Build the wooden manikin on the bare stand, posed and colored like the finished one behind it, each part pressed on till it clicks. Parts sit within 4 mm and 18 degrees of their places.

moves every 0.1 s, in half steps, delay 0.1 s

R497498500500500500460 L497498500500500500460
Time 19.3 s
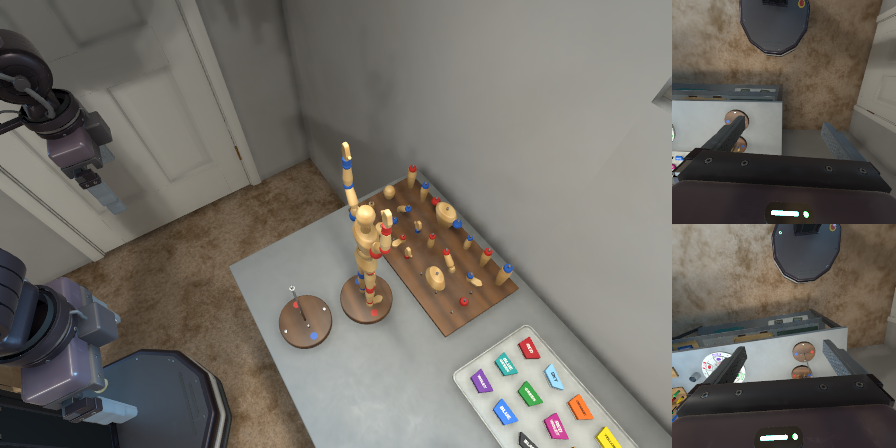C557 R426617277500600500455500590110e406519209 L399619350500600500456500590110e343541395

R501496498501496498460 L496500499498504499460
R504492498501490498460e504506498 L493500500500512497460e492494501
R512484496502480494500e507512490 L487500498496524495500e480482503
R523474495504466491500e500508486 L483500496493538493460e466480510
R529468494505456489460 L481498496491548489460e461492517
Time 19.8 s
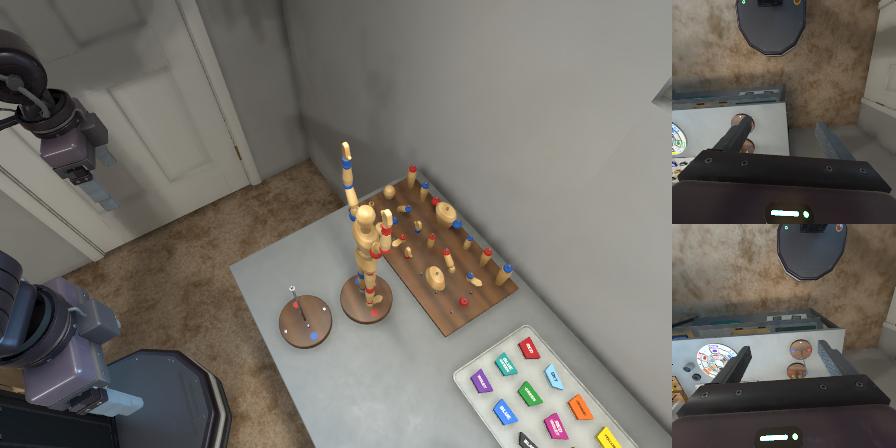C557 R428615276503600502445500584089e407521207 L398619349502600498468503595084e340539396

R531466495505450489469 L478496497491554489473e459502520
R531466498505448486500 L482494497492556487500
R528468498503448485500 L487492498493556485500
R527468497503446485500 L490488497494556484500
R524470497503446485500 L490486497497556480500
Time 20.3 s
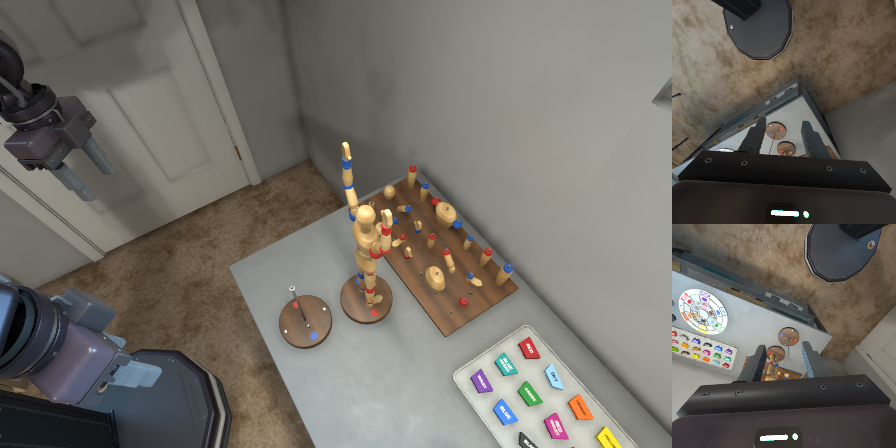C557 R437606275512599510413506548050e402520200 L394618349511599487521511597050e328539402

R520472497502448484500 L492486497498556479500
R517474497501448481500 L497484498499554480500e467506511
R516476499501448481500 L500480500501554478500e468502507
R516476499501448481500 L501478498502554477500e467506508
R513478499501448481500 L503478500504554473500e467508508
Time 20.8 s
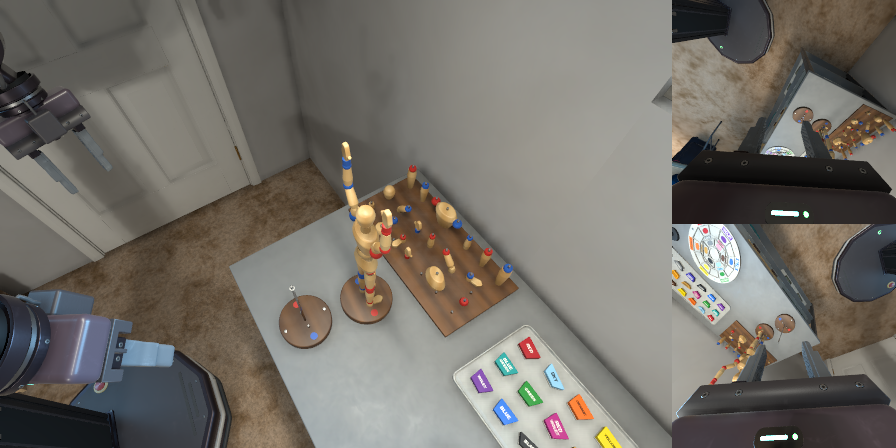C557 R443599275520596520402520501050e397521194 L393614348521595477568502573050e318541405

R510480500499448480500 L506478502507554473500
R508482499498450479500 L508476503507552473500
R508482499499450477500 L508474503510550473500
R507484500499450477500 L509474504511550471500
R506484499497450476500 L512472504512550469500
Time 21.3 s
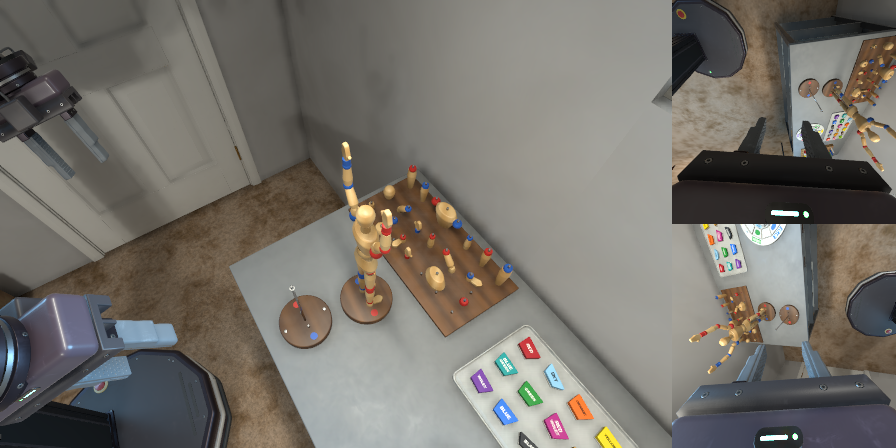C557 R446594275526591531419539455050e393525187 L396607349532590471592477531050e309544407

R504486498496450475500 L515472506514548470500e480500501
R504488498497452473500 L516472509516548470500
R504490498497452473500 L516472509519546470500
R502490497495452472500 L516472509520546468500
R501490498495452472500e499532477 L518472513523546467500
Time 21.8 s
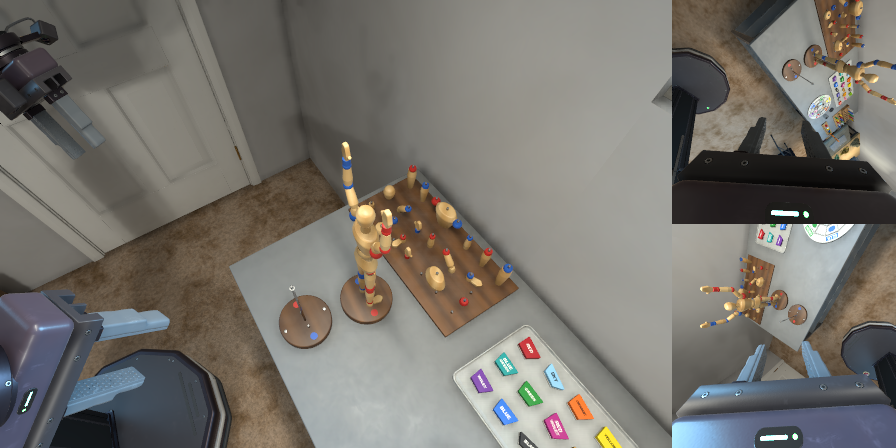C557 R448591275531585542460552425050e390531180 L400600351543584467585450483050e303545408

R501492498494454471500 L520472514523544467500
R501494496495454469500 L518474516525542469500
R500494497495454469500 L517474517528540468500
R500496497495456469500 L517474517530540468500
R499498494494456467500 L519476518530540468500
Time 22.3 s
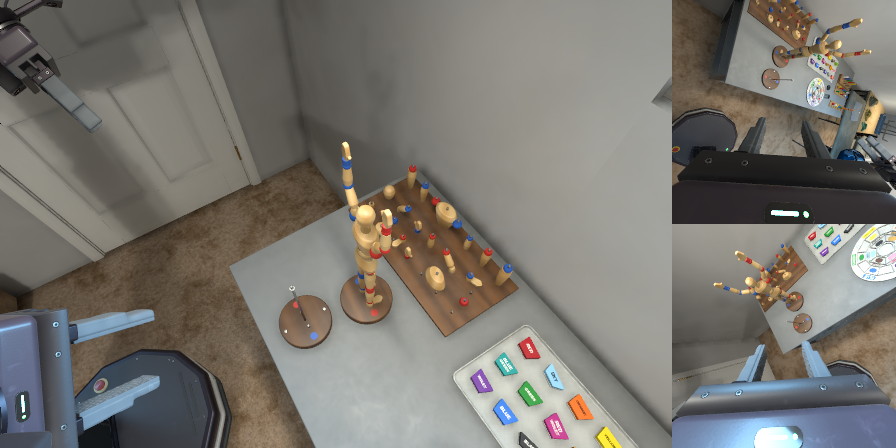C557 R449589274533579552511552415050e389542174 L406593356554578467551439440050e300546408

R499498494493456465500 L519478521532538469500
R499498494493458465500 L518480523533536467500e487500498
R499500494494458464500 L517480524535536468500
R499502494494458464500e533634516 L516482526538534471500
R500506493491460464500e507580510 L516486529540534472500
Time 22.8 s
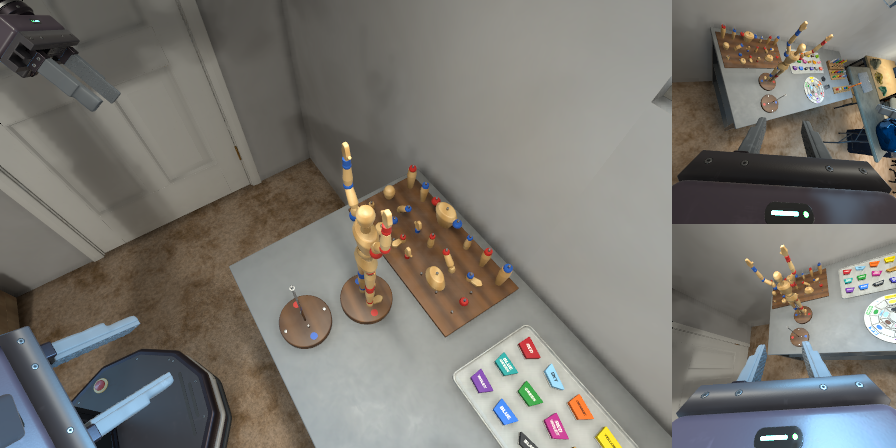C557 R450588274535570563560535428050e393567171 L412587362564570469507454411050e296547408

R498508489489462463500e487546498 L514488529540532472500
R496500492492462463500e484540498 L511488530540530472500
R496502492494466467500e484532498 L508492530537528475500
R499502494497474473500e485520497 L507494525531522480500
R500502497497484483500 L504498515521514488500
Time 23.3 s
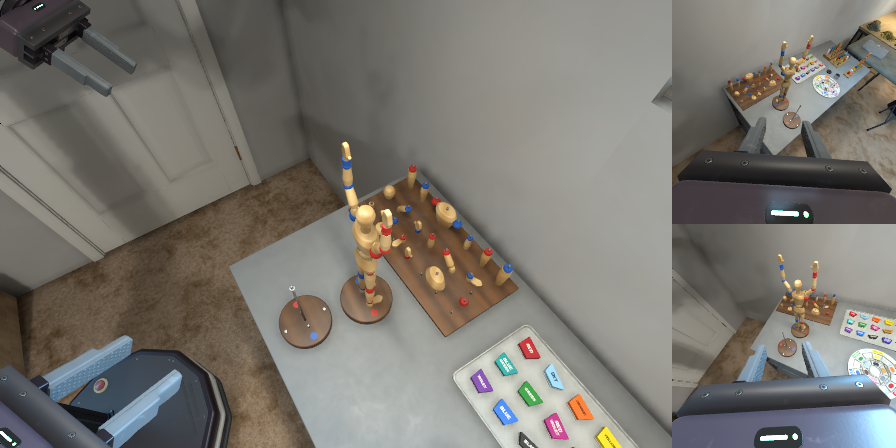C557 R450590271534563570587506452050e392585172 L416585370573563474473492404050e293549408

R500500497500492490500 L501498508510508493500
hold
hold
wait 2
L497498498
R496496499 L494498498
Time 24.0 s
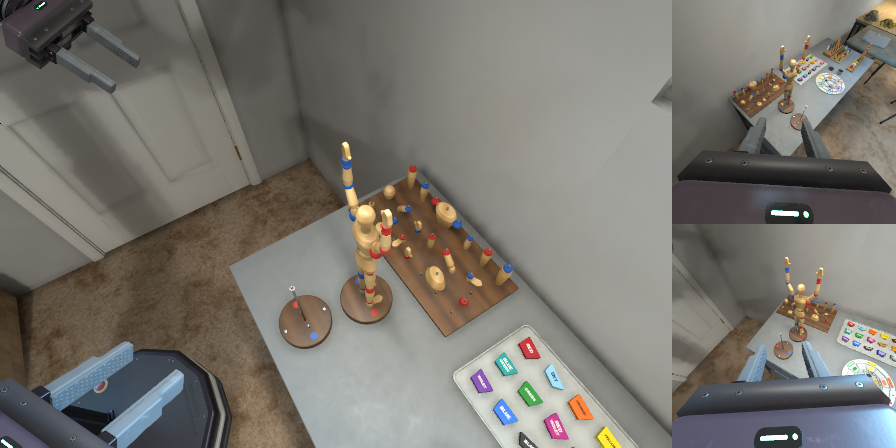C557 R450591271534561571590500456050e390588172 L417584372574562475468500405050e292551408

hold
hold
R496498499
L498498499
hold
B505496501
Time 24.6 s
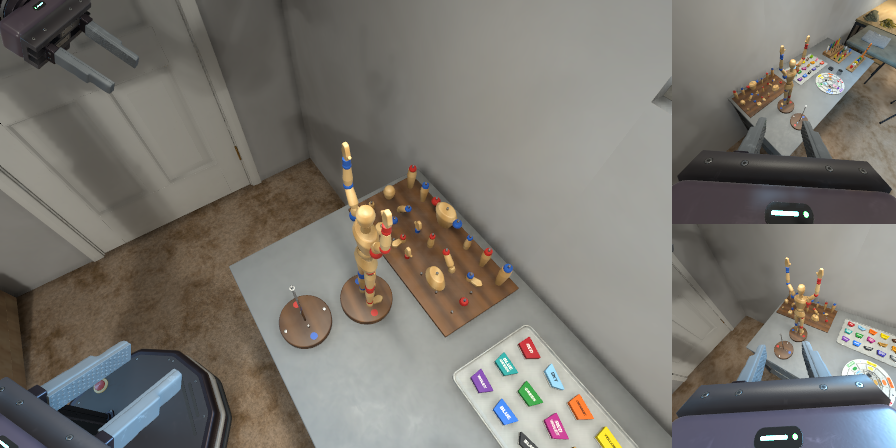C557 R450590271534561571590500456050e390588172 L416584371574562475468500405050e292551408

B514489504
B524481507
R511506495499500502500 B532474508
B539469509
B544465511
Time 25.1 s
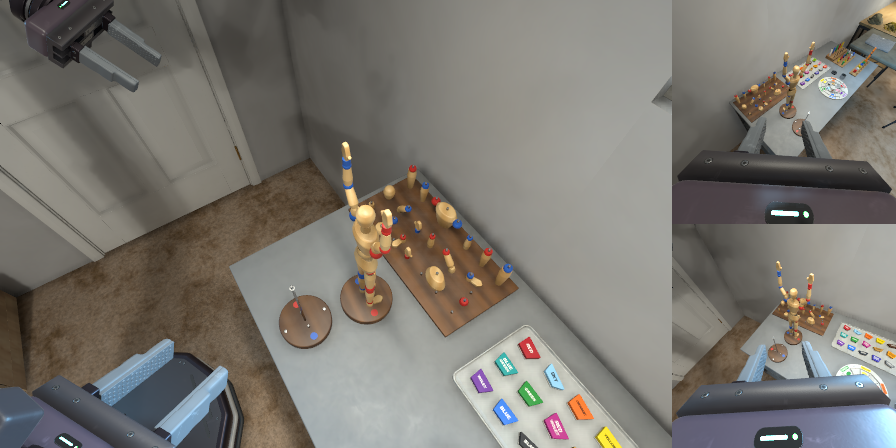C557 R464590271533562571591500458050e404587171 L428584371575562476470499405050e302550405

B548462513
B549461513
B549462513
B547463512
B544466511
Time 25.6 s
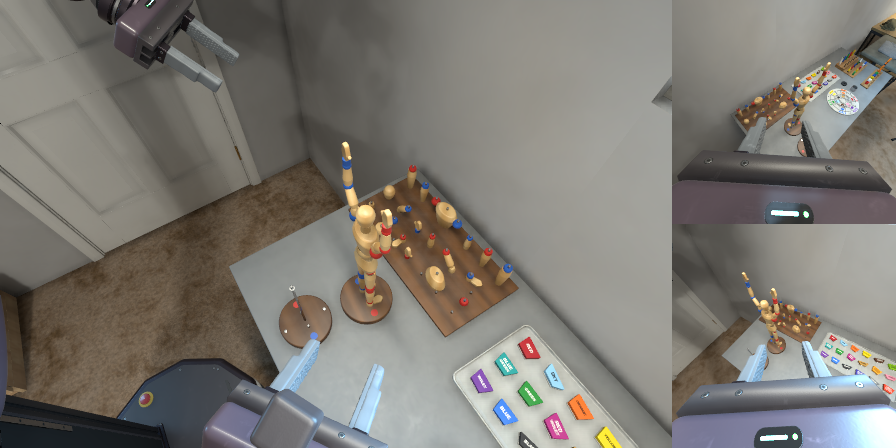C557 R498590271529562573593500463050e442587168 L458584369576562480475500403050e328551398

B539470510
B532475508
B523481506
B514488504
hold
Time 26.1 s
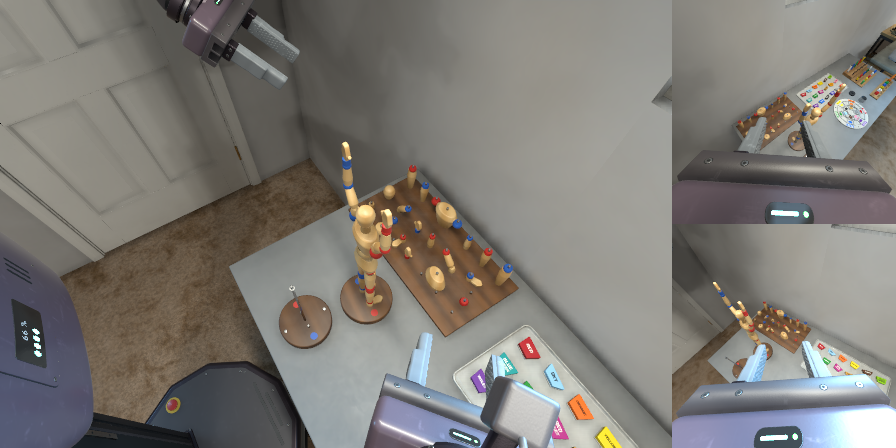C557 R522591273526562574594501466050e470588168 L478584369576562482478499403050e348551393

hold
R492496501
hold
hold
L506502499
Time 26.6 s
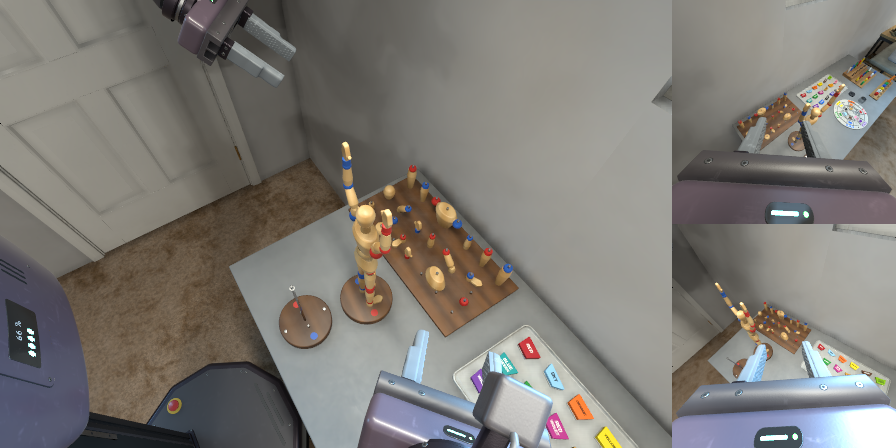C557 R520590273527562574594500466050e472587168 L476584369577562482478500402050e349551393

hold
hold
hold
hold
hold
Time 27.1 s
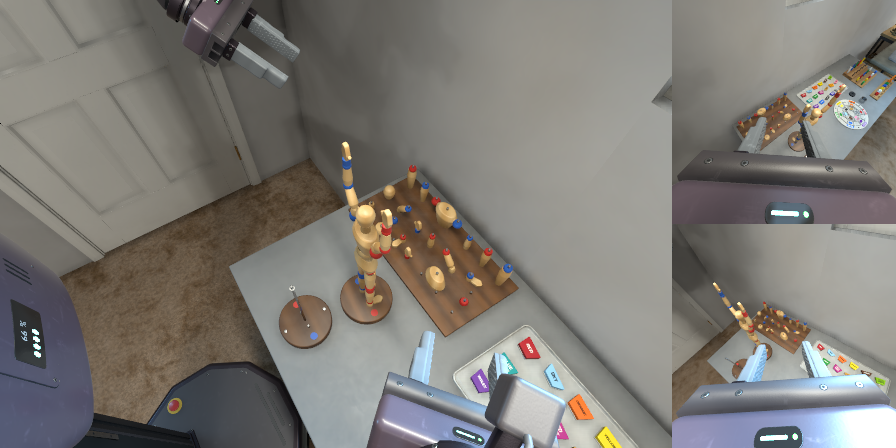C557 R521590273527562574594500466050e472587168 L477584369577562482478500402050e350551393

R500504500 L500504500
R498510499e501506498 L498512499e504510501
R497518498e501516498 L498518499e503520500
R497524498e503524500 L496524499e503526500
R498530499e502530501 L496530499e504532501
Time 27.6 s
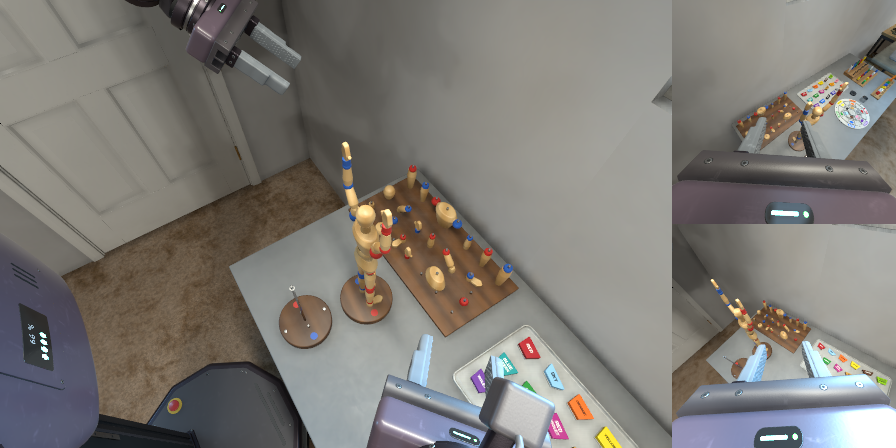C557 R521594273527562574594500466050e472590168 L477588369577562482478500402050e350553393

R497538500e500536500 L497538500e503536502
R497546500e498540499 L498546499e503538502
R497548498e498542499 L498546499e502540501
R497542498e500540500 L498544499e503540500
R497540498e502540501 L496542499e503542500
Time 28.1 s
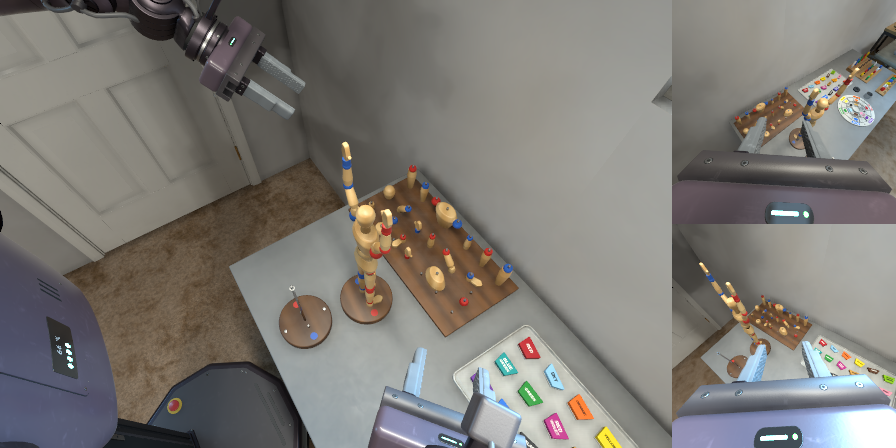C557 R521606273527562574594500466050e471601168 L477600369577562482478500402050e350564393

R498540499e503538500 L496538499e504540501
R497538500e501536498 L497538500e504540501
R497538500e501536498 L498540499e504538501
R498538499e501536498 L498538499e504538501
R497538498e501536498 L498538499e503540500
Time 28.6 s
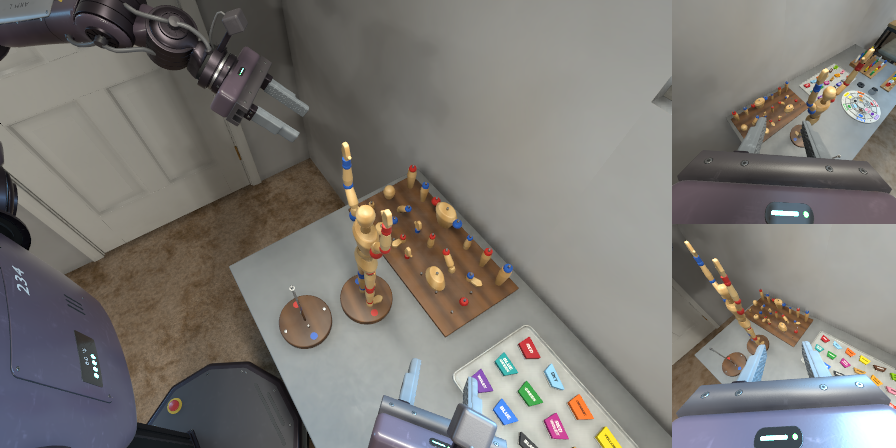C557 R521617273527562574594500466050e471613168 L477611369577562482478500402050e350575393

R497540498e501538498 L497542500e503542500
R498544499e500542500 L496544499e502544501
R497540500e500538500 L496540499e502540501
R497534500e503532500 L498534499e504534501
R497536498e501534498 L498536499e504536501
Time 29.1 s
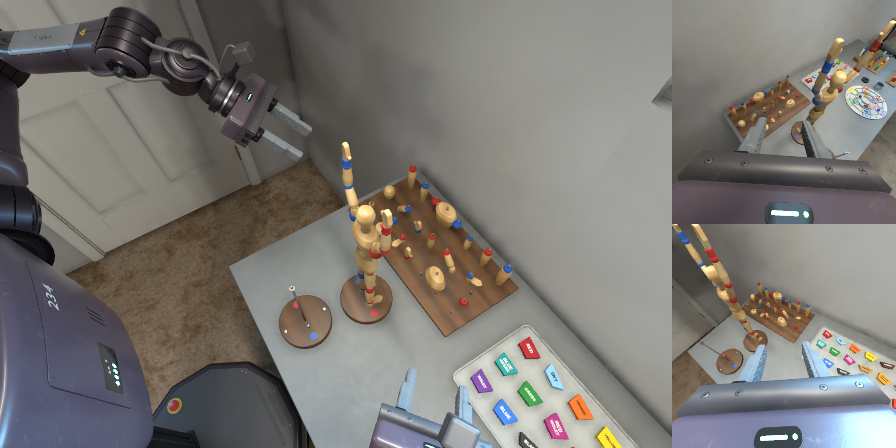C557 R521629273527562574594500466050e471624168 L477623369577562482478499402050e349587393

R497538498e501536498 L498538499e503538500
R498540499e501538498 L498540499e503540500
R498542499e502540501 L497542500e503542500
R498542499e500540500 L497544500e502542501
R497538500e500536500 L497538500e502540501
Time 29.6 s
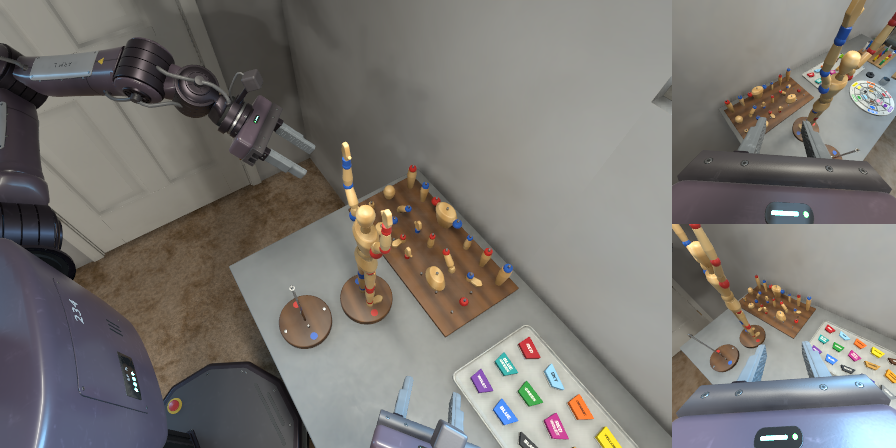C557 R521640273527562574594500466050e471635168 L477634369577562482478500402050e350598393

R497536500e501534498 L497534498e503536500
R497536498e501536498 L497536498e503538500
R497542498e500540500 L498542499e504542501
R498540499e500538500 L497542500e504540501
R497538500e500534500 L497538500e503536500
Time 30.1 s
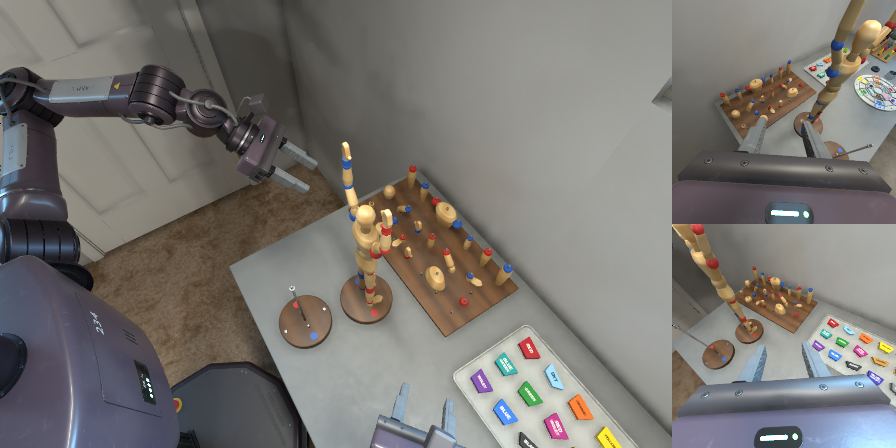C557 R521651273527562574594500466050e471647168 L477645369577562482478499402050e350610393

R498534499e501532498 L498534499e503534500
R498536499e503536500 L498536499e504538501
R498538499e503538500 L498538499e504540501
R498540499e501538498 L497540500e503540500
R498538499e501536498 L497538500e503540500
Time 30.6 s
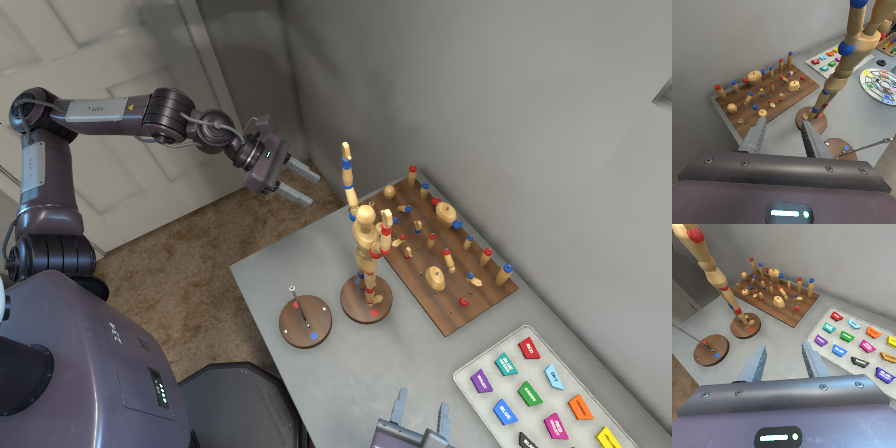C557 R521662273527562574594500466050e472658168 L477656369577562482478500402050e350620393

R497532500e503532500 L498532499e504538501
R497524500e504524498 L498526499e504532501
R497518498e501516498 L498518499e503522500
R497510498e500506497 L498508499
Re500502500
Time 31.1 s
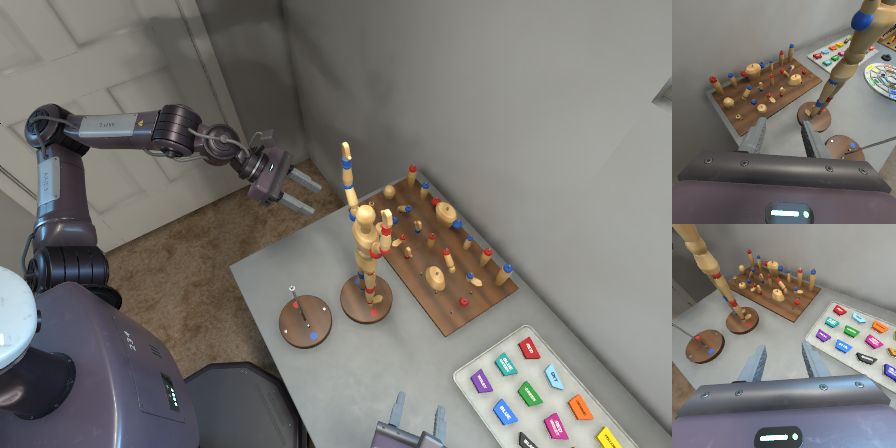C557 R521669273527562574594500466050e472666168 L477663369577562482478499402050e350630393

hold
hold
L497502500
hold
hold
Re507510507
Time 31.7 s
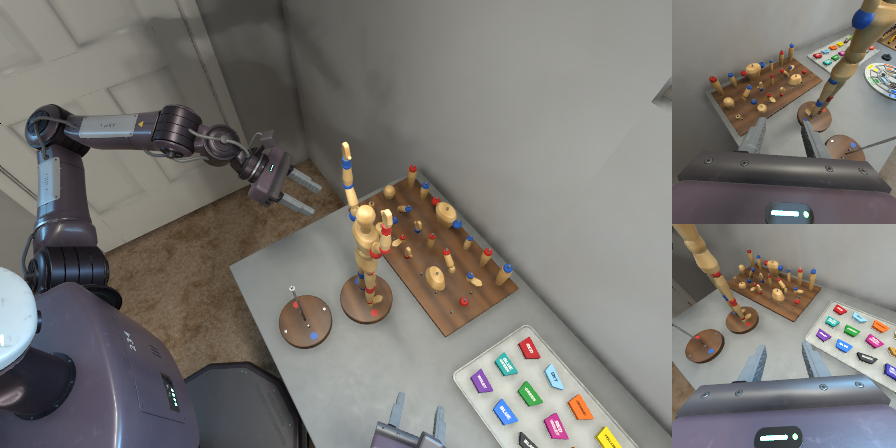C557 R521670273527562574594500466050e472667168 L477664369577562482478500402050e350630393

Re511522515
Re513524519
Re514526522
R498500499500500500478e514526522 L498500499500500500478
R504502508500498500500e508502506 L504504501500504500500
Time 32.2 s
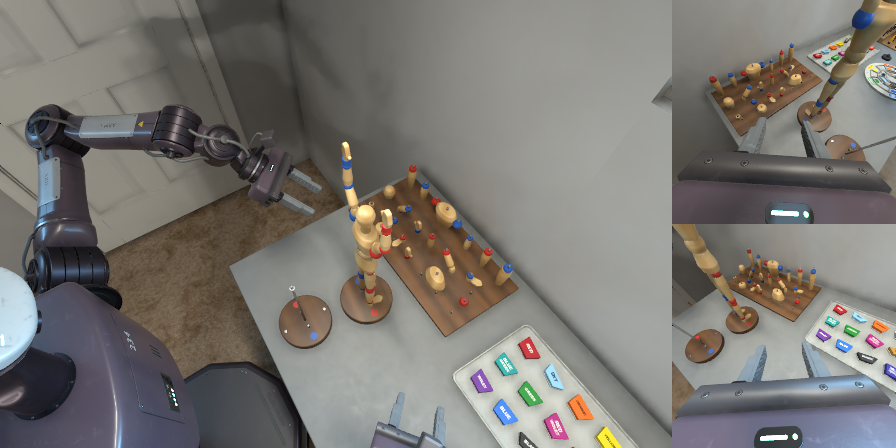C557 R521670273527562574594500466050e475672172 L477664369577562482478500402050e350630393

R512506518500496500500 L513508502500508500500
R518510533500492500500 L525516503502512501500
R526514546501488498500 L535522503502516501500
R531518549501488498500e528464513 L540526506500520503500
R536518550503488500500e541504542 L543528506500522503500
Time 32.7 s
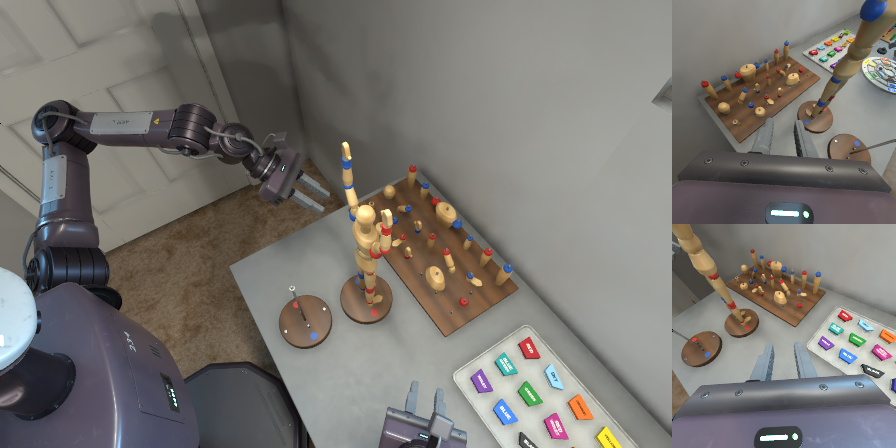C557 R525672280522562576596500472028e478666172 L483667370574563476469500405028e356628394

R537518555503486500500e551534566 L545528505502522501500
R538520561501486498500 L549530508502524501500
R544524573501484498500 L557536509502530501500
R550526582501480498500 L565542509502534501500
R552530586500478500500 L569544510502534504500
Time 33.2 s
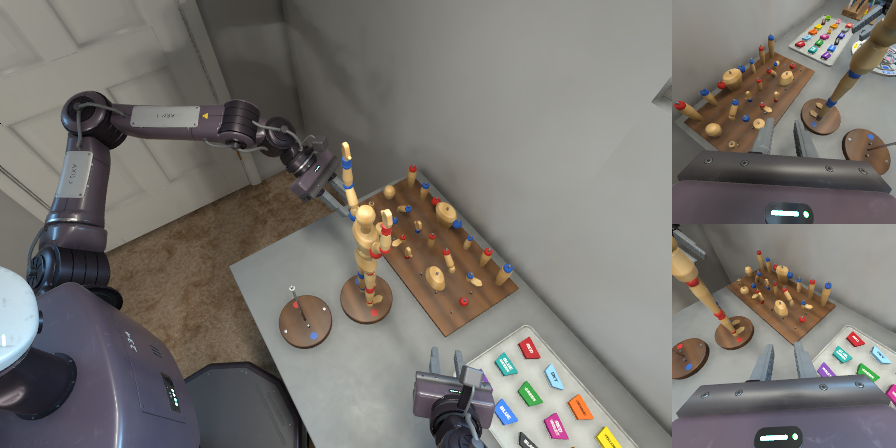C557 R537678297512561579599500485028e491671190 L497676372565565460447500415028e374625394

R551528583502480501500 L568542511503534502500
R551526583503480500500 L568542511503534502500
R551526580501480498500 L562542512502530501500
R543524570501484498500 L551536507503524500500
R536520560503486500500e517442590 L538532505503518500500
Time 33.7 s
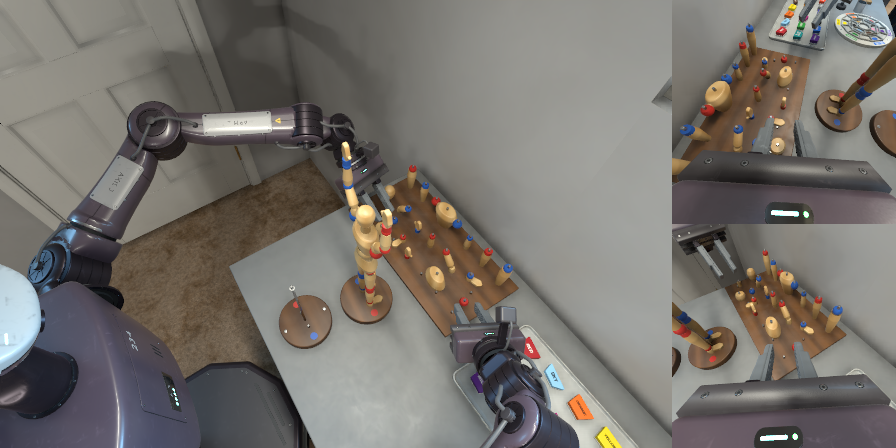C557 R552687320495560580600501506028e503667219 L516689375546567442423499437028e406628386

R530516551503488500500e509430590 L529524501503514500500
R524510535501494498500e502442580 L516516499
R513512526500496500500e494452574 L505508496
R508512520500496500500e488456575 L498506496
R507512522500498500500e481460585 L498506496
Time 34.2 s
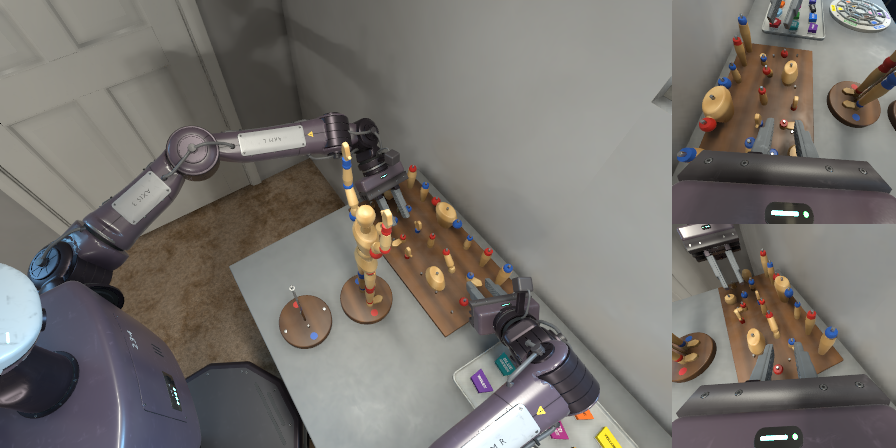C557 R560692333486559580599501516028e505652240 L524695375540568439416500445028e420634378

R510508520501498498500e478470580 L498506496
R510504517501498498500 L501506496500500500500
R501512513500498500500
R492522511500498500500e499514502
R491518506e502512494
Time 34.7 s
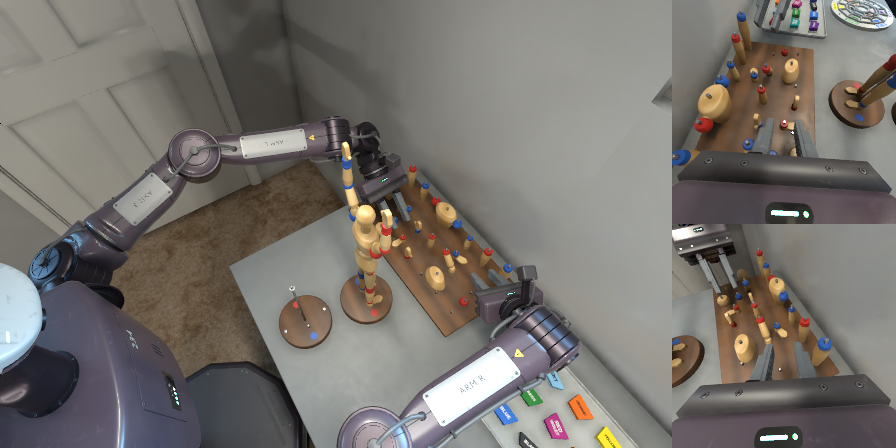C557 R564694339484559579598500519028e501646255 L524697375540568439416500445028e420636378

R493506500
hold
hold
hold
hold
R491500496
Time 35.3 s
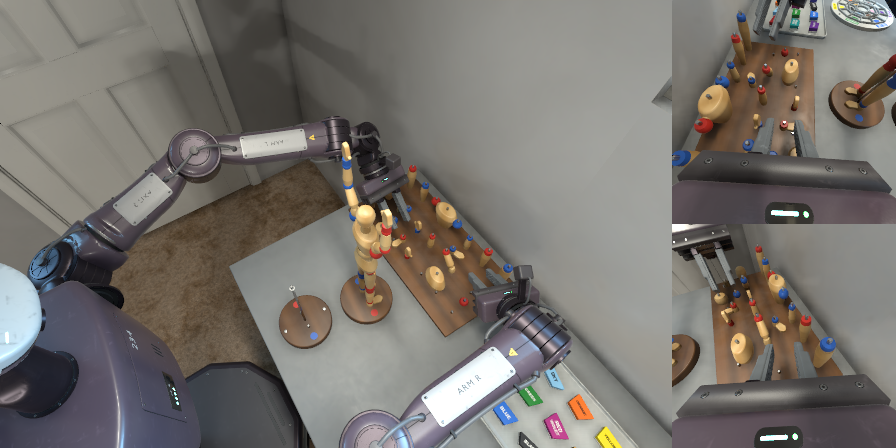C557 R563697341484559579598500520028e501647254 L524697375540568439416500445028e420635378

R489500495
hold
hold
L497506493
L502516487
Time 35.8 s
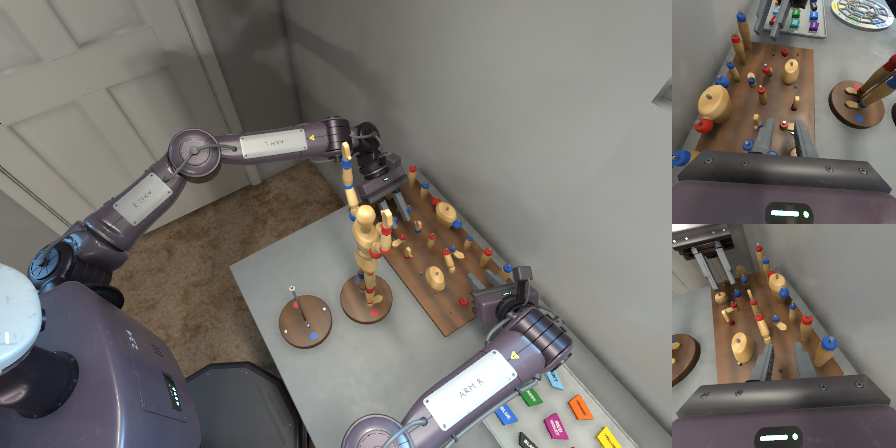C557 R563697340484559579598500520028e501647253 L524697375540568439416500445028e420635378

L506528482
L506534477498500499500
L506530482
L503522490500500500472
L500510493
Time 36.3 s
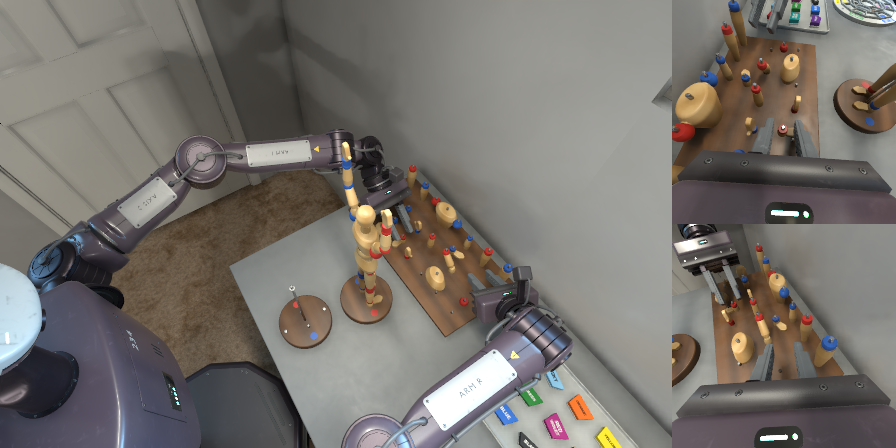C557 R563697340484559579598500520028e501647253 L526705370540568438416500445028e422640377

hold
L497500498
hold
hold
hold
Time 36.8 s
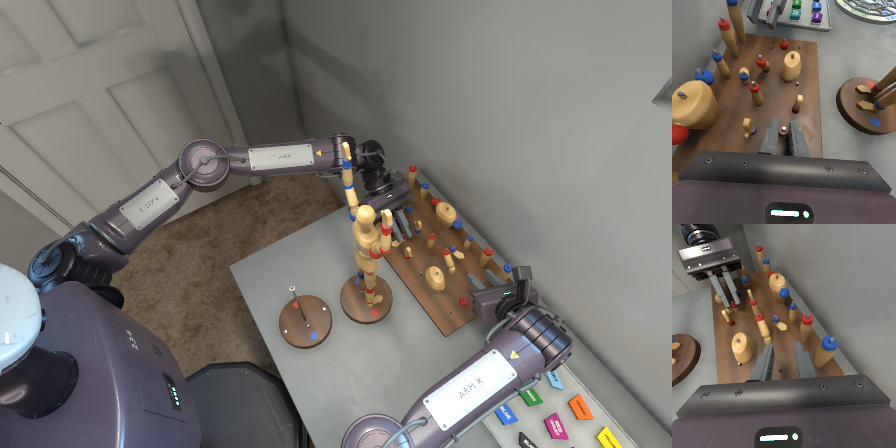C557 R563697340484559579598500520028e501647253 L527706370540568438416500445014e423641376

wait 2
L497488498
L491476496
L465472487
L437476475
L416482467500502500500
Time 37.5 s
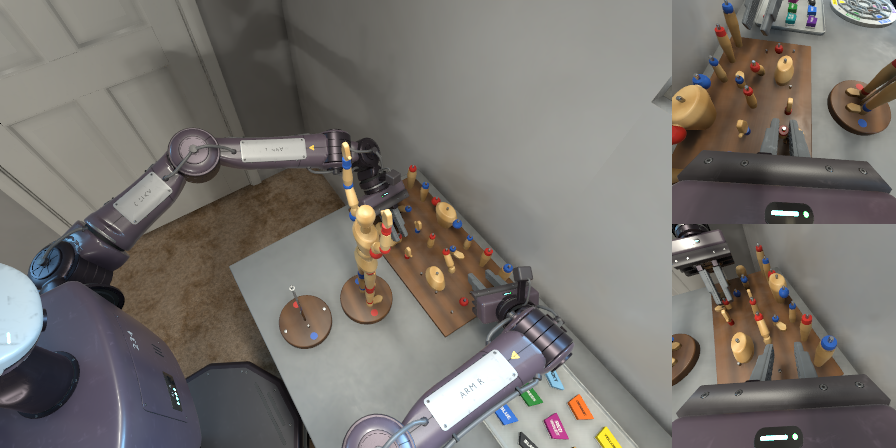C557 R563697340484559579598500520028e501647253 L522702368540568439416500445013e419637379

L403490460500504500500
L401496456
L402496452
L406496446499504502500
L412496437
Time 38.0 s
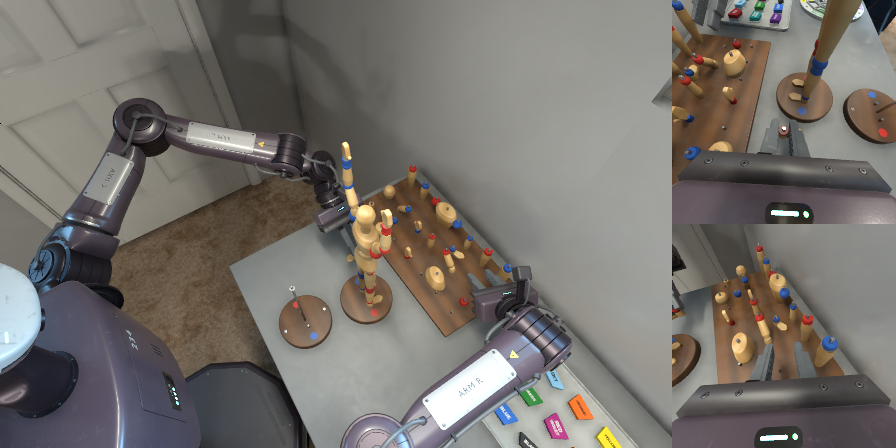C557 R563697340484559579598500520028e501647253 L497700356540568438416500446013e394628392

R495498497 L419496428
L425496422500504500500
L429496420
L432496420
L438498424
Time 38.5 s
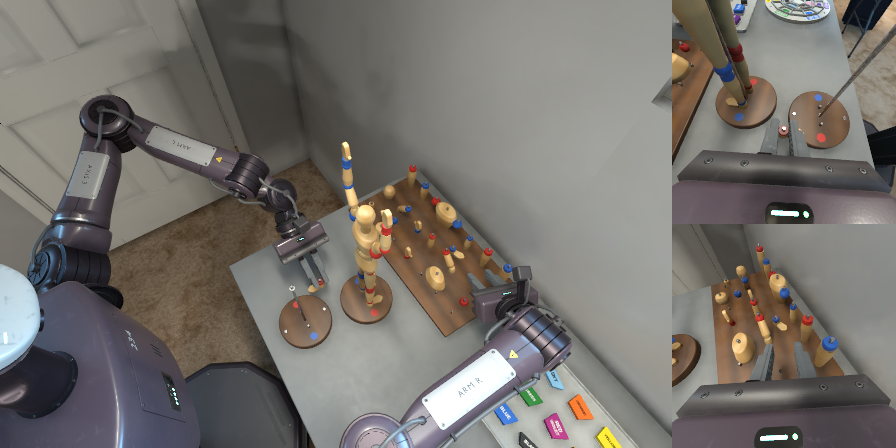C557 R563697340484559579598500520028e501647253 L476699336538568437414500449013e377628395

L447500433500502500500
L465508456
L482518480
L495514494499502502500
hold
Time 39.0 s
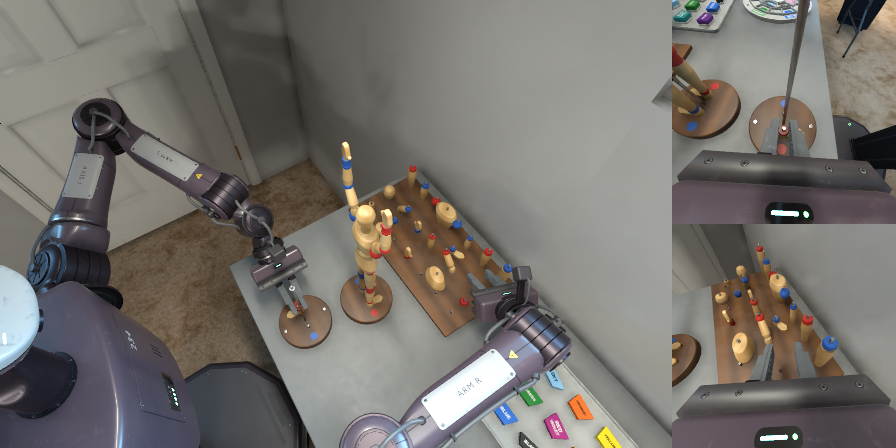C557 R563697340484559579598500520028e501647253 L466702324537568437414500449013e372631396

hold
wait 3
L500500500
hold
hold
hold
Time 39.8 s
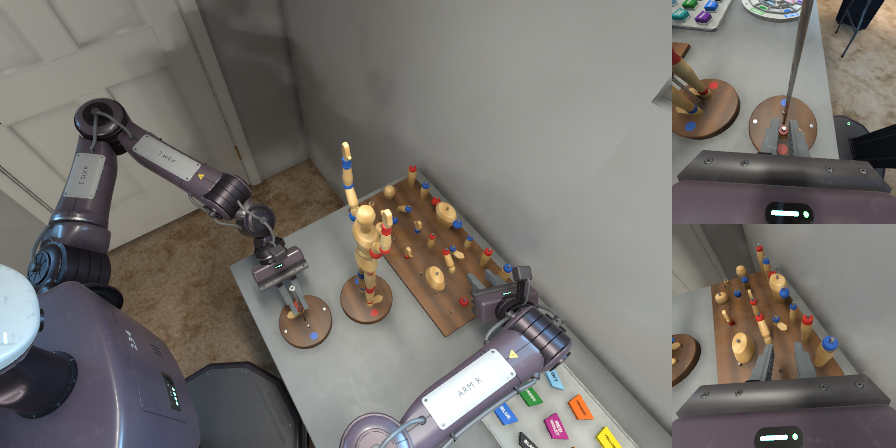C557 R563697340484559579598500520028e501647253 L466702324536568437413500450013e373631396

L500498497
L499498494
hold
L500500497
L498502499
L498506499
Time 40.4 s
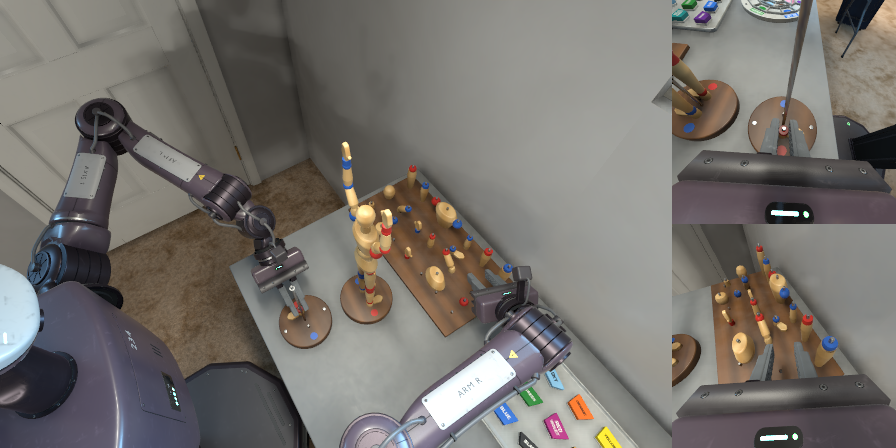C557 R563697340484559579598500520028e501647253 L466702324536568437413500450013e373631396

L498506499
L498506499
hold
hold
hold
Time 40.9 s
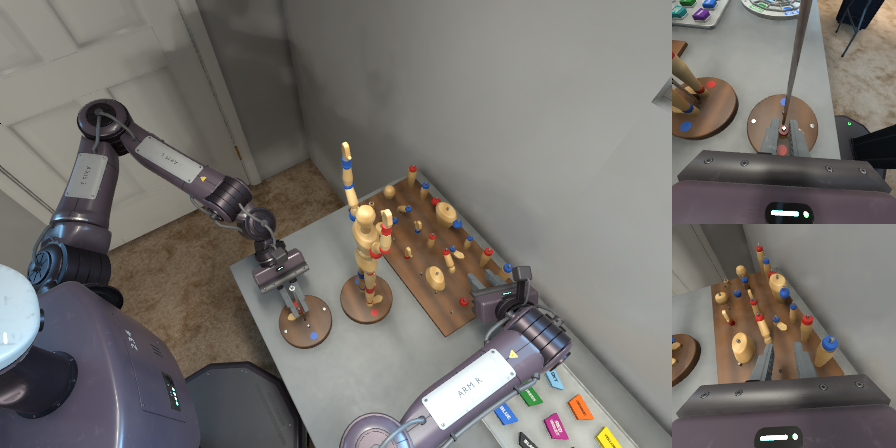C557 R563697340484559579598500520028e501647253 L466704324536568437413500450013e373631396

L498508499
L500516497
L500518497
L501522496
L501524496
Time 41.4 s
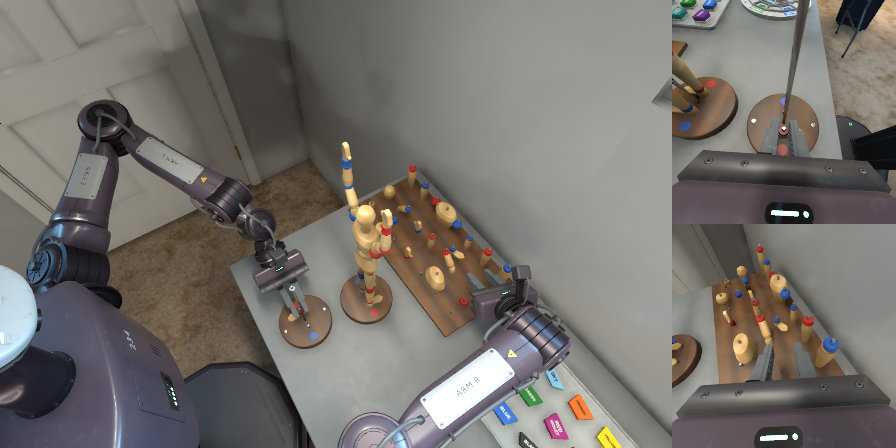C557 R562697340484559579598500520028e501647254 L466705324537567436413500450014e374632396

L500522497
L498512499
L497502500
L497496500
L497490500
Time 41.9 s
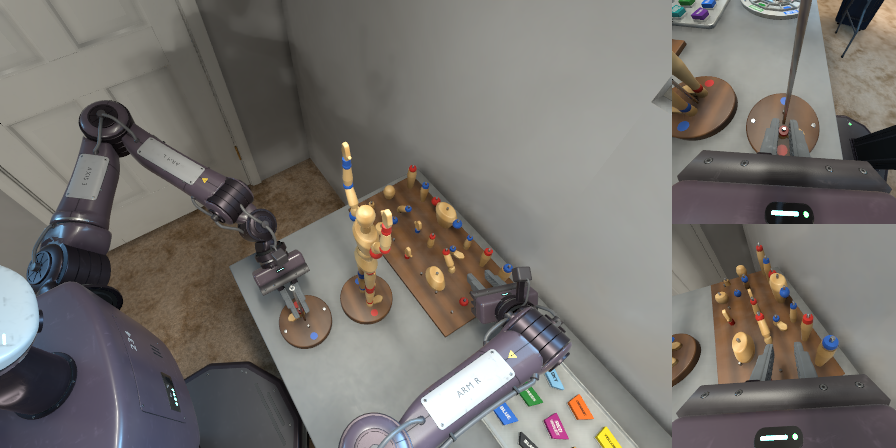C557 R563697340484559579598500520028e501648254 L466705323537568436413500450014e374632396

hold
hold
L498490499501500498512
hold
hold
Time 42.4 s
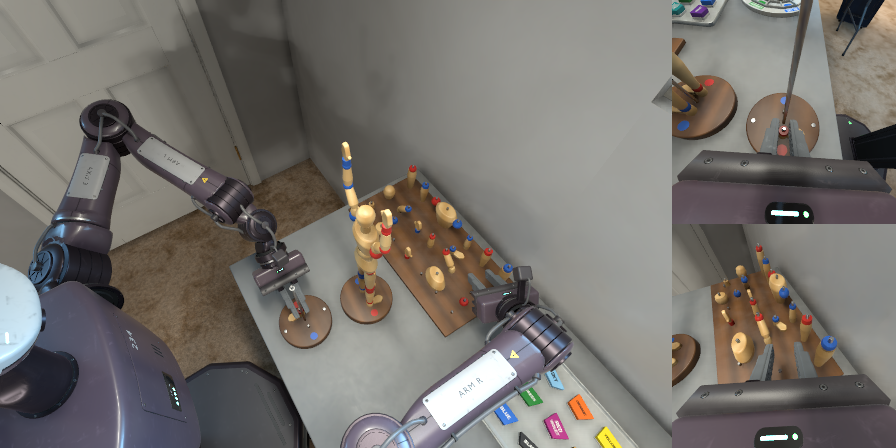C557 R563697340484559579598500520028e501647253 L466705323536569437413500450014e374632396

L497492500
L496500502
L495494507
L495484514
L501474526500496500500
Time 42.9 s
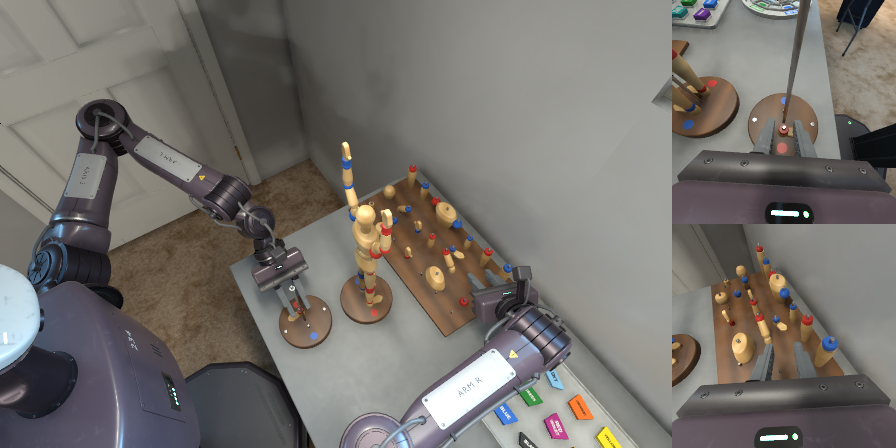C557 R563697340484559579598500520028e501647254 L466703325537568437413500450026e373631396

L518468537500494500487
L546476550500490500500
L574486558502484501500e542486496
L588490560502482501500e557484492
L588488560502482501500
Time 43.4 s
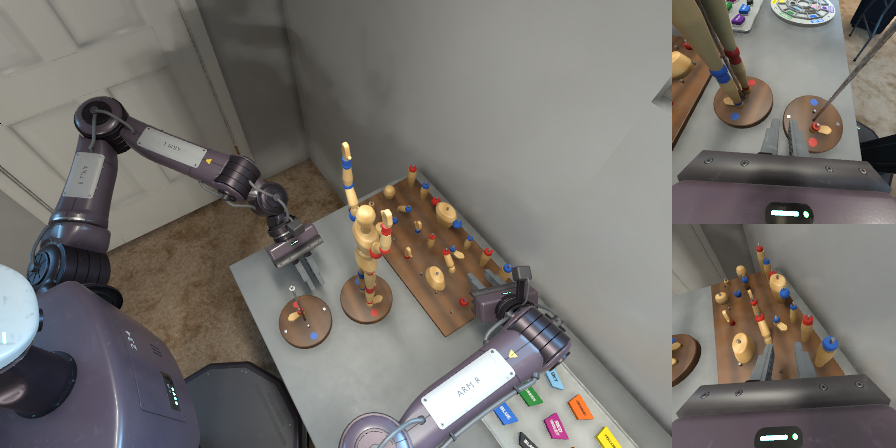C557 R563697340484559579598500520028e501647254 L478697338542569441419500442013e374629396

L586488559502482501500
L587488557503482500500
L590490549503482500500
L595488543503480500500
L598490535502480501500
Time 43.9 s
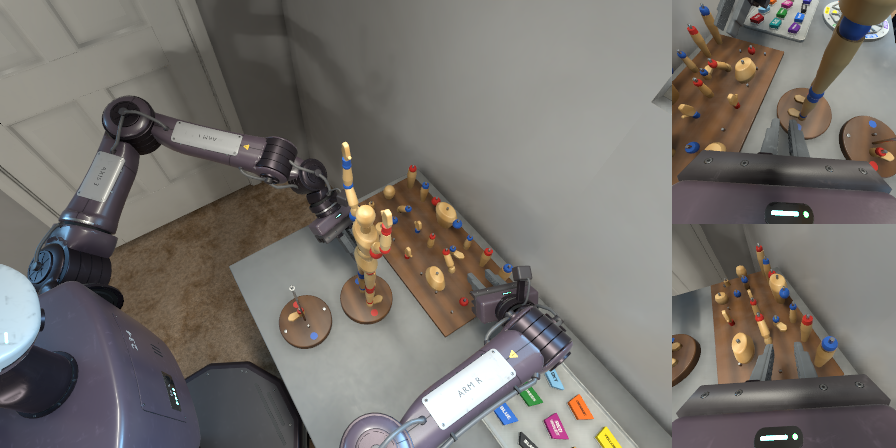C557 R563697340484559579598500520028e501647253 L503695353551570450430500429013e389628393

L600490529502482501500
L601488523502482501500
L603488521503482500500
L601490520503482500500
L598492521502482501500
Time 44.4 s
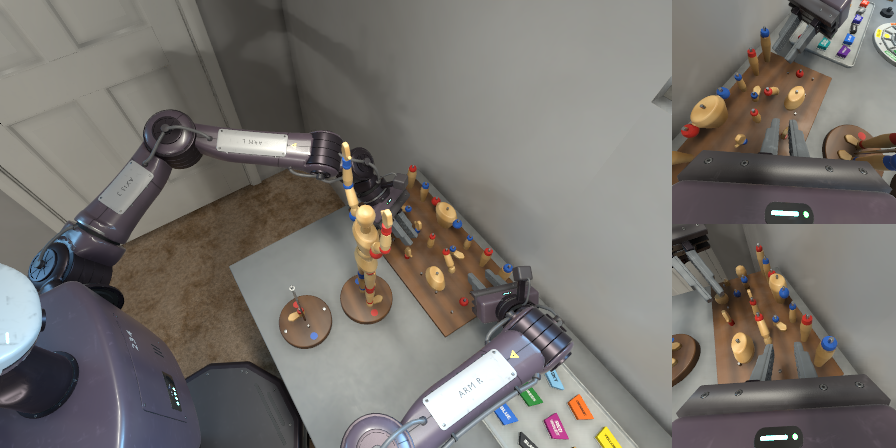C557 R563697340484559579598500520028e501647253 L532692361557571460443500418013e411629383

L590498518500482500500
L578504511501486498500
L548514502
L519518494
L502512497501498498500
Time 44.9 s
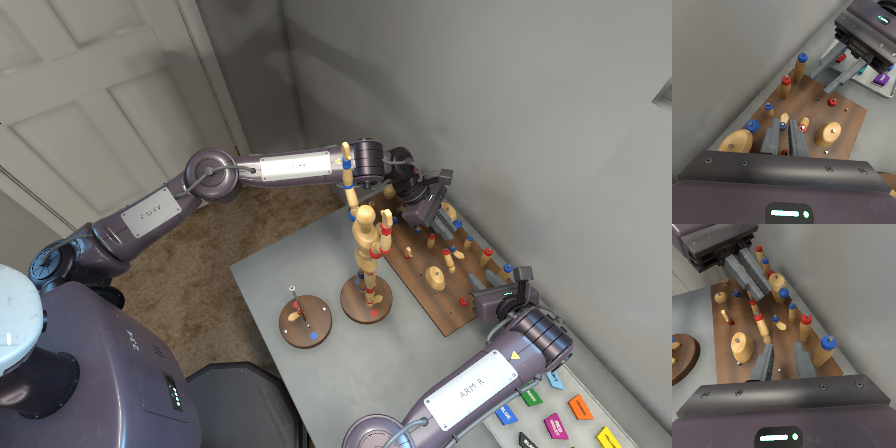C557 R563697340484559579598500520028e501647253 L552694364561572466452499412013e432636365

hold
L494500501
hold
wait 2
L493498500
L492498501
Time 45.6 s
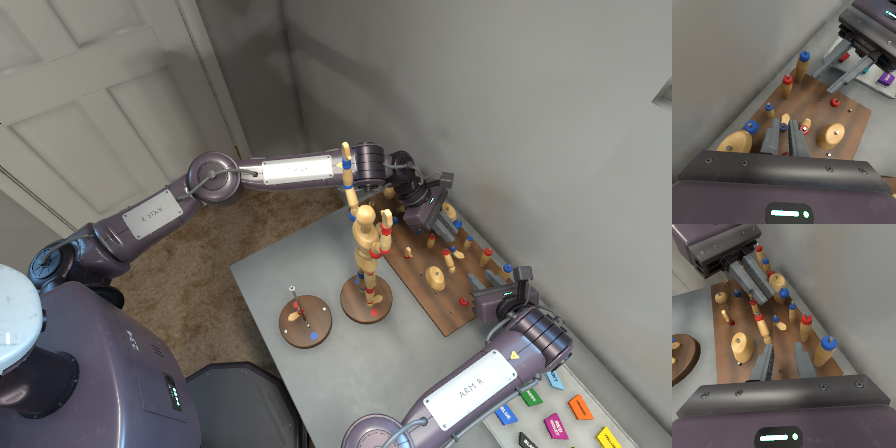C557 R563697340484559579598500520028e501647253 L552695364561572467452500412013e433637364

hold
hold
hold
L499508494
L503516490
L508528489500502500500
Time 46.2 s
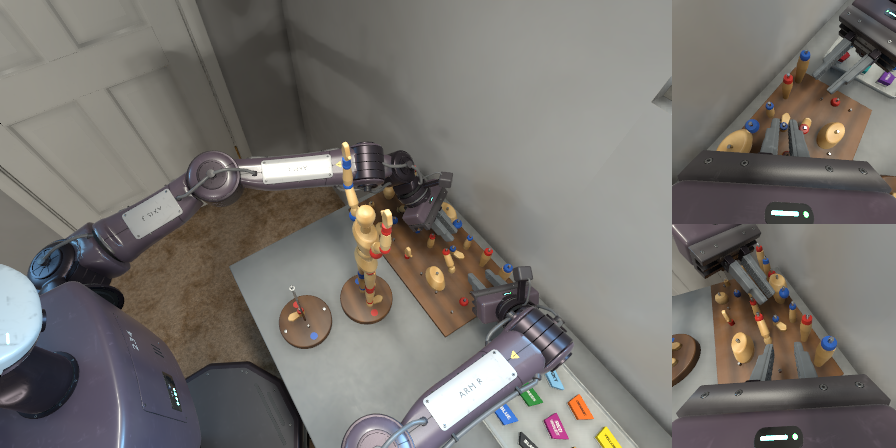C557 R563697340484559579598500520028e501647253 L552695364561572467452500412013e433638364

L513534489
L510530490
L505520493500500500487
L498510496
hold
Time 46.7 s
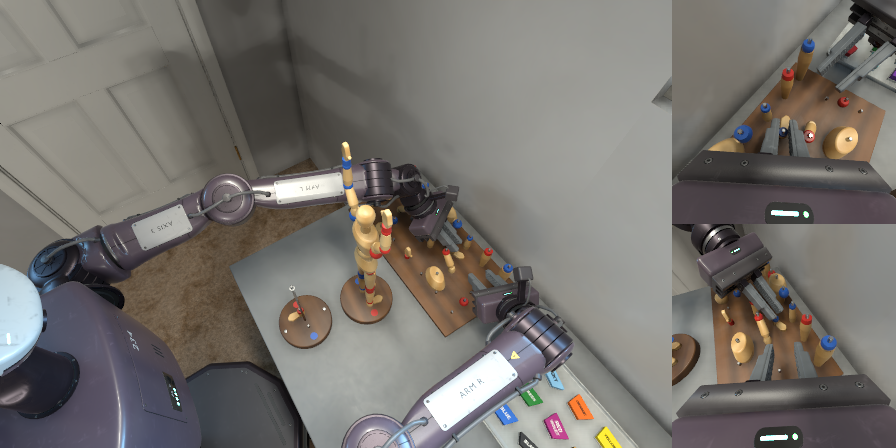C557 R563697340484559579598500520028e501647253 L556703361561572466451500413013e438645357

L494498498
hold
L492500497
hold
hold
hold
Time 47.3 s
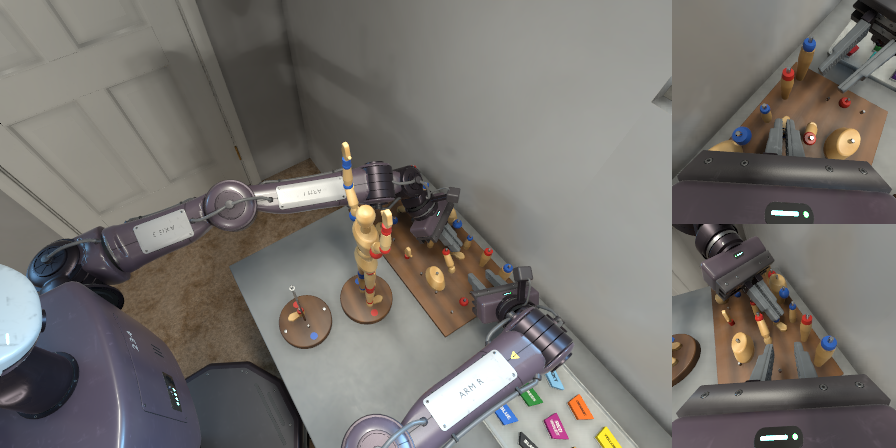C557 R563697340484559579598500520028e501647253 L557704361561572466451500413005e438646355

L491486499
L488470499
L475444507500506500500
L458426514500514500500
L442418520500522500500
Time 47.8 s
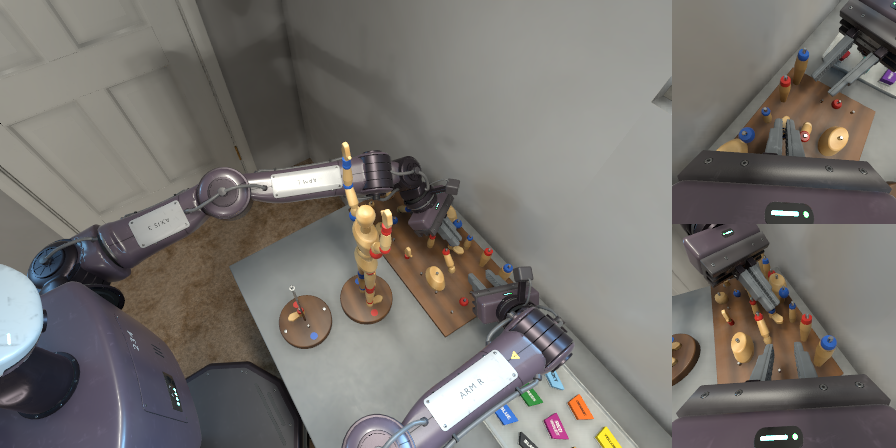C557 R563697340484559579598500520028e501647253 L554696362560572465449500414005e436641359

L428426525500526500500
L411458528500528500500
L396494529499528502500
L391522528499528502500
L393538527499526502500
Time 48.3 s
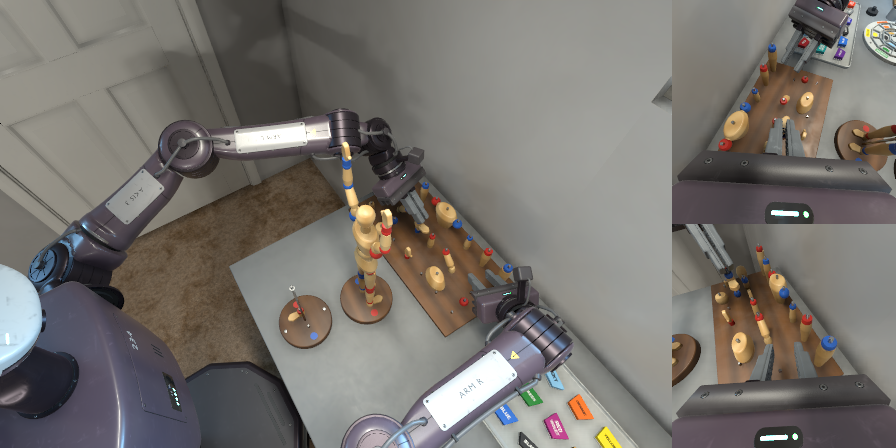C557 R563697340484559579598500520028e501647253 L532684369549572451430500429005e421627375

L394546525499526502500
L397546525500526500500
L397546525500524500500
L397544525499524502500
L408544523499522502500
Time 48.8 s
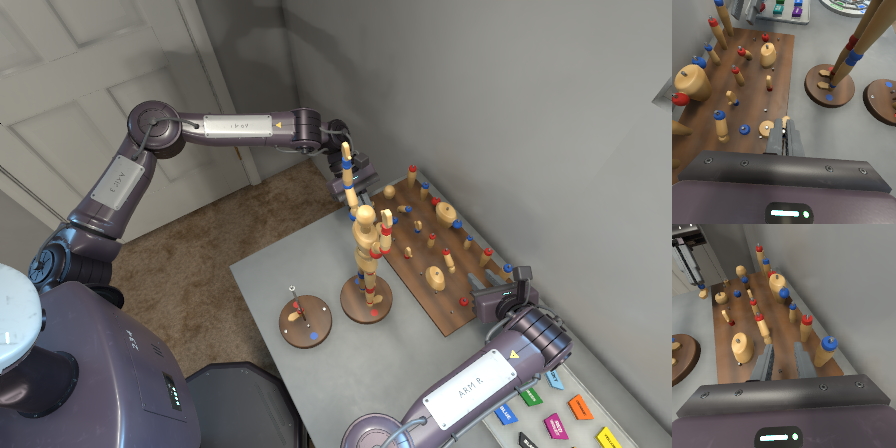C557 R563697340484559579598500520028e501647253 L504697377537572441415500447005e403626387

L426544518500518500500e481518513
L456536510500510500500e497526508
L483528503502504501500
L498514499
L500504497
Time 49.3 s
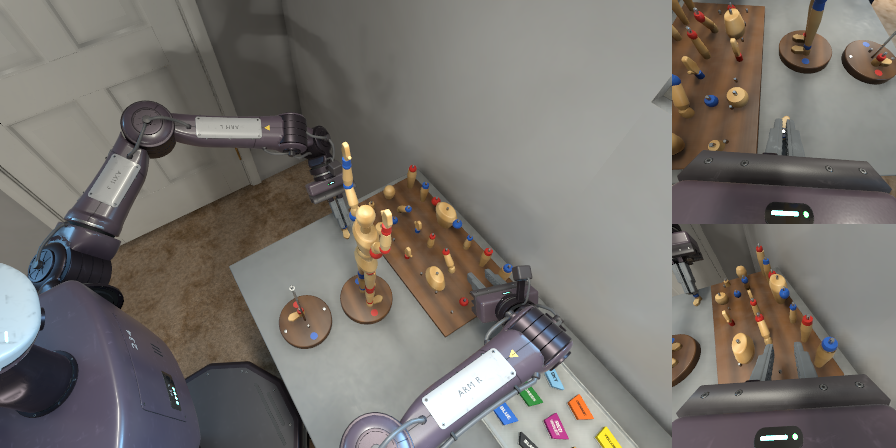C557 R563697341484559579598500520028e501647253 L491706380530572437409500458005e397629391

hold
hold
R494500498500504500503e504506491 L500502497500500500510
R494498501502510501500e510514473 L500502497500500500508
R497494505502518501500
R500488507503526500500
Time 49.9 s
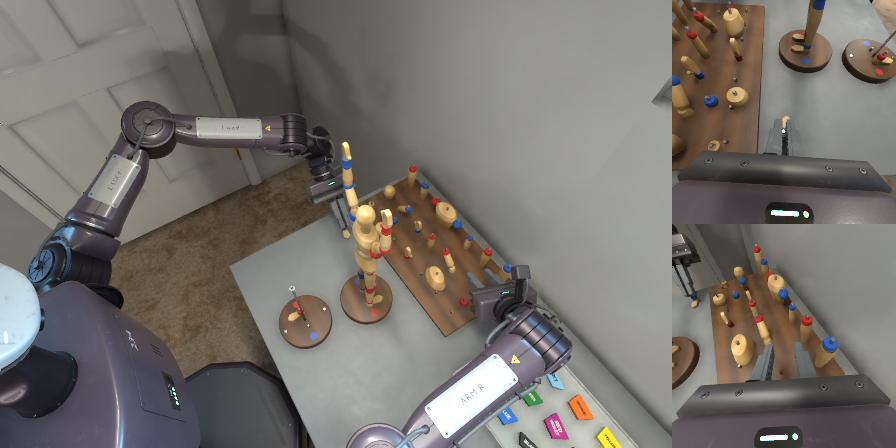C557 R563697341487558580599500516031e503649250 L491706380530572437409500458005e397630391

R501484508506532499500
R504482508506534499500e501540440 L497494498
R505482511506534499500e499528460 L494486505
R502482514506536499500e496532475 L492480511500498500500
R504484512506536499500e493536485 L491472516500492500500
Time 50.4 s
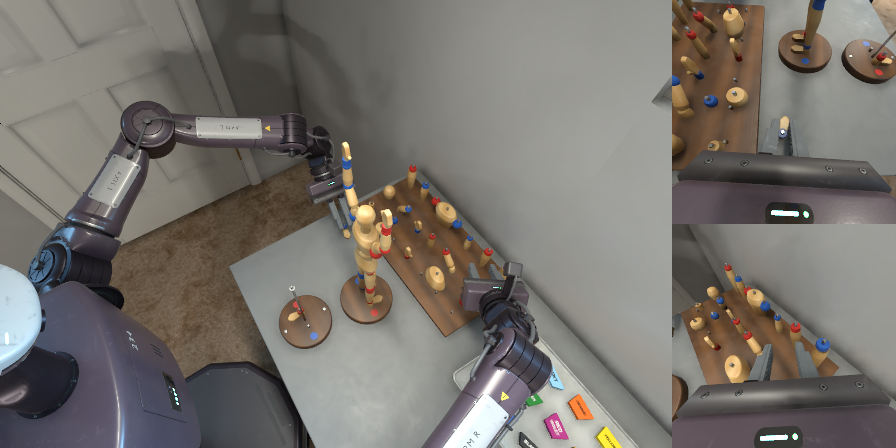C557 R564693344511555583599500487031e505660232 L491706380530572437409500458013e397629391

R505484511507536497500e495530494 L491470513498486499500
R503484510505536496500e494522498 L493478507497478498500
R503484510504534498500 L496492499497470498500
R504486508504532498500 L497498493497466498500
R503488507504530498500 L497498493497464498500
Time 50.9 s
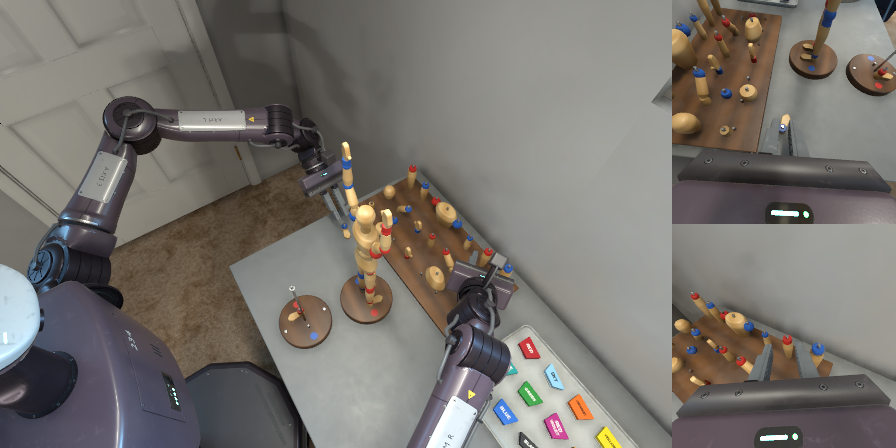C557 R566689347539551576589500454031e503667228 L489701383541571442418500443013e387629394

R500490503504522498500 L497496493497464498500
R500494500501512498500 L497496493497466498500
R501498498501506498500 L499498494498466496500
L499498494498466496500
R498500499 L496498495498466496500
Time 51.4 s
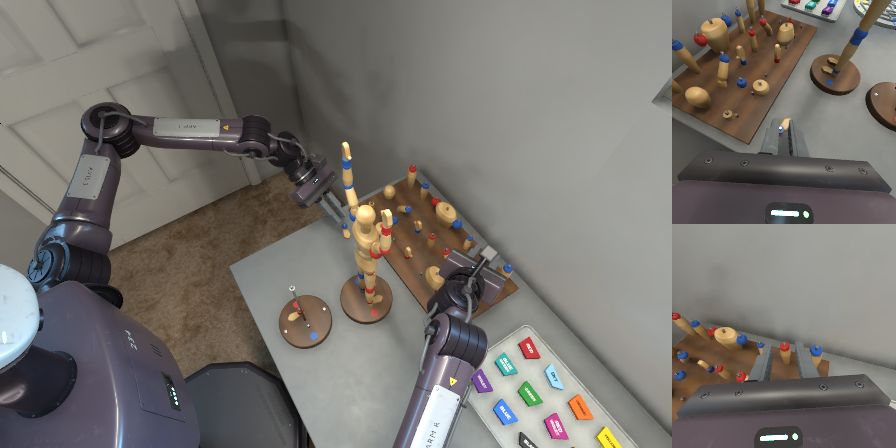C557 R567687348553548570579500439031e503669230 L489700382560568457441500419013e372634397

L496496495499466494500
L496498495499466494500
L496498495498466496500
L498496496498466496500
L495496497499466494516
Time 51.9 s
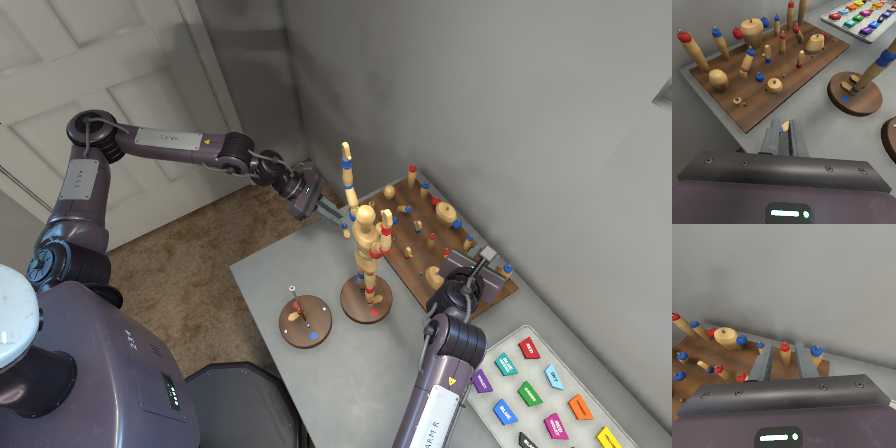C557 R567688349553548570579500439031e503669230 L488700381573564478471500404013e363638397

L495498497501466496500
L494498498500466497500
L495498497501466496500e507494500
L493498495501466496500
L493496495501468496500
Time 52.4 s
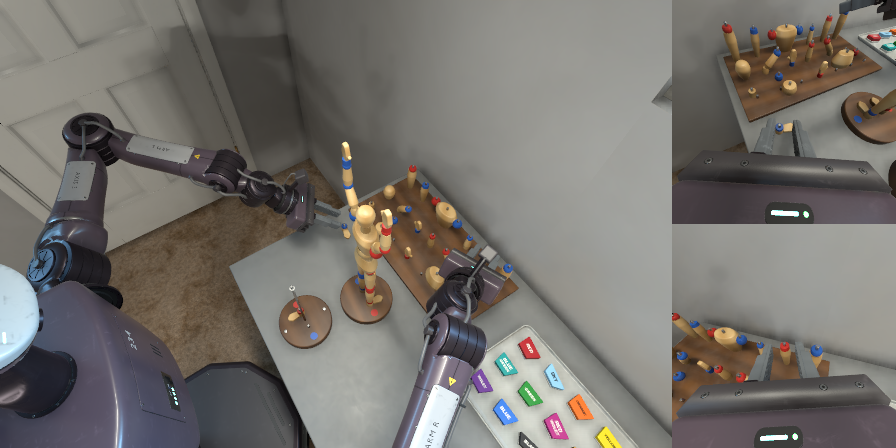C557 R567688349553548570579500439031e503669230 L487700381579561503504500400029e360639397

L494496498501472496500
L494498498501480498500
L497500498501488498500
hold
L498498499
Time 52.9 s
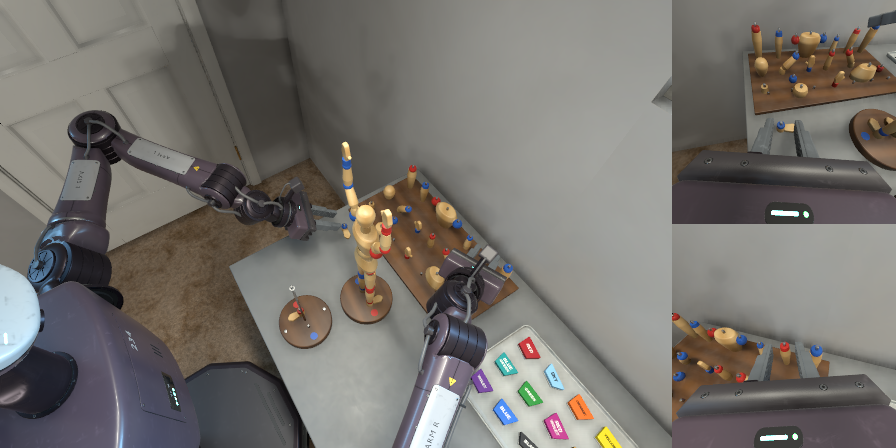C557 R567687349553548570579500439031e503669230 L486700380578559521526500403029e364639397

hold
L498498499
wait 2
R501498498
R504498498 L501498498
L502498497
hold
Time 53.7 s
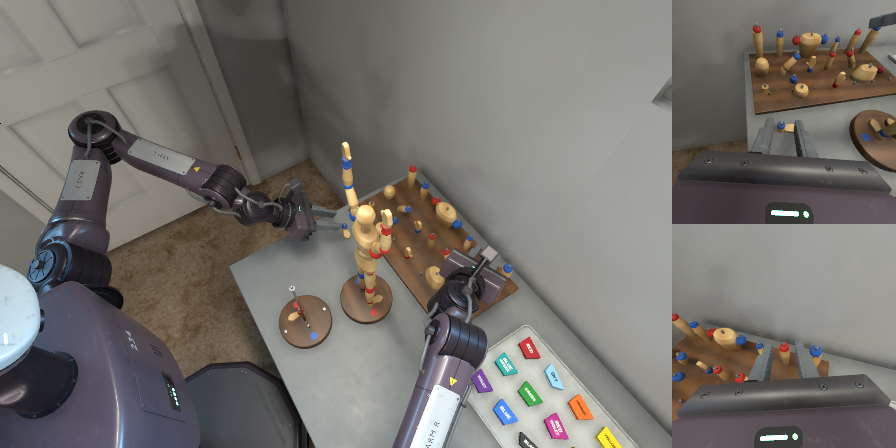C557 R567688348553548570579500439031e503669230 L486700380578558521526500403029e364639397

hold
hold
L497500500500498500500
L498500503500496500500
L498498503500496500500
L498498503
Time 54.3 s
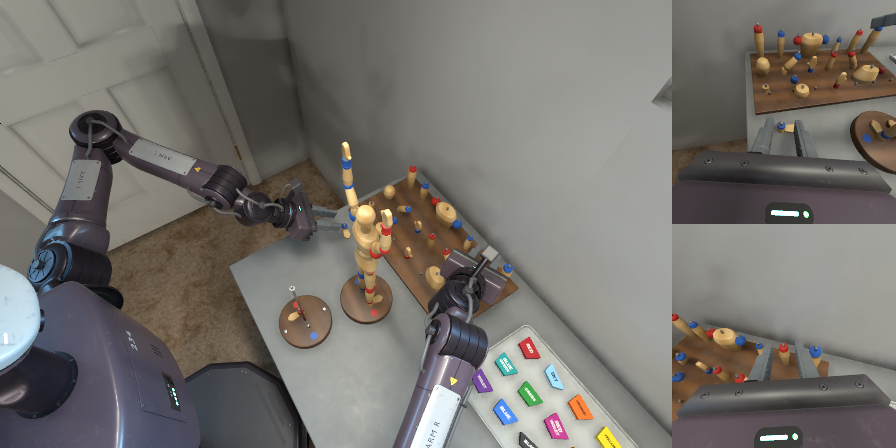C557 R567688349553548570579500439031e503669230 L486700381578559522528500404029e364639397

L497498500502498501500
hold
hold
hold
L504506501
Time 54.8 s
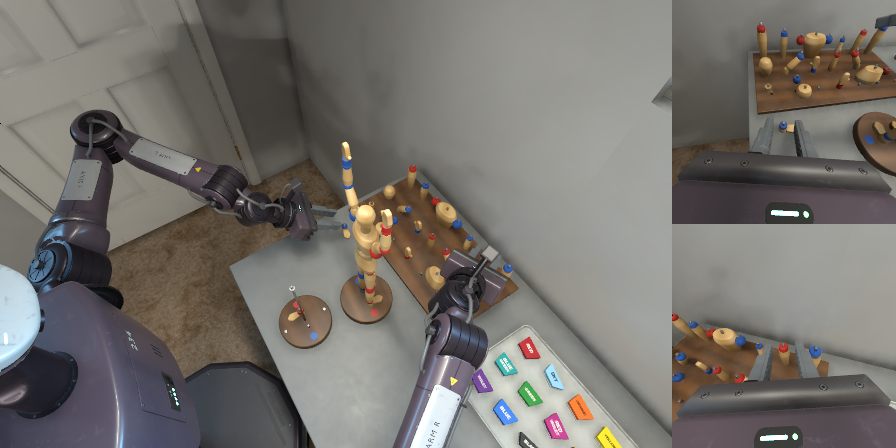C557 R567688348553548570579500439031e503669230 L486700381577559524529500404029e365638397

L510516503498500499500
R500498500 L519526504
L523532506
L518530503
L512520501501500498472
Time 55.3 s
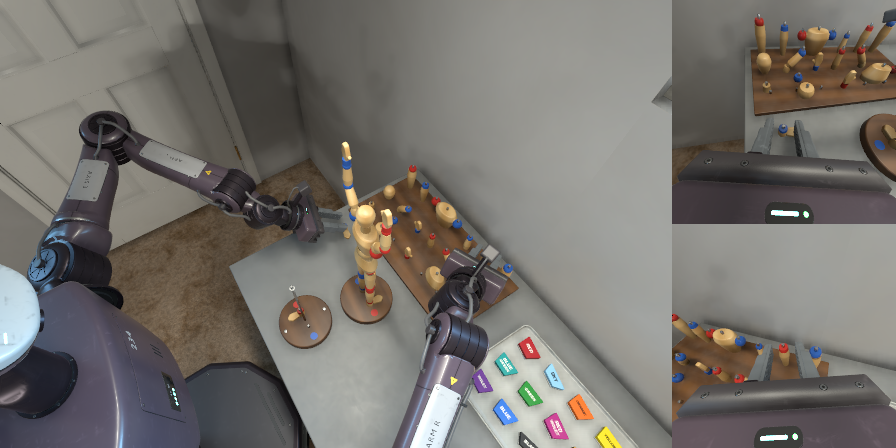C557 R568688349553548570579500439031e503669230 L490705383577559523529499404029e369640398

L506508502
L502502501
hold
hold
hold
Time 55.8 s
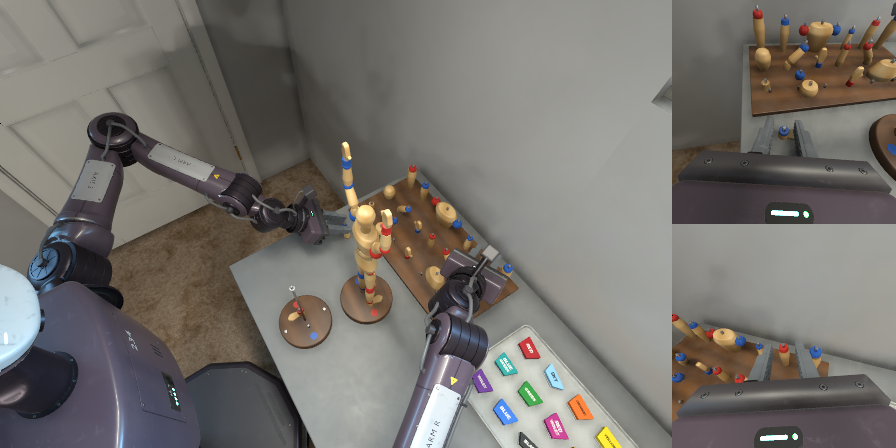C557 R568687349553548570579500439031e503669230 L492708383578558524529500404022e371641398

hold
hold
hold
L500486497
L499472492500504500500
L498460472500512500500
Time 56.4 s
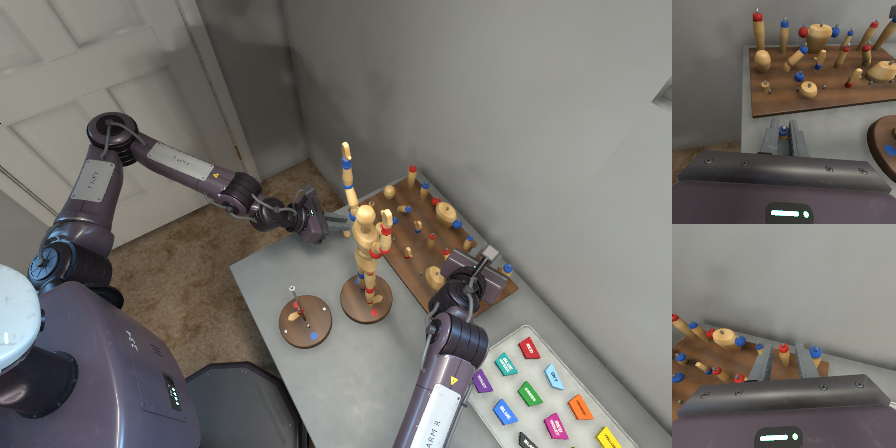C557 R568688349553548570579500439031e503669230 L492707383578558523529500404013e371641398

L498454452500522500500e494482498
L498454434500530500500e497480498
L497458422500534500500
L498458417500536500500
L496458419500536500500
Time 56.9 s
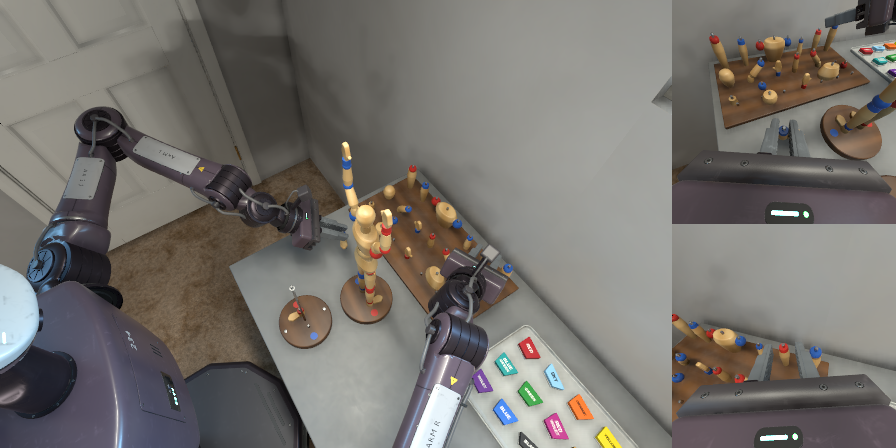C557 R568687349553548570579500439031e503669230 L491695367581558503504500400013e368637397

L496458419500536500500
L496458419500536500500
L492456421500536500500
L488456423499536502500e513476495
L483452427500536500500
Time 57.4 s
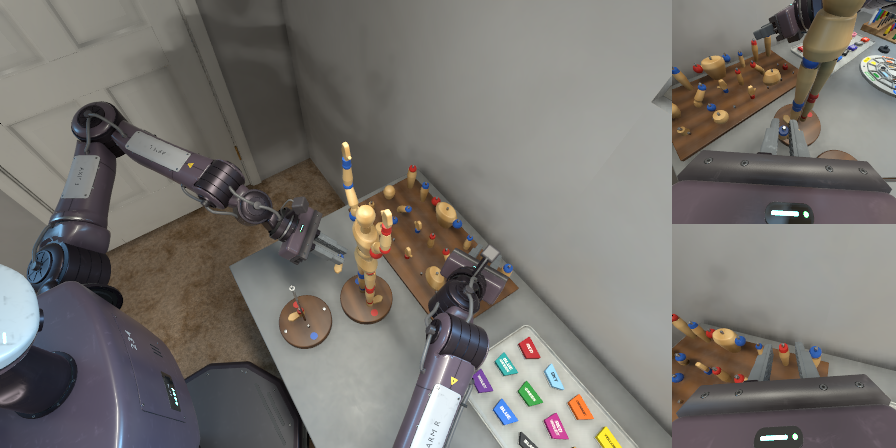C557 R568688349553548570579500439031e503669230 L490684345577559476470500405013e370633397

L477450432500538500500
L470448439500538500500
L463444445500536500500
L458442448500536500500
L456440451500536500500
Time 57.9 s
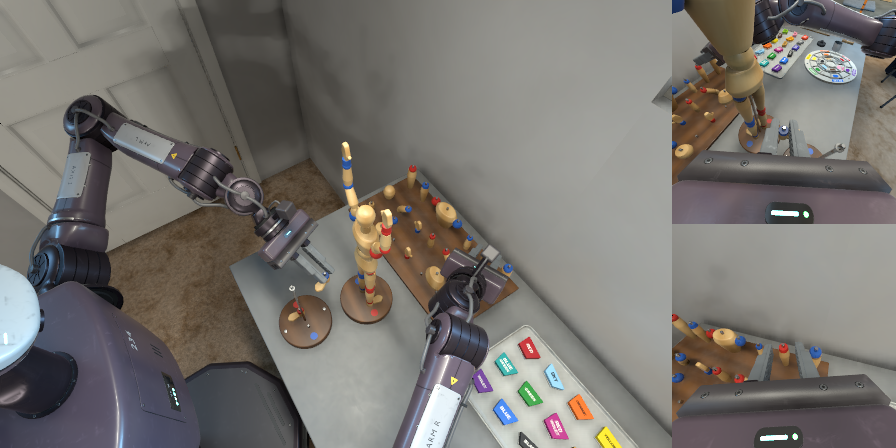C557 R568687349553548570579500439031e503669230 L482669328564559451439500421013e369628396

L455440453500536500500
L455446453500536500500e502480494
L465474463500534500500e508486496
L476506475500528500500
L488524489499518502500
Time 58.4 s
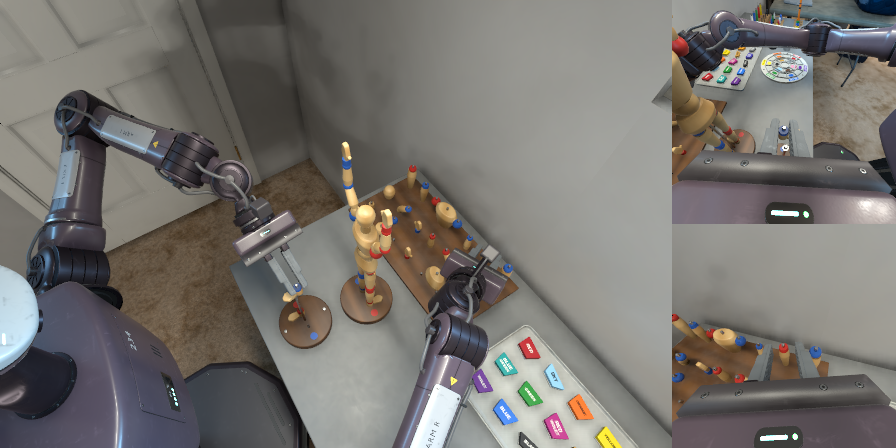C557 R568687349553548570579500439031e503669230 L472658317545559433417501445013e368624394

L495528497
L498528499500502500500
L498526499
L498528499
L498534499
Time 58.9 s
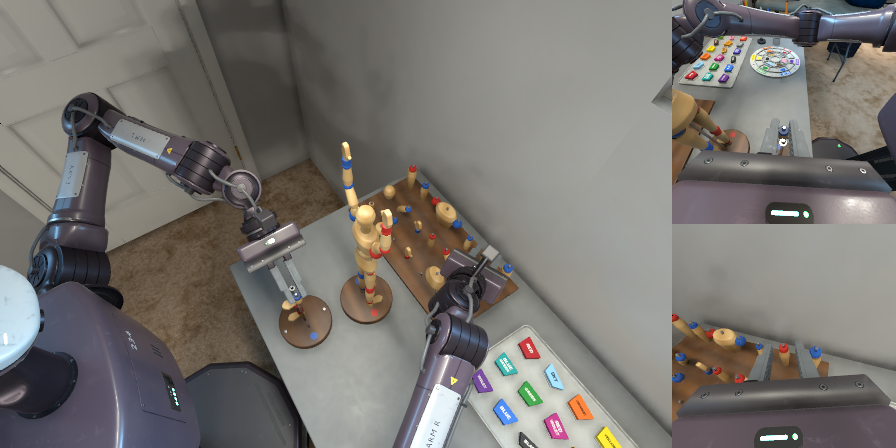C557 R568687349553548570579500439031e503669230 L471666316540559430413500450013e370626395

L498544499
L498552499
L498562499e512514504
L498566499e515516503
L498568499e517522504
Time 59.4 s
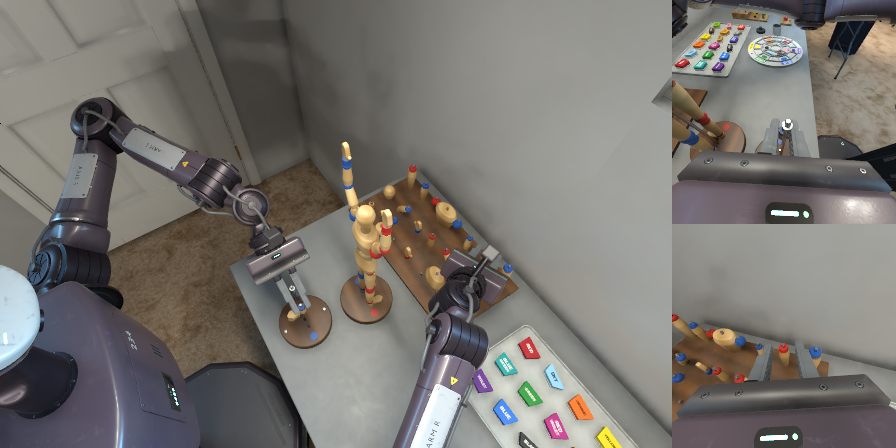C557 R568687349553548570579500439031e503669230 L471680316541559430414500450013e372630396

L498570499e517522504
L498568499e517518504
L498562499
L497548500
L497532500
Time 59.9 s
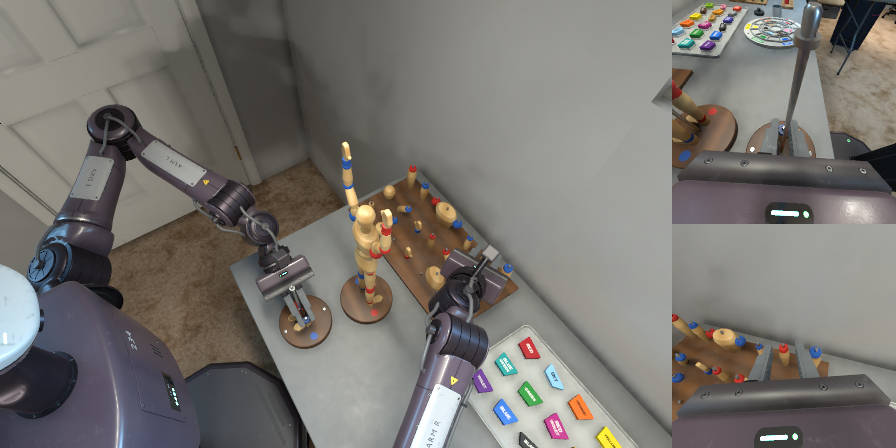C557 R568687349553548570579500439031e503669230 L471699316540559430414500450013e376636397

L498514499
hold
hold
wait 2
R500504500
R503510507 L500500497
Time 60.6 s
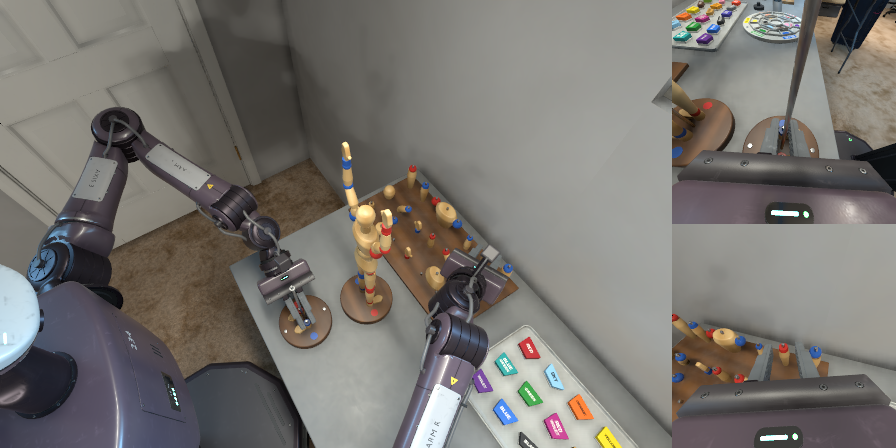C557 R568688349553548570579500439031e503669230 L471702316541559430414500450013e376637397

R507518515500498500500 L500504497
R510524517 L500506500
R511526515 L499506502
R508524516 L498506499
R507518510 L498506499
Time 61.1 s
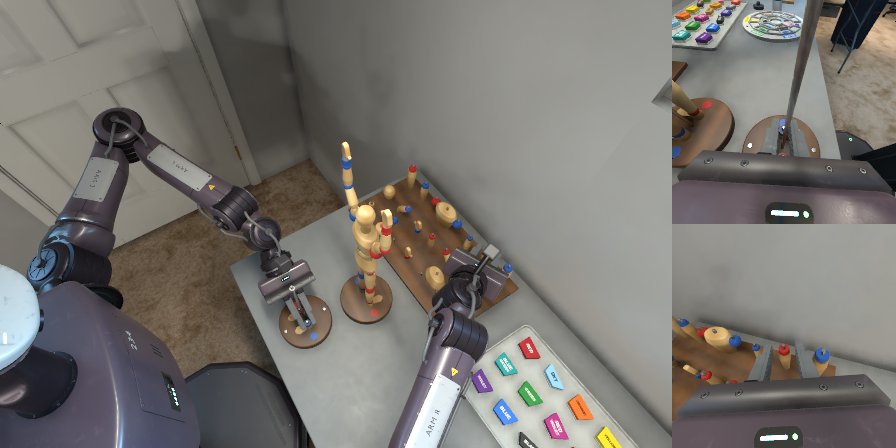C557 R570694353553548570580500440031e502670234 L471703316541559430414500450013e377638397

R504512508500500500469
R502506501
R500502500
hold
hold
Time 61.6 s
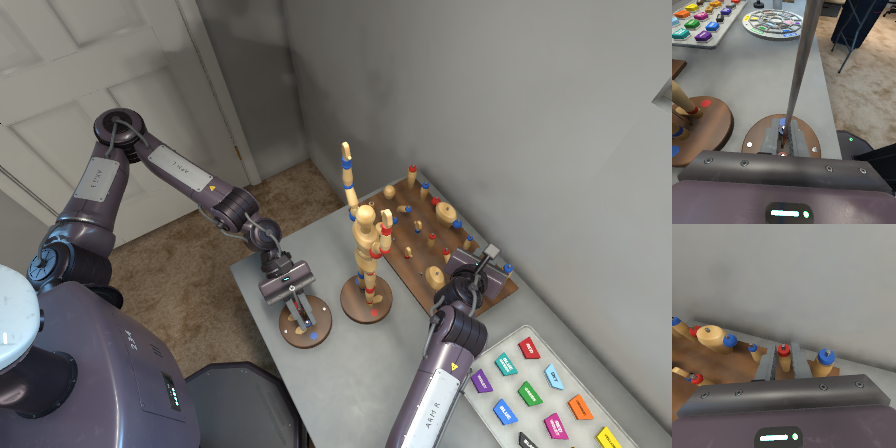C557 R572697355553548570580500440018e502670237 L471704316541559430414500450013e377638397

R498498499
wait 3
L498508499
L500516497
L500518497
L500524497
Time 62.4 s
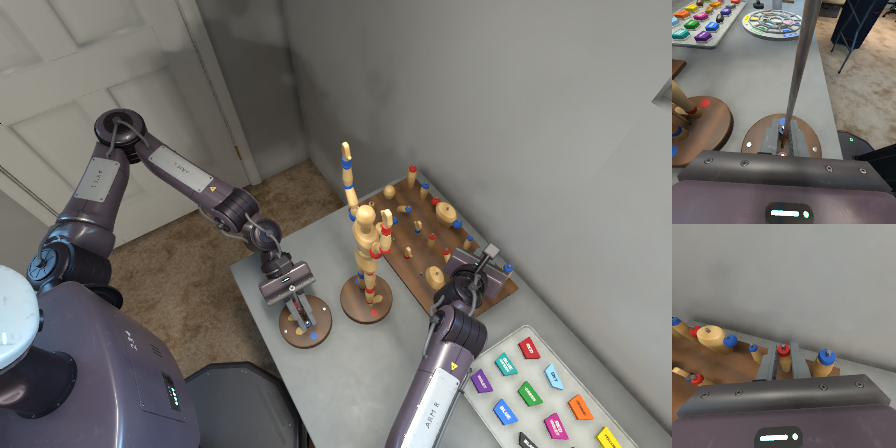C557 R571696355553548570580500440018e502670237 L471704316541558430414500450014e377638397

R500494500
R500488500 L500518497
R500476497 L498510499
R500472497 L498502499
R500474497 L498496499
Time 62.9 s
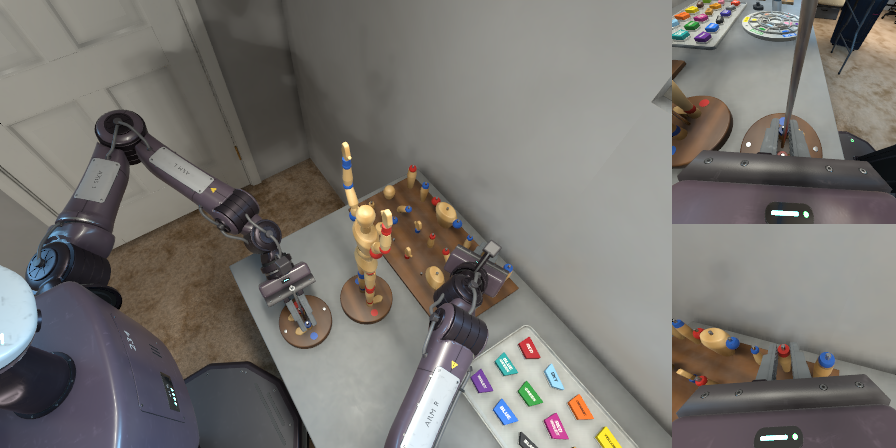C557 R571694355553548570580500440018e502669238 L471705316541558429413500450014e377639397

R498480499 L498492499
R497488498 L498490499
hold
hold
hold
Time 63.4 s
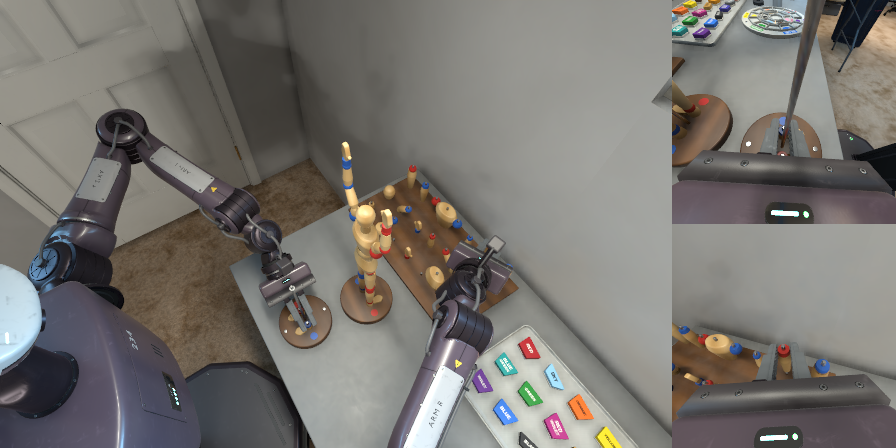C557 R572690355552549570580500440018e502668237 L471705316540560431414500450014e378639397

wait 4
R497496498
hold
hold
R497498498
R492496494500498500500 L497490500498500499512
R482490487500494500500
R464478474501486498500 L498492499
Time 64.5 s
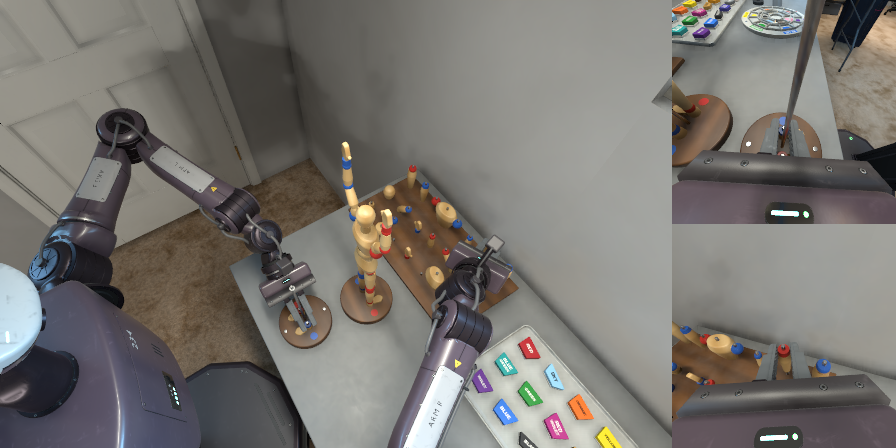C557 R571690355552549570580500440018e503668237 L471705316540560431414500450014e378638397

R445466461503478500500
R430458450503472500500 L493504503
R420454443501466498500 L496508502
R416450442503464500500 L494504505
R414450441502464501500 L488498514500500500500
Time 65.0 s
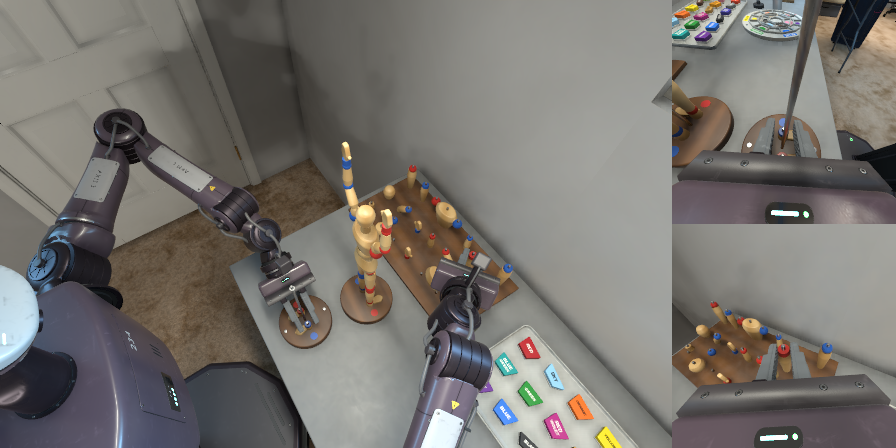C557 R556681344537547580591499459018e503667220 L471704316541559430414500450026e377638397

R412448440503464500500 L482486529500498500500
R411444442503462500500 L474474543500494500500
R411442442506462499500 L484464557500486500506
R412442445507462500500 L507458573500476500500e446494496
R412444445507462500500 L532462582500472500500e471490496
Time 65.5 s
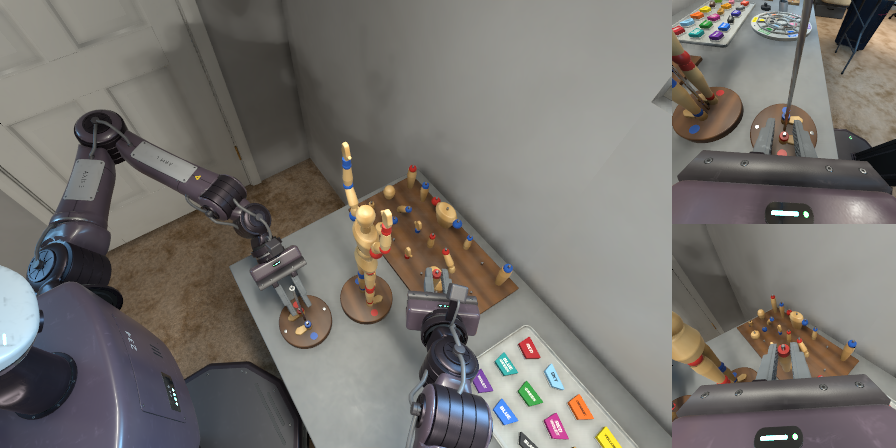C557 R532667328508544590600499491018e499663201 L467699326545559433417500445026e365639397

R415440444509462501500 L553472584500470500500
R411442446508462503500 L566480586500470500500
R406444456506462502500 L570482584500470500500
R402452479504468501500 L570482584500470500500
R399466514502476501500 L571482583500470500500e536486501
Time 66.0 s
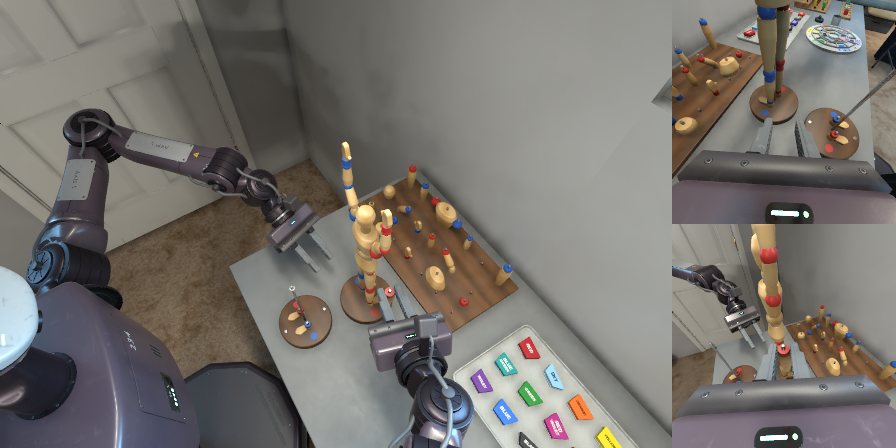C557 R508652313476538590597500525018e494658189 L482691349561559447435500424032e364637397

R400482544500484500500 L574484579501468498500
R407492562500490500500 L578486577501468498500
R410504561498490499500 L578488577500470500500
R408520550492488497500 L579488576502470501500
R413538526489488495500 L578488573503470500500
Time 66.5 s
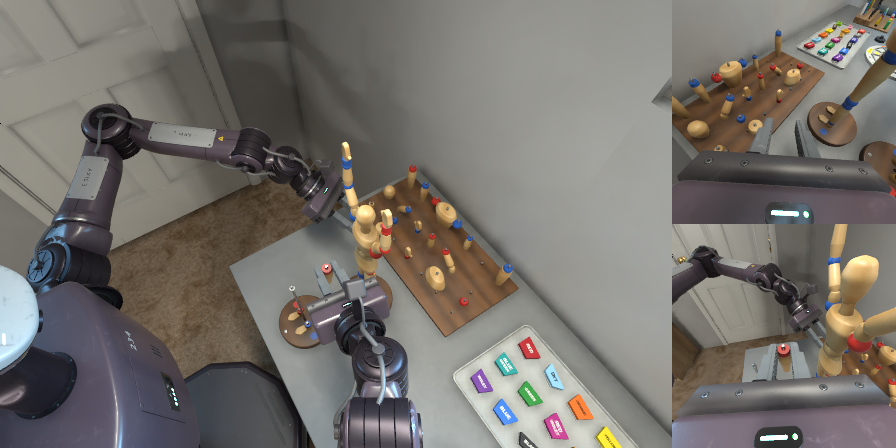C557 R482648325463538585592500540018e500660201 L503688371574559467459499409032e375635397

R424552497487486494500 L577488572501470498500e568494487
R443554484487486494500 L577488574501468498500e572492482
R470544486493492495500 L579486576501468498500
R492532494498496499500 L573492569500472500500
R500526497 L568500560500476500500
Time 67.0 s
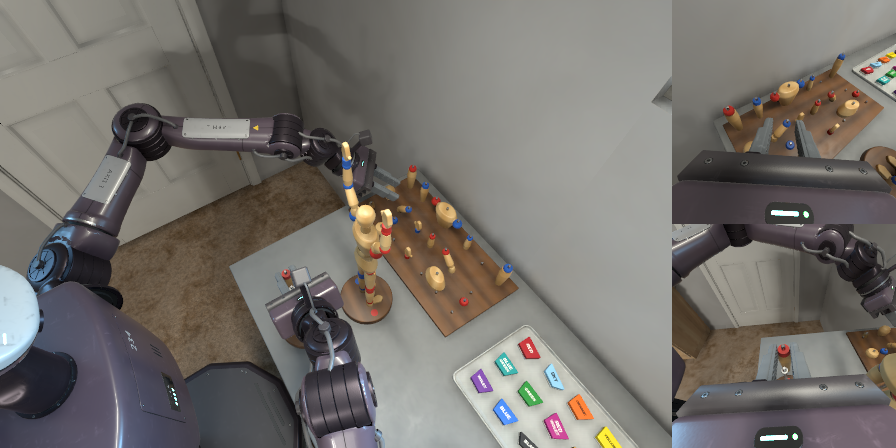C557 R465661327456548576587500550018e502662208 L525685393580559489487500401032e393633393

R498526499 L553508543501482498500
R497532498 L532516518
R497542498 L513514502
R498554499 L501508498502498501500
R498562499 L498500499
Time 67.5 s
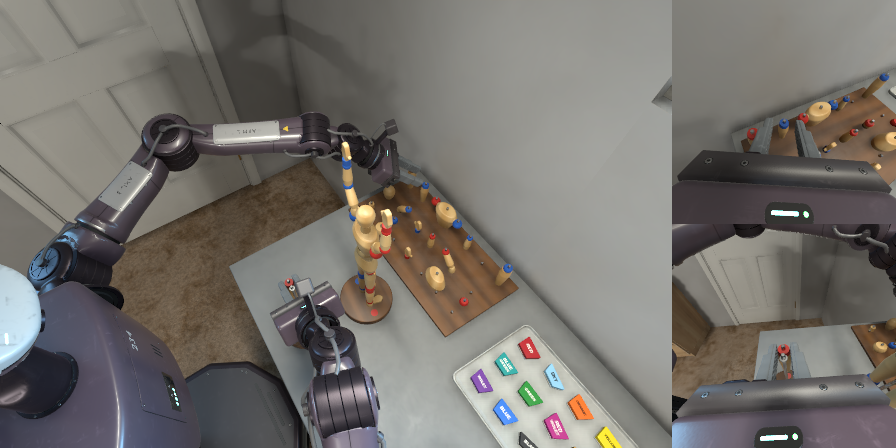C557 R465670326456548575586500551018e500666205 L537688402581559500500500400032e406636388

R498566499 L498498499500500500500
R498560499
R500544500
R501524498
R500510497
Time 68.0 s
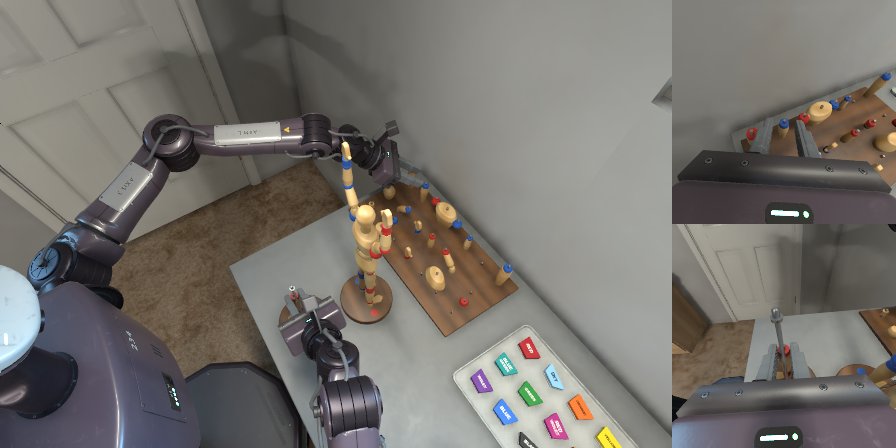C557 R465686327456548576586500551018e497672201 L538688402581559500500500400032e407636388

hold
hold
hold
R494496501 L504506498
R493496503 L510516497
L518526496
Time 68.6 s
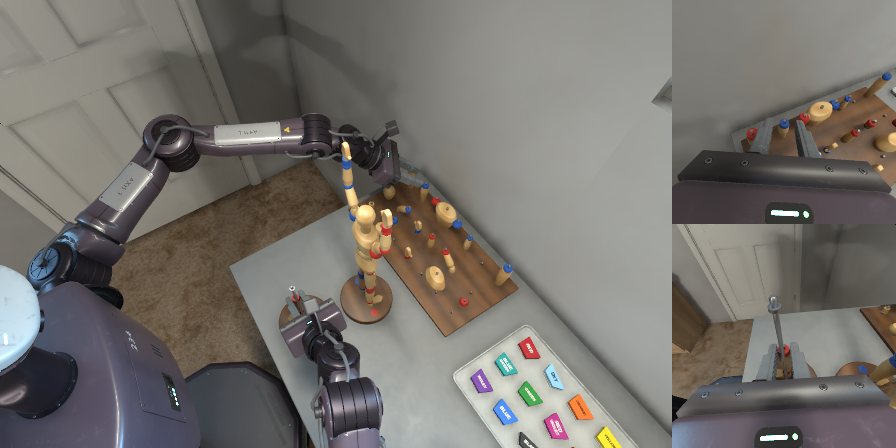C557 R465687326456548576586500551018e497672201 L538688402581559500501500400032e407636388

R498502499 L522532496
R498504499 L520528497501500498500
R498504499 L511520498501500498469
R498504499 L506508499
R498506499 L500504500
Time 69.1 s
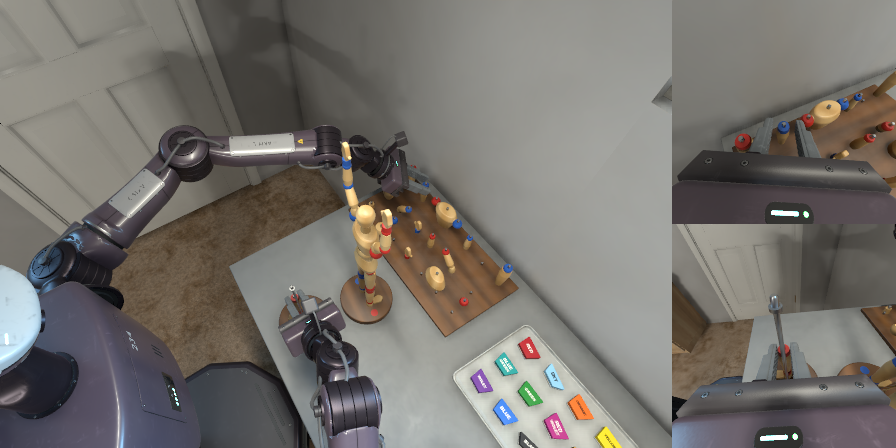C557 R464688327456548576586500551018e497672201 L543696402581559500500500400032e413641385

R498504499
hold
hold
hold
L498498499
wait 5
R499500502
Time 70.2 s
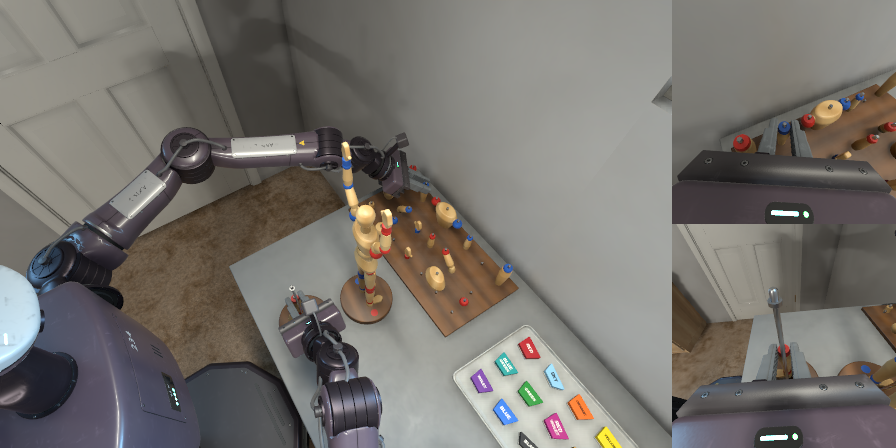C557 R464689327456548576586500551018e496673201 L544697402581558500500500400017e414641384

hold
R498498499
hold
R498500499
R497506500
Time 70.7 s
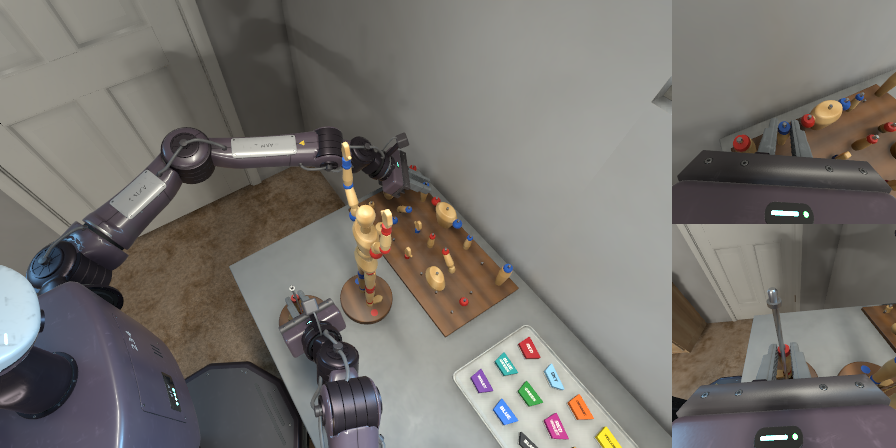C557 R464689327456548576586500551018e496673201 L544697402581558500500500400017e414641384

R497514500
R497516500
R498520499
L498494499
L498488499
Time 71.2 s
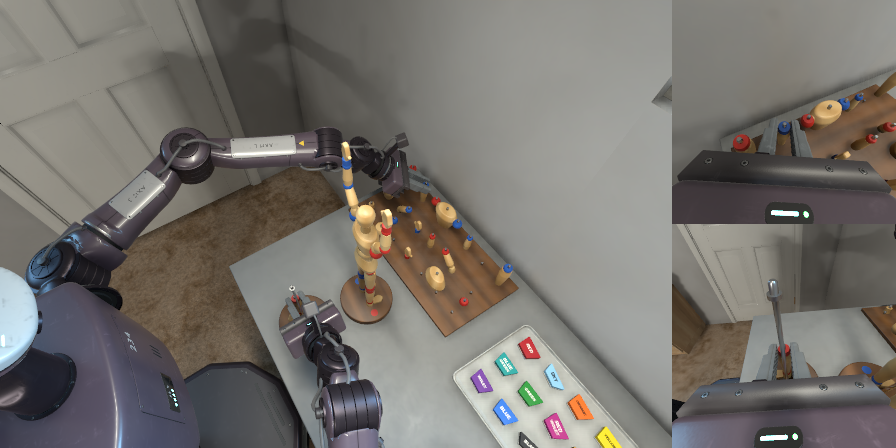C557 R464690327455546577586499550017e496673201 L544696401581558501500501400017e414641384

R497512500 L497478500
R498502499 L499472502
R498496499 L499474502
R497492500 L498480499
L497488498
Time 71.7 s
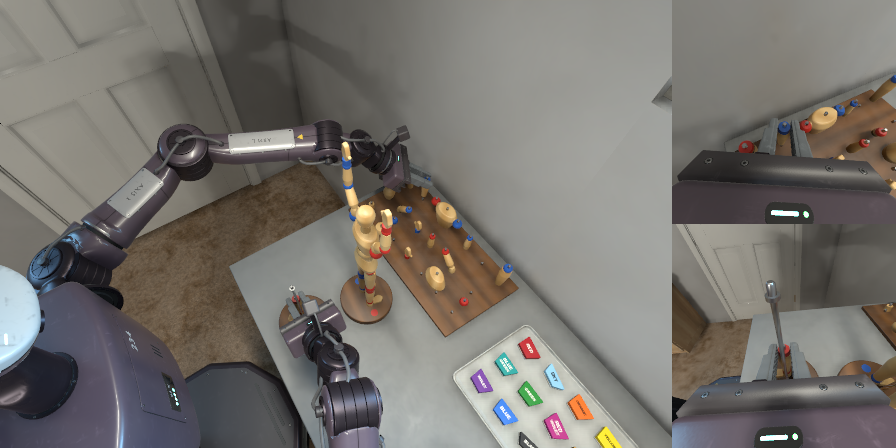C557 R464690327456548575586500550017e496673201 L544691402581559500500500400017e413639384

hold
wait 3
L496496499
hold
R498490499
L496498499
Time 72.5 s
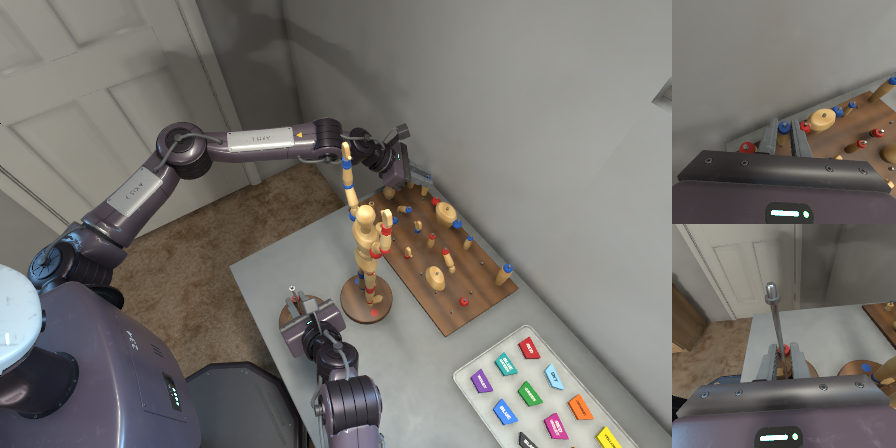C557 R464690327456549575586500550017e496673202 L544690402581558500500500400017e413638384

hold
hold
R497494500503500500511 L485496497500504500500
L469492495500508500500
R498496499 L445486488500514500500
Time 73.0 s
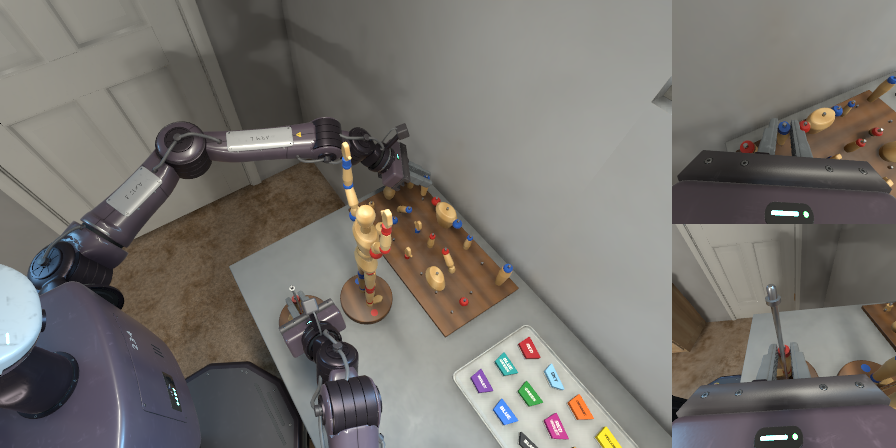C557 R464690327456549575586500550017e497673202 L543690402581559500499500400017e412638385

L427478478500520500500
L419468459500526500500
L421462442499530502500e433476521
R505498489 L432458427499530502500e445472512
R511488478 L439454417499528502500
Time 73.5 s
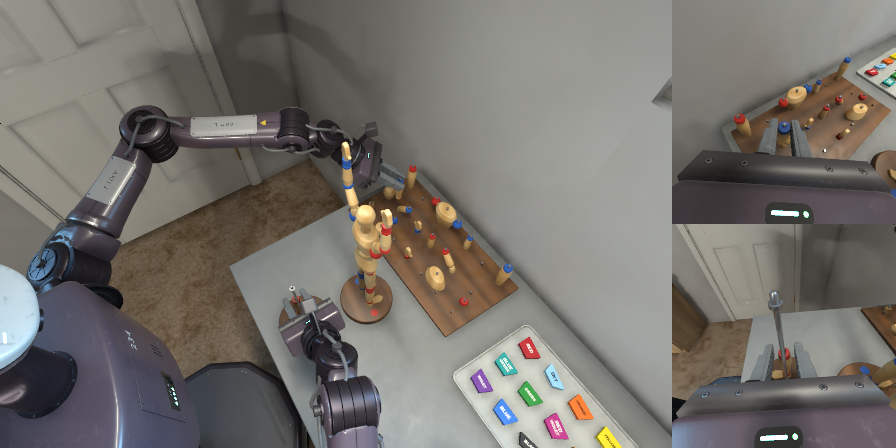C557 R464689327456548576586499550028e496673201 L524683393580558484480501402017e393633393

R521480461498502499500 L442452412500528500500
R534480448498506499504 L444450413500528500500
R563492459497512500500 L443452415499528502500
R591508479496516499500 L443454415499528502500
R606516499497518498500 L444460413500528500500
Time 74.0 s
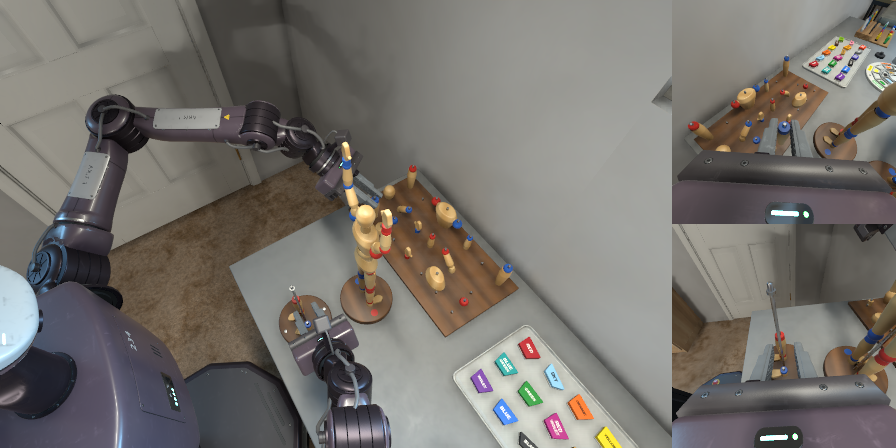C557 R473685318460549577589500546028e493667191 L508671371573559464456500410017e380628395

R608518510497518498500 L439468413500528500500e474488499
R608518513496518499500 L436474410499528502500e477488498
R608518513496520499500 L436480408499528502500
R610518512495520497500 L437486409500528500500
R610518512495518497500 L437490409500528500500
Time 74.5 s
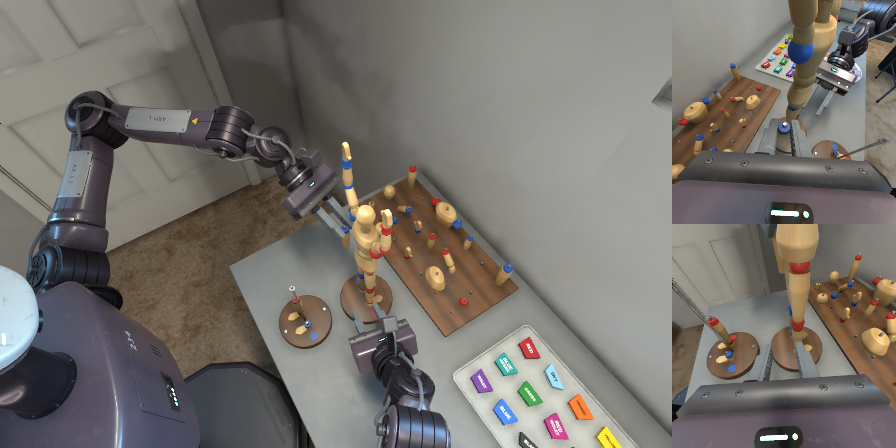C557 R504690320474553581595501530032e495667194 L492663347561559447434500425017e372625395

R610516512497518498500 L435490409500528500500
R607518512496518499500 L435490412500528500500
R608516513496520499500 L439490417500526500500e497492498
R607516512496520499500 L448494428499522502500e502490497
R601516510497518498500 L466506454499514502500
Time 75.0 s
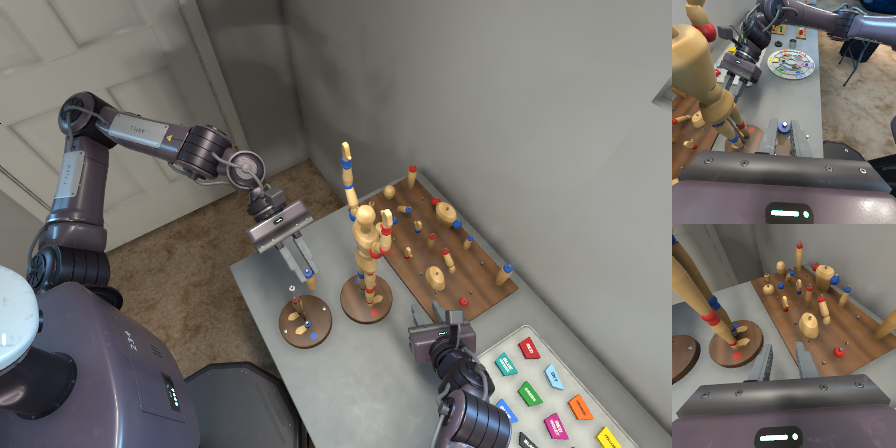C557 R535696323489556582599501513032e500666205 L475660323546559433417501444017e369625395

R589514509497516498500 L485518480
R564508506497512498500 L493524493498502499500
R537504504498508499500 L496526499
R516500502 L497530500
L498536499
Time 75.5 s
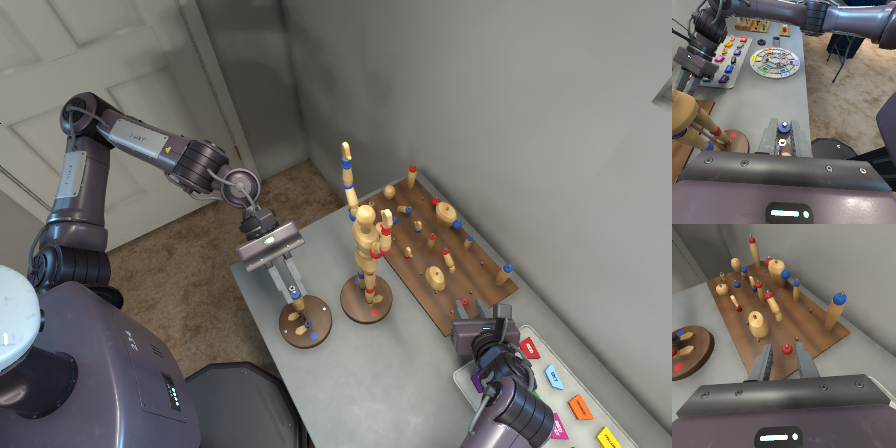C557 R556699325499558581600500501032e503664216 L470665316541558430414500450017e369626395

L498546499
L497556500
L497564500
L497564500e513512502
L498550499e513508502
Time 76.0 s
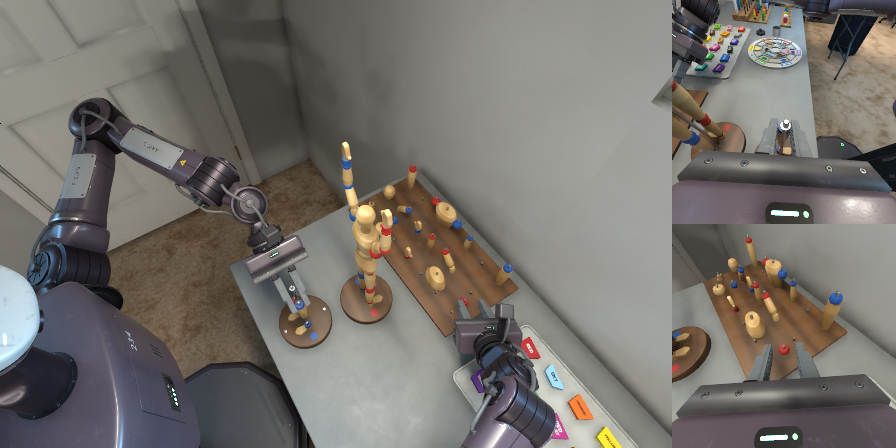C557 R556699325500558581600500500032e503664216 L470679316541558430414500450017e371631396

L500532500
L497516500
hold
L498498499
hold
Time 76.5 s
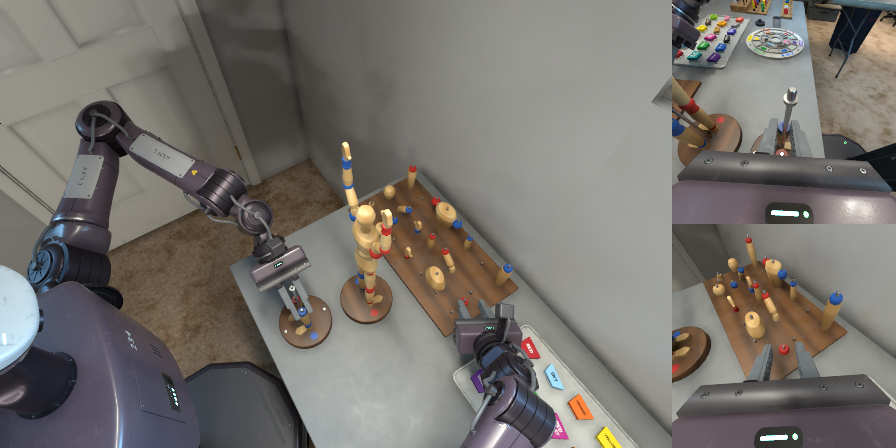C557 R556699325500558581600500500032e503664216 L470687316541558430414500450017e372633397

hold
hold
hold
L500498500
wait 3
R497506505 L496500499
R495516514
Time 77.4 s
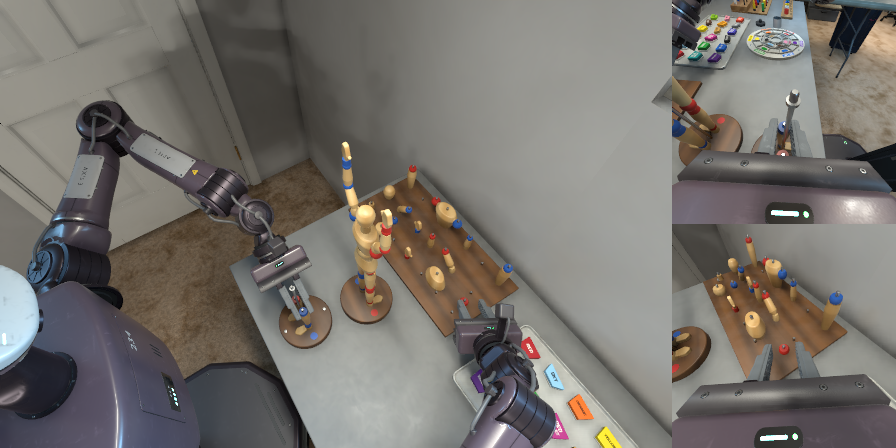C557 R556699325500558581600500500032e503664216 L471687316541558430414500450017e373632397

R497528522 L497502498
R497532525 L498502499
R498528520 L497504500
R497520515498500499468 L497504500
R498510506 L498506499
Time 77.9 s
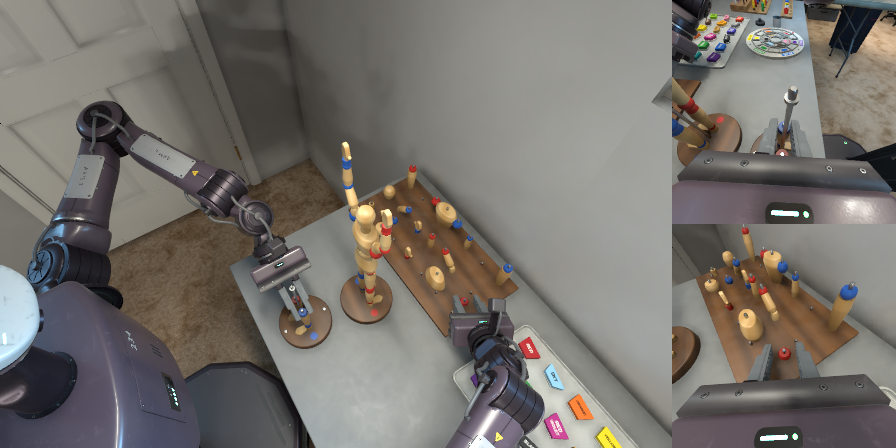C557 R556707331500559581600500500032e503666221 L470688316541558430414500450017e373633397

R498502503 L498506499
hold
hold
hold
hold
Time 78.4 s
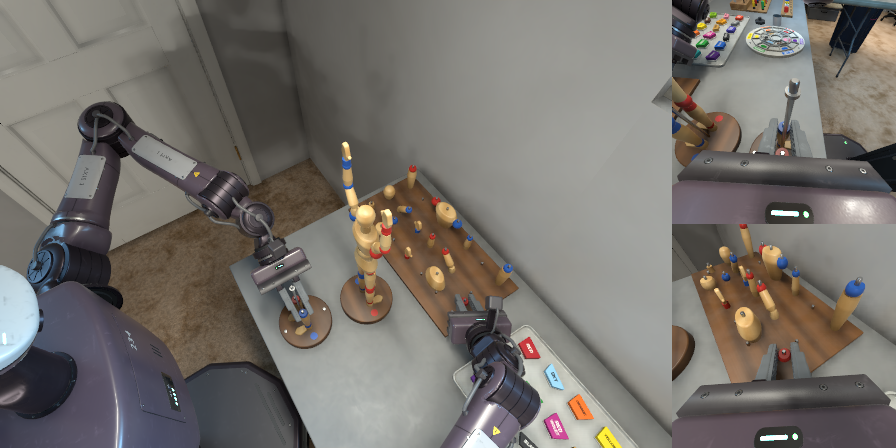C557 R556708332500559581600500500018e503667222 L470689316541558430414500450017e373633397

hold
L498500499
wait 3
L498506499
L498514499
L498518499
L498524499
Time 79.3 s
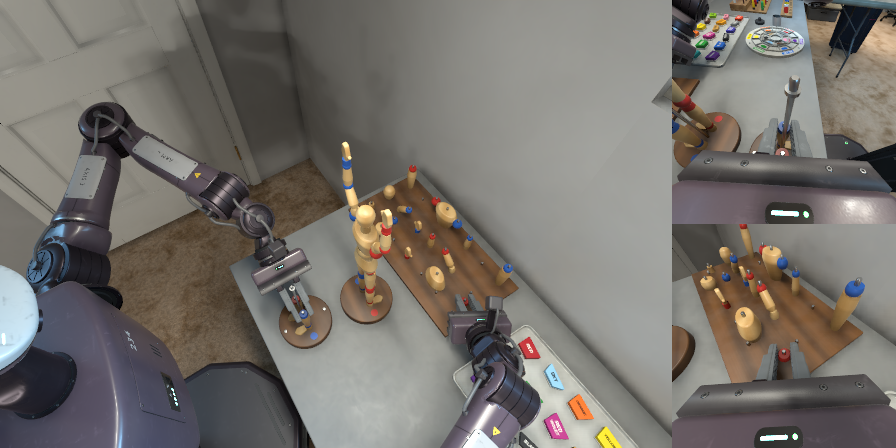C557 R556708332500559581600500500017e503666222 L470690316541558429413500450017e373634397

R498496499 L498524499
R500492500
R500482500 L496514499
R500478500 L496504499
R498480499 L496498499
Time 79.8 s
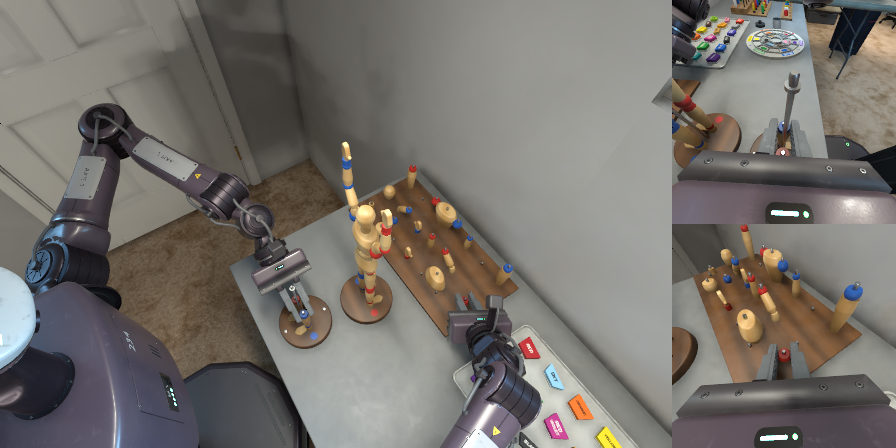C557 R556706332500559581600500500017e503666222 L471690316542557429414501450017e373634397

R497486498 L496494499
R497490498 L496492499502500501500
hold
hold
hold
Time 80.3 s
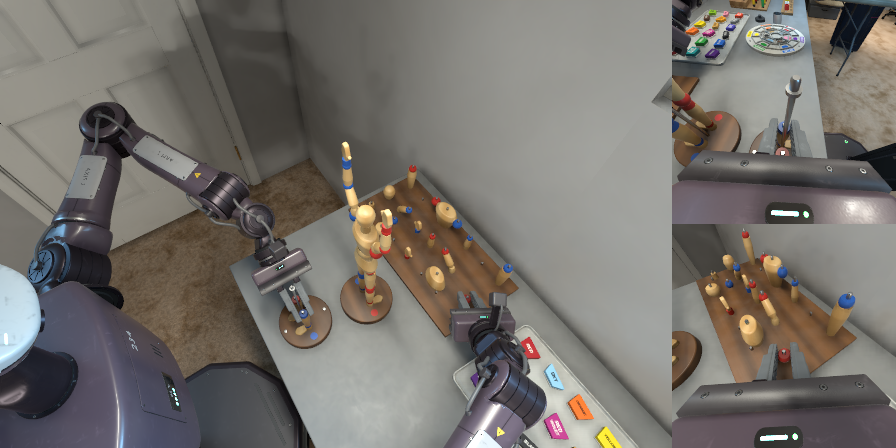C557 R556704332500559581600500500017e504665222 L470690316541559430414500449017e373633397

hold
hold
R496498499
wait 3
R485490494500498500500 L498494499498500499512
R471482489500496500500
R452470478500492500500
R432458469500488500500 L497496500
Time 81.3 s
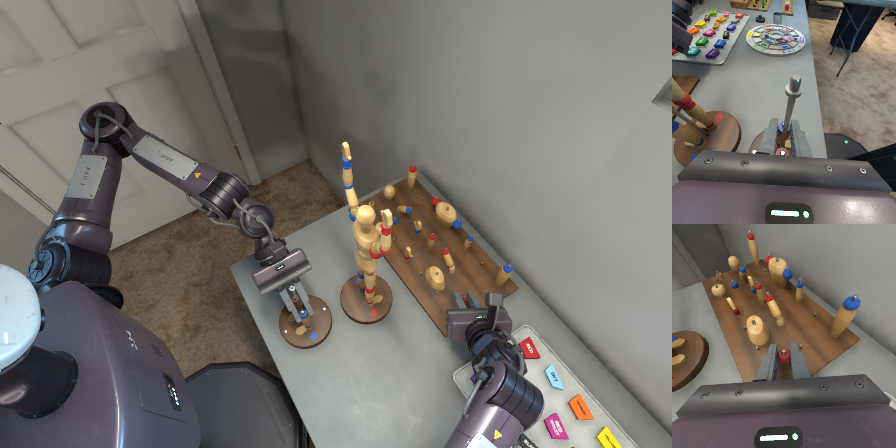C557 R553702331499559581600500502017e503665219 L470690316541559430414500449020e373633397

R417448461500486500500 L497502500
R413444460502484501500 L497500500
R409444459502484501500 L494492508
R407444461499484502500 L488480516
R406444467499484502500 L482466529500494500500
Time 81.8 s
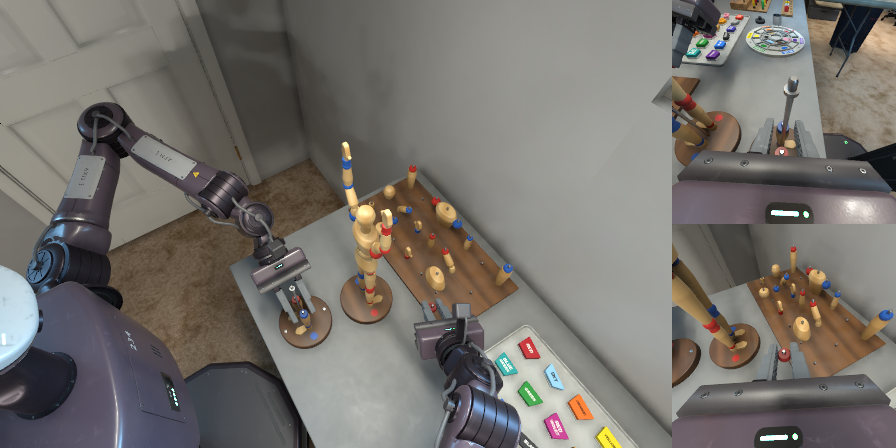C557 R532688321489558580599499514017e500663203 L470689317541559430414500449029e372634397

R403442475500484500500 L479456539502488501503
R398446484500484500500 L491460547502478501500
R398448491500484500500 L506474553503468502500
R400448495502484501500 L530496558503464502500e488498496
R399448497502484501500 L550512560503464502500e513492499
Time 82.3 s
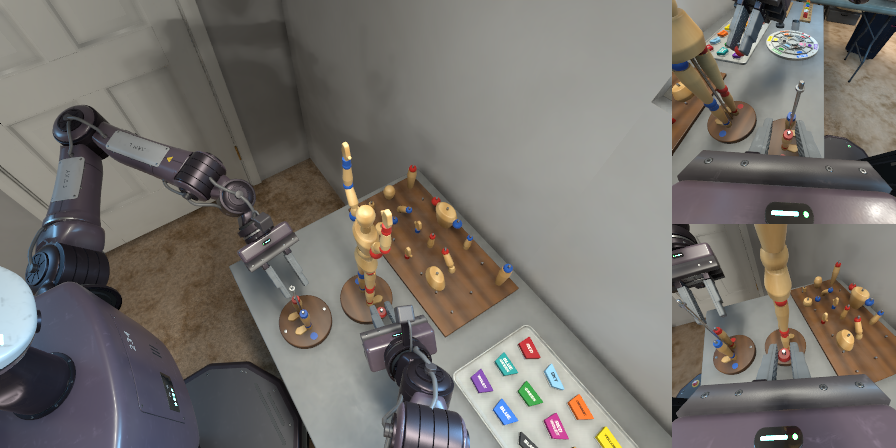C557 R505674315478559577596499528017e497659195 L468680328551560438423500436032e359634396

R401452498499484502500 L559520559503464502500e525494503
R398452501499484502500 L558522561503464502500e529496504
R397456513500484500500 L555522561502464501500e533496502
R403466526500484500500 L555522561502464501500
R422486548500484500500 L556522562502464504500
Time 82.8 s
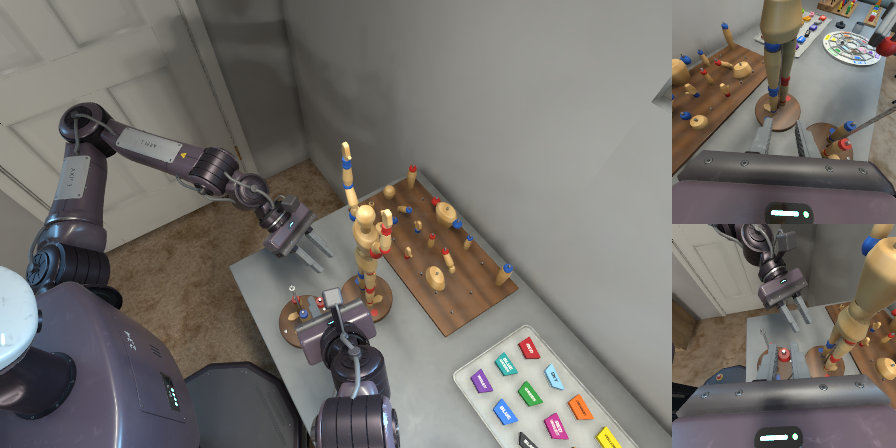C557 R477661316466559573591500542017e500656200 L483685345567563460449500414032e365633396

R444506561502488501500 L555522561502464504500
R468518546502492501500 L556520559502464501500
R484524518 L554520558502464501500
R494526501 L554518558502464504500e556494493
R498528496 L553518560502464504500e563488488
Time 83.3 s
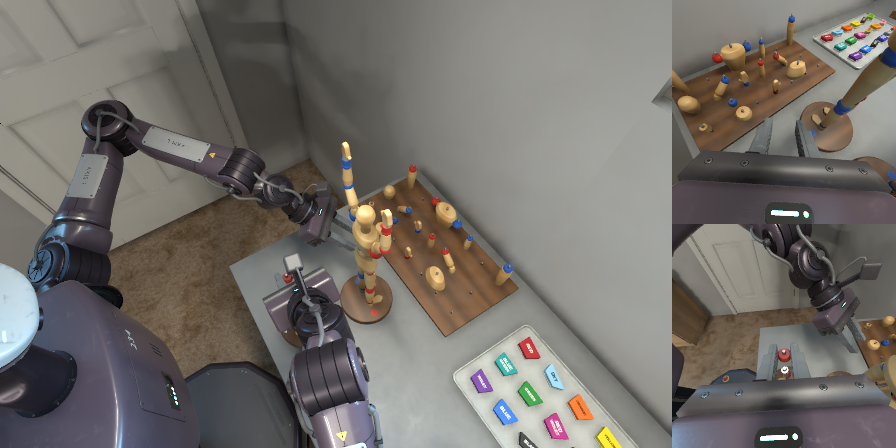C557 R464663328459559570586500550017e504658215 L499692363575565486481500402032e377632396

R501534498 L552520562500464503500
R500542500 L550522560500464503500
R498554499 L547520555500466503500
R498560496 L541516549500470503500
R500552497 L528510532502478501500
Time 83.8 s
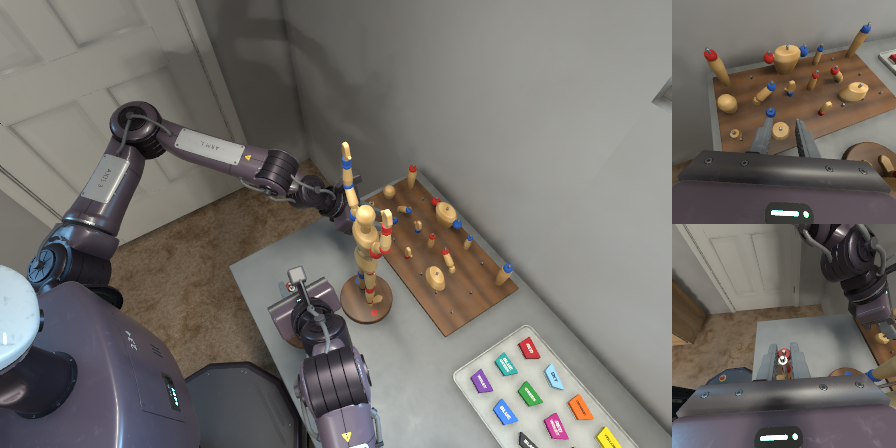C557 R464674327459559570586500550017e502663212 L514698379573568511515500401032e393631393

R498536499 L516504519500486500500
R498518499 L506502509
hold
hold
hold
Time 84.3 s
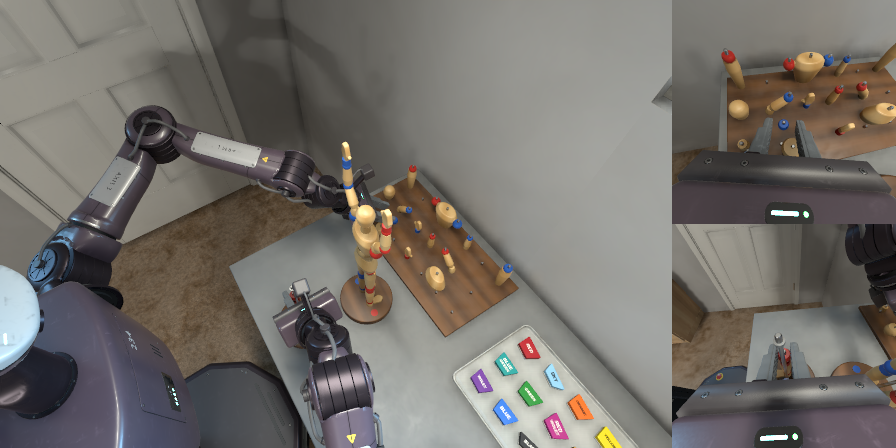C557 R464682327459559570586500550017e501667209 L518700385571568519526500404032e399632391

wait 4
R498502499 L504506501
R498504499 L510516503
R498506499 L515526503
R498506499 L518532503501500498500
R498506499 L515530503
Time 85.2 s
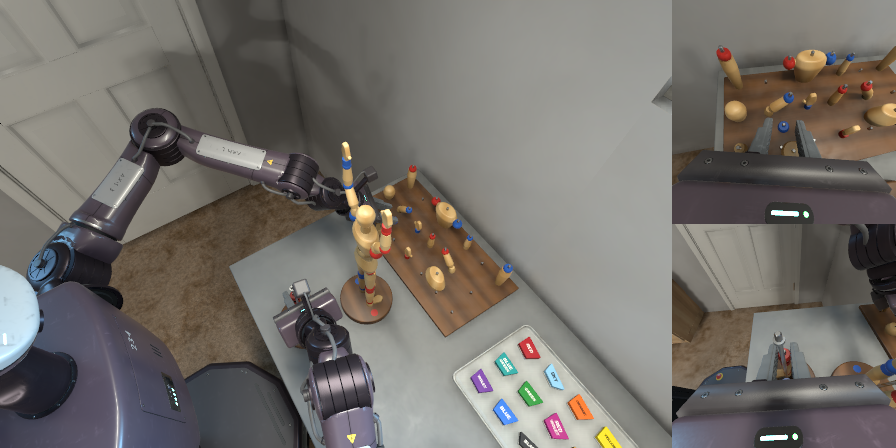C557 R464683327459559570586500550017e501667209 L521703385571568519526500403032e401634390

R498506499 L510520503500500500468
L504510501
L501504498
hold
hold
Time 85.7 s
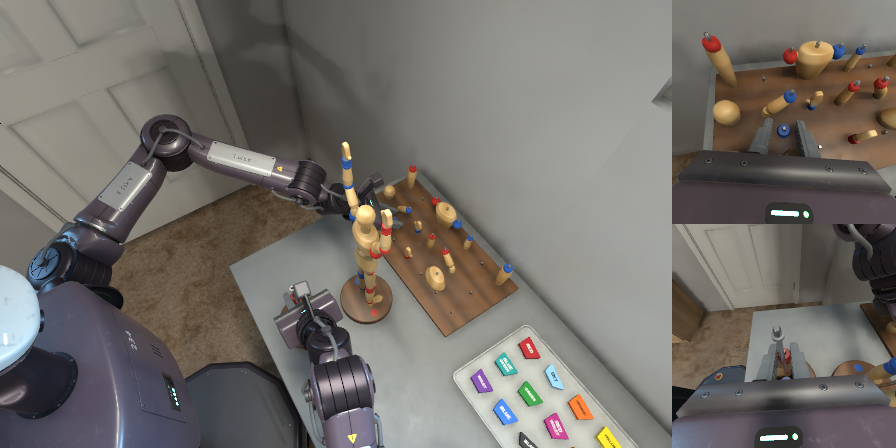C557 R464685327459559570586500550017e500668209 L524709386571568519526500403030e404637389

hold
hold
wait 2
R497508500
R497514500
R498518499
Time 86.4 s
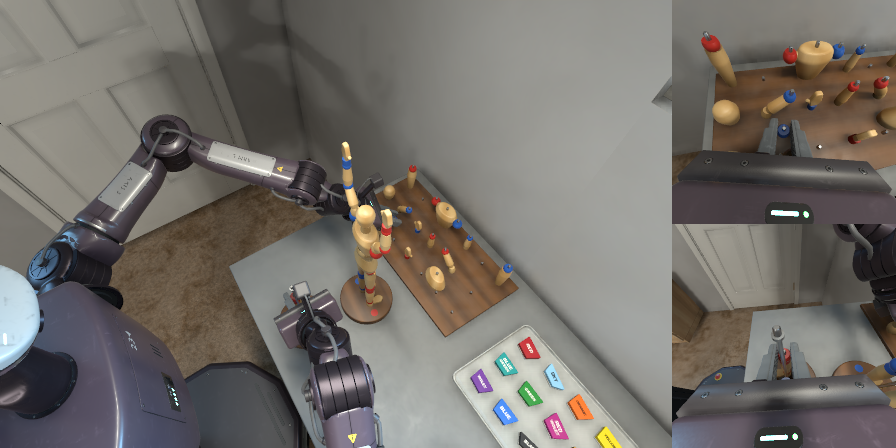C557 R464685328459558570586500550017e500668209 L524708386571568519526500403017e404637389

R497524500
L499496502
L499490502
R498514499 L499482502
R498506496 L500478500e502488497
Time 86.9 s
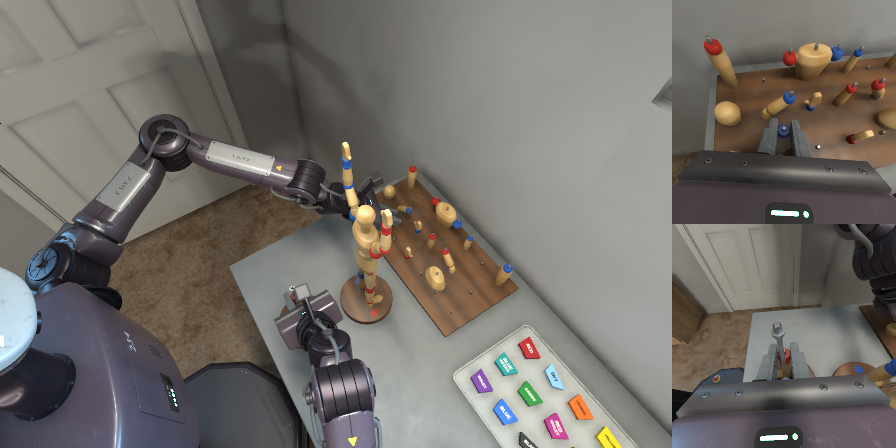C557 R464685328459557572586499550017e500669208 L524707386571568519526500403017e404637389

R497500498 L500480500e503484495
R497496498 L498484499e502490497
hold
R498494499
hold
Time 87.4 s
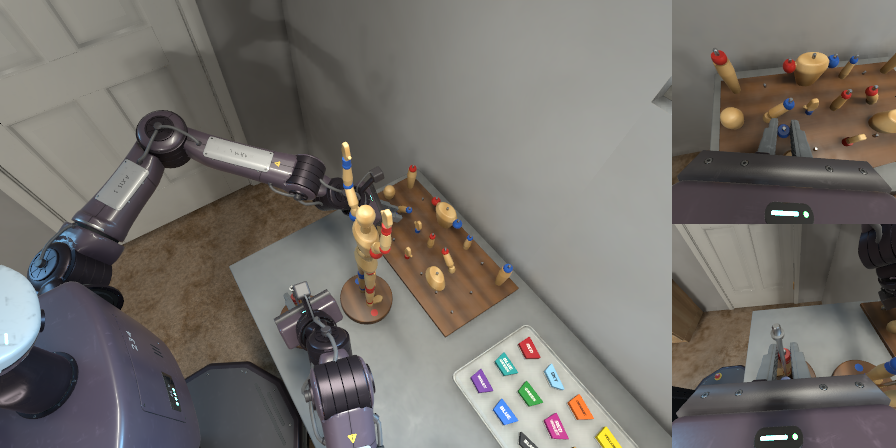C557 R464685327460559570587500550017e500668209 L524704386571568519526500403017e404634389

hold
R498496499500500500512 L490490490501504498500
L478482482501510498500
L462470468500520500500
R498498499 L449458454499528502500
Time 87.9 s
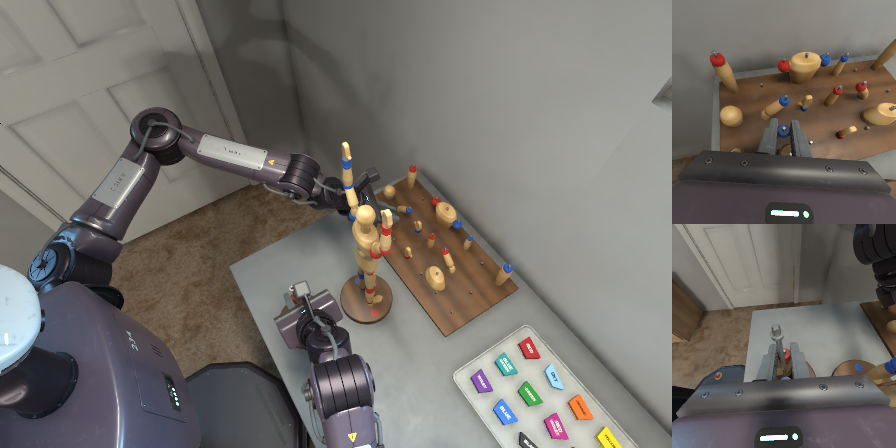C557 R464685328460559570587500550021e500668209 L521701383572568515521500402017e401633390

L438450446500534500500
R498502496 L433448442500538500500
R503492490 L432446440499538502500
R508482481 L432446437499538502500e439482506
R520476465500502500500 L434448434500538500500
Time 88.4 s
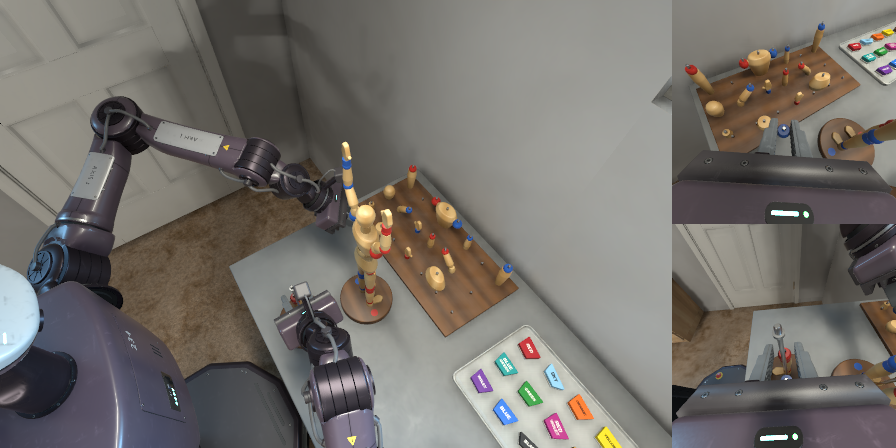C557 R465684326459559570587500550029e500668208 L504687368573568491488500401017e383629395

R534476453502504501506 L438448429500538500500
R562486458502508501500 L443448425499538502500
R590498473503512502500 L448450421499540502500
R605506491503514502500 L451452416499540502500
R608508500503516500500 L454454413499538502500
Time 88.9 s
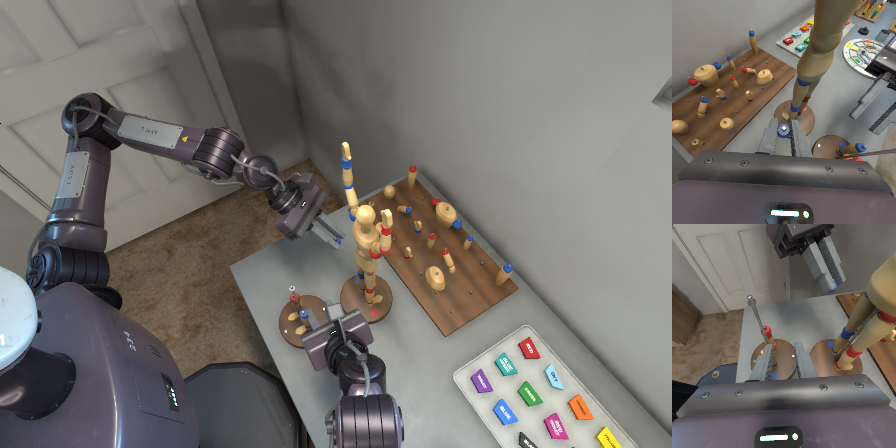C557 R482681317464557574590500543031e497664196 L488673348565568466453500412017e371626395

R609508506503516500500 L454452413500538500500e503478492
R607506508504514501500 L454452413500538500500e506476492
R608506510504514501500 L454452413500538500500e511476491
R607506515502516501500 L456456417500538500500
R607504519502516501500 L462480433500536500500
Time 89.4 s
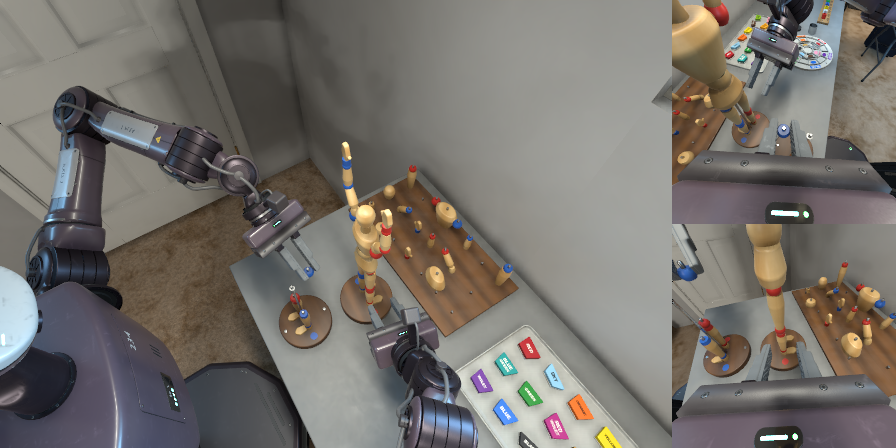C557 R512683319474554580595500531035e498664197 L475661324549568446425500434017e370621393

R606504524503514500500 L472506453499532502500
R605502528503514500500 L485522477499520502500
R607502529503516500500 L495530494500508500500
R605502528503516500500 L496530499
R604502527504516498500 L497528500
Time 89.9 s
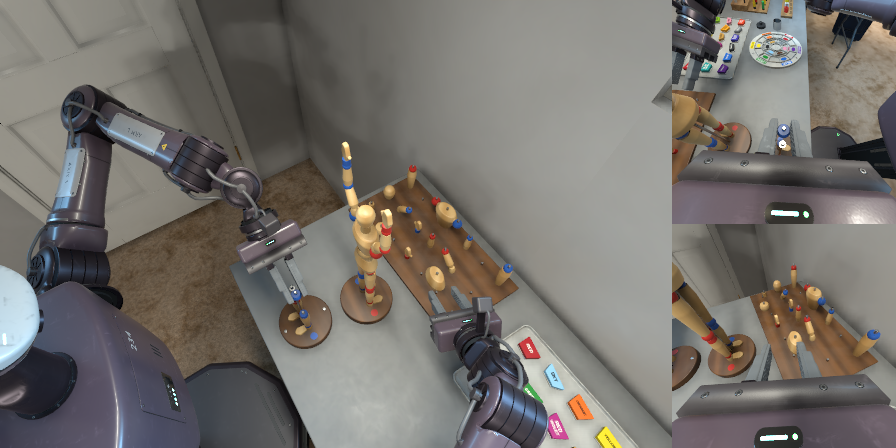C557 R542684326485552584598501517035e503661211 L471664316537568437414500450017e374620393

R601502527504516498500 L497532500
R601502527503514500500 L497538500
R592502526503512500500 L497546500
R579502524503512500500e492448607 L497552500
R562498517503512500500e486458593 L498550499e510512503
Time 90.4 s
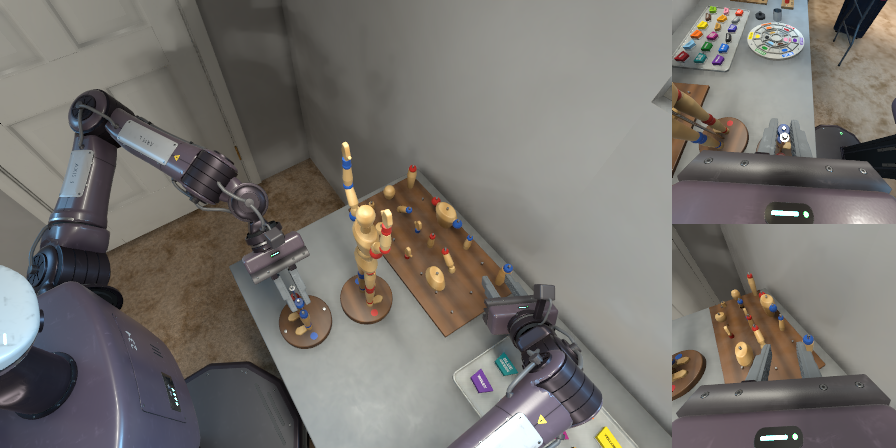C557 R570686334495549587600501505035e505652234 L471675316537568437414500450017e375624394

R543492509501508498500e483476576 L498538499e510504503
R522492503501504498500e486490551 L497522498
hold
L498500499
hold
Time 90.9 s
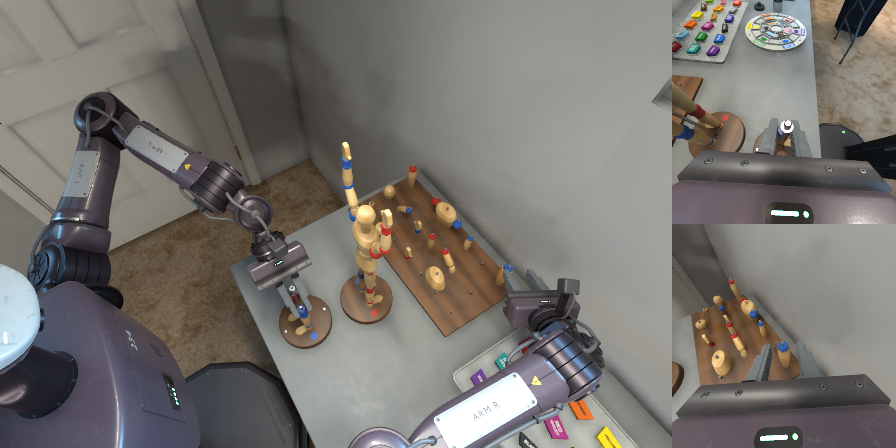C557 R579685336499548588600500501035e503646249 L470683316537568437414500449017e376626395

R494500498
hold
hold
R490498497
hold
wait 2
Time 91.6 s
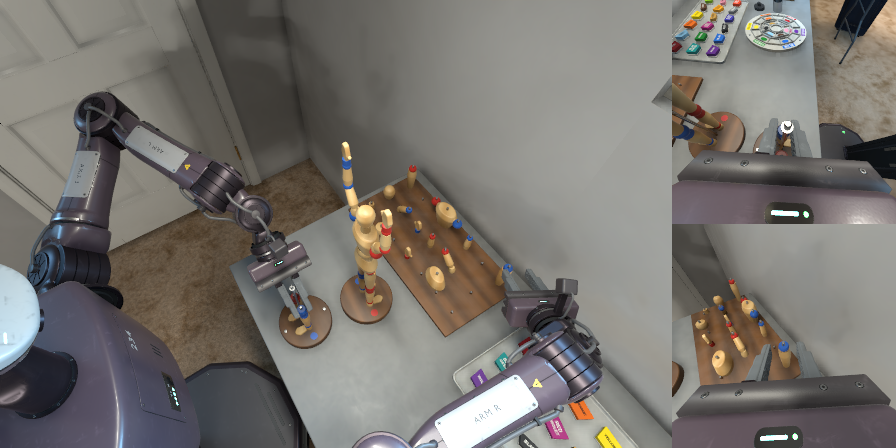C557 R578685336499548588600500501035e503646249 L470683316537568437414500449017e376626395

R492504501 L500500500
R491510509 L500502500
R491518516 L498506499
R492526521 L498506499
R493528520e494520518 L498506499
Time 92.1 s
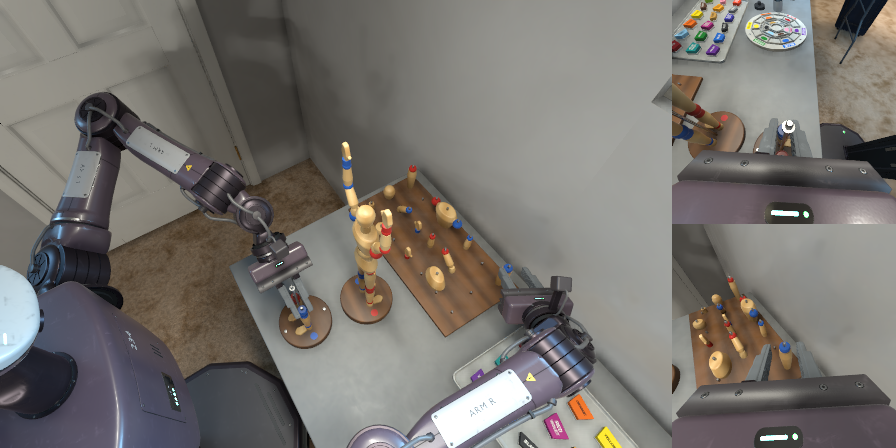C557 R578689339499548588600500501035e502647250 L471684316537568437414500449017e377626395

R493524520e496518509 L498506499
R495516511 L498504499
R493510507500500497465
R496506502e497508508
R494504501500500500500e498508503
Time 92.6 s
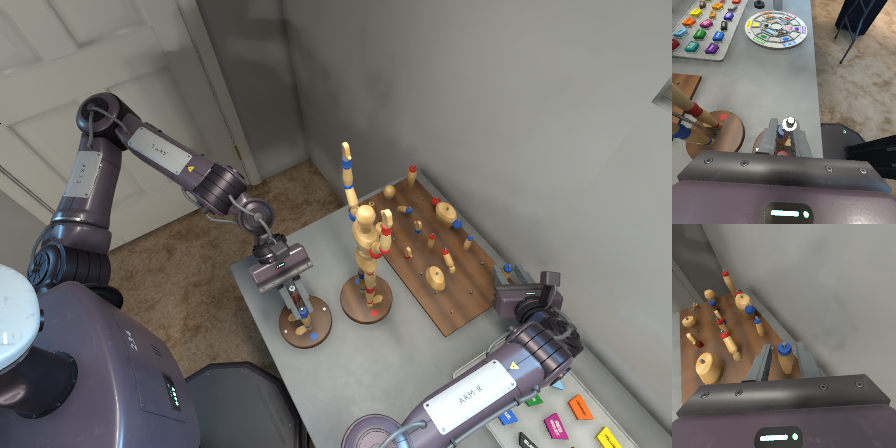C557 R577694343500549587600499501035e501650253 L471685316537568437414500449017e377627395

hold
R495498497
R495496497
hold
hold
hold
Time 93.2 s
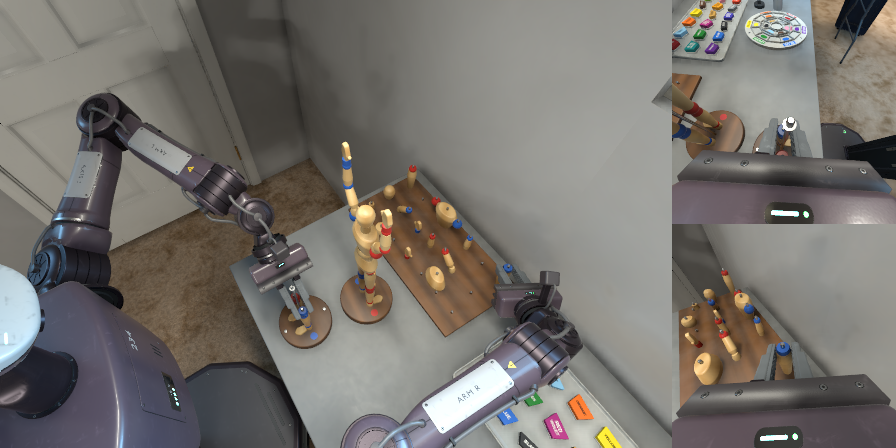C557 R577695343499549587600500501021e501651253 L471685316537568437414500449017e377627395

hold
hold
R496496495
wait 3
L498508499
L500516497
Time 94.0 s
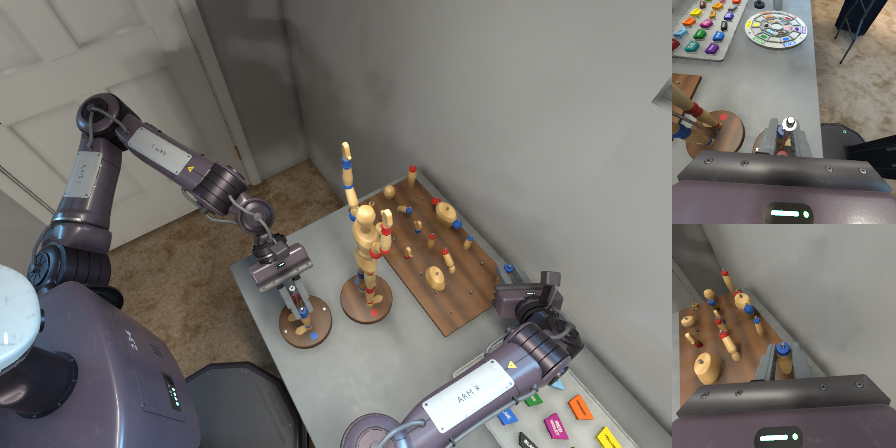C557 R578695343499549587600500501021e501651253 L471685316537568437414500449017e377627395

L500520497
L500526497
R494496498
R496488499
R497476498 L496510499
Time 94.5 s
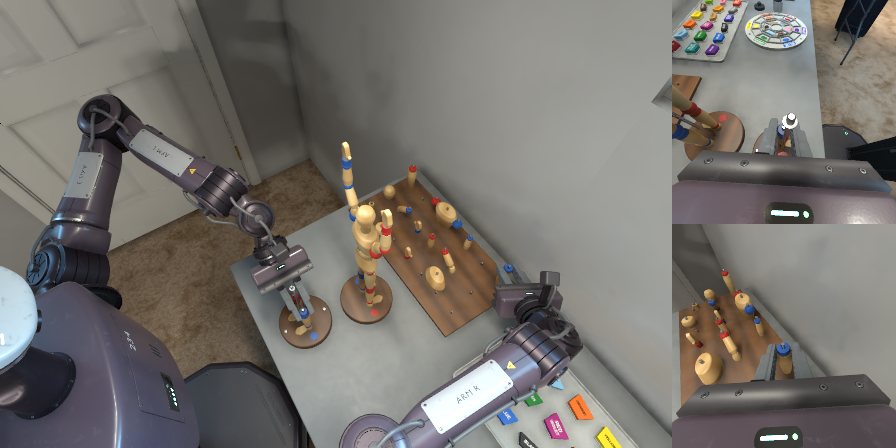C557 R577694343500549587600500501021e502651253 L471686316538567436414501450017e377628395

R495472497 L496500499
R495474497 L497494500
R495480497 L498490499
R492488497 L498488499
hold
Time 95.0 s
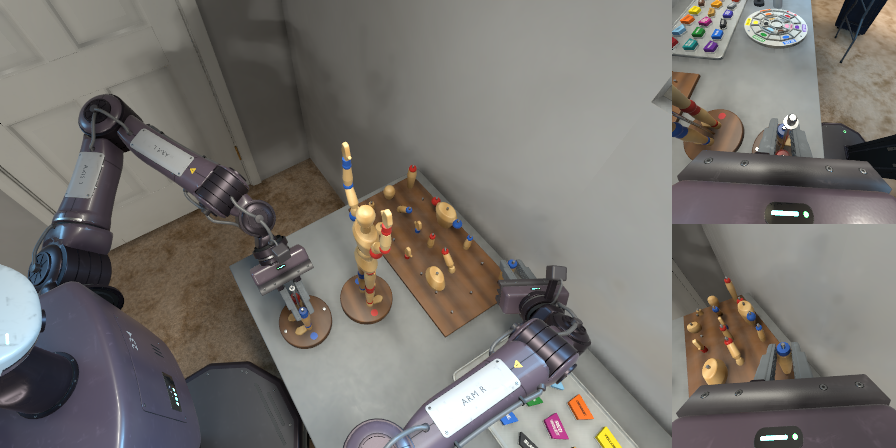C557 R578689343499549587600500501021e502648251 L471686316536569437414500449017e378627395

hold
hold
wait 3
R491498496
hold
hold
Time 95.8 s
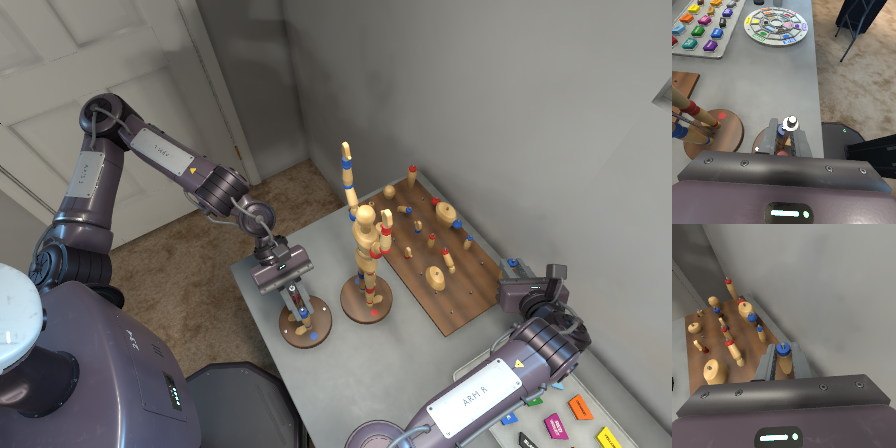C557 R578688343499549587600500501021e502647250 L471686316536569438414500450017e378627395

hold
R483498493 L496494502498500499512
R468496490500496500500
R446490479500492503500
R424484473499488502500 L496506499
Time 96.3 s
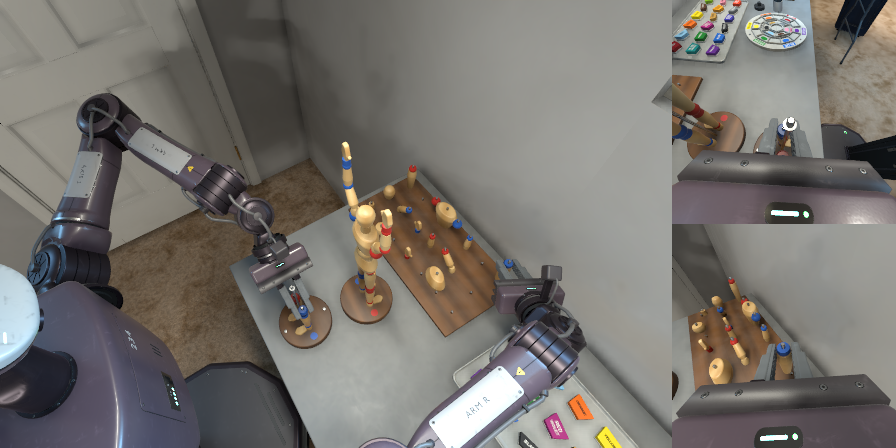C557 R575688342499549587600499502021e504647245 L471685316537568437414500450018e377627395

R407480466500484500500 L497504498
R395478465500482500500 L496502499
R395478465500482500500e495514425 L490496510
R396480467499480502500e490510441 L484490523
R396480467499480502500e489504446 L476476537500498500500
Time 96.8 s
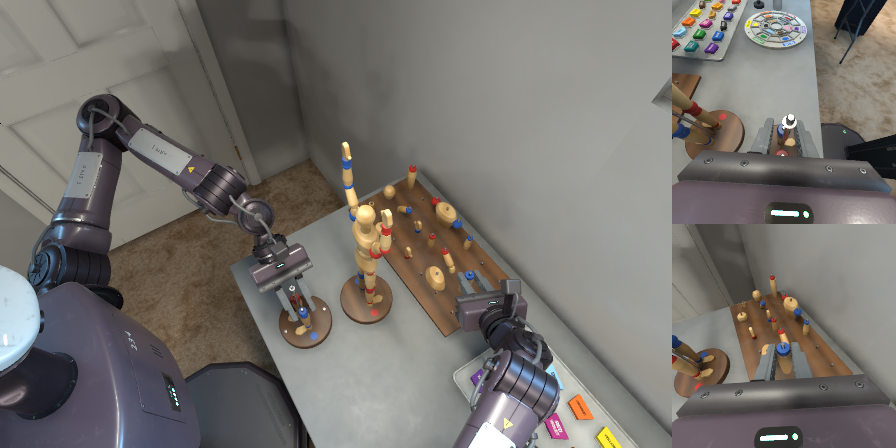C557 R550683334487549586599500515021e505650218 L470685317537568437414500450029e376628395

R396478467499482502500e488502447 L476466551500492500506
R395478465499482502500e486502451 L492466570498486499500
R395478465499482502500 L515476586497480498500
R397478469500482500500 L538494595497478498500
R399476473500480500500 L549508596498478499500
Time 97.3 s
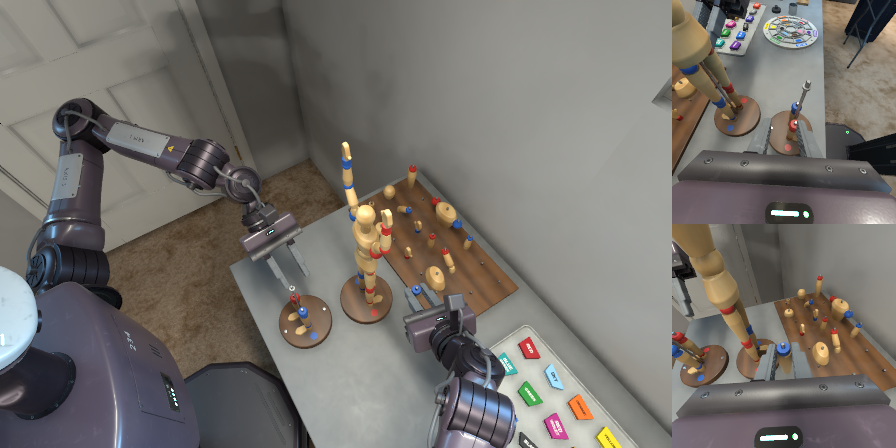C557 R522677324473550582595500531021e501651201 L468678333544567440419500441035e363630396

R399474473499480502500 L554512597498478499500
R398470474499482502500 L555510595497478498500e522498501
R396468477499482502500 L557510592498478496500
R397466479499482502500 L561508590500478497500
R399466480499482502500 L567510589500478497500
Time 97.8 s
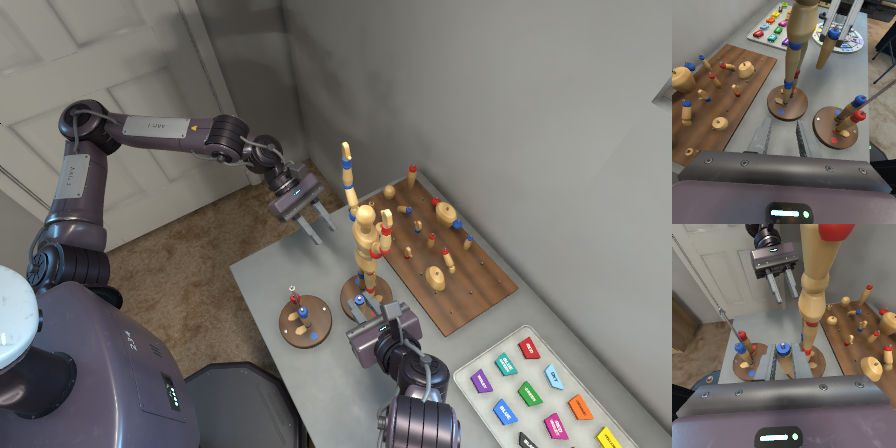C557 R495670317460551576588500547021e497650193 L484681360557564449433500426035e366631396

R401468484500482500500 L572508585500478497500
R413476505500484500500 L573506584500478497500
R429488523500486500500 L574504582498478496500
R458504524500490500500 L574504582498478496500
R481516513 L574506582500478497500
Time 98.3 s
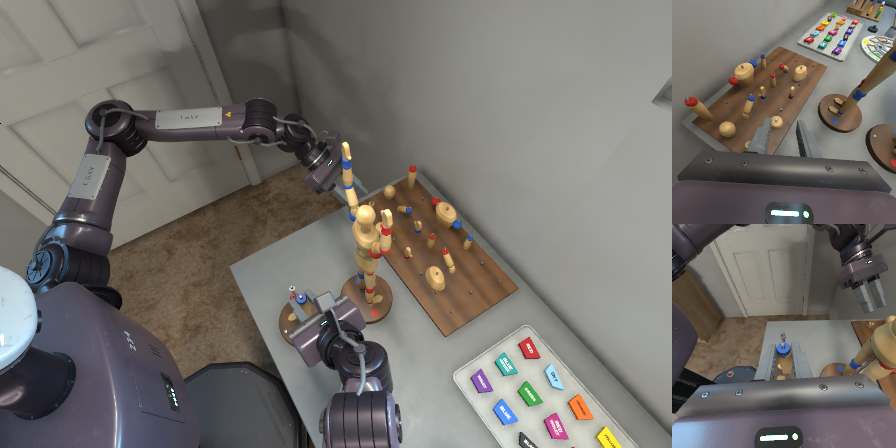C557 R470664317449551569580501559021e498649195 L503683384567562460449499414035e380632396

R493512503502498501500 L575504581501478496500
L574502579501478496500
L567502575501478496500
L558504566500480497500
L542502547500486497500
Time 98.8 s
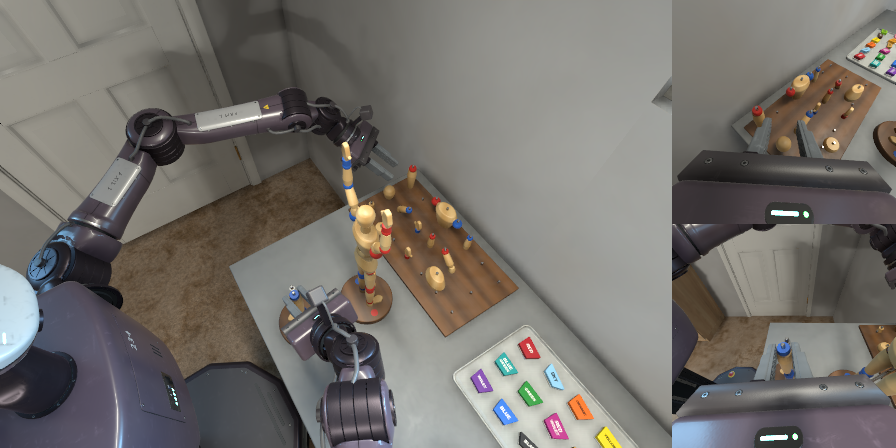C557 R468666319447551568579501561021e499650197 L523685407576560474467500405035e399635391

L526498529500492497500
L511498513
hold
L498498496
hold
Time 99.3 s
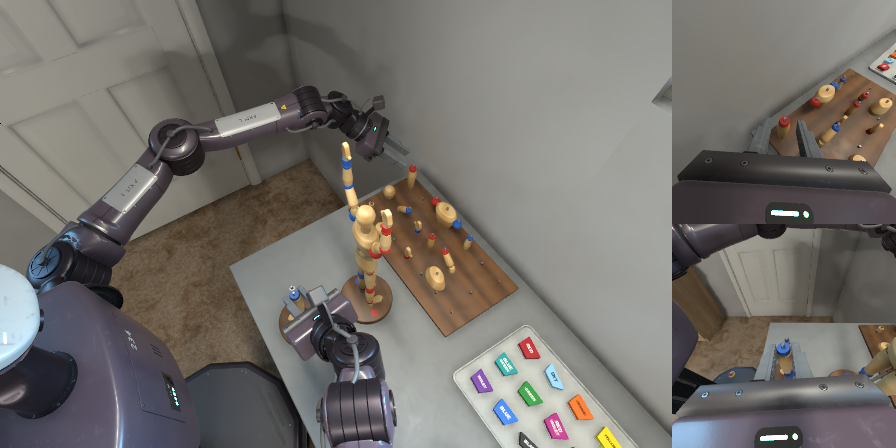C557 R468666319447551568579501561021e499650197 L530686415578559479474500403035e408638387

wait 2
R500500500
R504500501
L498498496
R500498500
hold
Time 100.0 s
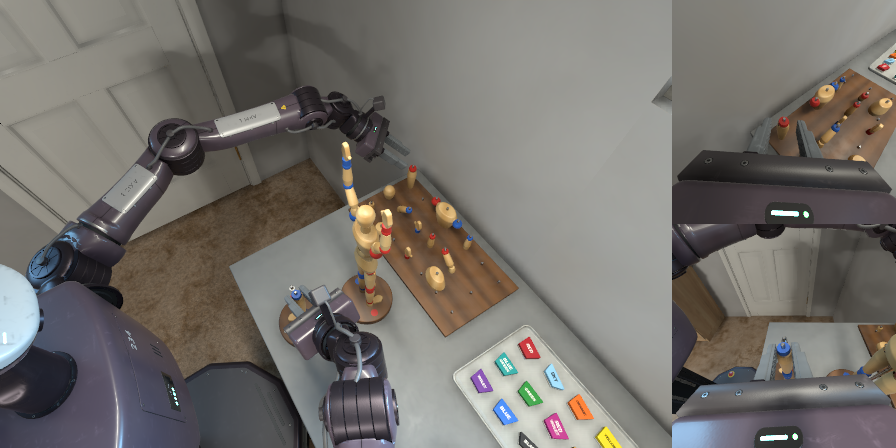C557 R469666319447551568579501561021e499650197 L531686415578559479474500403035e408638387

hold
R498500499 L502506497
R496502499 L509516494
R497506498 L519528491501500498500
R498508499 L520534492
R498506499 L517530493
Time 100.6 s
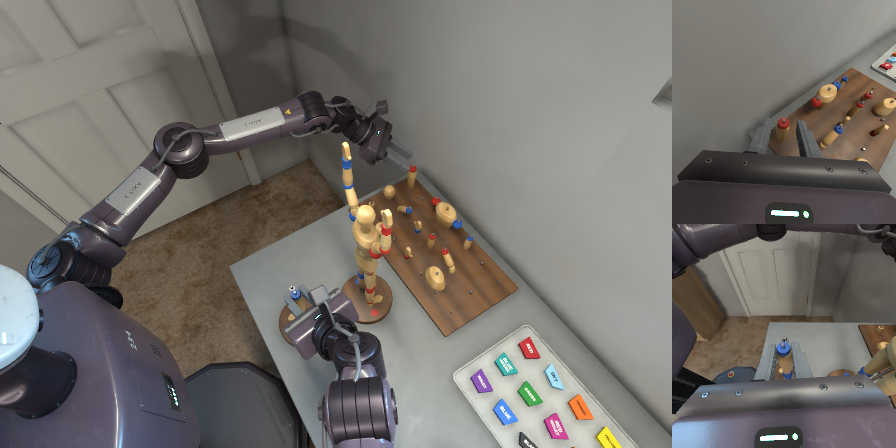C557 R469667319447551568579501561021e499650197 L533689414578559479474500403035e411640386

R498504499 L511518495500498500465
R498502499 L503510495
L501502496
hold
L497500498
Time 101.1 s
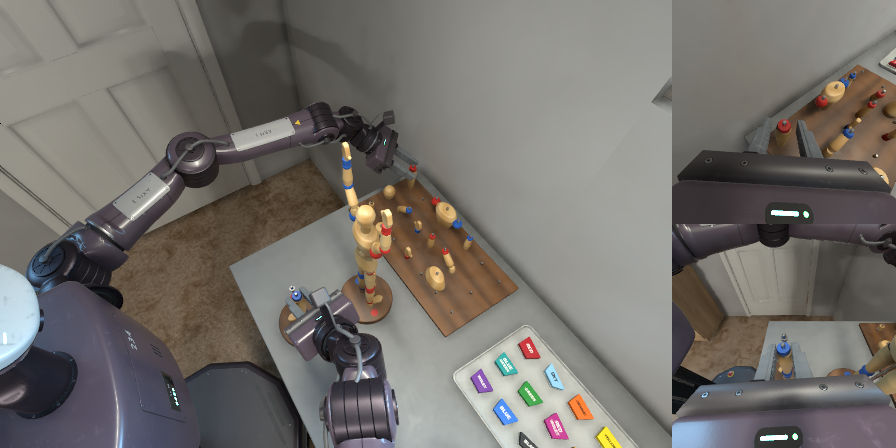C557 R469668319447551568579501561021e499651197 L537695413578559480475500403035e415644383

hold
hold
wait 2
R497508500
R497514500
R496520499
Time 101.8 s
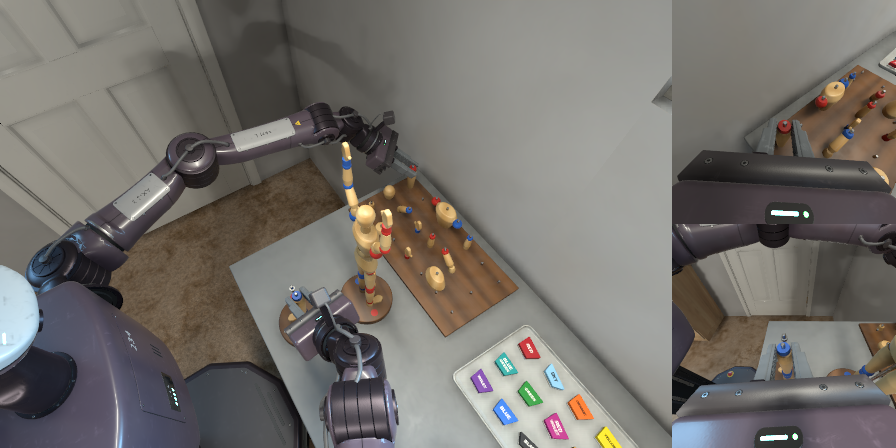C557 R469668319447550568579500562021e499651197 L537695413579558480475500403020e415644383

R496526499 L498498499
L498494499
L498486499
R500512497 L497476500
R500504497 L497470500
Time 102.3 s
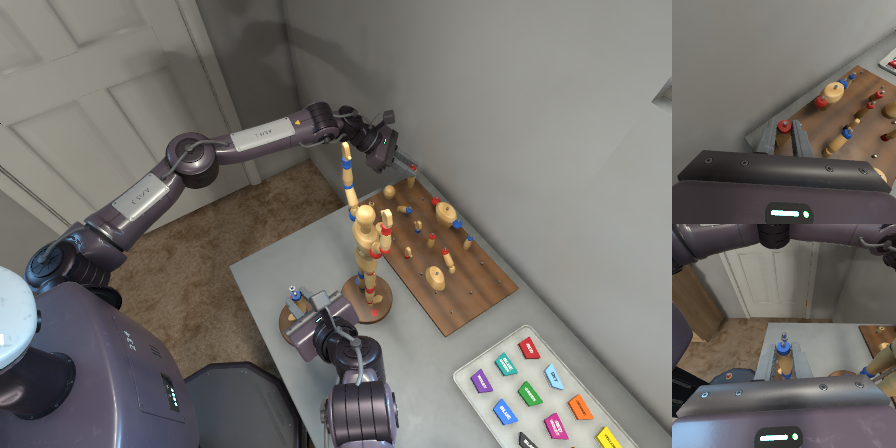C557 R468669319446549569579499562021e499652196 L536694413578559480475500403020e415643383

R497498498 L498474499
R497494498 L497482498
R497492498 L495488497
hold
hold
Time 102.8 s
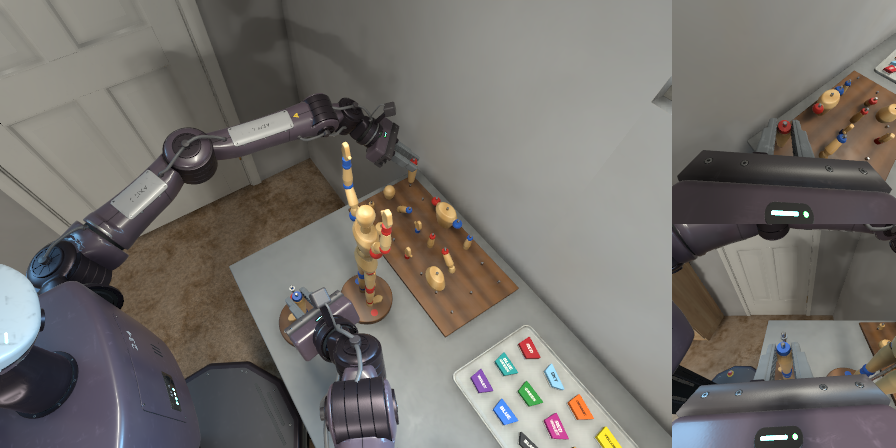C557 R469669319447551568579501561021e499651197 L537689413578559480475500403020e415641383

hold
hold
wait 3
R498494499502500501511 L489494485500504500500
L478488469500508500500
L464480447500514500500
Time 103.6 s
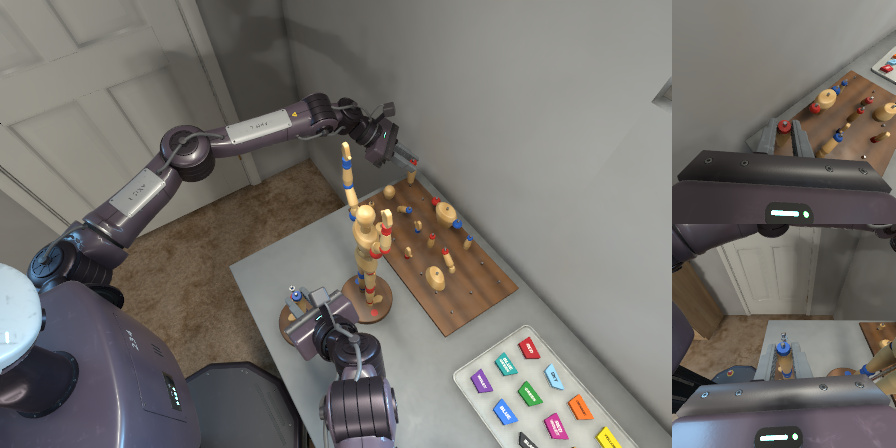C557 R469669319447551568579501561021e499651197 L536688411578559478473500404020e413640384

L452474426500520500500
R498496496 L445468412500524500500
R499504494 L441468407500526500500e448472517
R507502490e497494493 L441470404499528502500
R516498482 L436470403499528502500
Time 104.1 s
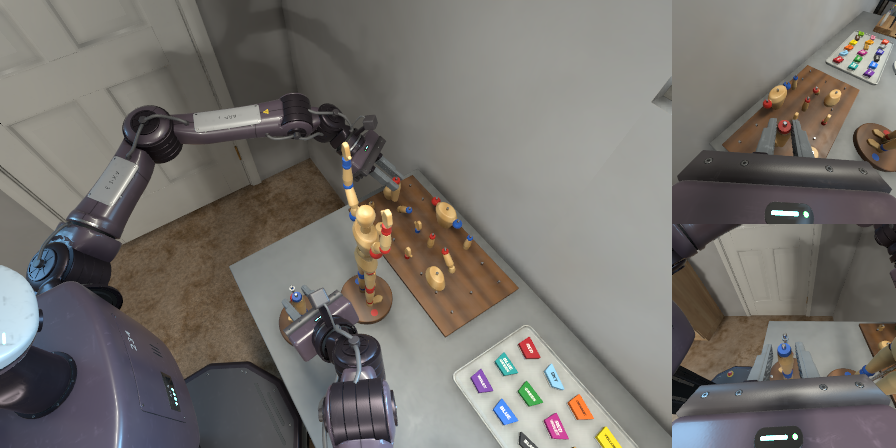C557 R469668319447551568579500562032e499651197 L522680390572559464455501411020e397633392

R530496475500502500500 L434468404500528500500
R546502474498504499519 L431472407500528500500
R568516487498506499500 L427474409499528502500
R585530501497508498500 L425476412497528500500
R592534509497510498500 L424478414499526502500
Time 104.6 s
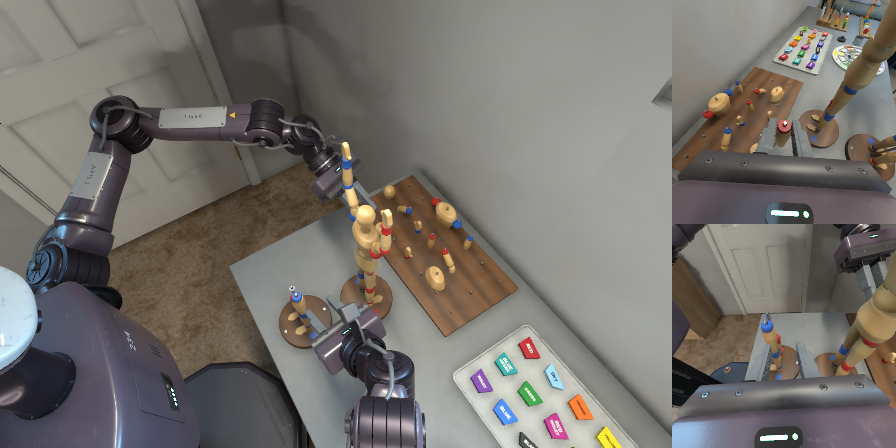C557 R482670314450551569581501558042e497650192 L503673364561559446433501425020e383628395

R592536512497512498500 L423478416499526502500
R592536512497512498500 L421476414500528500500
R593536514497512498500 L421478414500528500500e468492500
R590536522497512498500 L420478416499528502500e471492499
R587538530498512496500 L420478416499528502500e477496498
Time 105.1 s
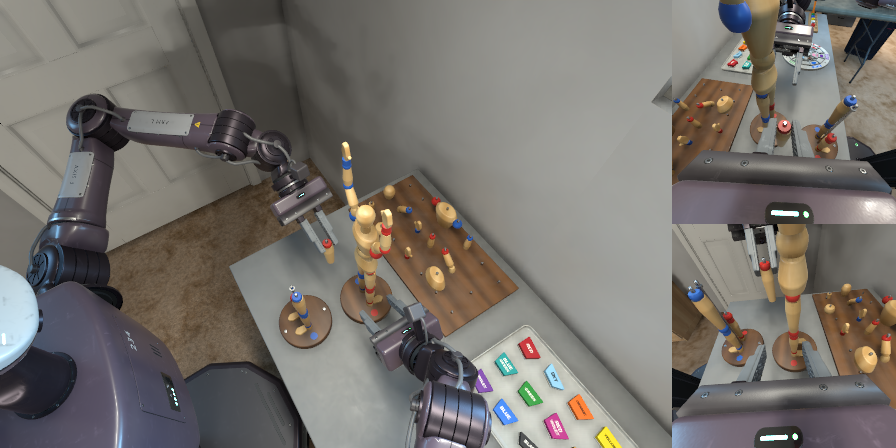C557 R509681318458554573587501550051e500650199 L482667341546559433417501444020e372627395

R583538539498512496500 L425478422499526502500e483500500
R580538547497512498500 L434484431500522500500e487496498
R578538553497512498500 L456498454500516500500e494500501
R575536553497512498500 L477512477e500506503
R567534550497510498500 L491512491e504504501
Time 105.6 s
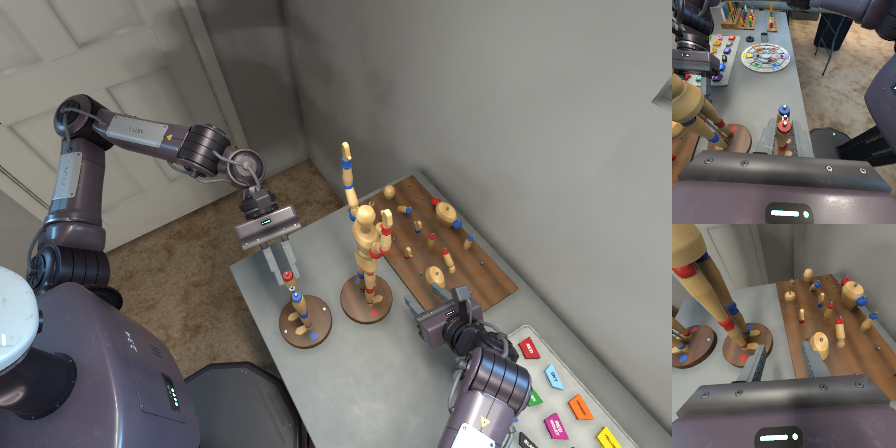C557 R532692330466557575591501540051e505651216 L466664324532559426408500461020e366627395

R558528543498508496500
R541518529500508497500
R524508517
R510504507
hold
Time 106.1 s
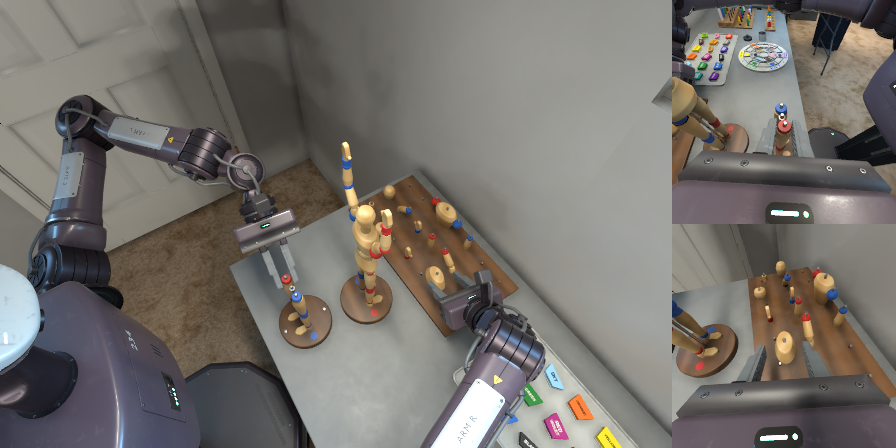C557 R544698339471558576594500535051e506649233 L465666324531559426408500461020e366628395

hold
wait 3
R496498499 L502500501
hold
L500500500
hold
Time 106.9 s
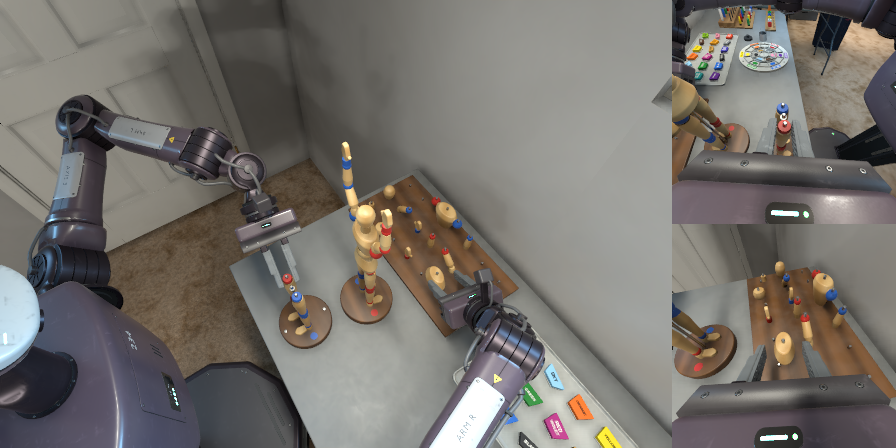C557 R544698339472558576594500535051e506650233 L466666324531559426408500461020e366627395

hold
R496504502 L497498498
R493512507 L495498497
R490522515
R489528519 L498500499
R489532519498500499500 L498504499
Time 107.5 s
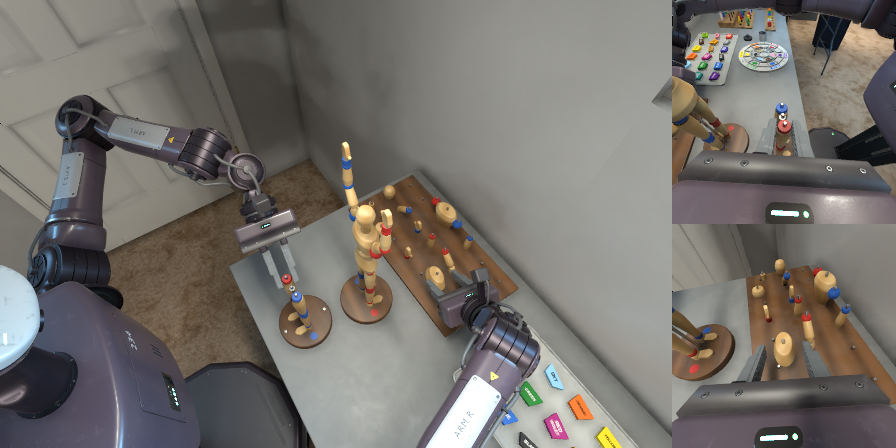C557 R543701341472558576594500535051e505651235 L466666324531559426408500461020e366628395

R490528517 L498506499
R494520513 L498506499
R494514508500502500460 L497506498
R496508502500502500460
R496502499500500500460 L500500497
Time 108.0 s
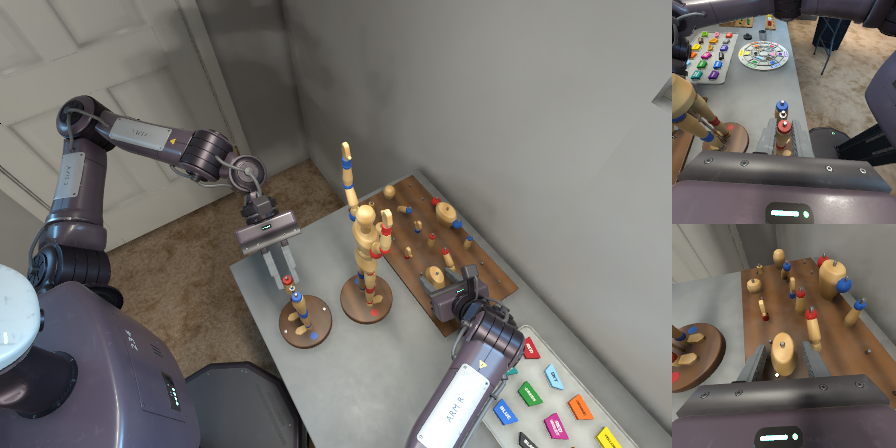C557 R541708346472559576594500535051e505654239 L466668324532559426408500461020e366628395

hold
hold
R498498499500500500460
R498498499500500500490
R497498498500500500490
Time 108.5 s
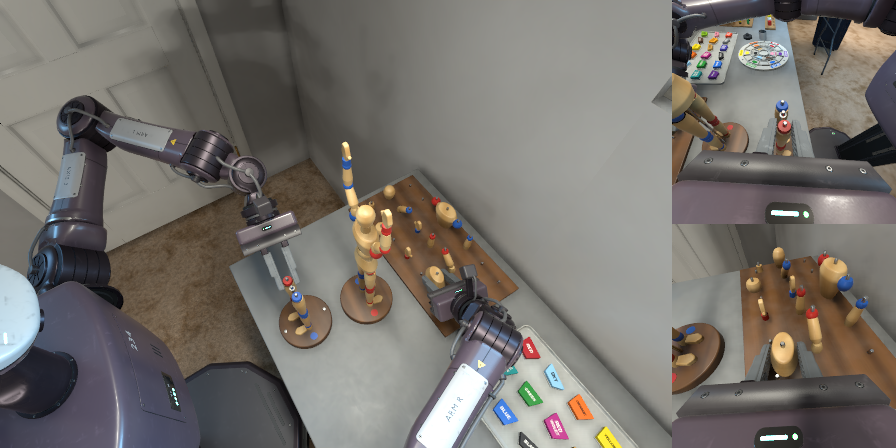C557 R541708346472559576594500534037e505654239 L466668324532559426408500461020e366628395

R497498498500500500490
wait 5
L498506499
L500514497
L498518496
L498524496
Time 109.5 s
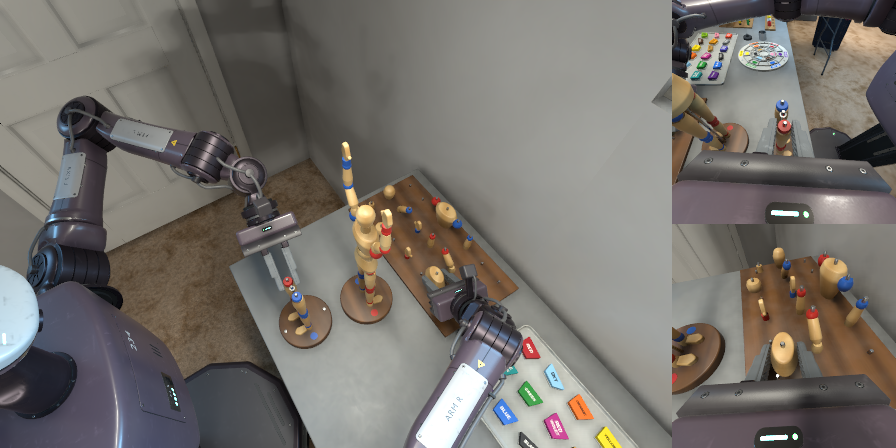C557 R541708346472559576594500534037e505654239 L466668323532558425408501461020e366628396

R498496499
R500492500 L498522499502500504500
R500482500 L498514499
R498478499 L497504500
R498480499 L496498499
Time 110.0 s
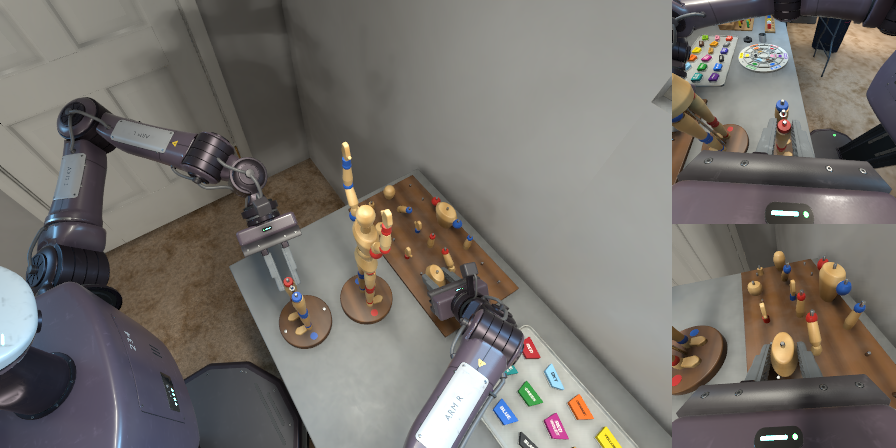C557 R541706346472559576594500534037e505653239 L466668324532557425408501461021e366629396

R498484499 L497494498
R497488498 L497492498
hold
hold
hold
hold
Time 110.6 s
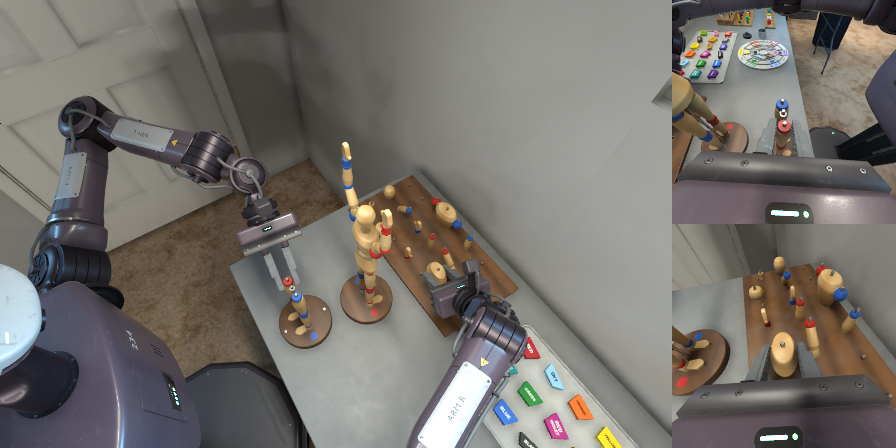C557 R541703346472559576594500535037e505652238 L466668324531559426408500461021e366628395

hold
hold
R498498496
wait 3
R489492487 L498494499498500499512
R482484477
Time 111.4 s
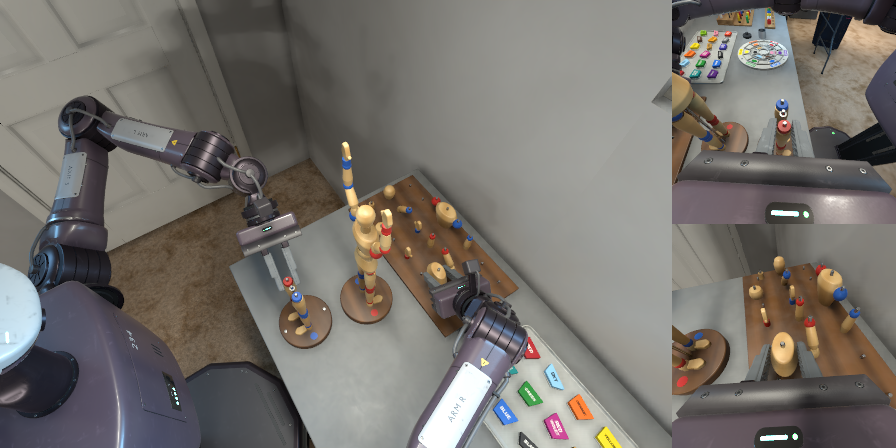C557 R541703346472559575594500535037e505652238 L466668324531559426408500461021e366628395

R470472459502496501500
R457460443 L498496499
R450452432500496500500 L496502499
R446450427500494500500 L496504499
R445446426500492500500 L494494508
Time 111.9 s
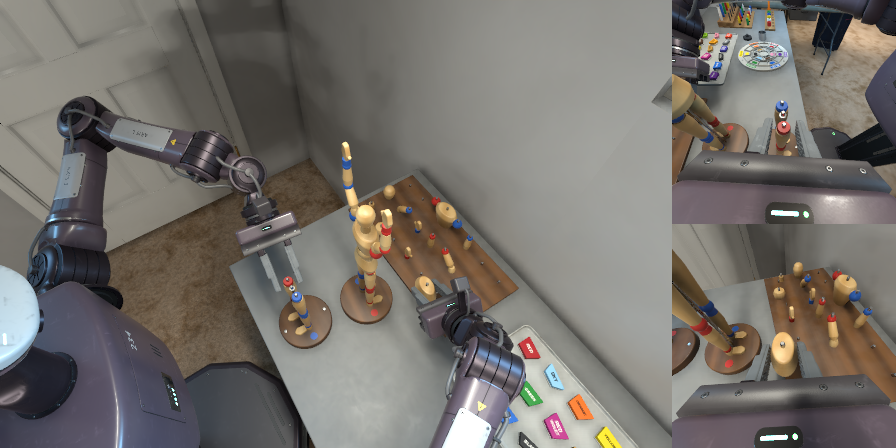C557 R531694332470559575593500537037e505652220 L466668324532559425408500461033e366628396

R442446427 L494486518
R435444436502494501500 L501484533502498501500
R427444448502492501500 L514492549502496501513
R417444465499492502500 L536516563503494502500
R411446483499494502500 L556538569503492502500e540486499
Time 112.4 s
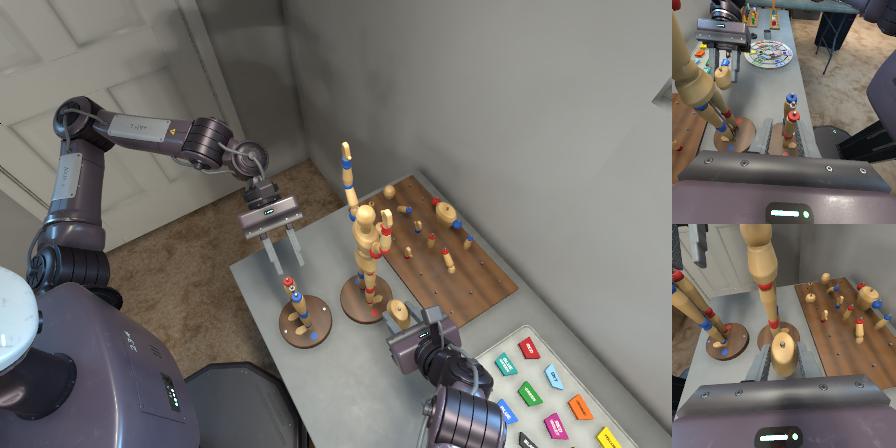C557 R513679314466559574591499542037e500649198 L468666333533559426409500459033e365628395

R406450497500494500500 L564548572506490502500e550492499
R405450506500494500500 L563546574506488502500e551496497
R405450509502494501500 L564546572504488501500
R403450509502494501500 L564546572504488501500
R404452508500494500500 L564546572505488503500
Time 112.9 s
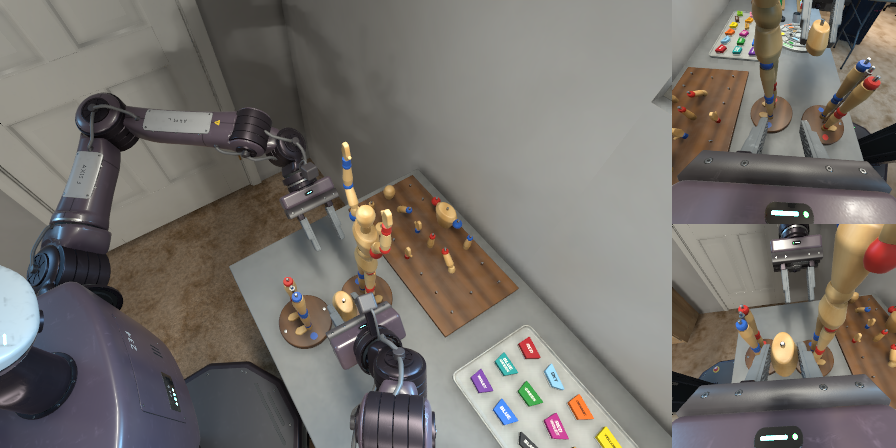C557 R488665315463559572589500546037e498647193 L486679353538563432413500451046e377627395

R409454511500494500500e509482521 L564546572505490503500
R421466528 L564546572506490502500
R437484541500496500500 L562546571504488501500
R462502532 L560542567504488501500
R484514516502498501500 L551538559504490501500
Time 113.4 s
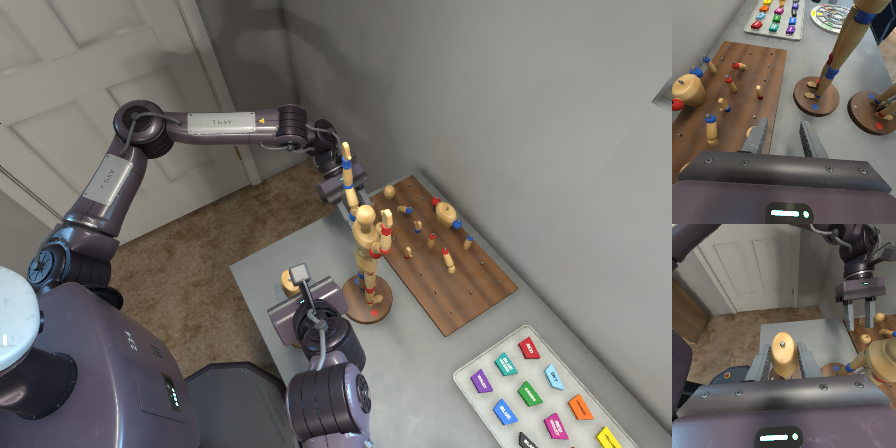C557 R467657322460559570587500550037e501643202 L504692373543567439418499442046e395629392

R494512501 L537524538503494502500
L521514522502496501500
L510504510
R497498500
hold
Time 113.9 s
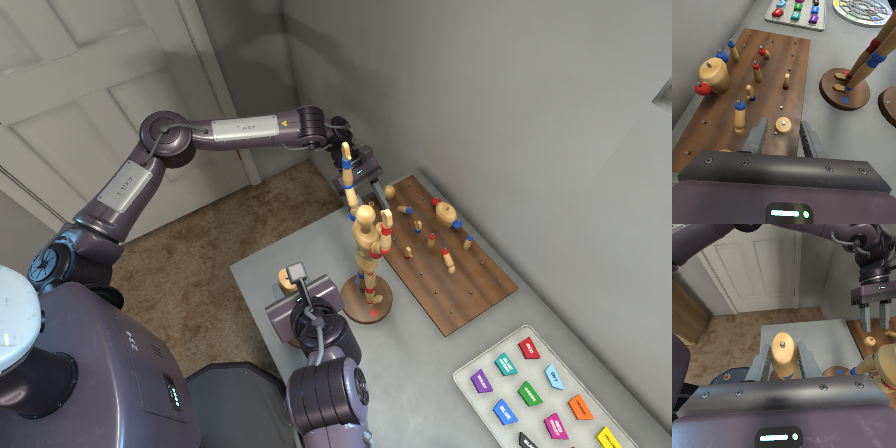C557 R466660323459559570586500551037e502644203 L511697382544568442421500439046e406633388

hold
hold
hold
R500498500 L497498498
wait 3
R498500499 L499506494
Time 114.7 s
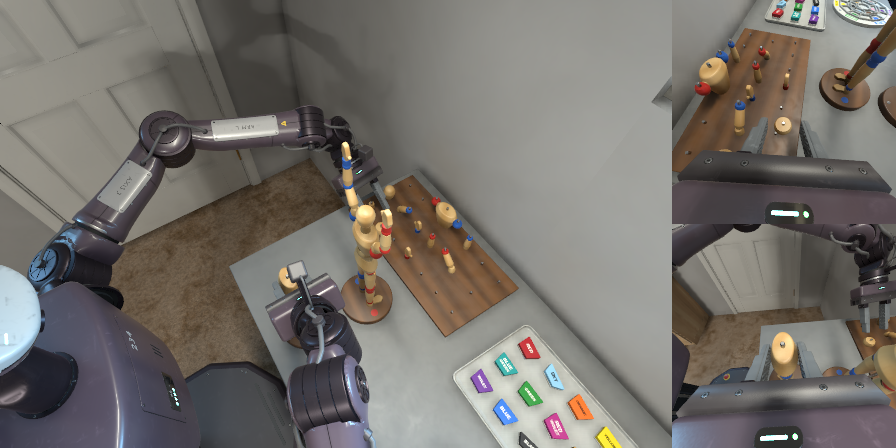C557 R466660323459559570586500551037e502644204 L511697382544568442421500439046e406633388

R498502499 L503516490
R498506499 L509528484501498498500
R498506499 L513534482
R498506499 L509528484
R498506499 L505520489500500500460
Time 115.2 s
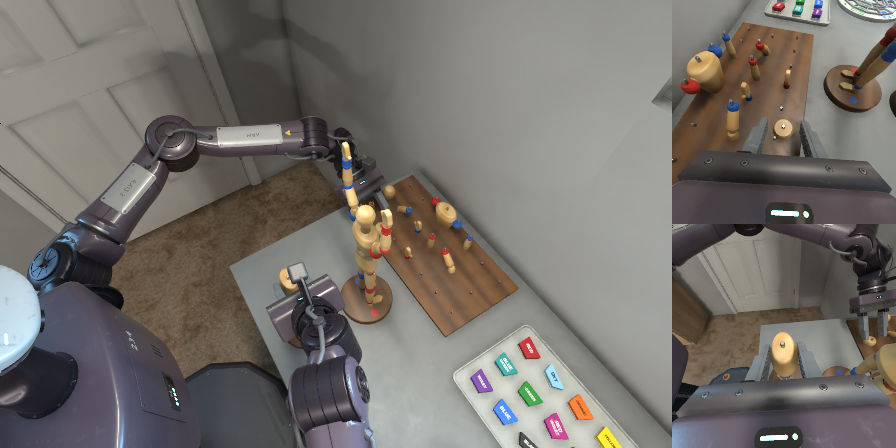C557 R466661323459559570586500551037e502645203 L513704378545568442421500438046e407636388

L502510494500500500460
L499504494500500500460
hold
L498498499500500500468
hold
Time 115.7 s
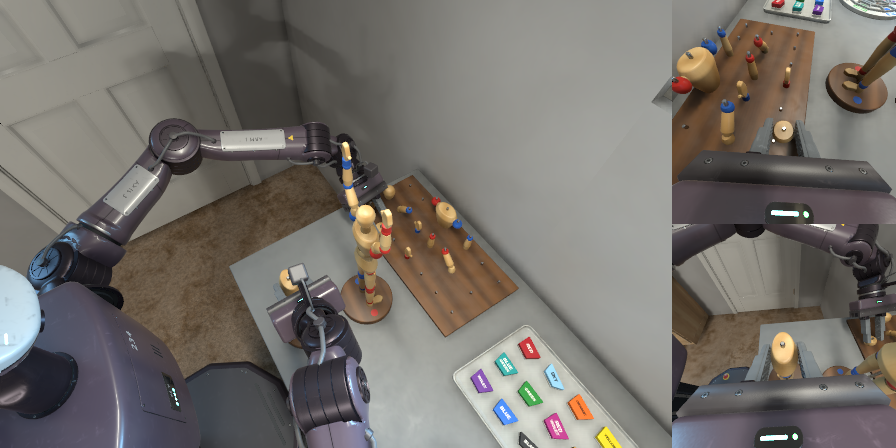C557 R466662323459559570586500551037e502645203 L514706377545568442421500438031e408638387

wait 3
R498506499
R497514500
R497516500
R497520500
R497520500 L499496502
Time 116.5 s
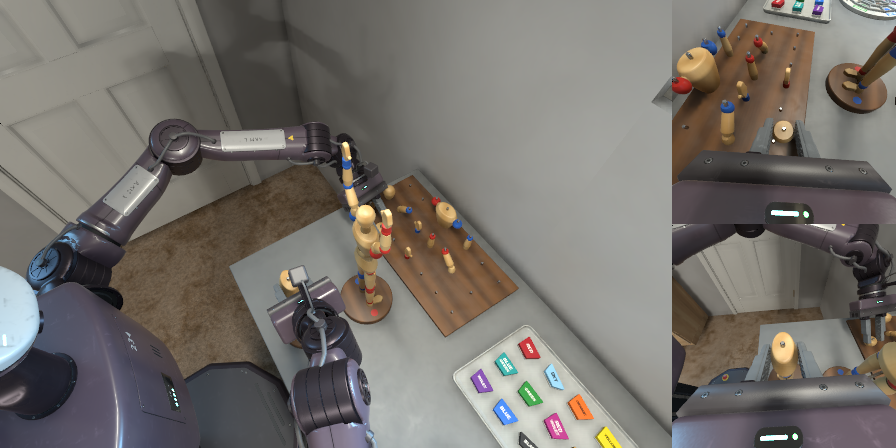C557 R466662323459558571586499551037e501646203 L514706377545568442421500439031e408638387

L499492502
R497512500 L498482499
R498506499 L498478499
R498500499 L497480500
R498494499 L498486499
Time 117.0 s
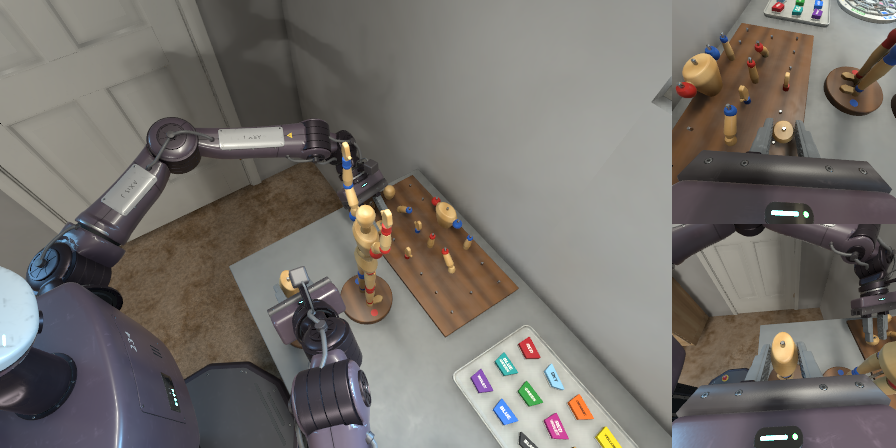C557 R466662323459557571586499551037e501646203 L514703377545568442421500438031e408636387

L498490499
hold
hold
hold
R498494499500500500511 L491490491500502500500
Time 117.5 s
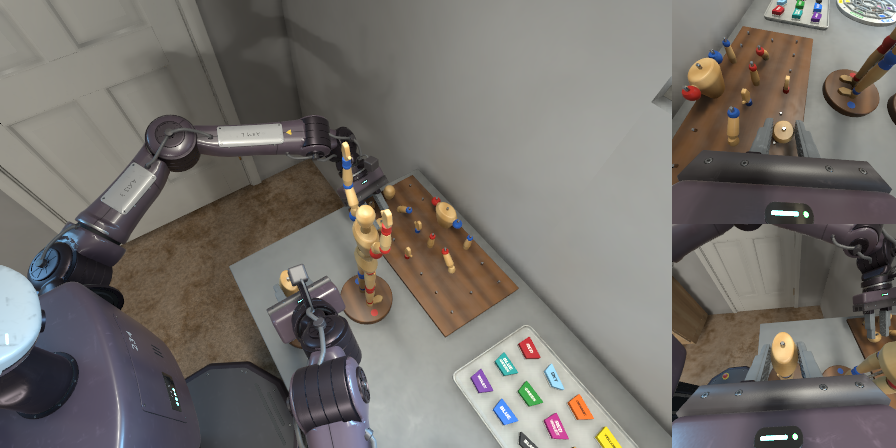C557 R466662323459559570586500551037e502646203 L514701377545568442421500438031e407635387

L481480482500504500500
R498496499 L467462467500506500500
L455448453500508500500
L446438445500512500500
R500502497 L442434439500514500500
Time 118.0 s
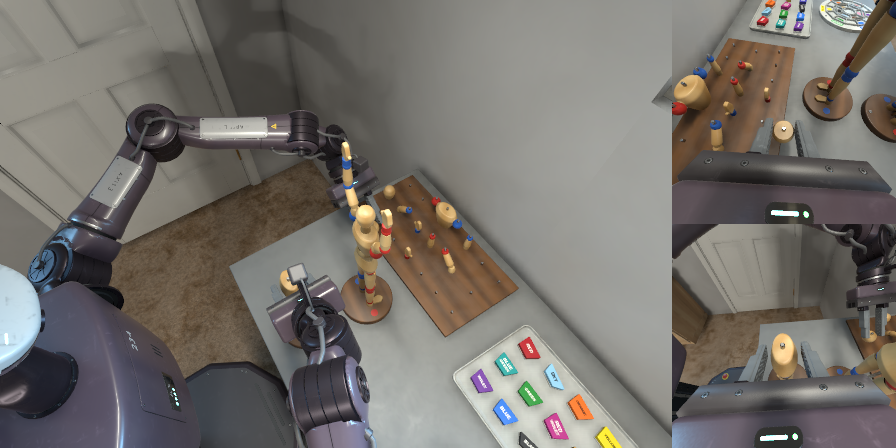C557 R466662323459559570586499551048e502645203 L506692369542568440418500443031e400630390

R503496492 L441432438500514500500
R507486483 L439432437499514502500
R516476467498502499500 L439430437499514502500
R528474454498504499487 L439430437499514502500
R553482449494508498500 L440430435500512500500
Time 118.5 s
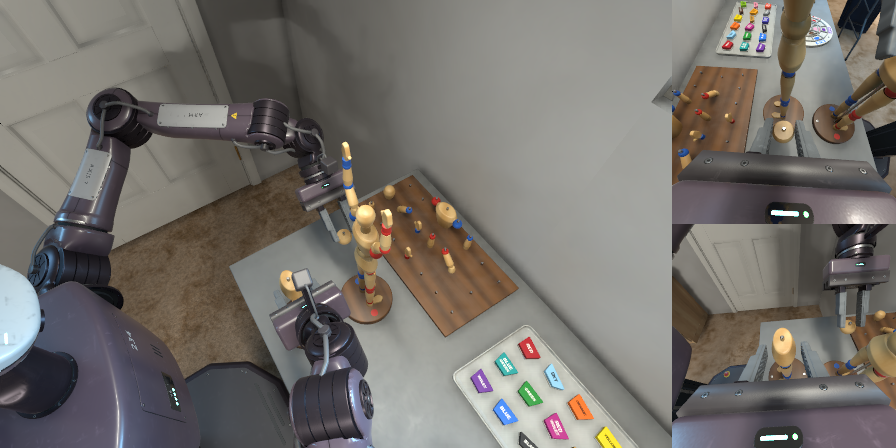C557 R470658318460559570587500550048e500644200 L490673352534568435411500454031e387622392

R577492454492512497500 L442432437500512500500
R593494466491514496500 L442434439499514502500
R601496476491514496500 L440432440499514502500
R603496480491514496500e503480507 L440432440500514500500
R600494480491514496500 L444434438500514500500
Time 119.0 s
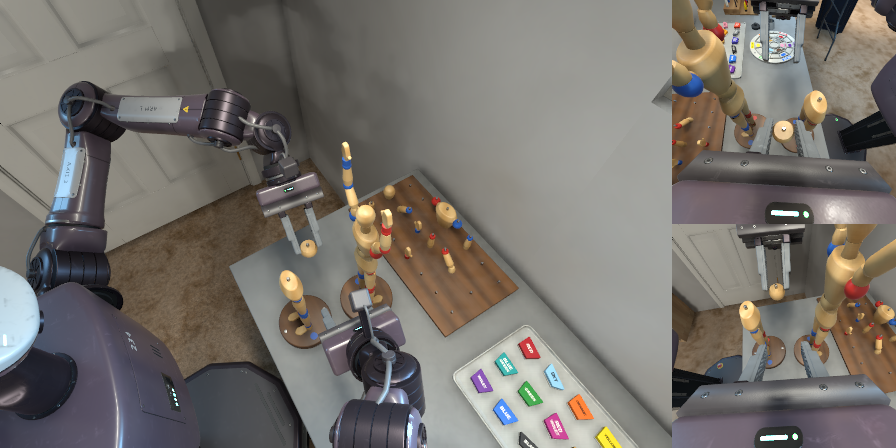C557 R493656308470565570592501539046e497642193 L474655335526568432407500464031e376617391

R592492482492512494500 L461450431499512502500e500482493
R579496485493510495500e504474515 L483472431499510502500
R560498488494508498500e500470510 L496498450500508500500
R535498493496506499500e500478510 L500514476498504499500
R514498498 L497512493
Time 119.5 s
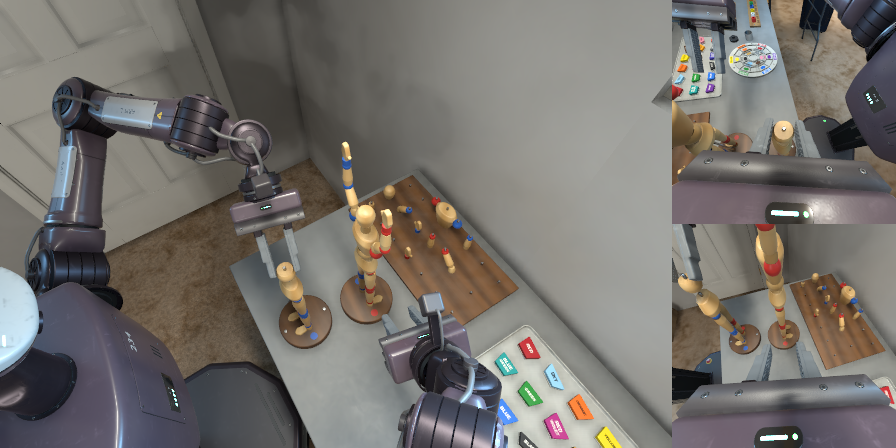C557 R515655304478570568595501531035e497635195 L468647320519569430404500473031e376613390

R500498500
hold
hold
hold
hold
L499500502
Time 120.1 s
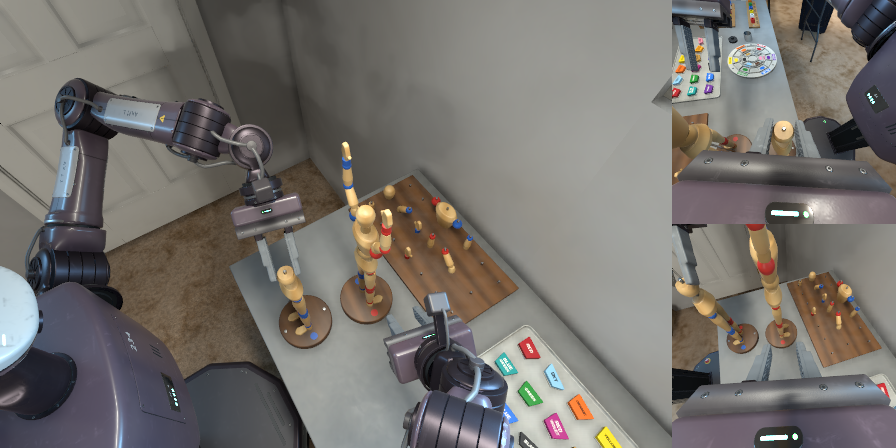C557 R516655304479571568595500530035e497634196 L468648319519568429404500474031e376614390

R496498502 L499500502
hold
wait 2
L497500500
L497502500
L497504500
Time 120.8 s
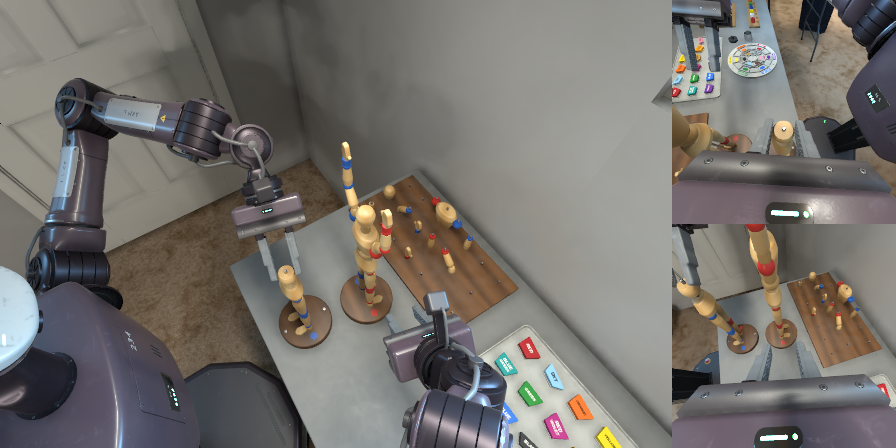C557 R516655304479571568595500530035e497634196 L468648320519568429404500474031e376615390

L498506499
L498506499
L497506500
L497504500
hold
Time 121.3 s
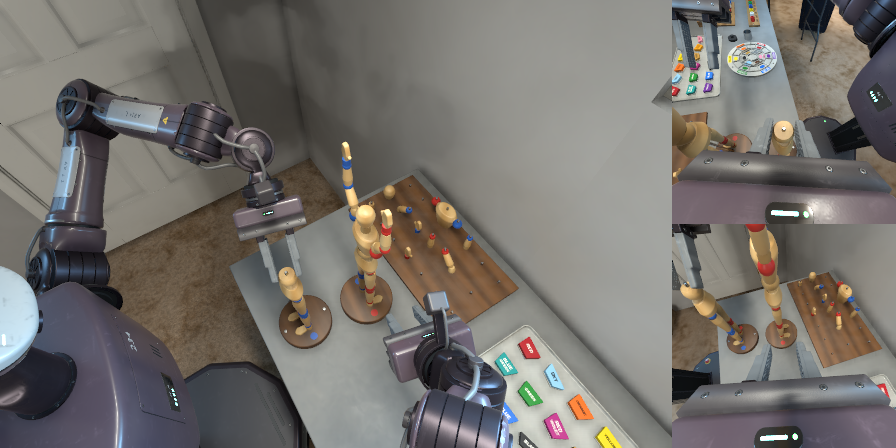C557 R516655304479571568595500530035e497634196 L468650320519568429404500474031e377615391

hold
L498508499
L497516498
L497520498
R500500500 L500526497
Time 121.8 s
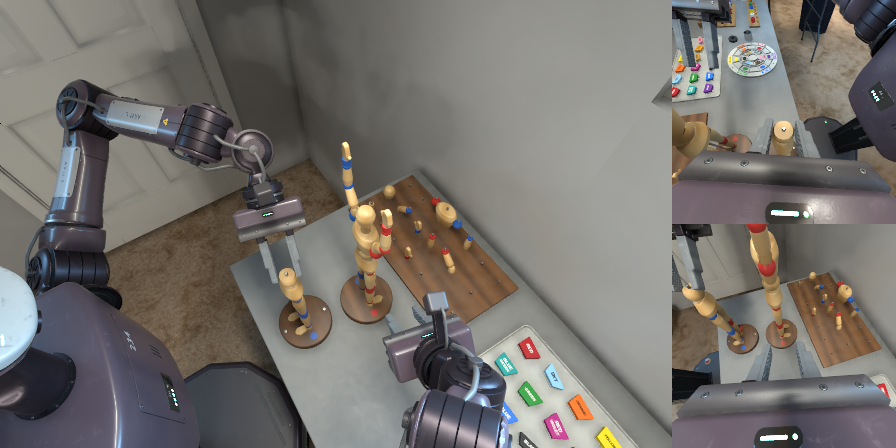C557 R516655304479571568595500530035e497634196 L468651320520567429404501474030e376616391

L500526497
hold
L498516499
L498506499
L498500499
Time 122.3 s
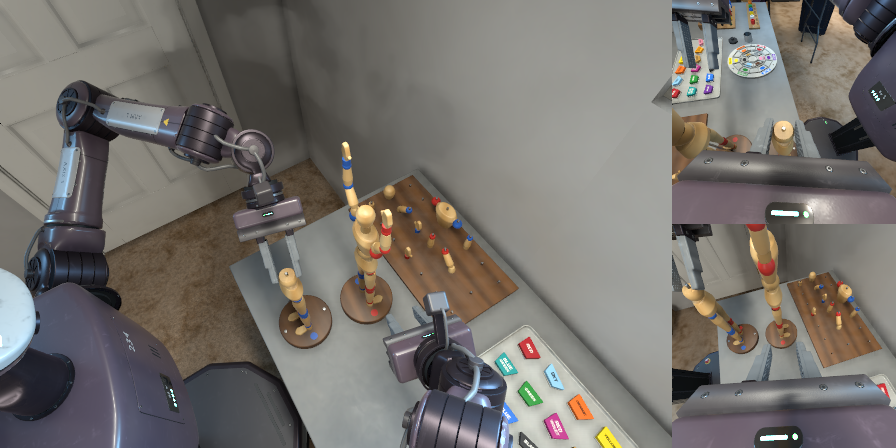C557 R516655304479571568595500530035e497634196 L468651320520567428403501474030e376616391

L497496500
L497494500
hold
hold
L497494500500500500512
L497496500
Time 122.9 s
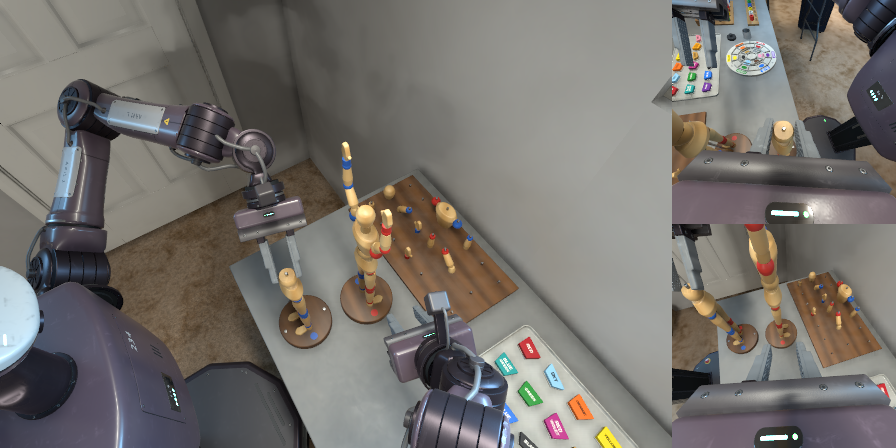C557 R516655304479571568595501530035e497634196 L468651320519568429403500474030e377615391

hold
hold
hold
hold
L498496503
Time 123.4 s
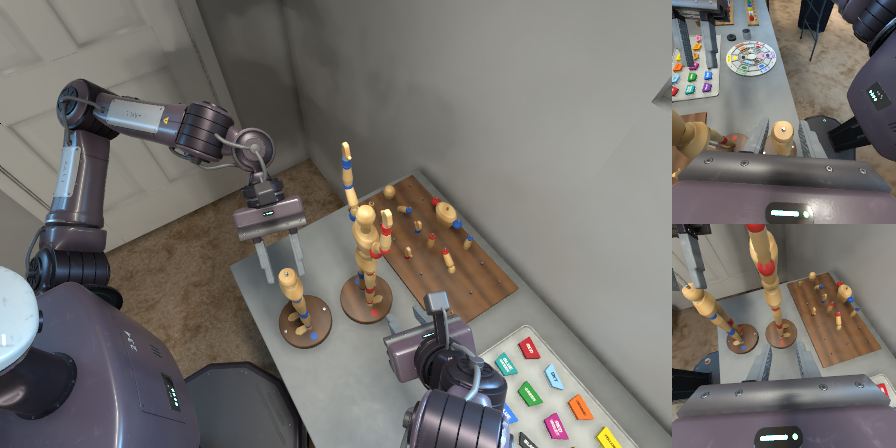C557 R516655304479571568595500530035e497634196 L468650320519568429403500474042e377615391

L496488509
L498482523500496500500
L508482540498492499500
L525494555498488499475
L548516566498480499500
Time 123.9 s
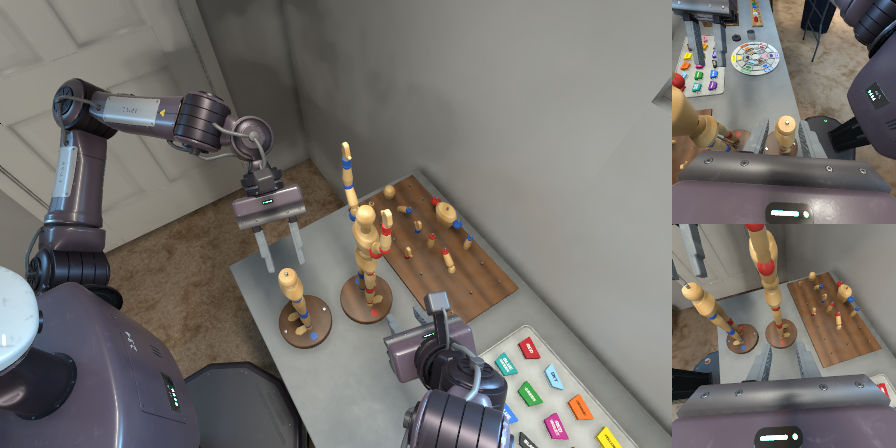C557 R516655304479571568595500530035e497634196 L469647325521568430404500471042e375615390

L564530572498476499500
L567536575497474498500
L566534576497472498500
L564534575497472498500e524510500
L565534574500474497500
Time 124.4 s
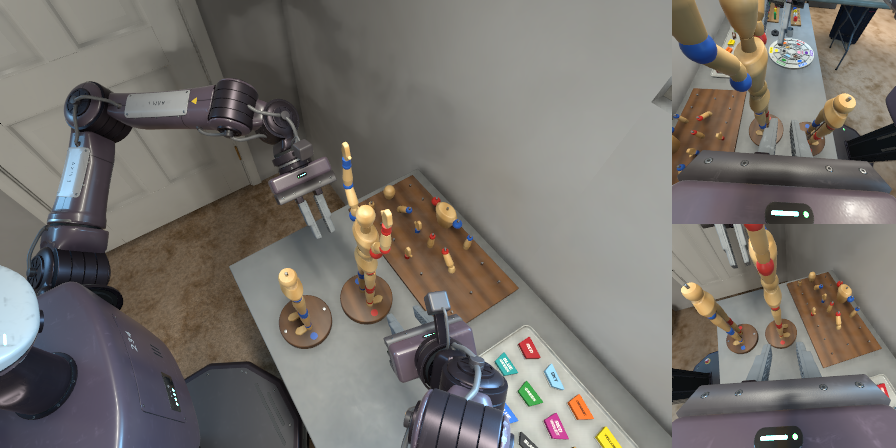C557 R516655304479571568595500530035e497634196 L485655345537566434413499451017e379618392

L569534571500474497500
L575534568497472498500
L578536563497472498500
L583534556498472496500
L586534551499472494500
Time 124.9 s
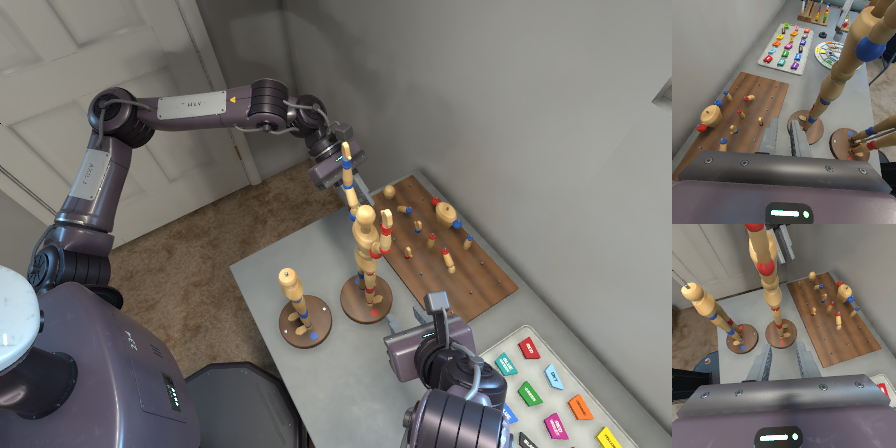C557 R516655304479571568595500530035e497634196 L506664365553563444428499431017e389622391

L588534545498472496500
L589534544498474496500
L589534544498474496500
L588534545500472497500
L584534540501474496500
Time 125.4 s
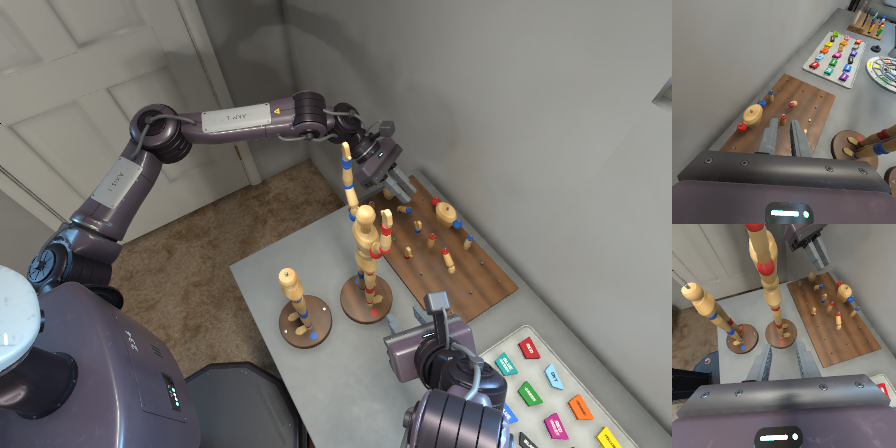C557 R516655304479571568595500530035e497634196 L531675378567561458447499415017e407629386

L576534532499478494500
L555532519500484497500
L531526505
L512514496
L501504496
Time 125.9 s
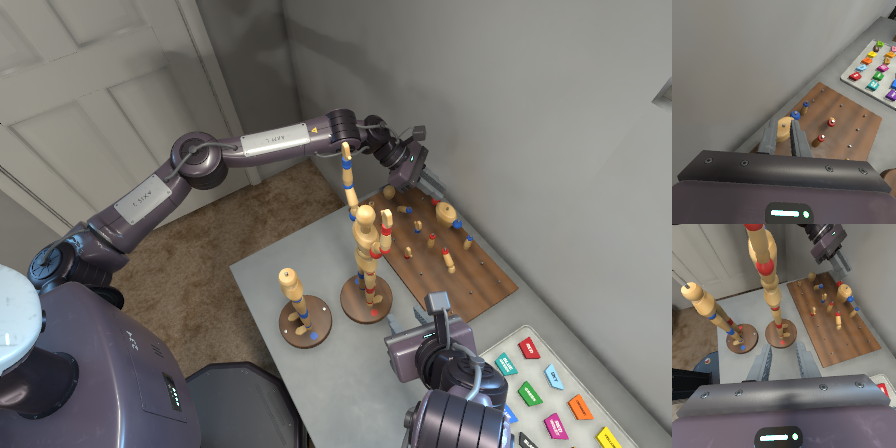C557 R516655304479571568595500530035e497634196 L549684386574559469462500408017e423638376

hold
hold
hold
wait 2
L494498498
hold
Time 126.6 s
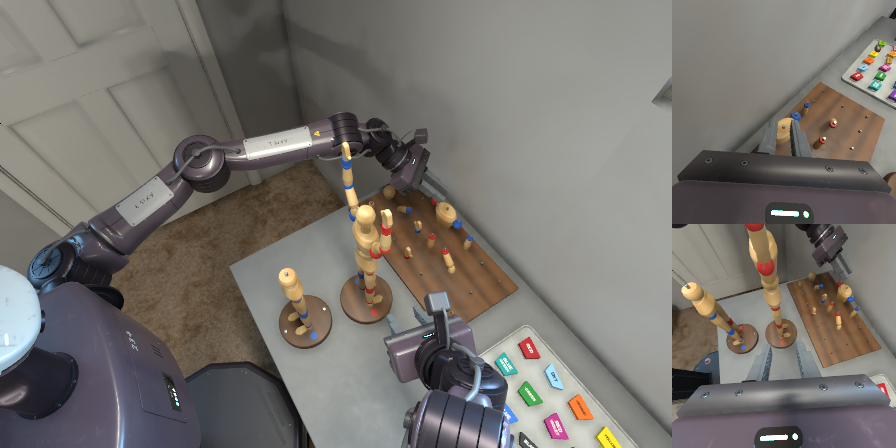C557 R516655304479571568595500530035e497634196 L549685385575559469462500407017e423638376

hold
hold
L501506496
L509516491498500499500
L515528489
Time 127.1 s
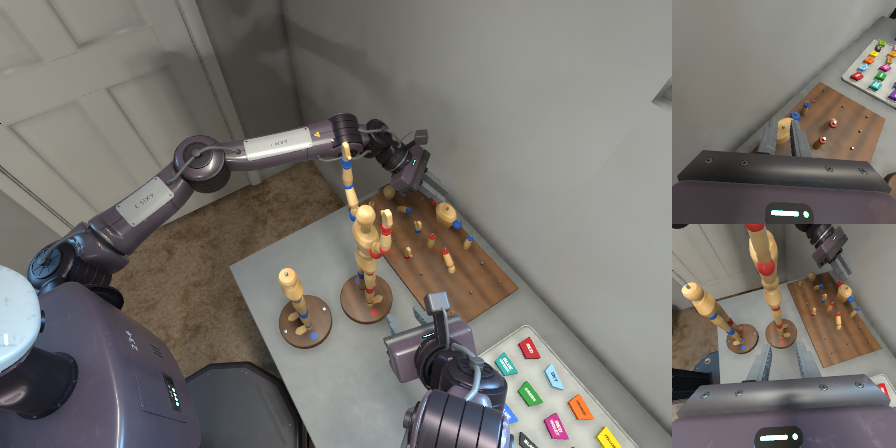C557 R516655304479571568595500530035e497634196 L550686385575559469462500407017e423639376

L518534488
L515530489
L509520494501498498483
L502510497
hold
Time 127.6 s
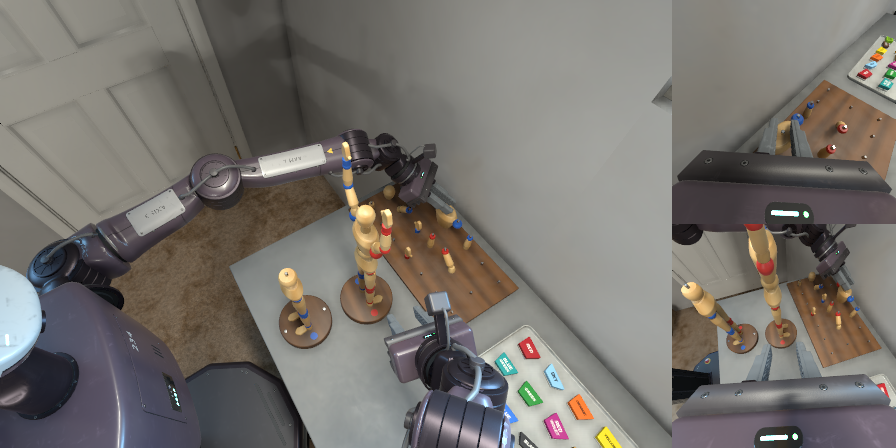C557 R516655304479571568595500530035e497634196 L555694383575558470463500407017e430645369

hold
hold
hold
hold
hold
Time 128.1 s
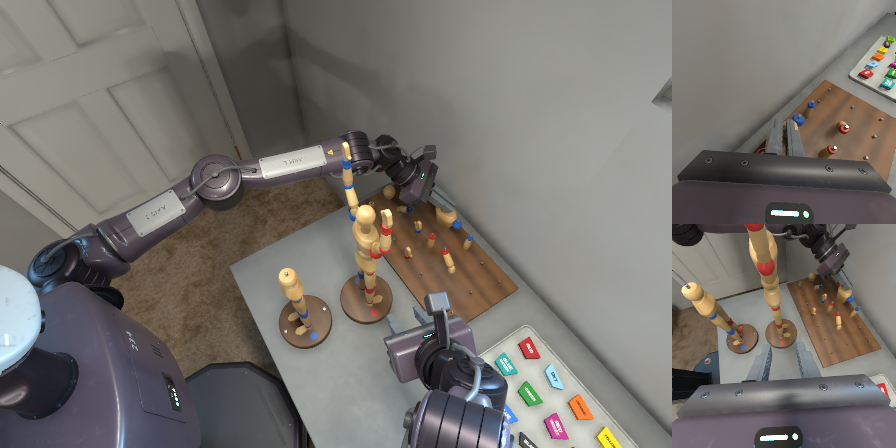C557 R516655304479571568595500530035e497634196 L555694383575558470463500407004e430645369

hold
hold
hold
L493498500
hold
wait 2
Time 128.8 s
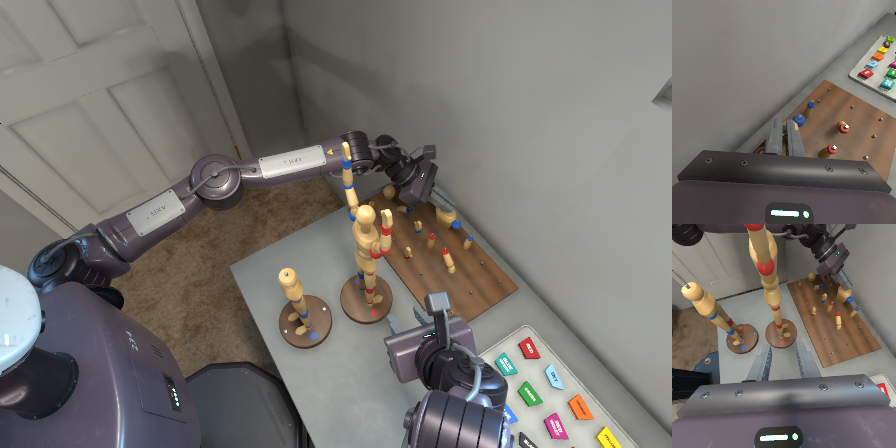C557 R516655304479571568595500530035e497634196 L555694383575558470463500407005e430645369

L494486498
R496498502501500498482 L491472499
R499502512 L475456494
R501508526502502501500 L455450490
R506518551506504502500 L430446487
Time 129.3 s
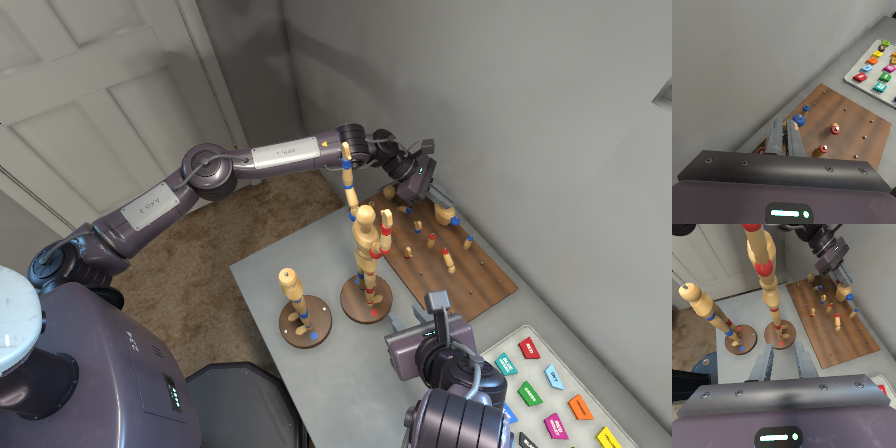C557 R517656306479570568595500530023e497634196 L552687382576558470463501407005e426641373

R512526570510504503500 L412448482497502500500e415472565
R514530584512506504500 L405446479e411480557
R517534593512508504500 L403446478e412480545
R518536599514508505500 L401446476e410482537
R520536600514506505500 L401446476
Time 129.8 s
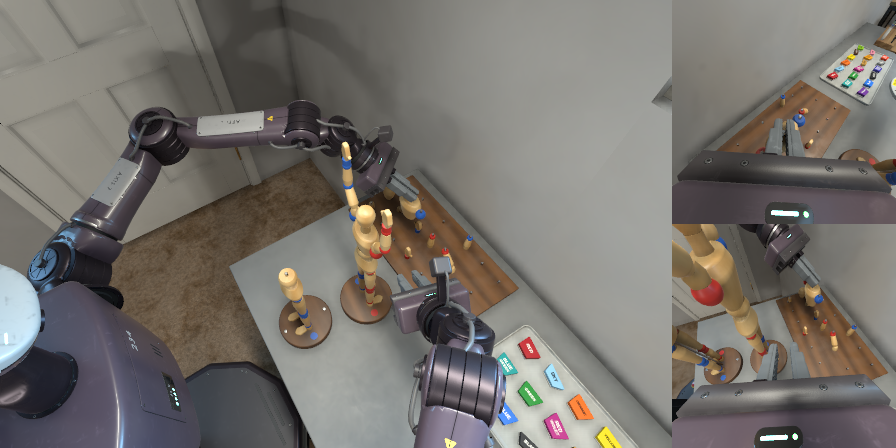C557 R521664327480563575597501525017e502639206 L528673377576558470463500407005e401633390

R519536597515506503500 L404446476
R519536597515508503500 L404446473
R520534596515508503500 L409446462
R521534598516508502500 L417446451502502501500
R522536597516508502500 L428448436
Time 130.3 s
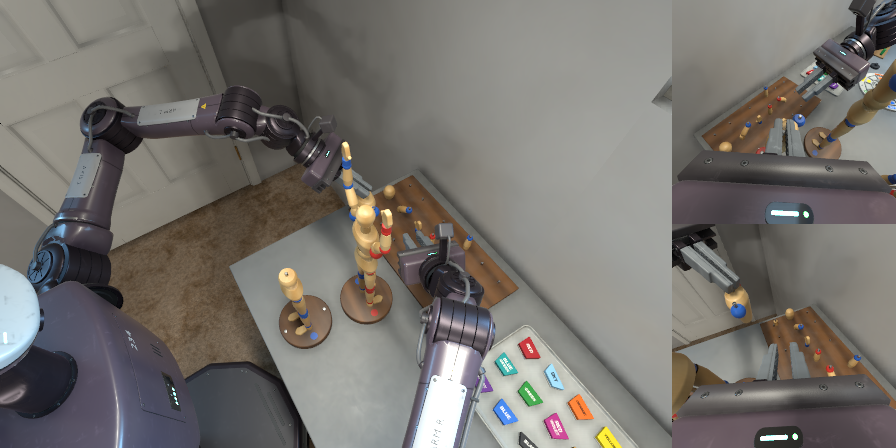C557 R527674355482551584598502519017e506646225 L502658369576558470463500407005e376630396

R522536594513508502500 L436448425499502502500
R519536587513508502500 L443448418
R512534577512506501500 L445448415e486476492
R506530551 L447448413e490472490
R500522527503502500500 L448448411
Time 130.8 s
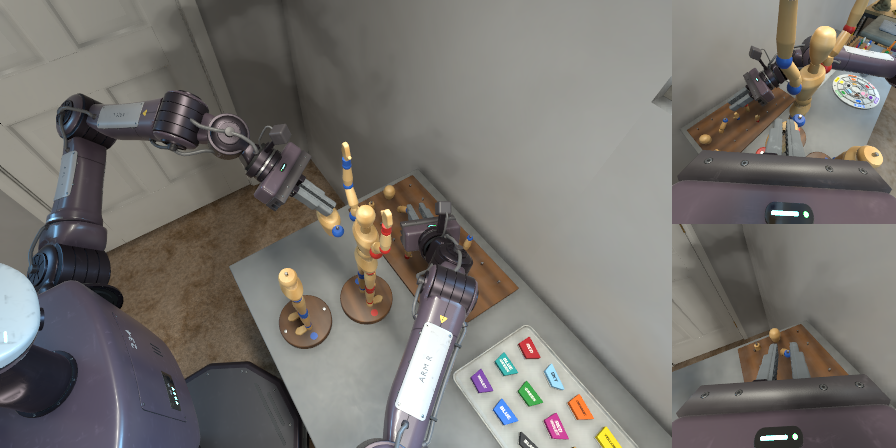C557 R531684379486541590599503514017e503653247 L486644349575558469462500407005e366626395

R499510509 L448450411
R499502502 L449450412
L450452418
L456460427
L470482449e503476490
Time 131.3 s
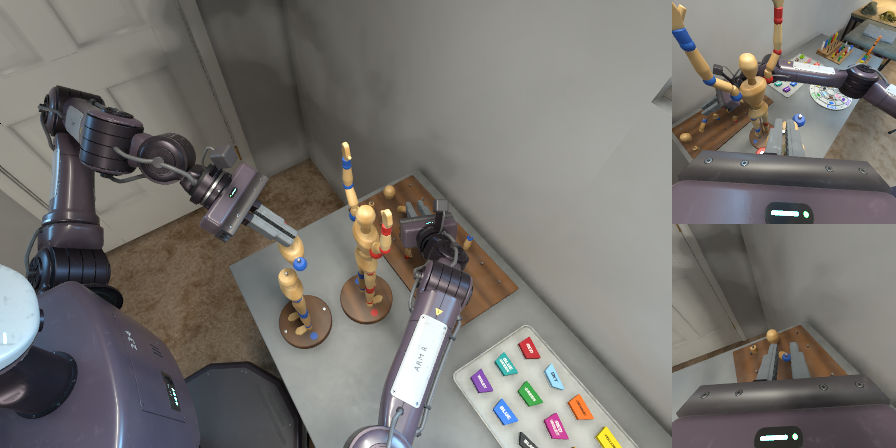C557 R531687381487541590599502514017e502655252 L472631326575558469462500407005e365619392

R500498497 L484504471
L493508490500502500500
hold
hold
hold
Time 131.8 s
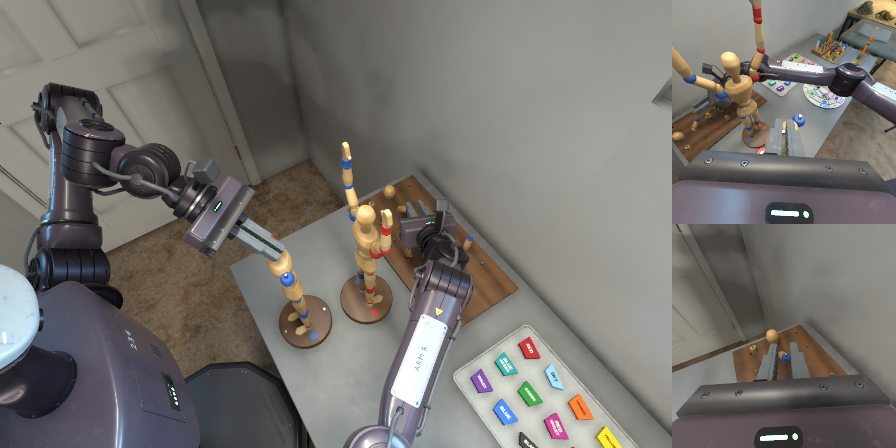C557 R531687381487541590599502513017e502655252 L468631321575559469461500408005e365616391

hold
hold
R498498496 L501498496
R499498494 L503500495
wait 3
L498498499500496500500
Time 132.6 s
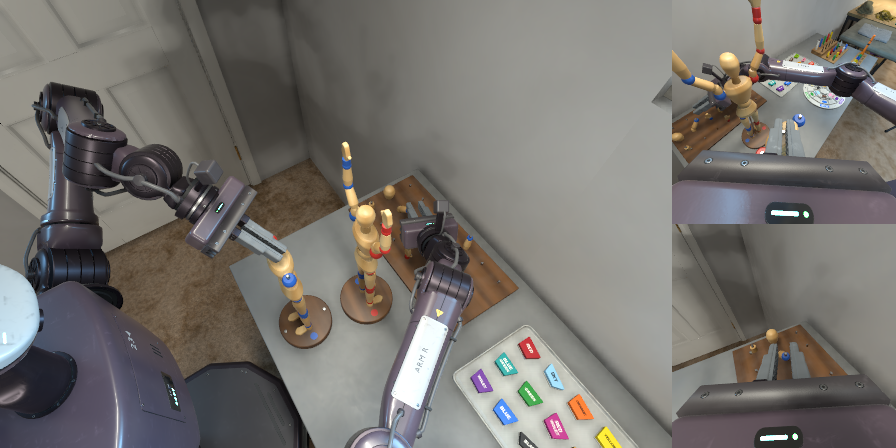C557 R532687381487541590599502513017e502655251 L469631321575559469461500408005e366616391

L501496498500494500500
L502496497500492500500
L501496498500492500500
L500498497
hold
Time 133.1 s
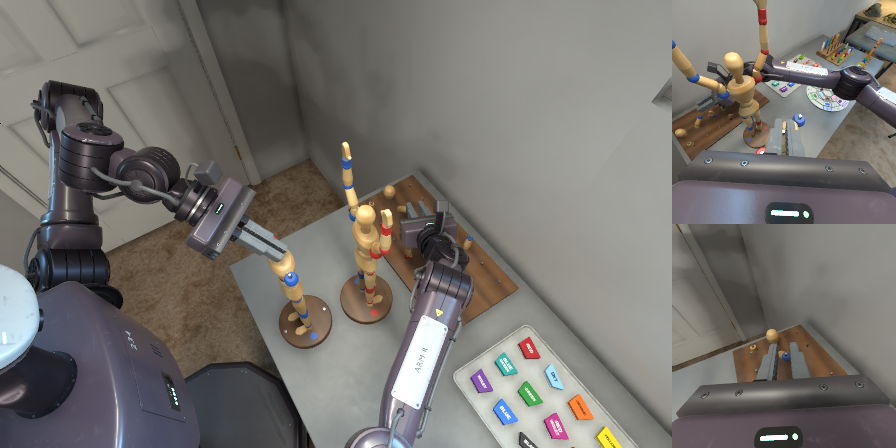C557 R532687381487541590599502513017e502655251 L470631321576559473466500406005e367614390

hold
R497502500502500501500 L498502499
R497508505505500503500 L498504499
R496520512509500504500 L498506499
R497528518511502505500 L498506499
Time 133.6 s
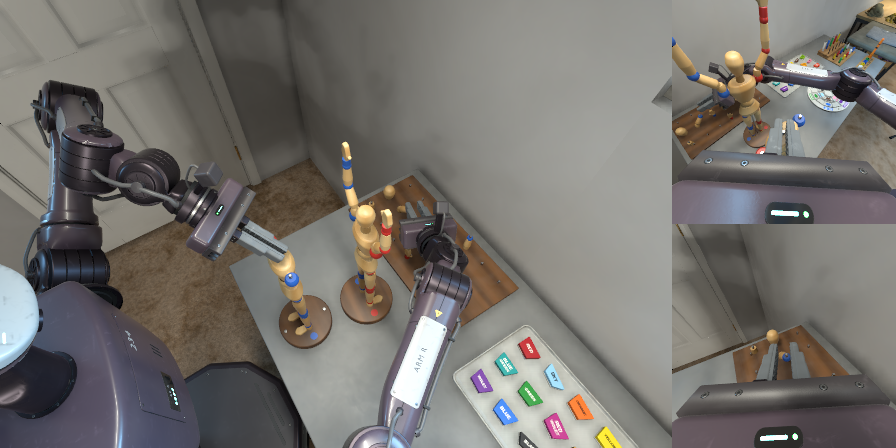C557 R531688382486538591599504514017e501656252 L470632321576559473467500406005e367614390

R498530520509502504500 L498508499
R496524519505500503500 L498506496
R495518514 L498504496
R496512509502500501483
R498508503
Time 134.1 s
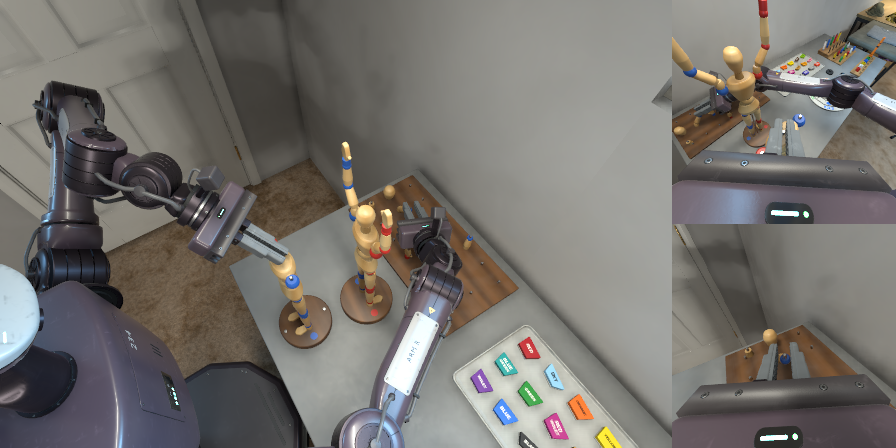C557 R531695388485533593599506513017e498662257 L470634321576559473467500406005e367615391

R497502500
hold
hold
R500498497
hold
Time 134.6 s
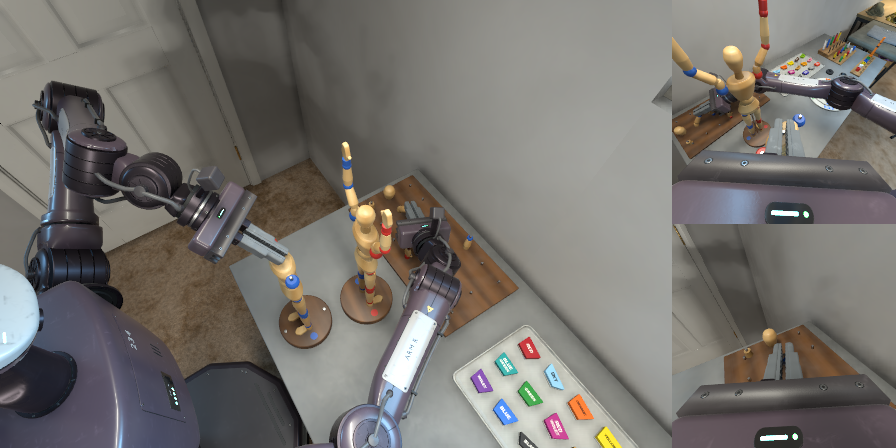C557 R530696388485532593599507513004e498662259 L470634321576559473467500406005e367615391

hold
hold
L500506497
L500514497
L500520497
L502524497
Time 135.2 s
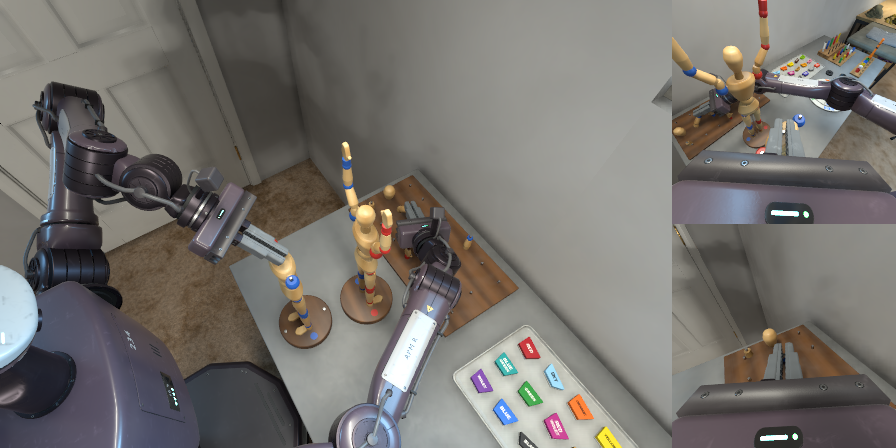C557 R530696388485533593599507513004e497662259 L469634321577558473467500406005e367615391

R500494497 L501524498
R502486497 L500522497
R501476498 L500514497
R500470497 L498504499
R498474496 L497496498
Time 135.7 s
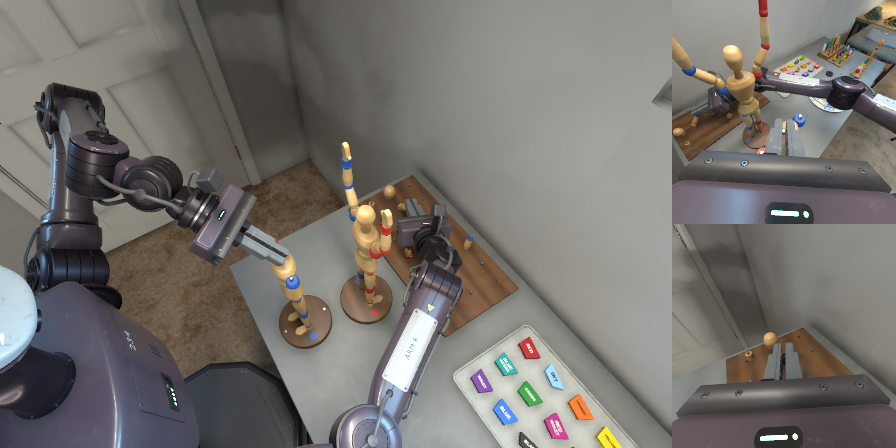C557 R531693388485532593599507513004e498661259 L470634321577557473467500406005e367616391

R498482496 L498492496
R497488498 L498490499
L497490498
hold
hold
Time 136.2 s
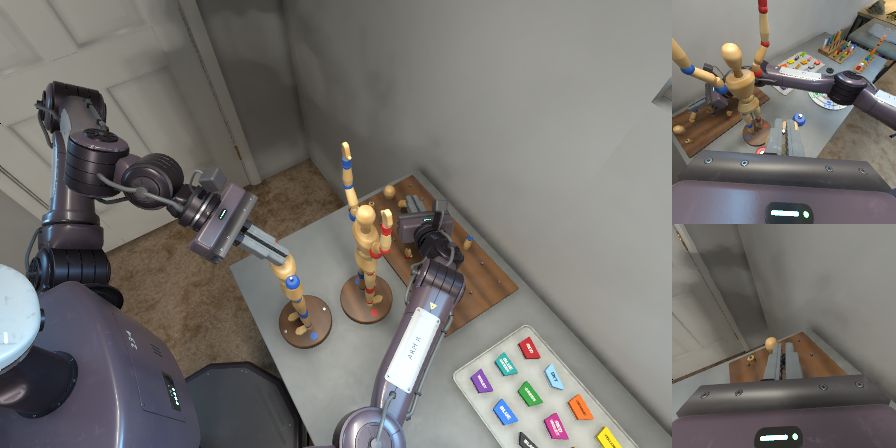C557 R531690388485533593599507513004e499659258 L470634321576560473467499406005e367615391

hold
hold
R495498497
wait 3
R499494484 L498490499500500497512
R502488470500500497500
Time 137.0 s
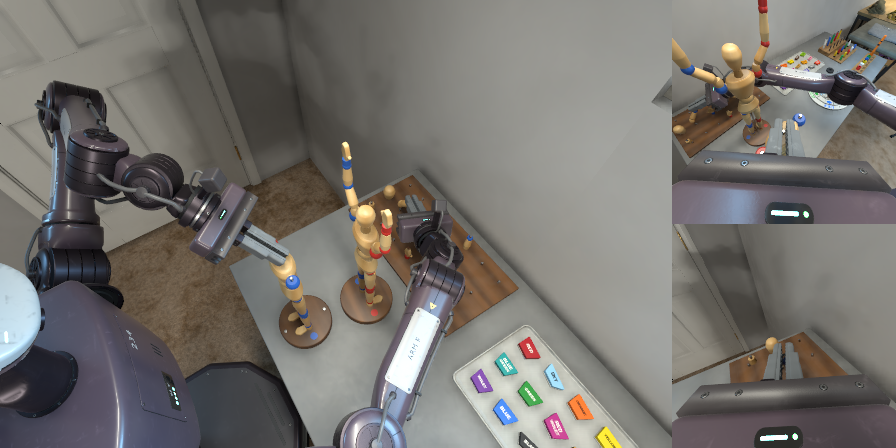C557 R530690388485533593599507513004e499660257 L470634321576560473467499406005e367615391

R507480446 L497492498
R507472424498500499500
R509468408496500499500 L497500498
R511466402496500499500 L497506498
R506462401496500499500 L490498500
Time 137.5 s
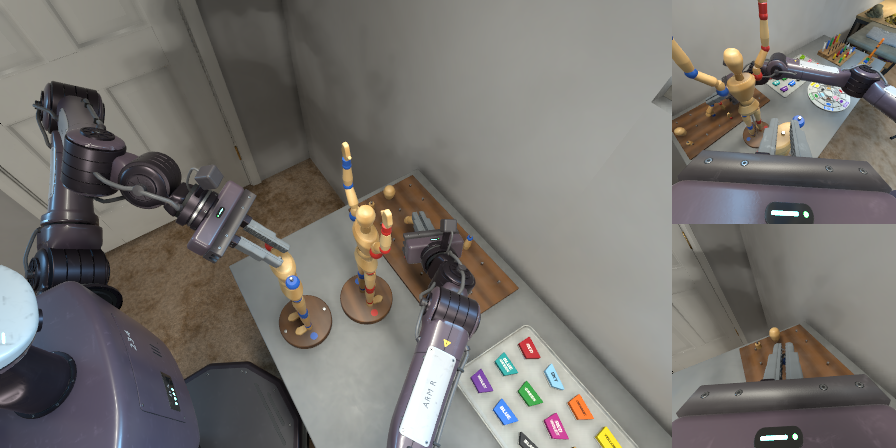C557 R533683370487535593599505512004e504658240 L470633321577558473467500406017e367615391

R498456403 L482484504
R488448406497498498500 L475462507
R479446409497498498500 L480454510500504500500
R471442413497500498500 L511486530500508500500
R466440420496500499500 L545528551498510499500e501530513
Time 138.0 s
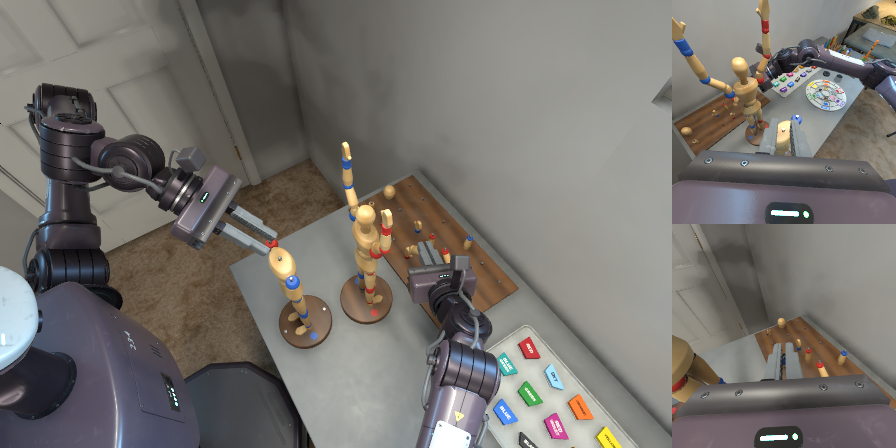C557 R530670344488538592599504512004e504654214 L466626323576558471465500406017e364615391

R465440421496498499500 L562552561498512499500e504536515
R462440422496498499500 L561556563500512497500
R461436421497500498500 L558556561500510497500
R456436424497500498500 L559556559498510496500
R447434433496498499500 L559556559498512496500
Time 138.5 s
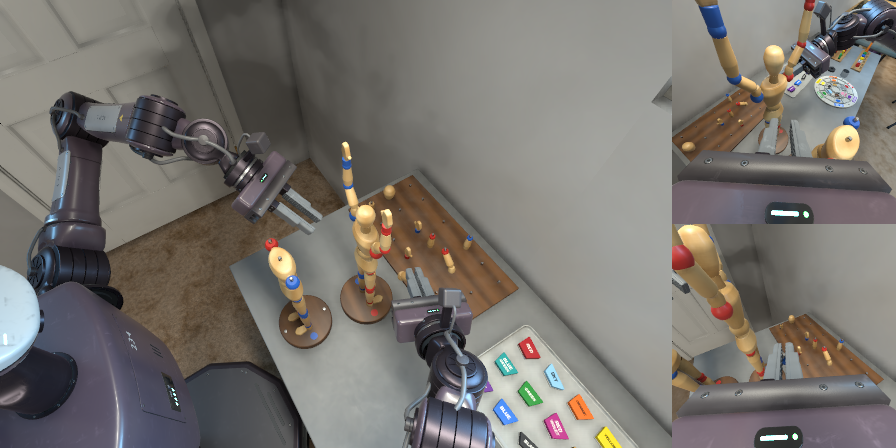C557 R521654322489541590599502511004e498648194 L483640340573557462455499411017e365624394

R438432446496498499500 L561558558498512499500
R428432463496500499500 L565558554498510499500
R420432478496500499500 L568558546498510499500e553510501
R415432489497498498500 L573556539500510497500e561506497
R414434493497500498500 L576556535500510497500e572508492
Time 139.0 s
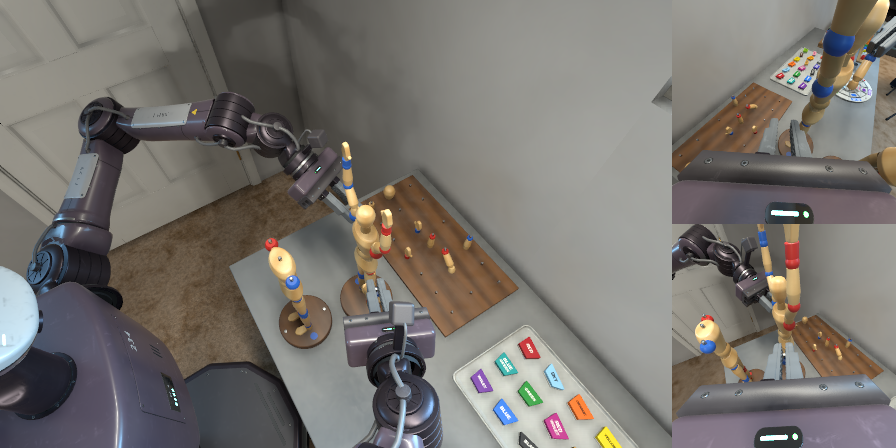C557 R502636311490545589599502511004e492643185 L501657355569555453445498416017e376630396

R416436494497500498500 L578558531498510499500
R416436494 L579556527497510498500
R420442495497500500500 L579556527498510496500
R430452495496500499500 L579554527500510497500
R453476496 L579552524498510499500
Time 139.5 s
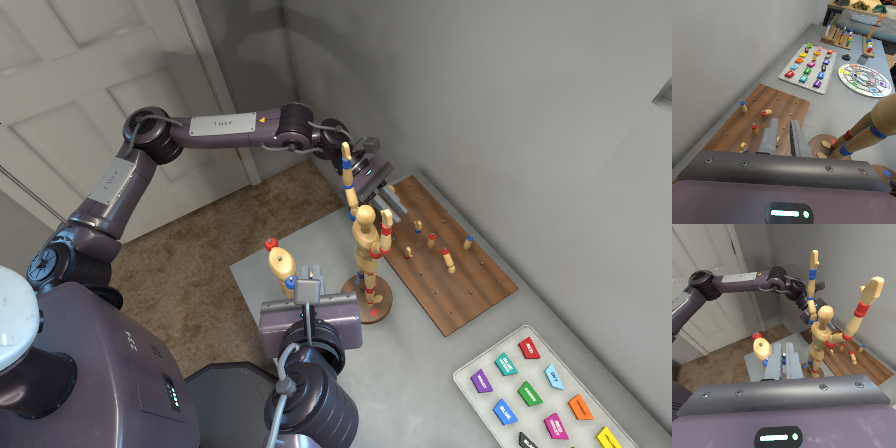C557 R480620309491548587599501510004e494635190 L524673363565553445436498423017e397634392

R475500497 L578552518498510499500
R490506497 L572540492498510499500
L563526466498508499500
L541516463
L519516477
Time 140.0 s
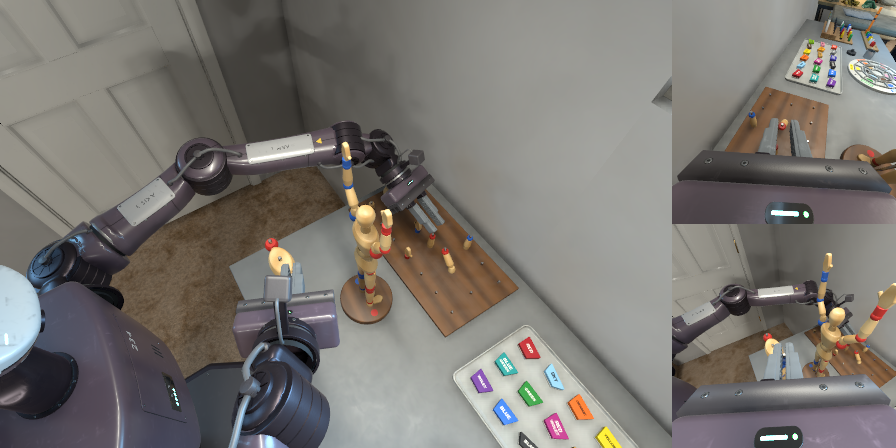C557 R476619309491548587599500511004e495633191 L544685362559552439429497429017e424640376

L504510491
hold
hold
hold
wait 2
R496500502 L494498501
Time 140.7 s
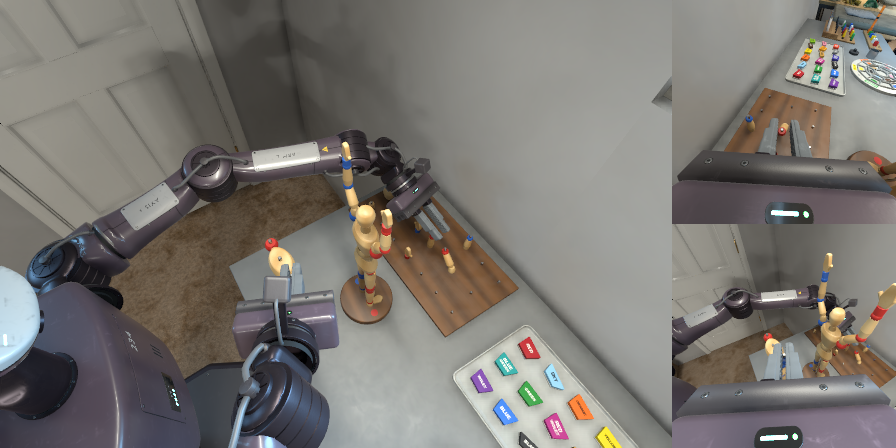C557 R476619309491548587599500511004e495633191 L545687360560552439430497429017e426642373

R497500505 L493498503
hold
hold
hold
R496498499 L498502496498502499500
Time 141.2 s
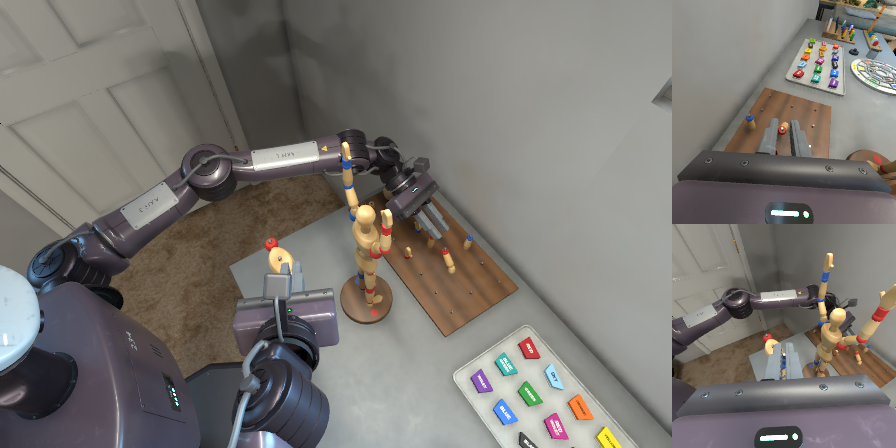C557 R476619309491548587599500511004e495633192 L545687360560552439430497429017e426642373

R494498501500498500500 L499508494495502497500
L504520491492500494500
R496500502 L508528489490500493500
R497502500 L510530485493502495500
R497506500 L510524485497500498500
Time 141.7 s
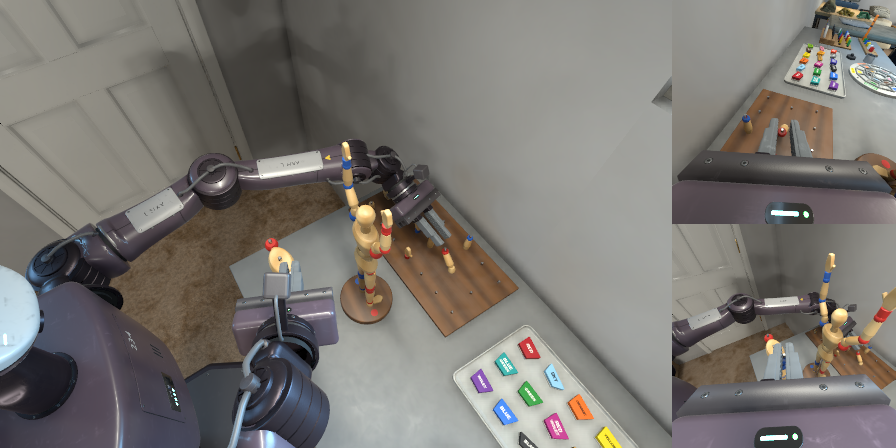C557 R475619310490548587599500512004e495633192 L547692358561546435429496430017e428647372

R498506499 L506518487
R496506499 L501512491498500499483
L499508494
R497500500
L497498498
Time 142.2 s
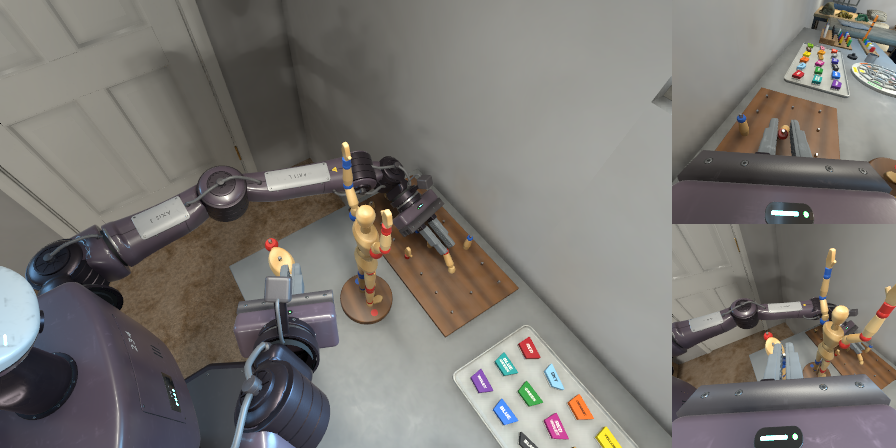C557 R475621309490548587599500511004e495634191 L549696356561544434429495430017e431652367

hold
hold
L496498499
hold
hold
R494508505
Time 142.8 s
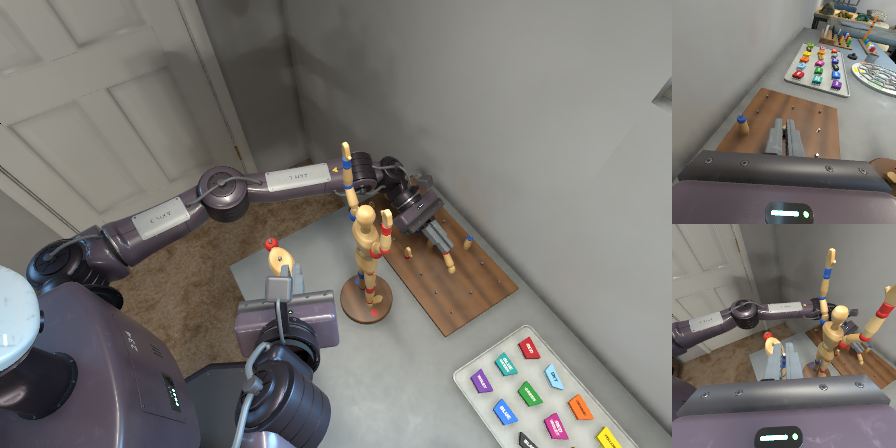C557 R475621309490548587599500512004e495634191 L550696356561545434429495430005e431652367

R493516510e500502500
R494518513
R493524517
L494494501
L494486501
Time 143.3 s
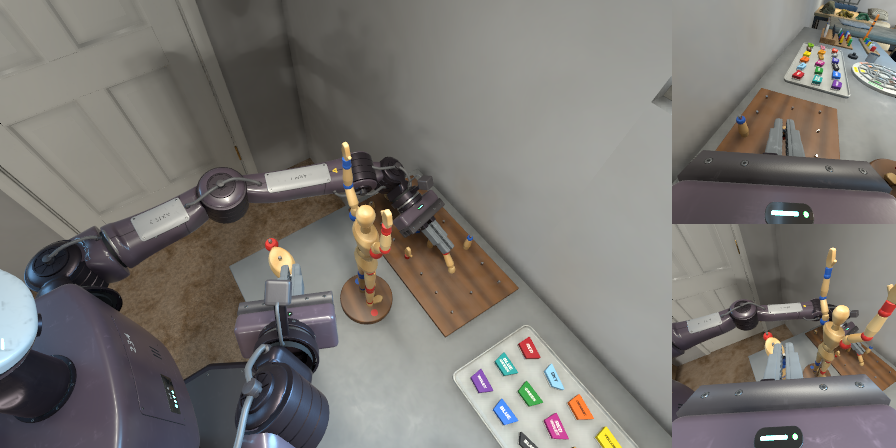C557 R475622310490547588599500511004e495634191 L550696355561545435429496430005e431652367

R495512507 L496476502
R498504499 L496472502
R497494498 L496476502
R497488498498500499500 L497480500
R498488496 L496488499
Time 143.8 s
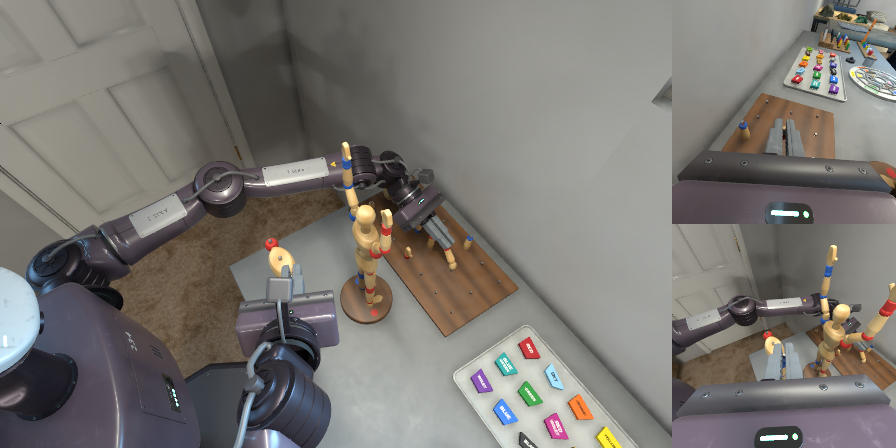C557 R475622310490548587599500512004e495634191 L549691356561544435429495430005e430649368

hold
hold
hold
L495498497
hold
L493498495
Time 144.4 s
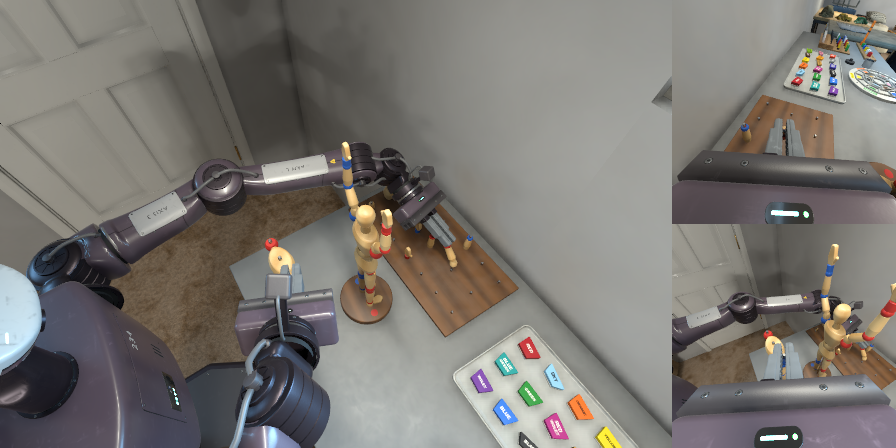C557 R475622310489549586599500512004e495633191 L550690356561544435429495430005e430648369

L493498493
hold
hold
hold
R500488497503500500522 L485498507
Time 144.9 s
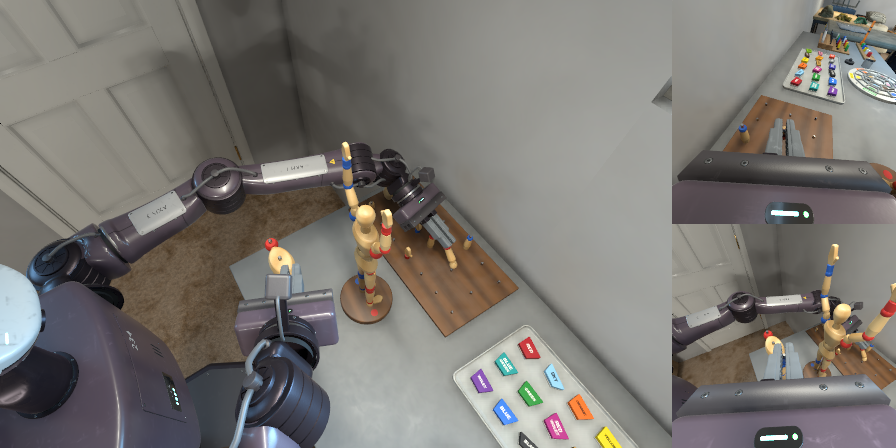C557 R475622310489549586599500512004e495633191 L549690356561544434429495430005e430648369

L471494516
R498490496 L449480523502500501500
L430464519503500502500
R497502500 L415448509503502502500
R498502499 L412436496
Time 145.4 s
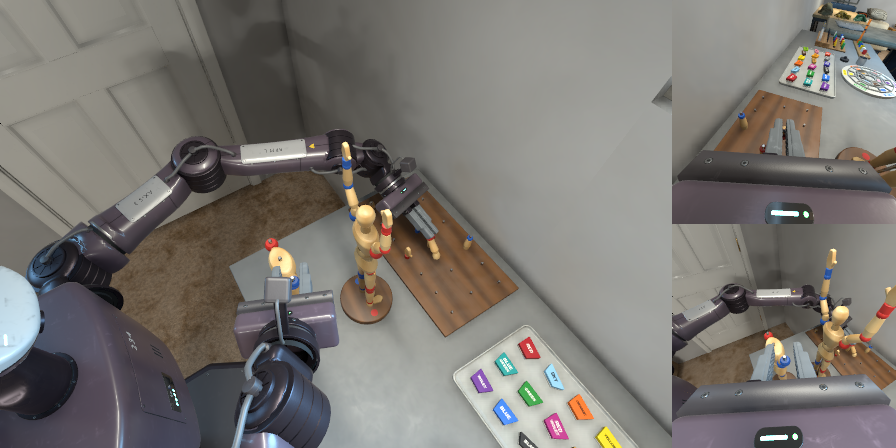C557 R475621309489548587599500512026e494633191 L538685360561546436429496430005e419644380

R500494490 L411430491502502501500
R502486480 L412430489503502502500
R516492474496498499500 L412430489503502502500
R535510476493496500508 L413430487502502504500
R555540485490492497500 L413432487502502504500
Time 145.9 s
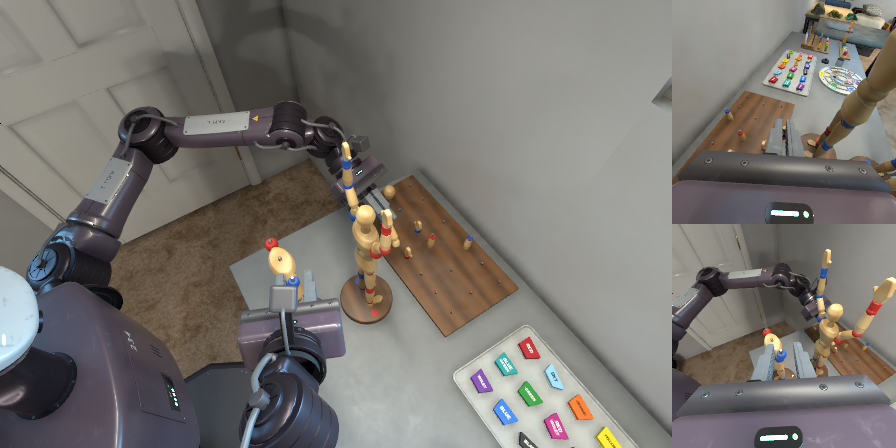C557 R478620305489550586599500513026e493634189 L513666358560549437428497430005e394635393

R571564494485490497500 L416432484
R576574500485490497500 L419430479503502502500
R575576502485490497500 L421428473
R577576498483490496500 L422426464502502504500
R576572500483490496500 L426426459502502504500
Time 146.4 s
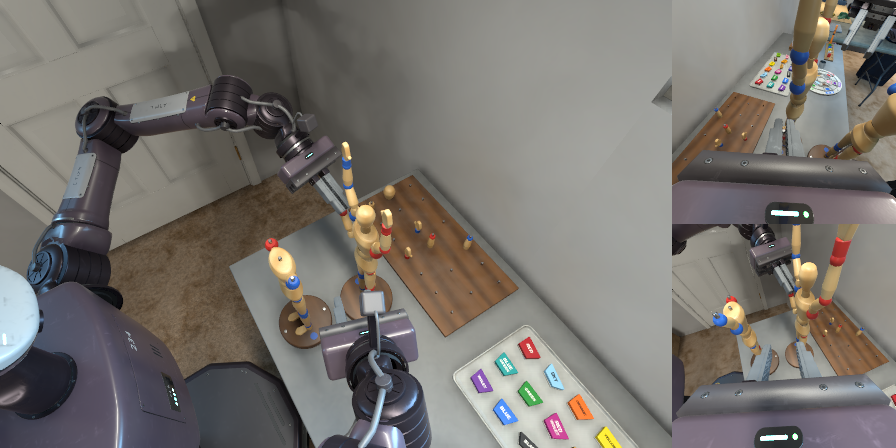C557 R498638304482561577597500522034e494637189 L491647352559551438428498430005e374629396

R572568499485492497500e511486525 L428426456503502502500
R562560500488494496500e507478522 L428428456
R544542500492494494500e506482519 L426426455502502501500
R526526499495496497500e504486512 L428428456502502504500
R511510498 L433432460502502504500
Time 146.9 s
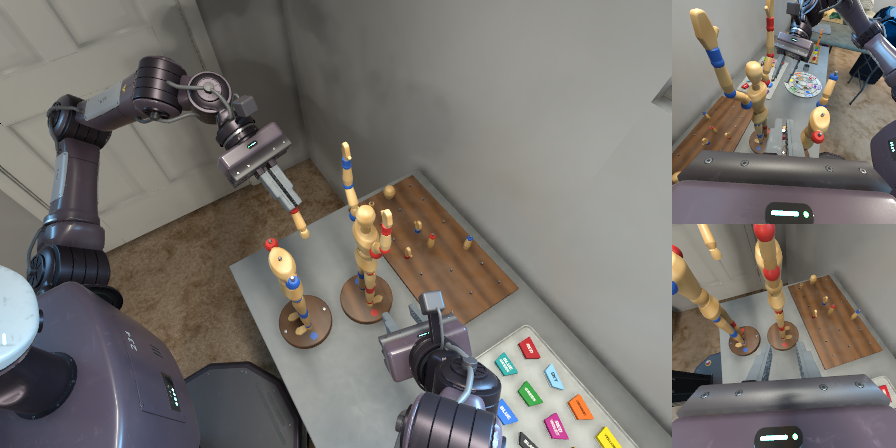C557 R515654304479570568595500530034e497634195 L471628341557554438428498431005e363626395

L441442465502502501500
L459472475502502501500
L478498487
L492506494
hold
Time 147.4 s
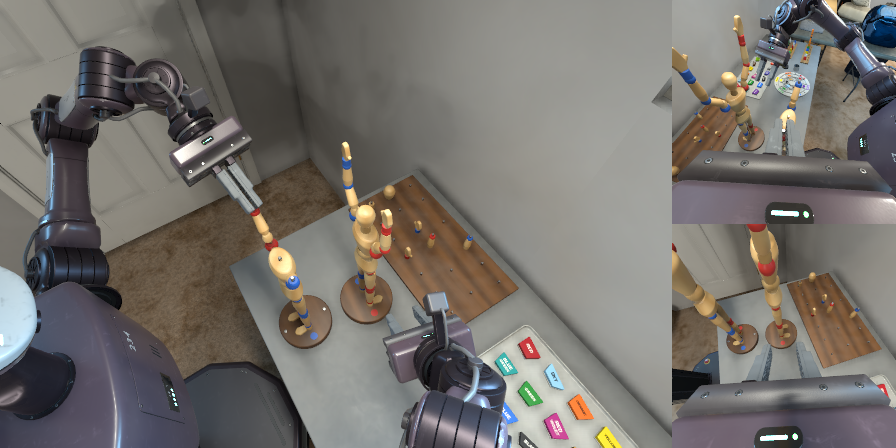C557 R516655304479570568595500530034e497634195 L460619334556556439427498432005e358624393

hold
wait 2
R498498499498500499500
L499500502
hold
L499498502
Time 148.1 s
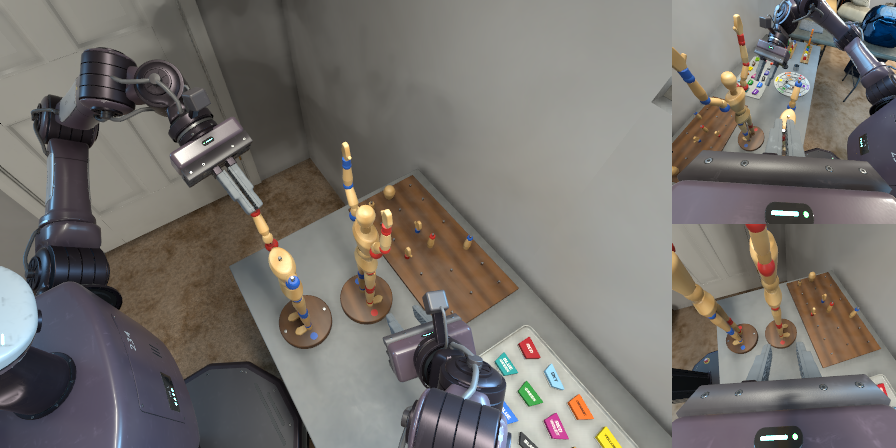C557 R516655304479571567595500530034e497633196 L460619334555556439427498432005e358624393

hold
hold
L500502497
L498504496
L497506498
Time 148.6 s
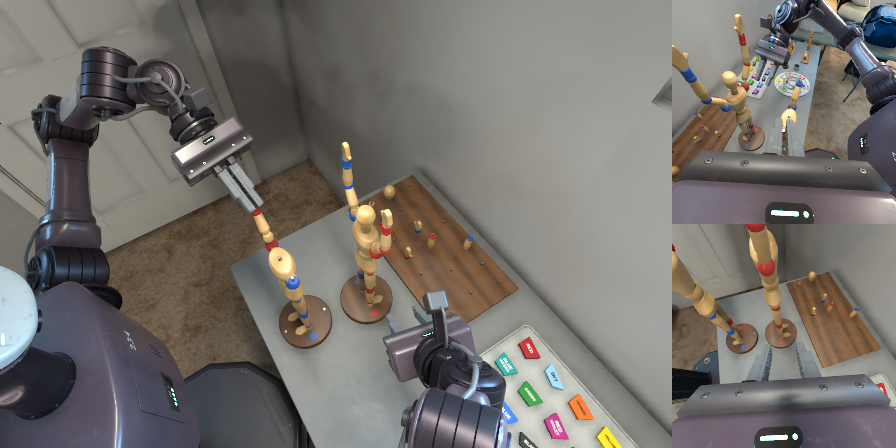C557 R516655304479571567595500530034e497633196 L461619334556556439427498432005e358624393

L498506499
L498506499
L498506499
L497504498
hold
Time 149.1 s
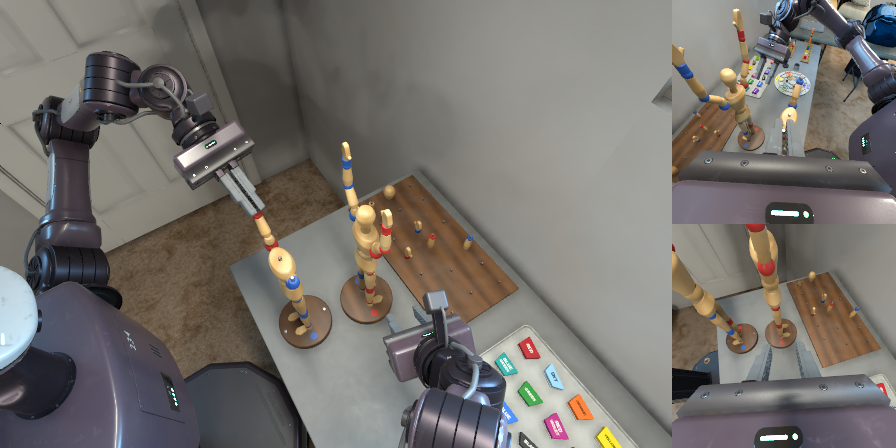C557 R516655304479571567595500530034e497633196 L461621334556556439427498432005e357625394

hold
hold
L501508496
L504516491
L506522487
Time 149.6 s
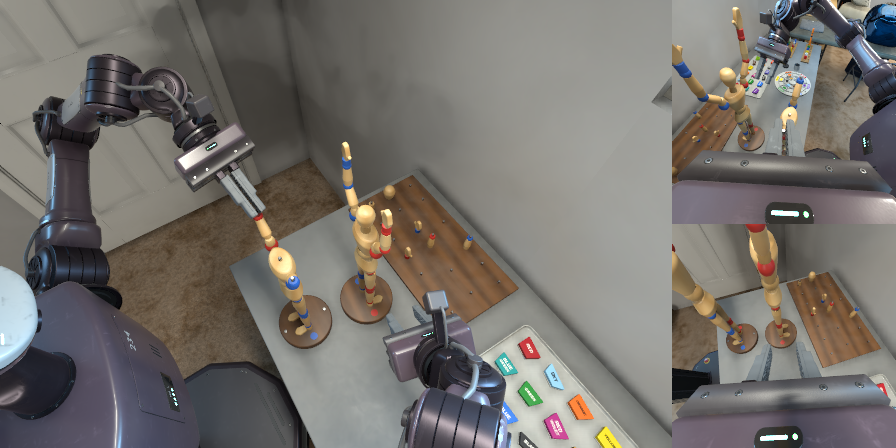C557 R516655304479571567595500530034e497633196 L461622334556555439427498432005e357625394

L509528484
L509528484
L506524485
L503516490
L498506496
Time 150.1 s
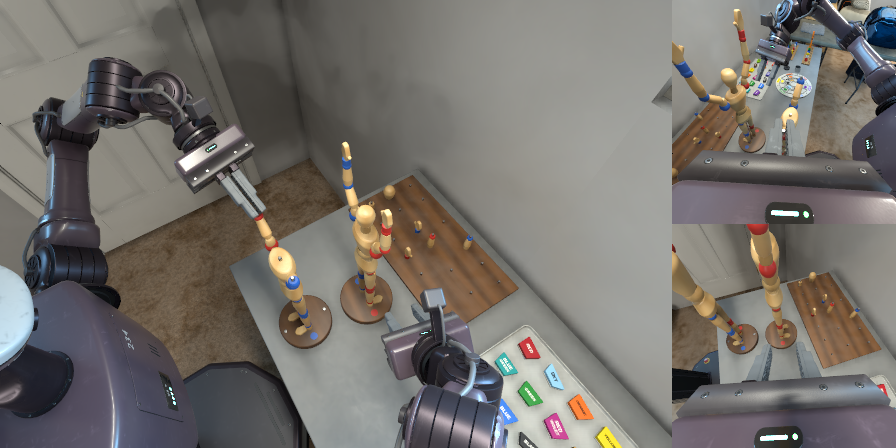C557 R515655305479571567595500530034e497633196 L461622334557554439427499431005e357626394

L497498498
L497492498
L496492499
hold
hold
R504504508502502501493 L494492501500500500522
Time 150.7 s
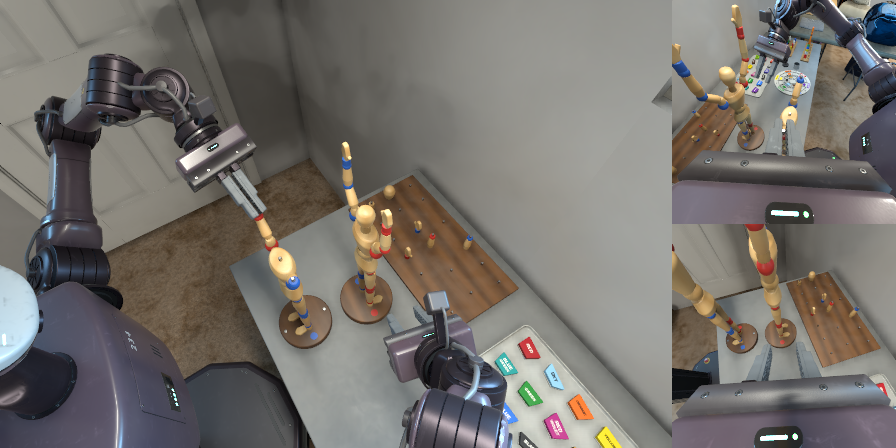C557 R516655304479571567595500530034e497633195 L461622334555556439427498432005e358625394

R514512518504504501500 L494494501
R529524535506508502500
R540534551506512502500
R551542563509516501500 L497502500
R560546567512518501500 L499504502500500500500
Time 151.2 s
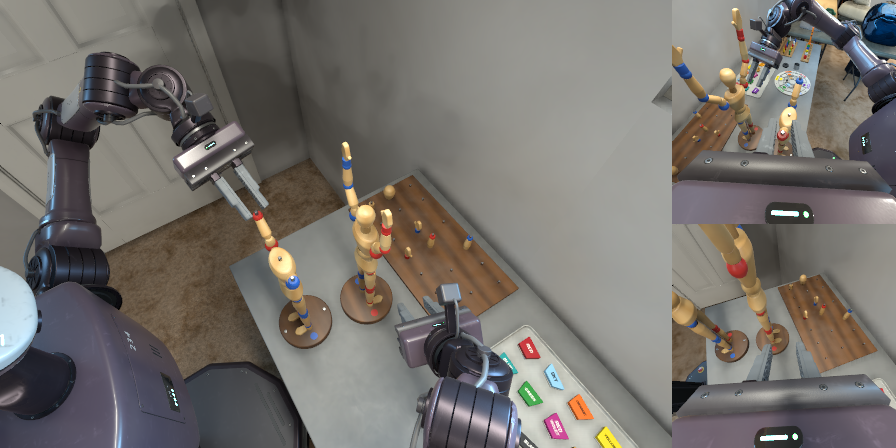C557 R522660312482568571597501525028e499635200 L460621334556556439427498432026e358625394

R562546568512518501500 L494494505
R562546568512516501500 L486486512500498500500
R561544570513516499500 L489490526500494500500
R562546571513518499500 L498504540502486501503
R563546570511518498500 L521532554503476502500
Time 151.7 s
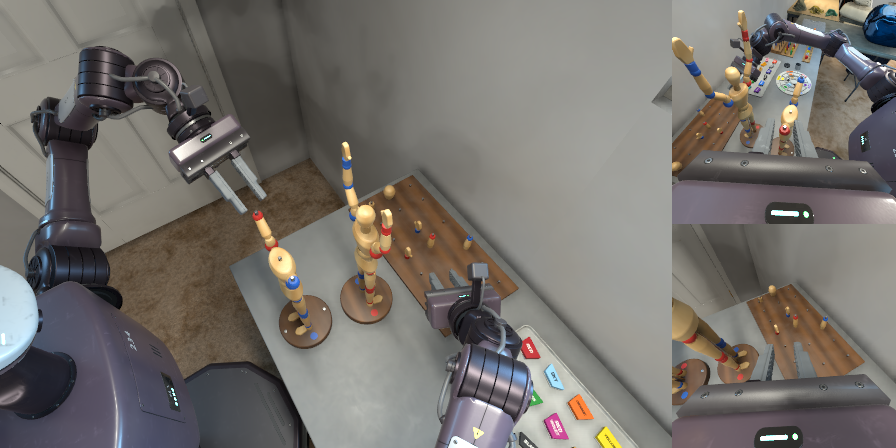C557 R539673331492560579600500509027e504642212 L459620338557556440428498430027e356625393

R562546568511518498500 L538560561503470502500e487514501
R563546570513518499500 L545574564503466502500
R562544568513518499500 L542574565503464502500
R552542562508516499500 L542574565502464504500
R541540553507512497500 L542572565502466504500
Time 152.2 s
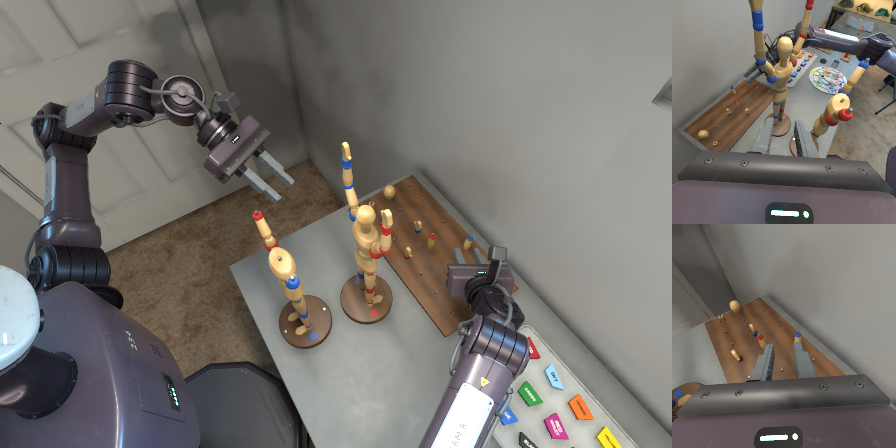C557 R557686350506552586600500493027e506651230 L469636355570559459451498413030e353630394

R525532537506508499500 L542572565504466505500
R508522520 L544572563504464505500
R501508506 L542574562502464504500
R500500500501500498500 L541572563503464502500e525502506
L542572565502464504500
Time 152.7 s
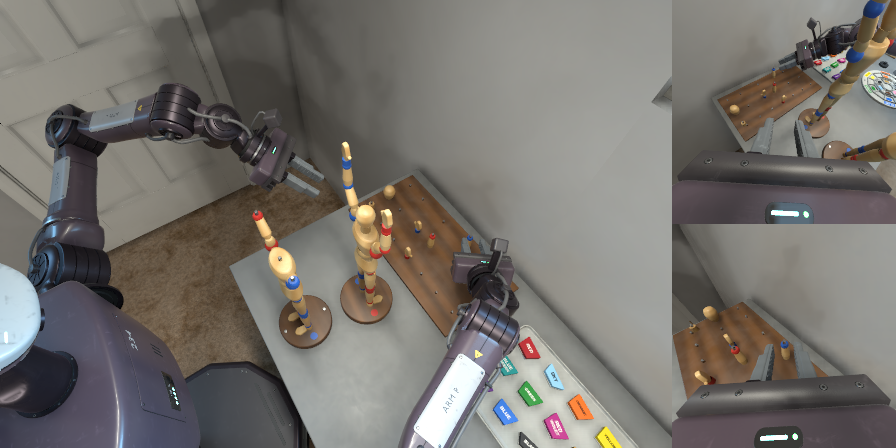C557 R563694360511549587599501487027e504655242 L481656373576563485482498402030e357633395

R497498498 L542572562502466504500
L544578556500466503500
L544578549500464503500
L545582540501464506500
L547582531499466504500e580504498
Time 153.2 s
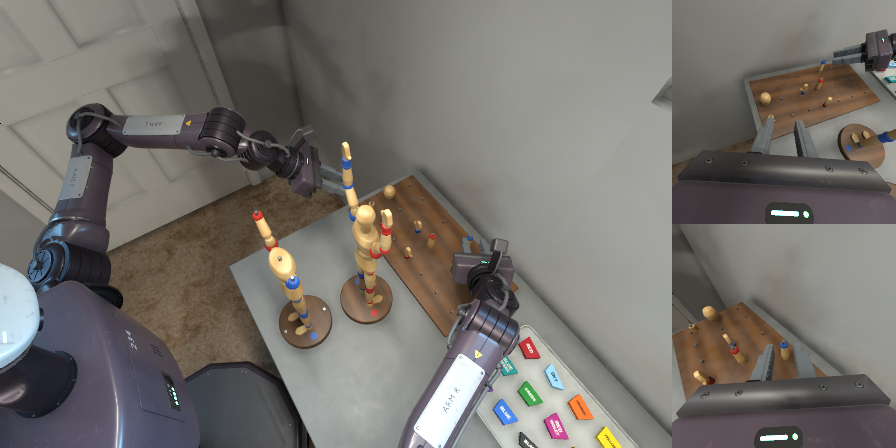C557 R563694360511548587599500487027e504655242 L493678390574566511515499401030e368634397

L543578523500470503500
L537566517502476501500
L526550509500486500500
L517530504
L506512502500500500500
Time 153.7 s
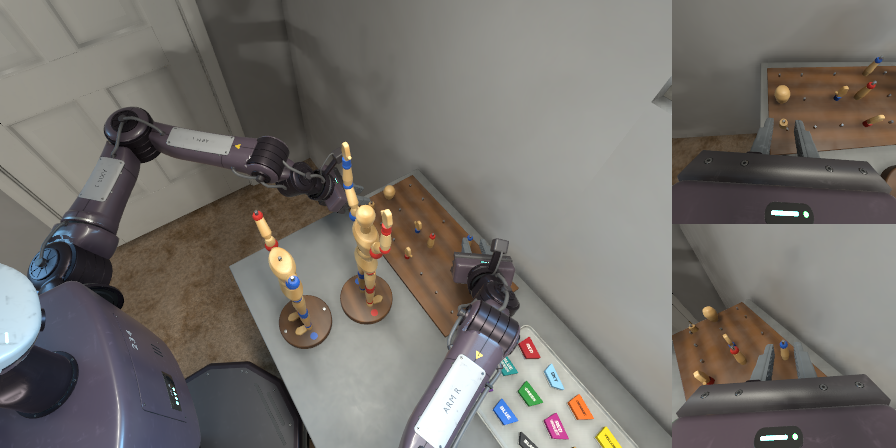C557 R563694360511548587599500487027e504655241 L504698397567568528539500408030e385637396

hold
hold
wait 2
L500496497
R500498497
hold
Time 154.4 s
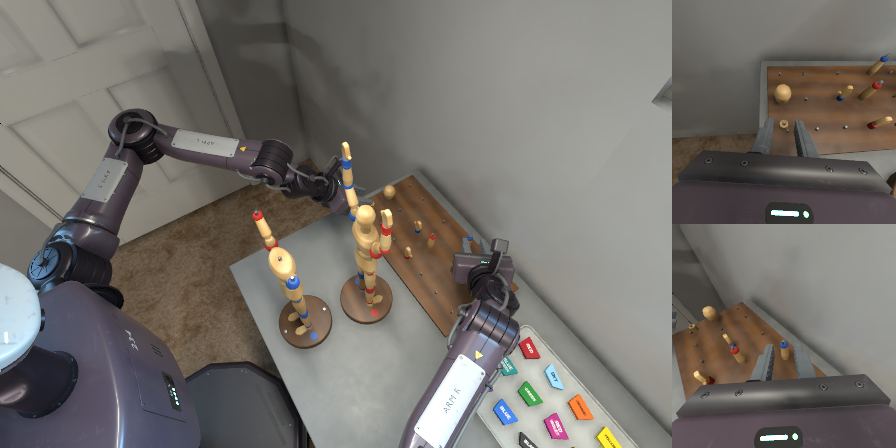C557 R563694360511548587599500487027e504655241 L505699397567568528539500408030e386638396

R498498496
hold
hold
L504506501
L509516501
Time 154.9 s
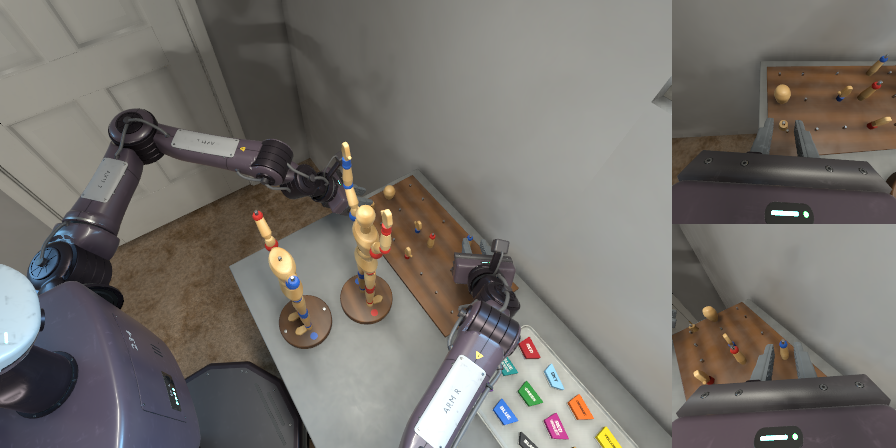C557 R563694359511548587599500487027e504655241 L505699397567568528539500408030e386638396

L515528503
L518534506
L514530505
L508522503501500498470
L503510502
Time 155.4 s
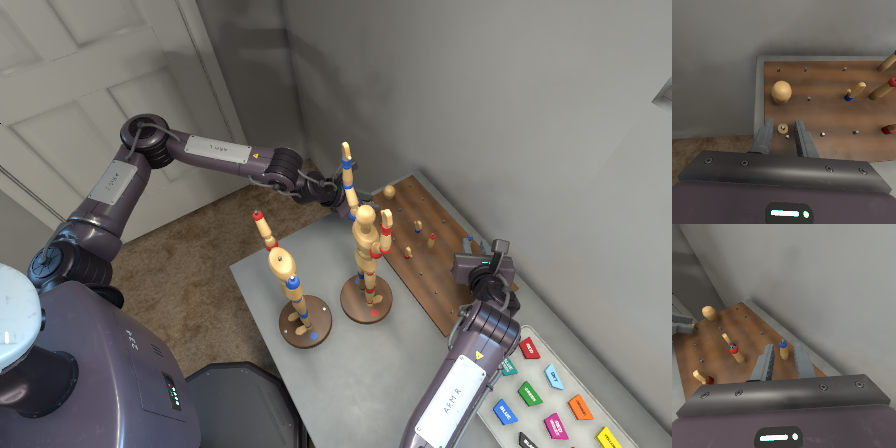C557 R563694359511548587599500487027e504655241 L509707398567568528538500408030e390641395

L502502501
hold
L500500497
hold
hold
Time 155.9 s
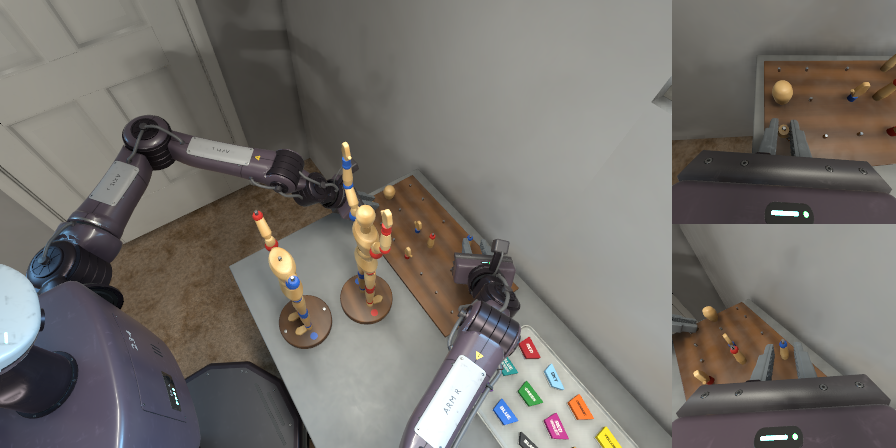C557 R563694359511548587599500487027e504655241 L510708399568568529539500408016e391642395

hold
hold
L497488498
L497472498
L492444497500502500500e491474499
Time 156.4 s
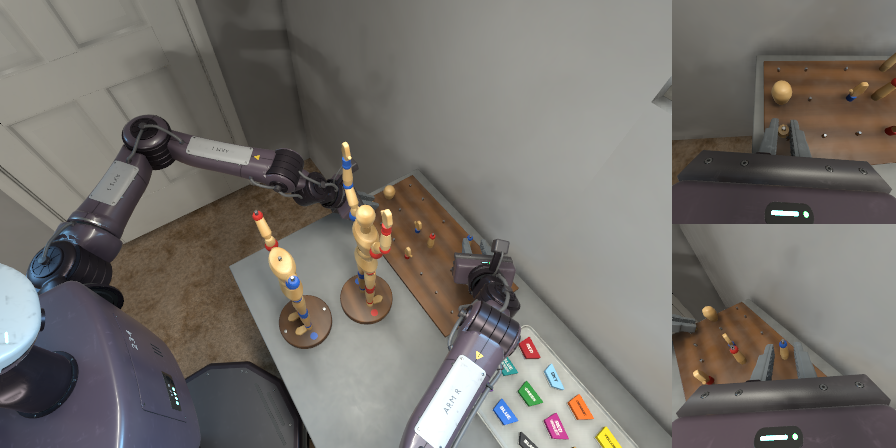C557 R563694359511548587599500487027e504655241 L510707399568568528538500408015e391642395

L486422492500504500500
L478406489500506500500
L475400487500508500500
L473396486500508500500
L474396484499508502500
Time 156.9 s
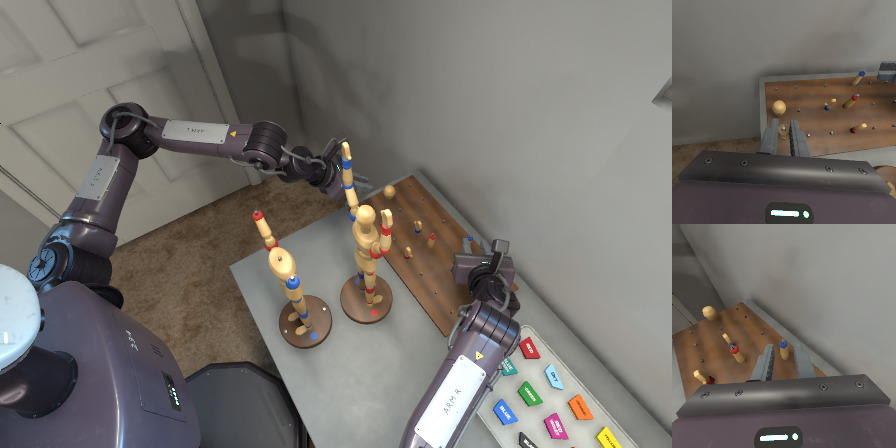C557 R563694359511548587599500487027e504655241 L505684396569568525533500406015e384634396

L474398481499510502500e483462493
L473400473500510500500
L469406458500508500500
L468414445500508500500
L467424432500510500500
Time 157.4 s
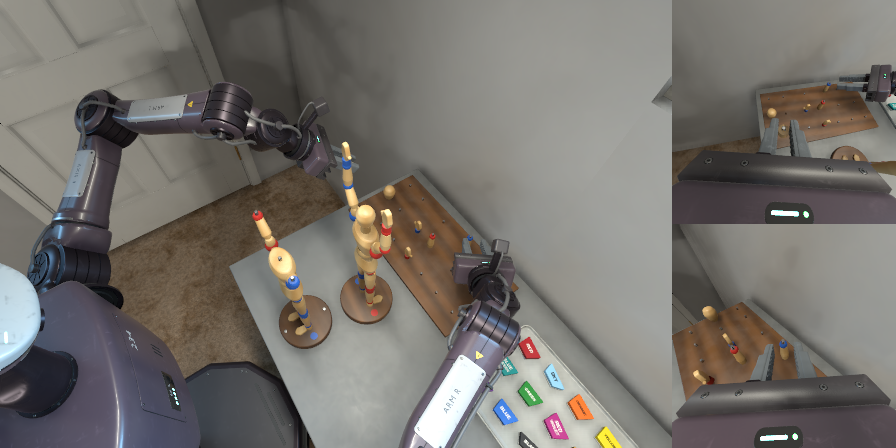C557 R563694359511548587599500487027e504655241 L497657388571568518525500403015e378624394

L468432424500510500500
L468434418502508501500
L466436417500508503500e503458482
L464440416499510502500e493450475
L464446413500510500500e486446471
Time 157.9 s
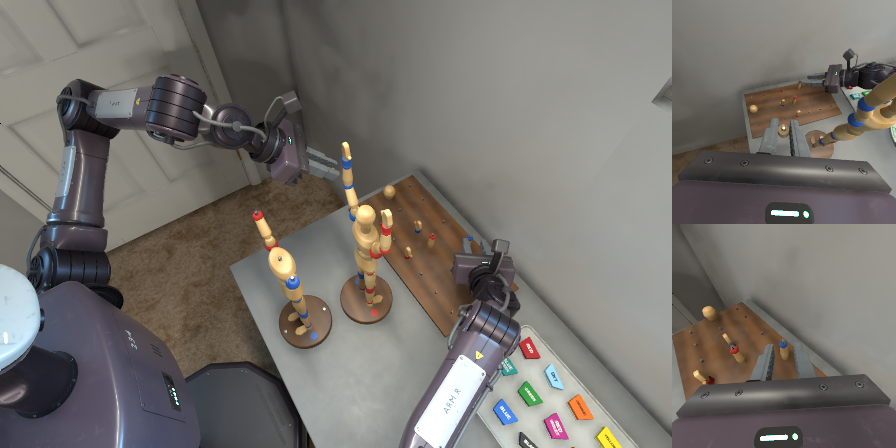C557 R563694359511548587599500487027e504655241 L488639367572568512517500401015e376615391

L463452410500508500500e489450470
L461460406500510500500e489452470
L462468405500510500500e488456469
L461474403500508500500e496462470
L459476399499508502500e504468473
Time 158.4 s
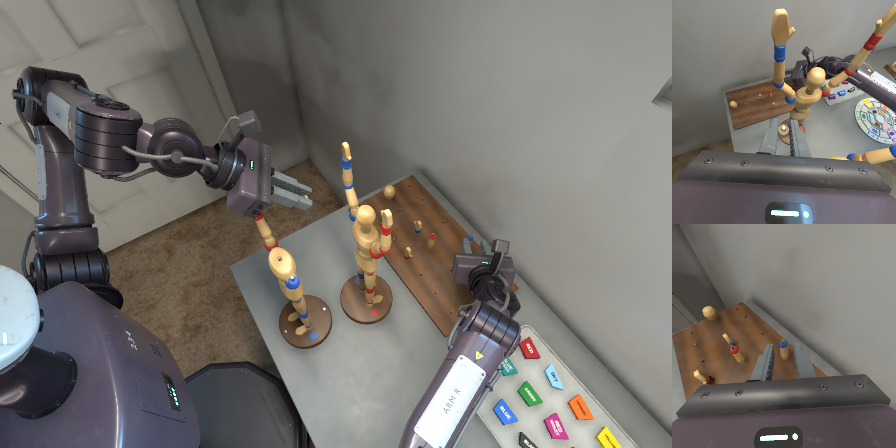C557 R563694359511548587599500488027e504655241 L478628342573568507509500400015e371601382

L460482405499510502500e507472476
L467502422500510500500
L476522444500508500500
L488530472
L495526489
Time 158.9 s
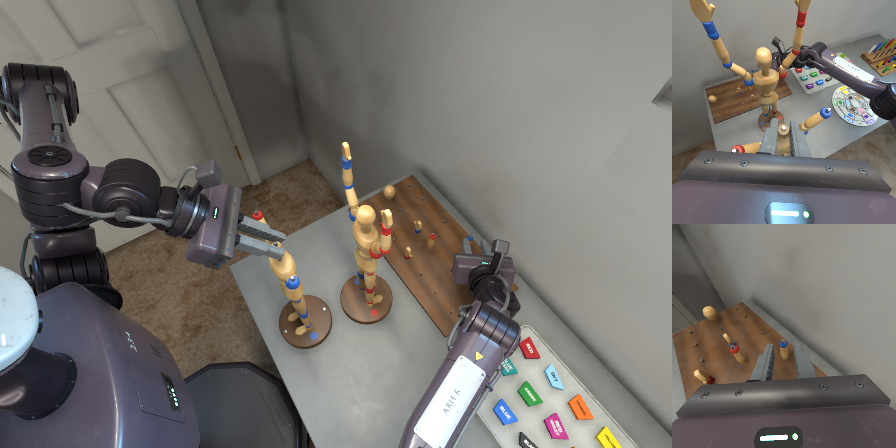C557 R563694359511548587599500487027e504655242 L469628321573568501501501400015e373595377

L497516498
hold
hold
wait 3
L499500502
hold
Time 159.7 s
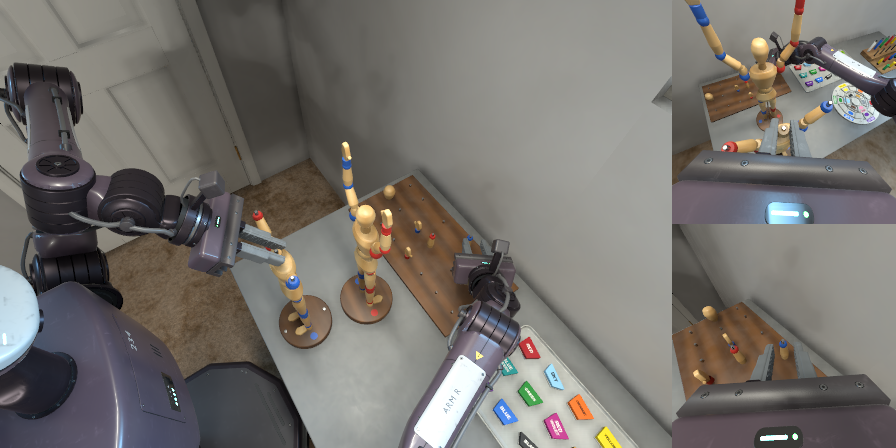C557 R563694359511548587599500487027e504655242 L469631321573568501501500400015e373596377

L497500500
hold
hold
R498502503
R499510509 L498500499
R497520518 L498504499
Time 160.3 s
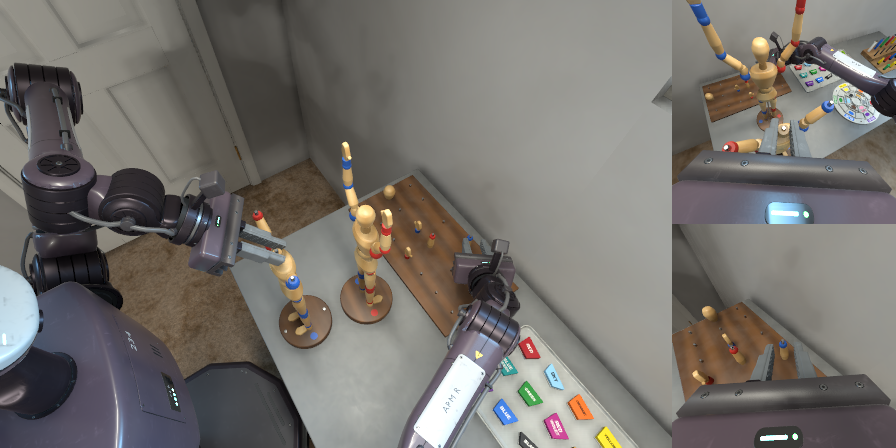C557 R563695360511548587599500488027e504655242 L469631321573568501501500400015e373596378

R498526523 L498506499
R498526523 L498506499
R499524519 L497506500
R499518512
R498512506500500500473
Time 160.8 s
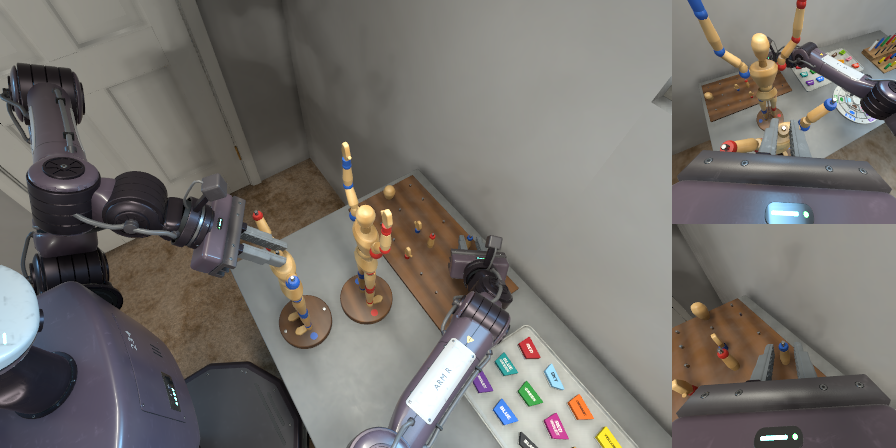C557 R564702366511548587599500488027e502657251 L469633322573568501501500400015e374596378

R498504503
R499502502
hold
L498500499
hold
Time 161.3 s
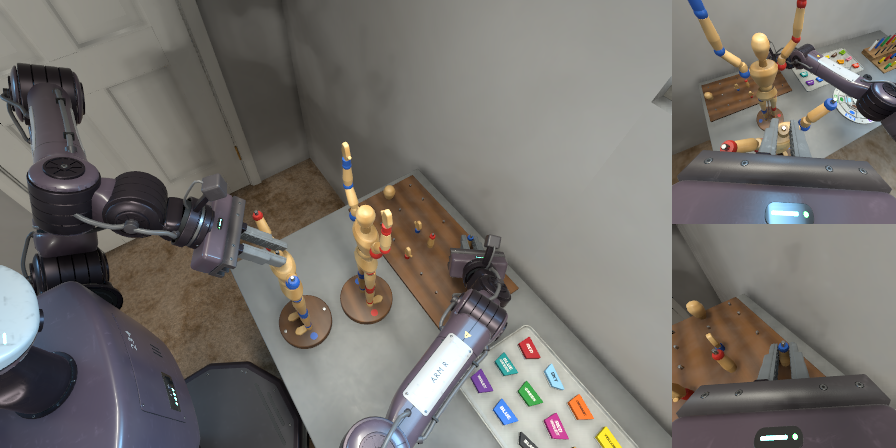C557 R564704367511548587599500488014e500658254 L469633322573568501501500400015e373597378

hold
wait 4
R495498497
hold
hold
L498506496
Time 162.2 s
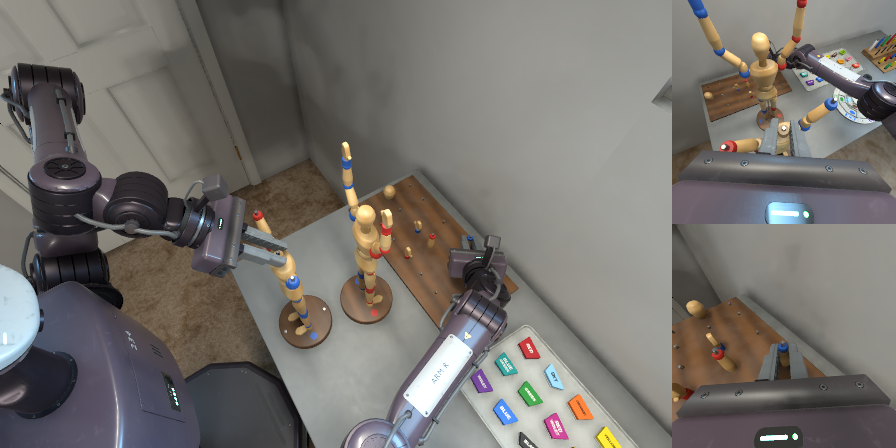C557 R564704367511548587599500488013e501658253 L469633322573568501501500400015e374597378

L500514497
L498516499500502500500
R497496498 L500520500
R497492498500500500500 L501522498
R497486498 L501518498
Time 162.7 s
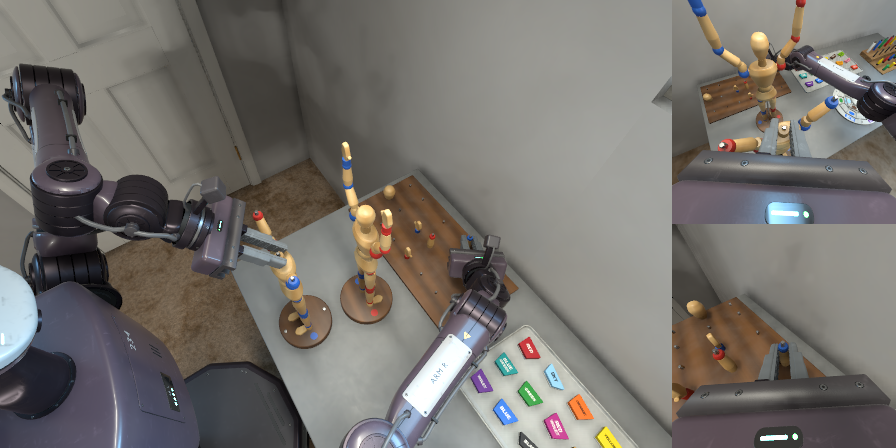C557 R564703367511548587599500487013e501658253 L469634321575567500500500400015e373598379

R497476498 L498510499
R498470499 L498502499
R500474497 L498496499
R497482498 L497492498
R497488498
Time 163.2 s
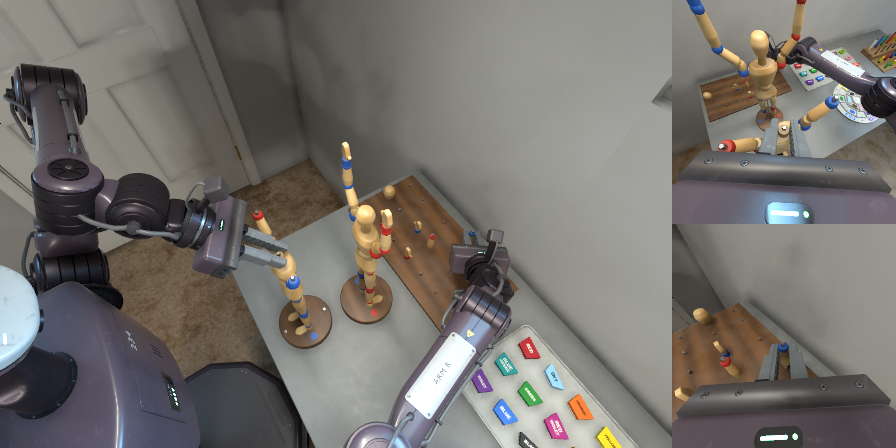C557 R564698367511548587599500487013e501655252 L469634322573569500500500400015e374597379

hold
hold
hold
R494488488 L497492498500500497511
R492478477500498500500
R486460458500494500500 L497494498
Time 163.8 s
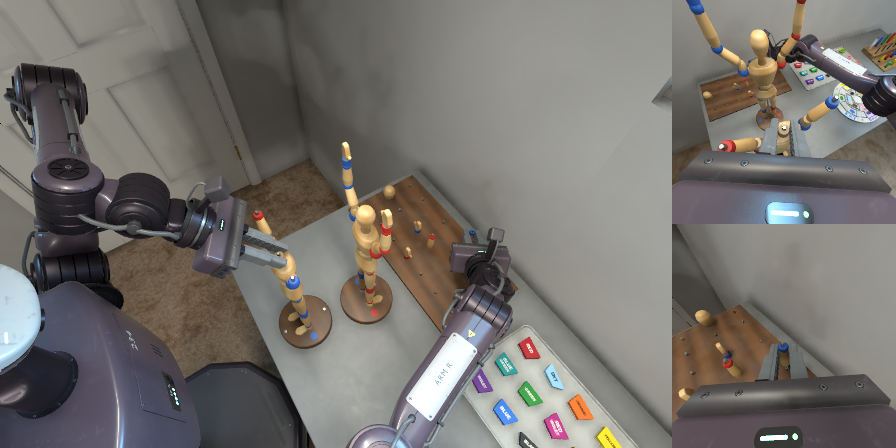C557 R563696366511548587599500487013e502655250 L469634322573569500500500400015e374597379

R473448444500490500500
R463440432500488500500 L498504499
R453438428500488500500 L498504499
R449436427500488500500 L490494500
R446436427500488500500 L481478499e483496496
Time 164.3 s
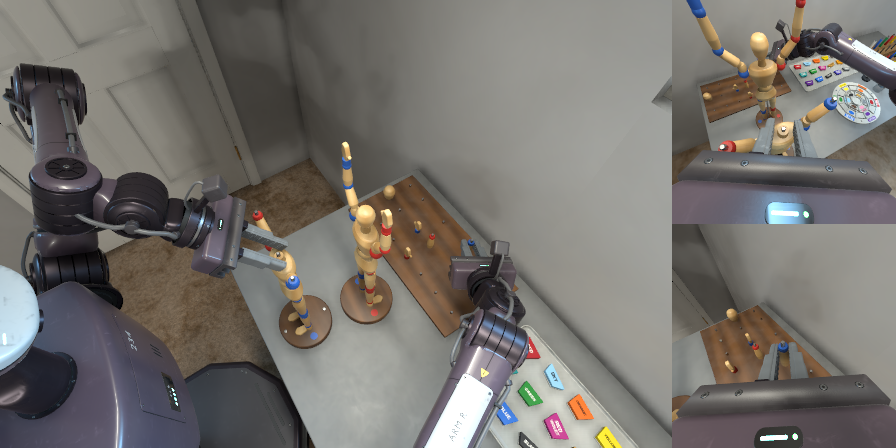C557 R556682351504548587600499495013e506650229 L469634321573568500500500400026e374597379

R445436429500488500500 L477456498500502500500
R445436429499486502500 L477442501500504500517
R446436427499486502500 L495442521500508500500
R448438428500488500500 L516454543500512500500
R445438432500488500500 L530492565500512500500
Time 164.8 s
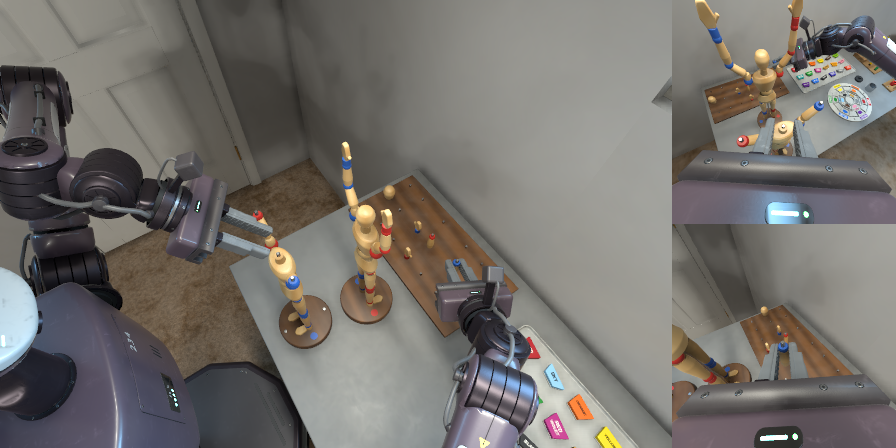C557 R542665331495548587600500506013e503645208 L466622323573568498497500400026e368597378

R440436435499488502500e478478448 L538528578500512500500
R431432446499486502500e480476456 L540546585500510500500
R422430457500486500500 L539546584500510500500
R416432470500488500500 L537546583500510500500e494542525
R413434480499488502500 L539546584501510498500e496538519
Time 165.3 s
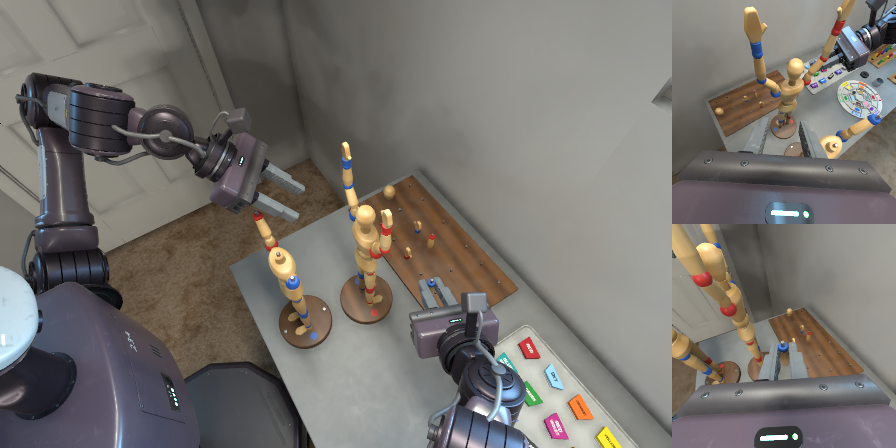C557 R525648315486548586599499517013e497640193 L476628344572569489486500401043e367608387

R413436485499486502500 L539546584501510498500e502536518
R410436488502486501500 L538550581500510500500e510532517
R410434488502488501500 L538556578500512500500e511528515
R410434485500488500500 L534558576501512498500
R410436485500488500500 L532562572501510498500
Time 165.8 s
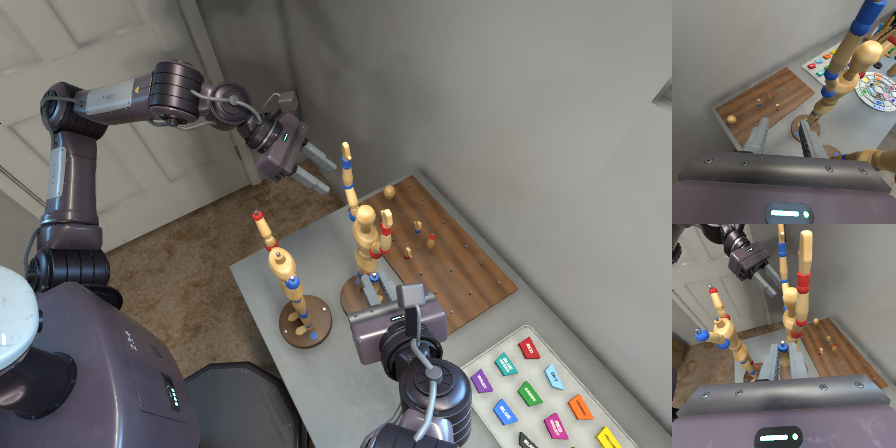C557 R501630310476548584596500528013e495636190 L488642366570569482475500403043e368617392

R410438488500488500500 L533566570500510500500
R418442488500488500500 L533568570500510500500
R428452491500490500500 L532568569500510500500
R450474498500494500500 L533568568500510500500
R470494508 L533568568501510498500
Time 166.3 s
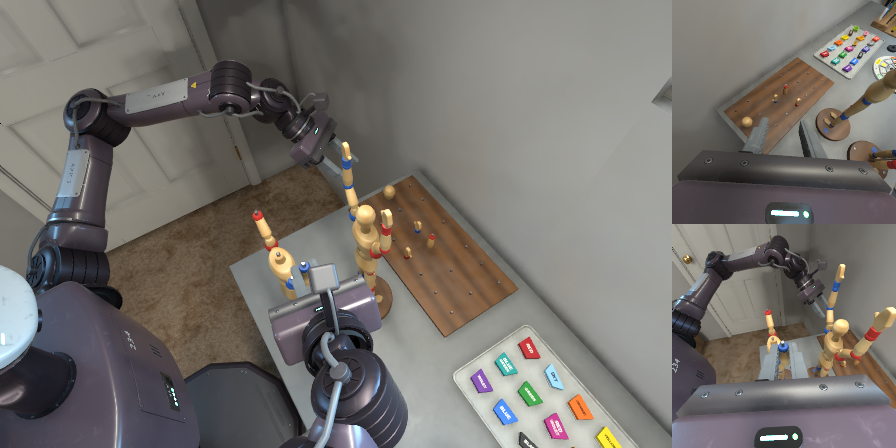C557 R479614307467549581593500537013e495631192 L497661387568569474465500406043e375624394

R488502506 L533568568501510498500
L533568568500510500500
L535568564500510500500
L538568554501510498500
L541568522501510498500
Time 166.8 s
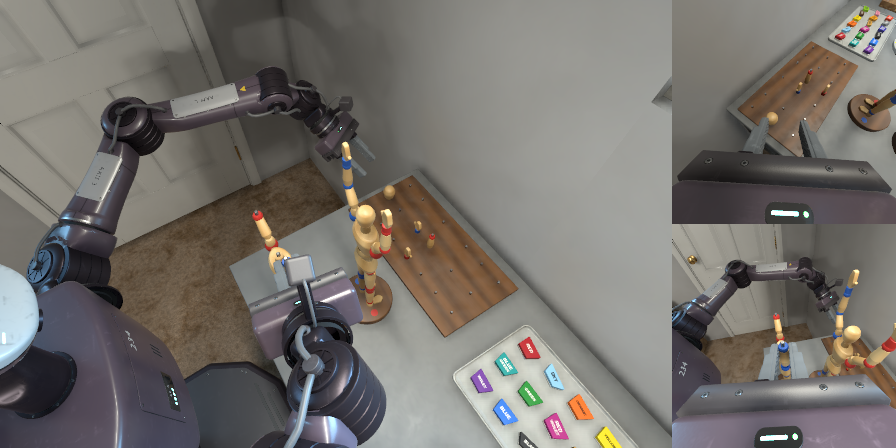C557 R475614308467549581592500538013e495630193 L507681406565569467455499411043e391629393

L543564491500506500500
L532546483500502500500
L515528489
R496498499 L503510495
L500502497
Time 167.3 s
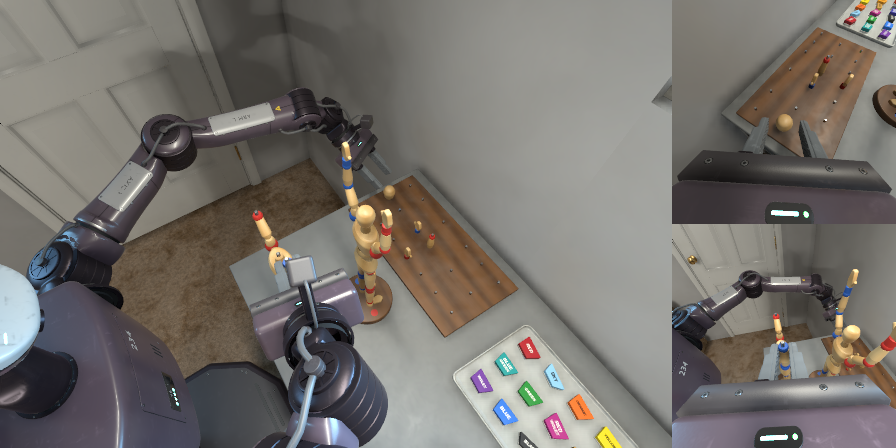C557 R475614308467549581592500538013e495630193 L517696407563568464450500413043e404637389

hold
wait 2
L497498498
R498500499
R500500500
hold
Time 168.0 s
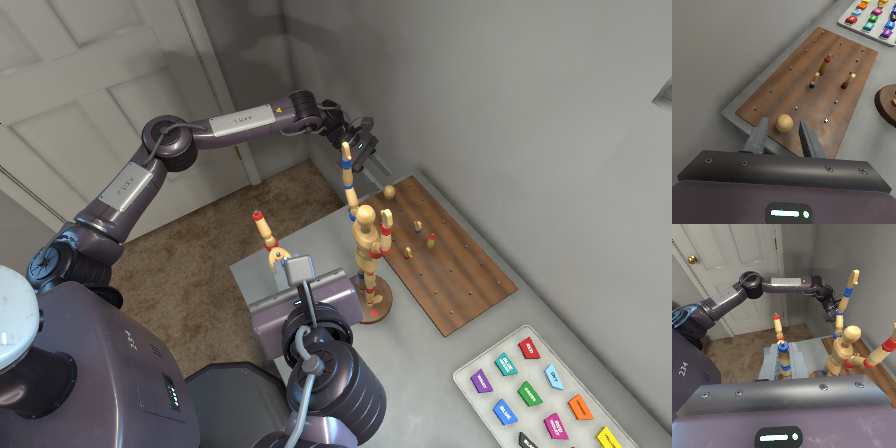C557 R475614308467549581592500538013e495630193 L517696407563568464451500413043e405637389

hold
hold
R494500501 L502506494
R492502501 L507516490
L514528488501502498500
R497502498 L516534487
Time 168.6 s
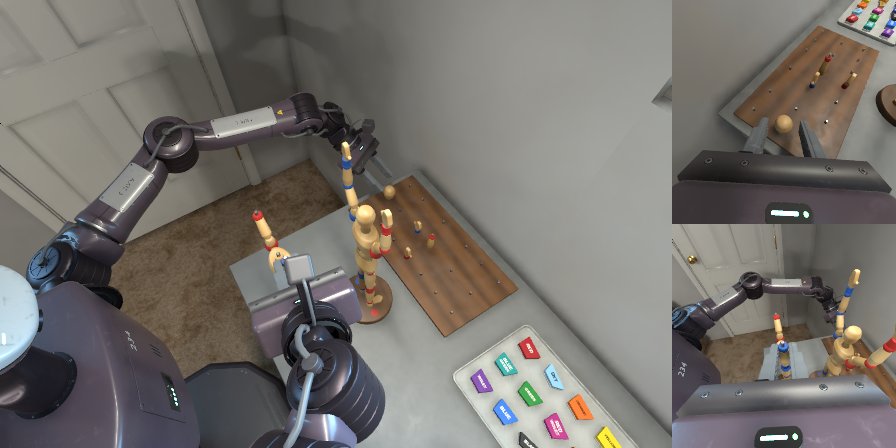C557 R475614309467549581592500538013e495630194 L518698406563568464451500413043e405638389

R498504499 L514530488
R498506499 L509518491500500500460
R497506498 L503508495500500500460
R497506498 L500504497500498500460
hold
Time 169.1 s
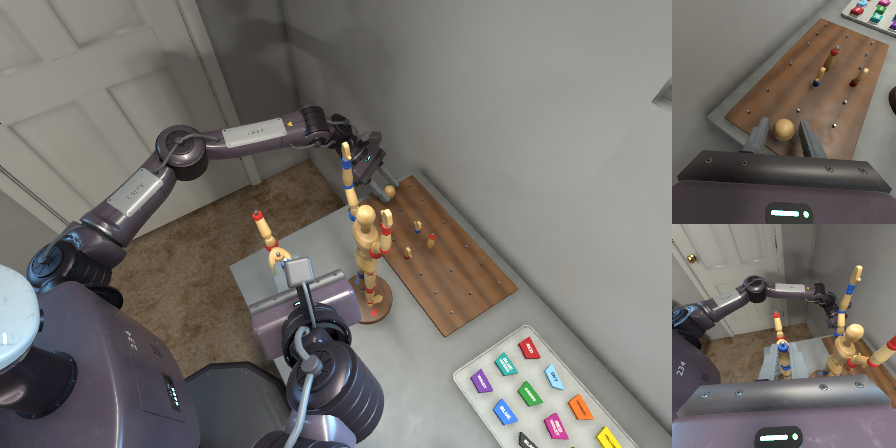C557 R475616309467549581592500538013e495631193 L522705403563568463450500414043e409642387

L497500500500500500468
hold
hold
hold
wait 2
R498508499502500501500
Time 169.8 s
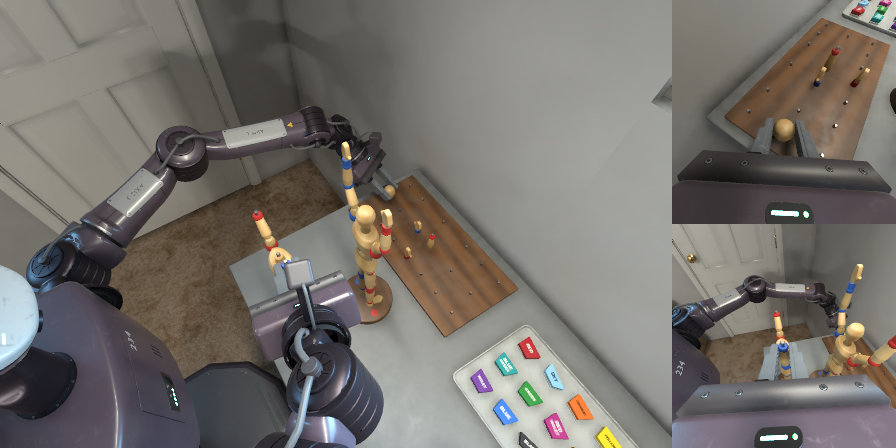C557 R475616309467549581592500538013e495632193 L522705404563568464450500413030e410643387

R498516499503500502500
R500520497503500502500
R498524499 L497498498
R496524502499498502500 L498494499
R497522505 L498486499
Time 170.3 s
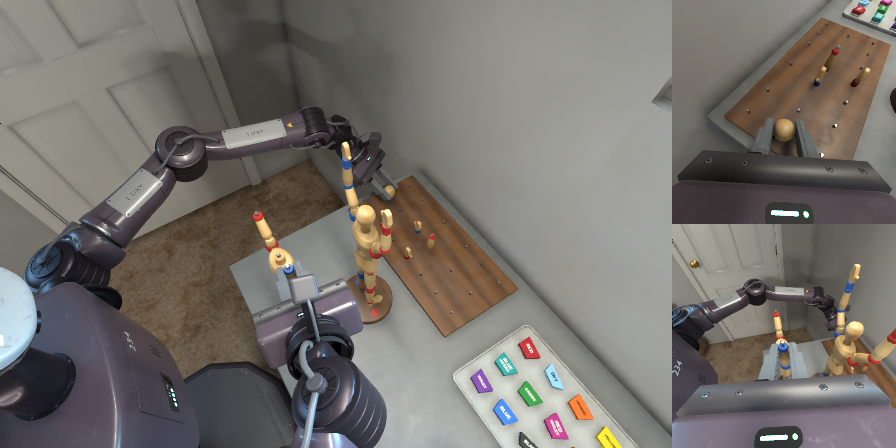C557 R475617308466544583592499538013e494635189 L522705403564568464450500413030e410643387

R497512505491500499500 L498476499
R495504507488500496500 L498472499
R494496505 L497474500
R496494502 L498480499
R496494499
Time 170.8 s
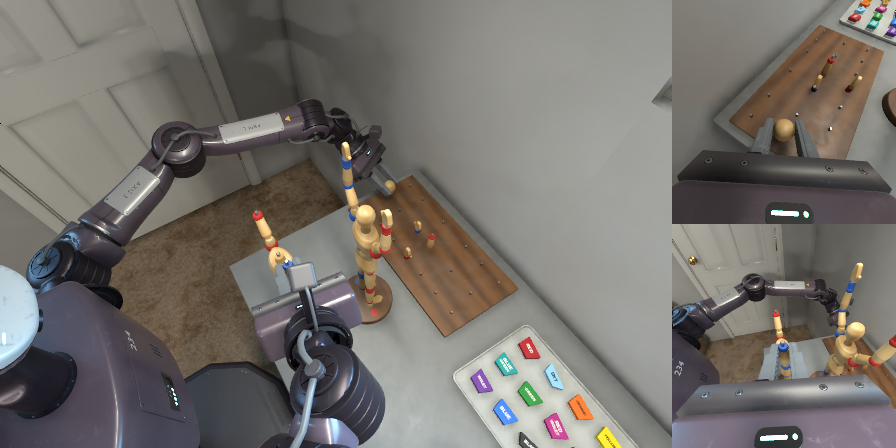C557 R475617309466548581592500538013e495633192 L521700404563568464450500413030e409640387

R497494498498500499500
L497496498
hold
hold
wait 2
L496498495
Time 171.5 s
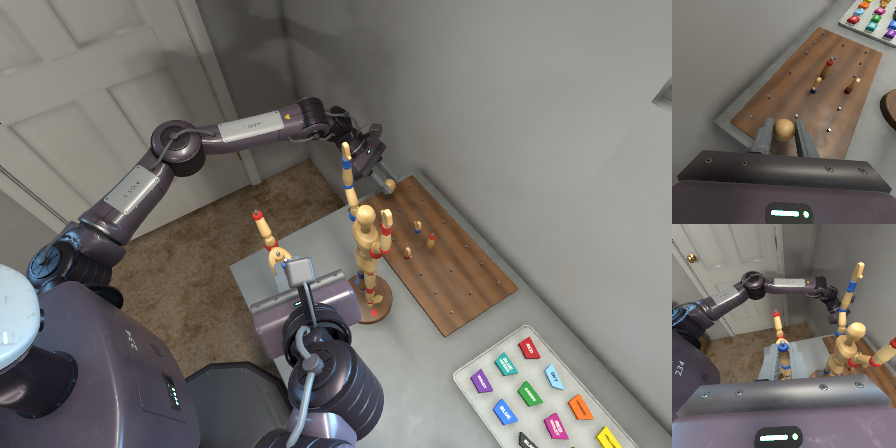C557 R475617309466549581592500538013e495632193 L522699404563568464450500413030e409639387

hold
R498494496
hold
hold
R498496496501500498511 L497486498
L495470497
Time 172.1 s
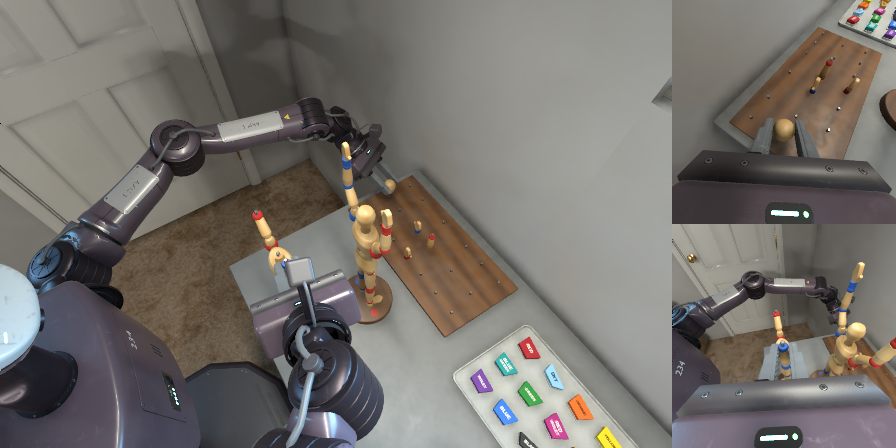C557 R475617309466549580592500539013e495632193 L522699403563568464450500413030e408639387

L491444489500502500500
R500498497 L485424480500504500500
L475416463
R498504496 L465420446500502500500
R501500488 L459424437500504500500
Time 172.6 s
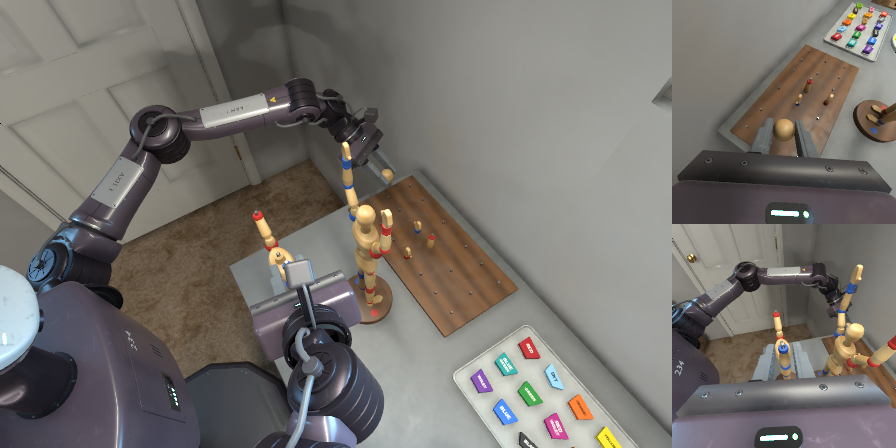C557 R475616309467548581592499539024e495632193 L518681397563568463449500414030e403631389

R509498477 L457428433
R525506469497500500500 L455430431498504499500
R541522470494502498511 L454428430498504499500
R558548485491504496500 L455428431499504502500e462470498
R568568497486504495500e500500500 L455430431499504502500
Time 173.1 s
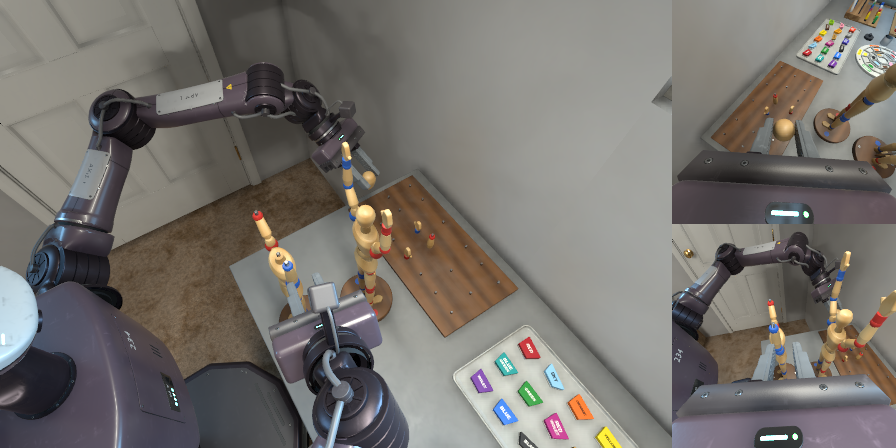C557 R482620303468551580593500538024e493633189 L506661379562568461446500416030e387623392

R575578502485506494500 L457432430500504500500
R575580505485506494500 L455434429500504500500
R575580505485506494500 L453438428499504502500
R574578503483506493500 L451442424499504502500
R566572503485506494500 L448448421500504500500
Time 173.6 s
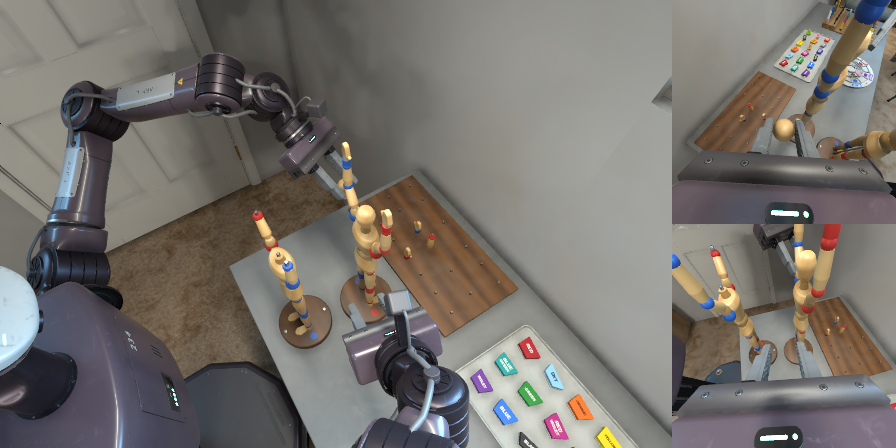C557 R503642304474563573594500533035e494634191 L494643359561568459444500417030e377617391

R559564503486506495500 L446450420500504500500
R543546501491504496500 L448452418500504500500e481482492
R526526501495502497500 L448454418500504500500e483480490
R510510500 L446454417
L446456420499504502500
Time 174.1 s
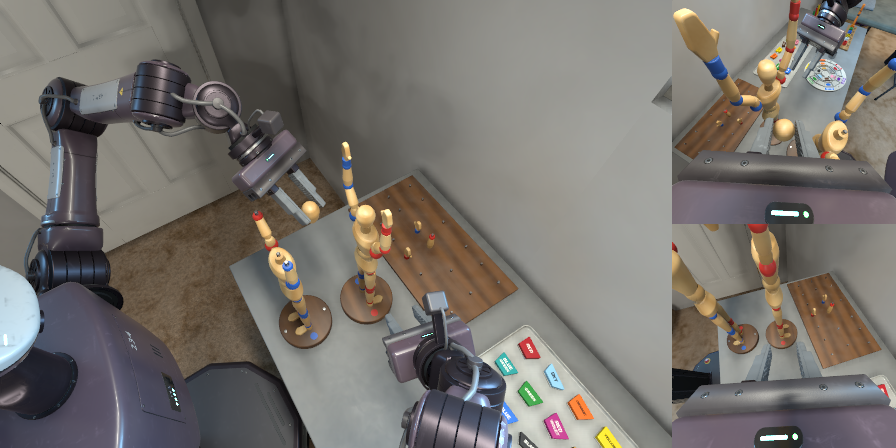C557 R516655304479571568595500530035e497634196 L480630337559568457441500419030e371613389

R498498499 L450460425
L457466433500504500500
L471488455
L483508478
hold
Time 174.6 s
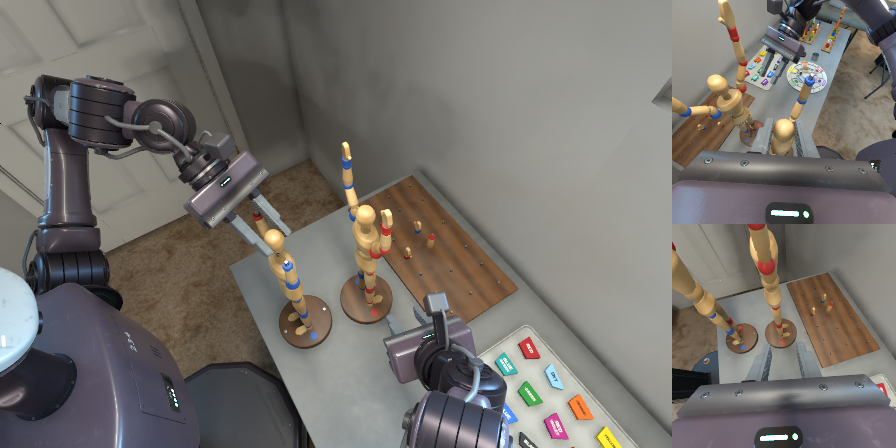C557 R516655304479571568595500530035e497634196 L469623320558569456439500420030e369609387

L497502500
hold
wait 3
L499500502
hold
hold
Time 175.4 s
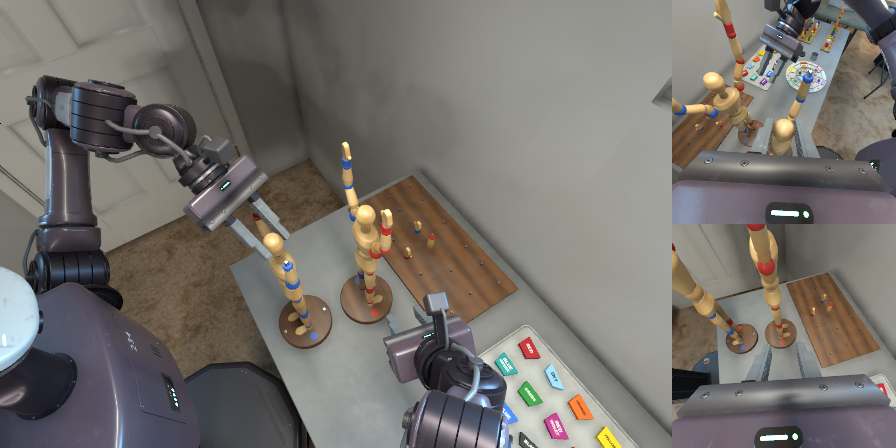C557 R516655304479571568595500530035e497634196 L469624320558568456439500421030e369610388

L497498500
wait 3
L498500499
L498504499
L498506499
L497506500
L496506499
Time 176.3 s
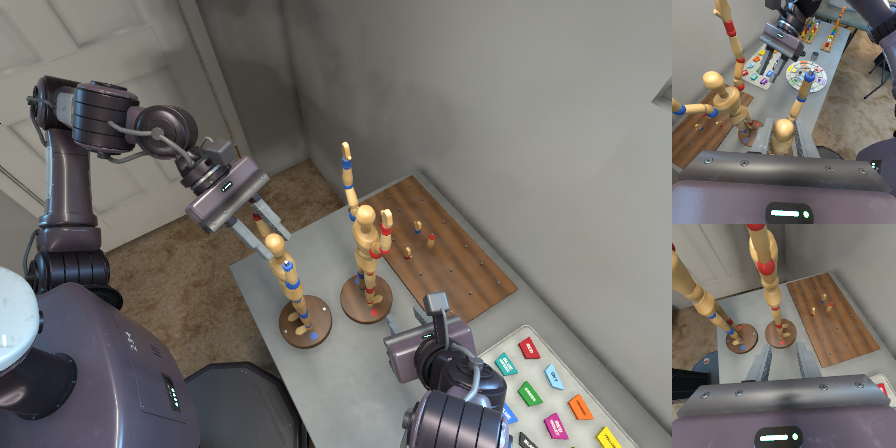C557 R516655304479571568595500530035e497634196 L469625320558568456439500421030e369610388

L496506499
hold
L498504499
hold
hold
L498510499
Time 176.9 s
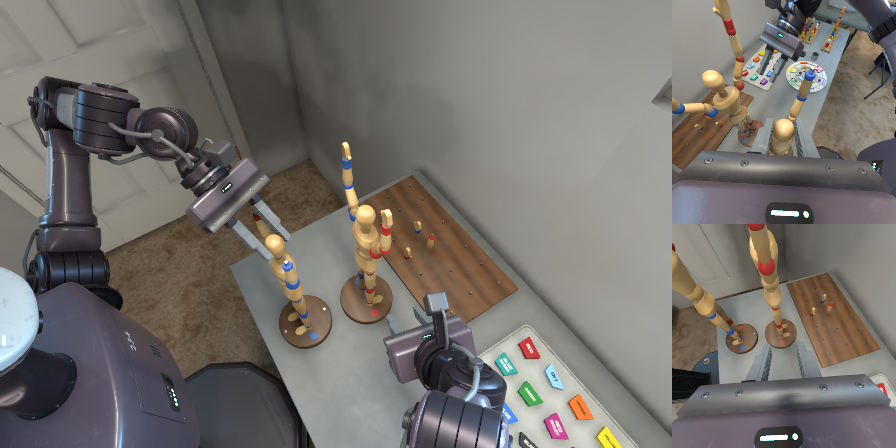C557 R516655304479571568595500530035e497634196 L469626320558568456439500420030e369611388

L498518499
L498520499
L498522499
hold
hold
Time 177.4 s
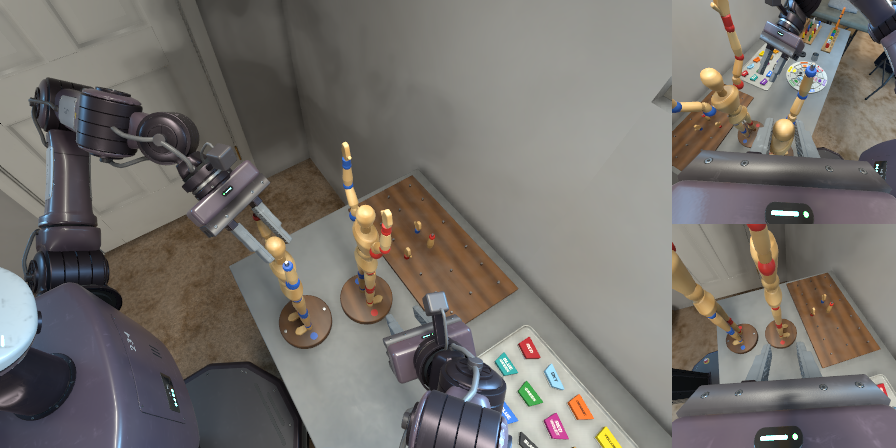C557 R516655304479571568595500530035e497634196 L469627320559567455439501420030e369612389

L498510499
L498506499
L498504499
hold
hold
L497504500500500500511
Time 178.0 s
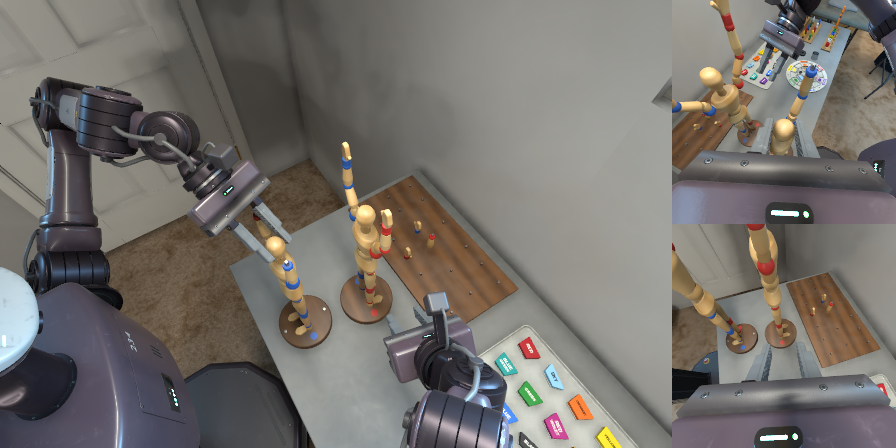C557 R516655304479571568595500530035e497634196 L469627320558568456439500420030e369611389

hold
hold
L498502499
hold
hold
hold
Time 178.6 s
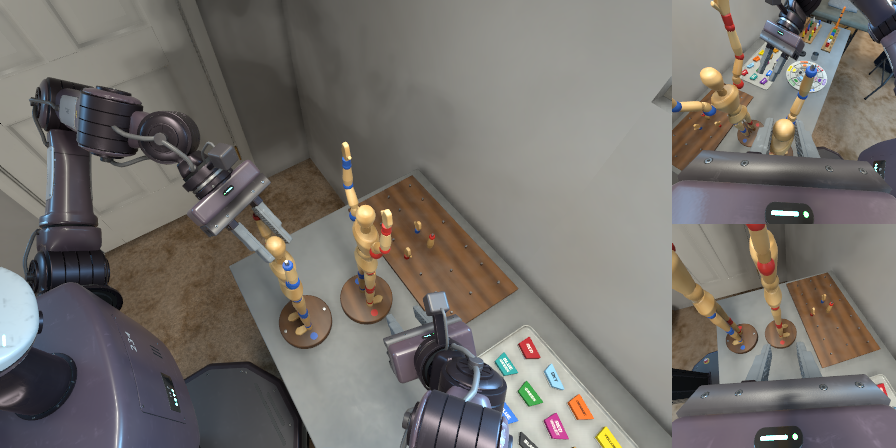C557 R516655304479571568595500530035e497634196 L469627320558568455439500420037e369612389

hold
L492496501
L483490510e486498500
L476478517e478496497
L471460521
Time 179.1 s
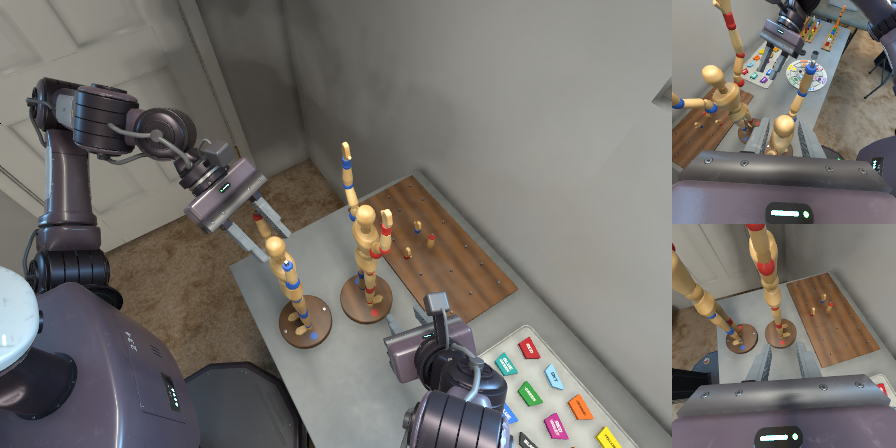C557 R516655304479570568595500530035e497634196 L467626322558568456439500420041e367611389

L484454526500502500500
L512460531498504499500
L537490541497504498487
L550532550
L554558558500502497500
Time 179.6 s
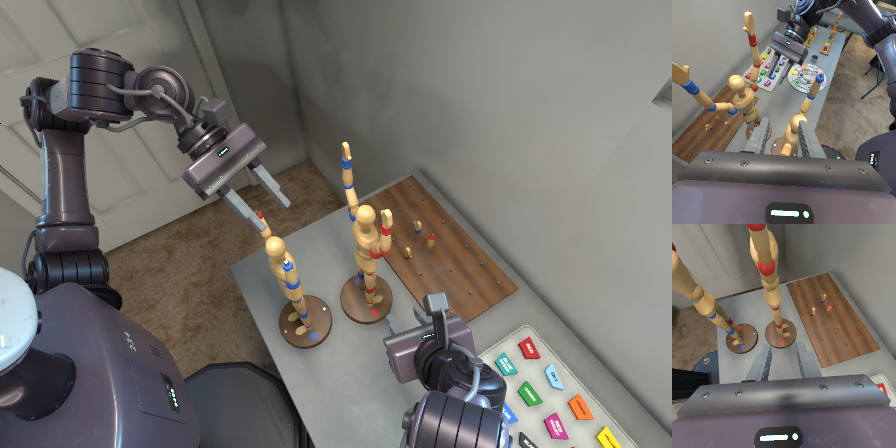C557 R516655304479571568595500530035e497634196 L470619331558567453437500422041e366610388

L554566558498502496500
L553566557498502496500
L553564557500502497500
L555564557500502497500e528514505
L557566555498502496500
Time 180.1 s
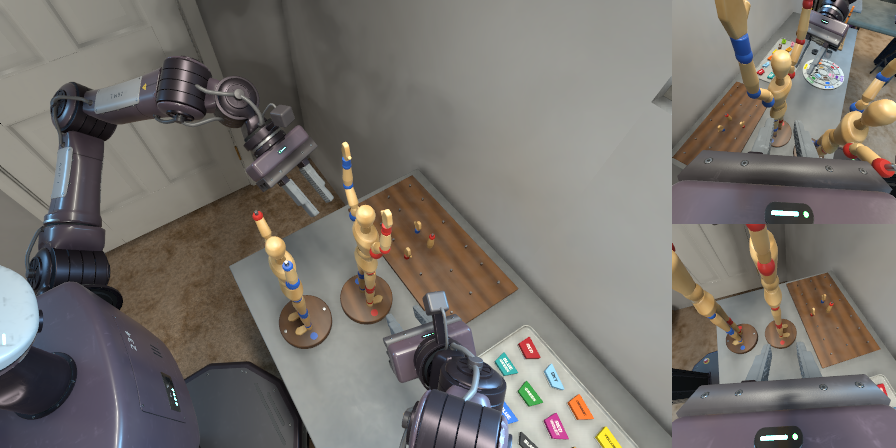C557 R516655304479571568595500530035e497634196 L486637347558565451435500424028e371617392

L559566552497502498500
L564566545498502499500
L568566539500502497500
L570564533500504497500
L571564528498502496500
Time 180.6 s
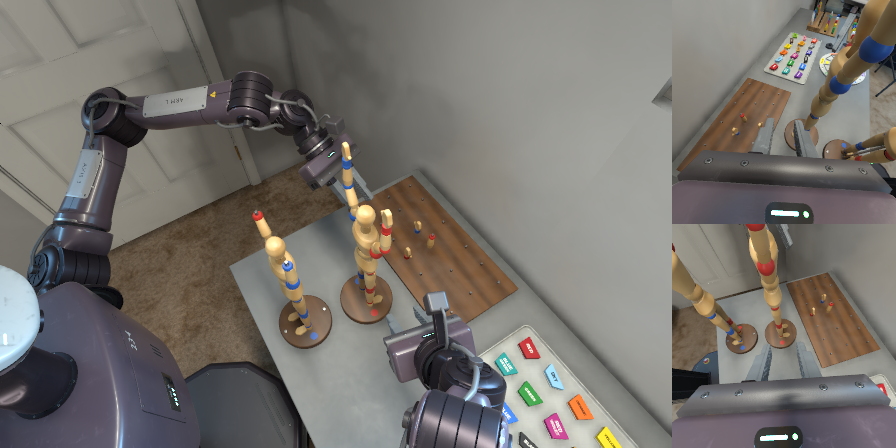C557 R516655304479571568595500530035e497634196 L504656360558563448433500426028e384622392

L572564527498502496500
L574564528
L575564526500502497500
L573566525498502496500
L574564528498502496500
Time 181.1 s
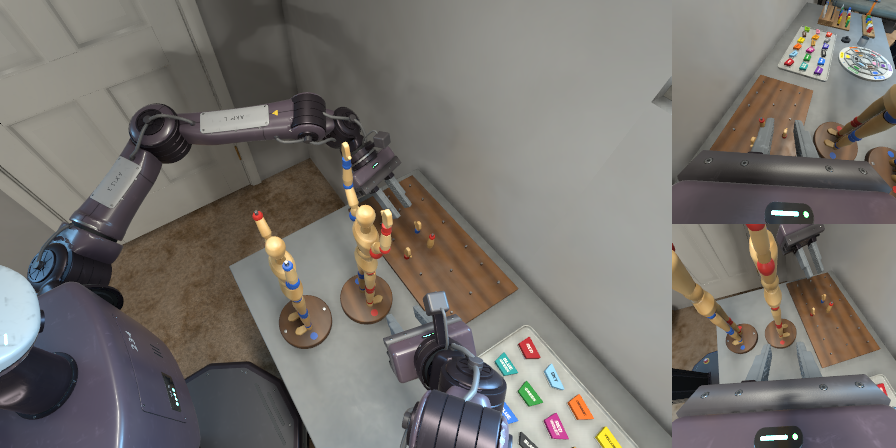C557 R516655304479571568595500530035e497634196 L525675368557561445431500428028e404629387

L563566522
L543570509498502499500
L524560497
L513540492
L505518493
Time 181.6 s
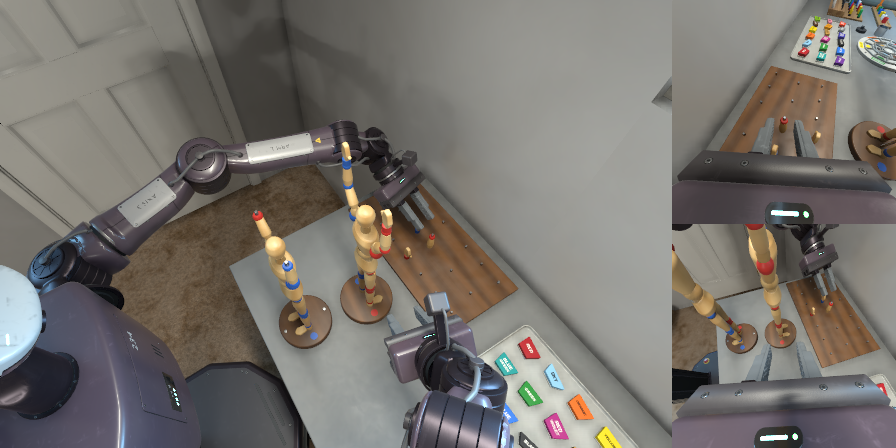C557 R516655304479571568595500530035e497634195 L538693371557559443429499429028e423641376

L499506494
hold
hold
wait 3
L493496500
hold
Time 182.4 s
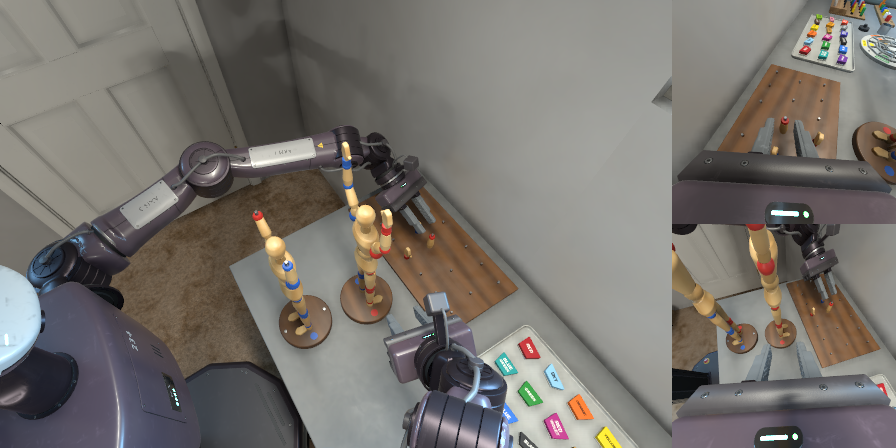C557 R516655304479571568595500530035e497634195 L539695370557559443430500429028e424642375

hold
hold
L499504494
L501510491500500497500
L506518487
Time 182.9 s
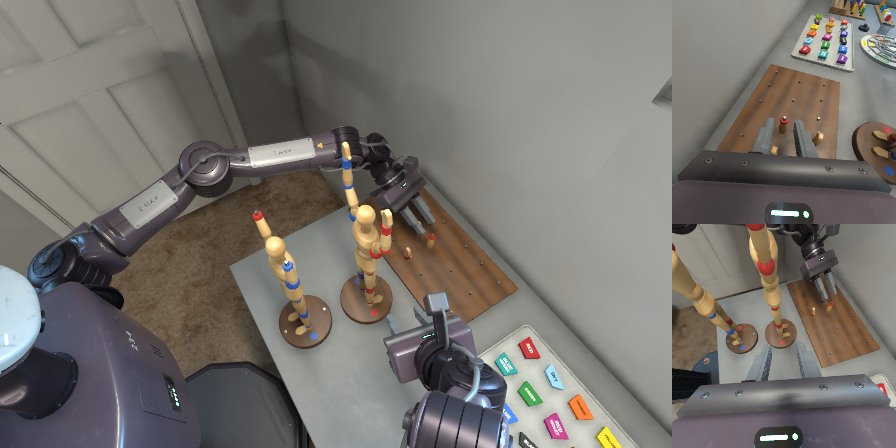C557 R516655304479571568595500530035e497634195 L539695370557559443430500429028e424642376

L509526484
L510528483
L508526486
L504518491
L502512494500500500472
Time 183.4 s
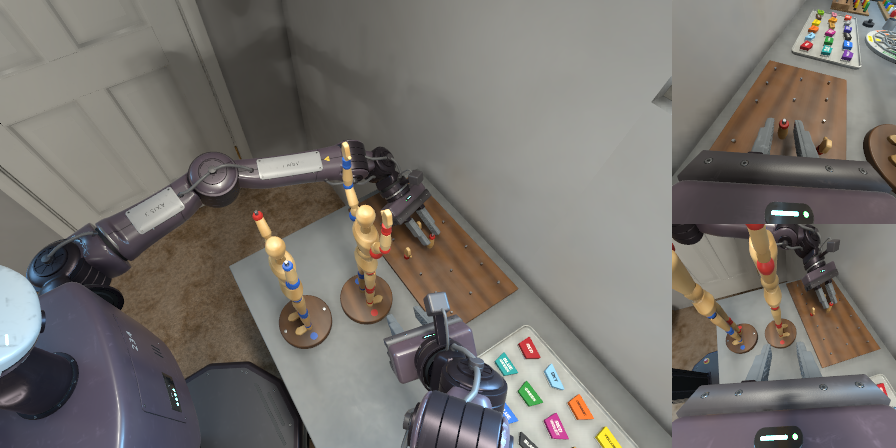C557 R516655304479571568595500530035e497634195 L543702366558559443429500429028e427647373

L501504496
L498502496
hold
hold
hold
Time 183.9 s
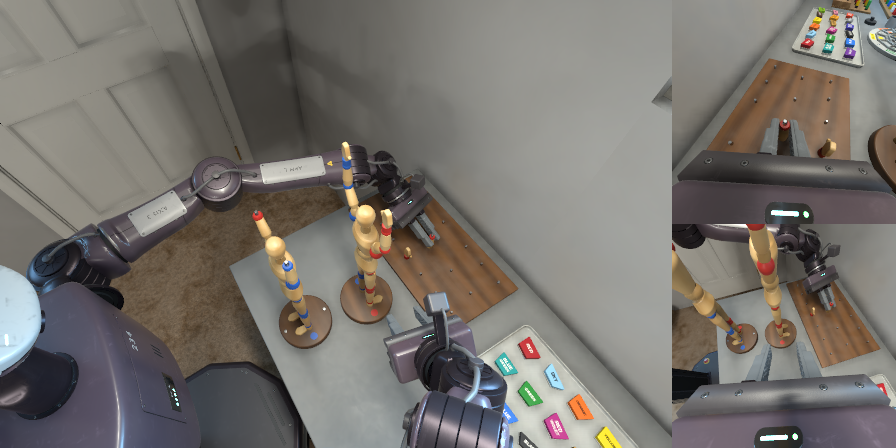C557 R516655304479571568595500530035e497634195 L543704365557559443429500429014e428649371

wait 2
R500504510500500500491 L496484499
R504512525502500501500 L493470500
R512524545506502502500 L481454499
R518536562510502503500 L465444497
R522542577512502504500 L443434494498498499500
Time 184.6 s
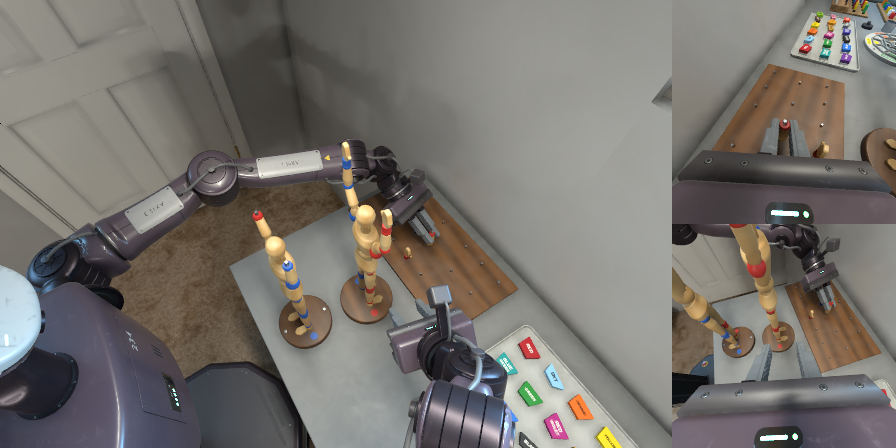C557 R518658309479569569596500530030e499635199 L542698365558559443430500429013e426645374

R525546586512502504500 L425428488498496499500
R526548587513502502500 L418424488
R529548587513502502500 L416424487499498502500
R529548587513502502500 L417426485
R527548586513504502500 L419426486499498502500
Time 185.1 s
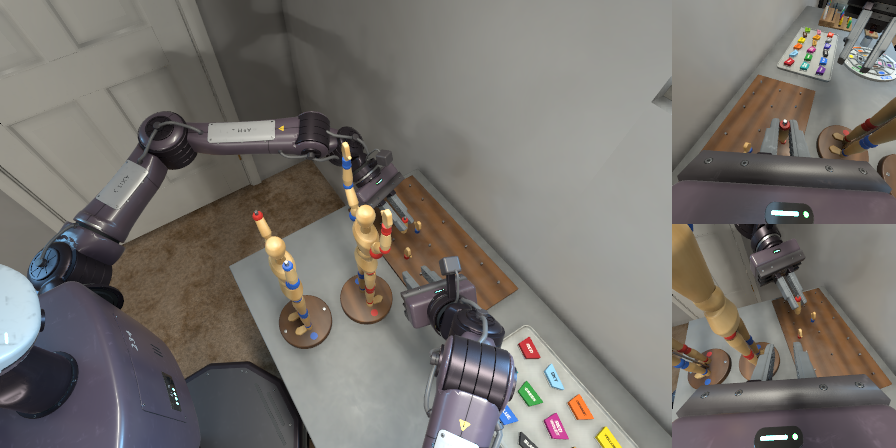C557 R526671332477560577596500529026e504642213 L523679363560558445432500427013e403633389

R529548587513504502500 L420426488
R529548587513502502500 L419424486500498500500
R529548587513502502500 L421426483502496501500
R529548584512502504500 L423424477
R523546575510502503500 L426424469499498502500
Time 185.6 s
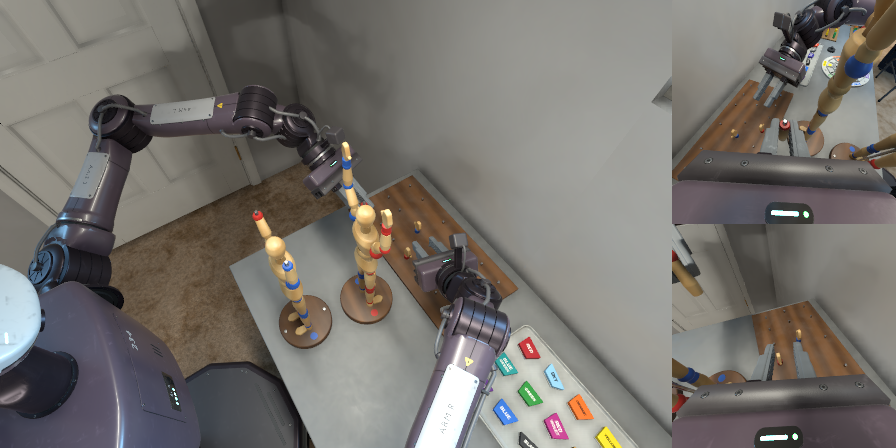C557 R534685356477550583596500527026e506650234 L502659359562558447434501425013e381627395

R515542565509502501500 L428424466499498502500
R508532545507502500500 L432422461499498502500
R498522523 L435420456500498500500e463480493
R498510506 L436422452500498500500e467480491
R498500499 L435422454500498500500e473482490
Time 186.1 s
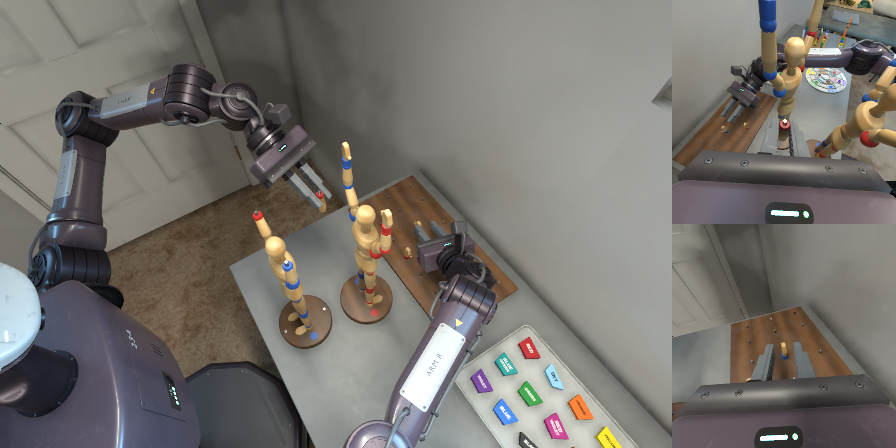C557 R537696372476544587596500526026e501655253 L482638350563558448436500423013e366624394

L435422456499498502500
L438424456499496502500
L441430458
L446440462502498501500
L463468473
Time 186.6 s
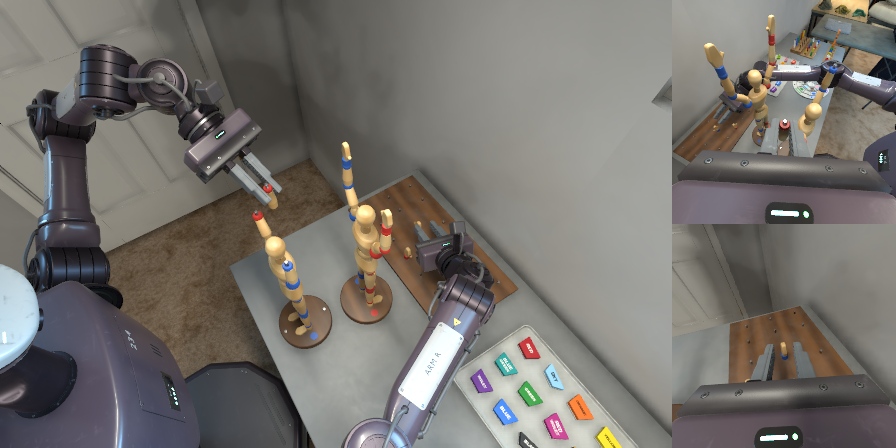C557 R538696372477544587597500526026e501655253 L465617339564558450439500421013e358620392

L482496484500500500500
L493506493
hold
hold
hold
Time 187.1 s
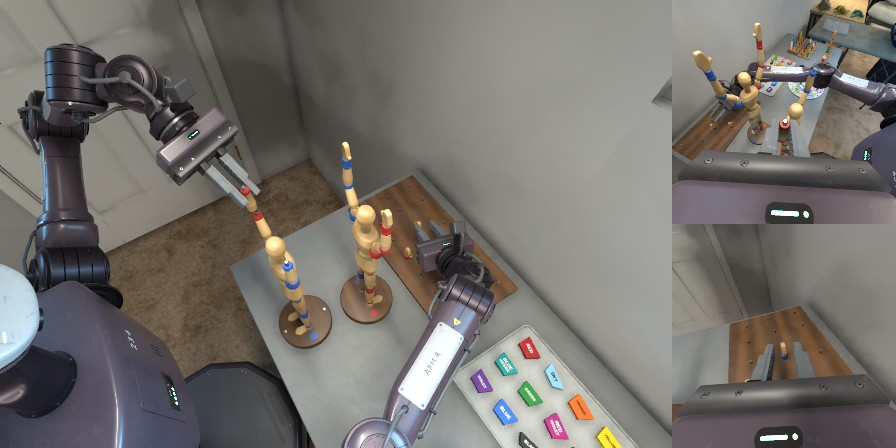C557 R538696372477544587597500526026e501655253 L460614335564559451439500420013e356619391

L500498497
hold
R498498496 L502498497
hold
L501500496
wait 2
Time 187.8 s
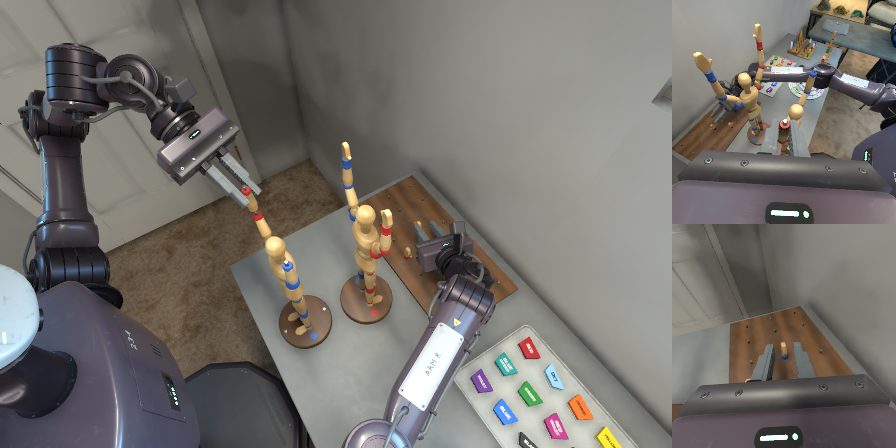C557 R537696372477544587597500526026e501655253 L460614335564559451439500420013e357619391

L500498497
R498500499 L501500496
R496504502 L502502494
R493512510 L502502494
R490520517500498500500 L501502496
R491526520 L500504497
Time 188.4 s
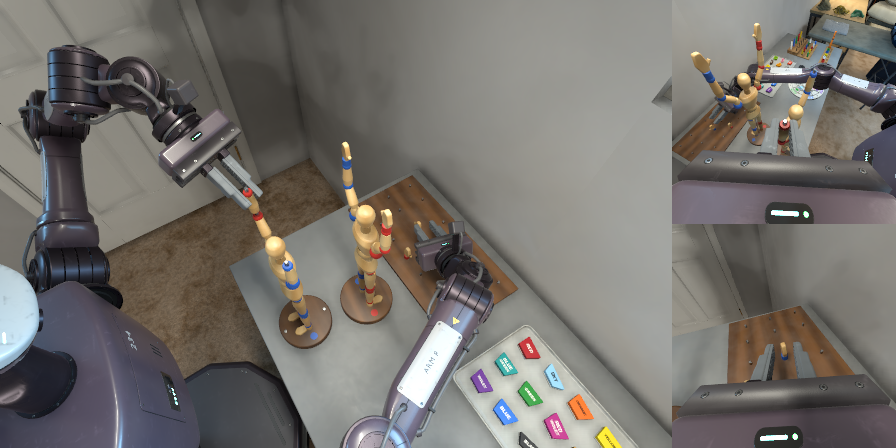C557 R537697374477544587597500526026e500656255 L461615334564559451439500420013e357619391

R491526520500498500500 L498504499
R491522516 L498504499
R493514510 L500506497
R495508504500500500474 L499506494
R497504500
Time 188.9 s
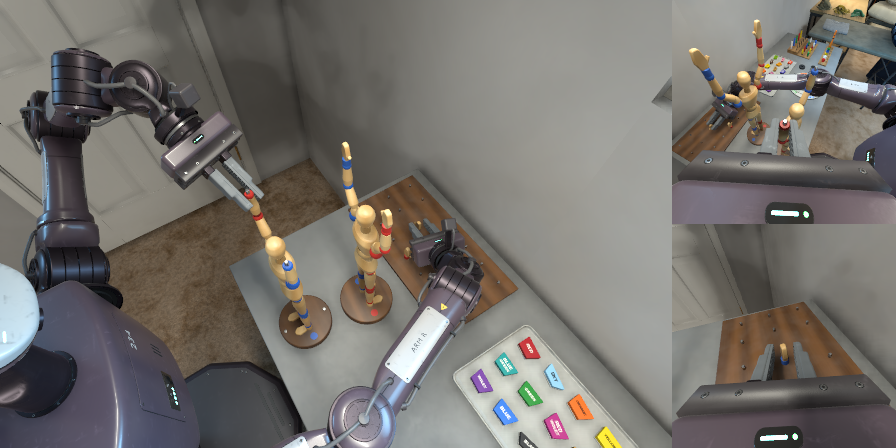C557 R535704379475544586596500528026e496658264 L461616335564559451439500420013e357620391

hold
R497498498
hold
R498498496
hold
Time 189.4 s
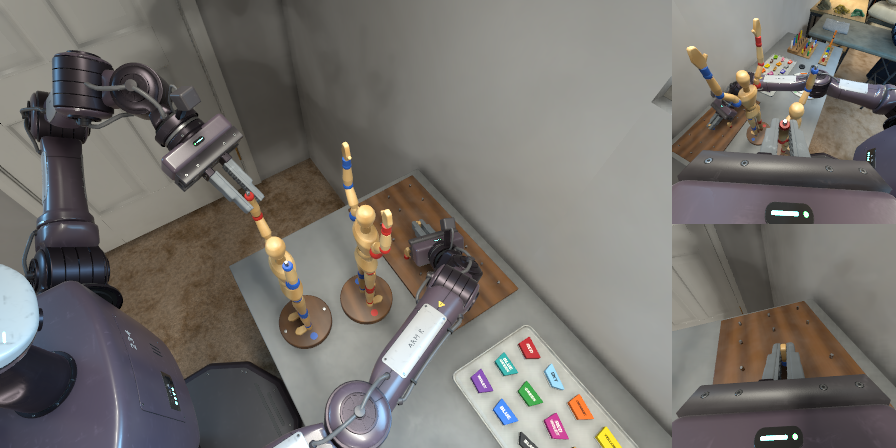C557 R535705380475544586596500528007e495658265 L461617334564559451439500420013e357620392

hold
hold
L498508499498500499500
L498516499
L498520499497500498500
L501524498
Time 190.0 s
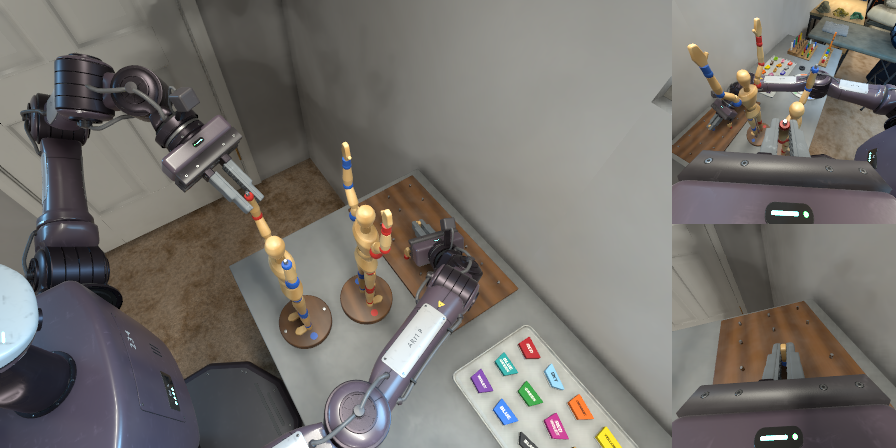C557 R535705380475544586596500528007e495658265 L460617335566557450439500420013e355622392

R498494496 L502526497498500503500
R498486496 L503522495
R500476497 L503512492504500508500
R500470497 L504502491507500507500
R498474496 L503496492505500506500
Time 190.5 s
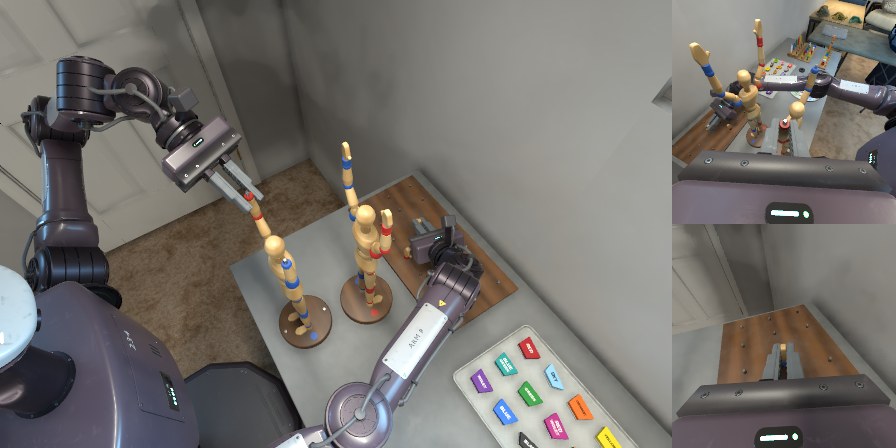C557 R535701380475544586596500528007e496657265 L460618335566556450440500420013e355623392

R496482495 L501492496
R497488498 L499492494502500501500
L498492496e498490496
hold
hold
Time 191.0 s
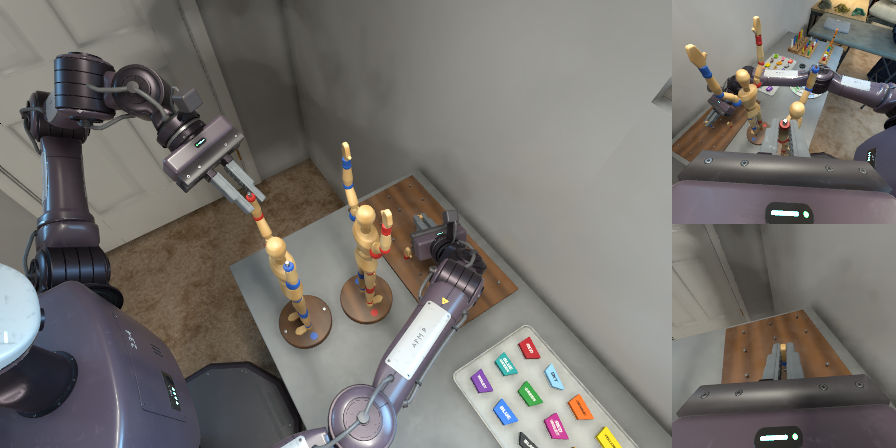C557 R535698380475544586596500528007e496655263 L461617334564559451440500420013e356620391

hold
hold
R495500494
hold
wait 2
R500494483 L496494499500500500511
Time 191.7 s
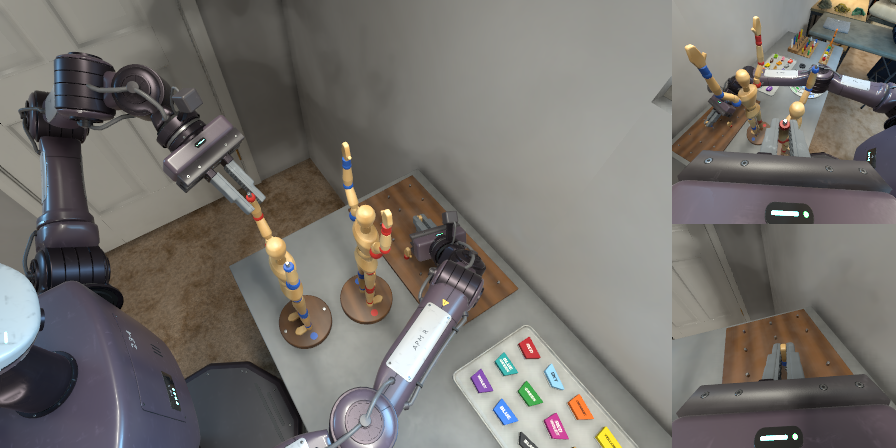C557 R535699380475544586596500528007e497655263 L461617334564559451439500420013e356619391

R503490468
R506482443502498501500 L497494498
R506474423502496501500 L497496498
R501460410500494500500 L498504496500500500500
R491446410500494500500 L500504497
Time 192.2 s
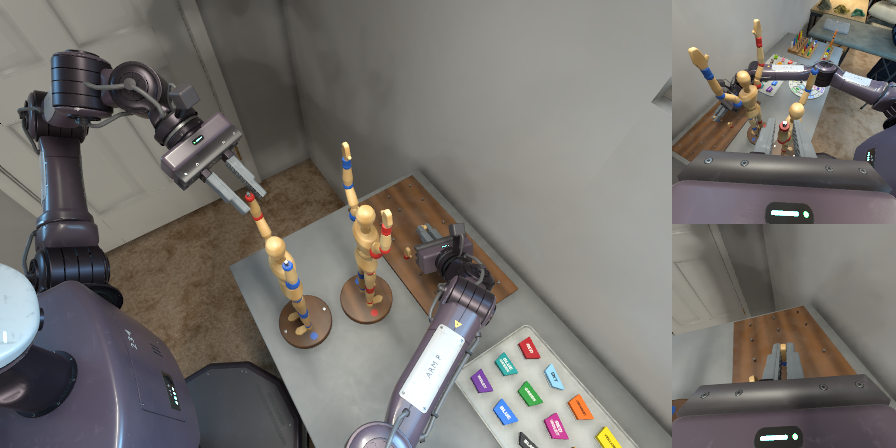C557 R537695369474544586596500528007e502655249 L461616334564559451439500420024e356619391

R480434414500494500500 L489500505
R470430418500492500500 L478494514
R467426422 L463490525500502500500
R468426424499494502500 L456494535
R468426424499494502500 L479518539498506499500
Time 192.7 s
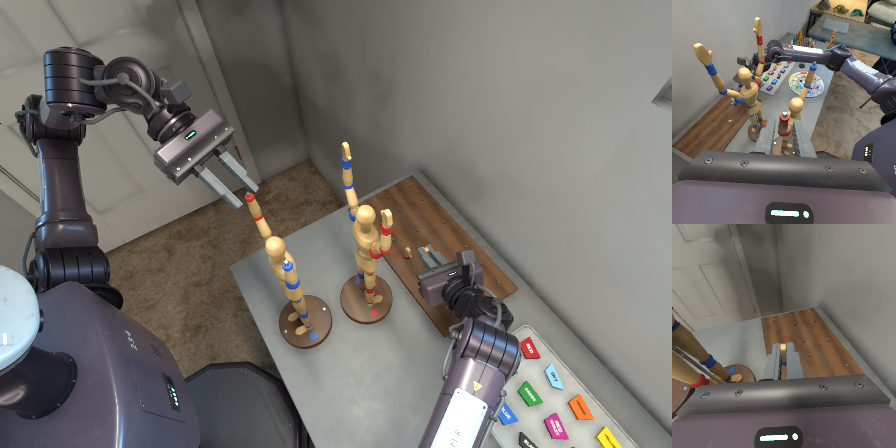C557 R532678346471544585594499533007e506650223 L456616338564559451439500421024e352622391

R468426424502494501500 L515548538500510497495
R470428425500494500500 L547566531498512499500
R470428425499494502500 L564570524497510498500
R465422428499492502500 L571572521498510496500
R458420435500492500500 L568572521500510497500
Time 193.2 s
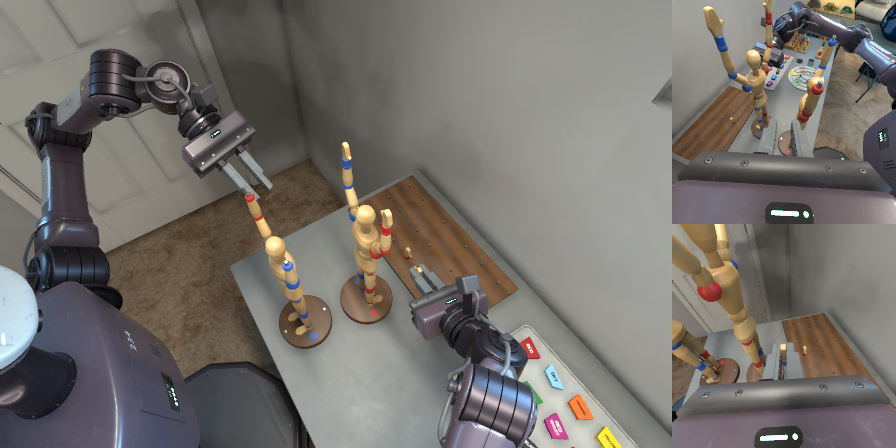C557 R524658325467544583593500537007e502644204 L462628347561557444432499426019e352628393

R448418446500494500500 L567572520500508497500
R440418457500494500500 L568572521498508496500e547498506
R434418468500494500500 L568572521497508498500e555498505
R430418477500494500500 L568570521497508498500
R429418479500494503500 L568572521497510498500
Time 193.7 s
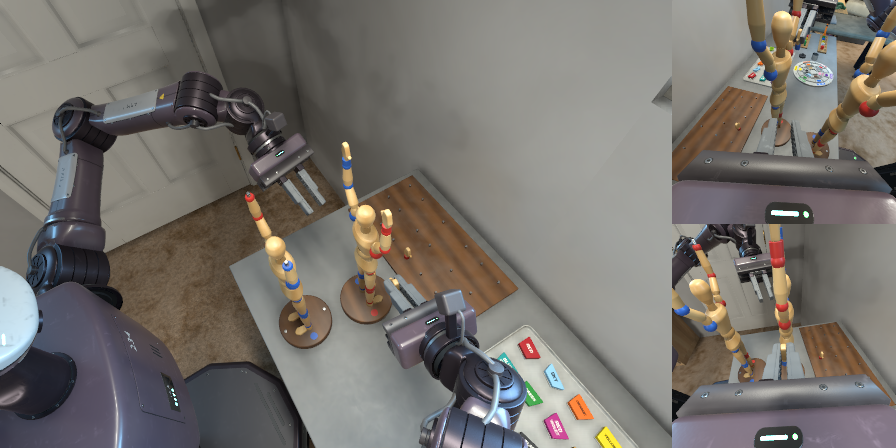C557 R509637311462544582591500542007e497639194 L482649353556554438426500433019e365629396

R429418479502494501500 L567572523498510496500
R429420479500494500500 L568570521500508497500
R426420479500494500500 L567570520498508499500
R426420479500494500500 L567570520497508498500
R428422483500494500500 L567572523498508496500
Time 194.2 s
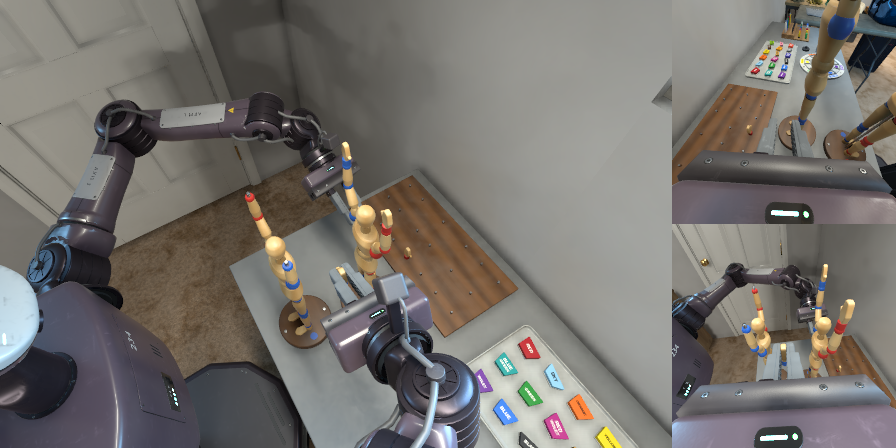C557 R490615305458544580588500547007e496633194 L501669359551552431420499440019e386632395

R434440507500494500500 L567570523498510496500
R443464525 L567568520497510498500
R464492526 L563566515498506499500
R482512514502498501500 L551560507498504499500
R492512504 L532542496
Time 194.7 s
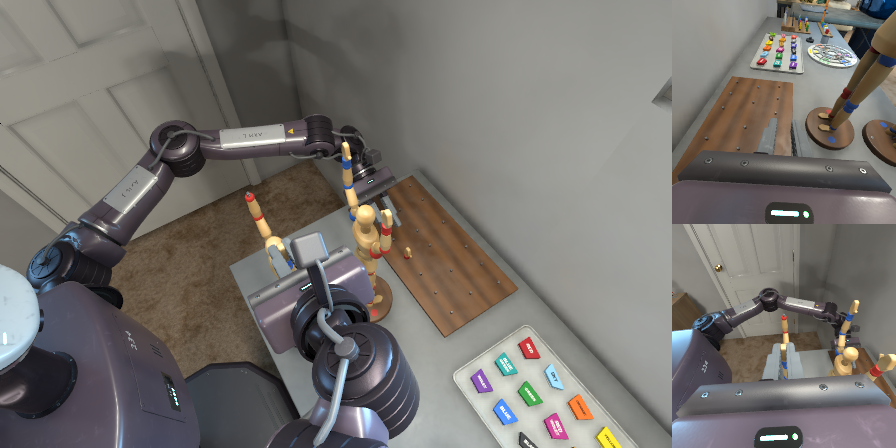C557 R475602308455544578587500550007e497627200 L520689365545549425415499448019e411640386

L514526488501500498500
hold
L497500498
L497498500
hold
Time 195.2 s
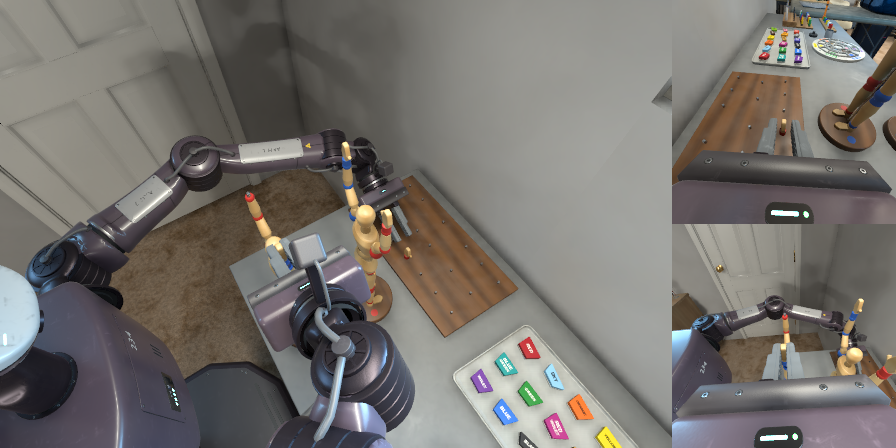C557 R474604308454543578586500551007e498628200 L525696364545548425414500449019e417645382

hold
hold
R497498500 L494498501
R498498503
R498500503
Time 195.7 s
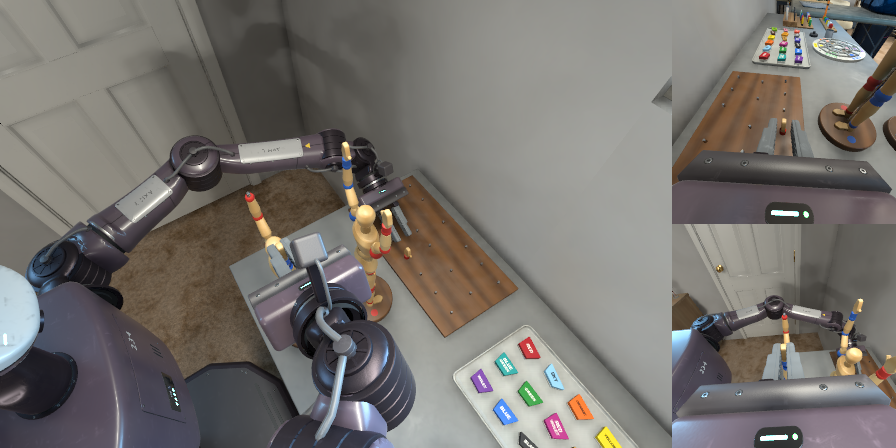C557 R474604309454543578586500551007e498628200 L525696364545548425414500449019e417645382

hold
hold
hold
L499502494
R498500499 L501508491
R498504499 L504518483
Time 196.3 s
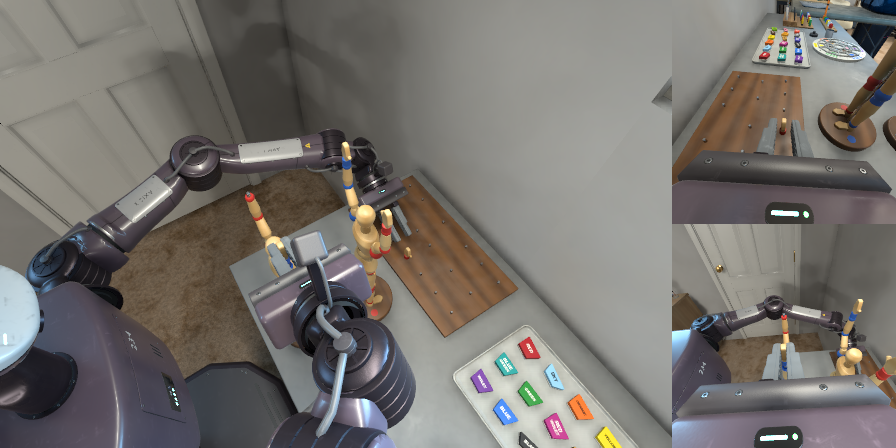C557 R474604309454543578586500551007e498628200 L525696364545548425414500449019e417645382

R498508499 L508524479
R497508500 L509526477
R496506499 L508524481
L505518486
L501512491500498500481
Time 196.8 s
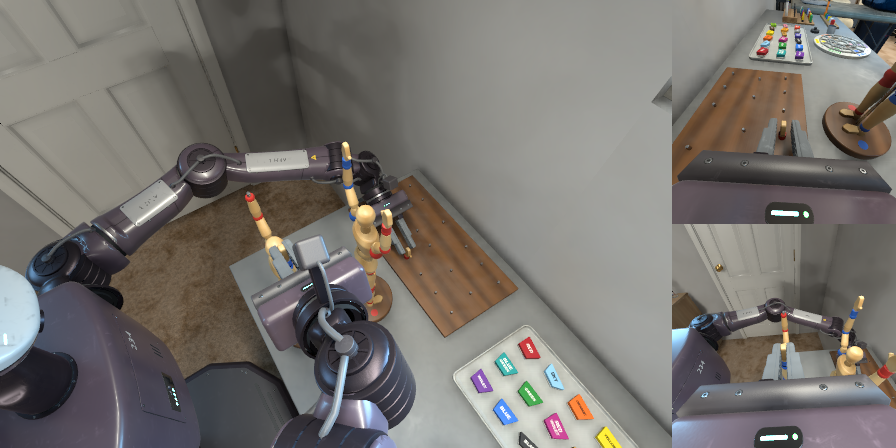C557 R474605309454543578586500551007e498629199 L528703359545548425414500449019e420649380

L499506494
L498502496
hold
hold
hold
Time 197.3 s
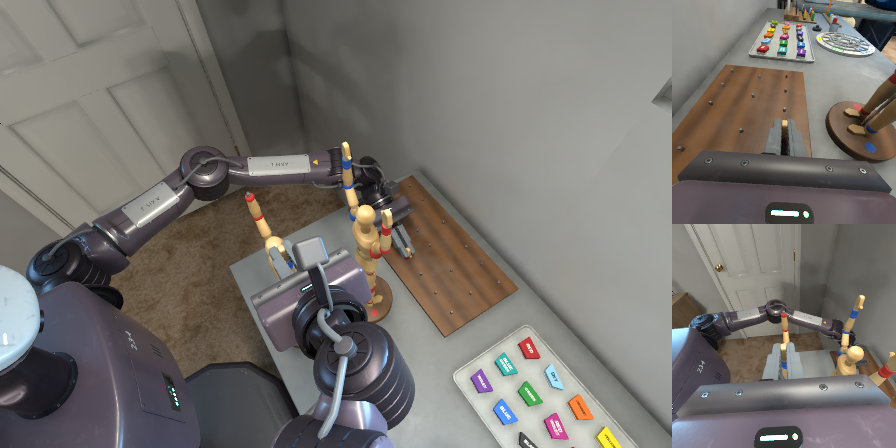C557 R474606309454543578586500551007e498629199 L528705358545548425415500448007e420650380

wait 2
R498508499
R500516497503500500500
R499518494504500501500
R497524498502500501500
R499524502 L497494498
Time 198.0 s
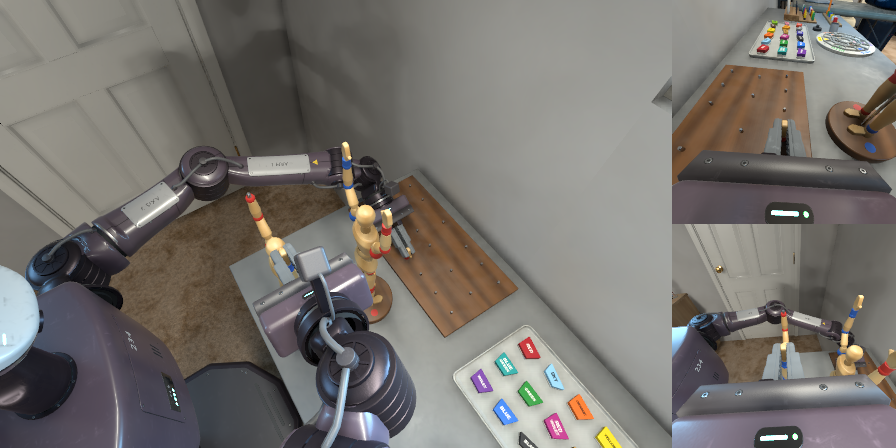C557 R475607308454541579586499550007e497632197 L528705358546549425415500448007e420650380

R498520503494500501500 L497486498
R494510508493500500500 L498476499
R493502510490500497500 L498470499
R494496508 L499474502
R495492504 L496482502
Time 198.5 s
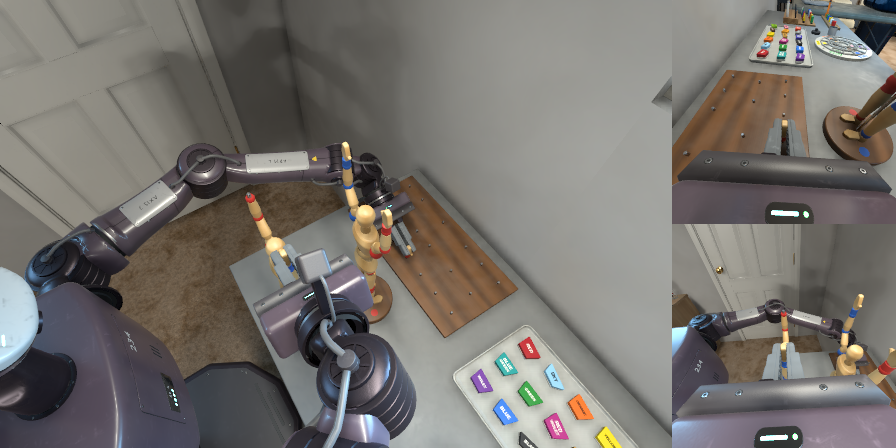C557 R475607308454542579586500550007e498631198 L529701357545548425414500448007e420648380

R496492499498500499500
hold
L498496499
hold
L497498498
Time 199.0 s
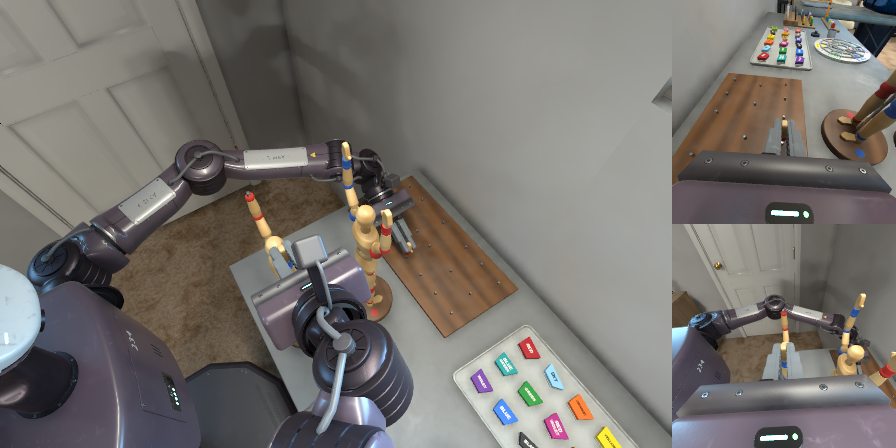C557 R474606309455544577586500550007e498629200 L529698358545548425414500448007e419647380

R500494497502500501510 L496496499
R500494497502500501509 L494486498
L490470497
R497496498 L475448497
L456428496
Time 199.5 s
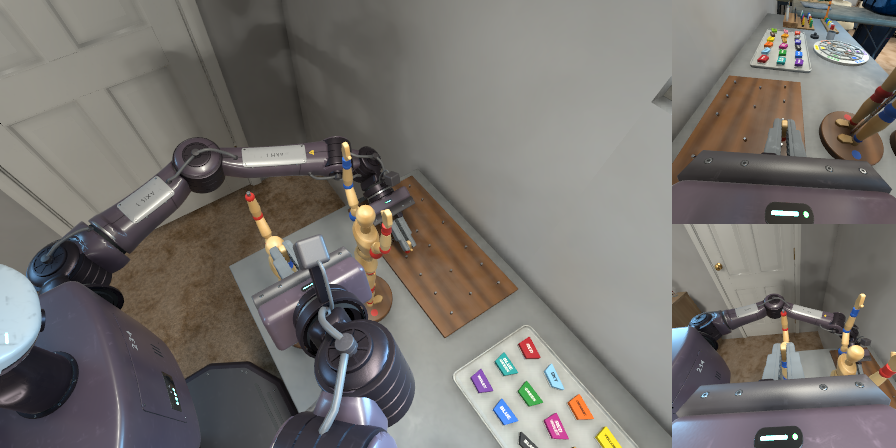C557 R474606309454544578586500551011e498629199 L528695358545548425414500448007e418645382

R496504499 L437420495500502500500
R498504499 L429416493
R504500491 L427414492
R511498478 L427414492
R523504467497502498500 L427414492
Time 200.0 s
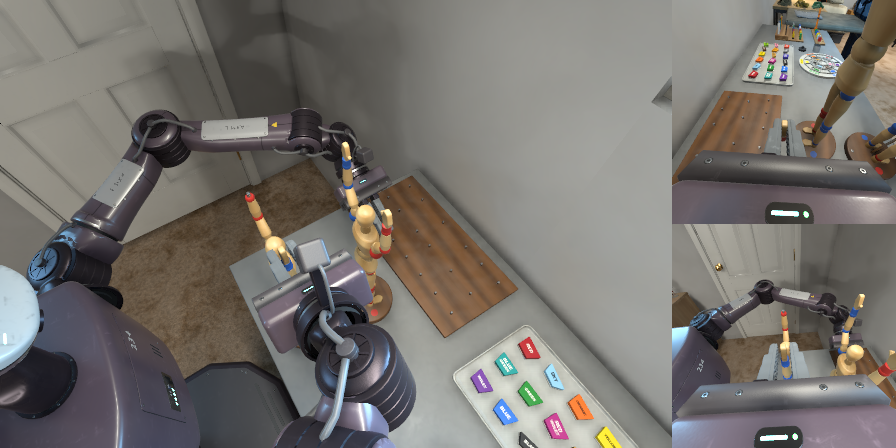C557 R475606308454544578586500550016e498630199 L512674356545548425414501448007e399634391

R538516463495504497519 L427414492499502502500
R556542466492506494500 L428416491
R566566473487508494500 L430414487
R569576478486510492500 L434414482
R570580481486512492500e488498482 L436412476
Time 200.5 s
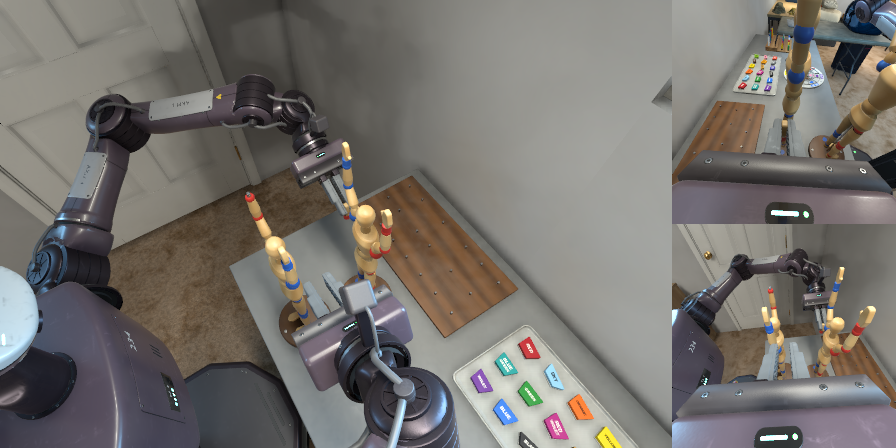C557 R488614300460550577589500547016e495631192 L493651354545548425414500449007e380627395

R567582489486512492500e489494485 L439412469500502500500
R563584498483512493500 L441412463
R558586512483512493500 L445412461
R553588523485512494500 L446412462
R545582527486510495500 L445412461
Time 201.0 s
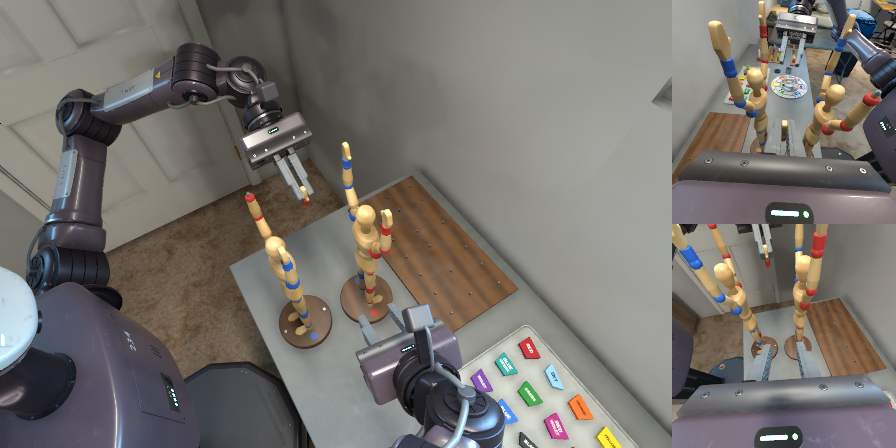C557 R506638298471563572593500537035e494632190 L476627345545549425414500449007e369622394

R537570524489508495500 L443412462
R526548519491506496500 L445418463
R515530510494506498500 L453430466
R505512503 L467462477
R500502500 L482492487
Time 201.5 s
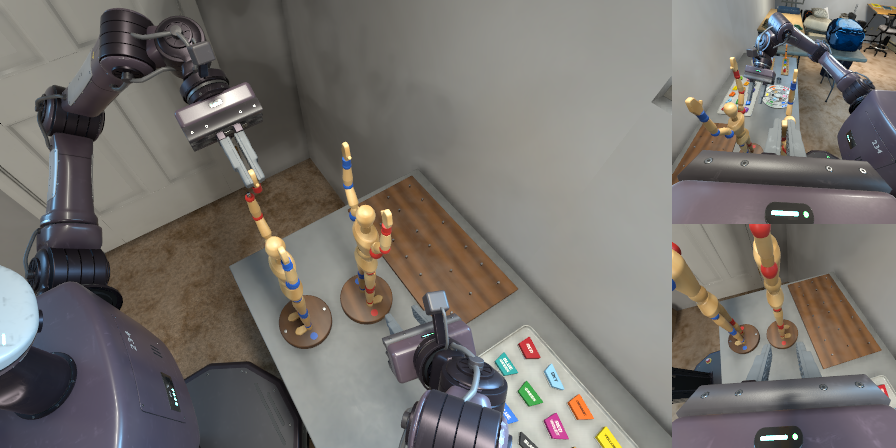C557 R516655304478571567595501530035e497633195 L462604336544549425414500449007e364618392

L492502494
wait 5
L498500499
hold
hold
L498502499
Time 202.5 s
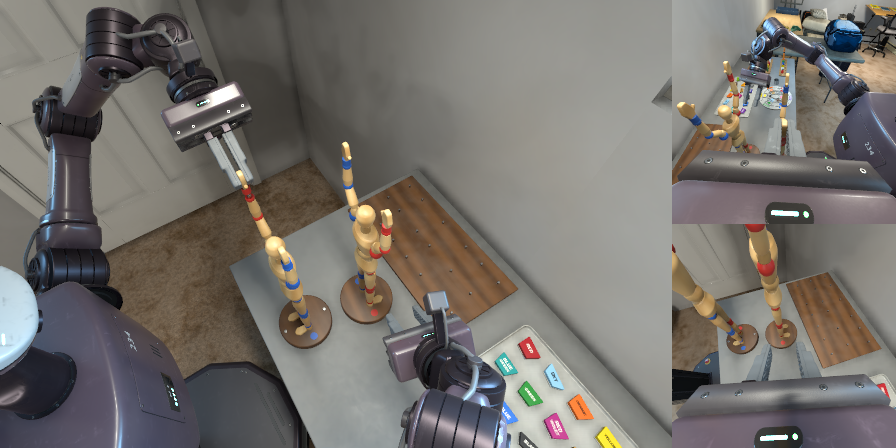C557 R516655304479571568596500529035e497633195 L460604334544548424414500449007e363618392

L498504499
L498504499
L498506499
L498506499
L498506499
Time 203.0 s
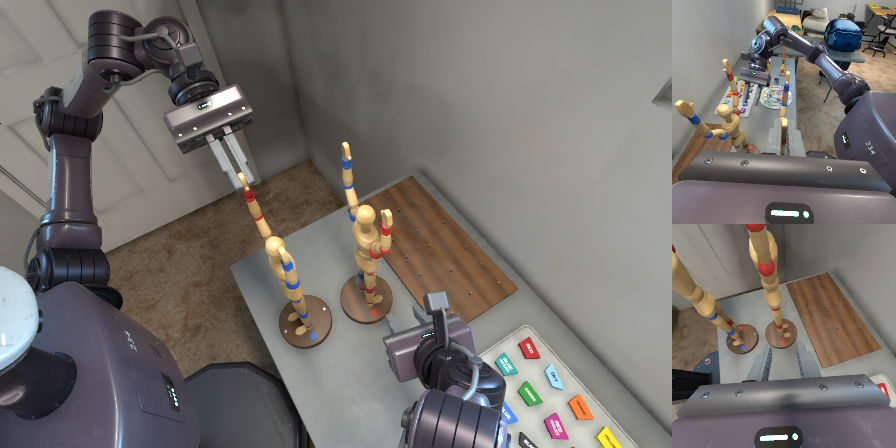C557 R516655304479571568596500529035e497633195 L460605334544548424414500449007e363619392

hold
hold
hold
L496508499498500499500
L494516501
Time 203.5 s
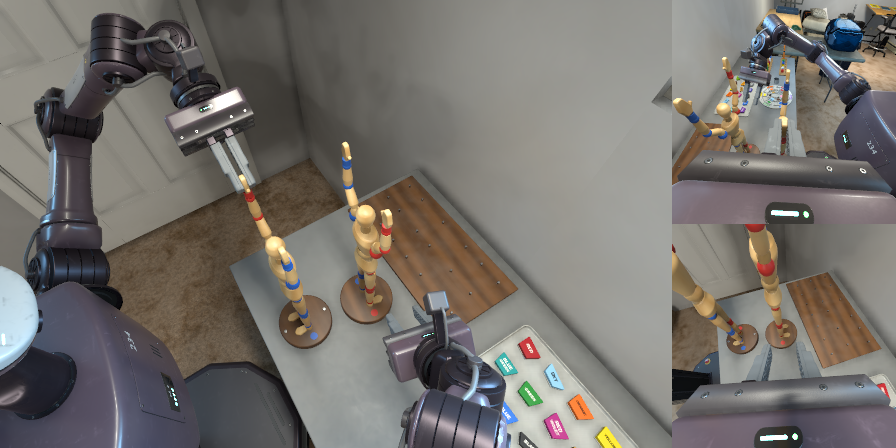C557 R516655304479571568596500529035e497633195 L460606334544548424414500449007e363619392

L496522502497500498500
L498526499
hold
L503522495
L505514493503502507500
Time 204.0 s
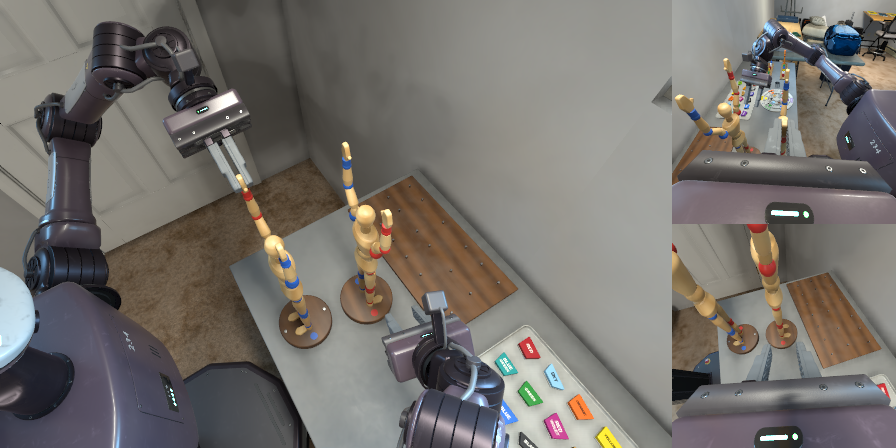C557 R516655304479571568596500530035e497633195 L459607335546544423414502449007e360623393

L505504489506502509500
L504498491
L500494493
L498494496502500501500
hold
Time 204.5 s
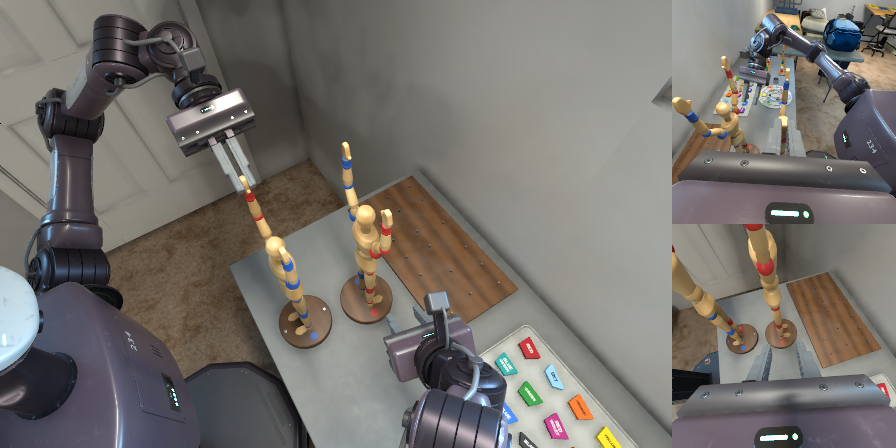C557 R516655304479571568596501529035e497633195 L460606334544548424413500450007e363620392

hold
hold
L496496499500500500510
L496496499500500500509
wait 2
R498500499
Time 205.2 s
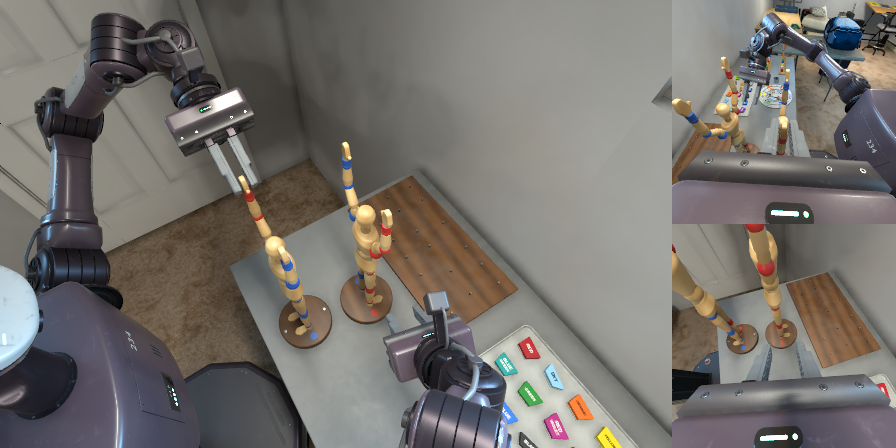C557 R516655304479571568596500529035e497633195 L460606334544549425413500450017e363619392

L500502500
L498498503
L490490510
L482480522498500499534
L475468539
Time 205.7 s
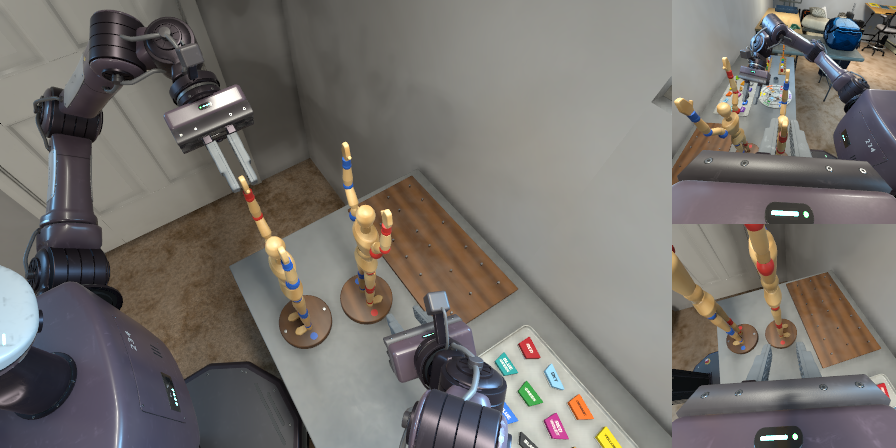C557 R516655304479571568596500529035e497633195 L460605335543549424413500450016e363619392

L466458554
L458454566502500501500
L456454569
L459456564
L466462552
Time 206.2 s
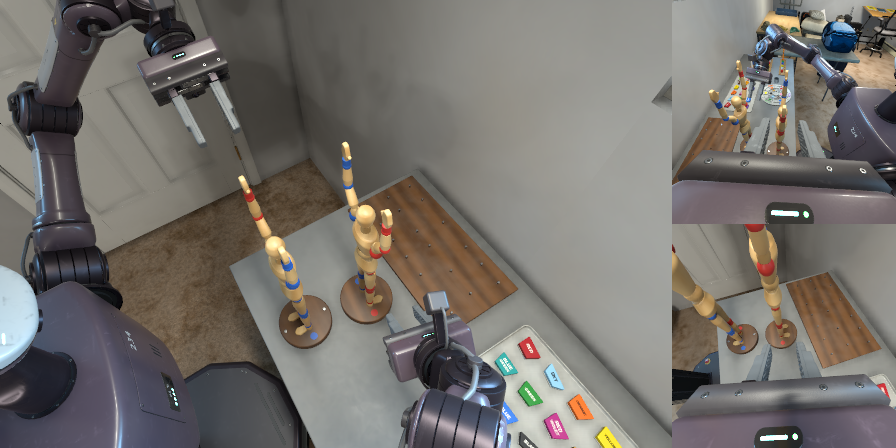C557 R516655304479571568596500529035e497633195 L451594351544548424413499450047e358610387

L476474534
L486486520
L494494508
hold
hold
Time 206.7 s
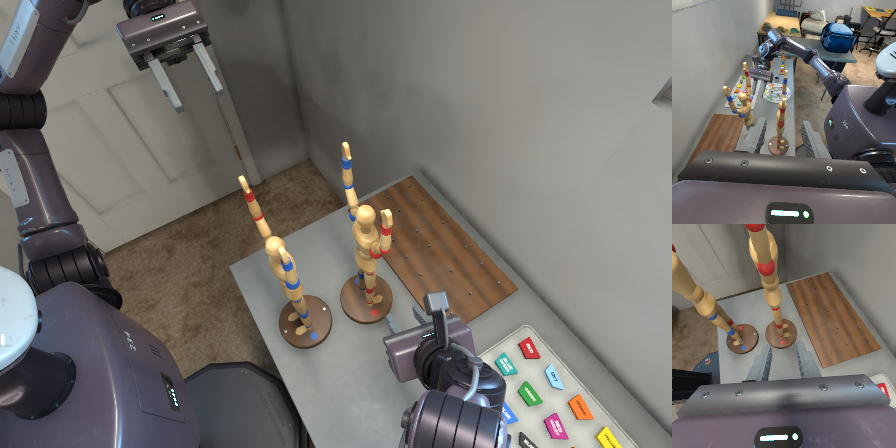C557 R516655304479571568596500529035e497633195 L445588360544548424413500450050e354599378

hold
hold
hold
hold
hold
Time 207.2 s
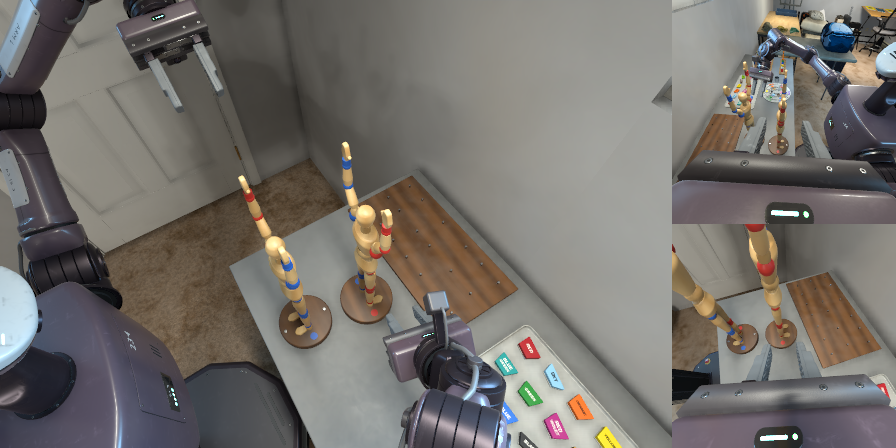C557 R516655304479571568596500529035e497633195 L445588360544549424413500450050e354599378

hold
hold
hold
hold
hold
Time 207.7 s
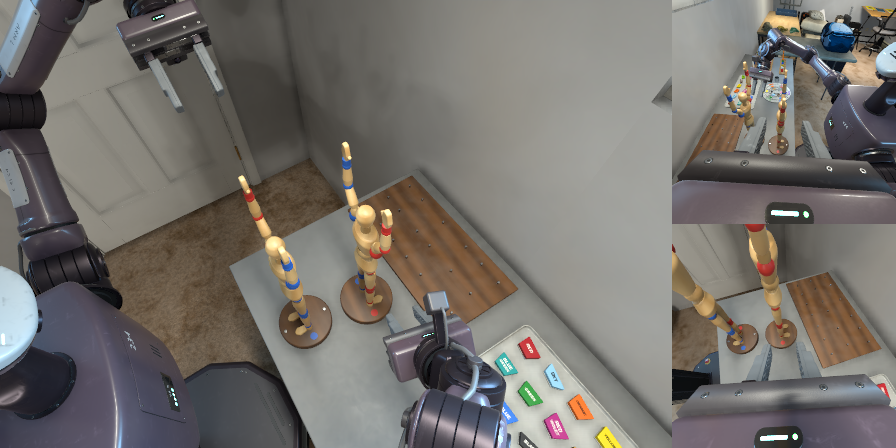C557 R516655304479571568596500529035e497633195 L445588360544549424413500450050e354599378

done
